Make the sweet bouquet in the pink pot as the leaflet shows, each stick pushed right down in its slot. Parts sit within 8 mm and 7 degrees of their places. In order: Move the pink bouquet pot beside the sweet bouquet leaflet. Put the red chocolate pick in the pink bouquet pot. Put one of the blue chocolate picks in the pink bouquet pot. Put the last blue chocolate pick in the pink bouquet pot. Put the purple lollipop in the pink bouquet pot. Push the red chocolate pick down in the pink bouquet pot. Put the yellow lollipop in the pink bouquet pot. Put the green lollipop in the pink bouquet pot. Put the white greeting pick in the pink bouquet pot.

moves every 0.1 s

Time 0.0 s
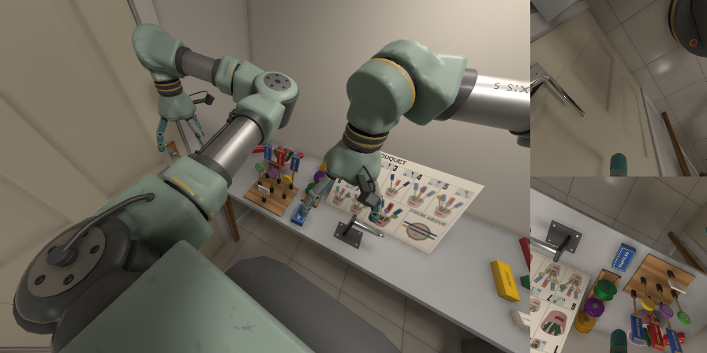C545 R538580310500600500418500557142t500418647i571541647m429541647e597523272 L439582367500600500582500443142t500582647i571459647m429459647e503540342

R500499498 L500498498
B503500496
B511501484
B522501468
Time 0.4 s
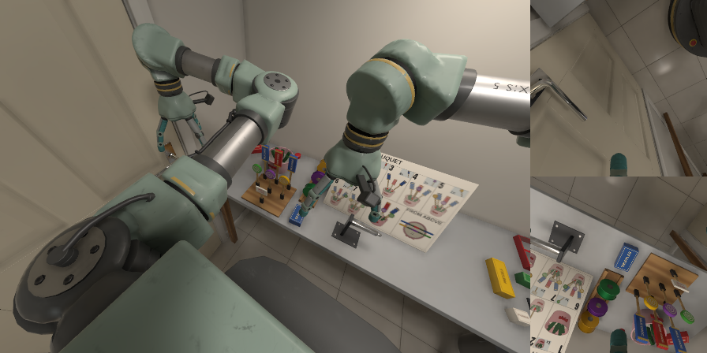C545 R539579310500600500418500557142t500418647i571541647m429541647e597523273 L440582367500600500582500443142t500582647i571459647m429459647e502540343

B532501453
B540501442
B546501434
B548500432
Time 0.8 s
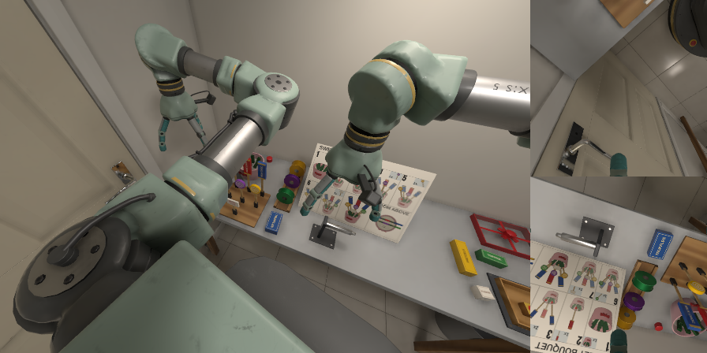C545 R539580310500600499418500557142t500418647i571541647m429541647e595523271 L440582367500600500582500443142t500582647i571459647m429459647e499540339

B546500434
B540500441
B532501451
B523500466
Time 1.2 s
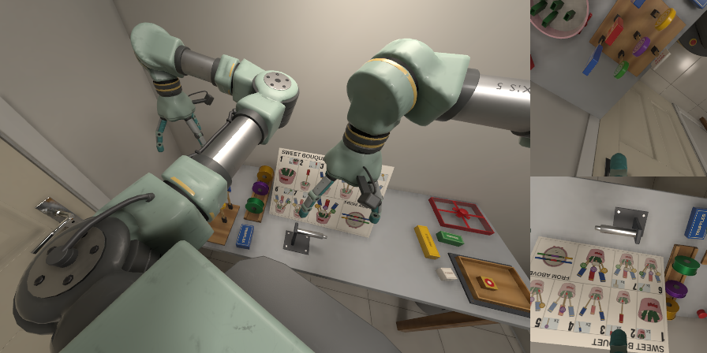C546 R537580309500600500418500557142t500418647i571541647m429541647e594522270 L439582366499600500582500443142t500582647i571459647m429459647e499539339

B512500482
R497498497 L497499497
hold
hold
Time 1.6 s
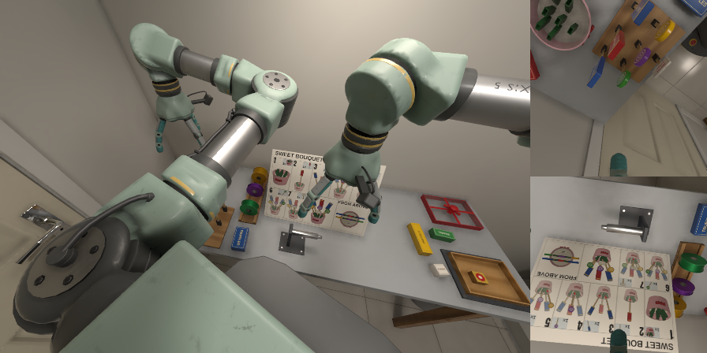C545 R537579309500600500418500557142t500418647i571541647m429541647e597522272 L439582366500600500582500443142t500582647i571459647m429459647e502539342

hold
hold
hold
hold
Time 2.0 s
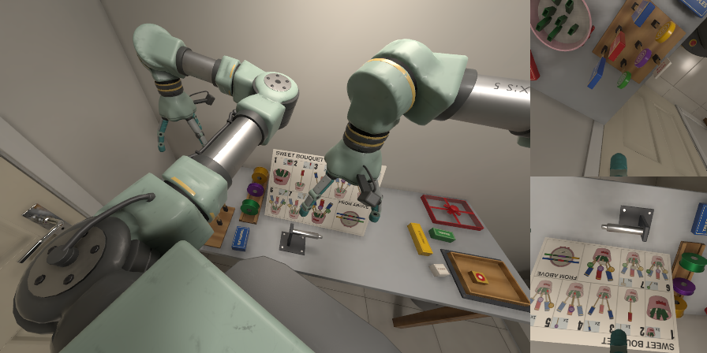C545 R538580310500600500418500557142t500418647i571541647m429541647e597523271 L440582367500600500582500443142t500582647i571459647m429459647e502540342

hold
hold
hold
hold
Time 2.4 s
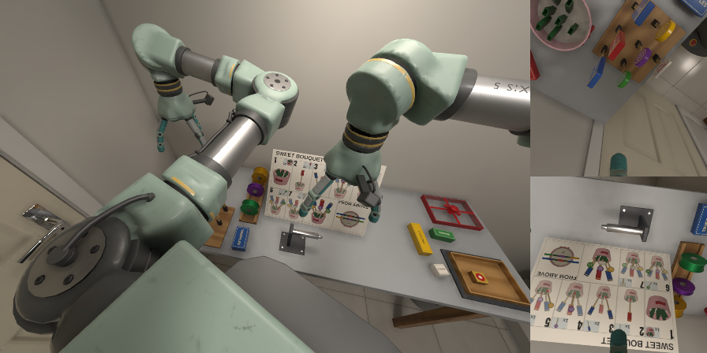C545 R538580310500600500418500557142t500418647i571541647m429541647e597523272 L439582367500600500582500443142t500582647i571459647m429459647e503540342

hold
hold
R508499492 L501489498
R516499484500502500500 L500480498
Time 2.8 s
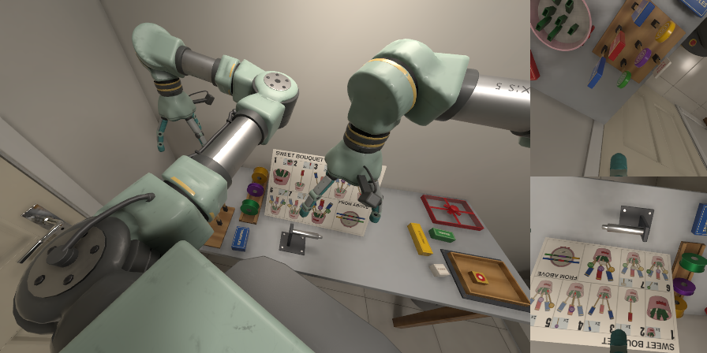C545 R539580309500600500418500557142t500418647i571541647m429541647e597523271 L439581366500600500582500443142t500582647i571459647m429459647e503540342

R530498472500505500500 L500473498
R542498462500508500500 L500473497
R551499454500510500500 L500481497
R555499451500512500500
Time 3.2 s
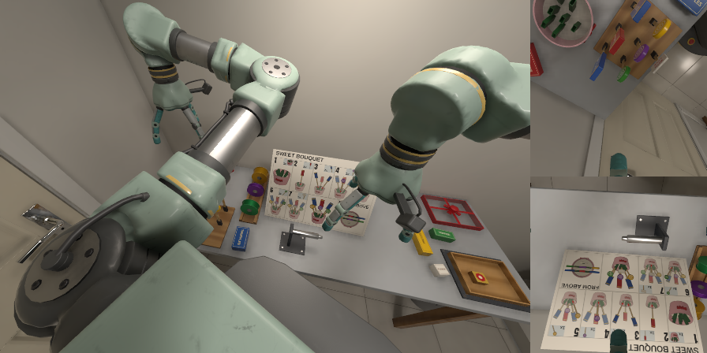C545 R551580299500600500423500564142t500418647i571541647m429541647e608523262 L439574366500600500582500443142t500582647i571459647m429459647e502533341

R556499450500513500500
R555499451500513500500 L500497499
R552499453500511500500
R547499457500509500500
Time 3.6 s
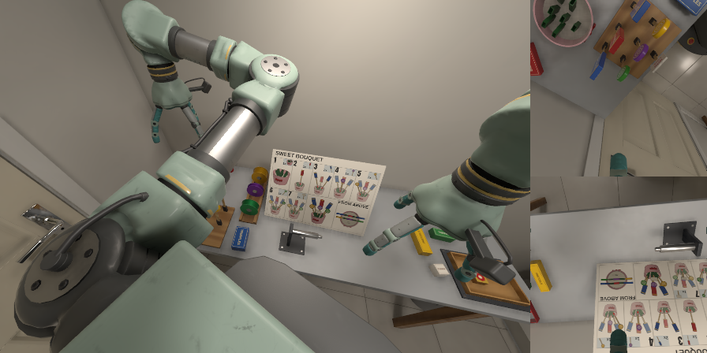C545 R568580285500600500432499573142t500418647i571541647m429541647e622525244 L439574367500600500582500443142t500582647i571459647m429459647e501533341

R537499465499506500500
R527499474
R516499484
hold
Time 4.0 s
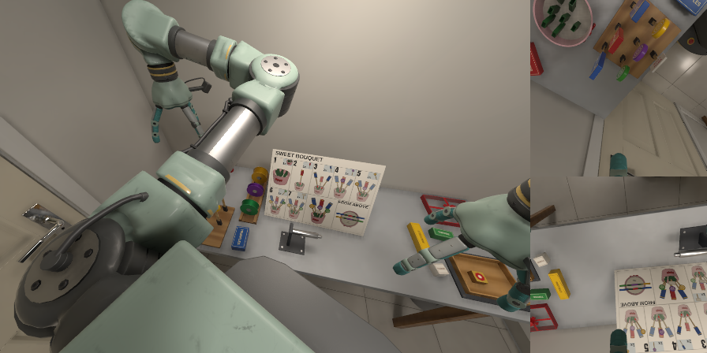C545 R577580277499600500435500576142t500418647i571541647m429541647e629526231 L439574367500600500582500443142t500582647i571459647m429459647e501533341

hold
hold
hold
hold
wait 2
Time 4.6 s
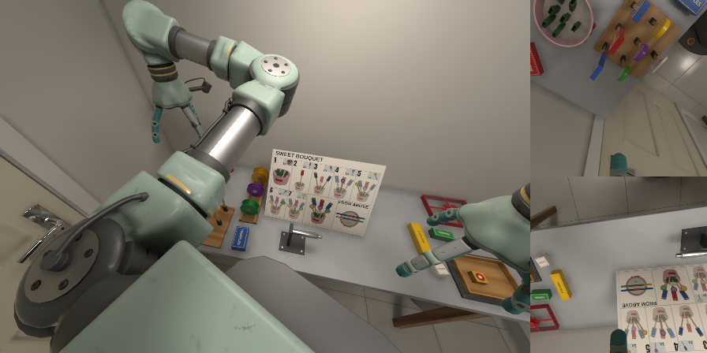C545 R577580277500600499435500576142t500418647i571541647m429541647e629526230 L439574367500600500582500443142t500582647i571459647m429459647e501533341

R499498498 L499498498
L499498498
hold
L499498498
hold
R500499498
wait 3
L498498498
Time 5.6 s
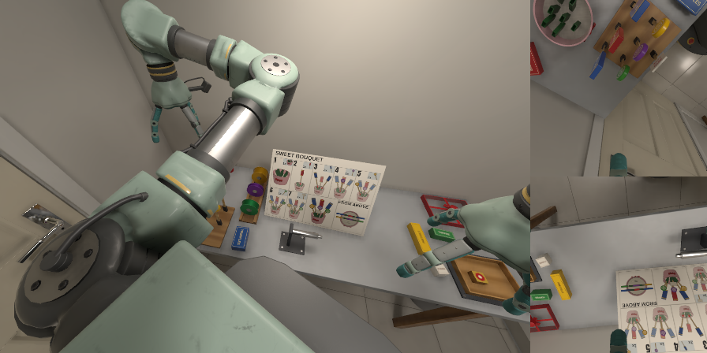C545 R577580276500600499435500576142t500418647i571541647m429541647e629526230 L439573366500600500582500443142t500582647i571459647m429459647e501532341

L496498498500500501500
L493496498500501503500
L489495499500501505500
L485494499500502507500e496513505
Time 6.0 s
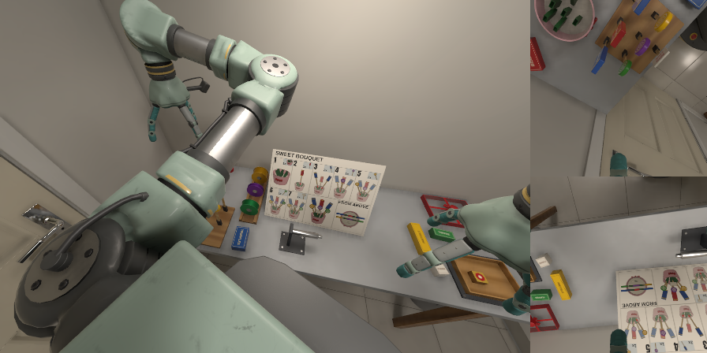C545 R577580276500600499435500576142t500418647i571541647m429541647e629526230 L437573366497600500581503442142t500582647i571459647m429459647e501533342

L482492499499502508500e493515507
L479491498499503510500e492519508
L476488498498503512500e490521509
L473486497498504514500e490524509
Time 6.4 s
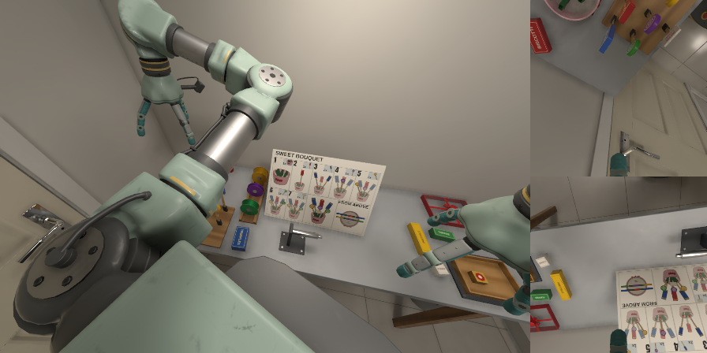C545 R577579276500600499435500576142t500418647i571541647m429541647e629526230 L430570366486599499579510440142t500582647i571459647m429459647e499537344

L472483497497504515500e487526510
L471481497496505517500e488528509
L470478497494506519500e486530509
L470475496493507521500e484533509
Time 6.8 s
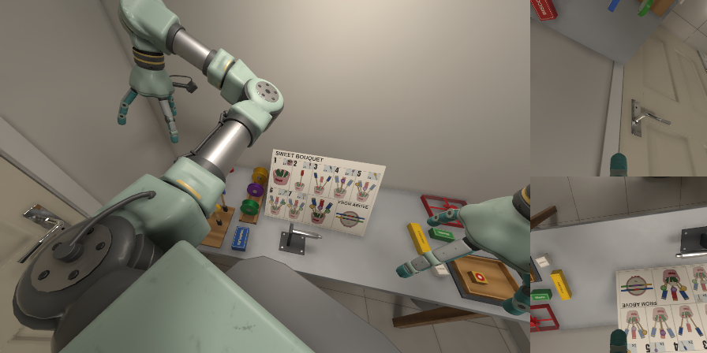C545 R577580276500600499435500576142t500418647i571541647m429541647e629526230 L421565365468595495573521435142t500582647i571459647m429459647e495545347

L471472496491507523500e481535509
L474469496490508524500e480536508
L477466497488508526500e478538507
L481464498486509527500e475540506
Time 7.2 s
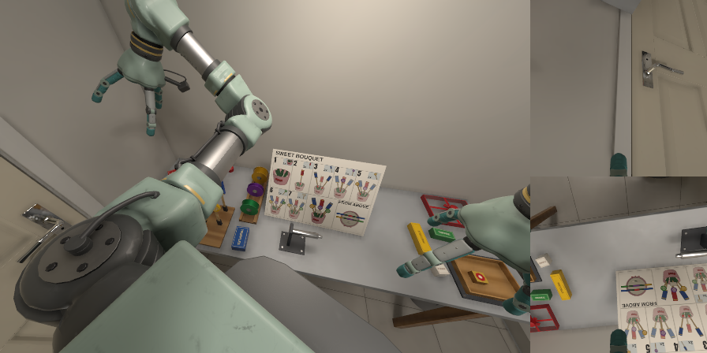C545 R577579276500600499435500576142t500418647i571541647m429541647e629526230 L412555365445583489560530426142t500582647i571459647m429459647e488555349

L486462500483509529500e472541505
L492461501481509530500e470543503
L499462503478508532500e468544501
L506463506476508533500e466544499
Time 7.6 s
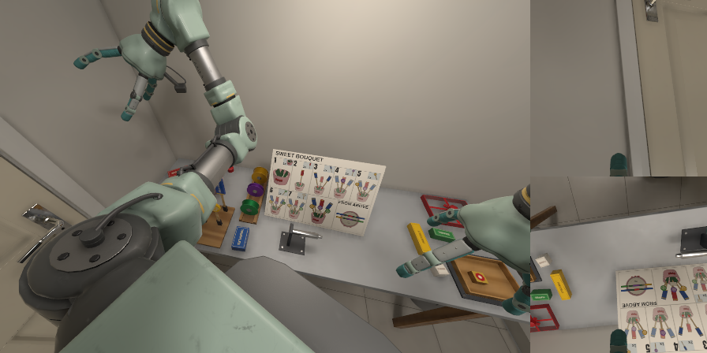C545 R577580276500600499435500576142t500418647i571541647m429541647e629526230 L409543365421558481543531415142t500582647i571459647m429459647e479567351

L513465509473507534500e465543497
L521469512470506535500e462542495
L529476515468505536500e460542492
L536483517466504537500e458542489
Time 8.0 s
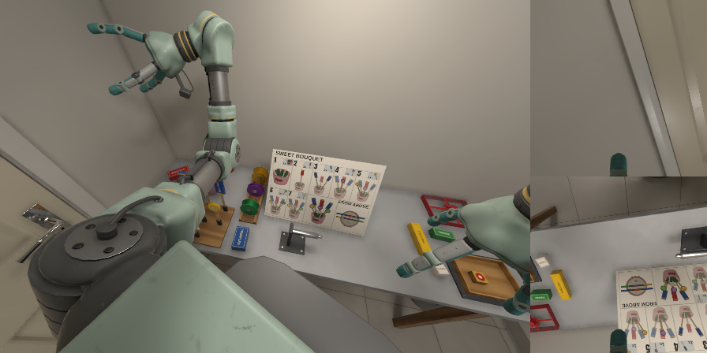C545 R577579276500600499435500576142t500418647i571541647m429541647e629526230 L415532369405517475528515405142t500582647i571459647m429459647e468580349

L541492520464502537500e457539487
L546502520463499539500e455536485
L550503515469493543500e451529485
L556495502483485554500e446517487
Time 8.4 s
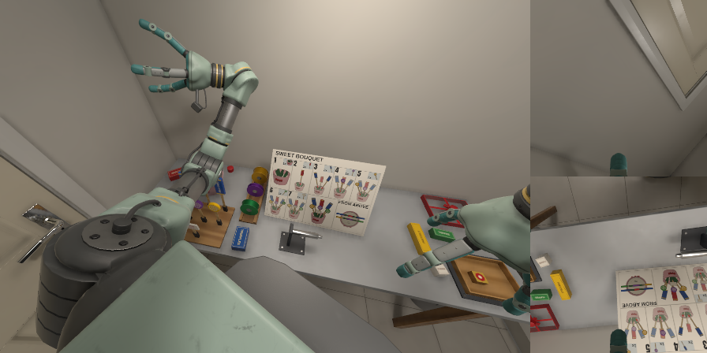C545 R577580276500600499435500576142t500418647i571541647m429541647e629526230 L429530375409467476529490405142t500582647i571459647m429459647e454592345

L565486489500480567500e442503491
L577489481513481579500e439491493
L586506481518485587500e437482493
L588533485517490593500
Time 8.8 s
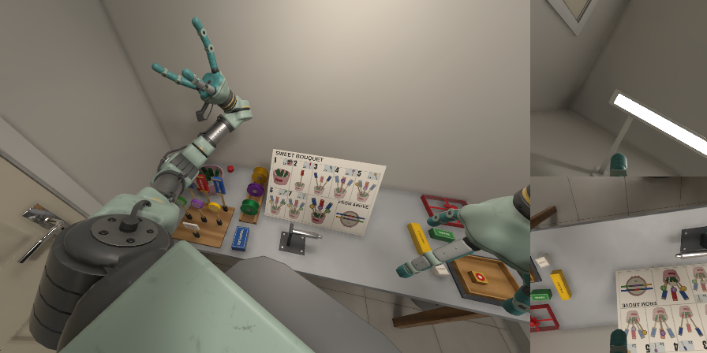C545 R577579276500600499435500576142t500418647i571541647m429541647e630526230 L454527371465417456540529413142t500582647i571459647m429459647e435592342

L585558487515491598500
L579572486515489598500
L568576485517485592500
L554578487521483585500
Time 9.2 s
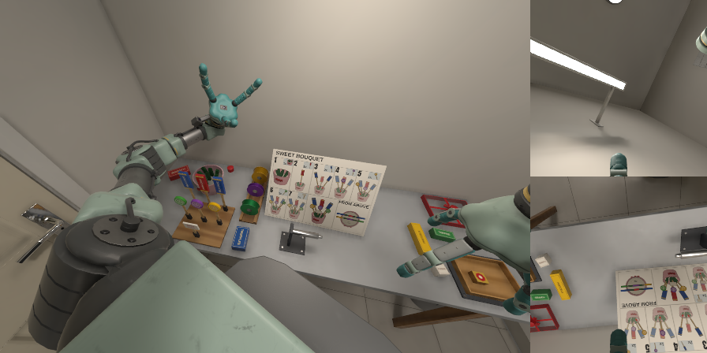C545 R577579276500600499435500576142t500418647i571541647m429541647e630526230 L481548366553435445499564423142t500582647i571459647m429459647e415582338

L538581491524482579500e458446490
L520585498527481574500e462447487
L499586507528479569500e463448483
L477583519530476563500e464454479
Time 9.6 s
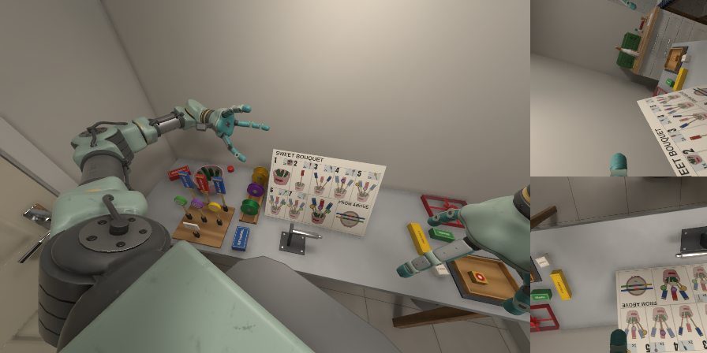C545 R578580276500600499435500576142t500418647i571541647m429541647e630526230 L489577366587508452459566437142t500582647i571459647m429459647e402566335

L457576530530473556500e463461474
L443565536532473548500e466470471
L441550533534482539500e473479476
L448534526534498531500e485488486
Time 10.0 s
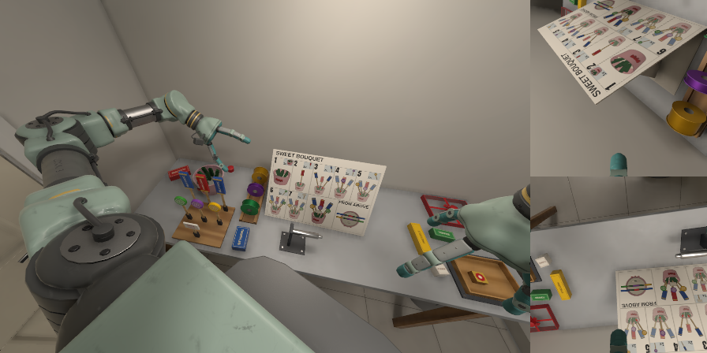C545 R578580276500600499435500576142t500418647i571541647m429541647e630526230 L473599377577562486442561446142t500582647i571459647m429459647e392555326

L459520518531514526500e498494499
L467511513526524523500e507498508
L471506512522527522500e511499512
L471502512519527522500e512499514
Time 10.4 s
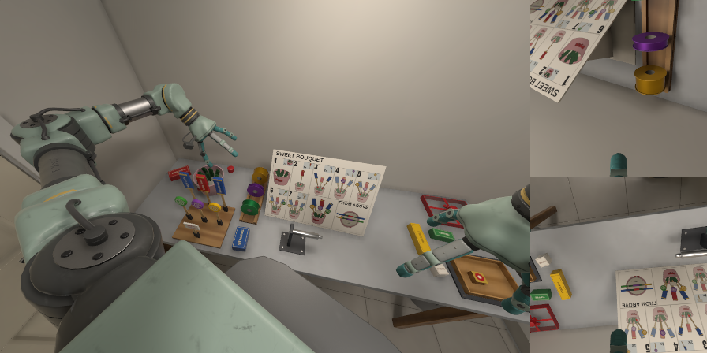C545 R578580277500600499435500576142t500418647i571541647m429541647e630527230 L461605382557582492419554479142t500582647i571459647m429459647e391554326

L471499512516525521500e512499513
L471495513514523521500e512499513
L471493513512521520500e512498513
L473490513510518518500e512497512
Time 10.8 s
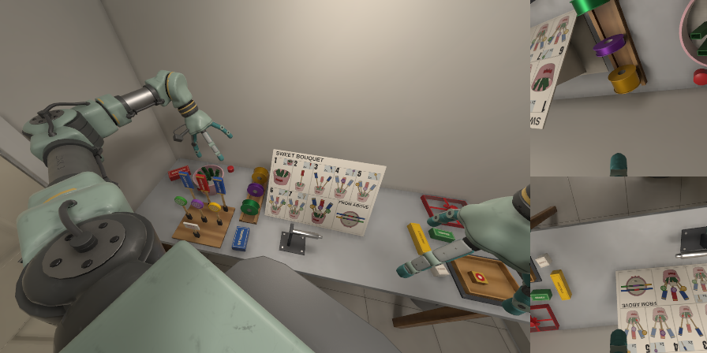C545 R578580276500600499435500576142t500418647i571541647m429541647e630526230 L451604387536593493407536508142t500582647i571459647m429459647e394553329

L475489512508516517500
L477487511507514516500
L479487510506512515500
L480486509505511513500
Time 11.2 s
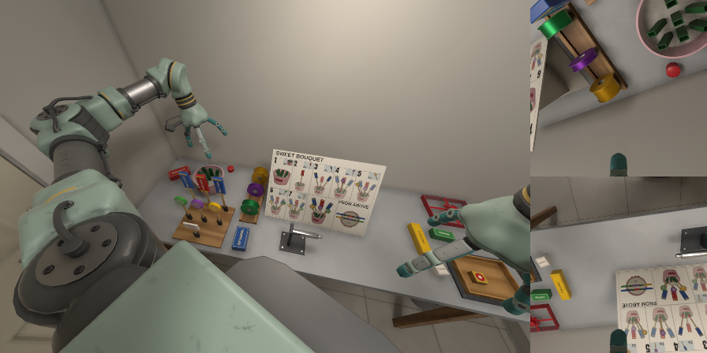C545 R578580276500600499435500576142t500418647i571541647m429541647e630526230 L443601391519598496405519524142t500582647i571459647m429459647e397551331

L482486508504509512500
L484486507503508511500
L486487506503507510500
L488488505502506508500
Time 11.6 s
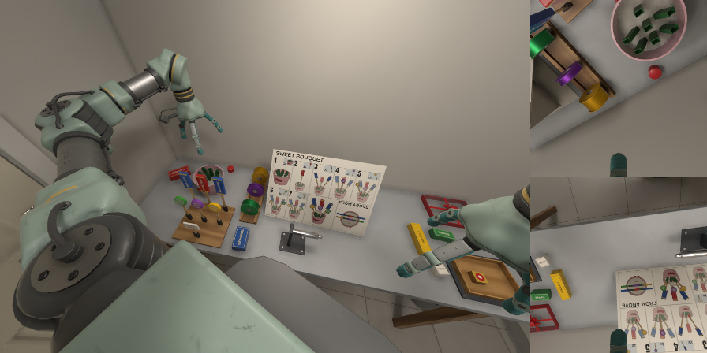C545 R578580276500600499435500576142t500418647i571541647m429541647e630526230 L438597393508600498406508533142t500582647i571459647m429459647e399550333

L491488504502504507500
L493490503501503505500
L494491501501503504500e505502505
L495493501501502503500e505503504
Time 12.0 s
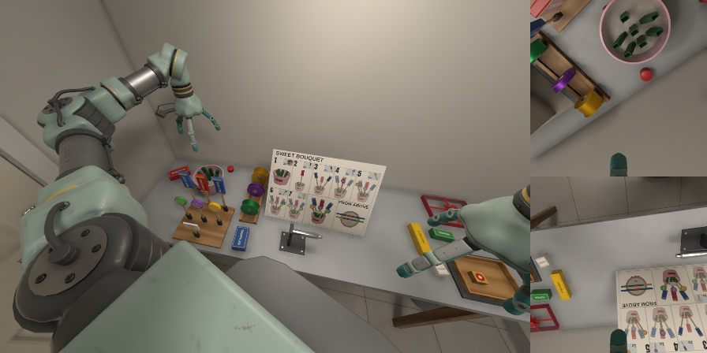C545 R578580276500600499435500576142t500418647i571541647m429541647e630526230 L435595395502600500407502537142t500582647i571459647m429459647e400549334

L496494500e505501504
L498496499501501502500
hold
hold
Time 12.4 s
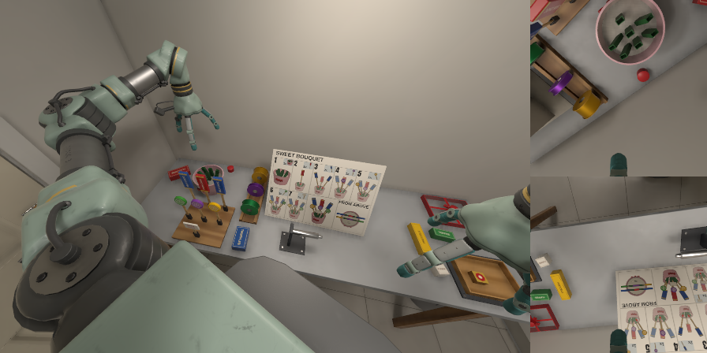C545 R578579276500600499435500576142t500418647i571541647m429541647e630526230 L435594395500600500407500538142t500582647i571459647m429459647e401549334

hold
hold
Lt500505498i504498498m496498498
Lt500514492i512493493m488493493
Lt500523485i520489486m480489486
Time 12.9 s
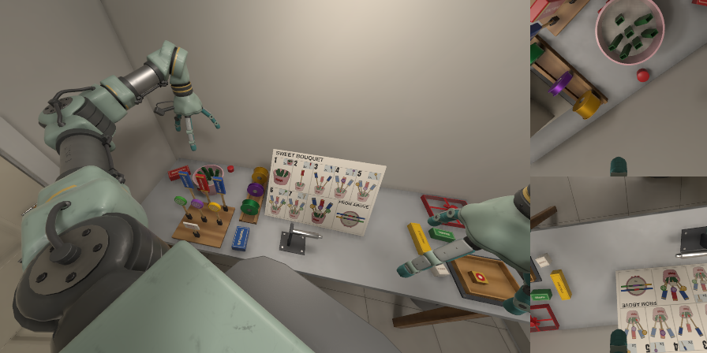C545 R578579276500600499435500576142t500418647i571541647m429541647e630526230 L435594395500600500407500538142t500591642i578455643m422455643e401549334

Lt500522483i521488484m479488484
Lt500515487
hold
Lt500501498
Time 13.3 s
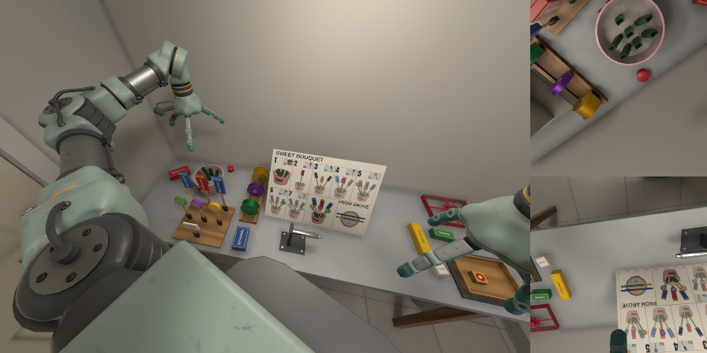C545 R578579276500600499435500576142t500418647i571541647m429541647e630526230 L435594395500600500407500538142t500609627i595445629m405445629e401549334

hold
L500500499t500495503i496502502m504502502
L500508501t500488510i489506508m511506508
L500518504t500487510
L500536509t500489509i489506508m510506508
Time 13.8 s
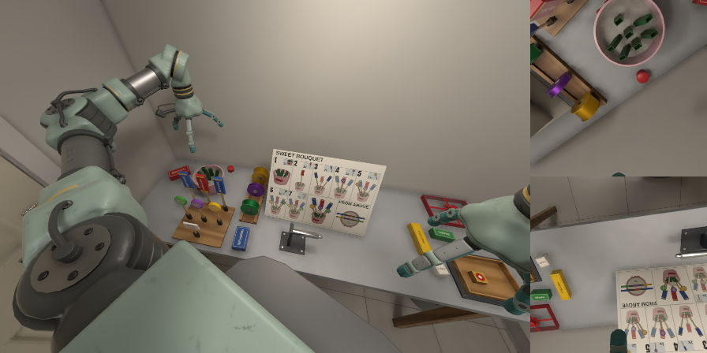C545 R578579276500600499435500576142t500418647i571541647m429541647e630526230 L434597396500600500407500538142t500597636i586450636m414450636e401549335

L500551513t500496503i492505506m508505506
L500563515500499500500t500498502
L499568515t500497502
L498571510m502501501
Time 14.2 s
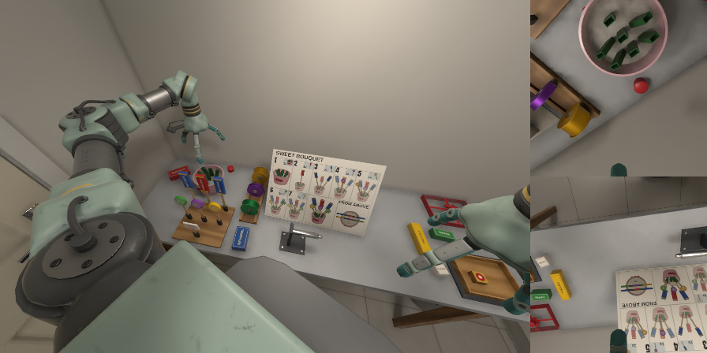C545 R578579276500600499435500576142t500418647i571541647m429541647e630526230 L434616401500600500407500537142t500593640i580454641m420454641e404555337

L497571503500500500500t500499500i497502502m504502502
L497567496t500495502i489506505m511506505
L497560491t500500501i498501501m502501501
L498548491t500495503i493504503m507504503
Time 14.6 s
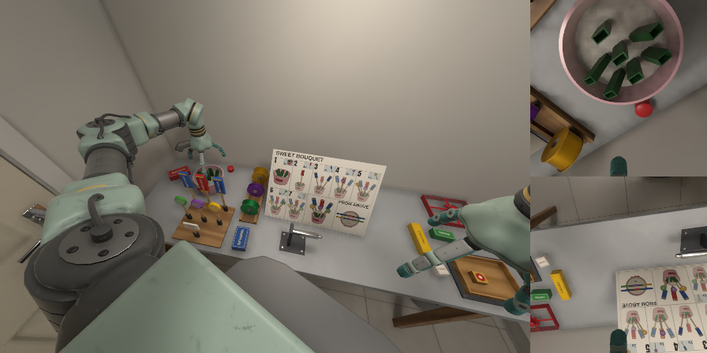C545 R577579276500600499435500576142t500418647i571541647m429541647e630526230 L433637401500600499407500537142t500590641i574458644m426458644e406562337

L499535493t500499501i504497498m496497498
L500520496t500501500i505497498m495497498
hold
L500502498
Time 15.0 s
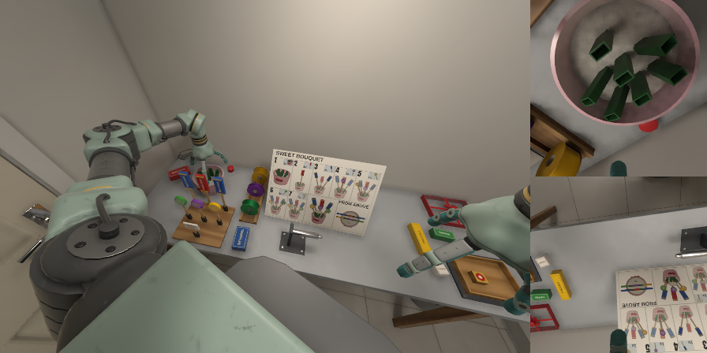C545 R578579276500600499435500576142t500418647i571541647m429541647e630526230 L433644400500600499407500537142t500591642i578455642m422455642e406566337

hold
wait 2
L496504497
L492512497501501500500
L491521497
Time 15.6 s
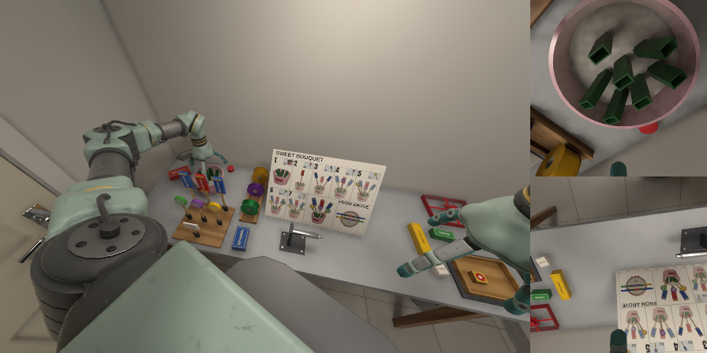C545 R577579276500600499435500576142t500418647i571541647m429541647e630526230 L432646400500600500407500538142t500591641i579455642m422455642e406566337

L493526497
L496525497
L499520498
L500512498
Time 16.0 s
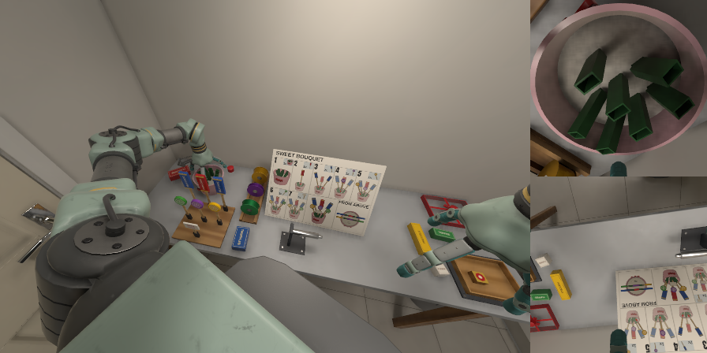C545 R578579276500600499435500576142t500418647i571541647m429541647e630526230 L430654399500600500408500538142t500591641i579455642m422455642e407570337

hold
L500501498
Lt500492505i495503503m504503503
Lt500491505i494503504m505503503
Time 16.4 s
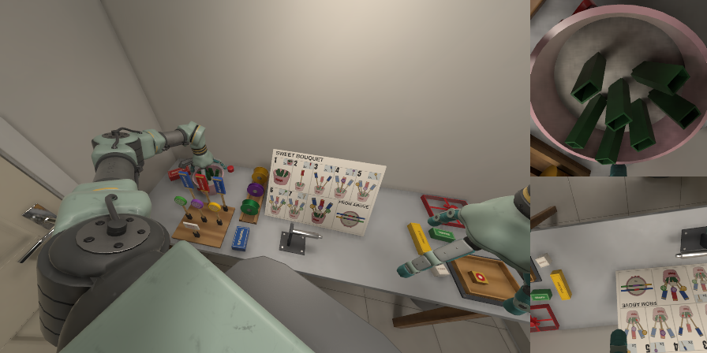C545 R578579276500600499435500576142t500418647i571541647m429541647e630526230 L430656399500600500408500538142t500590642i578455642m422455642e407571337

Lm505503503
Li495503503m505503503
Li495503501
Lt500499500i495503501m503502502
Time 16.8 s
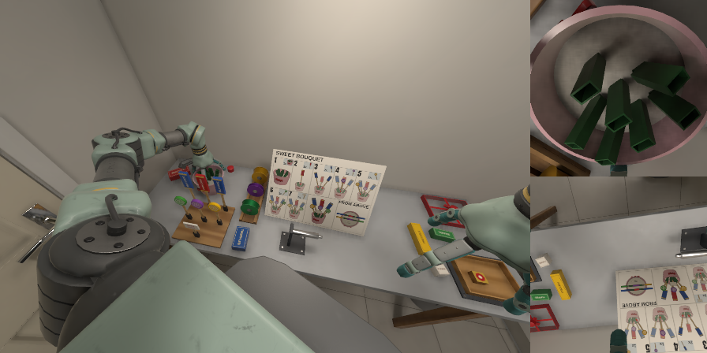C545 R578579276500600499435500576142t500418647i571541647m429541647e630526230 L430656399500600500408500538142t500582647i571459646m428459646e407571337

Lt500498500i495503500m503502501
Lt500496500i495503500m505503500
Lt500496500i500501500m501500500
Lt500496502i494504503m506503503
Lt500486504i480512505m520511506
Lt500476505i465520504m535520506
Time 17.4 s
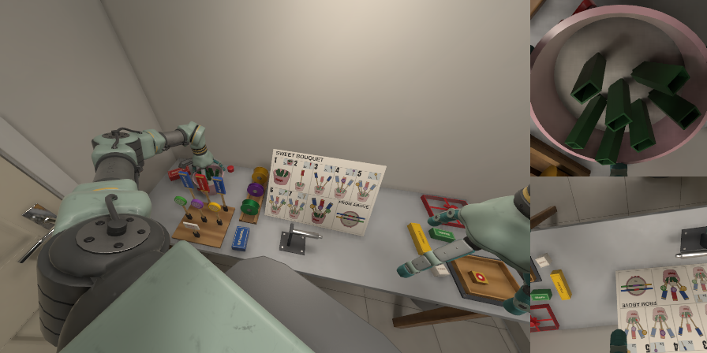C545 R577579276500600499435500576142t500418647i571541647m429541647e630526230 L430656399500600500408500538138t500578647i565463647m432461647e407571337

Lt500472505i462521502m538522505
hold
hold
L500491499
L500483499
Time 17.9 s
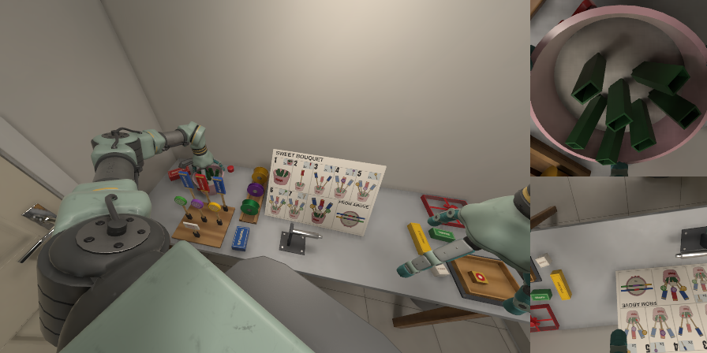C545 R578579276500600499435500576142t500418647i571541647m429541647e630526230 L430656399499600501408499539138t500578647i564463647m432462647e407570337

L500468499
L501452499500500499500
L505441497
L511435494
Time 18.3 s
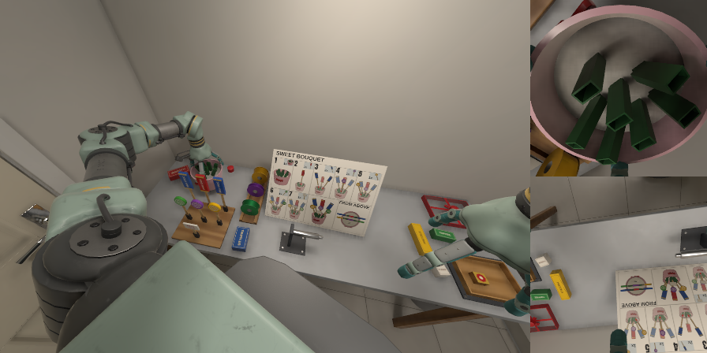C546 R578579276500600499435500576142t500418647i571541647m429541647e630526229 L431644398500600500408500538138t500578648i564463647m432462647e405566335

L525440491
L540448489
L553457486
L560461484
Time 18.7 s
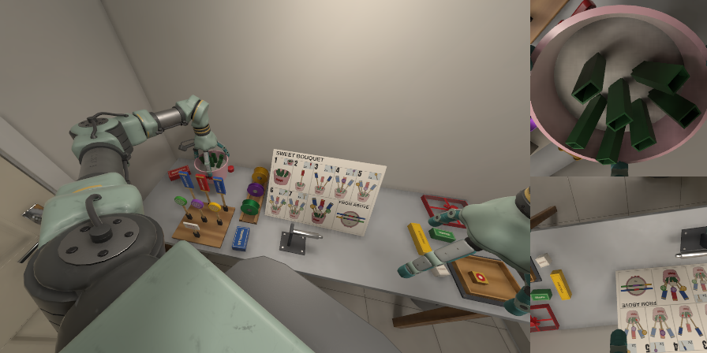C545 R578579276500600499435500576142t500418647i571541647m429541647e630526229 L443629396500600500408500538138t500578648i564463647m432462647e404561336

L561462481
L561463478
L560464473500501500500
L558465469
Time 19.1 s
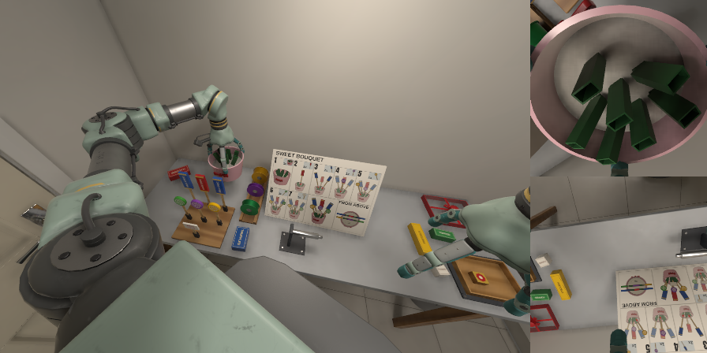C545 R578579276500600499435500576142t500418647i571541647m429541647e630526229 L461620390500600500408500539138t500578648i564463647m432462647e409559340

L556466463500502500500
L552467459e520491512
L548468453500502500500e518493510
L544470449500503500500i464519502m538520504e518491510
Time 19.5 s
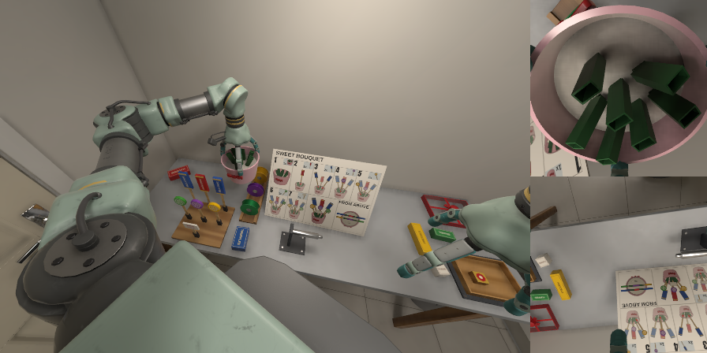C545 R577579276500600499435500576142t500418647i571541647m429541647e630526229 L477611378500600500408500540138t500578648i564463647m432462647e415557343

L541471445
L539473443
L536475445500502500500
L532477449
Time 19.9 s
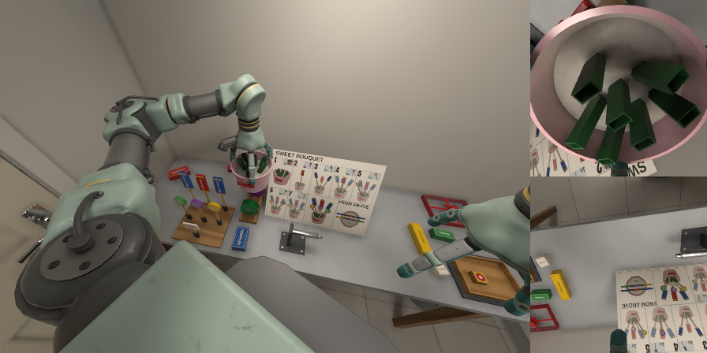C545 R577579276500600499435500576142t500418647i571541647m429541647e630526229 L489604362500600501409499542138t500578648i564463647m432462647e420556346

L525481459
L518485469
L511490481
hold
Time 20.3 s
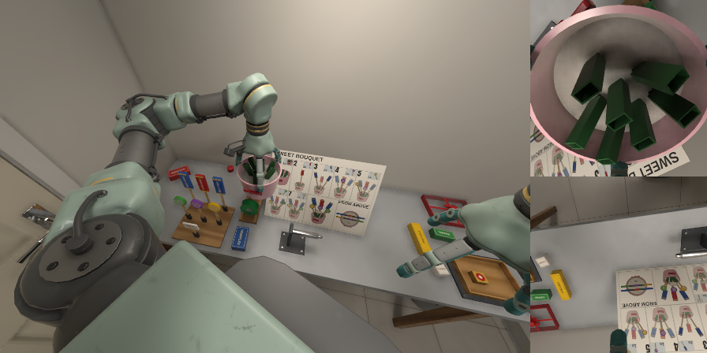C545 R577579276500600499435500576142t500418647i571541647m429541647e629526230 L494601353500600501410499543138t500578648i564463647m432462647e425555348

hold
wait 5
L501494497
hold
hold
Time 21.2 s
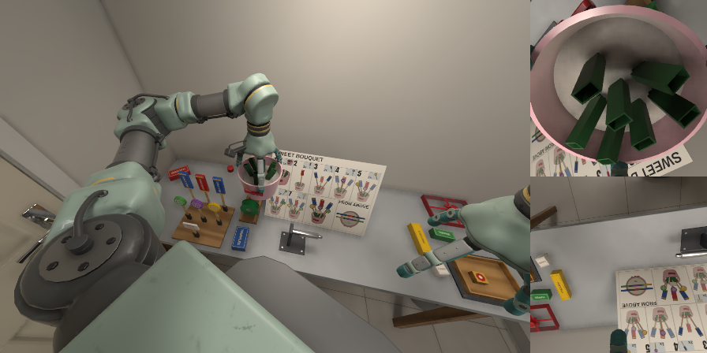C545 R577579276500600499435500576142t500418647i571541647m429541647e629526230 L495601352500600500410500543138t500578648i564463647m432462647e426555349

hold
hold
B501497501
B503489503
B506476506
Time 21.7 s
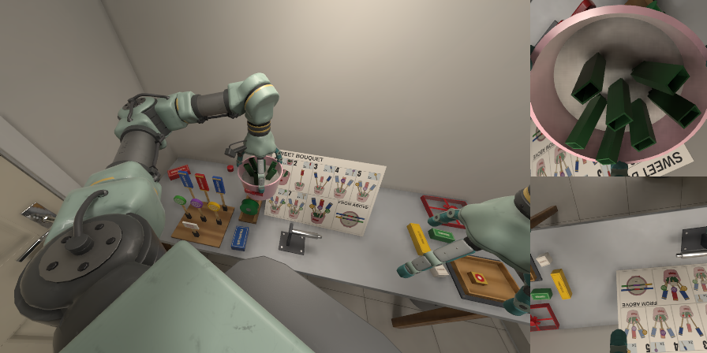C546 R578579276500600499435501576142t500418647i571541647m429541647e630526229 L496601352500600500410500543138t500578648i564463647m432462647e427555349

B509462509
B511451511
L507494495 B513442513
B515437515
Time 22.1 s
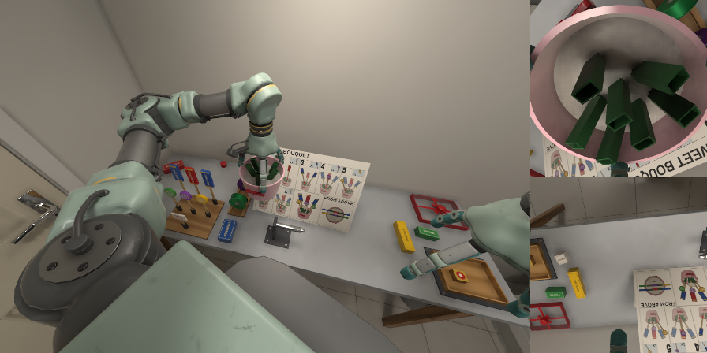C545 R579579276500600499435500576142t500418647i571541647m429541647e628527228 L496601352500600500410499543138t500578648i564463647m432462647e426555351

B516435516
B516436516
R495498501500500499500 B515439514
L497496500500500499500 B514445513
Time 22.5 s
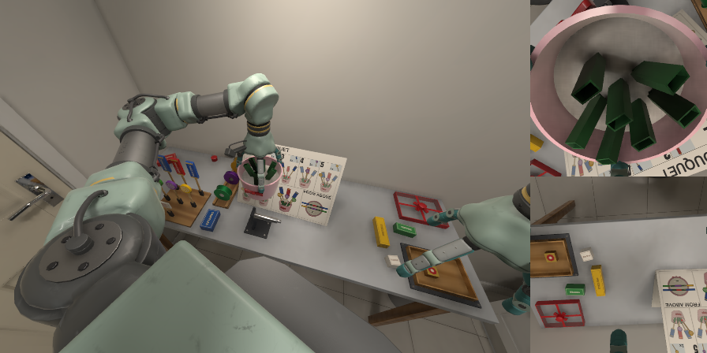C545 R577579276500600499435500576142t500418647i571541647m429541647e626526231 L495601353500600500410500543138t500578648i564463647m432462647e423555350

B511454511
B508465509
B505478505
R494497500
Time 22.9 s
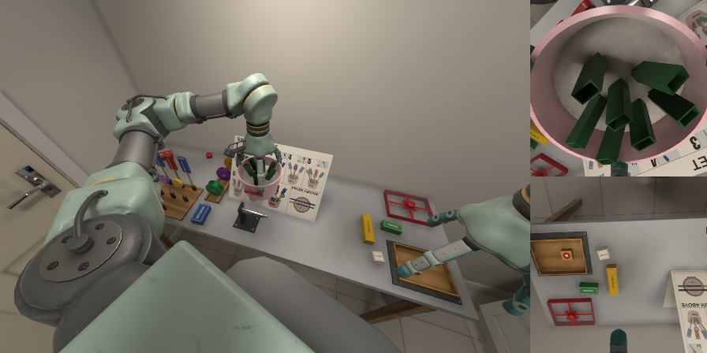C545 R576580276500600500435500576142t500418647i571541647m429541647e626526231 L494601353500600501410500543138t500578648i564463647m432462647e422555350

L494496501
hold
hold
hold
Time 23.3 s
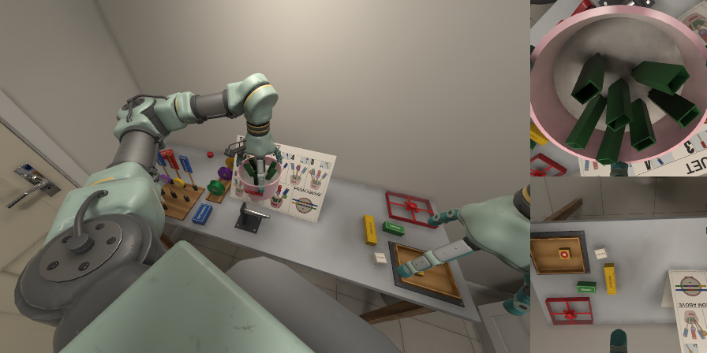C546 R577579276501600499435501576142t500418647i571541647m429541647e631526229 L495601352501600500410501543138t500578648i564463647m432462647e427555348

hold
hold
hold
Lt499474504i463518502m539520504
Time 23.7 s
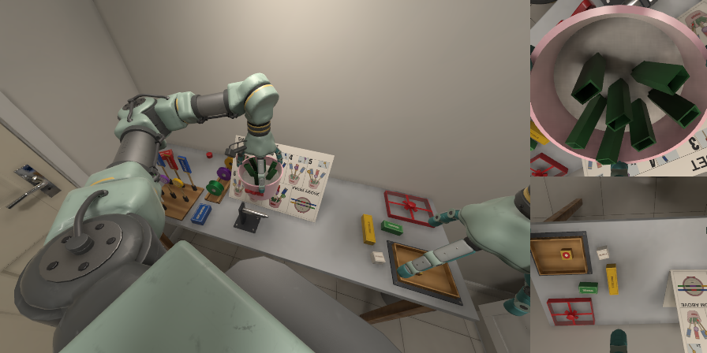C545 R577579276500600500435500576142t500418647i571541647m429541647e629526230 L495601353500600500410500543138t500578648i564463647m432462647e425555349

hold
hold
hold
hold
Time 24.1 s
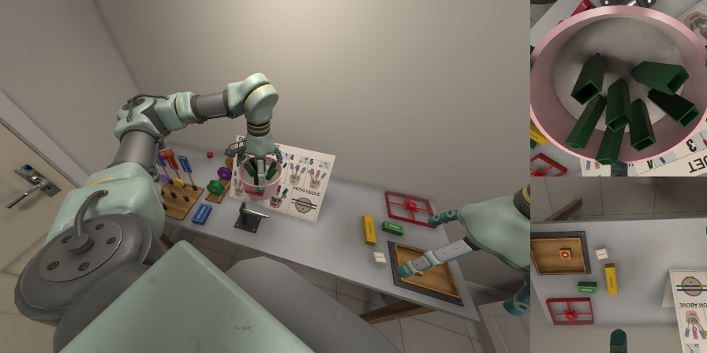C545 R577579276500600499435501576142t500418647i571541647m429541647e630526230 L495601352500600500410500543137t500578648i564463647m432461647e426555348

L502495497
L506496496
L511499494
L522503490
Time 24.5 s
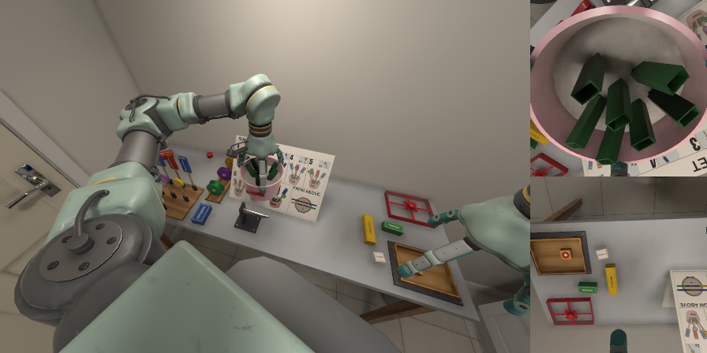C545 R577579276500600499435501576142t500418647i571541647m429541647e629526230 L497602352500600500410500543137t500578648i564463647m432461647e427555349

L532507487
L543511483500501500500
L551514480
L553521478500502499500
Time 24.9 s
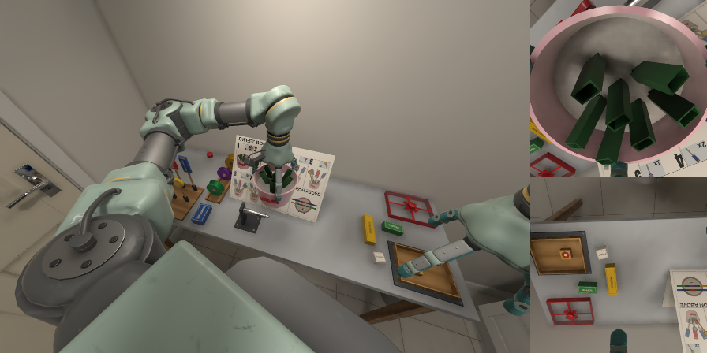C545 R577579276500600499435501576142t500418647i571541647m429541647e629526230 L510606348500600500410500544137t500578648i564463647m432461647e438559352

L550528476500502499500
L542536475501503499500
L534542473501502500500
L526547473500502500500
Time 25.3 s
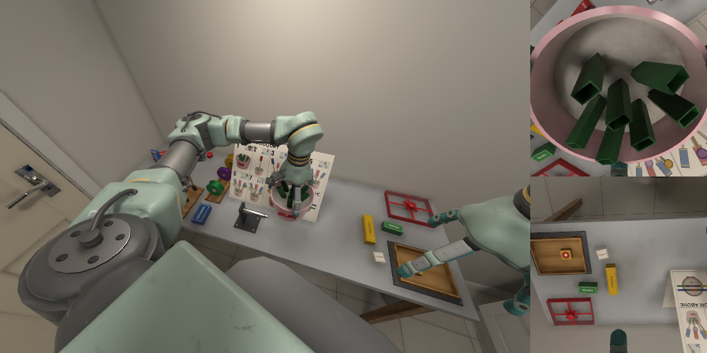C545 R577579276500600499435501576142t500418647i571541647m429541647e629526230 L522619341500600501411500546137t500578648i564463647m432461647e452567353

L520551473
L513552478500501500500
L508551484
L504547491
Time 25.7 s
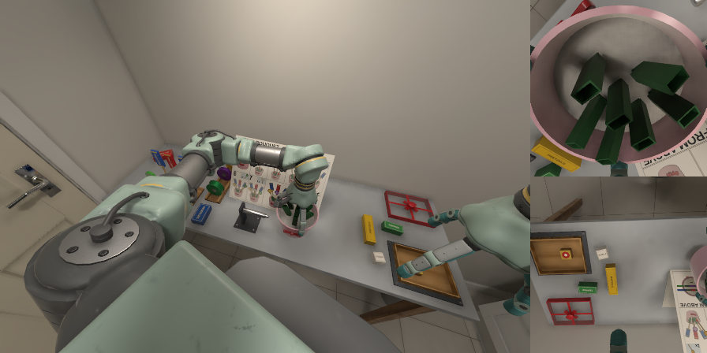C545 R577579276500600499435501576142t500418647i571541647m429541647e629526230 L527636334500600500412500547137t500578648i564463647m432461647e458579350

L501542495
L500536497
L499532498
L499525498
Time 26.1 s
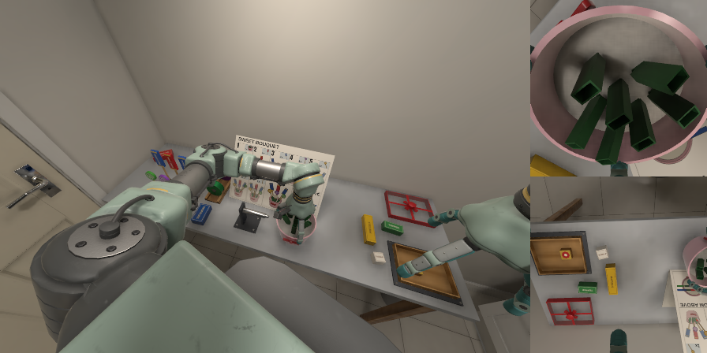C545 R577579276500600499435501576142t500418647i571541647m429541647e629526230 L527649334500600500412500547137t500578648i564463647m432461647e458587347

L499518499
L500509499
L500502499
hold
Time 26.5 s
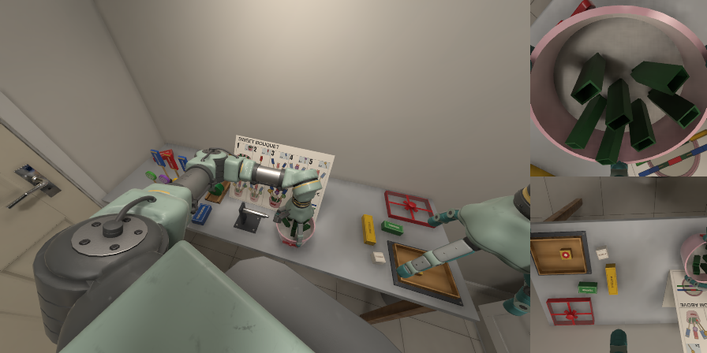C545 R577579276500600499435501576142t500418647i571541647m429541647e629526230 L527654334500600500412500547137t500578648i564463647m432461647e458590346

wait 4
L499495499
L498495500
hold
hold
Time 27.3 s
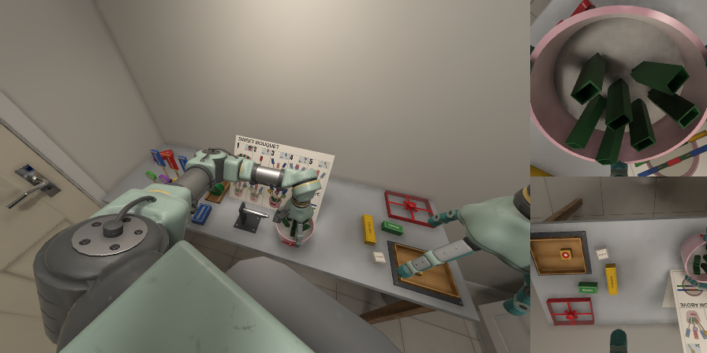C545 R577579276500600499435501576142t500418647i571541647m429541647e629526230 L527654334500600500412500547137t500578648i564463647m432461647e458590346

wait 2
L500496499
L500498499
L500501499
L500502498
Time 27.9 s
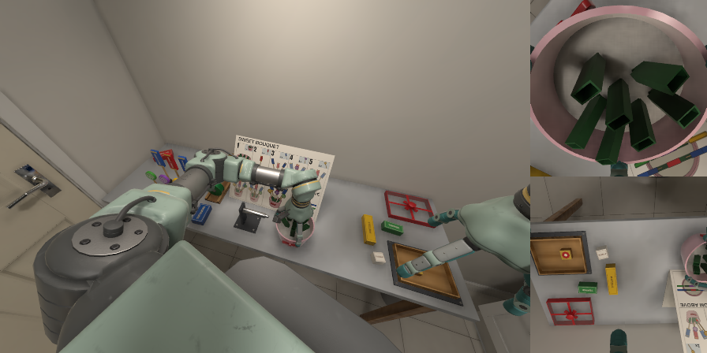C545 R577579276500600499435501576142t500418647i571541647m429541647e629526230 L527655334500600500412500547137t500578648i564463647m432461647e458591346

L499501498
Lt499475504i463519502m540520504
L499495499t499475504
Lt499475504
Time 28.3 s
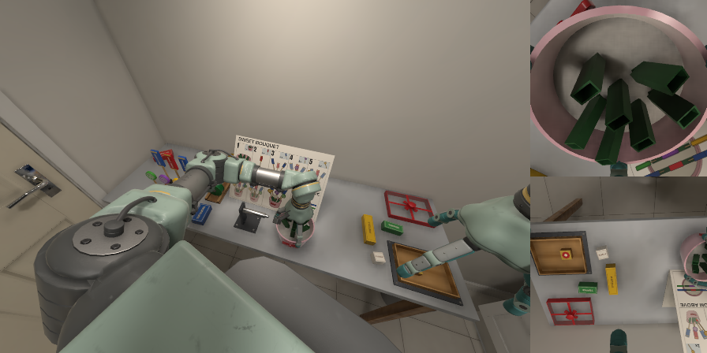C545 R577579276500600500435500576142t500418647i571541647m429541647e629526230 L527655334500600500412500547137t500577648i564463647m432461647e458591346

Lt499475504i462519502
Lt499475504
Lt499475504
Lt499475504
L499498499t499484504i475512504m526513506
Lt500496501i494503502m506503502
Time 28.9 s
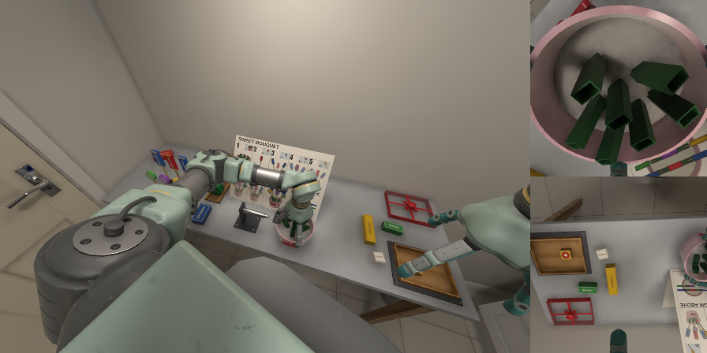C545 R577579276500600499435501576142t500418647i571541647m429541647e629526230 L527655334500600500412500547138t500578648i565463647m432461647e458591345

Lt500501500i501500500m499500500
L499497499t500502500i501499500m498499500
Lt500504500i502499501m498499500
L499497500t500505498i504497499m497498498
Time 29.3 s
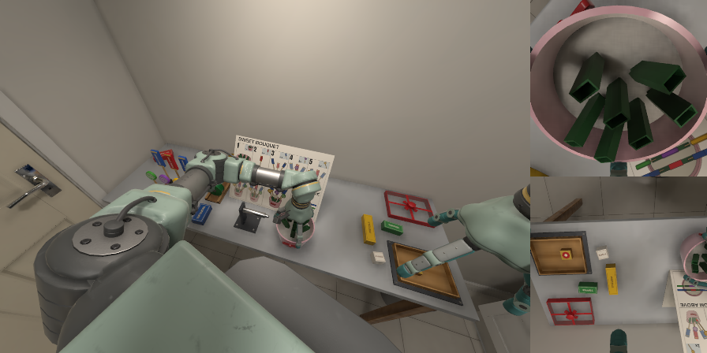C545 R577579276500600500435500576142t500418647i571541647m429541647e629526230 L527655334500600501412500547142t500580647i569460646m429459646e458591346

L499495500t500510495i511494495m491495494
L499490499t500509495i511494494m493496495
L499484499t500506496i507496496
L499477498
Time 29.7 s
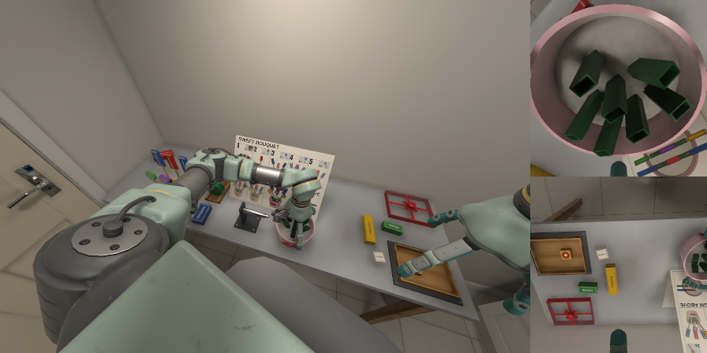C545 R577579276500600499435500576142t500418647i571541647m429541647e629526230 L527653335500600500412500547142t500590642i579454642m422455642e458590346

L499474499t500501499
L499475499
L500479499
L499486499
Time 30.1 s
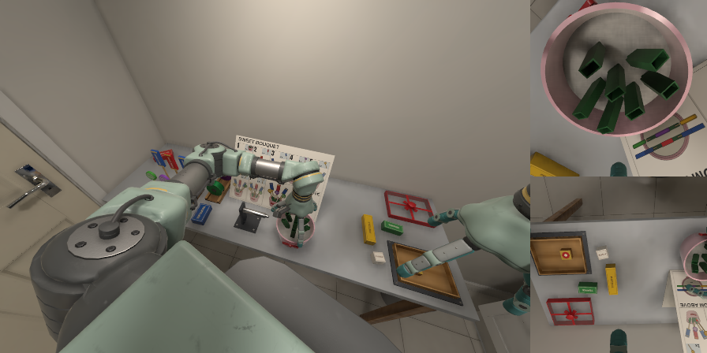C545 R577579276500600499435500576142t500418647i571541647m429541647e629526230 L527646335500600500412500547142t500591641i579454641m421455641e458586348

hold
hold
hold
hold
R507499495 L495493504t500493504i494504504m505503503
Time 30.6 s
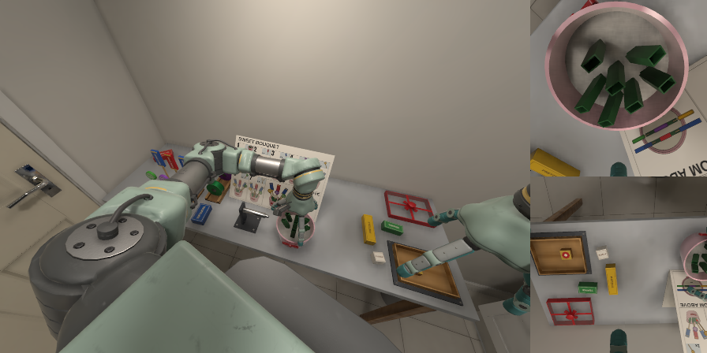C545 R577579276500600499435500576142t500418647i571541647m429541647e629526230 L527644335500600500412500547142t500591641i579454641m421455641e458585349

R517499490500501500500 L489486511499501500500t500487505i488507505m510506505
R533499483500504500500 L477475520499504501500
R546499476500508500500 L466465527498508501500t500492502i491505502m508504503
R556499472500511500500 L456460530498512502500i490506501m509505502
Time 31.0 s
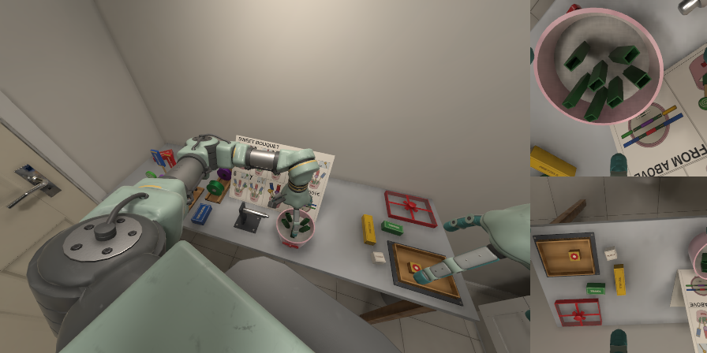C545 R585579273500600499437500578142t500418647i571541647m429541647e632527221 L522639339499600499413500550142t500578646i567461646m431460646e453580350

R561498469500513500500 L449459530497516502500t500498500i489506500m512507500
R563498468500514499500 L443462529497519502500t500496500i489506500m511506500
R564498468500515499500 L439467528498520502500t500490500i490506500m510506500
R564499468500515499500 L436472528499521501500t500490500i489506500m511506500
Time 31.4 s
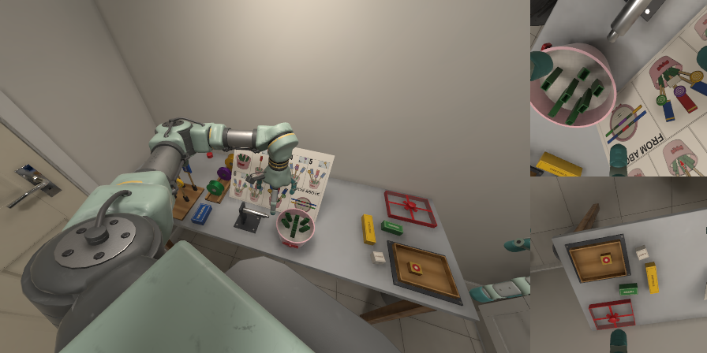C545 R604579264500600500449500586142t500418647i571541647m429541647e635530202 L505627349497600497424500565118t500573647i555468646m444467646e436569351

R563499469500515499500 L435476528499522501500t500491500i489506500m511506500
R558500470500513500500 L433479527500522501500t500492500i489506500m510506500
R552499474500510499500 L432482527500523502500t500492500i490506500m510506500
R541499479500507499500 L432484527501523502500t500491500i490506500m510506500
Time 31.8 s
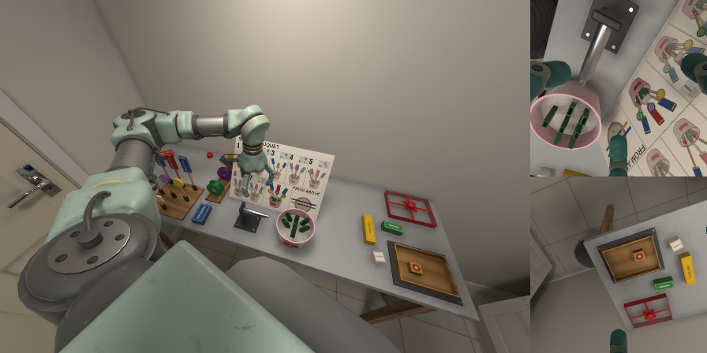C545 R623579255499600500462500593142t500418647i571541647m429541647e635534187 L485620358496600497440500580091t500561647i542475647m456474647e419561346

R530499484 L432485527501523502500t500490500i490506500m510506500
R518499490 L431486527501523502500t500490500i490506500m510506500
L431486527501523502500t500490500i490506500m510506500
L431487527501523502500t500489500i490506500m510506500
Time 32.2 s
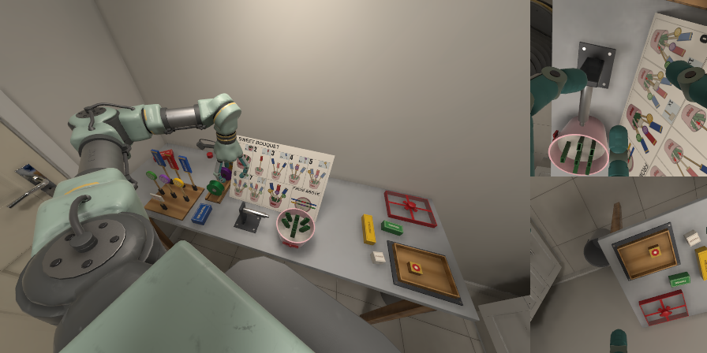C545 R631579251500600500465500594142t500418647i571541647m429541647e634535182 L465616366494600499462498592065t500549647i531482647m467481647e404555338

L431487527500523502500t500488500i491505500m510506500
L431487527500523502500t500488500i496503500m504503500
L431487527500523502500t500488500i496502500m504503500
L431487527500523502500t500487500i498501500m503502500
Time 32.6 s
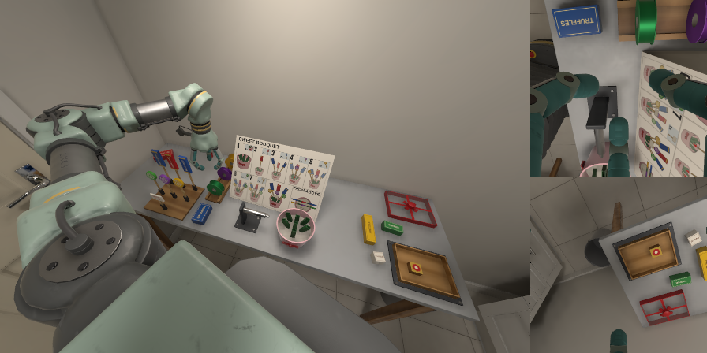C545 R632579251500600500465500594142t500418647i571541647m429541647e635535182 L444613375492600501485498599044t500534647i523487647m475486647e394553329

L431488527500522502500t500497499i495503499m505503499
L431489527500522502500t500491496i486508494m515508494
L431492527500522503500t500497499i497502499m503501499
L431496527499521503500t500490497i492505496m509505496
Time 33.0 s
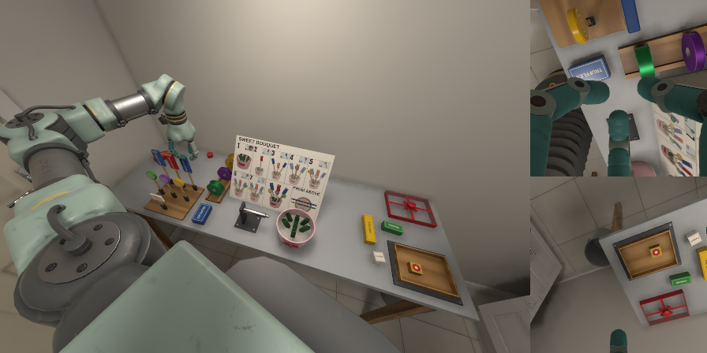C545 R632579251501600500465500594142t500418647i571541647m429541647e635535183 L422609384491600503508498600022t500525644i514492644m485492644e389552323

L432500527499520503500t500502502i508496503m493496503
R500499499 L437505526499516503500t500502502i507496503
L444508525499512502500
L457509520500508502500
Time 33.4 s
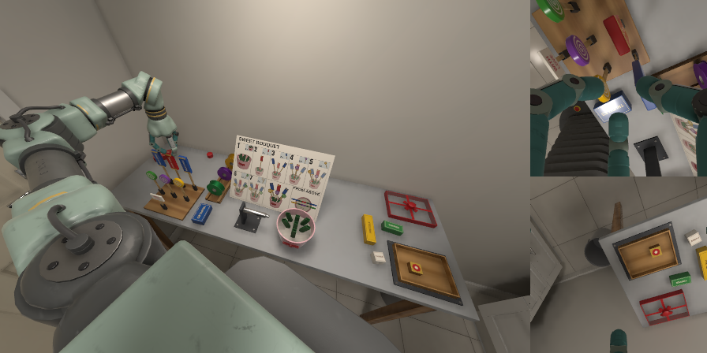C545 R632579252501600500465500594142t500418647i571541647m429541647e635535183 L403611392489599503526500596032t500525646i520489646m480488646e388552323

L468508515
hold
L491501503
hold
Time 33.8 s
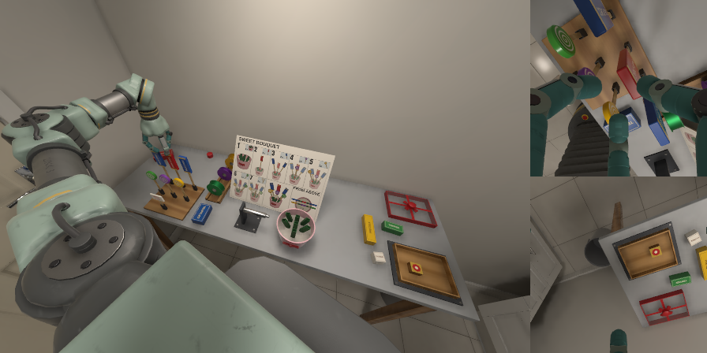C545 R632579252501600500465501594142t500418647i571541647m429541647e635535182 L395613396488599503530500595034t500526647i521488647m479488646e390552325

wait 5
L501499499
hold
hold
hold
L502506500499500500500
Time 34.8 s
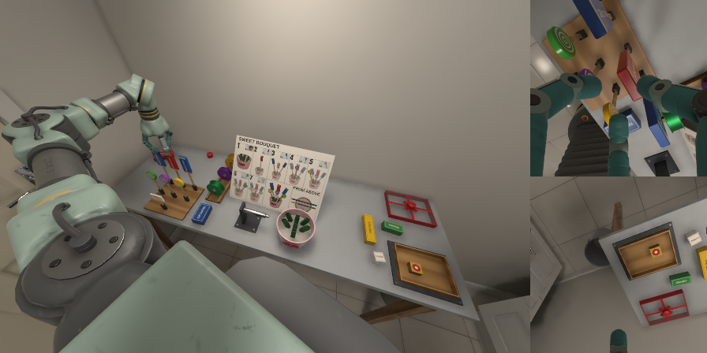C545 R632579252501600500465500594142t500418647i571541647m429541647e635535183 L394613397488599504530500595034t500526647i521488647m479488646e390552325

L503514501498500500500
L504524501
L502531500
L502534500
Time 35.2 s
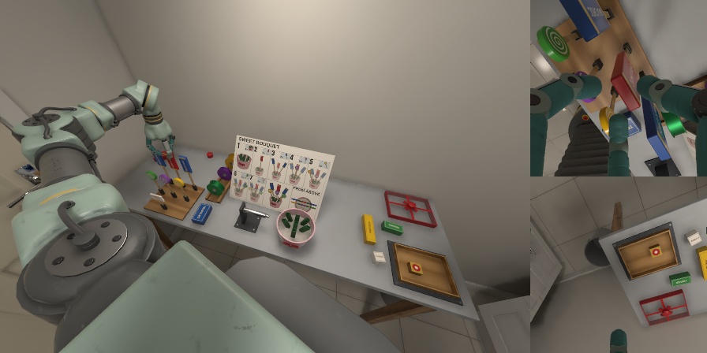C545 R632579252501600500465500594142t500418647i571541647m429541647e635535183 L395619397488599502530502595034t500526647i521488647m479488646e392554327

L500534498t500496500i496502500m503502500
L500529498t500495500i495503500m504502500
L500522498t500495500m504502500
L500513498t500495500i495503500m504502500
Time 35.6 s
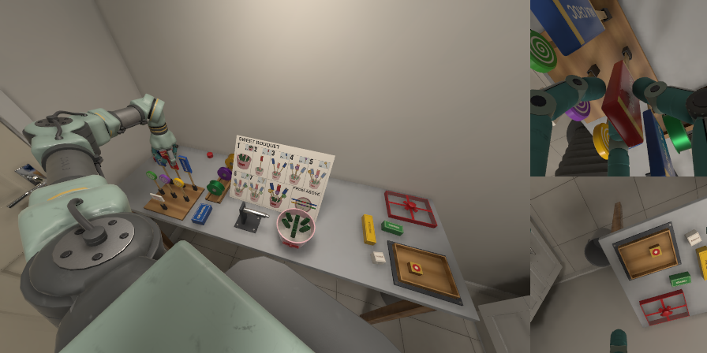C545 R632579251501600500465500594142t500418647i571541647m429541647e635535182 L395629397488599501530502595026t500521647i518490647m482489647e393556328

Lt500495500i495503500m504502500
L500502498t500495500i495503500m504503500
Lt500495500i495503500m504503500
Lt500500499i499500500m504503500
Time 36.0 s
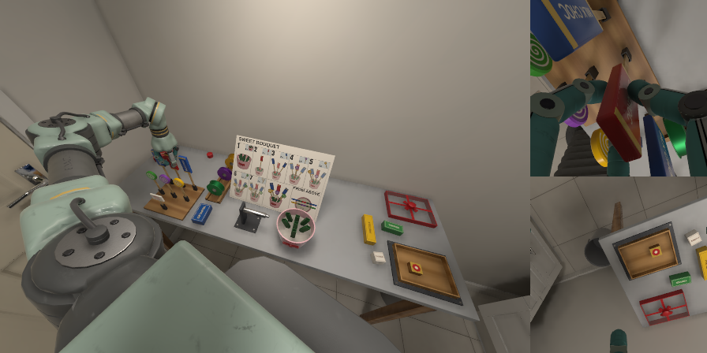C545 R632579251501600500465500594142t500418647i571541647m429541647e635535182 L395631397488599502530502595017t500517647i513492647m485491647e393556328

L500499499t500501499i500500499m505503500
Lm505504499
Lt500498500i498502499m501501499
Lt500494498i494505497m504503497
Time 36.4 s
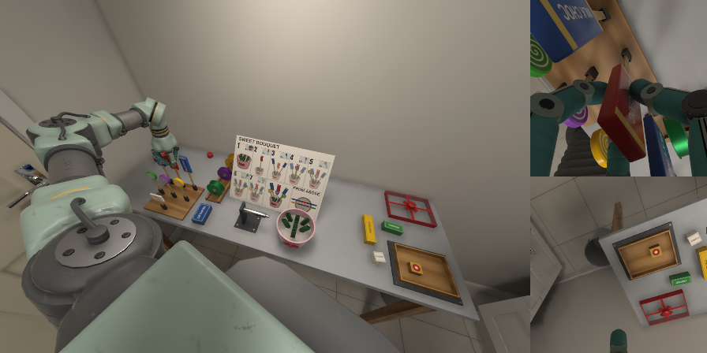C545 R632579252501600500465500594142t500418647i571541647m429541647e635535182 L395632397488599502530502595015t500519647i512492647m489493647e393556328

Lt500491496i490507495m507505495
L501497498t500490495i489507494m509507494
L501488498i493507496
L501477499t500490496i496507497m504507497
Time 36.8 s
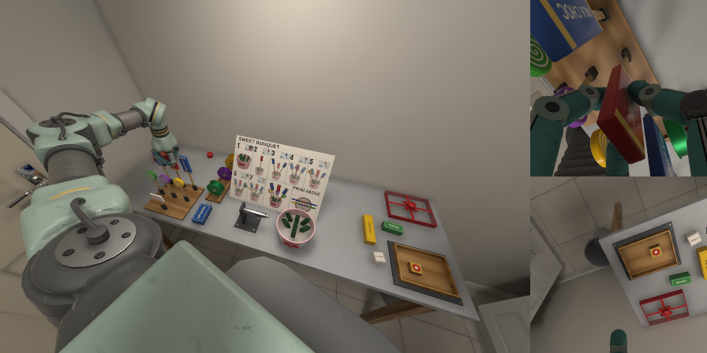C545 R632579251501600500465500594142t500418647i571541647m429541647e635535182 L395631397488599502530502595008t500517646i506493645m493494645e393556328

L502462501t500491496
L505451504500501500500i497507497
L516450511501501500500
Re500499502 L529454516502502500500e516490515
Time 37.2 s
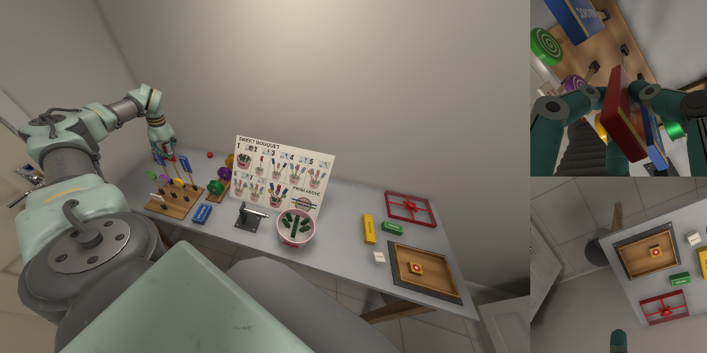C545 R632579252501600500465500594142t500418647i571541647m429541647e635535183 L397619399488599502530502595008t500517646i507494645m493494645e393554328

L545463512502502500500i497508497m502507497
L557469503502502500500
L565476489
L569480478501501500500i498507498m502507498
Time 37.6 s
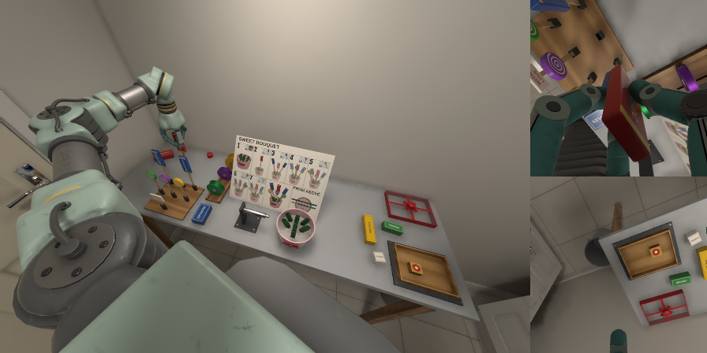C545 R632579251501600500465501594142t500418647i571541647m429541647e635535182 L412609401488599504532500595008t500518647i507495645m492495645e397552331

L569484470500501500500
L569487466
L569489464500501499500t500489495i499508497m501507498
L569491463499501499500
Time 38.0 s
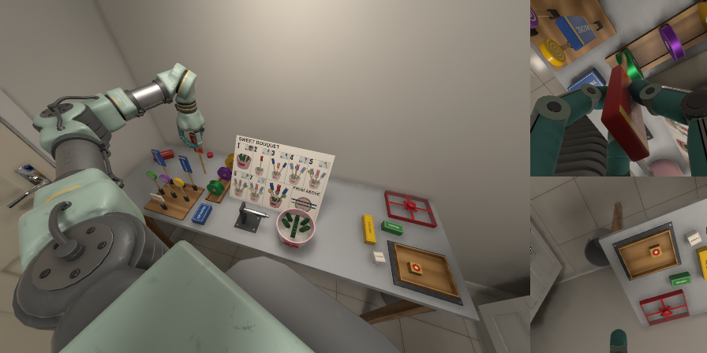C545 R631579251501600500465500594142t500418647i571541647m429541647e635535182 L433605393488599505533499594008t500518647i507495645m492495645e398551333

L568492462
L567492462499501500500
L567492462
L567493462
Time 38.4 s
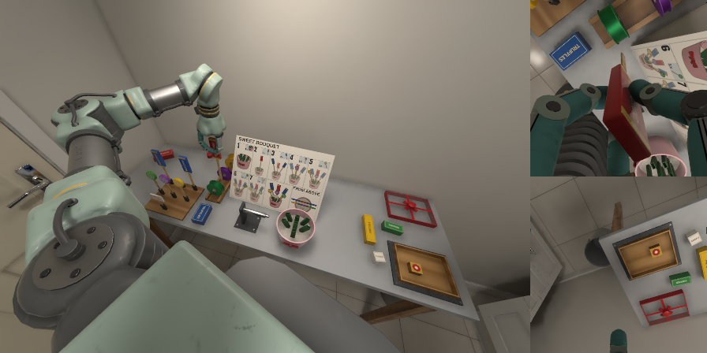C545 R631579251501600500465500594142t500418647i571541647m429541647e634535182 L454603381488599505534500594008t500518647i507495645m492495645e404551338

L568494461499501499500
L568495461i500508498
L568495461
L567496462
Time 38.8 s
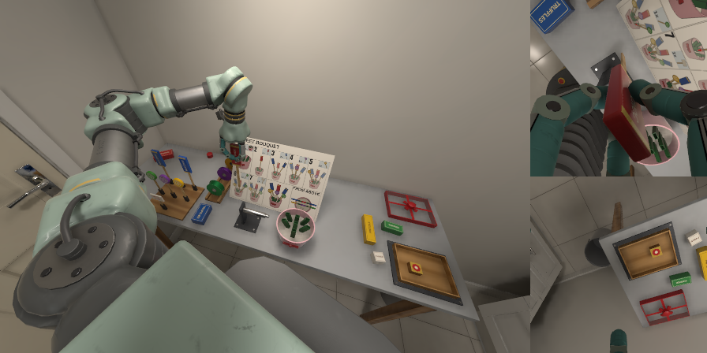C545 R631579251501600500465500594142t500418647i571541647m429541647e634535182 L475602370489599504535500594008t500518647i507495645m492495645e416551345

L567497462
L567499461
L566501461
L565502461
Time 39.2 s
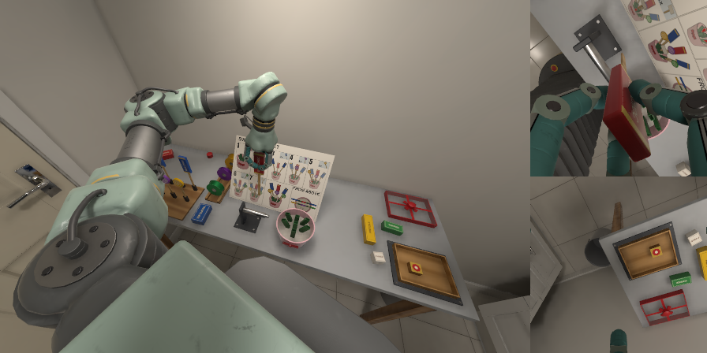C545 R631579251501600500465500594142t500418647i571541647m429541647e634535182 L496601359489599504535500594008t500518647i507495645m492495645e433552352

L562504463
L556505466
L544505472
L532504479
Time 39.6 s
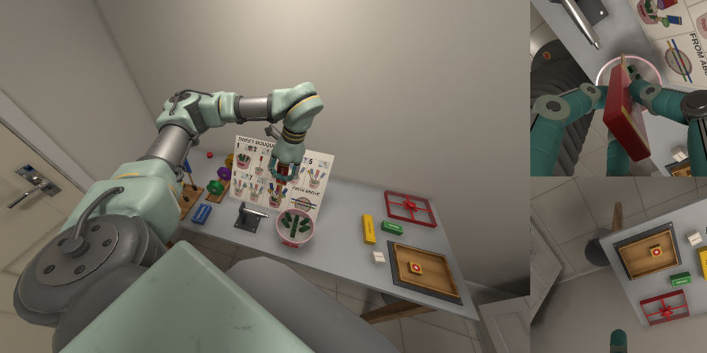C545 R631579251500600500465500594142t500418647i571541647m429541647e634535182 L514603348488599504535500594008t500518647i507495645m492495645e451554355

L518503487
hold
hold
hold
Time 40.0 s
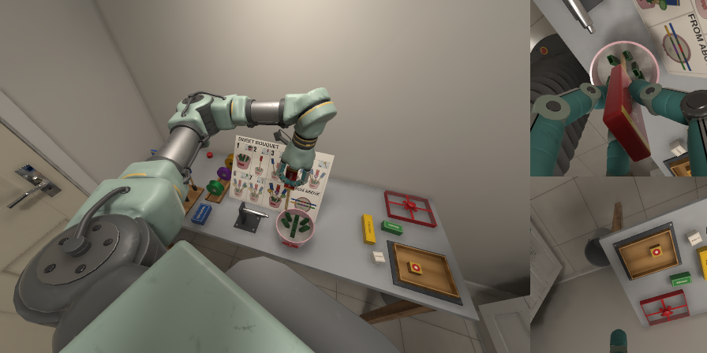C545 R631579251500600500465500594142t500418647i571541647m429541647e634535182 L519604345489599504535500594008t500518647i507495645m492495645e457555355

hold
hold
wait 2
L498499500
L497499501
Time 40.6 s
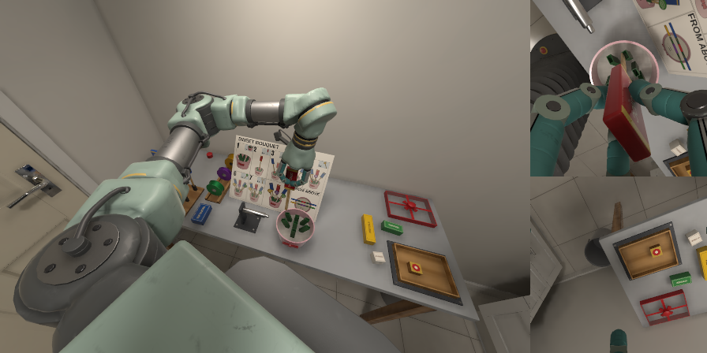C545 R631579251500600500465500594142t500418647i571541647m429541647e634535182 L519604345489599504535500594008t500518647i507495645m492495645e457555355

hold
hold
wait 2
L506494495501500497500
L514491491501500495500
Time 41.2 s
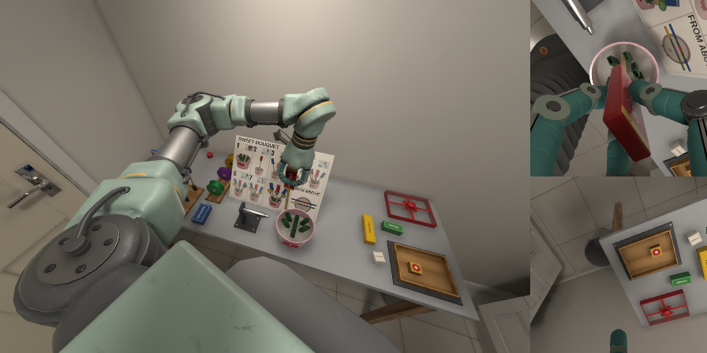C545 R631579251500600500465500594142t500418647i571541647m429541647e634535182 L519604346489599504535500594008t500518647i507495645m492495645e457555355

L524496485502499495500
L528505482503499497500
L524512484504498500500
L517514488504499502500e525502498
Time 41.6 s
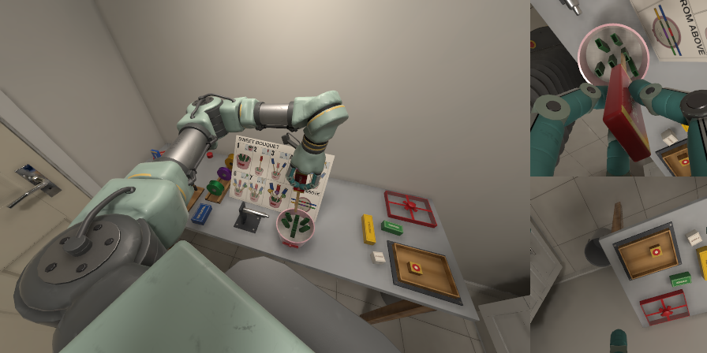C545 R631579251501600500465500594142t500418647i571541647m429541647e634535182 L527604341493600507534496594008t500518647i507495645m492495645e464557355

L508510493
hold
hold
hold
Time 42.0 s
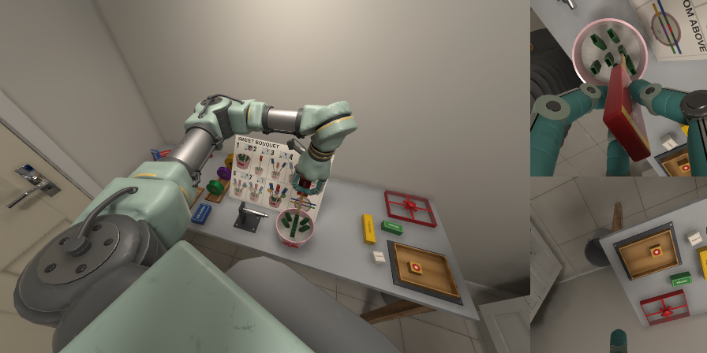C545 R631579251500600500465500594142t500418647i571541647m429541647e634534182 L529607340491599509534495594008t500518647i507495645m492495645e467556354

hold
hold
hold
L500501500499499500500
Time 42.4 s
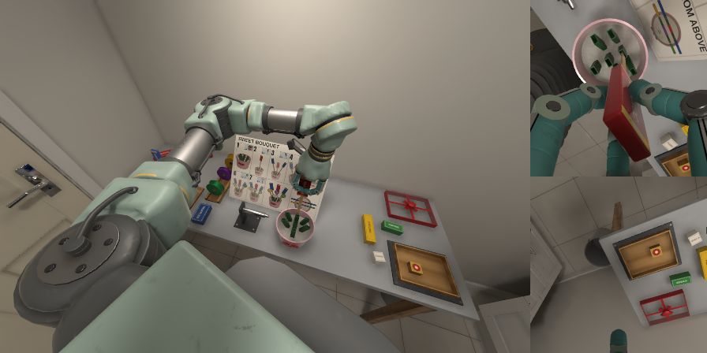C545 R631579251500600500465500594142t500418647i571541647m429541647e634534182 L529607340491599509534495594008t500518647i507495645m492495645e467556354

L500503500
L499505500
L499506500
L498507500
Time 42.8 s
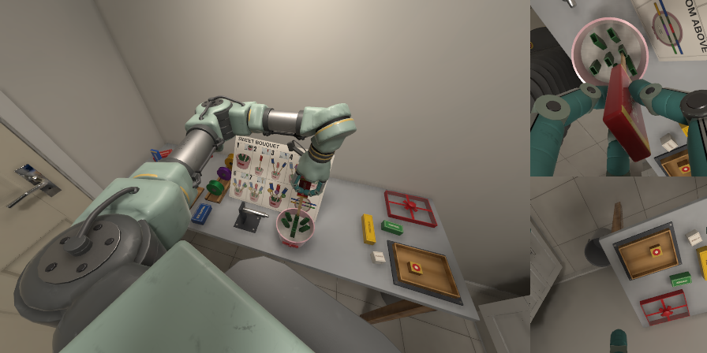C545 R631579251500600500465500594142t500418647i571541647m429541647e634534182 L529609340491599508533495594008t500518647i507495645m492495645e467557354

L498507500
L498507499
L498507499
L499507499
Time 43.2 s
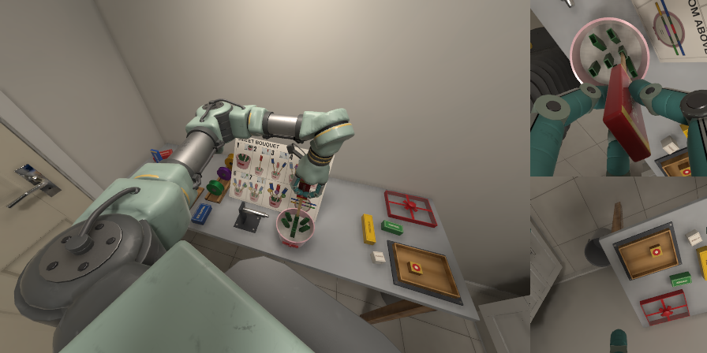C545 R631579251500600500465500594142t500418647i571541647m429541647e634534182 L529611340491599508533495594008t500518647i507495645m492495645e467559354

L499507500
L499507500
L498507500
L498507499
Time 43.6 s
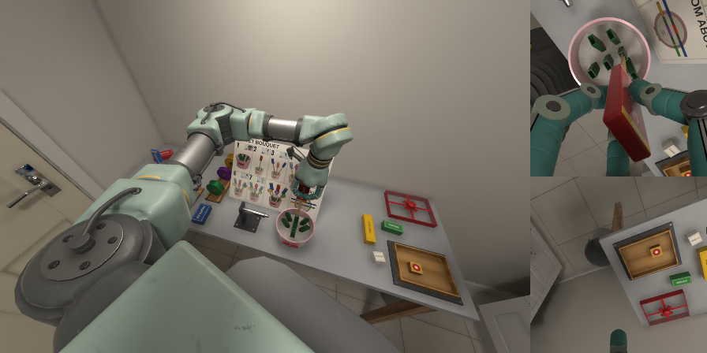C545 R631579251500600500465500594142t500418647i571541647m429541647e634534182 L529614340491599508533496594008t500518647i507495645m492495645e467561354

L498507500
L499507500
L499507500
L498507499
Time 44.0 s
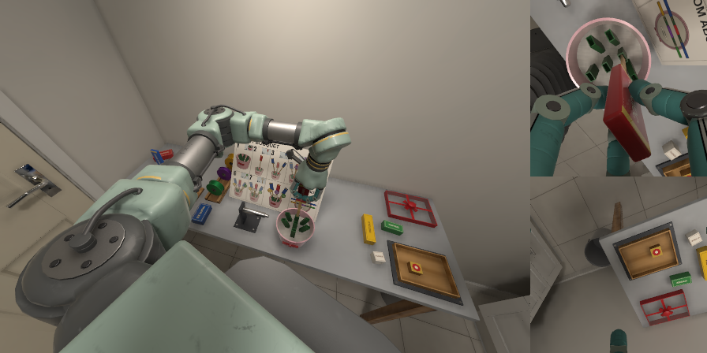C545 R631579251500600500465500594142t500418647i571541647m429541647e634534182 L529616340491599508533495594008t500518647i507495645m492495645e467563354

L498507499
L498507499
L498507500
L499507500
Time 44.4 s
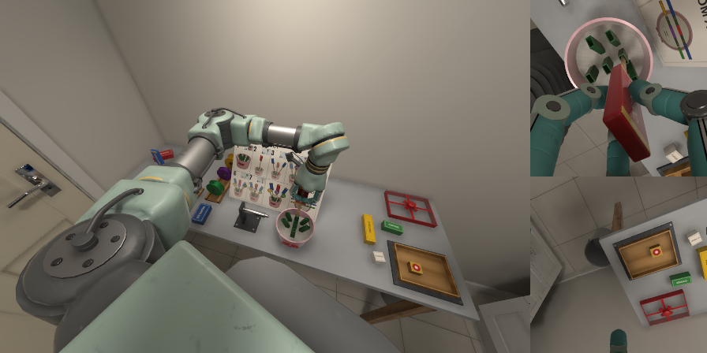C545 R631579251500600500465500594142t500418647i571541647m429541647e634534182 L529619340491599508533495594008t500518647i507495645m492495645e467564354

L499506500
hold
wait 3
L498501499
L497504499
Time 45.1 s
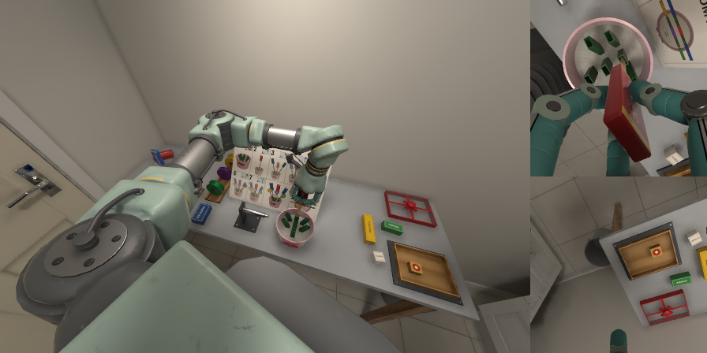C545 R631579251500600500465500594142t500418647i571541647m429541647e634534182 L529620340491599508533495594008t500518647i507495645m492495645e467565354

L497505499500500499500
L498499500500500500500
hold
hold
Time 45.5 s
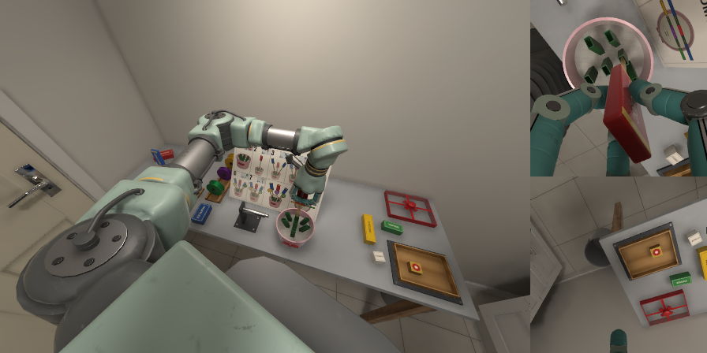C545 R631579251500600500465500594142t500418647i571541647m429541647e634534183 L529620340491599508533495594008t500518647i507495645m492495645e467566354

hold
hold
hold
L499498499i499504499m501504499
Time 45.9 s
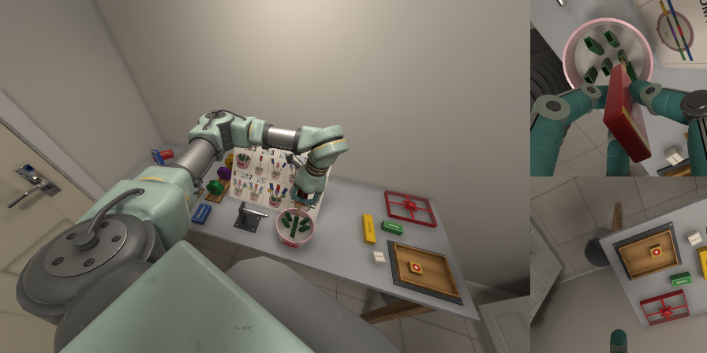C545 R631579251500600500465500594142t500418647i571541647m429541647e634534182 L529620340491599508533495594008t500518647i507495645m492495645e467565354

Lt500495498i500503499m500503499
L499497500t500501500i501500500m499500500
Lt500502500i502500500m498500500
Lt500503500i503499500m497499500
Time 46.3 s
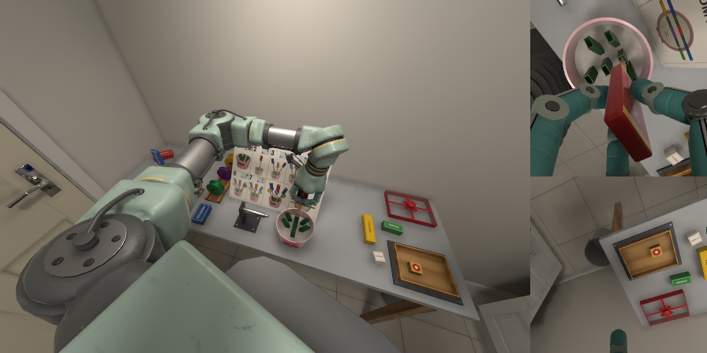C545 R631579251500600500465500594142t500418647i571541647m429541647e634534182 L530620340491599508533495594011t500520647i508494645m492494645e467565354

Lt500503500i504498500m496498500
Lt500504500i508496501m492496501
Lt500502499i508496501
Lt500499499m494497501
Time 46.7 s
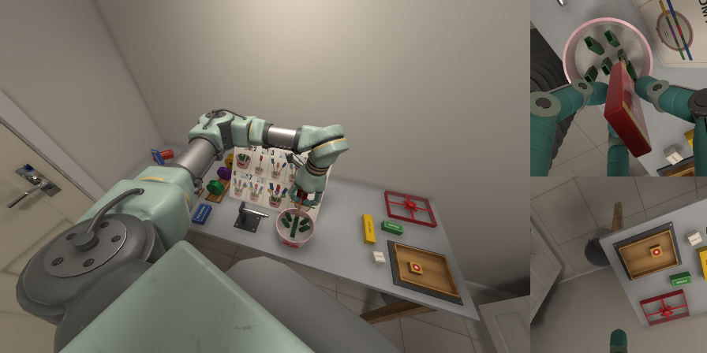C545 R631579251500600500465500594142t500418647i571541647m429541647e634534182 L530620340491599508533495594023t500524647i514491646m485491646e467565354

L498492499i504498501
L498482499t500498500m498499501
L498467500
L498454500
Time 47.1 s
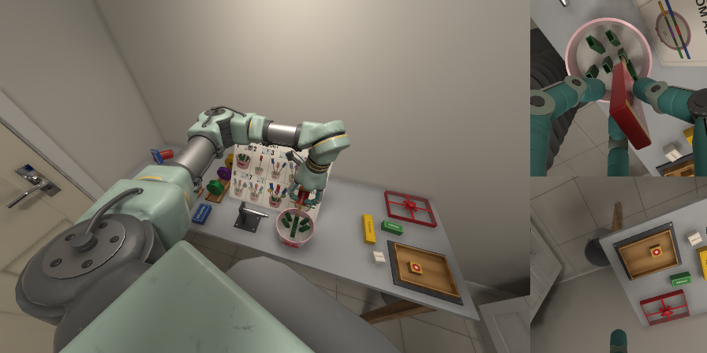C545 R631579251500600500465500594142t500418647i571541647m429541647e634534182 L529616340491599508533495594026t500522646i518489646m482489647e467562354

L497450500
L494452501
L483463505500500501500
L469475511t500502500i502499500m498499500
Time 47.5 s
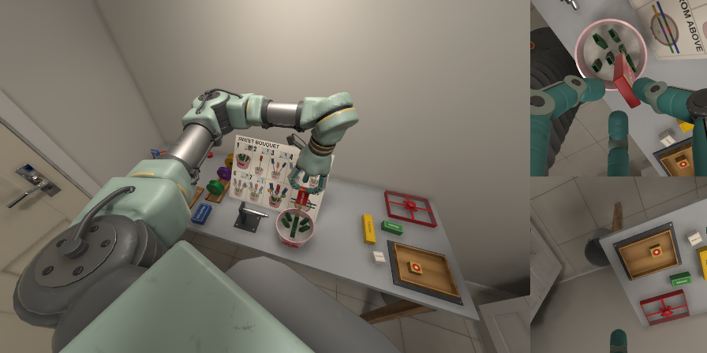C545 R631579251500600500465500594142t500418647i571541647m429541647e634534182 L528602340491599508533495594027t500522646i518489646m482489647e466552355

L452487518500499502500t500503500i504498500m497498500
L440496523499499502500
L432501526499499503500i502499500
L429503527
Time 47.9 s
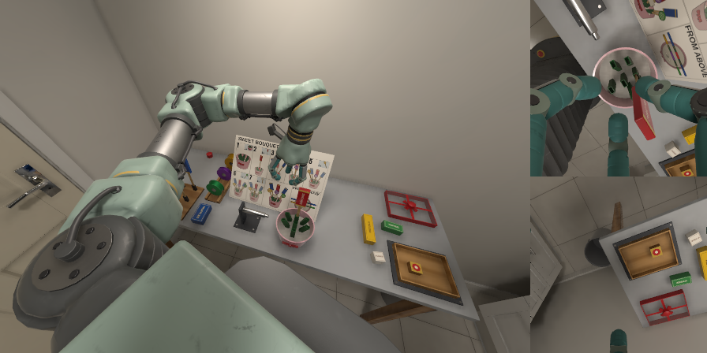C545 R631579251500600500465500594142t500418647i571541647m429541647e634534182 L513599346489599508532496595033t500524646i521487646m479488647e450549355

L428503527500499503500
L428503528
L428503528500499503500
L428504528500500503500
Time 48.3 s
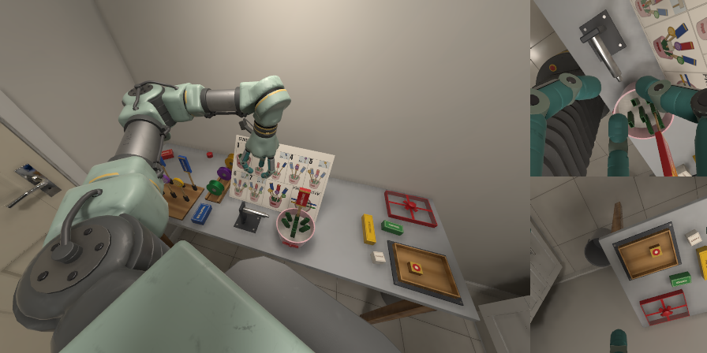C545 R631579251500600500465500594142t500418647i571541647m429541647e634534182 L491600355486599507531497595033t500525646i521487646m479487647e429548350

L428504528500500503500
L428505528
L428505527500499502500
L428505527501499502500
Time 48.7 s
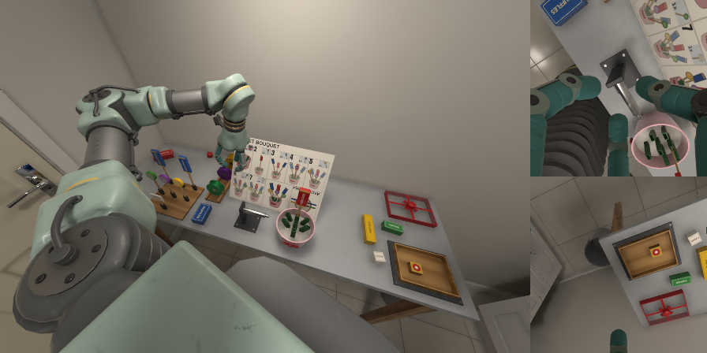C545 R631579251500600500465500594142t500418647i571541647m429541647e634534182 L469602364484598507531498595033t500525646i521487646m479487647e410548342

L428505527501499502500
L428505528501500502500
L429505528500500502500
L429505528500500503500
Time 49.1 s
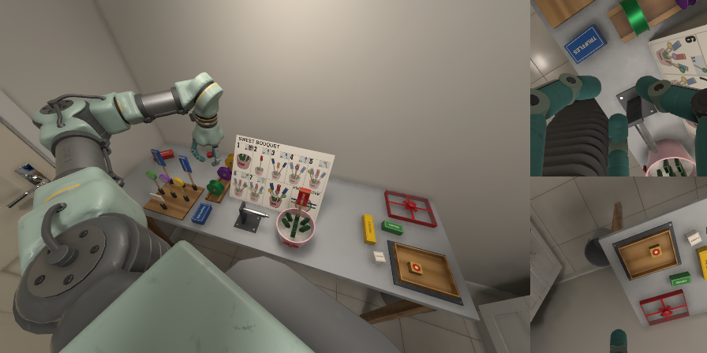C545 R631579251501600500465500594142t500418647i571541647m429541647e634534182 L447604373482598507531499595033t500525646i521487646m479487647e397550332

L429505527
L429505527500499503500
L428506528
L429506528501499502500
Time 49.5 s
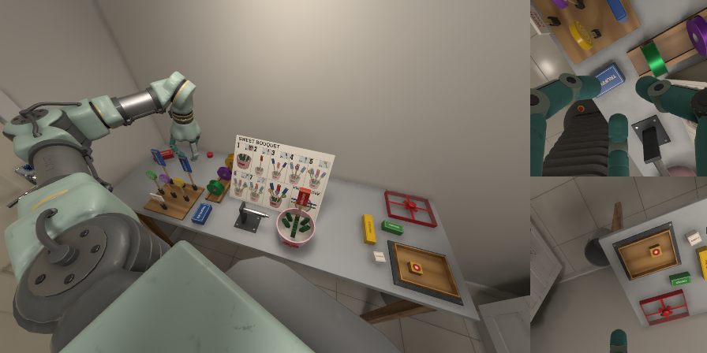C545 R631579252501600500465500594142t500418647i571541647m429541647e634534183 L426606382480598506530500595033t500525646i521487646m479487647e390551325

L429507528
L430507528501500502500
L430508528
L430508528501500502500
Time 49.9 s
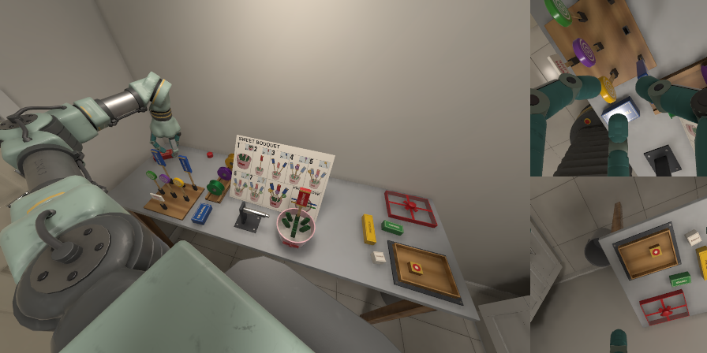C545 R632579252501600500465500594142t500418647i571541647m429541647e635534183 L404609391479597507530500595033t500525646i521487646m479487647e388552322

L433508527
L438507525501500502500
L449506521
L461504516
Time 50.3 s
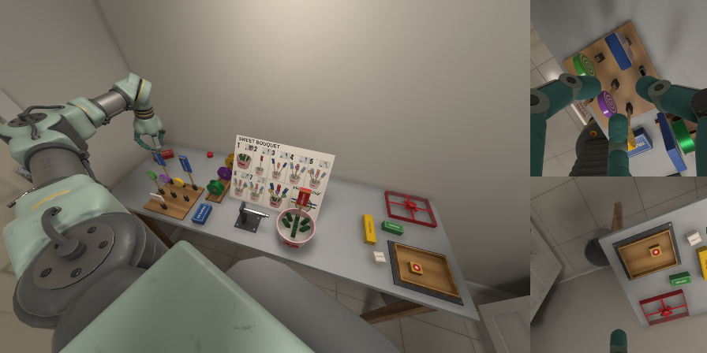C545 R632579252501600500465500594142t500418647i571541647m429541647e635534183 L384612399477597507530500595033t500525646i521487646m479487647e390552325

L476502509
L487500504
hold
hold
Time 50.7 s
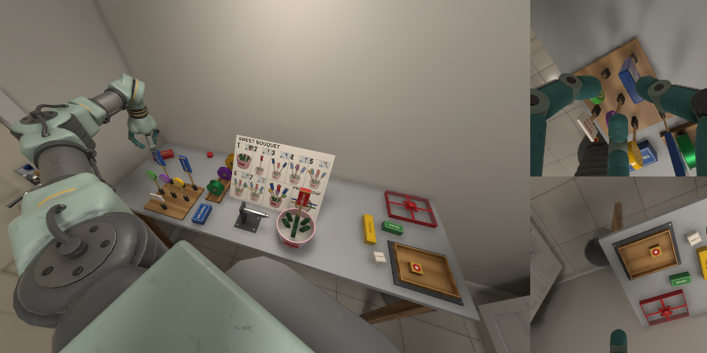C545 R632579251501600500465500594142t500418647i571541647m429541647e635534182 L378613402477597507530500595033t500525646i521487646m479487647e392552327

hold
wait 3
L502498498
hold
L502497497
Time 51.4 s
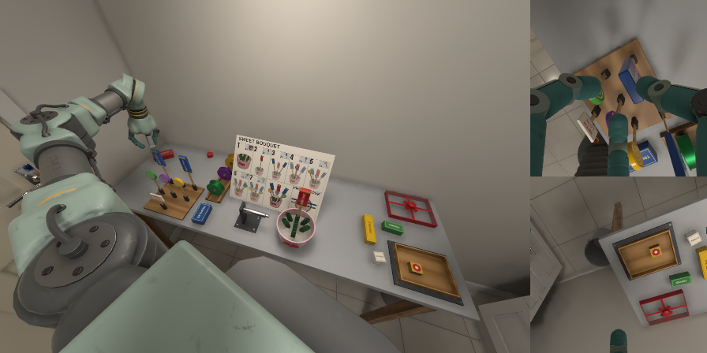C545 R632579252501600500465500594142t500418647i571541647m429541647e635534182 L378613402477597507530500595033t500525646i521487646m479487647e392552327

hold
hold
hold
L501500499
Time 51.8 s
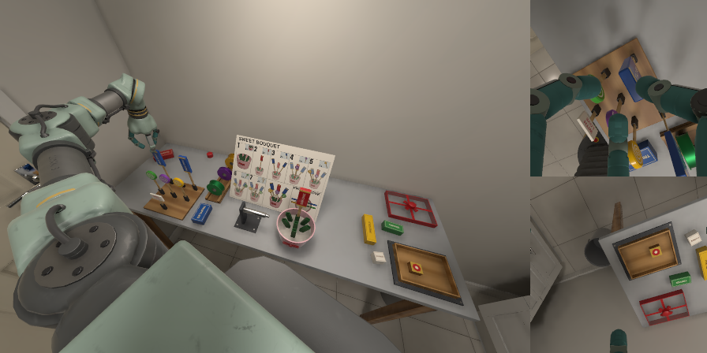C545 R632579252501600500465500594142t500418647i571541647m429541647e635534183 L378612401477597507530500595033t500525646i521487646m479487647e392552326

L502506501499500500500
L502515502498500500500
L502524502
L501532501
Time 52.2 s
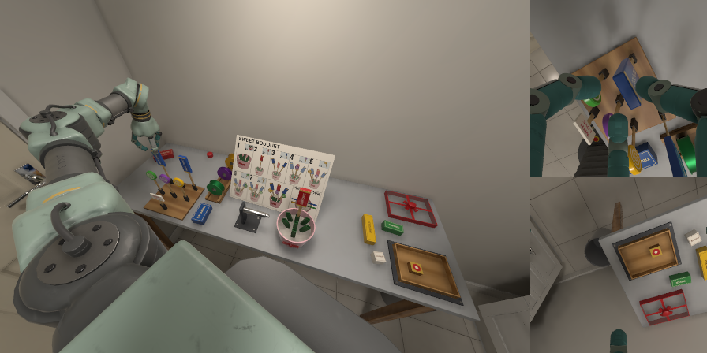C545 R632579252501600500465500594142t500418647i571541647m429541647e635534183 L379617402477597505530502595033t500525646i521487646m479487647e393553328

L501535499
L500535498t500496500i497502500m504503500
L500529498t500495500i496503500m505503500
L500522498500500500500
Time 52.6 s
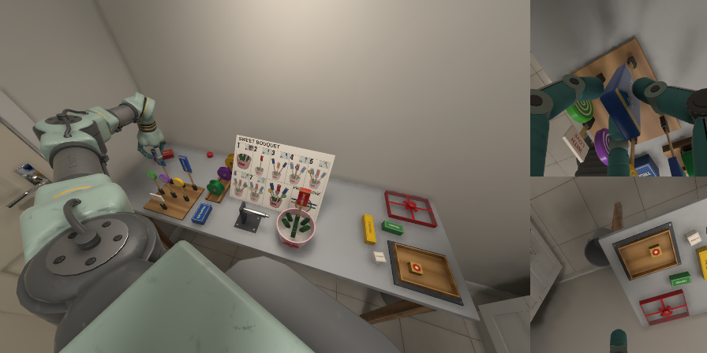C545 R632579251501600500465500594142t500418647i571541647m429541647e635534182 L379628402477597505530502595026t500521646i519489647m482490647e395556330

L501513498t500495500i496502500m505503499
L501507498t500495500i496502500m505503500
L500502498i496502500m505503500
Lt500500501i496503500m504503500
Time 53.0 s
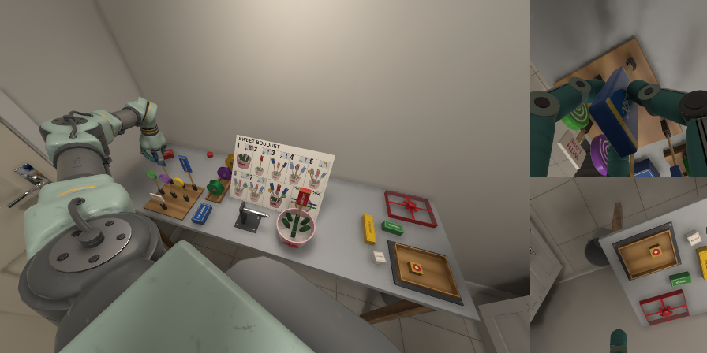C545 R632579251501600500465500594142t500418647i571541647m429541647e635534182 L379631402477597505530502595017t500517647i515491647m487492647e396557331

Lt500501500i496503500m499500500
Li495503500
Li495503499
Lt500498499i499501499m502501499
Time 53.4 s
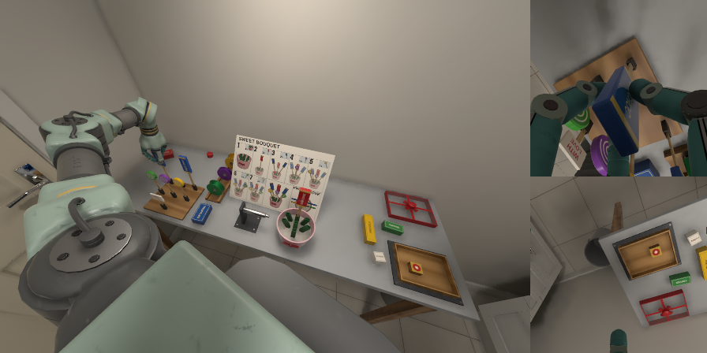C545 R632579251501600500465500594142t500418647i571541647m429541647e635534182 L379631402477597505530502595016t500519647i511493647m486491647e396557331

Lt500494498i496503497m507504497
Lt500490496i493505495m511507495
L501497499t500489495i491507494m510507494
L501488499m506506496
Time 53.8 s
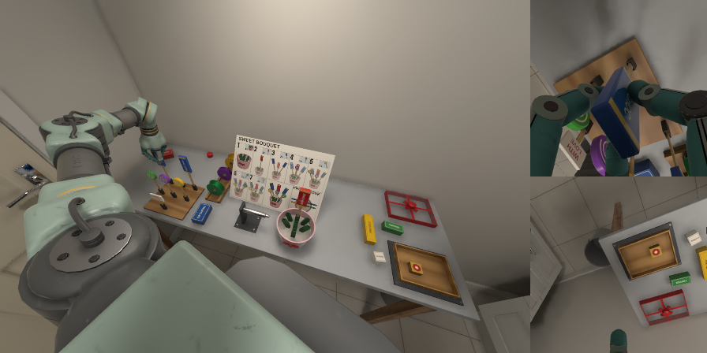C545 R632579251501600500465500594142t500418647i571541647m429541647e635534182 L379631402477597505530502595008t500517646i507493645m493493644e396557331

L501477499i495508496m503506497
L503463499t500491496i496508497
L507455499500499499500
L523455500501499497500
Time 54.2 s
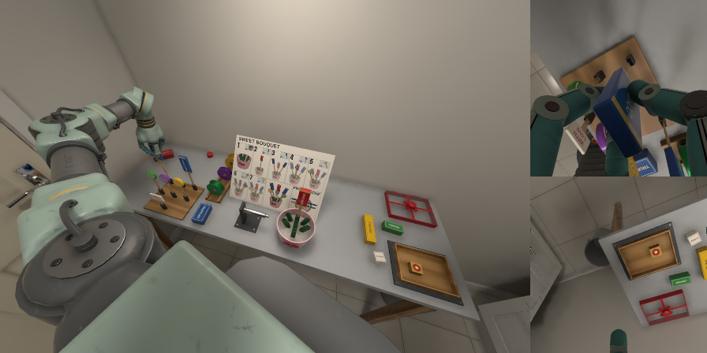C545 R632579251501600500465501594142t500418647i571541647m429541647e635534182 L380621403477597505530502596008t500517647i507494645m493494644e395555329

L539461500502499495500i497508497m502507498
L556468500502499492500
L566473498502499491500
L571475494501499490500t500490495i498509497m501506498
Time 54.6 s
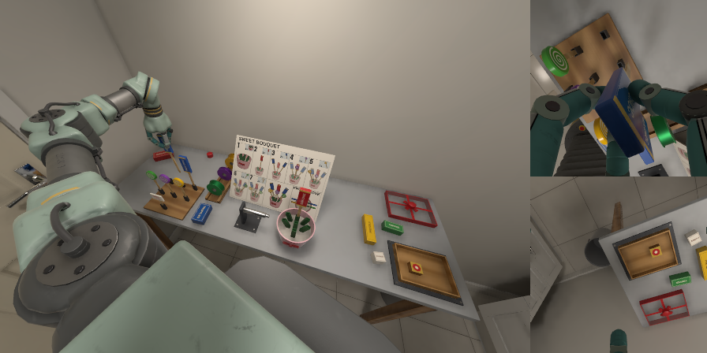C545 R632579252501600500465500594142t500418647i571541647m429541647e635534183 L396612403485599507529497596008t500517647i507494645m493494645e394552329

Re500499502 L573477488500500490500e504493504
L572481481499500490500
L572485474498500491500t500490496i493505496m506505496
L570489468496500492500
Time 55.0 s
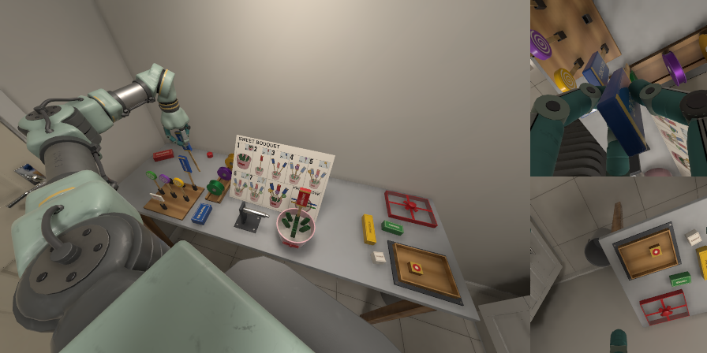C545 R631579251501600500465500594142t500418647i571541647m429541647e634534182 L419607398494600506528495596008t500518647i507495645m493494644e394551329

L569492464496500492500
L568495462495500493500
L568498461496500494500
L568499460496500494500
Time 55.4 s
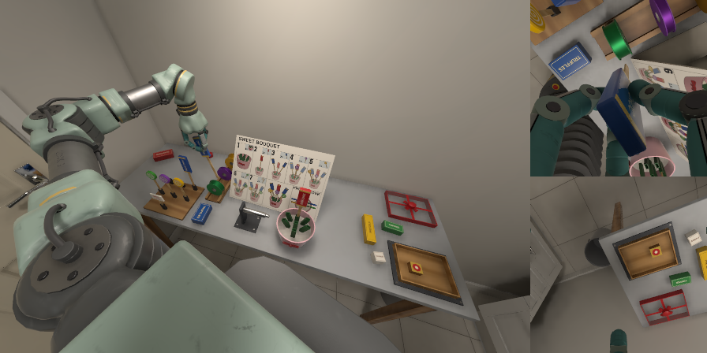C545 R631579251501600500465500594142t500418647i571541647m429541647e634534182 L440605387501600502528497596007t500517647i506494644m493494644e395551330

L568500459496501495500
L567501459496501495500
Re500499502 L567501459496501496500e522499518
L566502459496500496500
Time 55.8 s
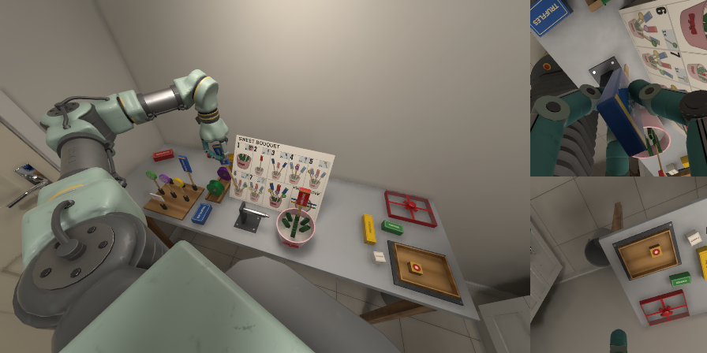C545 R631579251501600500465500594142t500418647i571541647m429541647e634534182 L461606375506600498529500596007t500517647i506494644m493494644e400551334

L567501459
L567502459498500497500
L566502460
L562503462499500498500
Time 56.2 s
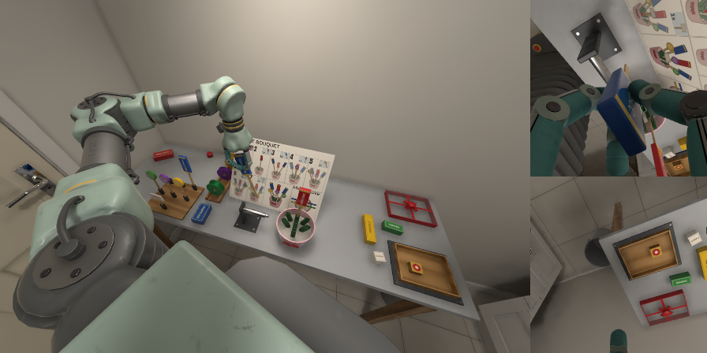C545 R631579251501600500465500594142t500418647i571541647m429541647e634534182 L482607363508600496529501596007t500518647i506494644m493494644e409551341

L557503464
L545502471499500499500i495507496
L533501478
L519500487
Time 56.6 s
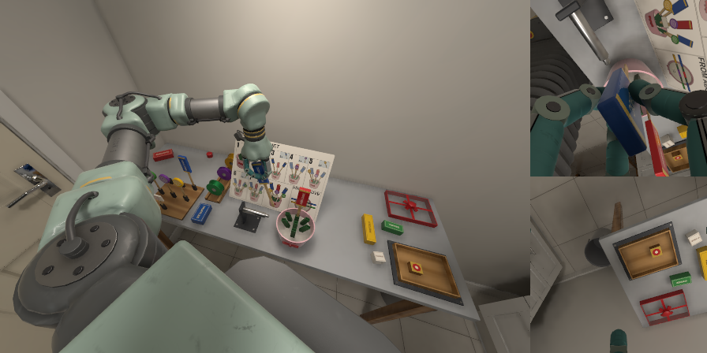C545 R631579251500600500465500594142t500418647i571541647m429541647e634534182 L496608354509600496528502596007t500518647i506494644m493494644e420553347

L509500493i494505496
hold
hold
hold
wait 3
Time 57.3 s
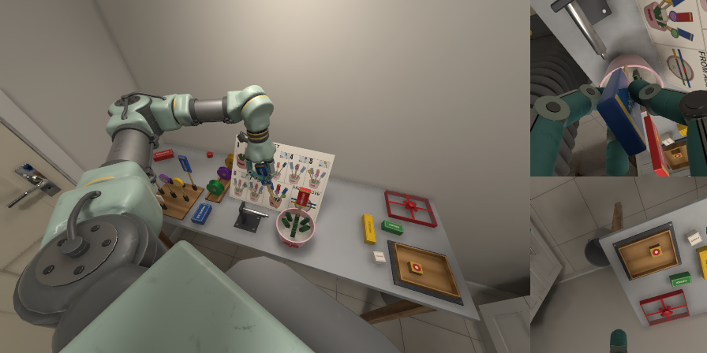C545 R631579251501600500465500594142t500418647i571541647m429541647e634534182 L498608354509599495529502596007t500517647i506494644m493494644e422553348

L498499500
hold
hold
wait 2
L506497495502500499500
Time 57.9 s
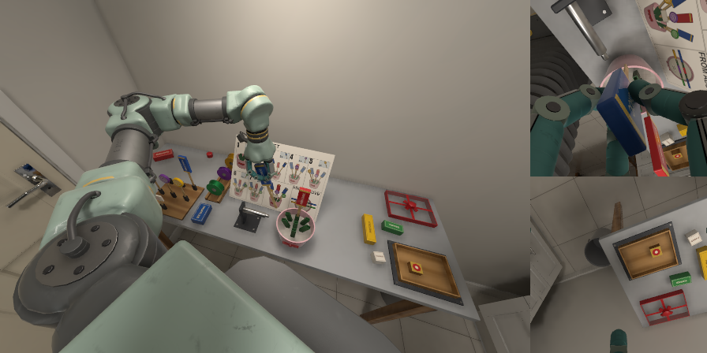C545 R631579251501600500465500594142t500418647i571541647m429541647e634534182 L497608354509599495529502596007t500517647i506494644m493494644e422553348

L513497491504501498500
L521498485507502498500
L524501482508503498500
L523504482507503499500
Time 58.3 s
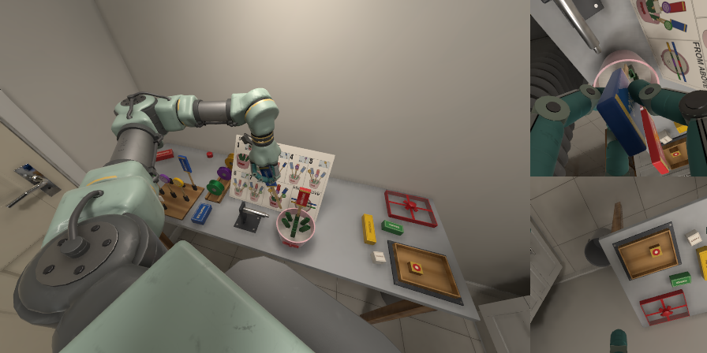C545 R631579251501600500465500594142t500418647i571541647m429541647e634534182 L503608351511599501530496595007t500517647i506494644m493494644e426554349

L517505485
L510504491
L504502495501501500500
hold
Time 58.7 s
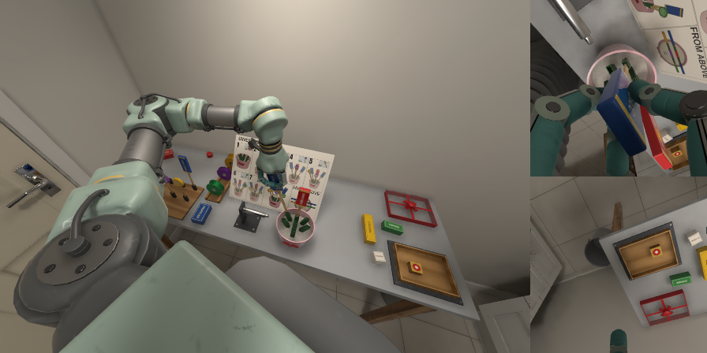C545 R631579251500600500465500594142t500418647i571541647m429541647e634534182 L507610347511599504532492595007t500517647i506494644m493494644e430555351

hold
hold
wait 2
L500500499
L501502499
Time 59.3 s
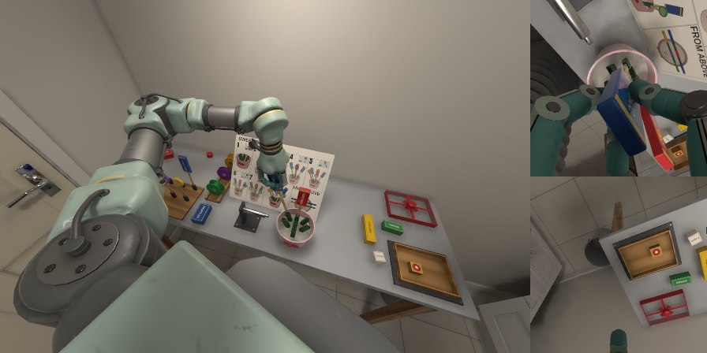C545 R631579251500600500465500594142t500418647i571541647m429541647e634534182 L507610347511599505532492594007t500517647i506494644m493494644e431555351

L501504499
L501505499i495506496m506505496
L501506498
L502506498
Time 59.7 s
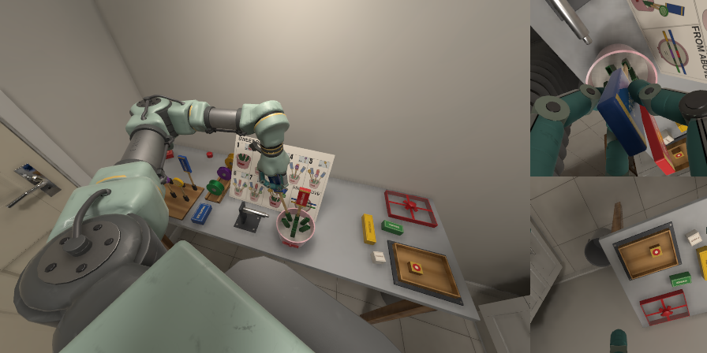C545 R631579251501600500465500594142t500418647i571541647m429541647e634534182 L508612347511599505532492594007t500517647i506494644m493494644e431556351

L502507498
L502507498
L502507498
L501506498
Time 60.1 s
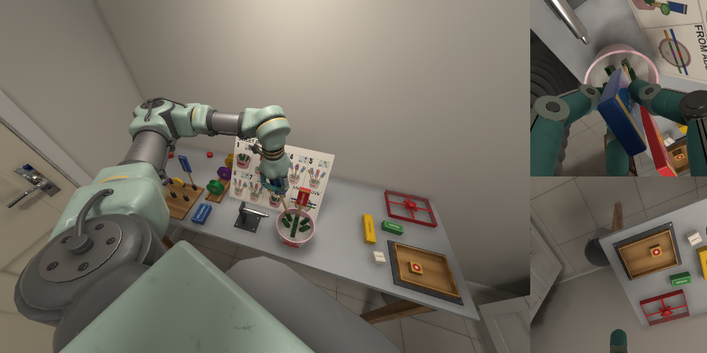C545 R631579251501600500465500594142t500418647i571541647m429541647e634534182 L509614347511599504532492594007t500517647i506494644m493494644e432557351

L501506499
L501506499
L501506499
L502507498
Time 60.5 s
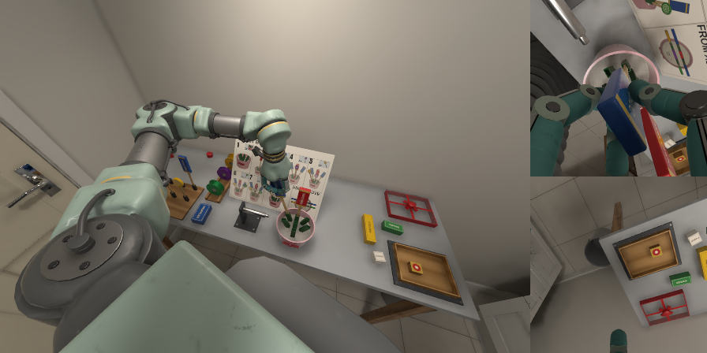C545 R631579251501600500465500594142t500418647i571541647m429541647e634534182 L510616347511599504532492594007t500517647i506494644m493494644e433558352

L502507498
L502507498
L502506498
L501506498
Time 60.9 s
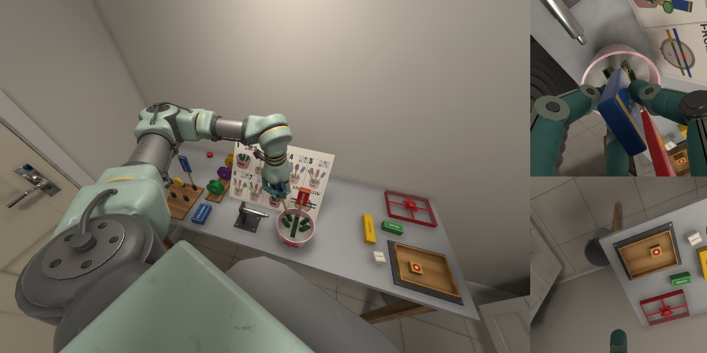C545 R631579251500600500465500594142t500418647i571541647m429541647e634534182 L510619346511599504532492594007t500517647i506494644m493494644e434560352

L501506498
L501506499
L502506499
L502506499
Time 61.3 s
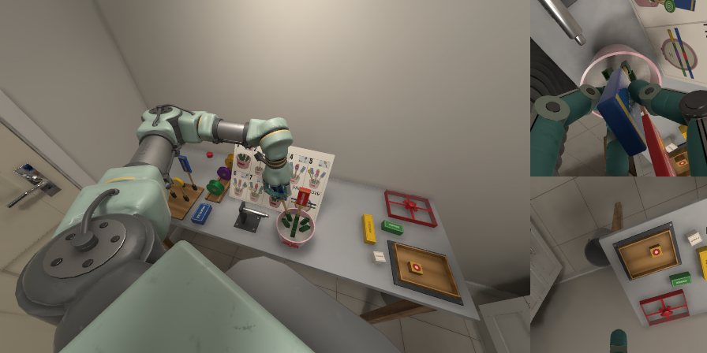C545 R631579251501600500465500594142t500418647i571541647m429541647e634534182 L511621346511599504532492594007t500517647i506494644m493494644e435561352

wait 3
L498499499
L498498499t500492496i497504497m503504497
Lt500498498i504500500m496500500
Lt500503499i511496502m490496502
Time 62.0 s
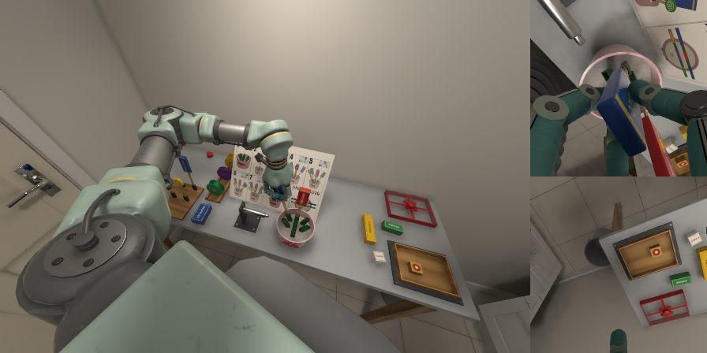C545 R631579251500600500465500594142t500418647i571541647m429541647e634534182 L511622346511599505532492594008t500518647i507494644m493494644e435562352

Lt500504500i512495503m488496503
Lt500504500i512496502m489496502
Li506498501m494498501
Lt500501500i502499500m498499500
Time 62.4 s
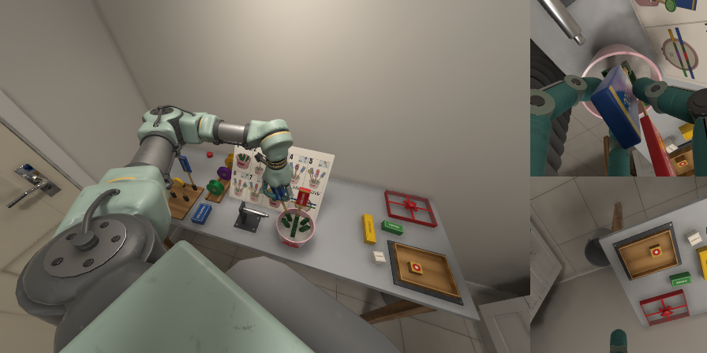C545 R631579251500600500465500594142t500418647i571541647m429541647e634534182 L511622346511599505532492594028t500522646i519489647m481489646e435562352

L499497500
L496490501t500499500i499500500m501500500e499492500
L493480502e495486500
L488466503
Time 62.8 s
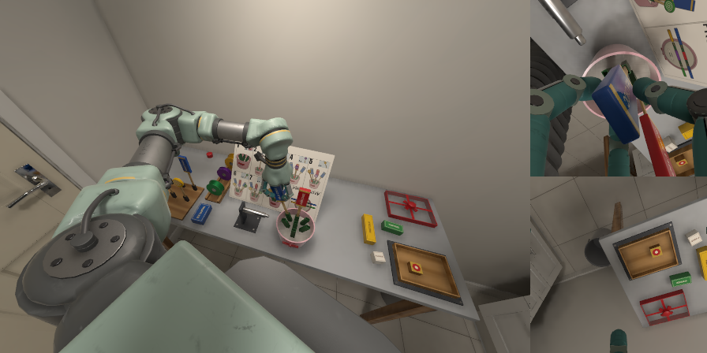C545 R631579251500600500465500594142t500418647i571541647m429541647e634534182 L511620346511599504532492594028t500522646i519489647m481489646e434560352

L485457504
L482452505
L479453507
L470465511
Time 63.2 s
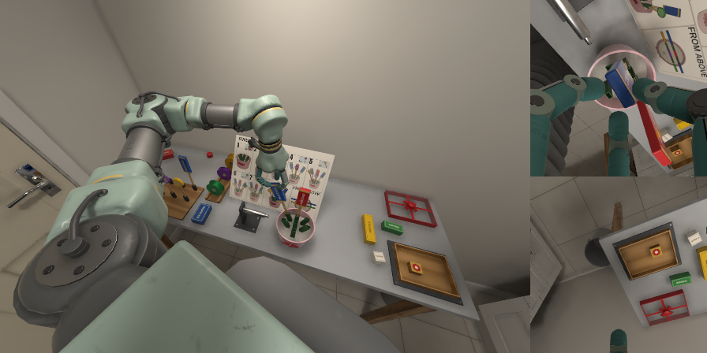C545 R631579251500600500465500594142t500418647i571541647m429541647e634534182 L506607348511599505532492594027t500521646i519489647m481489646e429553351

L460478516499500501500t500504500i503498500m497498500
L448491522499500502500
L439499527499500502500
L433504530499499503500
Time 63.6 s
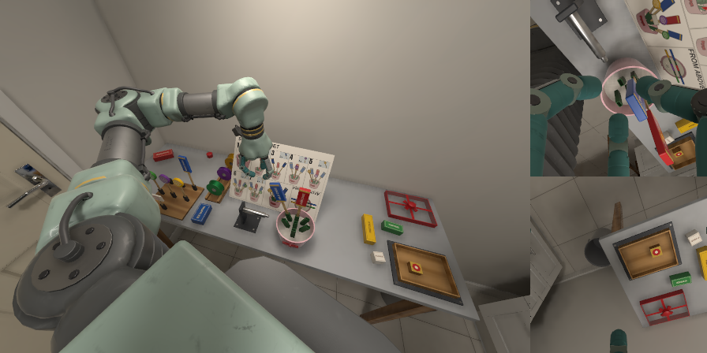C545 R631579251500600500465500594142t500418647i571541647m429541647e634534182 L492602354510599504532493594033t500525646i521488647m479488646e417550346

L431505531498499503500
L431506531498499504500
L431506530498499504500
L431507530499499504500
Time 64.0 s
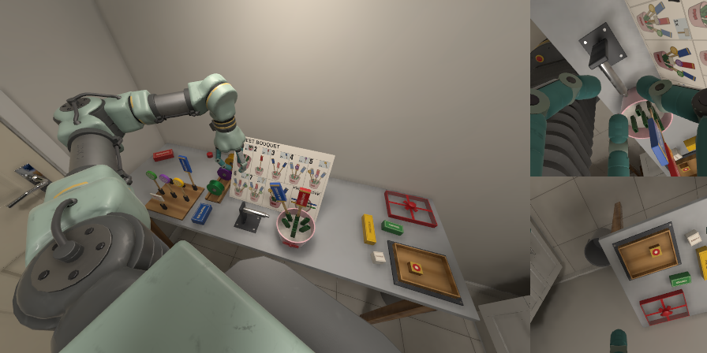C545 R631579251501600500465500594142t500418647i571541647m429541647e634534182 L472604364507600502532496595034t500525646i522487647m478487646e403550337

L431508530499499504500
L431508531
L431508530499499503500
L431508530
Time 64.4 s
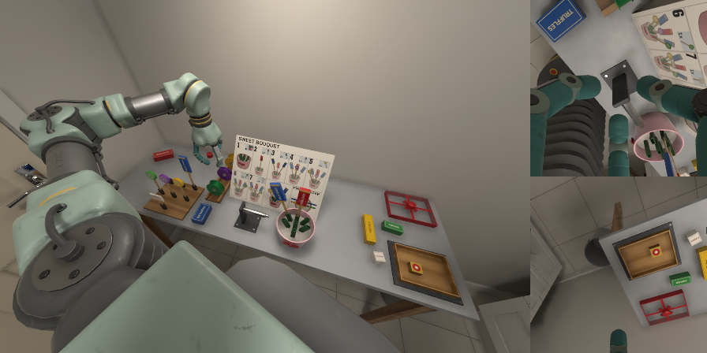C545 R631579251501600500465500594142t500418647i571541647m429541647e634534182 L451607373503600500531499595034t500525646i522487647m478487646e394551329

L431508530500500503500
L432509531500500503500
L433510530
L437511529
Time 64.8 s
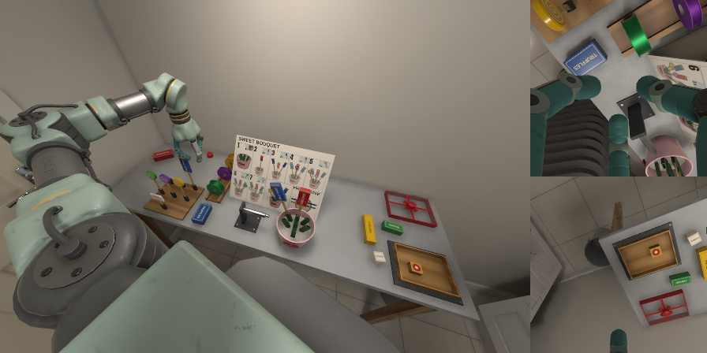C545 R632579252501600500465500594142t500418647i571541647m429541647e634534182 L430610383501600499531500595034t500525646i522487647m478487646e390552325

L443511525
L455510520
L467507514
L481504508
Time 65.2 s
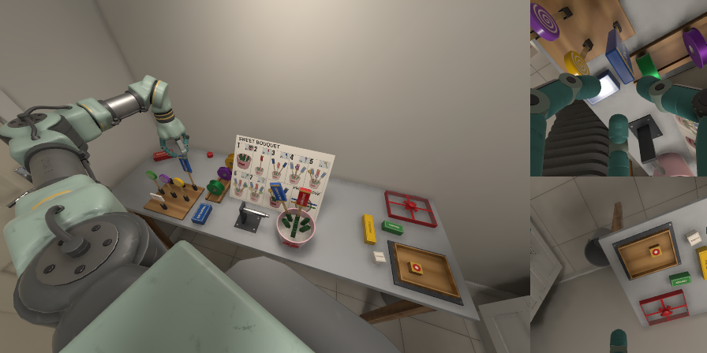C545 R632579252501600500465500594142t500418647i571541647m429541647e635534182 L414614390501600499530500595034t500525646i522487647m478487646e389552324

hold
hold
hold
hold
hold
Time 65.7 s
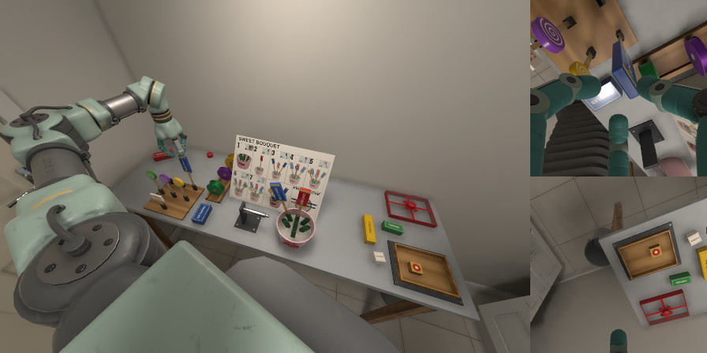C545 R632579252501600500465500594142t500418647i571541647m429541647e634534182 L412614391500600500530500595034t500525646i522487647m478487646e390552324

hold
hold
L501498498
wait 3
L500505500499500500500
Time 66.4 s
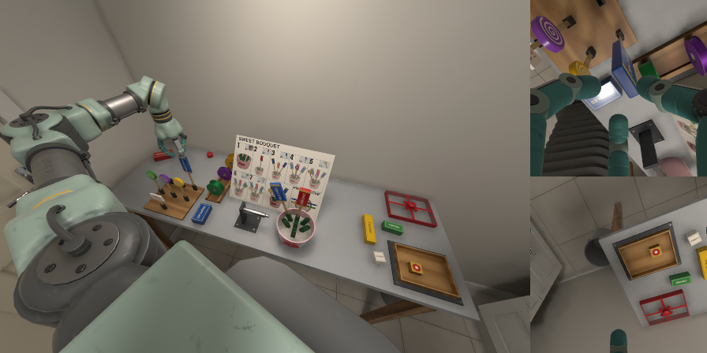C545 R632579252501600500465500594142t500418647i571541647m429541647e634534182 L412614391500600500530500595034t500525646i522487647m478487646e389552324

L500513501498500501500
L500523501
L499530500
L499533499
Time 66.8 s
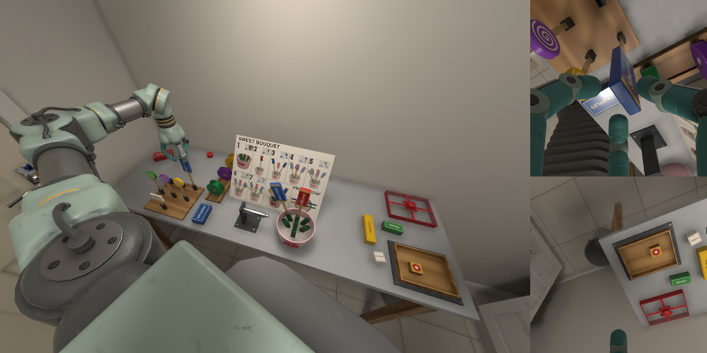C545 R632579252501600500465500594142t500418647i571541647m429541647e634534182 L412621392499600498531502595034t500525646i522487647m478487646e391553326

L499532499t500496500i496502500m503502500
L500526498500500500500i496503500m504502500
L500519498t500496500i496503500m504502500
L500511498t500496500i496503500m504502500
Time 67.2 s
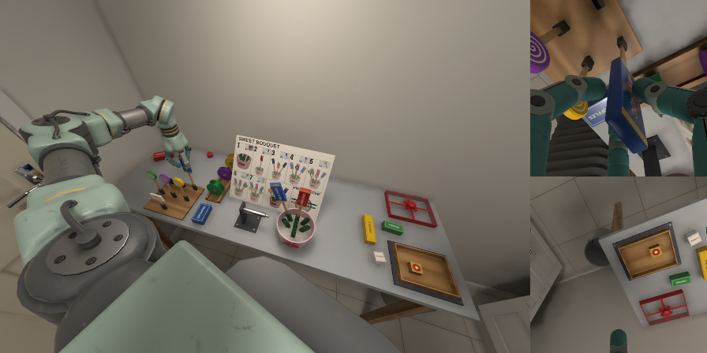C545 R632579251501600500465500594142t500418647i571541647m429541647e635534182 L412630392499600498530503595026t500521646i518490647m482489646e392555327

L500506499t500496500i495502500m504503500
Lt500496500i495502500m504503500
Lt500496500i495502500m504503500
Lt500500501i495503500m504503500
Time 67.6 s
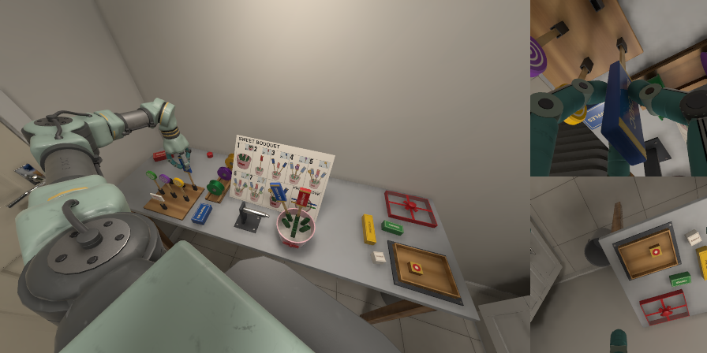C545 R632579251501600500465500594142t500418647i571541647m429541647e634534182 L412631392499600498530503595017t500517647i513491647m486492647e392555327

Lt500501500i495504500m500500499
Li495504500m499500500
L500499498i495504499
Lt500496499i497502498m502501499
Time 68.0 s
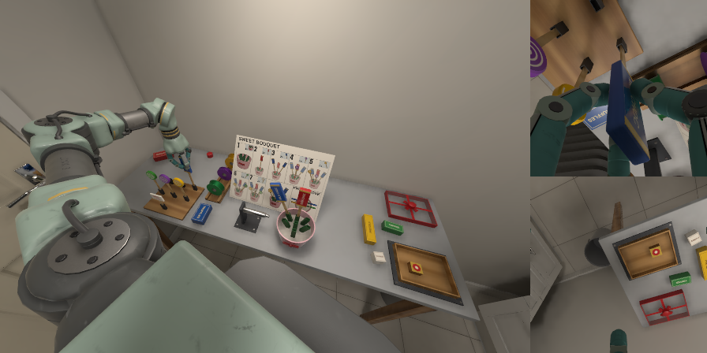C545 R632579251501600500465500594142t500418647i571541647m429541647e634534182 L412631392499600498531502595015t500520647i508494648m486492647e392555327

Lt500493497i495504496m507504497
L500497499t500489496i492506494m511506495
L500488499i491508494m509506495
L501477499t500490496i493508495m505505497
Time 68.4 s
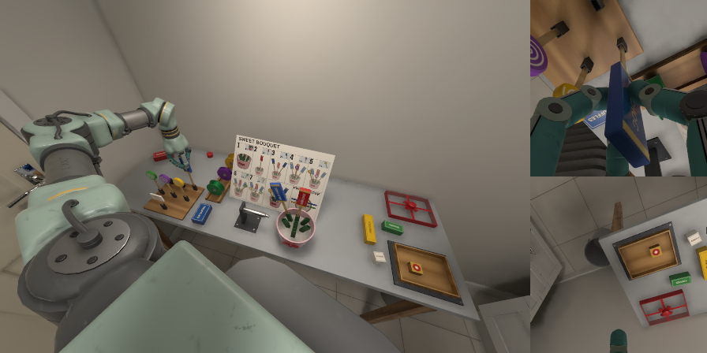C545 R632579251501600500465500594142t500418647i571541647m429541647e634534182 L412630392499600498530502595008t500517647i505494645m492494644e392555327

L503463499i494509495
L507454497501500502500t500491496m503505498
L520451493502500506500i495509496
L535453489504500509500
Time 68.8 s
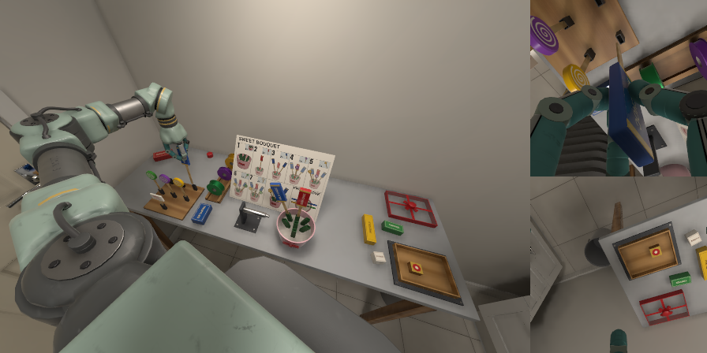C545 R632579251501600500465501594142t500418647i571541647m429541647e635534182 L415617391497600499531502595008t500517647i505494645m492494645e391553326

L550461485505500512500
L559468483505499512500i496510496m502506498
L566475481505499512500
L570480480505499511500
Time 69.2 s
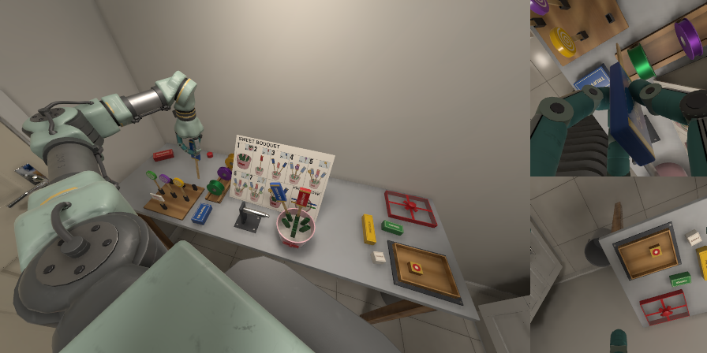C545 R632579252501600500465500594142t500418647i571541647m429541647e634534183 L432608387484599504530501595008t500518647i505495646m491495645e395552330

L572485479504500509500
L573488478503500507500
L574491478502500505500t500489495i497510496m501505498
Re500499502 L574493478502500504500e553494533
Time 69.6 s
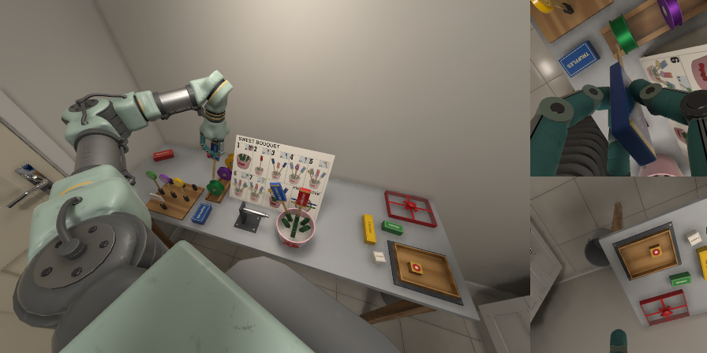C545 R631579251501600500465500594142t500418647i571541647m429541647e634534182 L454604381476597508530500596008t500518647i505495646m491495645e406552339

L575495478502500504500e556490531
L575496478e560487529
L574496477501500502500e563486526
L574497478
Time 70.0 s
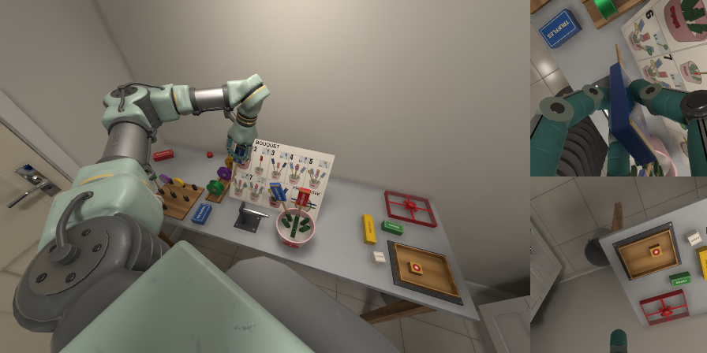C545 R631579251501600500465500594142t500418647i571541647m429541647e634533182 L477603375473596509530499595008t500518647i505495646m491495644e423548348

L573498478501500501500
L573498478i498509496m500505499e573491516
L573499477500500501500
L573499477
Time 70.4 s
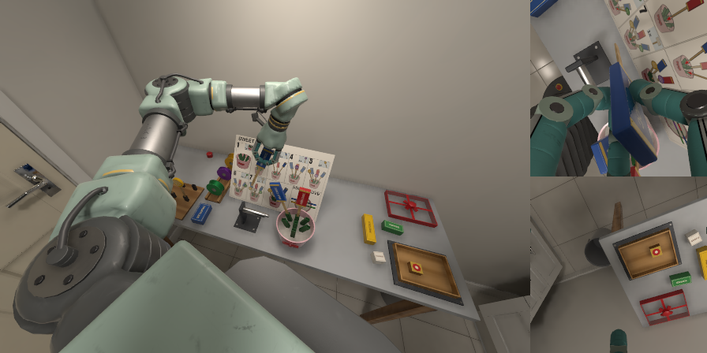C545 R631579251501600500465500594142t500418647i571541647m429541647e634534182 L500603368471595510530499595008t500518647i506495645m491495645e444545354

L573500476
L573501476500500500500
L573501475501500500500
L572501474
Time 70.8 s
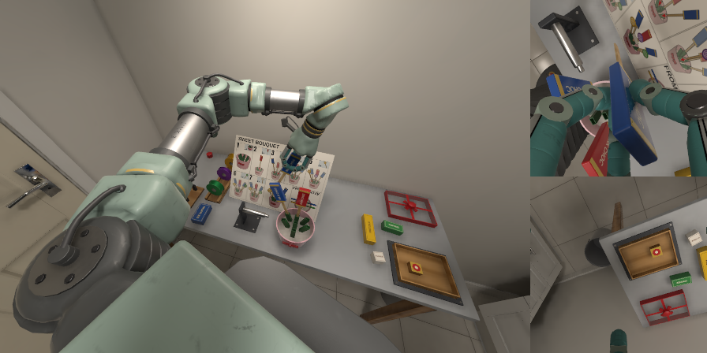C545 R631579251500600500465500594142t500418647i571541647m429541647e634534182 L523604361471595510530499596008t500518647i506495645m491495645e466545354

L571501471501500500500e575499484
L568502468
L561503464
L551504462500500500500
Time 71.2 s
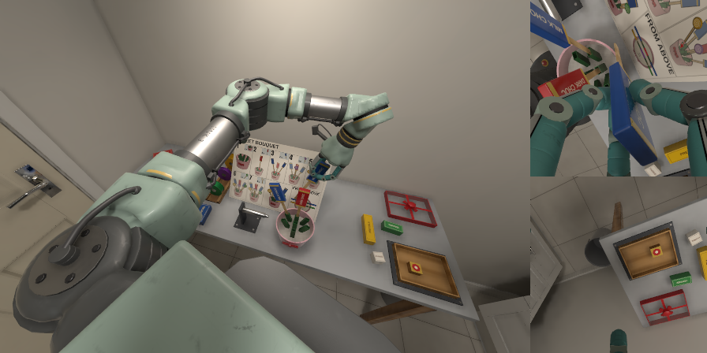C545 R631579251500600500465500594142t500418647i571541647m429541647e633534182 L543605352470595510529499596008t500518647i506495645m491495645e488545349

L537505466
L523504472
L511503482
hold
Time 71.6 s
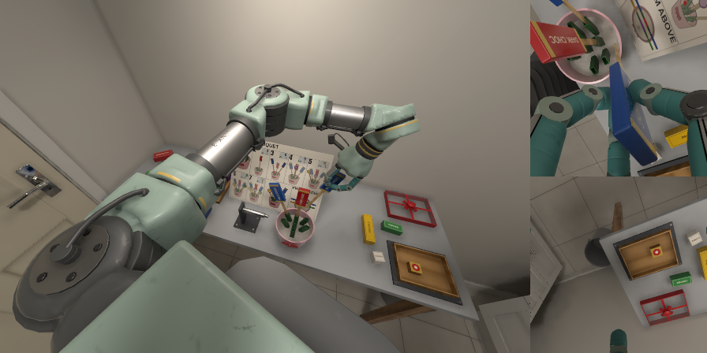C545 R631579251500600500465500594142t500418647i571541647m429541647e633534182 L552607344470595510529499596008t500518647i506495645m491495645e498546345

L500500496
hold
hold
hold
hold
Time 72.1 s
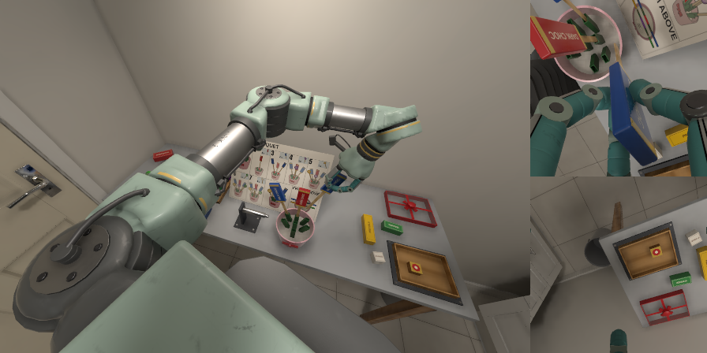C545 R631579251500600500465500594142t500418647i571541647m429541647e633534182 L552607343470595510529499596008t500518647i506495645m491495645e499547345

hold
L497499501
hold
hold
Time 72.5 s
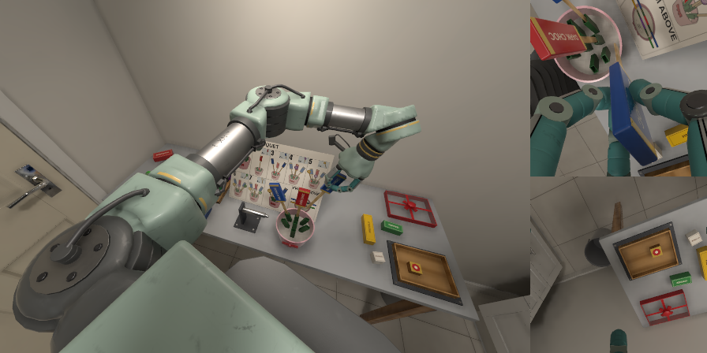C545 R631579251500600500465500594142t500418647i571541647m429541647e633534182 L552607344470595510529499596008t500518647i506495645m491495645e499547345

hold
hold
L500499492502501498500
L502500485503502496500
L500502475504504495500
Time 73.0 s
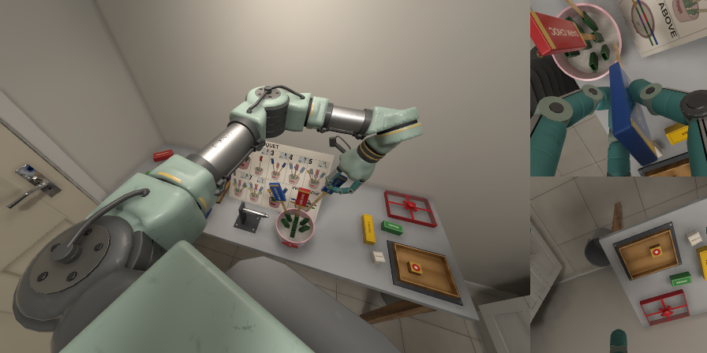C545 R631579251500600500465500594142t500418647i571541647m429541647e633534182 L552607341472595512531497595008t500518647i506495645m491495645e499547345

L497505470503505496500
L493507471503504499500
L492507477501503501500
L493505486
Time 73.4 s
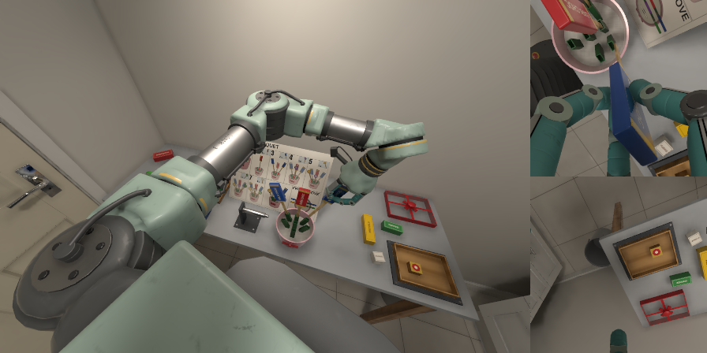C545 R631579251500600500465500594142t500418647i571541647m429541647e633534182 L551610333474595516535494594008t500518647i506495645m491495645e499549345

L495502493500501501500
hold
hold
L498499500t500488494i498509497
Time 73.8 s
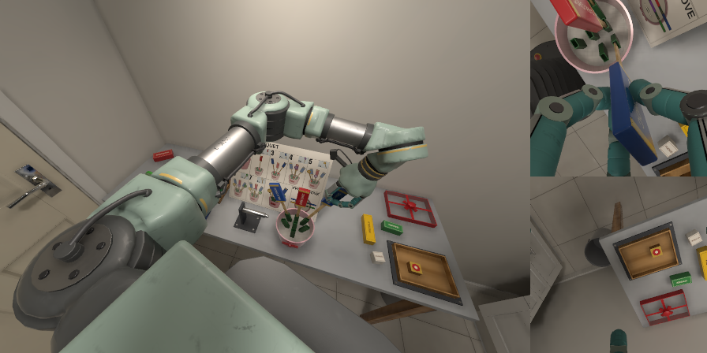C545 R631579251500600500465500594142t500418647i571541647m429541647e633534182 L551610332474595516535494593008t500518647i506495645m491495645e499550345

hold
hold
L498501500
L498503500
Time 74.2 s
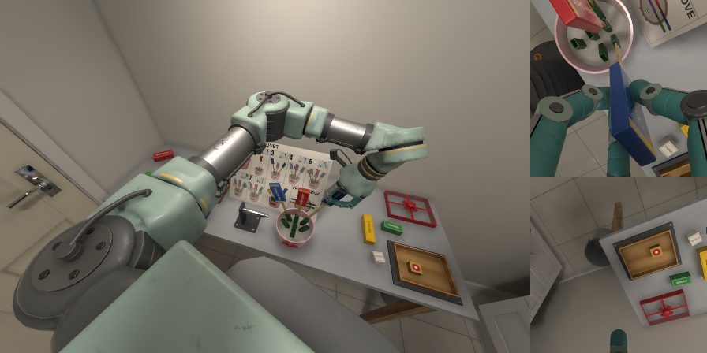C545 R631579251500600500465500594142t500418647i571541647m429541647e633534182 L551610332474595516535494593008t500518647i506495645m491495645e499550345

L498505501
L497505501
L496506501
L496506500
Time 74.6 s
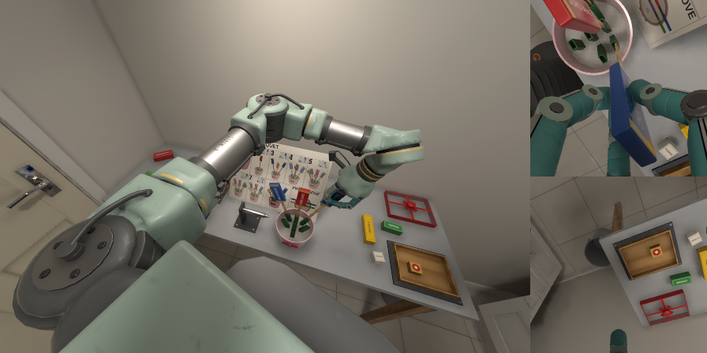C545 R631579251500600500465500594142t500418647i571541647m429541647e633534182 L550612333474595516535494593008t500518647i505495645m491495645e499551345

L498499500
L498498499
L498498500
hold
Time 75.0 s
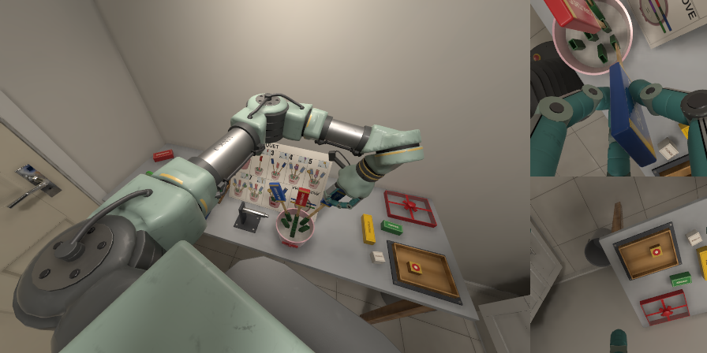C545 R631579251500600500465500594142t500418647i571541647m429541647e633534182 L550612333474595516535494593008t500518646i505495645m491495645e499551345

hold
hold
L499496498
L500493498
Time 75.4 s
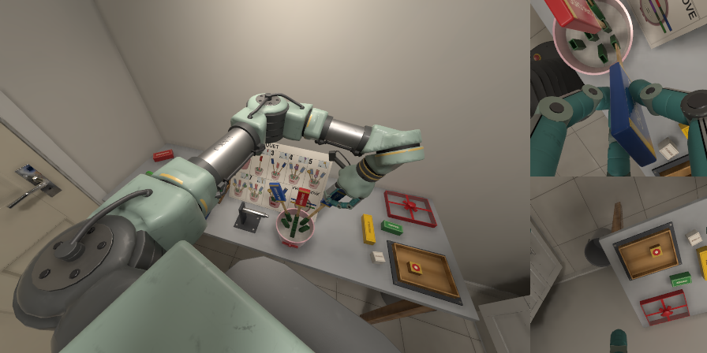C545 R631579251500600500465500594142t500418647i571541647m429541647e633534182 L550612333474595516535494593008t500518646i506495645m491495645e499551345

hold
L500494500
hold
hold
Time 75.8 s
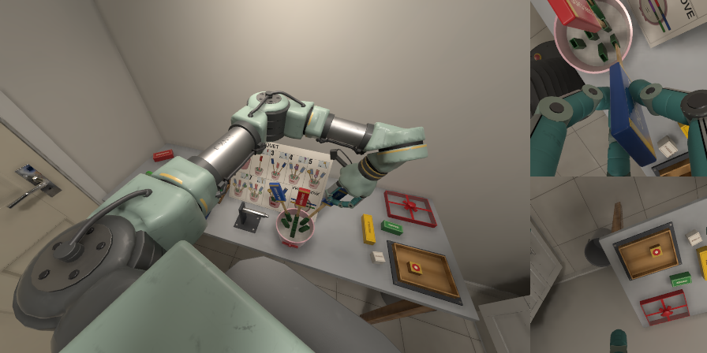C545 R631579251500600500465500594142t500418647i571541647m429541647e633534182 L551610333474595516535494593008t500518646i506495645m491495645e499550345

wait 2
L498500499499500499500
L498502499499500500500
L497504500
L496505500499499500500
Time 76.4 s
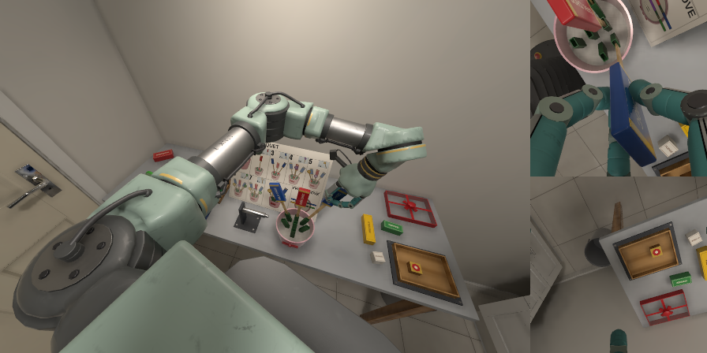C545 R631579251500600500465500594142t500418647i571541647m429541647e633534182 L551611332474595515535495594008t500518646i506495645m491495645e499550345

L496506500
L496506500
L496506500500500500500
L496506500
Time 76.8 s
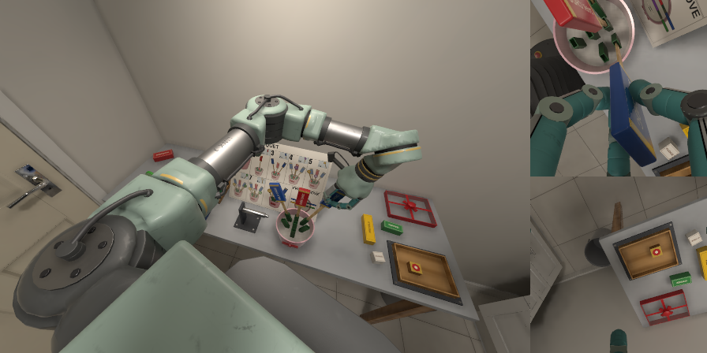C545 R631579251500600500465500594142t500418647i571541647m429541647e633534182 L550613333474595514534495594008t500518646i506495645m491495645e498552345

L496506501
L496507501
L496507501
L496507500
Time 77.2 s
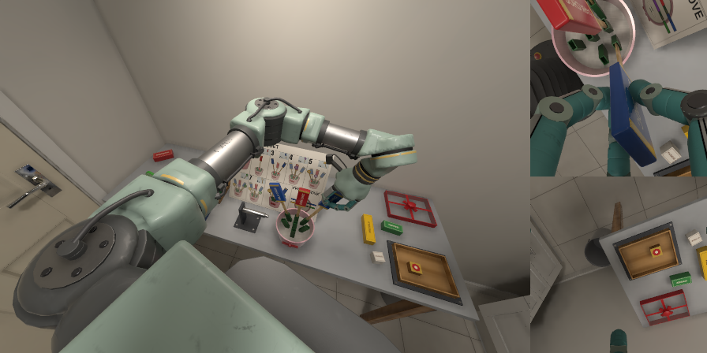C545 R631579251500600500465500594142t500418647i571541647m429541647e633534182 L549616333473595515534495594008t500518646i506495645m491495645e498554346

L495506500
L495506500
L495506500
L496506501
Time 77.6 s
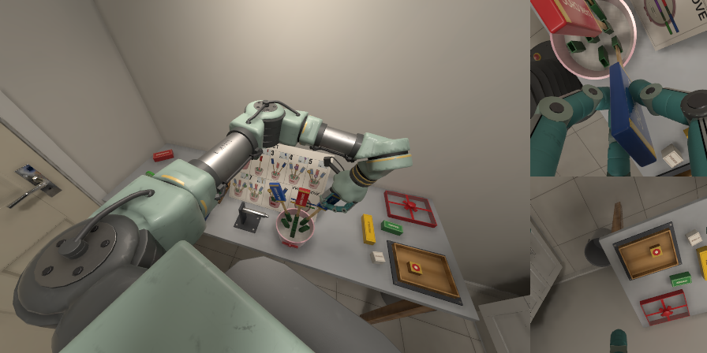C545 R631579251500600500465500594142t500418647i571541647m429541647e633534182 L548618333473595515535495594008t500518646i506495645m491495645e497555346

L496506501
L496506501
L496507500
L496507500
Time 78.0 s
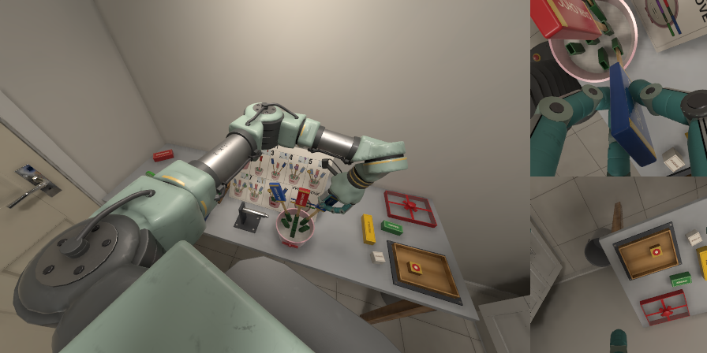C545 R631579251500600500465500594142t500418647i571541647m429541647e633534182 L548620333473595515534495594008t500518646i506495645m491495645e496557346

L496507500
L496506500
L497505500
hold
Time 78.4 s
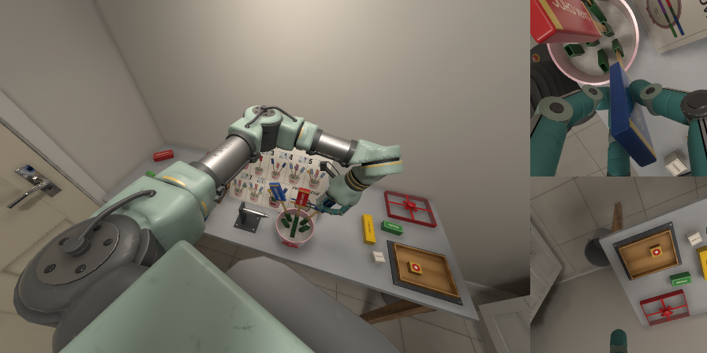C545 R631579251500600500465500594142t500418647i571541647m429541647e633534182 L547623334473595515534495594008t500518646i506495645m491495645e496559346

L498500500
L498499500
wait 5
L499498499t500493497i499505498m500503499
Lt500499500i500501500m500501500
Lt500501500i501499500m499499500
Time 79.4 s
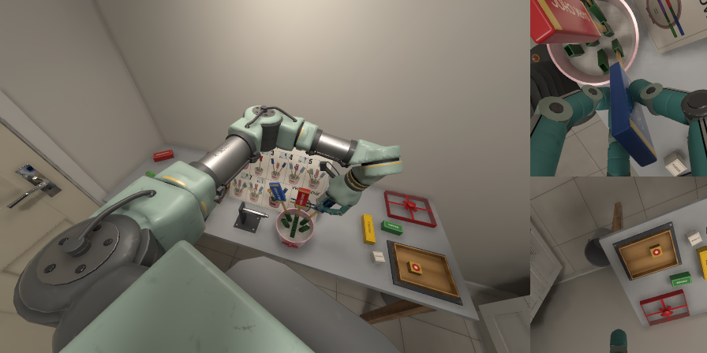C545 R631579251500600500465500594142t500418647i571541647m429541647e633534182 L547623334473595515534495594009t500519647i506495645m491495645e496558346

Lt500502500i503499500m497499500
Lt500503499i504498500m496498500
Lt500504499i509496500m493497500
Lt500504500i510496501m494496501
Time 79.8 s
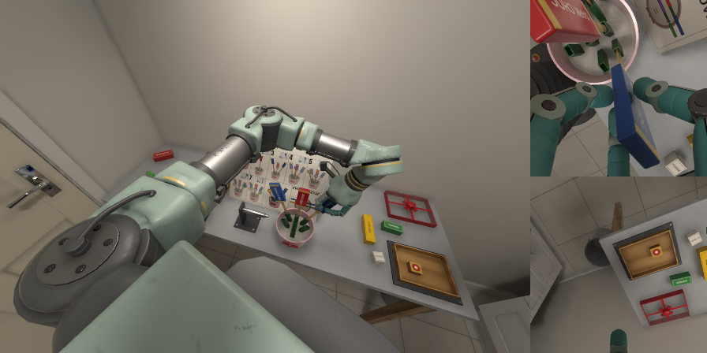C545 R631579251500600500465500594142t500418647i571541647m429541647e633534182 L547622334473595515534495594019t500523646i511492645m486492645e496558346

Lt500501500i509497501m495497501
L499497500t500498500m497498501
L501489499m498499501
L505479498
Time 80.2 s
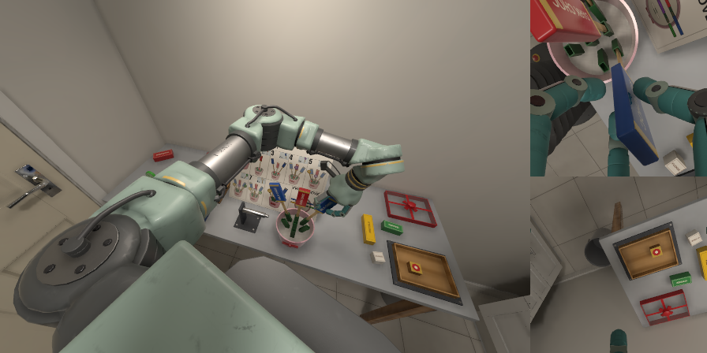C545 R631579251500600500465500594142t500418647i571541647m429541647e633534182 L547621334473595515534495594026t500522646i518490646m482490646e496558346

L509465496
L512456494
L510453495500499500500
L505456495501496499500
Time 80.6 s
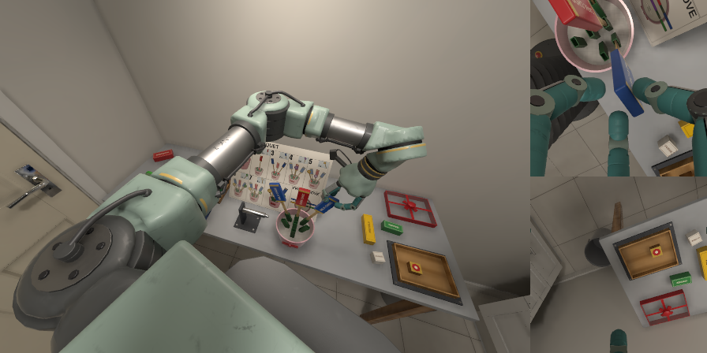C545 R631579251500600500465500594142t500418647i571541647m429541647e633534182 L551609332473595515534495594026t500522646i518489646m482490646e499550345

L490463498502490497500
L473471502503483495500
L456479506504477493500e459493518
L445485508505472492500t500503500i503498500m496498500e447498521
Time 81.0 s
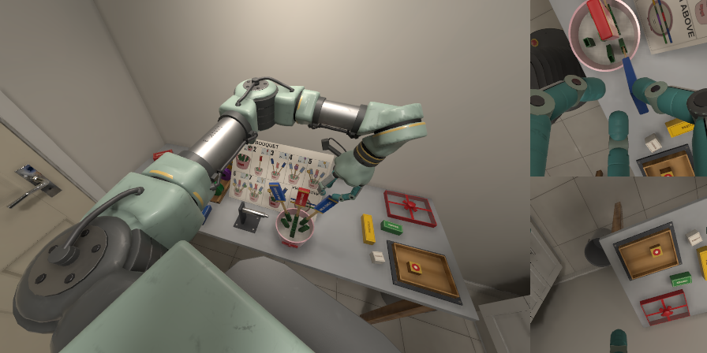C545 R631579251500600500465500594142t500418647i571541647m429541647e633534182 L544600333476596514517490598027t500522646i518489646m482490646e493544347

L439490510505469492500
L437493512505468492500
L437496513505467493500e434506515
L438498514505467493500e433505511
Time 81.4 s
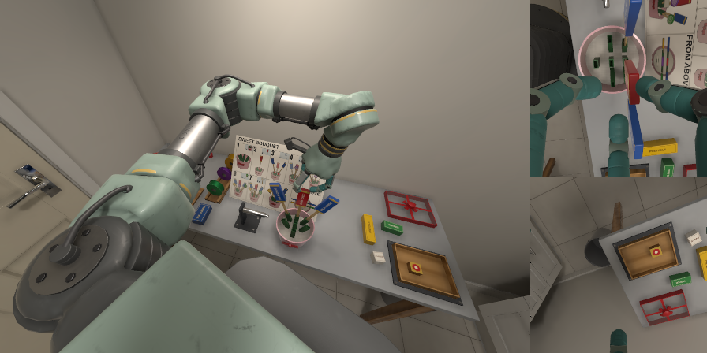C545 R631579251500600500465500594142t500418647i571541647m429541647e634534182 L526598336480597512482485597033t500525646i521488646m478488646e474545353

L439500515504467493500
L439502516504467493500
L439503517504467494500
L439504518504467494500
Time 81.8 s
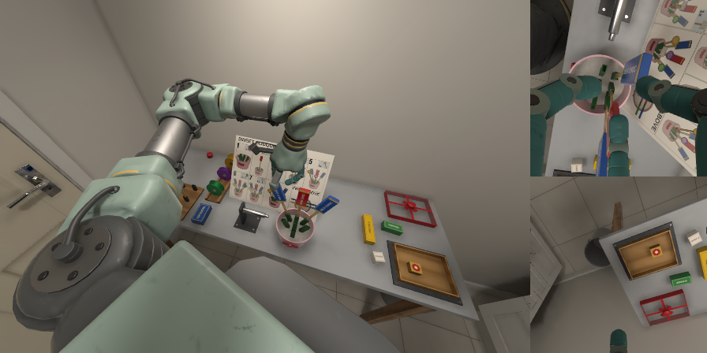C545 R631579251500600500465500594142t500418647i571541647m429541647e634534182 L508599341484598510449483584034t500525646i521488646m478488646e452548355

L439506518504467495500
L440507519504467495500
L440509519503466495500
L441510519503466495500
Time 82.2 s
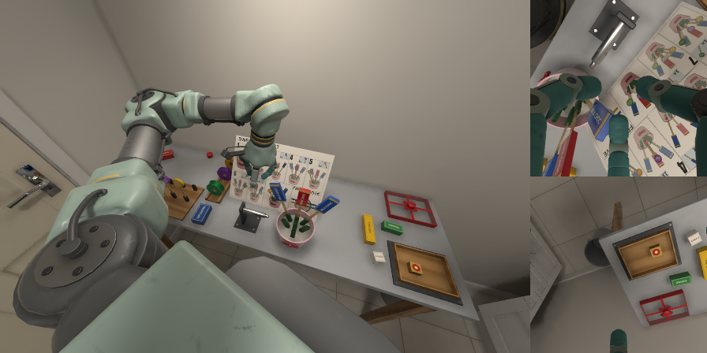C545 R631579251500600500465500594142t500418647i571541647m429541647e634534182 L490602347486599508422484560034t500525646i521488646m478488646e431552351

L441511519503466495500
L441512520503467495500
L441512520503467495500
L441512521503467495500
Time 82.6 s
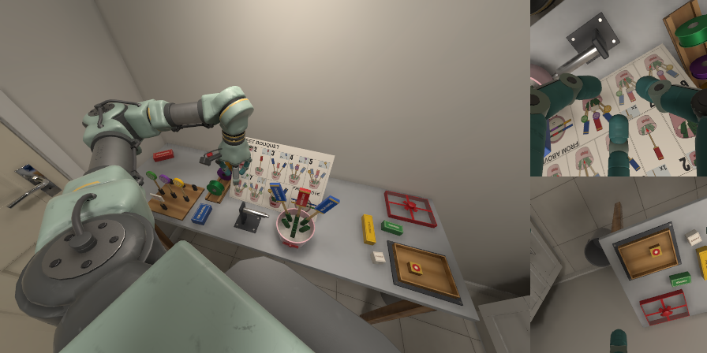C545 R631579251500600500465500594142t500418647i571541647m429541647e634534182 L472606353489599506405488529034t500525646i521488646m478488646e411555342

L441512521502466496500
L441513521502466496500
L441513521502466496500
L441513520502467496500
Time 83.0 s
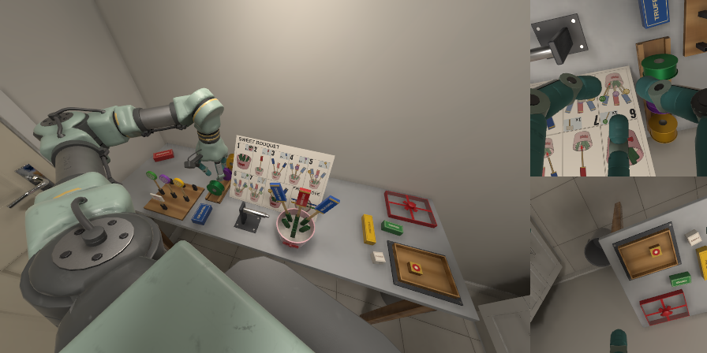C545 R631579251501600500465500594142t500418647i571541647m429541647e634534182 L454610360492600505401492493034t500525646i521488646m478488646e396555331

L441513520502467496500
L441513520501466496500
L441513521501466496500
L441513521500466497500
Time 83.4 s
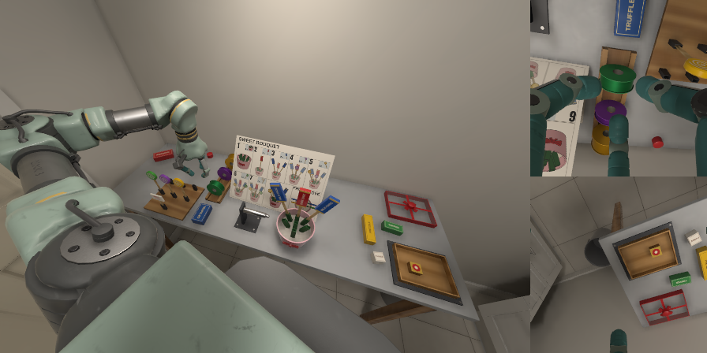C545 R632579252501600500465500594142t500418647i571541647m429541647e634534182 L437615367495600503409497458034t500525646i521488646m478488646e386551321

L441513521500466497500
L441513520500466497500
L442513520501466497500
L442514519500466497500
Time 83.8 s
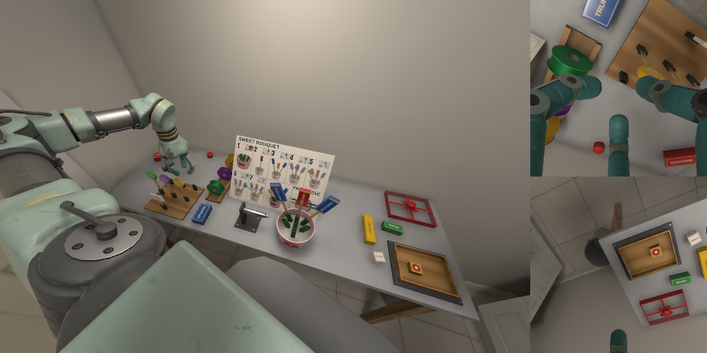C545 R632579252501600500465500594142t500418647i571541647m429541647e634534182 L419619373497600501430499428034t500525646i521488646m478488646e382548315

L442515520500467498500
L441517519500467498500
L443519519500470499500
L446520517500475499500
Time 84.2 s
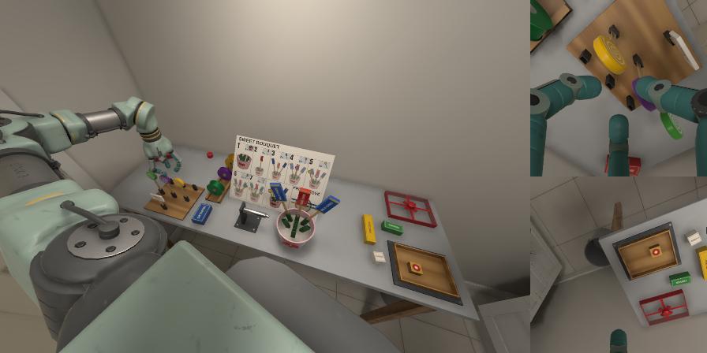C545 R632579252501600500465500594142t500418647i571541647m429541647e635534182 L401625379499600500458500409034t500525646i521488646m478488646e381548314

L456517513500483499500
L467514509500490500500
L480508504500495500500
hold
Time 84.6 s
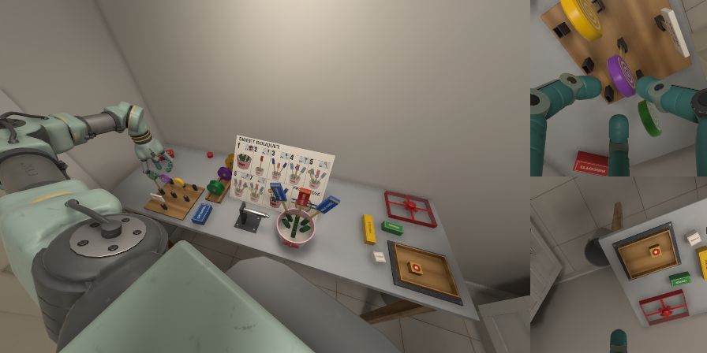C545 R632579252501600500465500594142t500418647i571541647m429541647e635534182 L391630382500600499470500405034t500525646i521488646m478488646e383550315

hold
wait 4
L501498499
L502498498
hold
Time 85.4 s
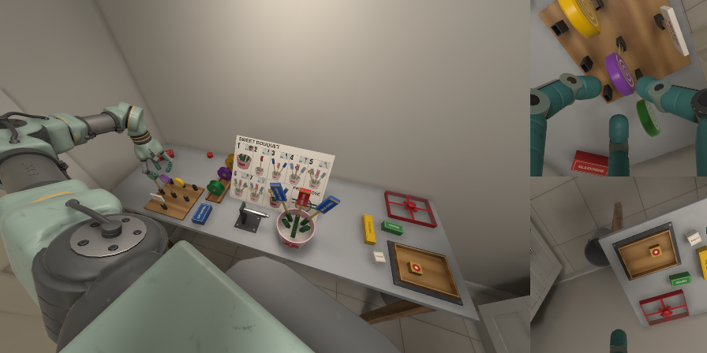C545 R632579252501600500465500594142t500418647i571541647m429541647e635534182 L390630383500600500470500405034t500525646i521488646m478488646e383550316

L502498498
hold
hold
L500504500499500500500
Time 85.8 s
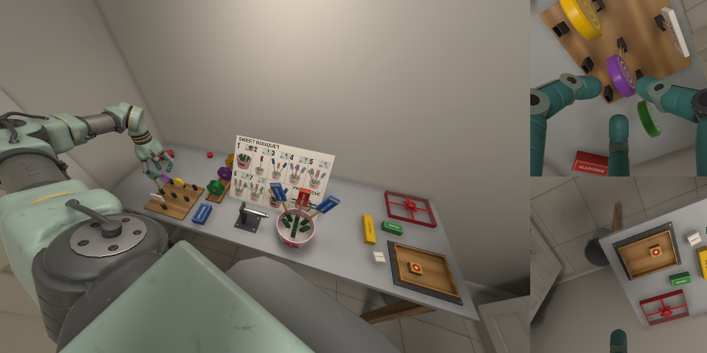C545 R632579252501600500465500594142t500418647i571541647m429541647e635534182 L391630382500600500470500405034t500525646i521488646m478488646e383550316

L500509501
L501516502498500501500
L500519501t500497500i497502500m503502500
L500517500t500496500i496502500m504502500
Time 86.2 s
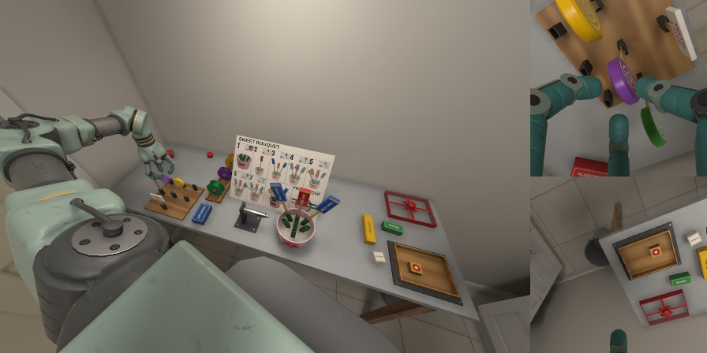C545 R632579252501600500465500594142t500418647i571541647m429541647e635534182 L391635383499600498470498405031t500523646i520488646m479488646e384552318

L500514499t500496500i496502500
Lt500496500i496502500m504502500
L500504498t500496500i496502500m504502500
Lt500496500i496503500m504502500
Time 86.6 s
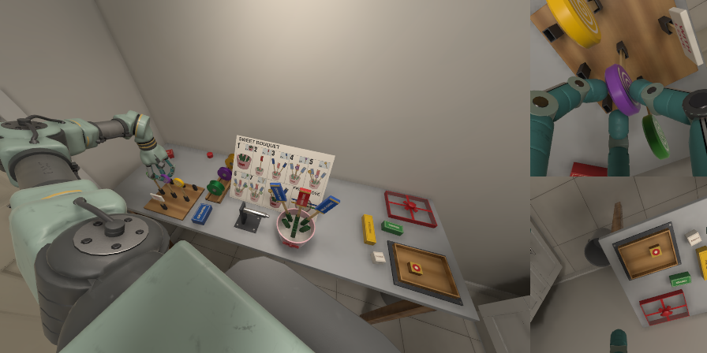C545 R632579252501600500465500594142t500418647i571541647m429541647e635534182 L391638383499600498470497405021t500518646i516491647m484491646e385553319

Lt500496500i496503500m504502500
Lt500501500i496503500m504502500
Lt500501500i501500500m504503500
Li501500500m504503500
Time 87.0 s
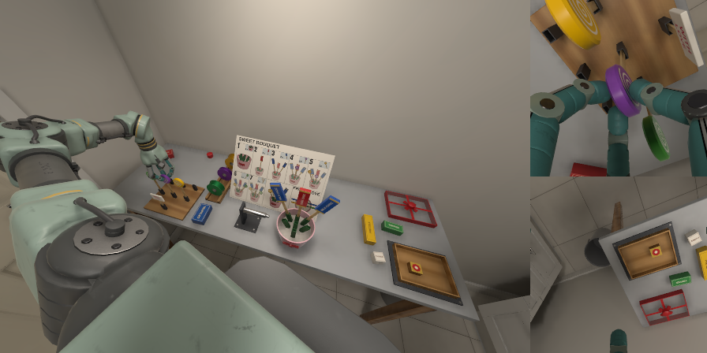C545 R632579252501600500465500594142t500418647i571541647m429541647e634534182 L391638383499600498470498405017t500519647i513492647m488492647e385553319

Lm504503500
Lt500497499i496502499m502502499
Lt500494497i492505496m505504496
L500497499t500491496i488507494m508506494
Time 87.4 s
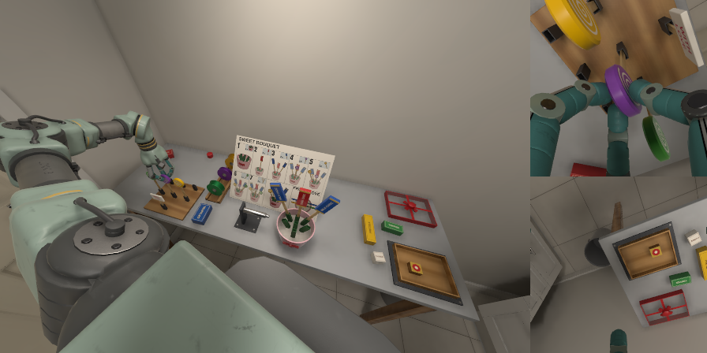C545 R632579252501600500465500594142t500418647i571541647m429541647e635534182 L391638383499600498470497405011t500518646i510493645m491494646e385553319

L500488499t500490496i491506495m508506494
L501477499i495505497m506506496
L502465500500502500500i498505498m504506497
L503458501501505500500i499506498
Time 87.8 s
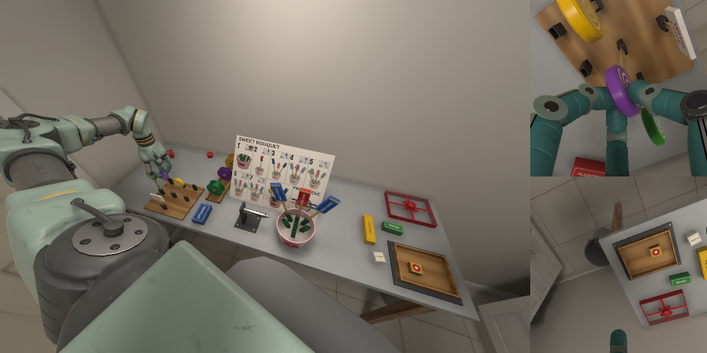C545 R632579252501600500465501594142t500418647i571541647m429541647e635534182 L391632383499600497469497405008t500517646i507494644m493494645e384552318

L508460503502512500500m504507497
L513467504503520500500
L517475505504527500500t500492496i494505496m506505496
L520481505504531500500
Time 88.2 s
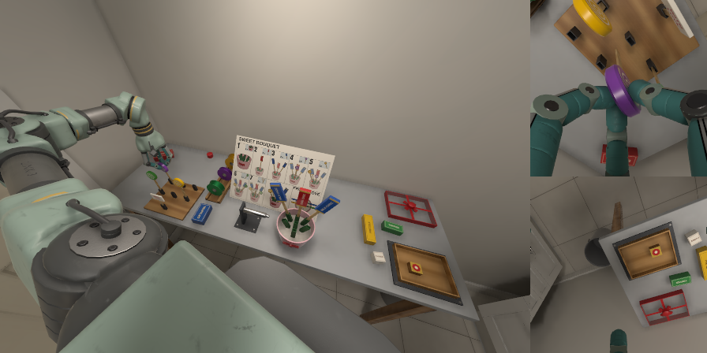C545 R632579252501600500465500594142t500418647i571541647m429541647e635534182 L395622385499600501450500413008t500518646i507494644m494494644e383550317

L521485503504533501500
L522487501504534501500
L522489499503535502500
L522490497503535501500
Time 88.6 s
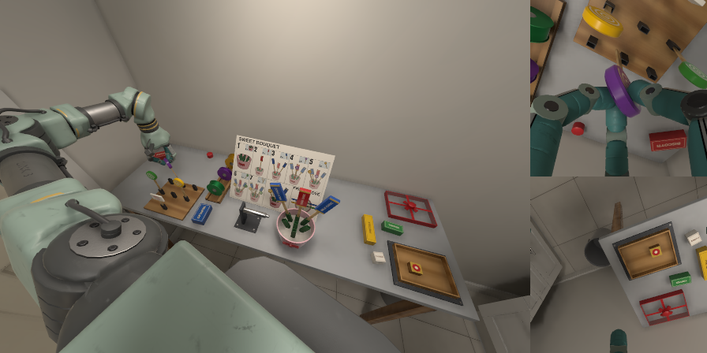C545 R632579252501600500465501594142t500418647i571541647m429541647e635534182 L401618386499600505423502436008t500518646i507494644m494494644e383549316

L523490496502535502500
L523491494502534502500e499502500
L524491493502534502500e500502501
L524491491502534502500e499503501
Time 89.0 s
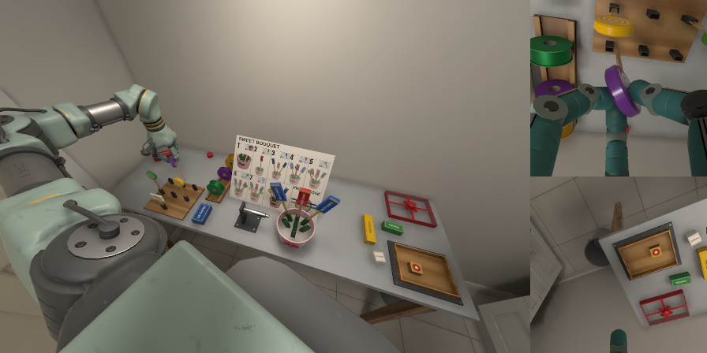C545 R632579252501600500465500594142t500418647i571541647m429541647e634534182 L408616385499600508405501469008t500518646i507494644m494494644e383548316

L524491490501535502500
L524491488501535503500
L524492487501535503500i495505497m504506497
L524492487501535503500
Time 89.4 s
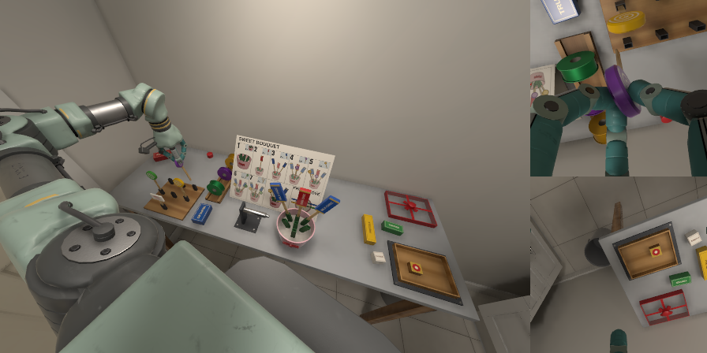C545 R632579252501600500465500594142t500418647i571541647m429541647e634534182 L416614382499600509400499506008t500518646i507494644m494494644e382549315

L524492486500534503500m505505496
L524492485500534503500
L524492485500534503500
L525492484500535503500
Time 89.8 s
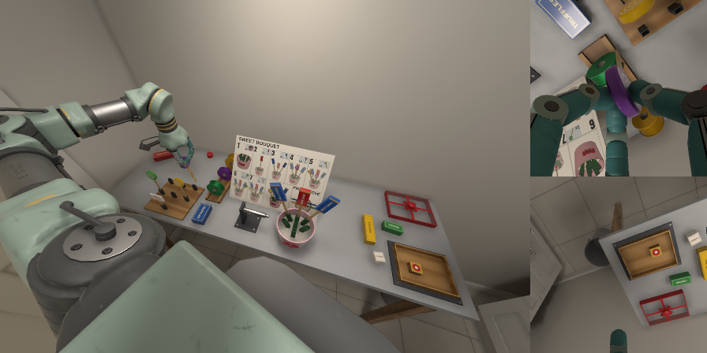C545 R632579252501600500465500594142t500418647i571541647m429541647e634534182 L423612378499600510409495541008t500518646i507494644m494494644e382548315

L525492484500535503500
L525493483499535503500
L524493483500534502500
L524493482499534502500
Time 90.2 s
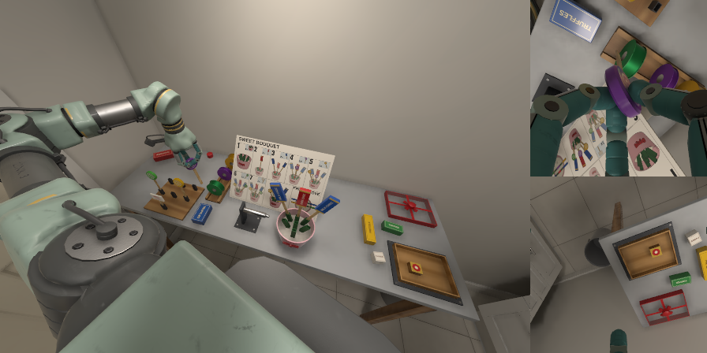C545 R632579252501600500465500594142t500418647i571541647m429541647e634534182 L431610373500600509430493571008t500518646i507494644m494494644e383548316

L524493482500534502500
L525492482500535503500
L525493482500535503500
L525493482500535503500
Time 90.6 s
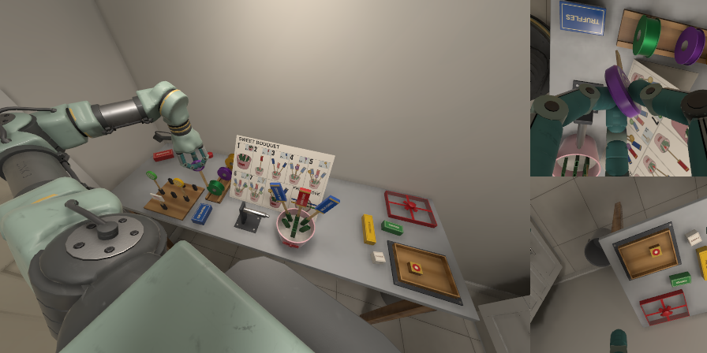C545 R632579252501600500465500594142t500418647i571541647m429541647e634534182 L439608368500600509461491592008t500518646i507494644m494494644e384549318

L525493482499534503500
L525493482499534503500
L524493482499534503500
L525494482500535503500
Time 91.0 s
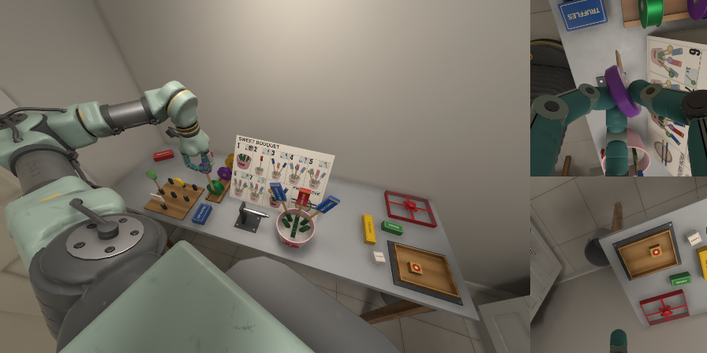C545 R632579252501600500465500594142t500418647i571541647m429541647e634534182 L446607363500600508497492600008t500518646i507494644m494494644e386550321

L525494481500535502500
L525494482500535502500
L525494481499534502500
L525494482499534503500
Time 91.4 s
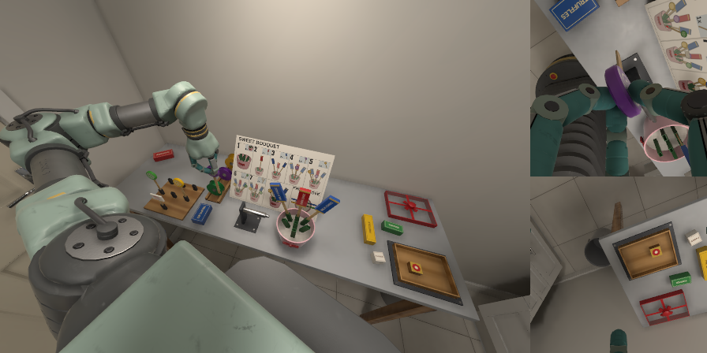C545 R632579252501600500465500594142t500418647i571541647m429541647e634534183 L454605358501600508534492594008t500518646i507494644m494494644e389552324

L525494482499534503500
L525494482500535503500e517505518
L525494482500535502500
L525494482500535502500
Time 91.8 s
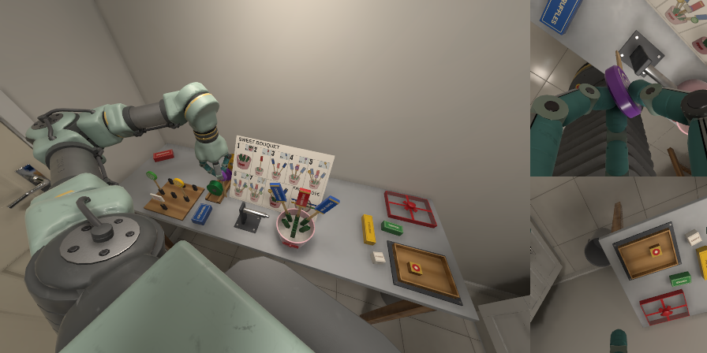C545 R631580252501600500465500594142t500418647i571541647m429541647e634534182 L462604353500600507566494575008t500518646i507494644m494494644e394555329

L525495483499534502500
L525495483499534502500
L525496484499534502500
L525496484500535502500
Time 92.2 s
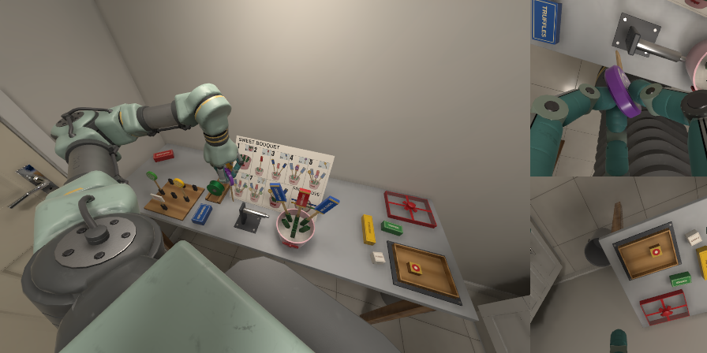C545 R631580252501600500465500594142t500418647i571541647m429541647e634534182 L470603348501600506588497547008t500518646i507494644m494494644e400556335

L525496484500535502500
L525496484500535502500
L525496485499535502500
L525496485499535502500
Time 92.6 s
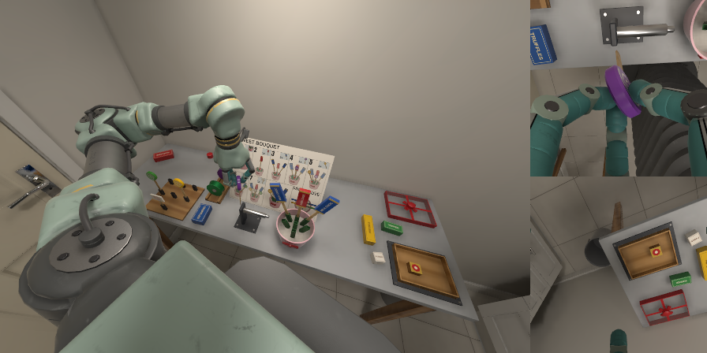C545 R631580251501600500465500594142t500418647i571541647m429541647e634534182 L478602344501600506599499511008t500518646i507494644m494494644e407557340

L525496486499534502500
L526497486500534502500
L526497487500534502500
L526498487500535501500
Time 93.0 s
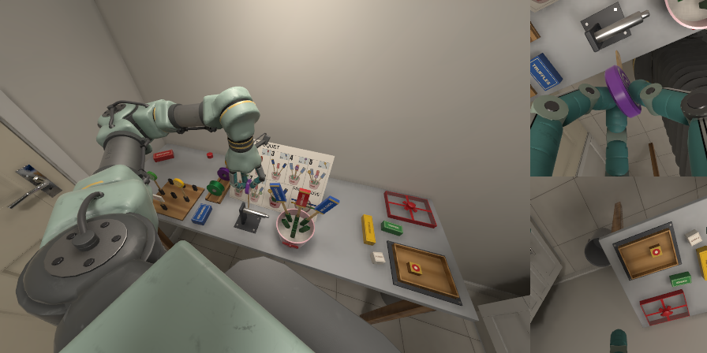C545 R631580251501600500465500594142t500418647i571541647m429541647e634534182 L486602340500600505597501475008t500518646i507494644m494494644e416557345

L525498488499535501500
L525499489499535501500
L525499489499534502500
L526499490500534501500
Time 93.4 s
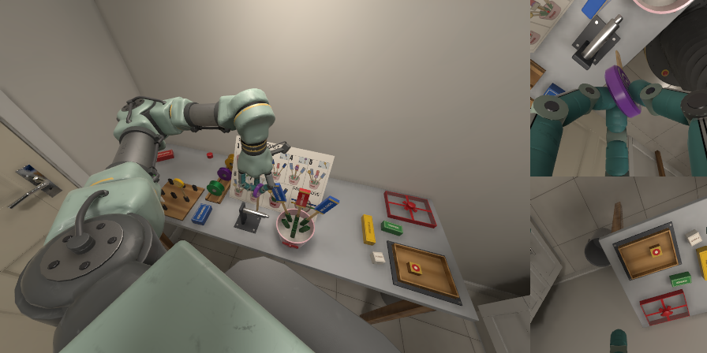C545 R631580251501600500465500594142t500418647i571541647m429541647e634534182 L494602336500600504581502441008t500518646i507494644m494494644e425556349

L526499490500534501500
L526500491499535501500
L526501492499535501500
L527501492499535501500
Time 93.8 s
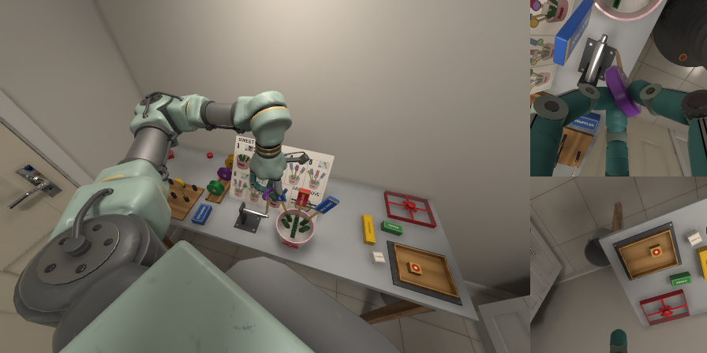C545 R631580251501600500465500594142t500418647i571541647m429541647e634534182 L502602334500600503554502416008t500518646i507494644m494494644e434554352

L527502493500535501500
L527502493500534501500
L526503494500532501500
L524503496499529501500
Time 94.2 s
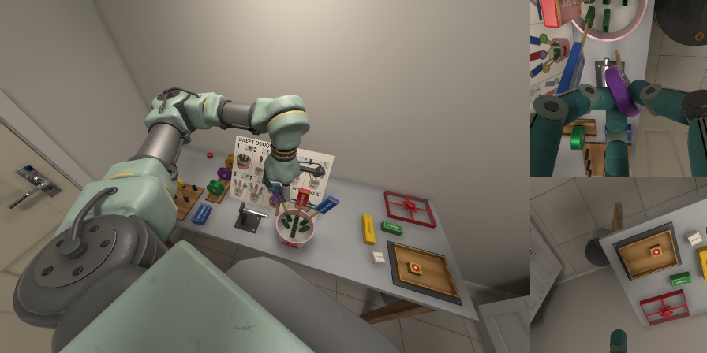C545 R631580251501600500465500594142t500418647i571541647m429541647e634534182 L511603332500600503521503402008t500518646i507494644m494494644e444552354

L519503497499524500500
L514502498500518500500
L507501499500511500500
L503500499
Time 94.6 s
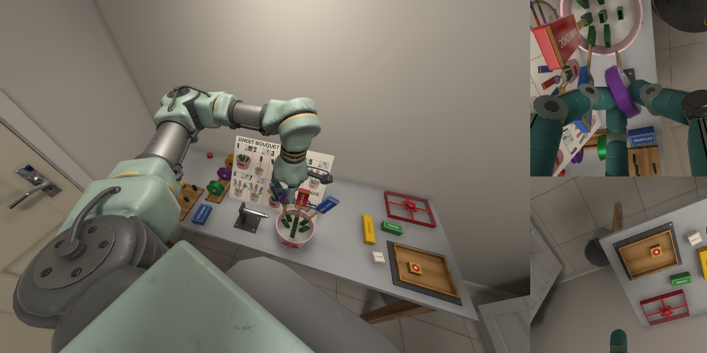C545 R631580251500600500465500594142t500418647i571541647m429541647e634534182 L515604332500600502501502400008t500518646i507494644m494494644e450551355

hold
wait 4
L497499500
hold
hold
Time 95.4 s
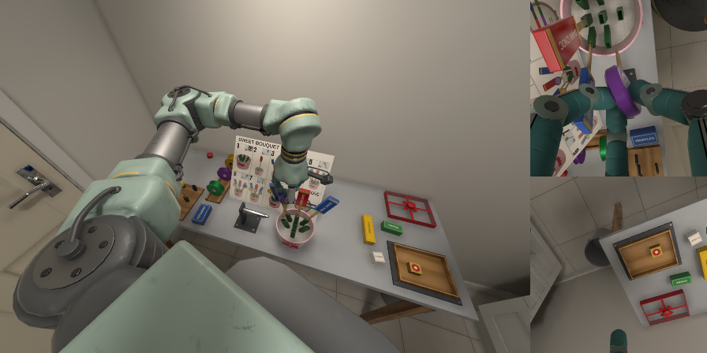C545 R631580251500600500465500594142t500418647i571541647m429541647e634534182 L515604332500600502501502400008t500518646i507494644m494494644e450551355

hold
hold
L502501499499502500500
L506503499498505501500
L514506500496510501500
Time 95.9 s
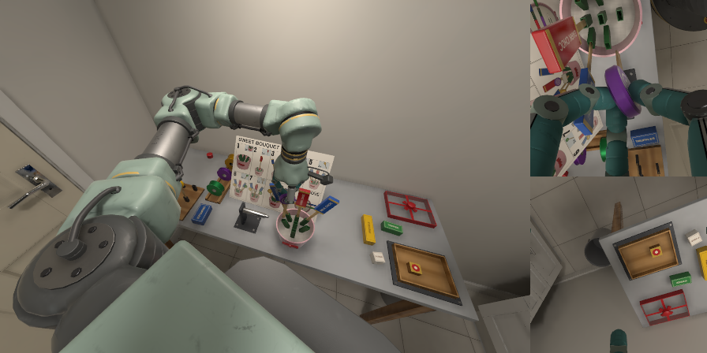C545 R631580251500600500465500594142t500418647i571541647m429541647e634534182 L516605332500600501499501400008t500518646i507494644m494494644e450552355

L521509502495515501500
L526512505494518501500
L526515507495518500500
L521516508496517499500
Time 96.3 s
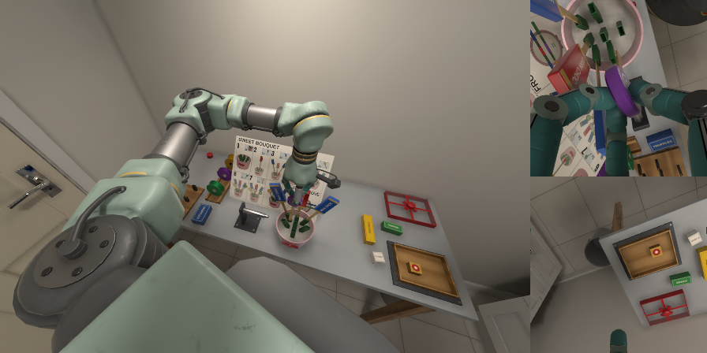C545 R631580251500600500465500594142t500418647i571541647m429541647e634534182 L523608333498600496483496402008t500518646i507494644m494494644e457553355

L515516508497514498500
L508515506498511498500
L504512505499508498500
hold
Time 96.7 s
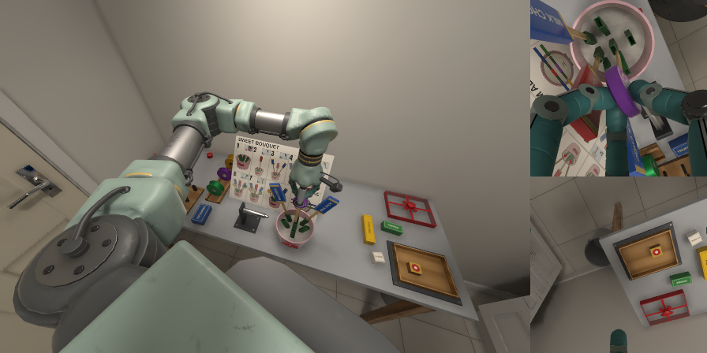C545 R631580251500600500465500594142t500418647i571541647m429541647e634534182 L527613335499600493469493405007t500518646i507494644m494494644e459555355

hold
L499501500
hold
hold
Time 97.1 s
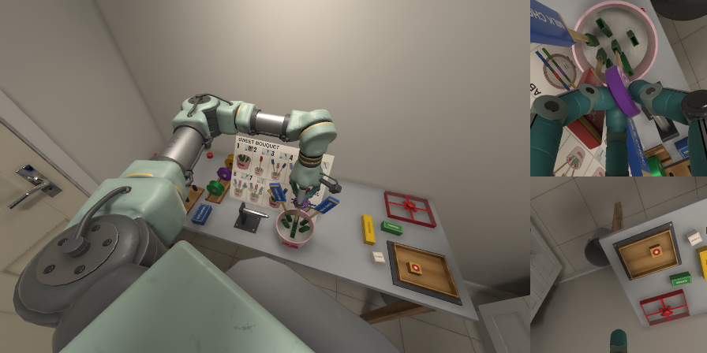C545 R631580251500600500465500594142t500418647i571541647m429541647e634534182 L528614335500600493467493406007t500518646i507494644m494494644e459556355

hold
hold
L499501500
L499503501
L499505501
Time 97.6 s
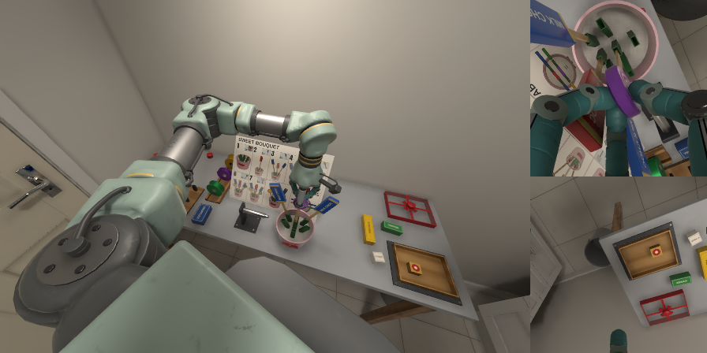C545 R631580251500600500465500594142t500418647i571541647m429541647e634534182 L528615336500600493467493406007t500518646i507494644m494494644e459556355

L499506500
L499506500
L498507500
L498507500
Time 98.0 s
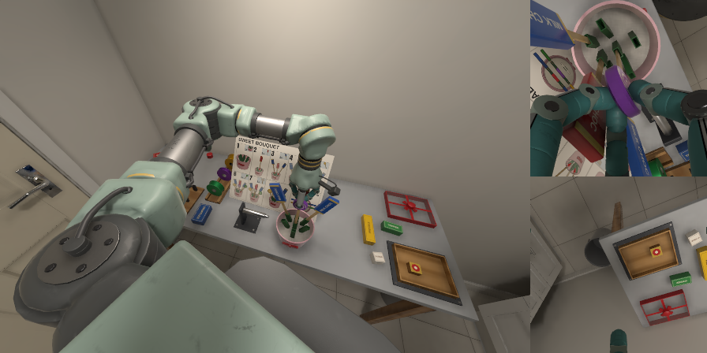C545 R631580251500600500465500594142t500418647i571541647m429541647e634534182 L528617336500600493467493406007t500518646i507494644m494494644e459557355

L498507500
L499507500
L499507500
L499507499499500499500
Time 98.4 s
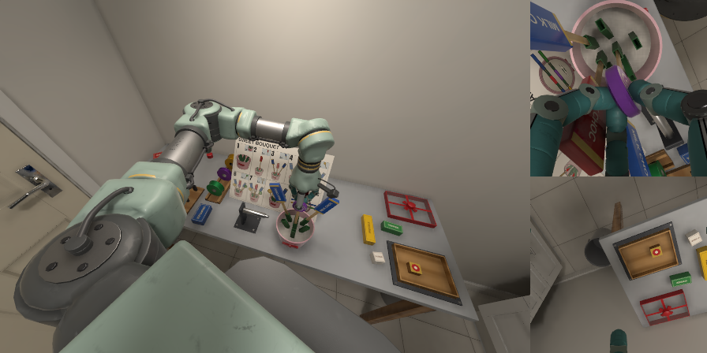C545 R631580251500600500465500594142t500418647i571541647m429541647e634534182 L528620336499600493468493406007t500518646i507494644m494494644e459559355

L499507499
L498507500
L498507500
L498507500
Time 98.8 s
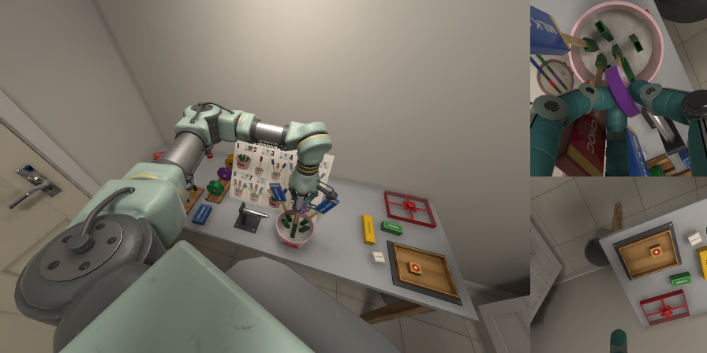C545 R631580251500600500465500594142t500418647i571541647m429541647e634534182 L528623336500600492467493406007t500518646i507494644m494494644e459561355

L499507499
L499507499
L499507500
L499507500
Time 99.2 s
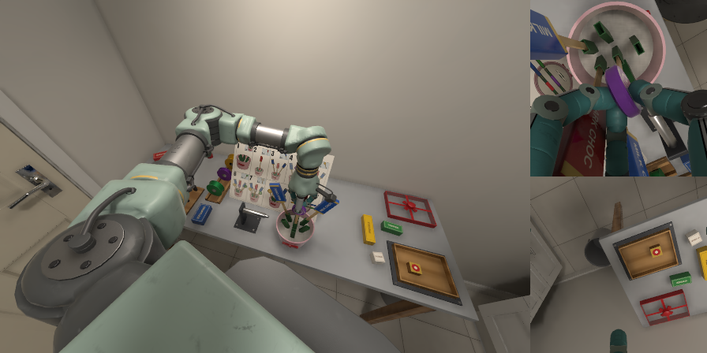C545 R631580251500600500465500594142t500418647i571541647m429541647e634534182 L528625336500600492467493406007t500518646i507494644m494494644e459562355

L499507500
L498507500
L498506500
L498504500
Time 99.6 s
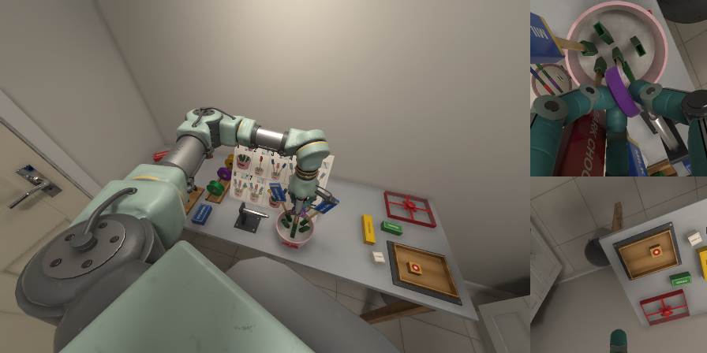C545 R631580251500600500465500594142t500418647i571541647m429541647e634534182 L528627336500600492467493406007t500518646i507494644m494494644e459563354

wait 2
Lt500494498i496503498m503503498
L499499500t500499500i499501500m501501500
Lt500501500i501499500m499499500
Lt500502500i502499500m498499500
Lt500503499i503498500m497498500
Li503498500m497498500
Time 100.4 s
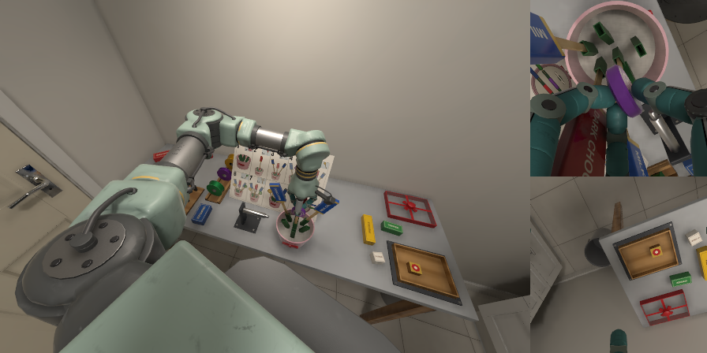C545 R631580251500600500465500594142t500418647i571541647m429541647e634534182 L528628336500600492467493406013t500521646i509493644m491493644e459564354

Li503498500
Lt500499500m498499500
Lt500498500
L498493499
L498486499
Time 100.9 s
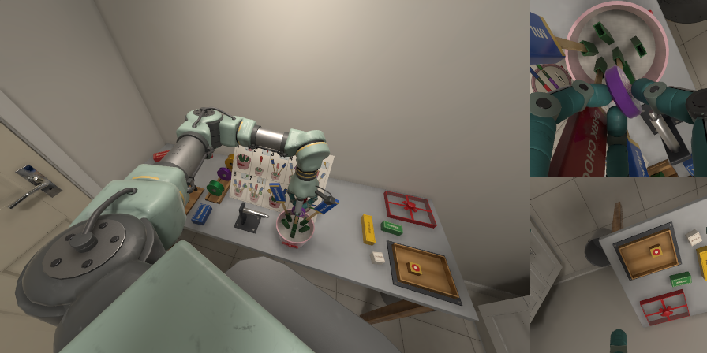C545 R631580251500600500465500594142t500418647i571541647m429541647e634534182 L528627336500600492467493406016t500520646i511492644m489492644e459564354

L498478499m501500500
L498473499500499500500i501499500m499499500
L498473497501498500500i504498501m496498501e503489501
L497476494501495500500t500501501i505498502m494498502
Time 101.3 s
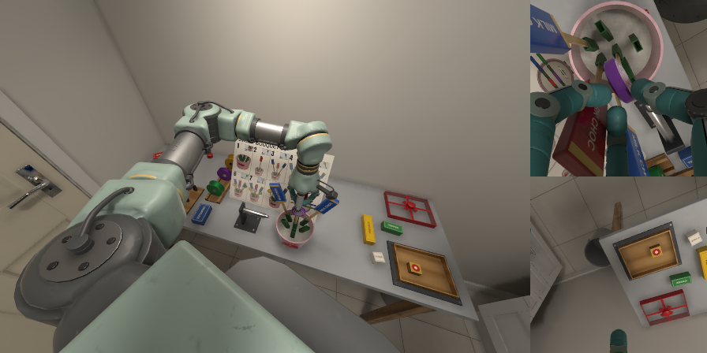C545 R631580251500600500465500594142t500418647i571541647m429541647e634534182 L528620335500600493468493405017t500520646i513491644m488491644e458559355

L494482489501491500500i505498502m494498502
L491486484502486500500
L486490481502480500500
L482494480502476500500
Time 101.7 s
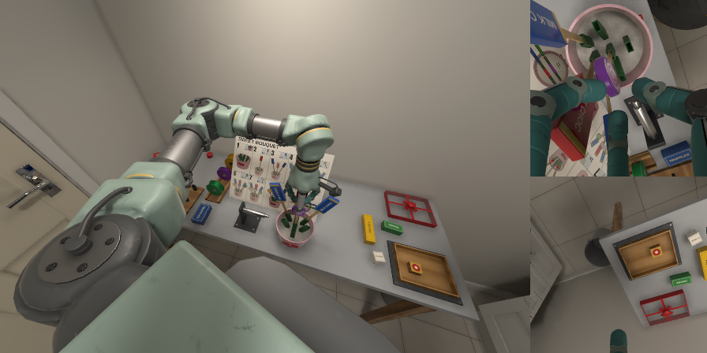C545 R631579251500600500465500594142t500418647i571541647m429541647e634534182 L526615332501600495480495402025t500521647i517489646m483490646e458558355

L478497482502472500500
L475498485502469500500i502500501m499500501
L471498490501467500500t500501500m498500501
L469497495501466499500i502500500
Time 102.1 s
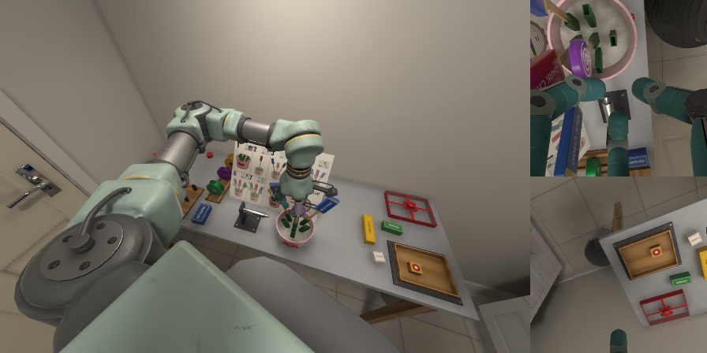C545 R631579251500600500465500594142t500418647i571541647m429541647e634534182 L519614327502600497511497401026t500521647i518489647m482489647e453560355

L467497500500465499500m499500500
L466497503500465499500
L465497506499465499500
L465496508499466499500
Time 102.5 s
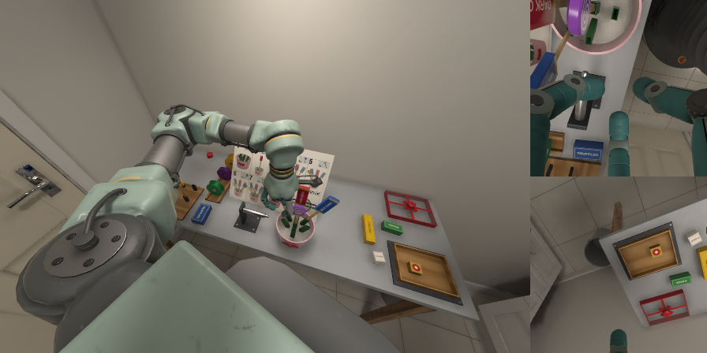C545 R631579251500600500465500594142t500418647i571541647m429541647e634534182 L509614327504600499546497411028t500522647i519489646m481489647e442562353

L465497509499466499500
L464497510499466499500
L464497512498466499500
L464497513498466499500
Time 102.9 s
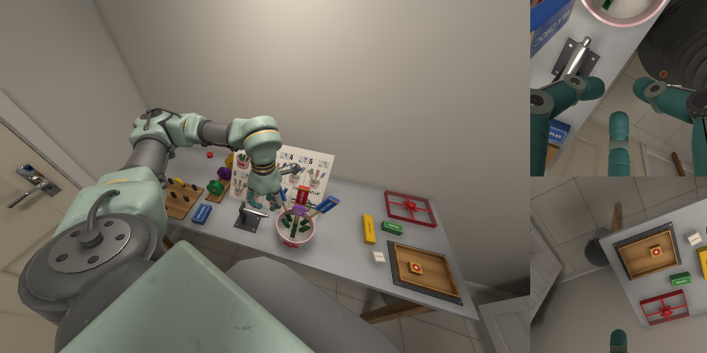C545 R631579251500600500465500594142t500418647i571541647m429541647e634534182 L499613331506600499575495434028t500522647i519489646m481489647e428563350

L465498513498466499500
L465499513498466499500
L465499513497466499500
L465499514497466499500
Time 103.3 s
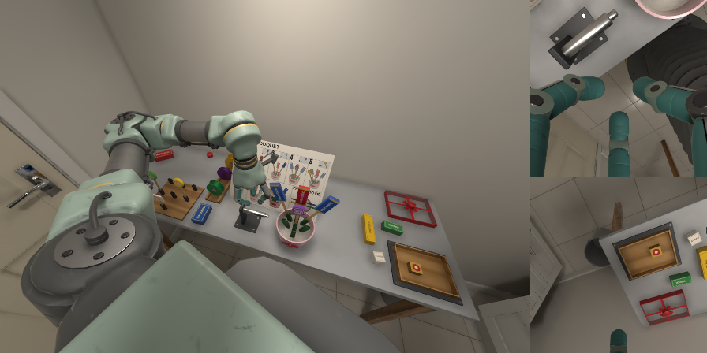C545 R631579251500600500465500594142t500418647i571541647m429541647e634534182 L489613335507600499593493465028t500522647i519489646m481489647e415563344

L465500514497466499500
L466501514497466499500
L466501514497466499500
L466501514497466499500
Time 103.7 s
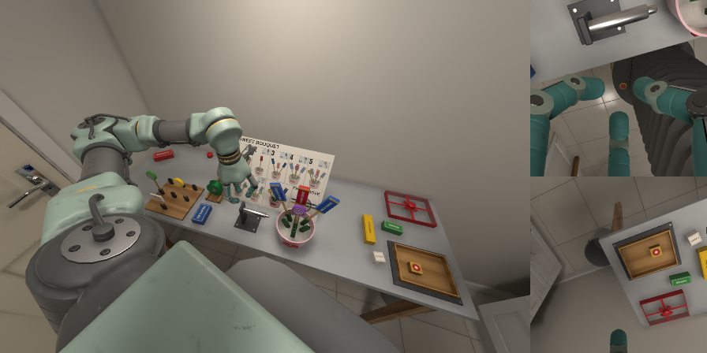C545 R631579251501600500465500594142t500418647i571541647m429541647e634534182 L478613339509600498600491501028t500522647i519489646m481489647e403561336

L466501514497466499500
L467501514496466500500
L467502514496466500500
L467502514496466500500
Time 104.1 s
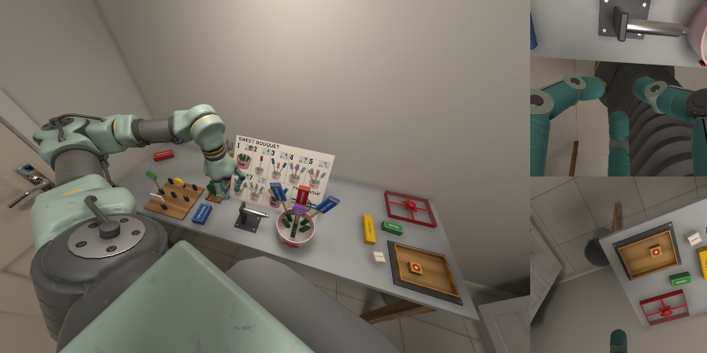C545 R631579252501600500465500594142t500418647i571541647m429541647e634534182 L468614344510599498593491537028t500522647i519489646m481489647e394557329

L467502514496465499500
L467502514496465499500
L466502514496466499500
L466503514496466500500
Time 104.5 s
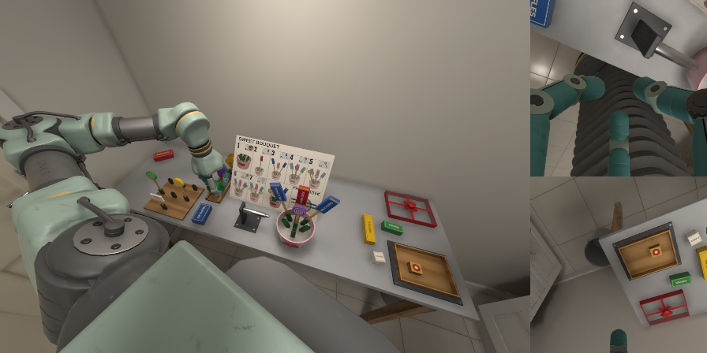C545 R632579252501600500465500594142t500418647i571541647m429541647e634534182 L458615348512599498573493568028t500522647i519489646m481489647e387552322

L467503515496466500500
L467503515495466500500
L467503515495466500500
L466503515495466500500
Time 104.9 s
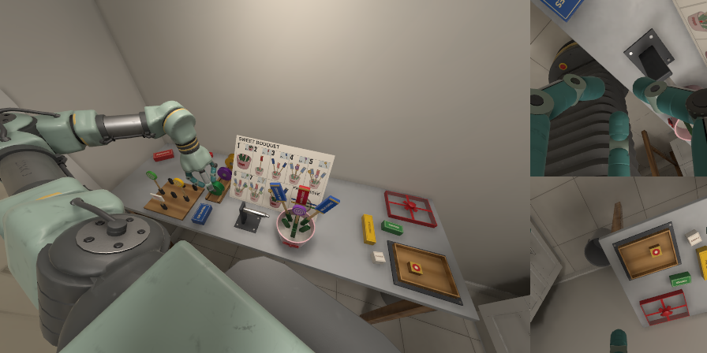C545 R632579252501600500465500594142t500418647i571541647m429541647e634534183 L448616353513599497544497590028t500522647i519489646m481489647e383548316

L466502515495466500500
L466502515495466500500
L466502515495466500500
L467503515495466500500
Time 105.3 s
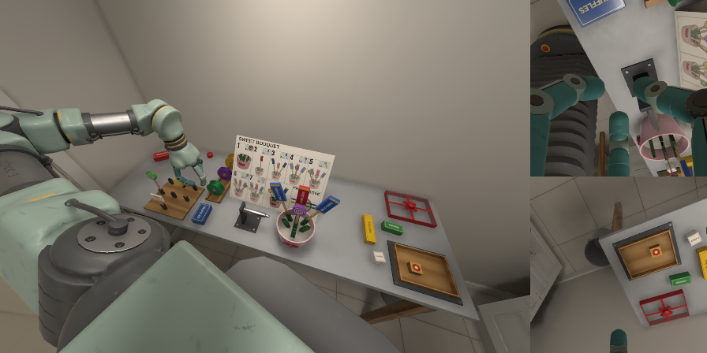C545 R632579252501600500465500594142t500418647i571541647m429541647e634534183 L438618358515599496509502600028t500522647i519489646m481489647e380545312

L467503516495466500500
L467504516495467500500
L467503516494467500500
L467504515494467500500
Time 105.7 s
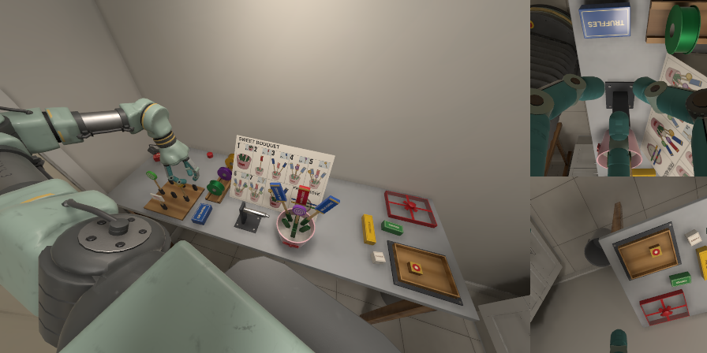C545 R632579252501600500465500594142t500418647i571541647m429541647e634534183 L428619364516599496473508596028t500522647i519489646m481489647e379543310

L467504515494466501500
L467505515494466501500
L468505515494466501500
L468506515494466500500
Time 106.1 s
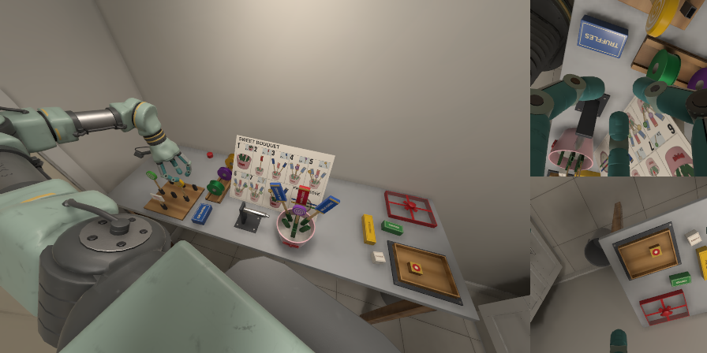C545 R632579252501600500465500594142t500418647i571541647m429541647e634534183 L418621369517598495441514579028t500522647i519489646m481489647e379543310

L469507515494466500500
L469508515493467500500
L469510515493468501500
L470511514494470501500
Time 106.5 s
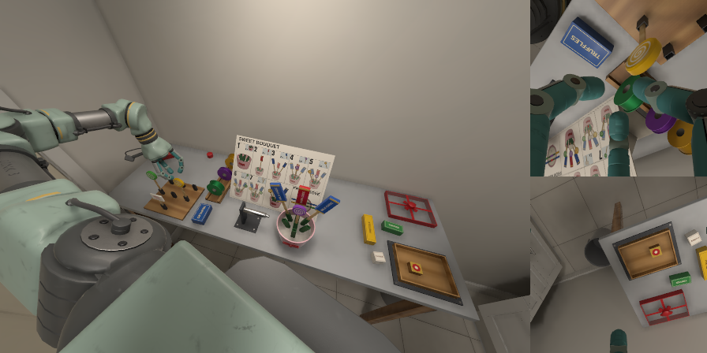C545 R632579252501600500465500594142t500418647i571541647m429541647e635534183 L408623374519598495417519552028t500522647i519489646m481489647e380545311

L472512512495475501500
L476512510496482500500
L483509507498489500500
L490505504
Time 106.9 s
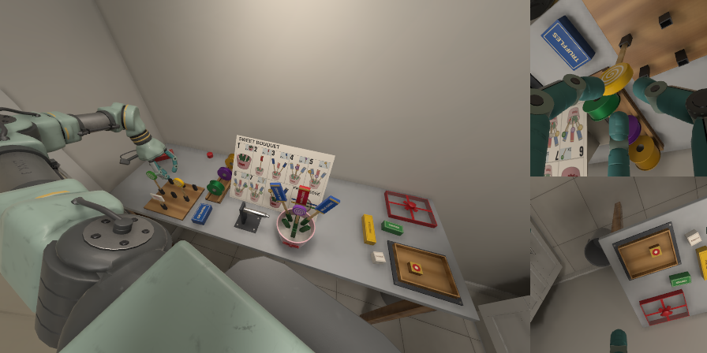C545 R632579252501600500465500594142t500418647i571541647m429541647e635534182 L401628377520598494407521531028t500522647i519489646m481489647e382547314

hold
hold
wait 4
L501498498
hold
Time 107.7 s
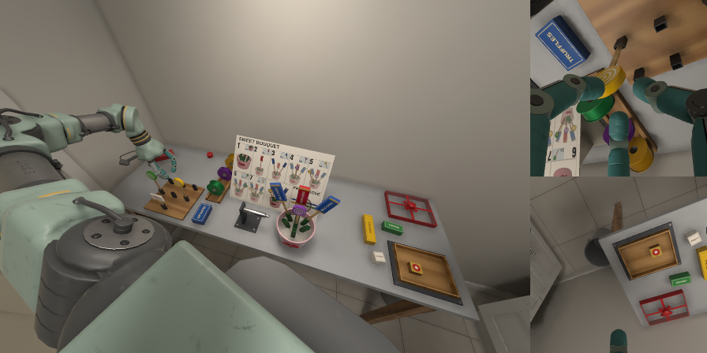C545 R632579252501600500465500594142t500418647i571541647m429541647e635534182 L400628378520598494407521529028t500522647i519489646m481489647e382548315

hold
L501498498
hold
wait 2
L503506500498500501500
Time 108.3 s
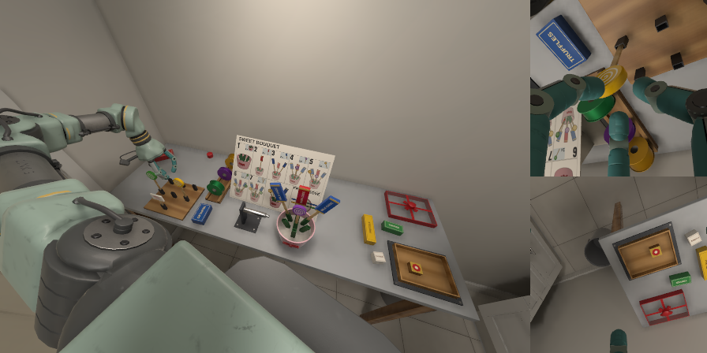C545 R632579252501600500465500594142t500418647i571541647m429541647e635534182 L400628378520598494407521529028t500522647i519489646m481489647e382547314

L505515501497499502500
L507526501
L507531499t500495500i496502500m504502500
L506529498t500494500m505502500
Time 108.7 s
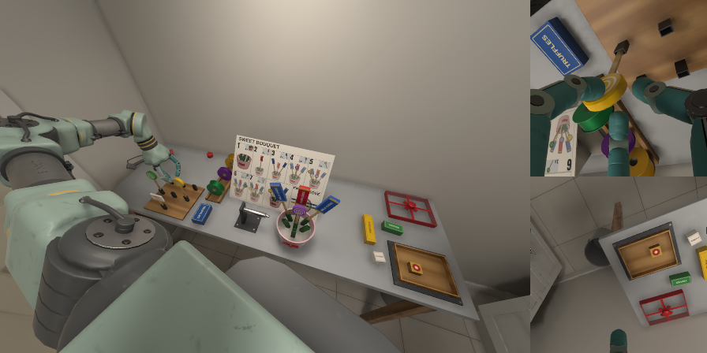C545 R632579252501600500465500594142t500418647i571541647m429541647e634534182 L402636378518598492406520528025t500520647i518490647m482490647e384551318

L505523497500500500500t500494500i496502500m505503500
L503514497t500494500i496502500m505503500
Lt500494500i496502500m505503500
L501502498t500494500i496502500m505503500
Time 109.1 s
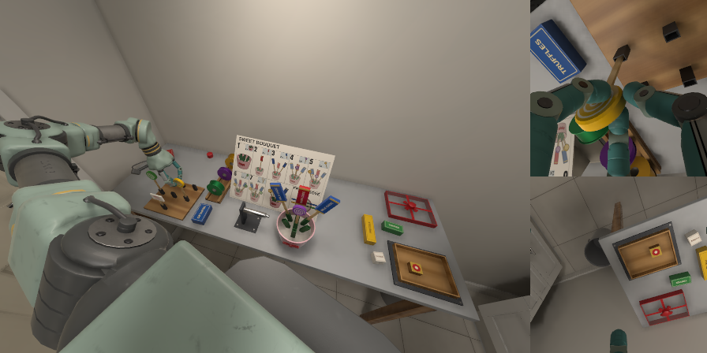C545 R632579252501600500465500594142t500418647i571541647m429541647e635534182 L403641378518598492406520528012t500512647i514492647m488493647e385553319

Lt500494500i495502500m505503500
Lt500498499i497501499m503502498
Lt500496497i493504496m508504495
Lt500494495i489506493m512506492
Lt500492496i488506493m513506493
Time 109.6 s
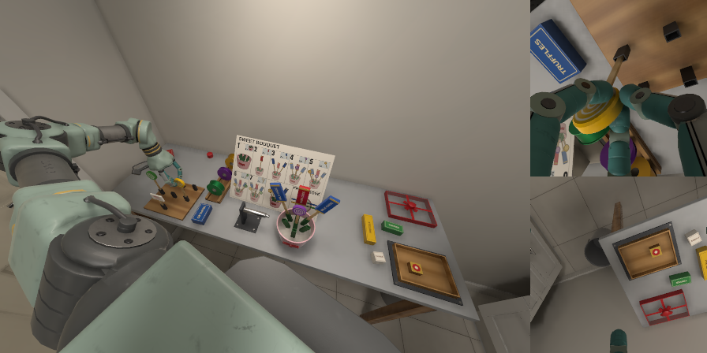C545 R632579252501600500465500594142t500418647i571541647m429541647e635534182 L403641378518598492406520528008t500509646i513494646m489495647e385553319

Lm512505494
Lt500494497m512504494
L500496499
L500488499i488504494m513504493
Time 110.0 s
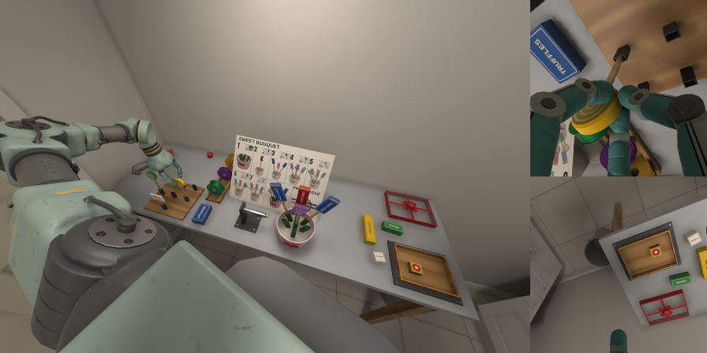C545 R632579252501600500465500594142t500418647i571541647m429541647e635534182 L403641378518598492406520528007t500508646i512494646m489495646e385553319

L501478499
L502465498
L506456497500500499500
L518457492499500496500
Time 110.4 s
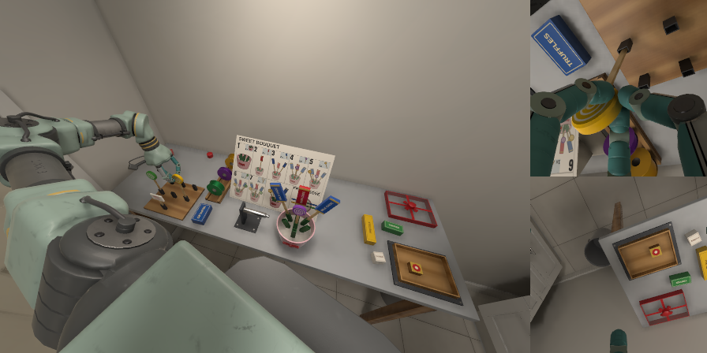C545 R632579252501600500465501594142t500418647i571541647m429541647e635534182 L403633378519598492406520528007t500508645i512494646m489495646e384550317

L532464486498501493500e493493491
L547473479496501490500
L558479475496502487500
L564481472495502485500
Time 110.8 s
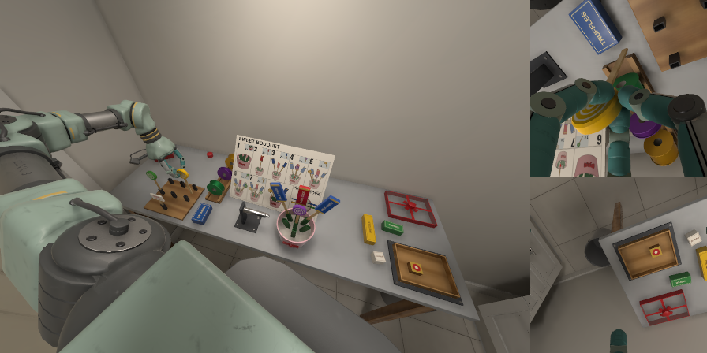C545 R632579252501600500465500594142t500418647i571541647m429541647e635534183 L415623373527596489409529528007t500508645i512494646m489495646e382547314

L567483471495502484500
L568483471495502484500t500495498i487503494m513503494
L568485470495501485500
L568487470496501486500
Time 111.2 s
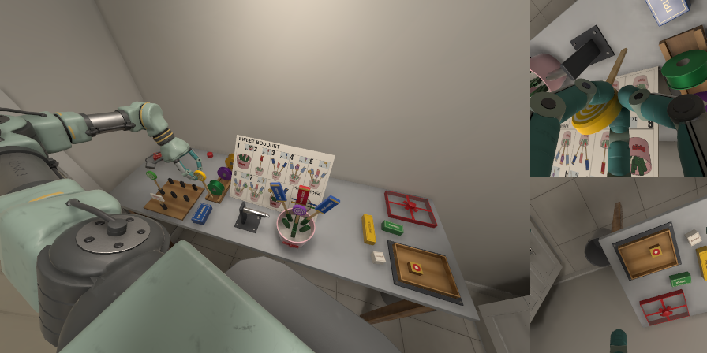C545 R632579252501600500465500594142t500418647i571541647m429541647e634534183 L437619365542589484415545528007t500508646i512494646m489494647e381547314

L568489470496501486500
L569490470497502487500
L569492471497501488500
L570495471497501490500
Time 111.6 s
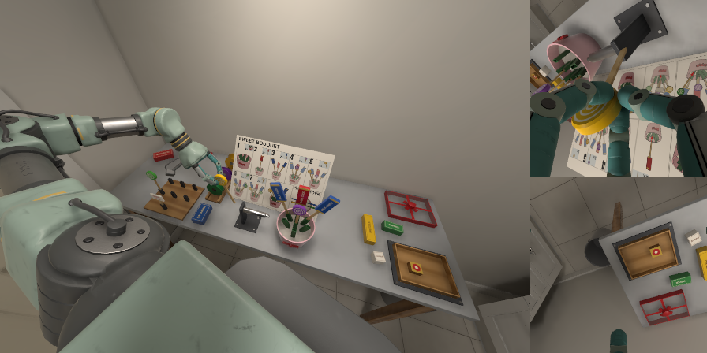C545 R632579252501600500465500594142t500418647i571541647m429541647e634534183 L458616356553582480422557528007t500508646i512493646m489494647e383549316

L569499472498501491500
L566504475498501493500
L560507478
L548509484499500497500t500497498m514503493
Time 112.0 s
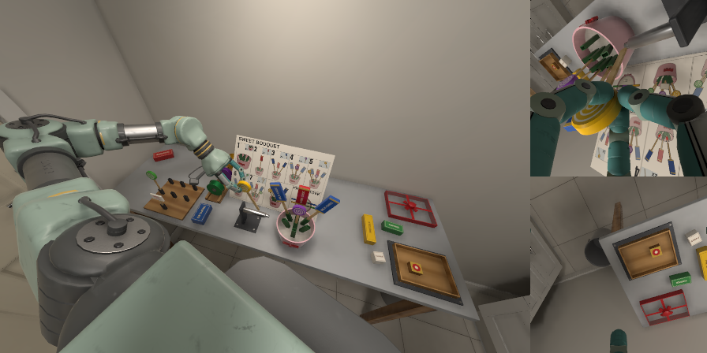C545 R632579252501600500465500594142t500418647i571541647m429541647e634534183 L479616349559578477427563527007t500508646i512493646m489494647e388554323

L535508488
L520505493
Li487503493
hold
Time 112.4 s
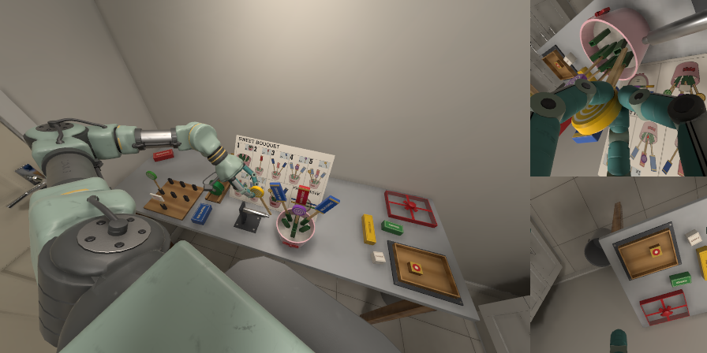C545 R631579251501600500465500594142t500418647i571541647m429541647e634534182 L488619346560577477428564526007t500508645i512493646m489494647e391558327

hold
L500499499t500497499
hold
hold
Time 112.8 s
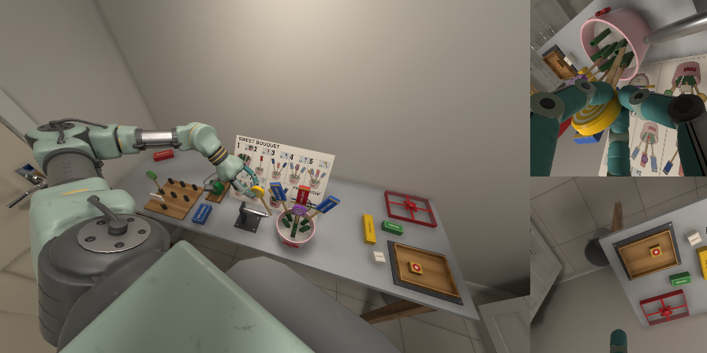C545 R631579252501600500465500594142t500418647i571541647m429541647e634534182 L488619346560577477428564526007t500508646i512493646m489494647e392558327

hold
L499499500
hold
Lt500498499
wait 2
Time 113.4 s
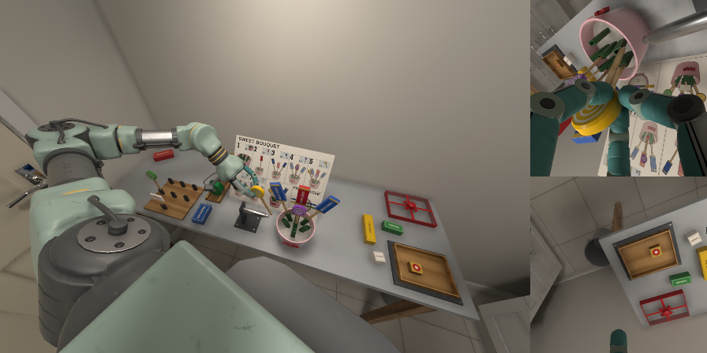C545 R631579252501600500465500594142t500418647i571541647m429541647e634534182 L488619346560577477428564526007t500508646i512493646m489494647e392558327

L506502496501500498500e504501504
L513505493501500496500e506502506
L521510493
L526513495502499498500
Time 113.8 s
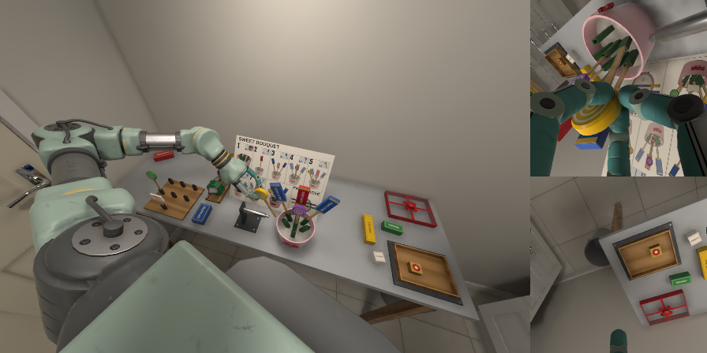C545 R632579252501600500465500594142t500418647i571541647m429541647e634534183 L492621345562575478430566527007t500508646i512493646m489494647e393559328

L524513498i486502494
L520511499
L512507499501499500500
Li486503493
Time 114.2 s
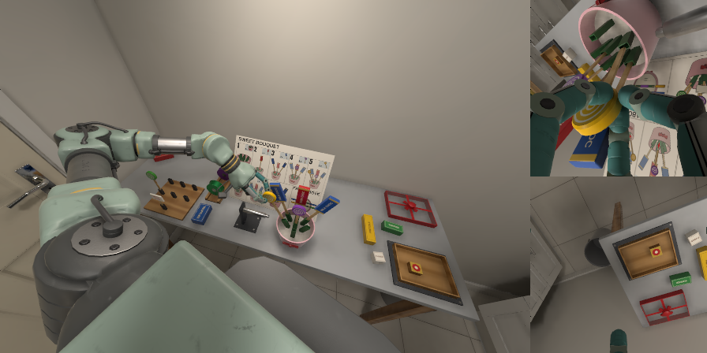C545 R631579251500600500465500594142t500418647i571541647m429541647e634534182 L498625345563575479430566527007t500508646i512493646m489494647e397562332

L501500499
hold
hold
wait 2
L501500499
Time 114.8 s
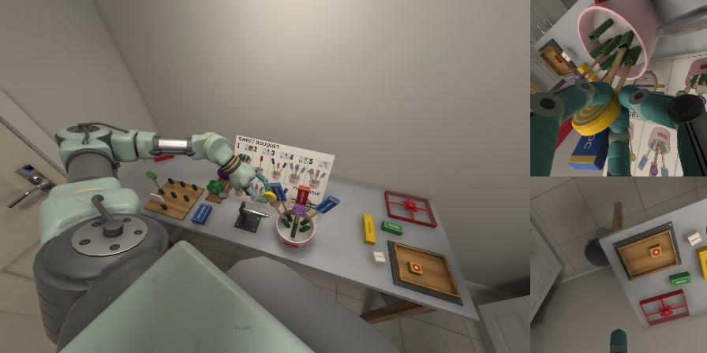C545 R631579252501600500465500594142t500418647i571541647m429541647e634534182 L498625345563575480430566527007t500508646i512493646m489494647e398563332

L501502499
L502504499
L502506498
L503506498
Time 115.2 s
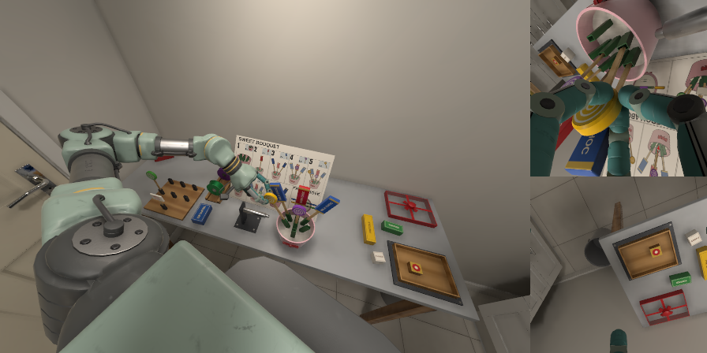C545 R631579252501600500465500594142t500418647i571541647m429541647e634534182 L499627345563575480430566527007t500508646i512493646m489494647e398563332

L503506498
L503506498
L503506498
L503506498m515503492
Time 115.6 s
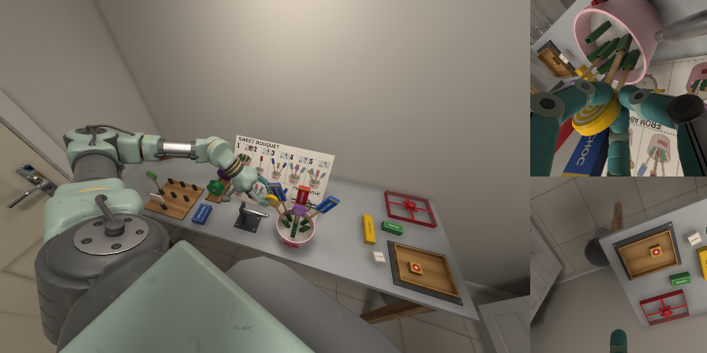C545 R631579251501600500465500594142t500418647i571541647m429541647e634534182 L500629344563575480430566527007t500508646i512493646m489494647e399564333

L503506498
L503506498
L503506497
L503506497
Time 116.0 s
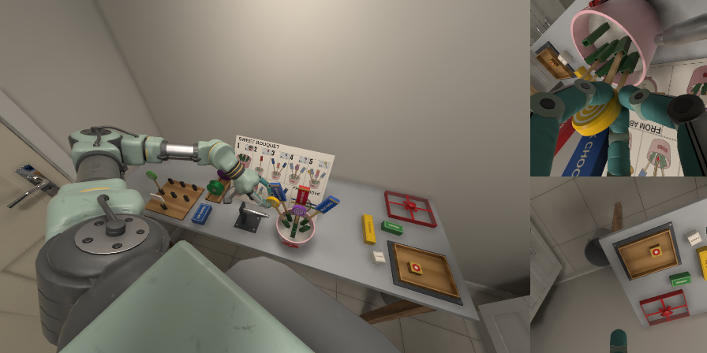C545 R631579251501600500465500594142t500418647i571541647m429541647e634534182 L501631344563575480430566527007t500508646i512493646m489494646e400566334

L503506497
L503506498
L503506498
L503506498
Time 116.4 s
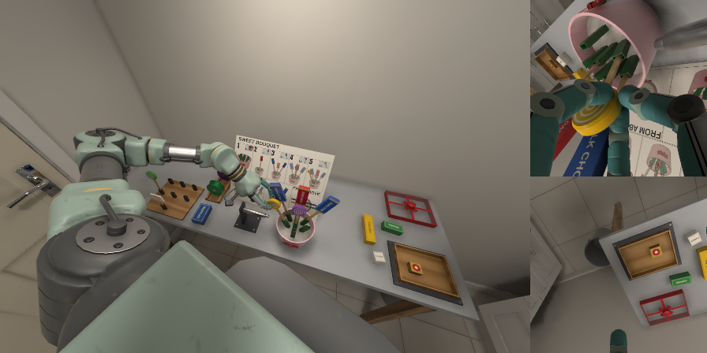C545 R631579251501600500465500594142t500418647i571541647m429541647e634534182 L502633343563575480430566527007t500508646i512493646m489494646e401567334

L503506498
L503506498
L503506498
L503505498
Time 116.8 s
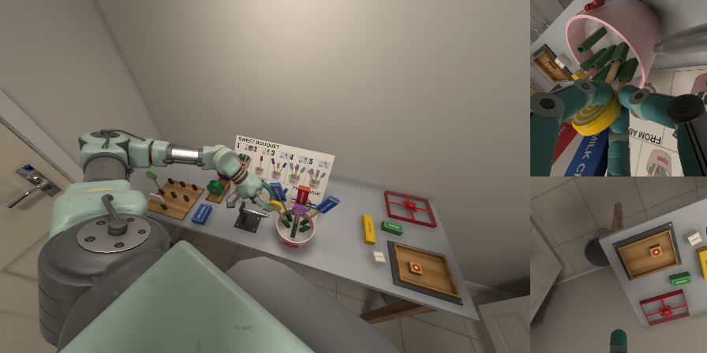C545 R631579251501600500465500594142t500418647i571541647m429541647e634534182 L503636343563575480430566527007t500508646i512493646m489494646e402568335

L502505498
hold
hold
L500498499
hold
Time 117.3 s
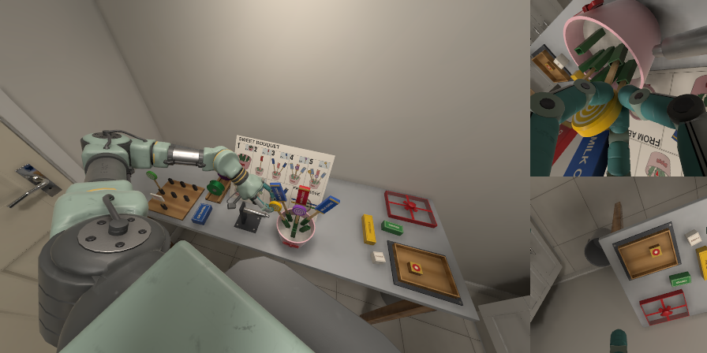C545 R632579252501600500465500594142t500418647i571541647m429541647e634534182 L504637343563575480430566527007t500508646i512493646m489494646e403569335

hold
hold
hold
hold
L499499499t500499500i492502497m508501497
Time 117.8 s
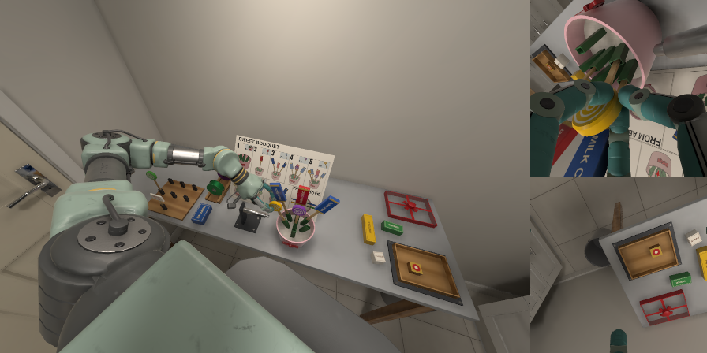C545 R631579251501600500465500594142t500418647i571541647m429541647e634534182 L504636343563575480430566527007t500509646i512493646m489494646e403569335

L499498500t500499500i499500500m501500500
Lt500501500i501499500m499499500
Lt500503500i502499500m498499500
Lt500504499i503498499m497498499
Lt500507500i504497500m496497500
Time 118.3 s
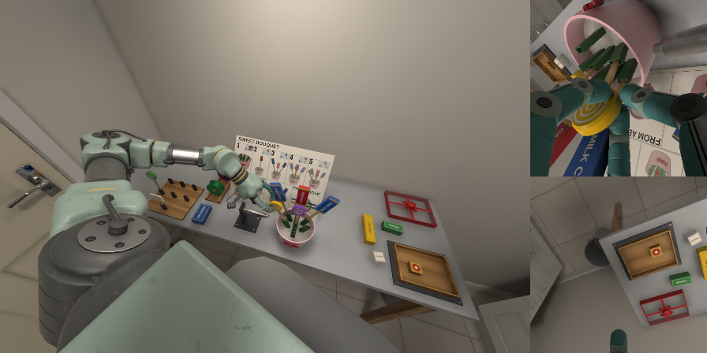C545 R631579251501600500465500594142t500418647i571541647m429541647e634534182 L503636343563575480430566527012t500511646i515492646m487493647e403569335

Lt500507500i504497500
Lt500505501i501499501
Lm499499500
L494495500i498501500
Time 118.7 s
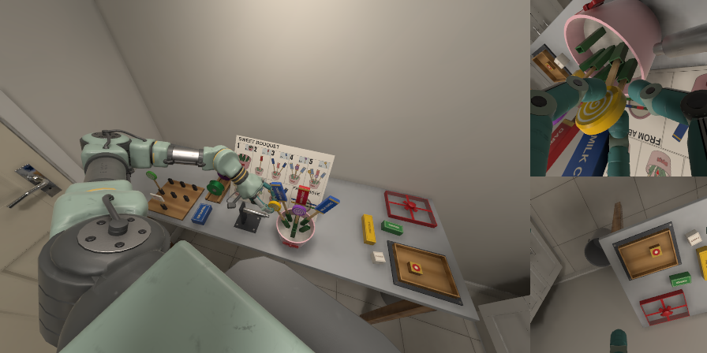C545 R631579251501600500465500594142t500418647i571541647m429541647e634534182 L503636343563575480430566527022t500518647i517490647m484491647e403569335

L487489503
L474481507501501500500
L461475512502502501500t500501500i501500500
L448475516507506504500t500507500i506497500m495497500
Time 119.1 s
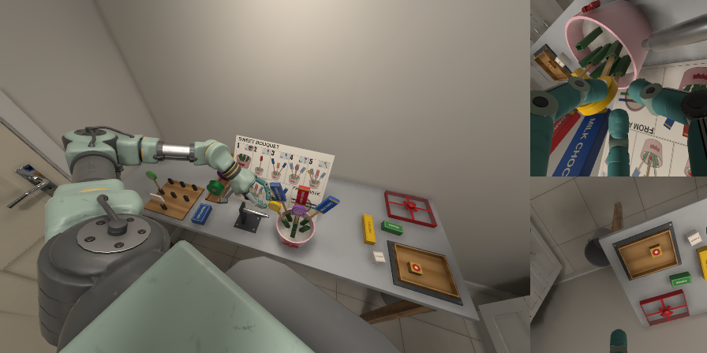C545 R631579251500600500465500594142t500418647i571541647m429541647e634534182 L496631346562576480430565529022t500519647i516490646m483491647e398565332

L438481519512512507500
L432488520517518509500
L429494521519522511500i502499500
L428496522519524513500
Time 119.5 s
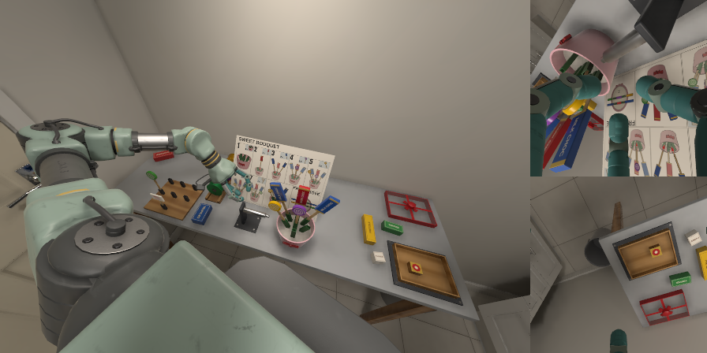C545 R632579252501600500465500594142t500418647i571541647m429541647e634534182 L475628352551584484431552551033t500525647i522488646m479488647e390557325

L427497522519525514500
L427497522518526514500
L427497522517527514500
L428498521515528515500
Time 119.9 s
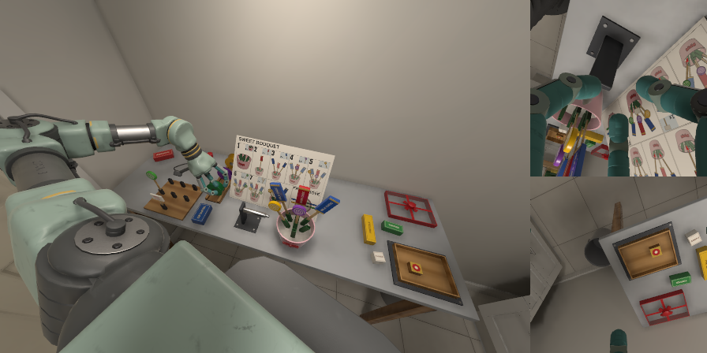C545 R632579252501600500465500594142t500418647i571541647m429541647e634534182 L452627360535593489443530576034t500525647i522488646m479488647e385552319

L428498521514528515500
L429499521513528516500
L428499522512528516500
L428499522510529517500
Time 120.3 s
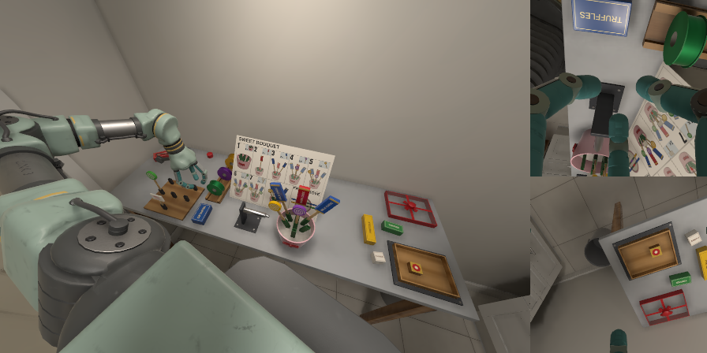C545 R632579252501600500465500594142t500418647i571541647m429541647e634534182 L430628367516599495465511593034t500525647i522488646m479488647e382548315

L428499522509529517500
L428500521507529518500e497498496
L428500521506529518500e497499495
L428499521505530519500
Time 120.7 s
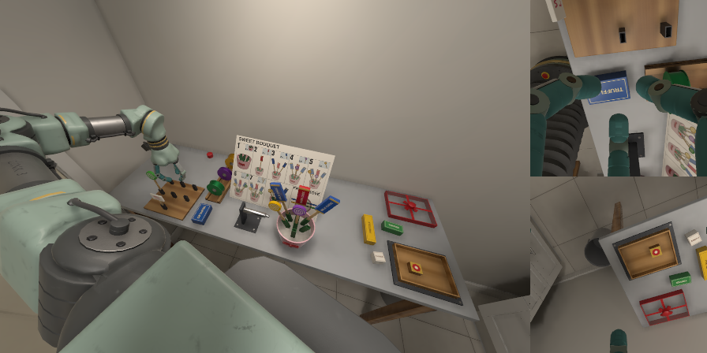C545 R632579252501600500465500594142t500418647i571541647m429541647e634534183 L407628374497600500494500600034t500525647i522488646m479488647e381546313

L428499521504530519500
L431500520502527518500
L435500520501523516500
L445500517500517512500
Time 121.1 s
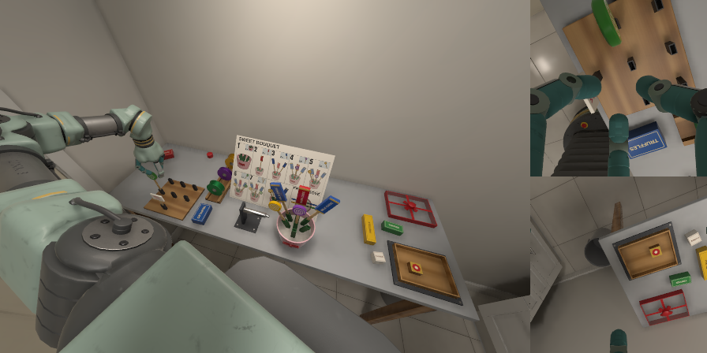C545 R632579252501600500465500594142t500418647i571541647m429541647e635534183 L386628381480598506522499597034t500525647i522488646m479488647e381546313

L458500513500511508500
L472499507
L485499503
L494498500501501501500
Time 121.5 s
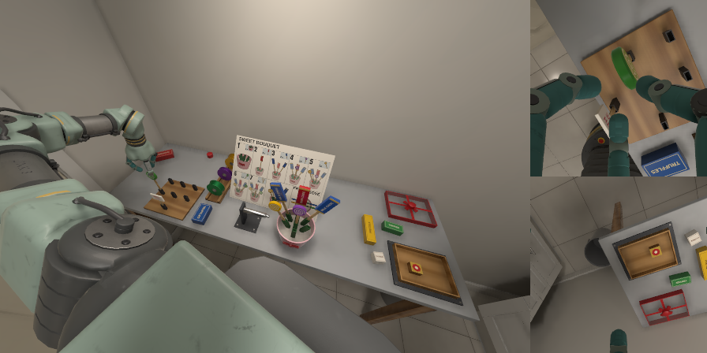C545 R632579252501600500465500594142t500418647i571541647m429541647e635534182 L376629383476597507529501596034t500525647i522488646m479488647e382547314

hold
hold
hold
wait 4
L500504500499500500500
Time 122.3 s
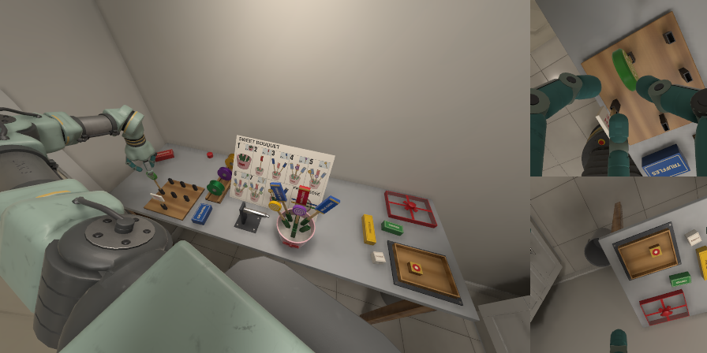C545 R632579252501600500465500594142t500418647i571541647m429541647e635534182 L376629383475597508530500596034t500525647i522488646m479488647e381546314

L499510503499499501500
L498518504
L496522504499499501500t500496500i497502500m504502500
L495520502t500495500i496502500
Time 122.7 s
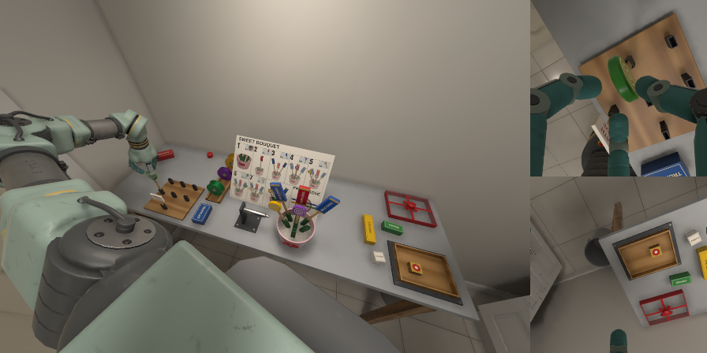C545 R632579252501600500465500594142t500418647i571541647m429541647e635534182 L375634385474596506529502596031t500523647i521488646m480489647e383549316

L496515500t500495500i496502500m505502500
L497509499t500495500i496502500m505503500
Lt500495500i496502500m504503500
Lt500495500i496502500m505503500
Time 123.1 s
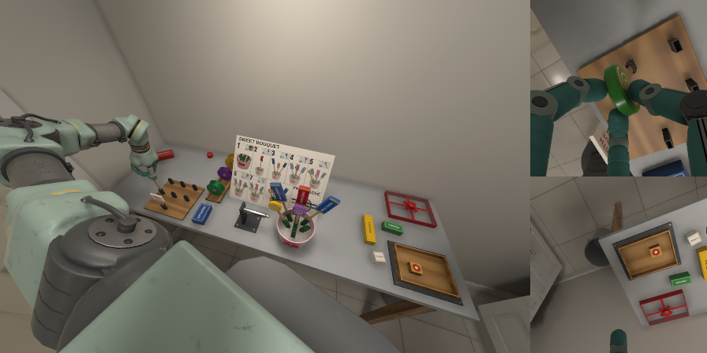C545 R632579252501600500465500594142t500418647i571541647m429541647e635534182 L374638385474596506528502596019t500517647i516490647m485491647e384551318

Lt500497500i496502500m505503500
Lt500500499i496503500m500500499
Li495503499m499500499
Lt500500499i495504499
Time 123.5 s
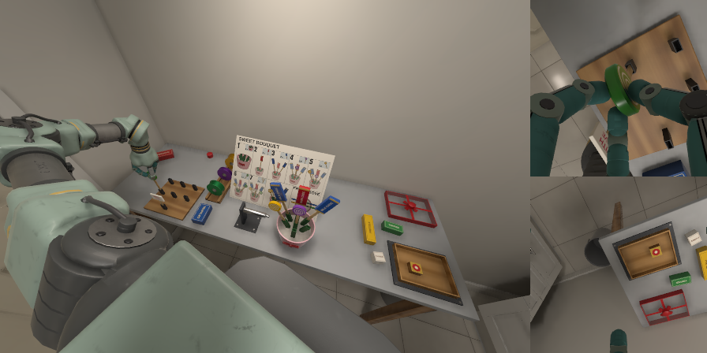C545 R632579252501600500465500594142t500418647i571541647m429541647e635534182 L374638385474596506528502596016t500518647i512492647m486491646e384551318

L500499499i498502500
Lt500496498i497503498m504503498
Lt500492497i494505496m508506496
L500497498t500490496i491507494m511507495
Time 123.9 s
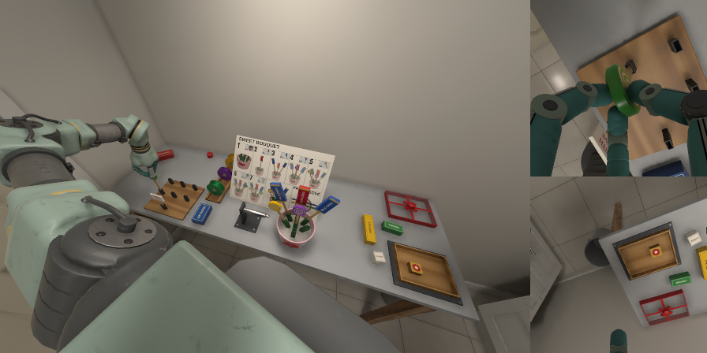C545 R632579252501600500465500594142t500418647i571541647m429541647e635534182 L374638385474596506528502596011t500517646i509493646m490493645e384551318

L500488499m508506496
L501478499i495507496m504505497
L503466499m501505498
L507460498i497507497
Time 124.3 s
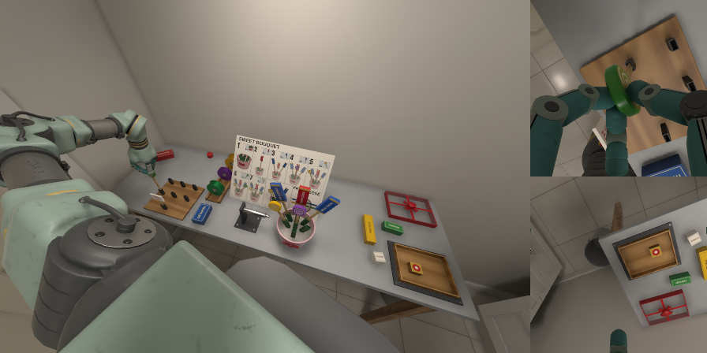C545 R632579252501600500465501594142t500418647i571541647m429541647e635534182 L375632385474596506529502596009t500517646i507493645m492493644e383550317

L522458497
L539461495501500501500
L556466493i498508497m501506498
L566471492
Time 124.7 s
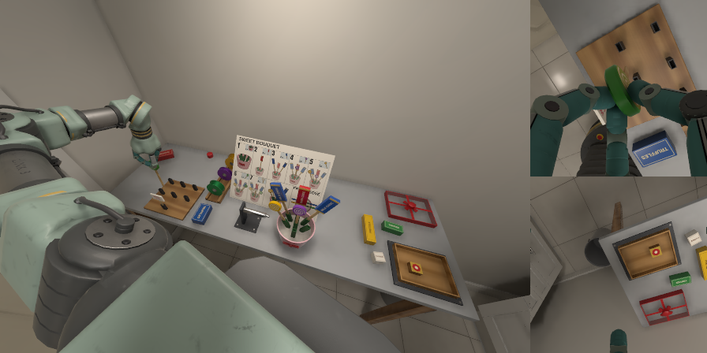C545 R632579252501600500465500594142t500418647i571541647m429541647e635534183 L386621384474596506529501596008t500517647i507494645m492494644e382546315

L572476491501500501500i499508497m500506499
L575480490i494505496m505504497
L575482488501500501500
L576483487
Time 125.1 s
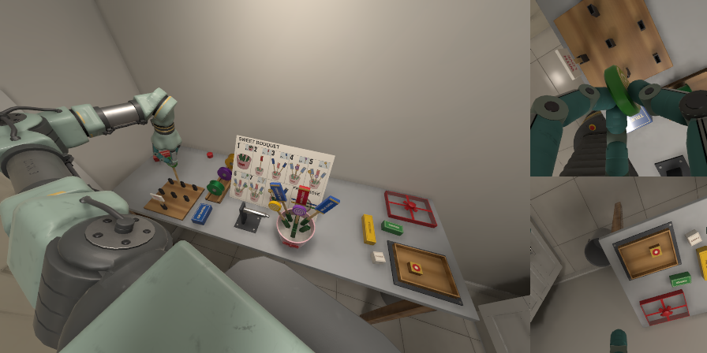C545 R632579252501600500465501594142t500418647i571541647m429541647e634534182 L409615382472596507529501596008t500517647i506494644m493494644e385549319

L576483487502500500500
L576484487e529523533
L576485486502500500500
L576485485
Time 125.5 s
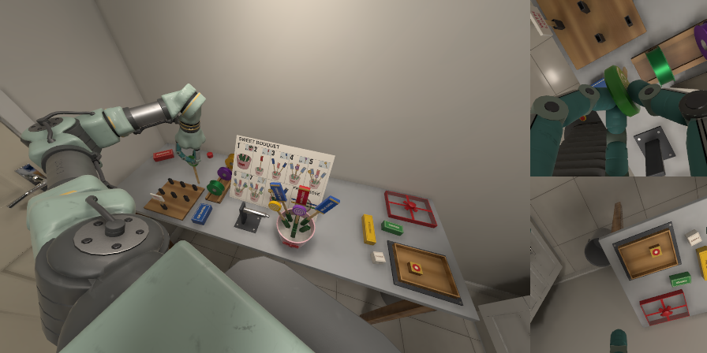C545 R632579252501600500465501594142t500418647i571541647m429541647e634534182 L432610378472596509529499596008t500517647i506493644m493493644e392556327

L576485484501500500500e544507538
L576486484501500500500e546500537
L575486484i496507496m504506497e550489537
L575486483501500499500e553486535
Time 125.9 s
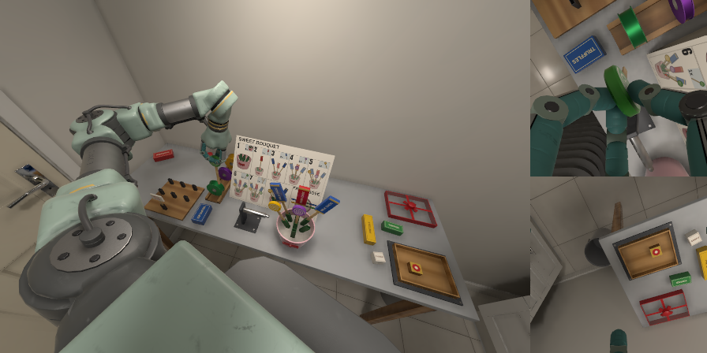C545 R631579251501600500465500594142t500418647i571541647m429541647e634534182 L456607374472596510529498596008t500517647i506494644m493494644e406557338

L574486482501500499500e557482533
L574486482502500499500e560480531
Re500498502 L574487481e563477527
L574488481502500499500e565474523
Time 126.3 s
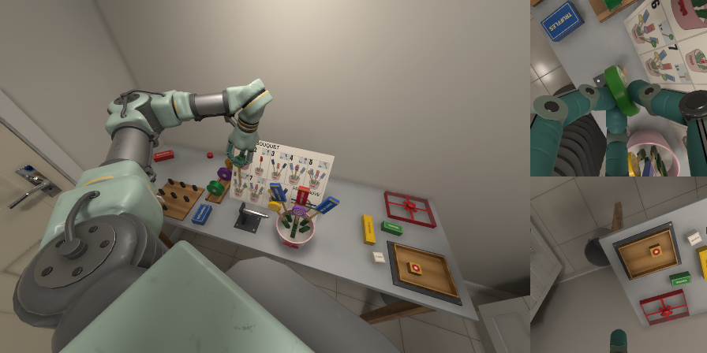C545 R631580251501600500465500594142t500418647i571541647m429541647e634534182 L479603369473596512529496596008t500517647i506494644m493494644e423552348

L574489480501500498500e568475519
L574488480501500498500e569479515
L574489479501500497500e571482511
L574490478502501497500e570487507
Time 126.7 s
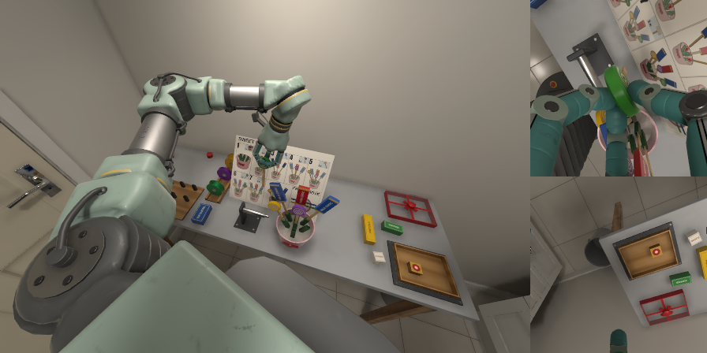C545 R631579251501600500465500594142t500418647i571541647m429541647e634533182 L502600363475596513529495596008t500517647i507494644m493494644e443544354

L573491477502501497500
L573492476502501497500
L572493475501500497500
L572493474501500497500
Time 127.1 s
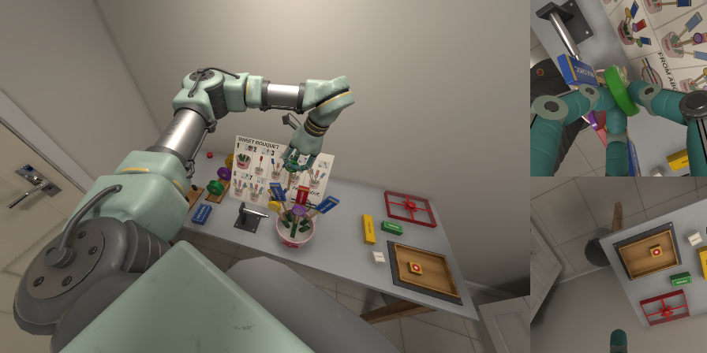C545 R631580251501600500465500594142t500418647i571541647m429541647e634533182 L525598356477596515529492595008t500517647i507494644m493494644e465542354

L571494472501500497500
L571495470
L570497468502500498500
L569498466502501499500
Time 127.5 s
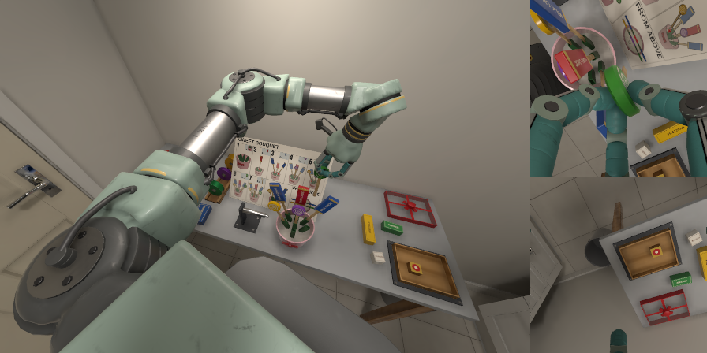C545 R631580251500600500465500594142t500418647i571541647m429541647e633533182 L547597348479596516529490595008t500517647i507494644m493494644e487541349

L566501462502500501500i497507497m503507497
L562503457502500504500
L552508452502500510500
L540512448503499515500
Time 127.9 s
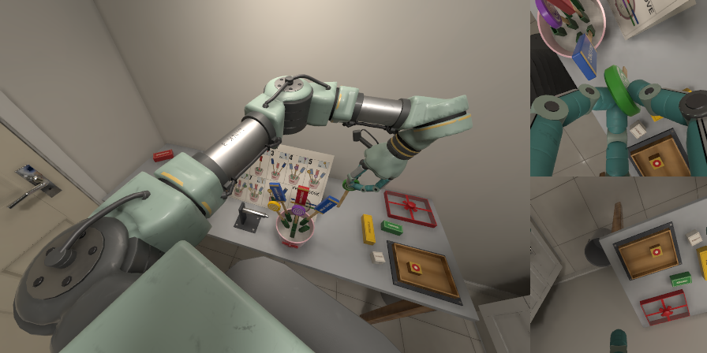C545 R631580251500600500465500594142t500418647i571541647m429541647e633533182 L566598335473595518530490595008t500517647i507494644m493494644e509540338

L522518448503499520500
L505521451503498522500
L490524461502498522500
L480525471501498521500
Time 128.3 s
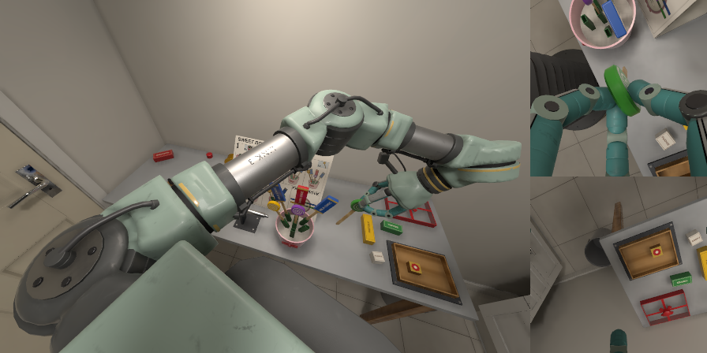C545 R631580252500600500465500594142t500418647i571541647m429541647e633533183 L568605321452585520530495595008t500517647i507494644m493494644e526541323

L476524483501499517500
L477520491500499513500
L484513496
L490506499500499504500
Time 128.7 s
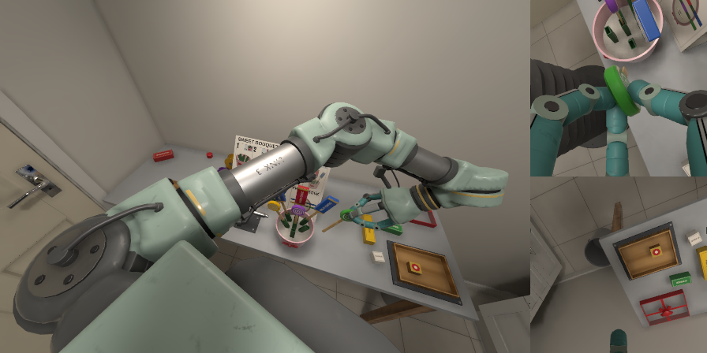C545 R631580252501600500465500594142t500418647i571541647m429541647e633533183 L562611318440578519529499596008t500517647i507494644m493494644e530545319

hold
hold
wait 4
L497499500
L496499500i498508497
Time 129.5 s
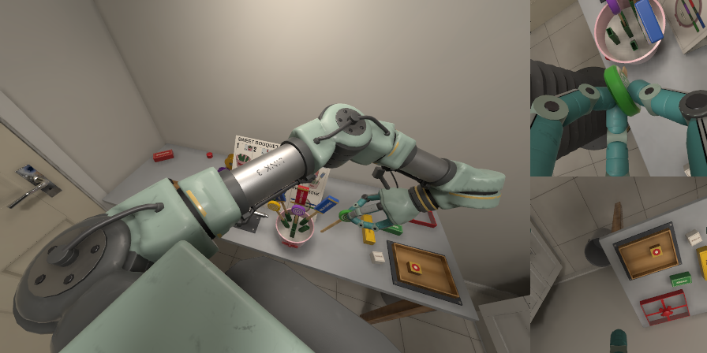C545 R631580252500600500465500594142t500418647i571541647m429541647e633533182 L561611318439577519529499596008t500517647i507494644m493494644e530546319

hold
hold
Li494505497m504504498
hold
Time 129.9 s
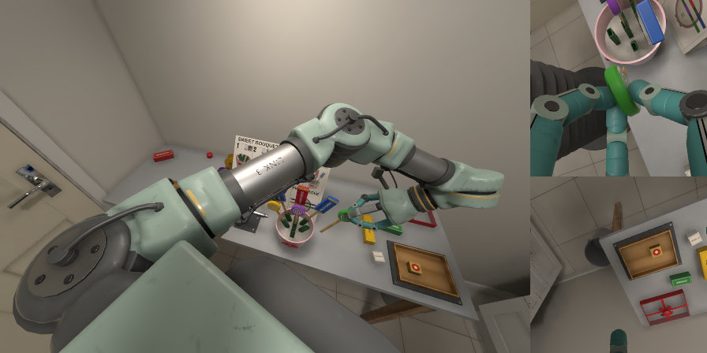C545 R631580252500600500465500594142t500418647i571541647m429541647e633533182 L561611318439577519529499596008t500517647i507494644m493494644e529546319

hold
hold
L493504504501502501500
L489510507502504501500
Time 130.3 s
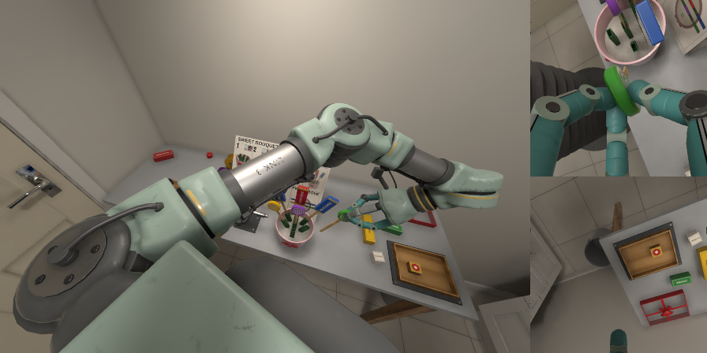C545 R631580252500600500465500594142t500418647i571541647m429541647e633533183 L560612318439577520530499596008t500517647i506494645m493494644e529546319

L484516512504506502500i495506496m505505496
L481519514505507502500
L482517513504507502500
L485514510503505502500
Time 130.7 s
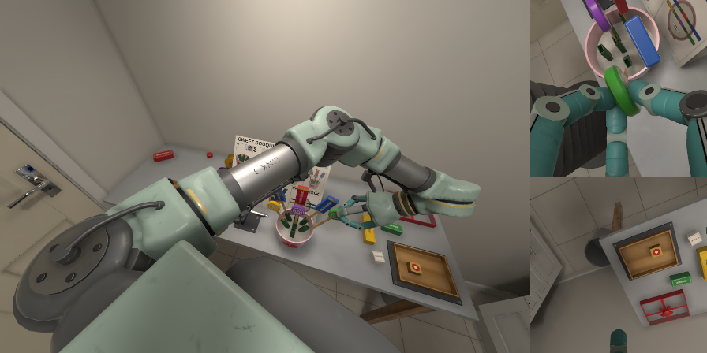C545 R631580252500600500465500594142t500418647i571541647m429541647e633533182 L556618323439575528536495593007t500517647i506494644m493494644e527548322

L490509506502503501500
hold
hold
hold
hold
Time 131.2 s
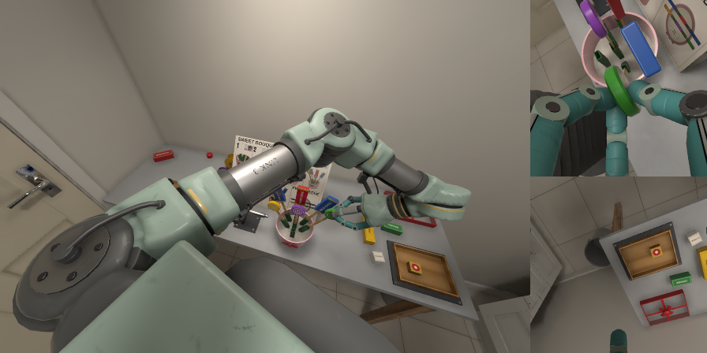C545 R631580251500600500465500594142t500418647i571541647m429541647e633533182 L554620324439574530538494592007t500517647i506494644m493494644e526550323

L498499500
L498501500500501501500
L497503500
L496505500
L495505500
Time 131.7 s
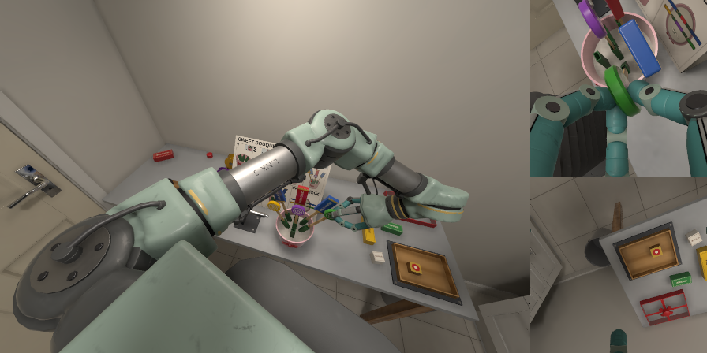C545 R631580251500600500465500594142t500418647i571541647m429541647e633533182 L554621324439573530539495592007t500517647i506494644m493494644e526550323

L495506501
L494506501
L494506501
L494506501
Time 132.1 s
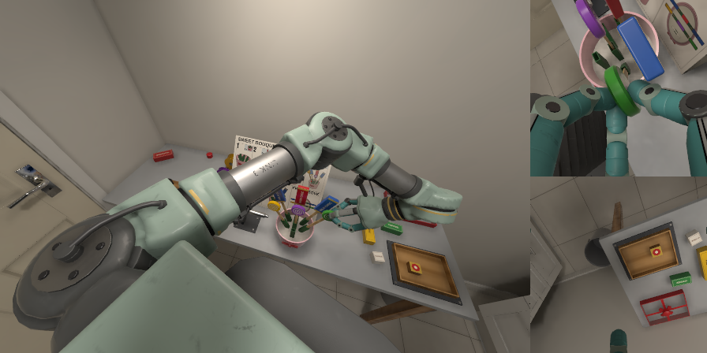C545 R631580251500600500465500594142t500418647i571541647m429541647e633533182 L553623324439573530539495592007t500517647i506494644m493494644e526552324

L495506501
L495506501
L495506500
L495506500
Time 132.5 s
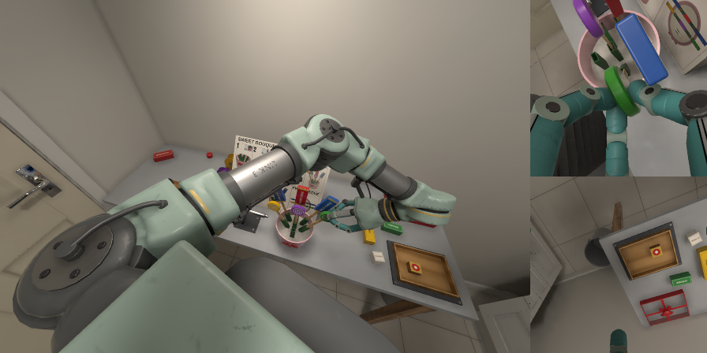C545 R631580251500600500465500594142t500418647i571541647m429541647e633533182 L552625325439573530539495592007t500517647i506494644m493494644e525554325

L495506500
L495506501
L494506501
L494506501i496507496m504505497
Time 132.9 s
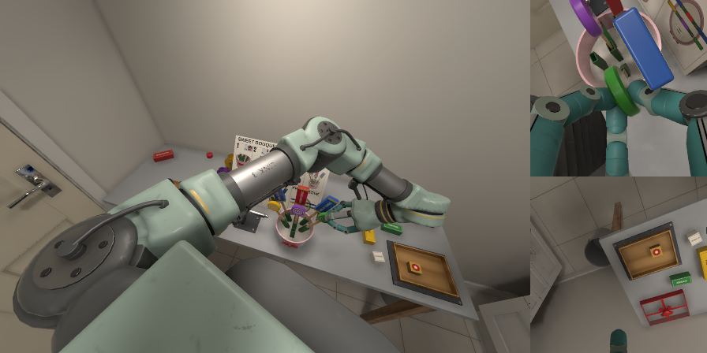C545 R631580251500600500465500594142t500418647i571541647m429541647e633533182 L550627325439573530539495592007t500517647i506494644m493494644e524555325

L494506501
L495505501
L495505501
L495506501e502502498
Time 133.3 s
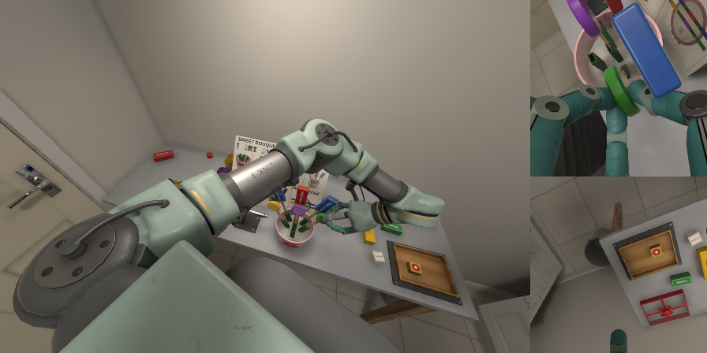C545 R631580251500600500465500594142t500418647i571541647m429541647e633533182 L549630326439573530539495592007t500517647i506494644m493494644e524557326

L495506501
L496505500
hold
hold
hold
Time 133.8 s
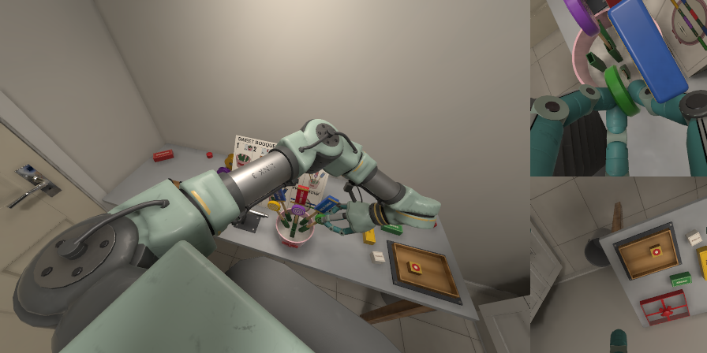C545 R631579252500600500465500594142t500418647i571541647m429541647e633533183 L549631326439573530539494592007t500517647i506494644m493494644e524557326

L498499500t500492496i496506497m503504498
L498498500t500496498i498503498m501502499
Lt500501500i501500500m499500500
Lt500502500i502499500m498499500
Lt500503500i503498500m497498500
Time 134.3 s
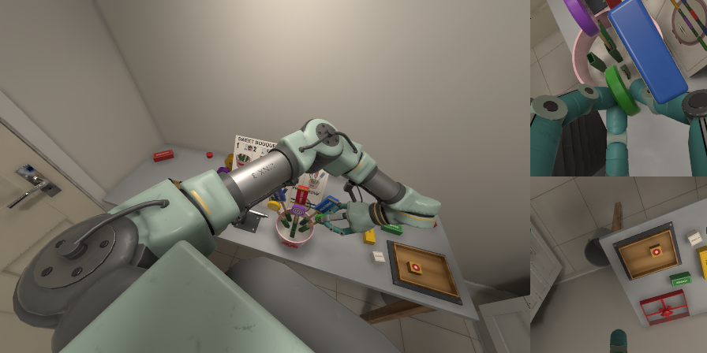C545 R631579252500600500465500594142t500418647i571541647m429541647e633533182 L549631326439573530539495592011t500520647i507493644m492493644e524557326

Lt500503500i504498500m496498500
hold
Lt500500499i506498501m496498501
Lt500499500i506498502m495498502
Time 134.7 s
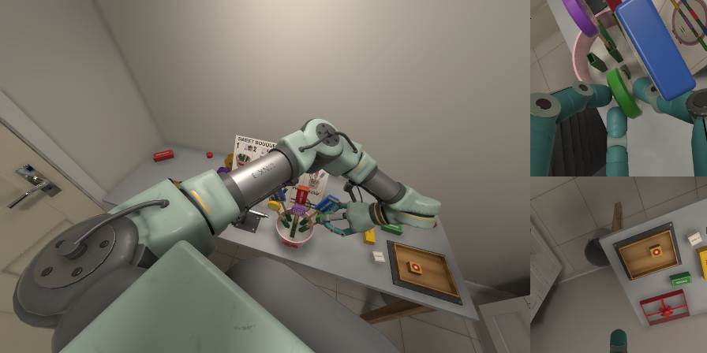C545 R631579251500600500465500594142t500418647i571541647m429541647e633533182 L549631326439573530539495592019t500522646i512491645m488491644e524557326

Lt500499500i506498502m495498502
L503493498m496499502
L510485495i503499501m497499501
L514478491501499499500
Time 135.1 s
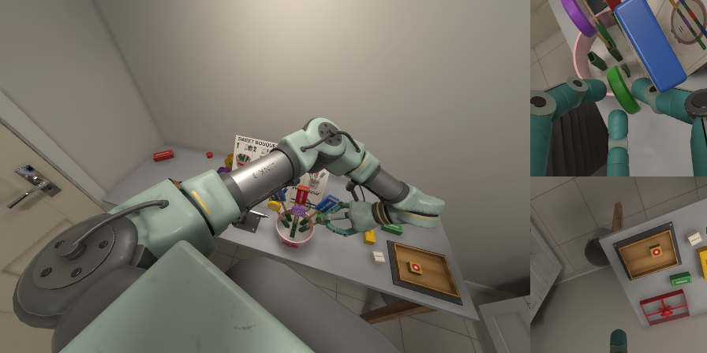C545 R631579251500600500465500594142t500418647i571541647m429541647e633533182 L551629325439573530539495592025t500521647i517489646m483490646e524556325

L514475488503498498500
L503478483507494495500
L489482479511490492500
Re501501502 L472488479515485488500e484491518
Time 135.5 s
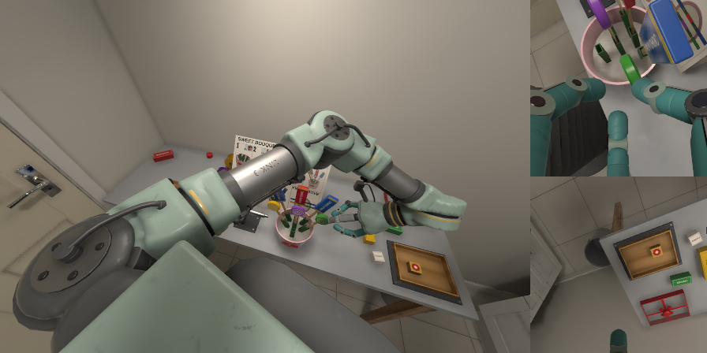C545 R631579252500600500465500594142t500418647i571541647m429541647e633533183 L552623320441574532532486594026t500521647i518489646m482489646e526551324

Re501502502 L458493482517481485500t500501500i501500500m499500500e475493526
L447496489517477483500e464497535
L441498497516475483500e458502538
Re500499502 L438499505515473483500e449503541
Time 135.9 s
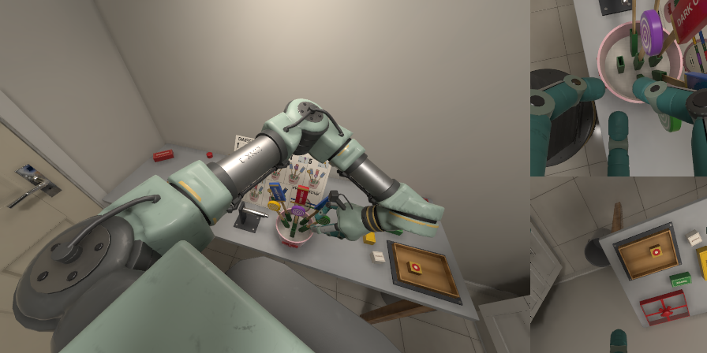C545 R631580252500600500465500594142t500418647i571541647m429541647e633534183 L537622317446578533506465594027t500522647i518489647m482489646e516550333

L436500511514472483500
L435501515512471483500
L434502517511470484500e430506538
L434502520510470484500
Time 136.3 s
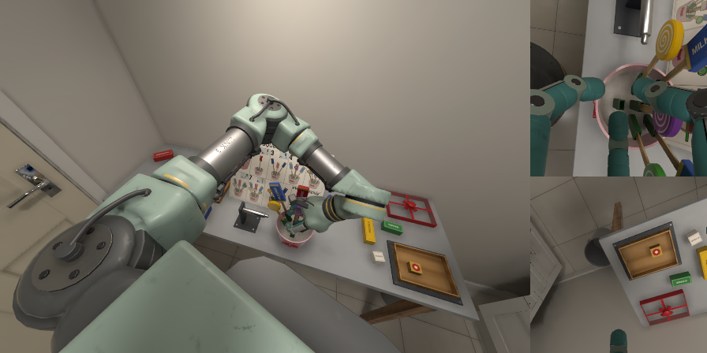C545 R631579251500600500465500594142t500418647i571541647m429541647e633533182 L518622321452583528472455585027t500522647i519489647m482489646e497552346

L435503521510469485500
L435504522510469485500
L436504522509469486500
L436505522509469486500
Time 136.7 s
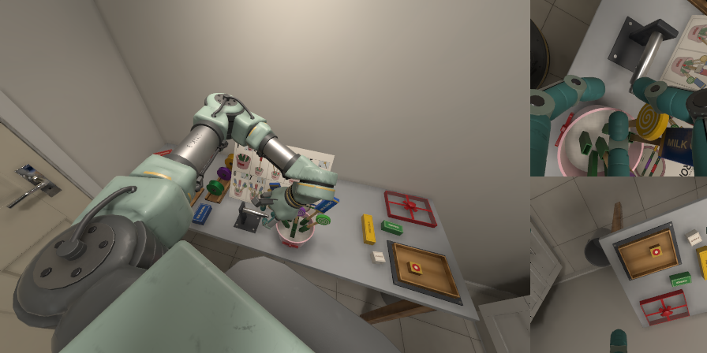C545 R631579251500600500465500594142t500418647i571541647m429541647e633533182 L499624328457588521440455565027t500522647i519489647m482489646e472554354

L436505522508468487500
L436506522508468487500
L436506522508468488500
L436506522508468488500
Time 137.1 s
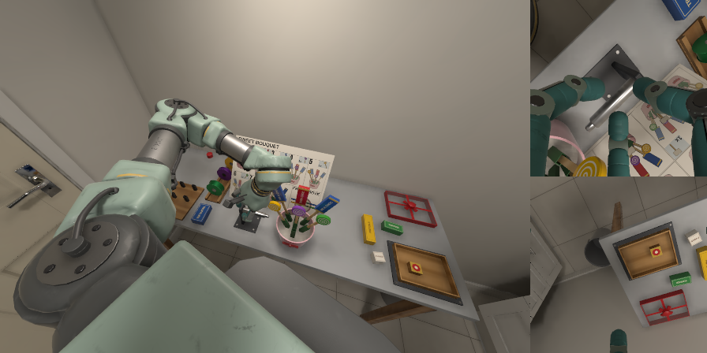C545 R631579251500600500465500594142t500418647i571541647m429541647e634533182 L480626334464592515416460537027t500522647i519489647m482489646e442558354

L436506521507468489500
L436506521507467489500
L436506521506467489500
L435507522506467489500
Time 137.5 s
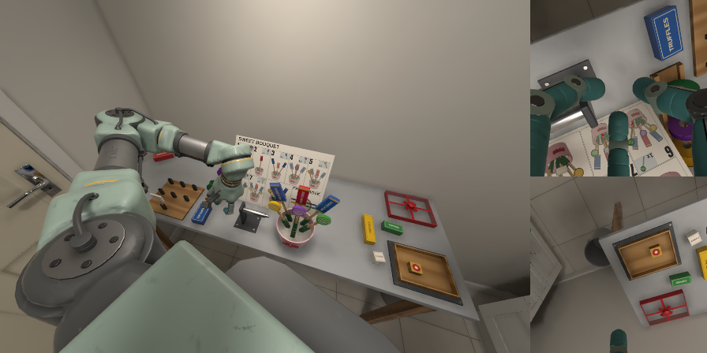C545 R631579251500600500465500594142t500418647i571541647m429541647e634533182 L461629341471595510405470503027t500522647i519489647m482489646e413559343

L435507522506467489500
L435507522506467490500
L435506521506467490500
L435506521505467490500
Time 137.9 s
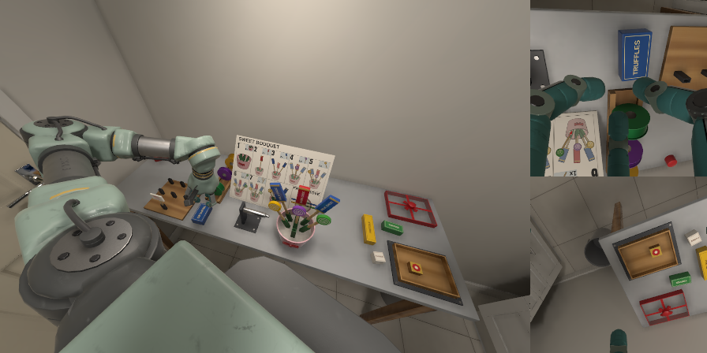C545 R632579252501600500465500594142t500418647i571541647m429541647e634533182 L442631348478597507407482467027t500522647i519489647m481489646e391556327

L435506520505467490500
L435507520504467490500e466487455
L436507520503466491500e472491460
L436508519502466491500e478495465
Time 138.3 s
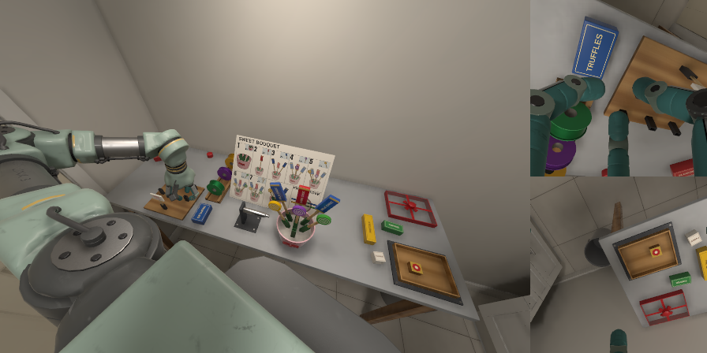C545 R632579252501600500465500594142t500418647i571541647m429541647e634533183 L422634354486599504423492436027t500522647i519489647m481489646e380551312

L437508519502466491500e483498470
L436509518501466491500
L435511518501466491500
L435512518500469492500
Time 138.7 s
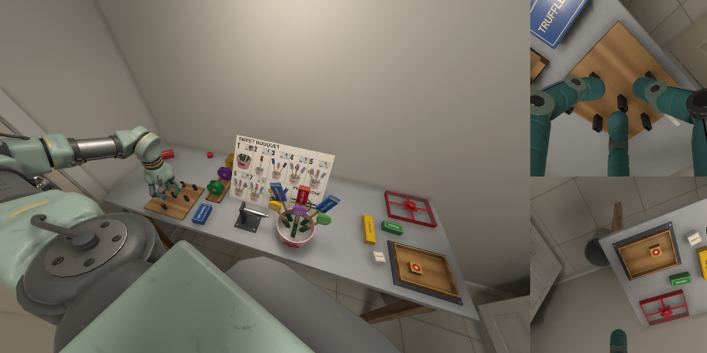C545 R632579252501600500465500594142t500418647i571541647m429541647e634533183 L403637360495600501451499413027t500522647i519489647m481489646e375550303

L437512517500474494500
L447511514500482496500
L459509510500489498500
L475506506
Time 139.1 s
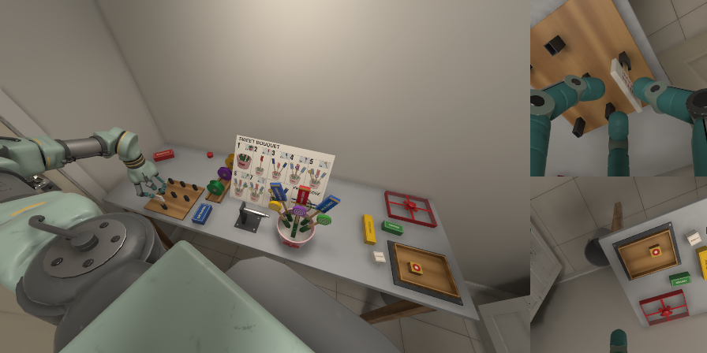C545 R632579252501600500465500594142t500418647i571541647m429541647e635533183 L387641364500600500469500405027t500522647i519489647m481489646e375551302

hold
L495500500500499500500
hold
hold
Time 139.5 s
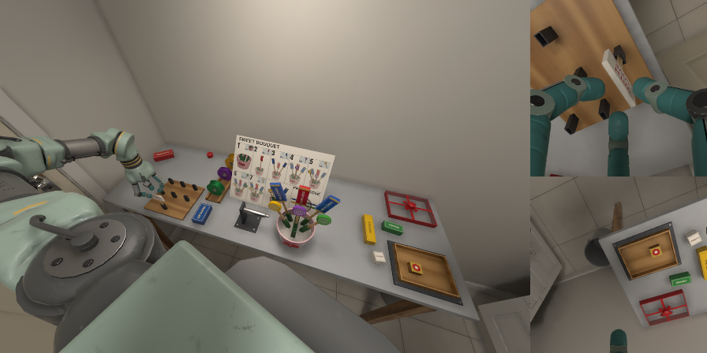C545 R632579252501600500465500594142t500418647i571541647m429541647e634533183 L385642365500600500471500404027t500522647i519489647m481489646e375551303

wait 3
L501498499
L503498498
hold
hold
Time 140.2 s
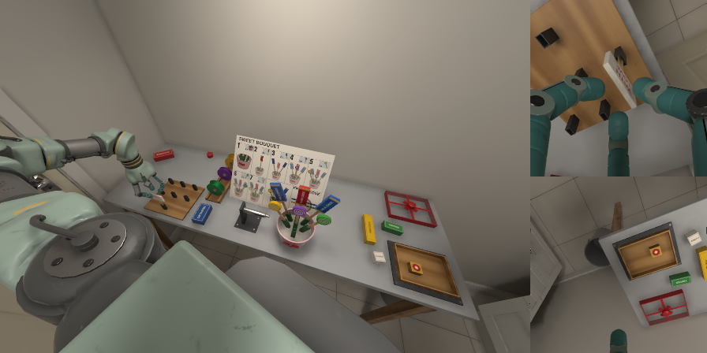C545 R632579252501600500465500594142t500418647i571541647m429541647e634533183 L385642365500600500471500404027t500522647i519489647m481489646e375551303

hold
hold
L500504500
L499510500500501500500
L500517501
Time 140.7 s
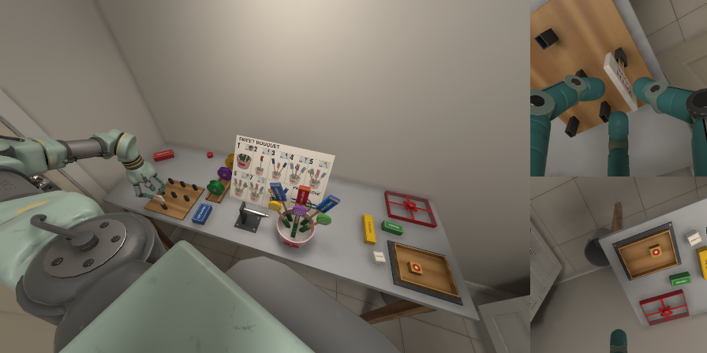C545 R632579252501600500465500594142t500418647i571541647m429541647e634533183 L386644365500600500470500405027t500522647i519489647m481489646e375551303

L499520500t500495500i497502500m503502500
L500519500i496502500m504502500
L500515499t500494500i496502500
L500509499t500494500i496503500m504502500
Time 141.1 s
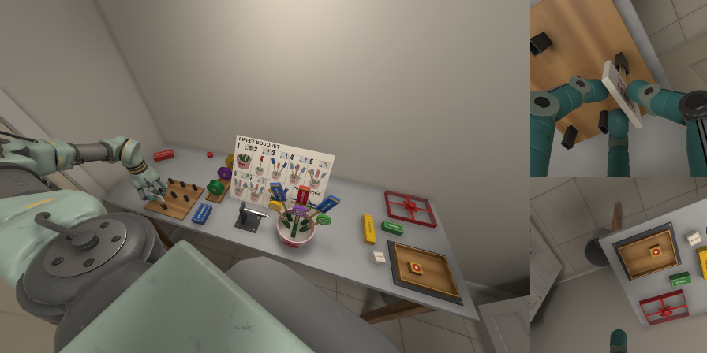C545 R632579252501600500465500594142t500418647i571541647m429541647e634533182 L385650365500600500470500405018t500516647i515491647m485491646e377553306

Lt500495500i496503500m504502500
L500501499t500495500i496503500m504502500
Lt500494500i495502500m504503500
Lt500500499i499500500m504503500
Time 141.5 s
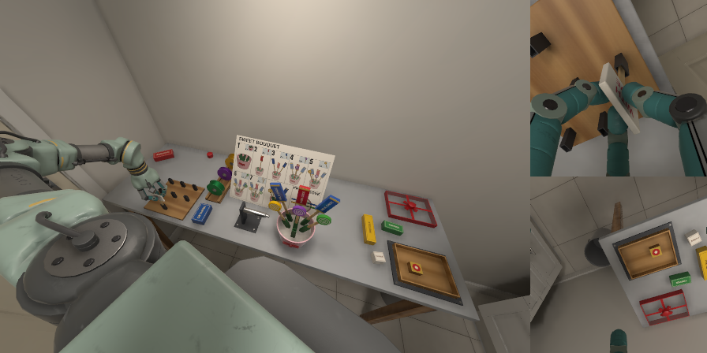C545 R632579252501600500465500594142t500418647i571541647m429541647e634533183 L385650365500600500470500405010t500512648i511493647m489492647e377553307

Lm504503500
Lm505504499
Lt500493498i495504498m502502498
Lt500489496i491506495m505504496
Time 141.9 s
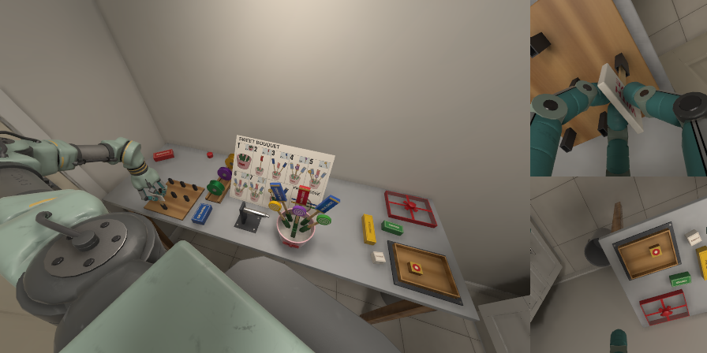C545 R632579252501600500465500594142t500418647i571541647m429541647e634533182 L385651365500600500470500405007t500512647i510493647m492494647e377553307

Lt500487495i488508493m507506494
L500497498i491508494m508507494
L500488498t500490496i494508496m507508495e498501495
L500477499i495508496m506508495e494498490
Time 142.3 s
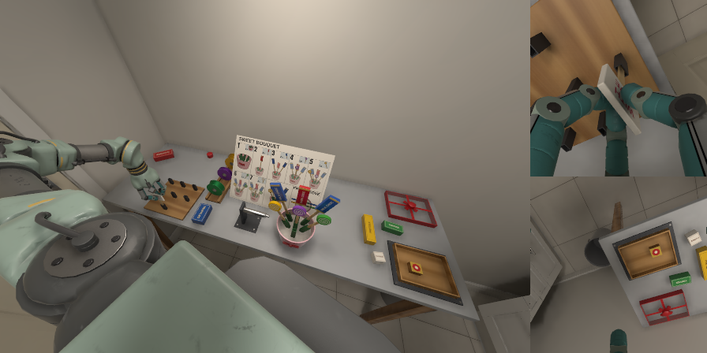C545 R632579252501600500465500594142t500418647i571541647m429541647e634533183 L385649365500600500470500405003t500511647i506494645m493494645e377553307

L502465499500502500500e493497486
L504459498500505500500
L510462495500513500500
L515469493499520500500t500490495i496509496m505509496
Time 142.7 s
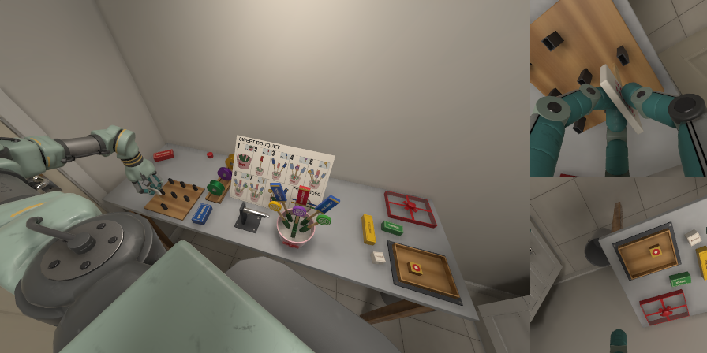C545 R632579252501600500465500594142t500418647i571541647m429541647e635533183 L387639365500600500463500407003t500511647i506494645m493494645e375552302

L521478491499528500500
L524484490499531500500
L525488490499534500500
L526491489499535500500t500489494m503508496
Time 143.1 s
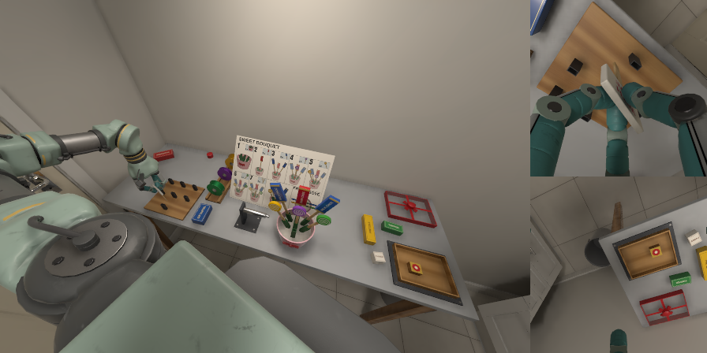C545 R632580252501600500465501594142t500418647i571541647m429541647e634533183 L394634362500600499435499424003t500512647i507494645m493495645e374550300

L526492489498535500500
L526493489498535500500e501500503
L526494489498535499500t500488494i497508497
L527494490499535499500
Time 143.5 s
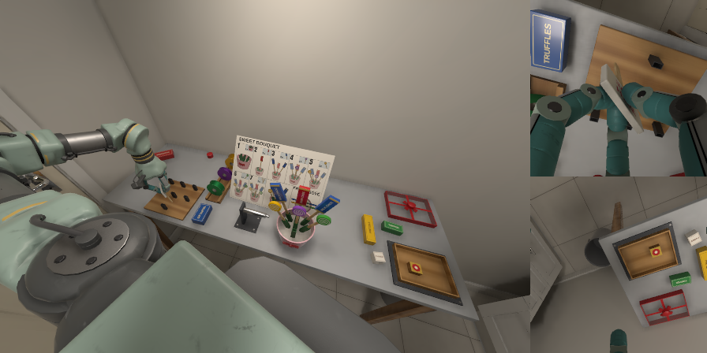C545 R632580252501600500465500594142t500418647i571541647m429541647e634533183 L402632359499600497412498453003t500512647i507495645m493495645e374549301

L526494489499535499500
L526494489499535499500i498509497m502508497
L526494489499535499500
L526494489498534499500
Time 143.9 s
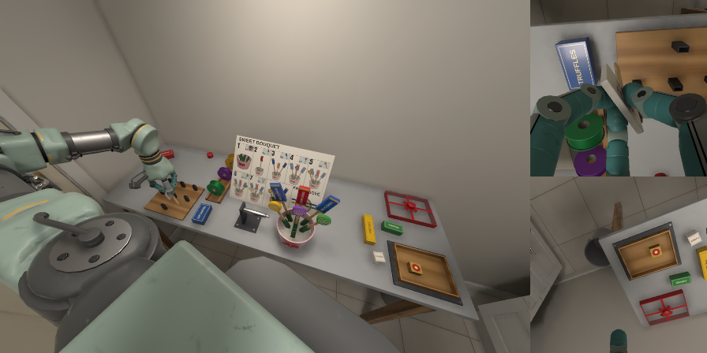C545 R632580252501600500465500594142t500418647i571541647m429541647e634533183 L410631357499600496401498489003t500512647i507495645m493495645e375548302

L527494489498534499500
L527494489498535499500
L526495489499535498500
L526495489499535498500
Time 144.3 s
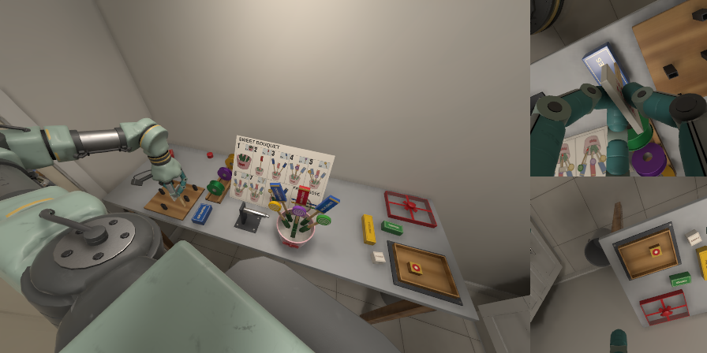C545 R632580252501600500465500594142t500418647i571541647m429541647e634533183 L418629354498600495403500526003t500512647i507495645m493495645e376548305

L526495489499535498500
L526494489498535498500
L526495489498535498500
L526495489498534498500
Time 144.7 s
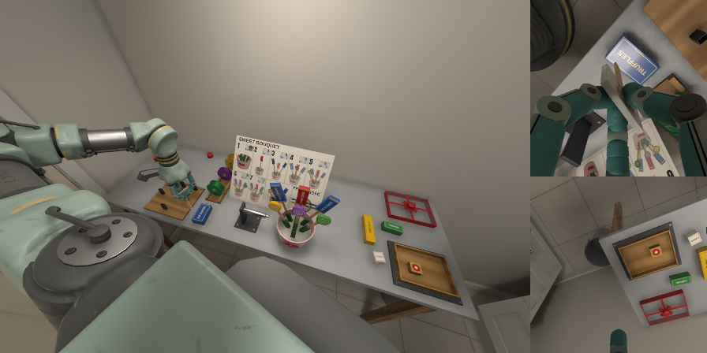C545 R632580252501600500465500594142t500418647i571541647m429541647e634533183 L426628350498600494419502559003t500512647i507495645m493495645e378548308

L526495489499534498500
L526495489499535498500
L526495489499535498500
L526495489498535498500
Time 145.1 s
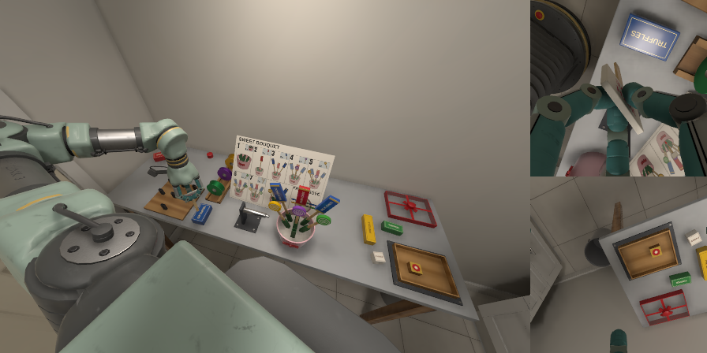C545 R632580252501600500465500594142t500418647i571541647m429541647e634533183 L434627347498600493446505584003t500512647i507495645m493495645e380549312

L526495489498535498500
L525495489498534498500
L526496488498535497500
L526496488498534497500t500487493i499509497
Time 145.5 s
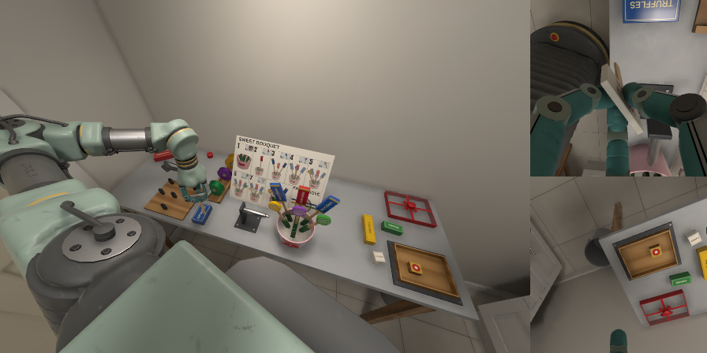C545 R632580252501600500465500594142t500418647i571541647m429541647e634533182 L442626344497600492481508598003t500512647i507495645m493495645e383550316

L526496488499535497500
L526496489499535497500
L525496489499535497500
L525496489498535497500
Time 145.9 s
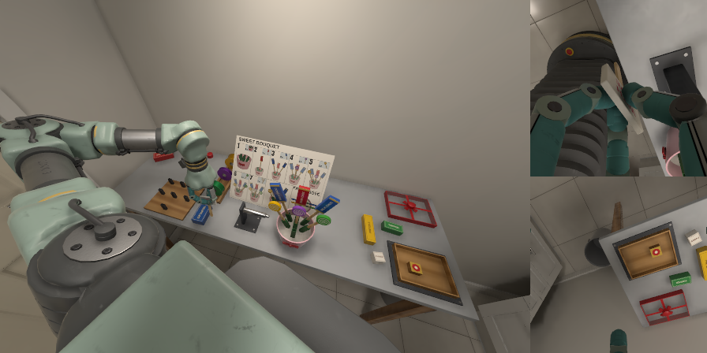C545 R632580252501600500465500594142t500418647i571541647m429541647e634533182 L450625341497600491518509598003t500512647i507495645m493495645e386553321

L525496489498534497500
L526496489498534497500
L526497489499534497500
L526497488499535497500e520507521
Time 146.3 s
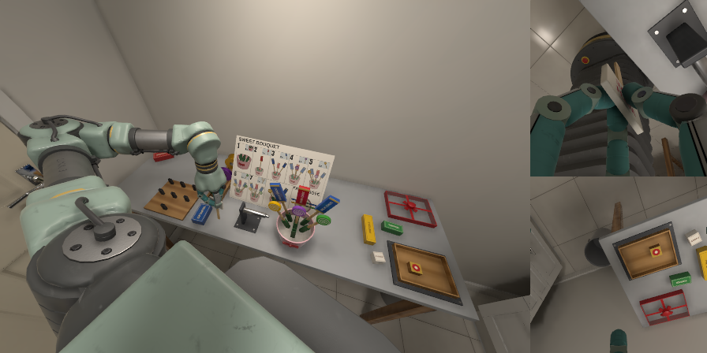C545 R632580252501600500465500594142t500418647i571541647m429541647e634533182 L458624338497600491552510585003t500512647i507495645m493495645e391556326

L525497488499535497500
L525496489499535497500
L525496489499535497500
L525497490499535496500
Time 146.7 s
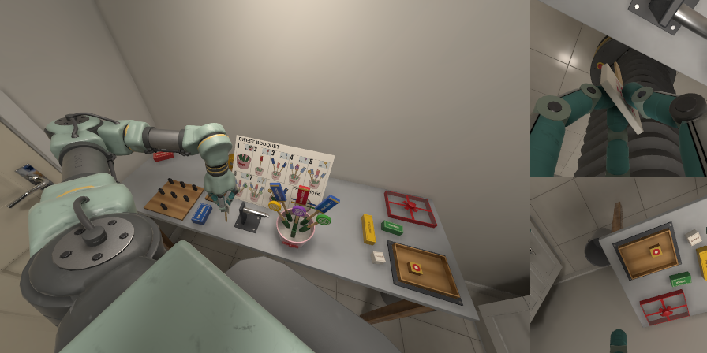C545 R631579252501600500465500594142t500418647i571541647m429541647e634533182 L466623335497600491580508559003t500512647i507495645m493495645e397557332

L525497489499535496500
L525497489499534496500
L525497489499534497500
L525498490499534497500
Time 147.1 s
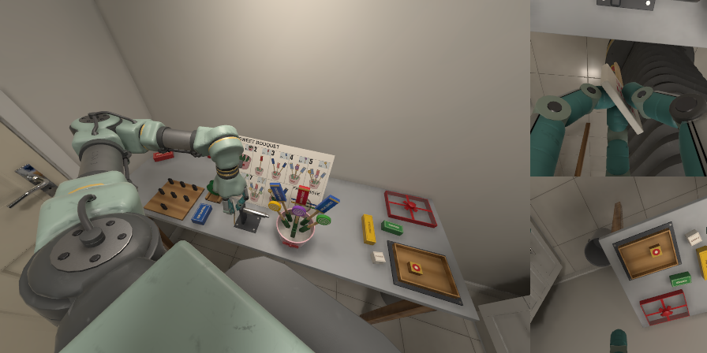C545 R631579252501600500465500594142t500418647i571541647m429541647e634533182 L474623332497600491596505526003t500512647i507495645m493495645e404559338

L525498490499535497500
L525498491499535497500
L525498490500535496500
L524498491500535496500
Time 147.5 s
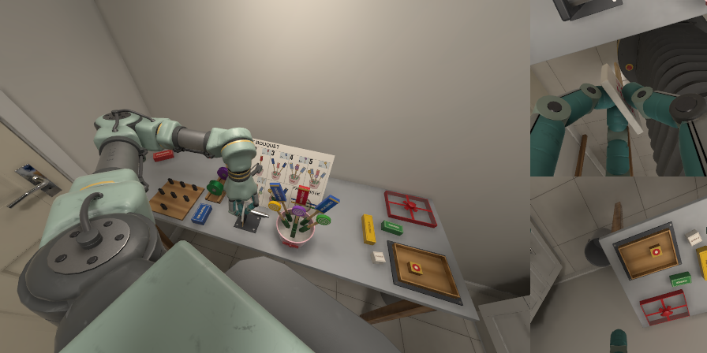C545 R631579251501600500465500594142t500418647i571541647m429541647e634533182 L482623329497600491599502489003t500512647i507495645m493495645e413560343

L524498491500535496500
L524498491500534497500
L525499491500534497500e533497514
L525499492501534497500
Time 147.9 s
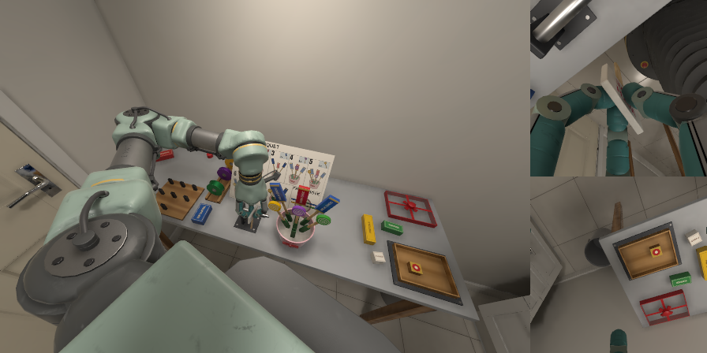C545 R631579251501600500465500594142t500418647i571541647m429541647e634533182 L490623327497600492589499454003t500512647i507495645m493495645e422560347

L525499492501535497500
L525499493501535497500
L524499493501535497500
L524499493501535497500
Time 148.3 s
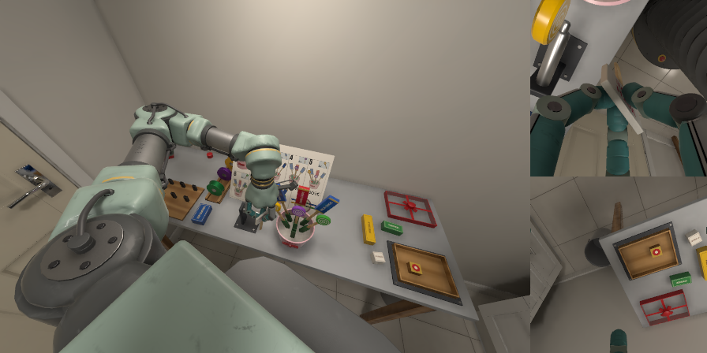C545 R631580251500600500465500594142t500418647i571541647m429541647e634533182 L497623325498600494566497425003t500512647i507495645m493495645e431559351

L524500493502535497500
L525500494502535497500
L525500495502535498500
L525500495502534498500
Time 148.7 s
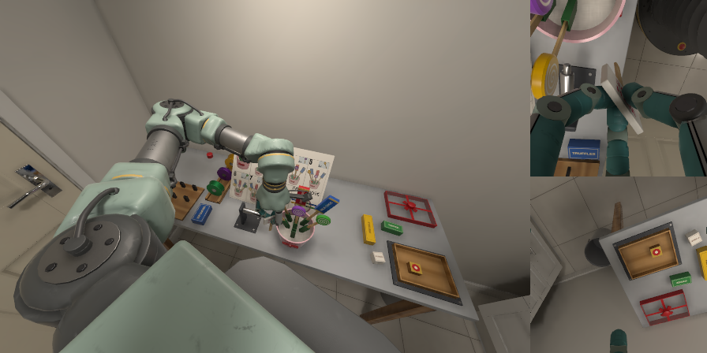C545 R631580251501600500465500594142t500418647i571541647m429541647e634533182 L505623323499600497533498406003t500512647i507495645m493495645e441558353

L524500496502532498500
L523501497502529499500
L518500498501524499500
L513500498501518499500
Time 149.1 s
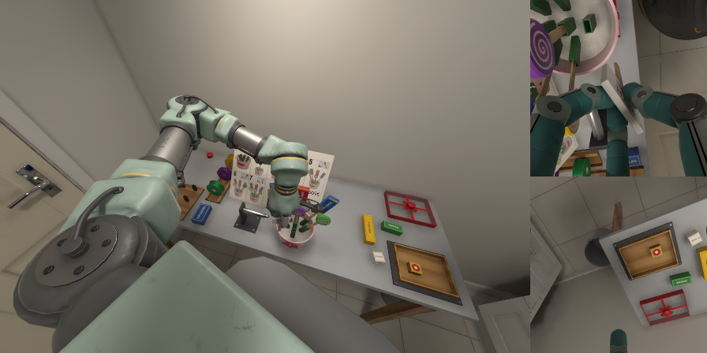C545 R631580251500600500465500594142t500418647i571541647m429541647e634533182 L512624323499600499503499400003t500512647i507495645m493495645e450556355

L508500499501511499500
hold
hold
hold
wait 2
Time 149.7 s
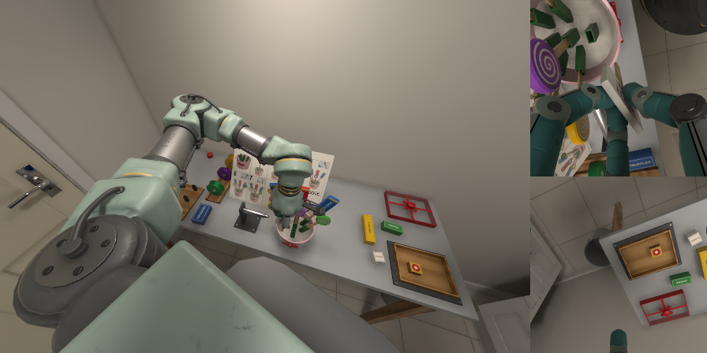C545 R631580251500600500465500594142t500418647i571541647m429541647e634534182 L514624323500600500496500400003t500512647i507495645m493495645e453555355

hold
L497499500
hold
hold
hold
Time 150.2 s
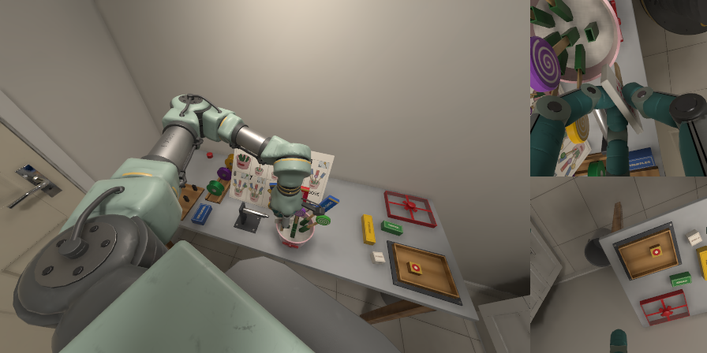C545 R631580251500600500465500594142t500418647i571541647m429541647e634534182 L514624323500600500497500400003t500512647i507495645m493495645e452555355

hold
L503500500499503500500
L508500502498507500500
L517502505496513500500
L523503508495517500500
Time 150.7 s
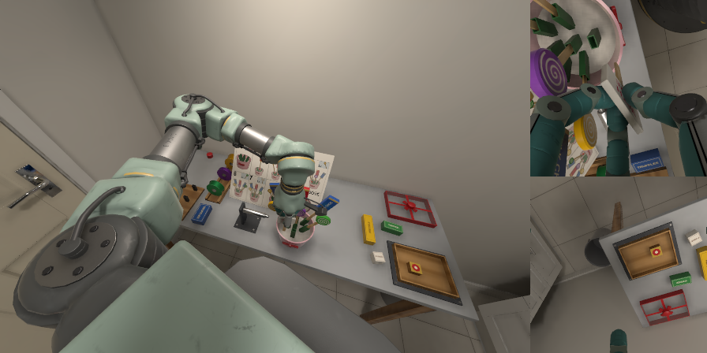C545 R631580251501600500465500594142t500418647i571541647m429541647e634533182 L517624324499600497489497401003t500512647i507495645m493495645e454555355

L525504509495518500500
L523505509495517499500
L517505509496514499500
L511505507497510499500
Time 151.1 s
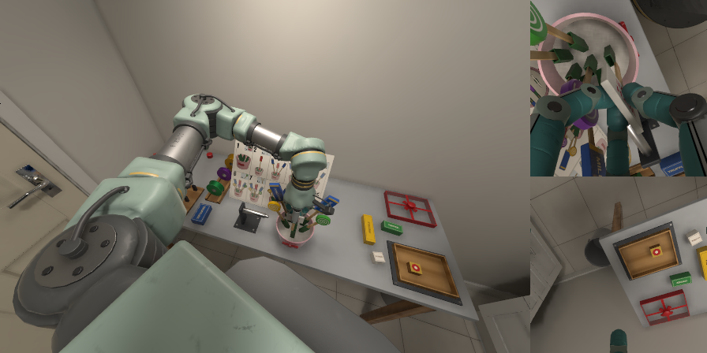C545 R631580251500600500465500594142t500418647i571541647m429541647e633533182 L524626326499600492471492404003t500512647i507495645m493495645e459555355

L505503505498506499500
hold
hold
hold
hold
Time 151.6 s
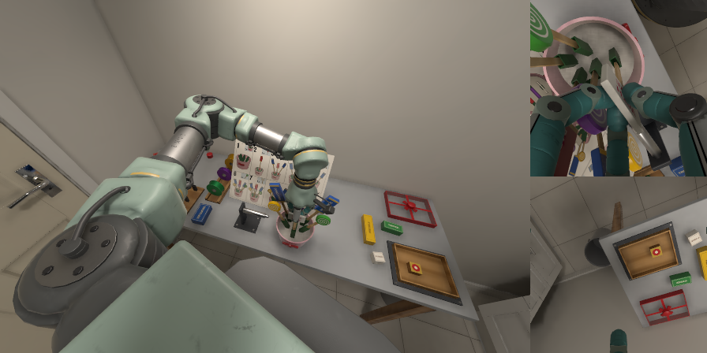C545 R631580251500600500465500594142t500418647i571541647m429541647e634533182 L525627328499600491468491406003t500512647i507495645m493495645e460556355

hold
L499501499
L499503500501500500500
L499505500
L499506500
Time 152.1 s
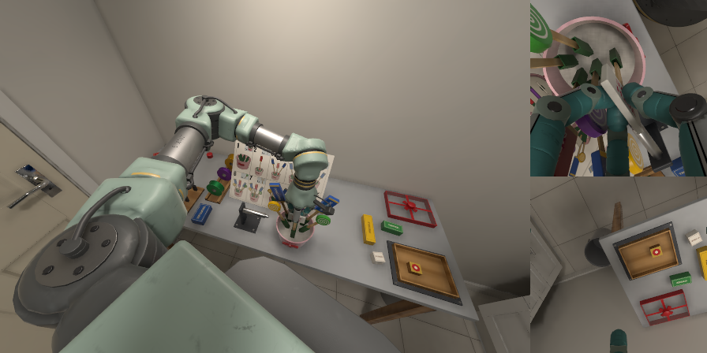C545 R631580251500600500465500594142t500418647i571541647m429541647e634533182 L525628328499600492468492406003t500512647i507495645m493495645e460556355

L499506499
L499507499
L498507499
L498507499
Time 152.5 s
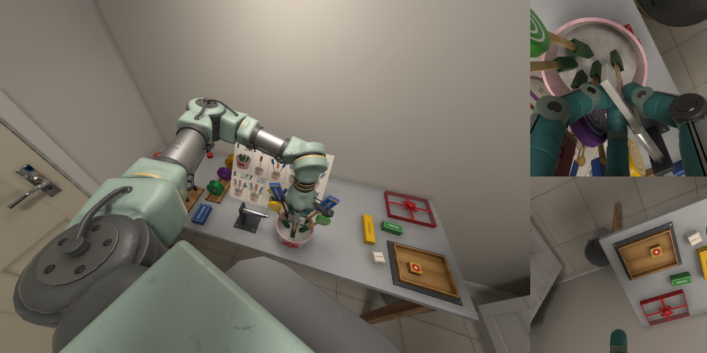C545 R631580251500600500465500594142t500418647i571541647m429541647e634533182 L525631328499600492468492406003t500512647i507495645m493495645e460558355

L498507500
L498507500
L499507500
L499507500
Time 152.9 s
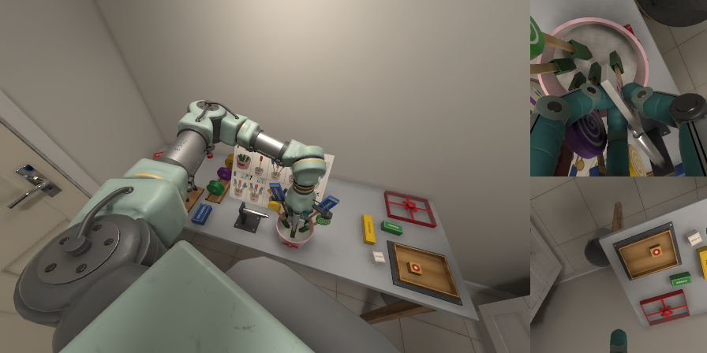C545 R631580251500600500465500594142t500418647i571541647m429541647e634533182 L525633328499600492468492406003t500512647i507495645m493495645e460559355

L499507499t500489495i492506495m508506495
L499507499
L498507499
L498507500
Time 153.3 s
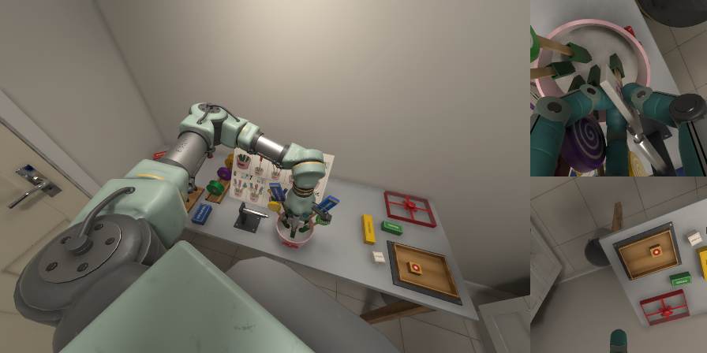C545 R631580251500600500465500594142t500418647i571541647m429541647e634534182 L525636327499600492468492406003t500511647i506494645m494494645e461561355

L498507500
L499507500
L499507500
L499507500
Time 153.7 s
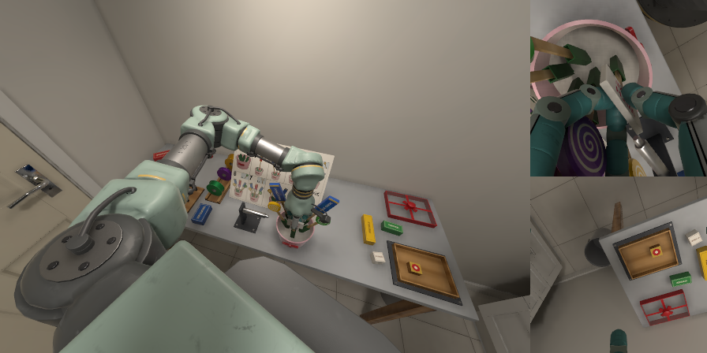C545 R631580251500600500465500594142t500418647i571541647m429541647e634533182 L525638328499600492468492406003t500511647i506494645m494494645e461562354

L498507500
L498507500
hold
hold
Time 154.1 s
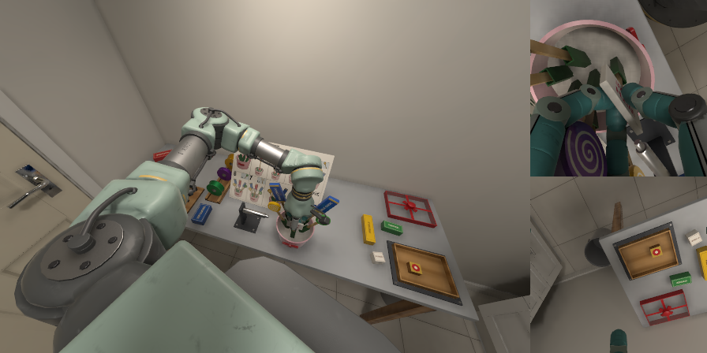C545 R631580251500600500465500594142t500418647i571541647m429541647e634533182 L525640328499600492468492406003t500511647i506494645m494494645e461563354

L499499500
hold
Li493508495m506507495
hold
L498499499
hold
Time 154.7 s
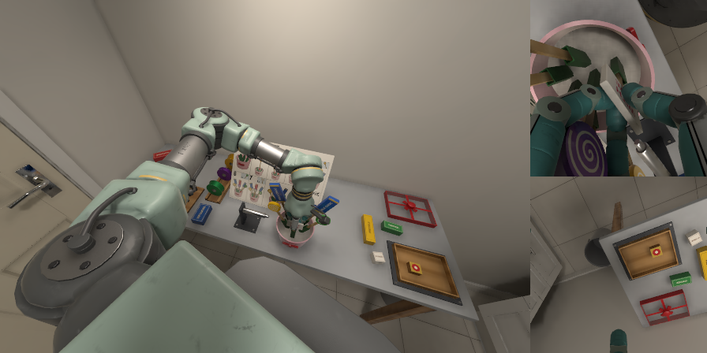C545 R631580251500600500465500594142t500418647i571541647m429541647e634534182 L525640328499600492468492406003t500511647i506494645m494494645e461563354

Lt500493497i496505497m504505497
L499498500t500498499i499501499m501501499
Lt500501500i501500500m499500500
L499498500t500502500i502499500m498499500
Lt500503500i503499500m497499500
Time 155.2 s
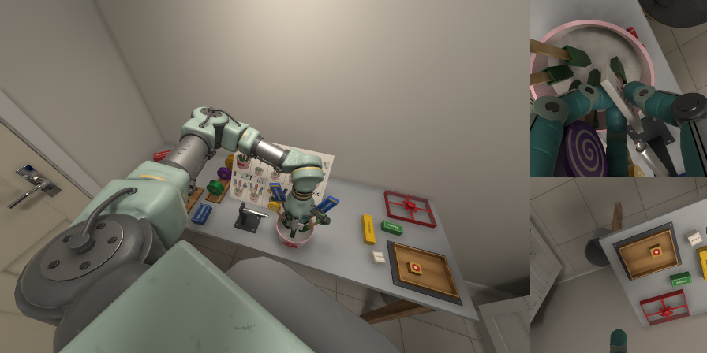C545 R631580251500600500465500594142t500418647i571541647m429541647e634533182 L525640328499600492468492406007t500514648i508493645m492493645e461563354

Lt500506499i505498500m495497500
Li507498501m493497501
Lt500503499m495499501
hold
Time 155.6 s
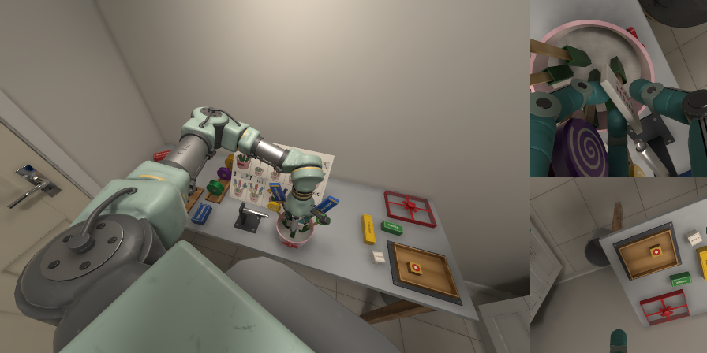C545 R631580251500600500465500594142t500418647i571541647m429541647e634533182 L525640328499600492468492406019t500519647i514491646m486491646e461563354

L498497499t500499500m498500501
L498491499
L498483499i501500500
L499474500
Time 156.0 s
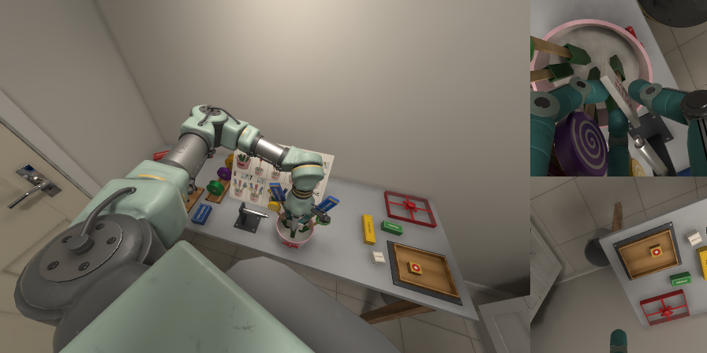C545 R631580251500600500465500594142t500418647i571541647m429541647e634533182 L525637327499600492468492406019t500518647i515491646m485491646e461562354

L498469500
L495464499
L490462497
L480457498
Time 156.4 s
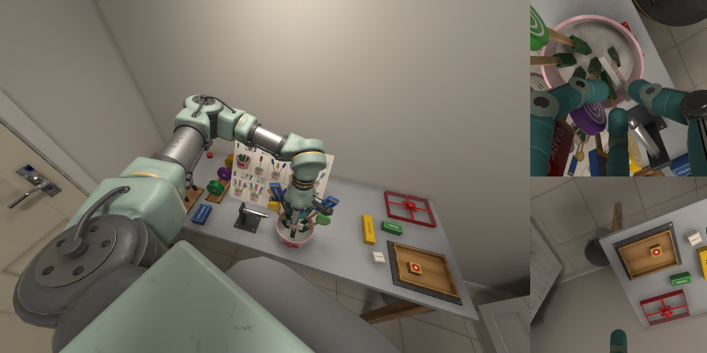C545 R631580251500600500465500594142t500418647i571541647m429541647e633533182 L523626327499600492468492406020t500518647i515491646m485491647e459556355

L470453502t500504500i504498500m496498500
L464449513t500513500i511494500m489494500
L461448525t500512500
L461449535
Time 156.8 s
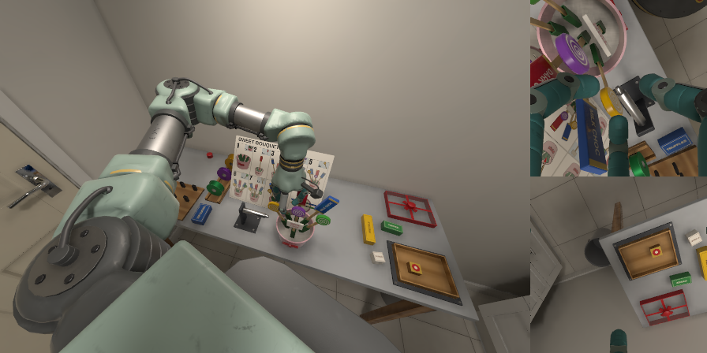C545 R631580251500600500465500594142t500418647i571541647m429541647e634534182 L514611332499600492468492406041t500529647i524486646m476486646e448546355

L462450542
L463453546
L465455548
L467458546
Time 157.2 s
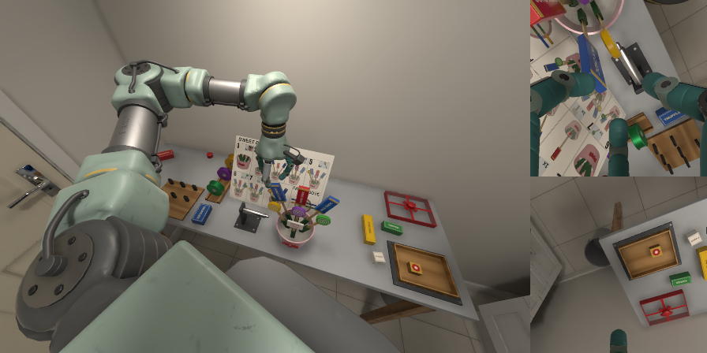C545 R631580251500600500465500594142t500418647i571541647m429541647e634533182 L503597346499600492468492406045t500530647i526485646m474485647e434537351

L471462543
L476470534
L483478525
L489487514
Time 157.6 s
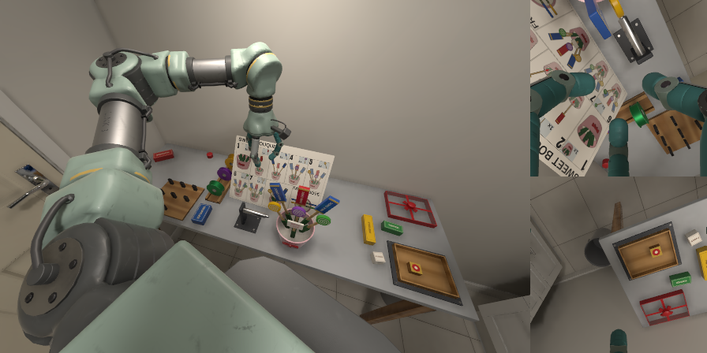C545 R631580251501600500465500594142t500418647i571541647m429541647e634534182 L496588356499600491468492406045t500530647i526485646m474485647e427533348

hold
hold
L499498500
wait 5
L500499498
hold
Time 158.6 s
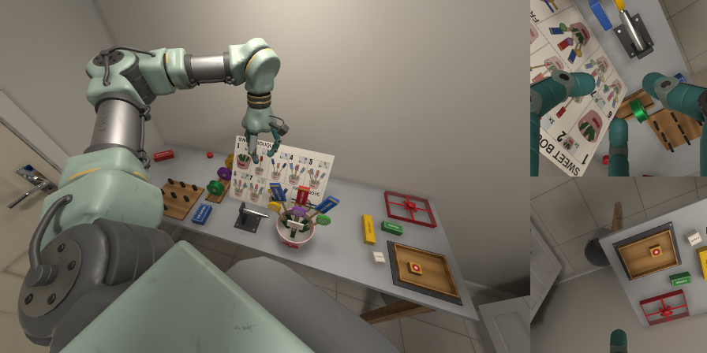C545 R631580251501600500465500594142t500418647i571541647m429541647e634533182 L495587358499600492468492406045t500530647i526485646m474485647e426532347

hold
hold
hold
hold
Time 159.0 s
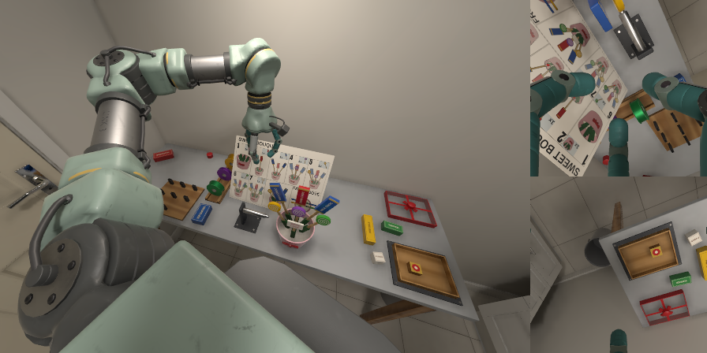C545 R631580251501600500465500594142t500418647i571541647m429541647e634533182 L495587357499600492468492406045t500530647i526485646m474485647e427532347

hold
hold
hold
hold
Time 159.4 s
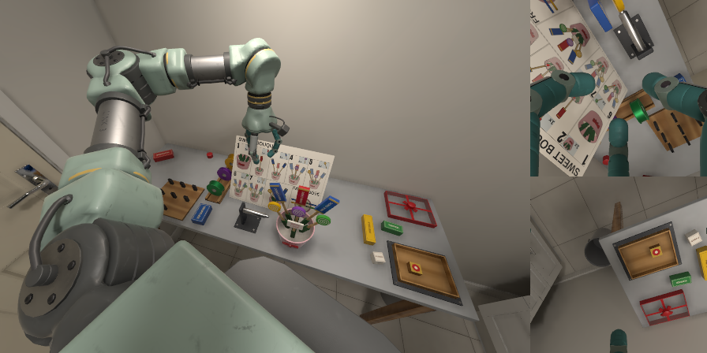C545 R631580251501600500465500594142t500418647i571541647m429541647e634533182 L495587357499600492468492406045t500530647i526485646m474485647e427532347

done
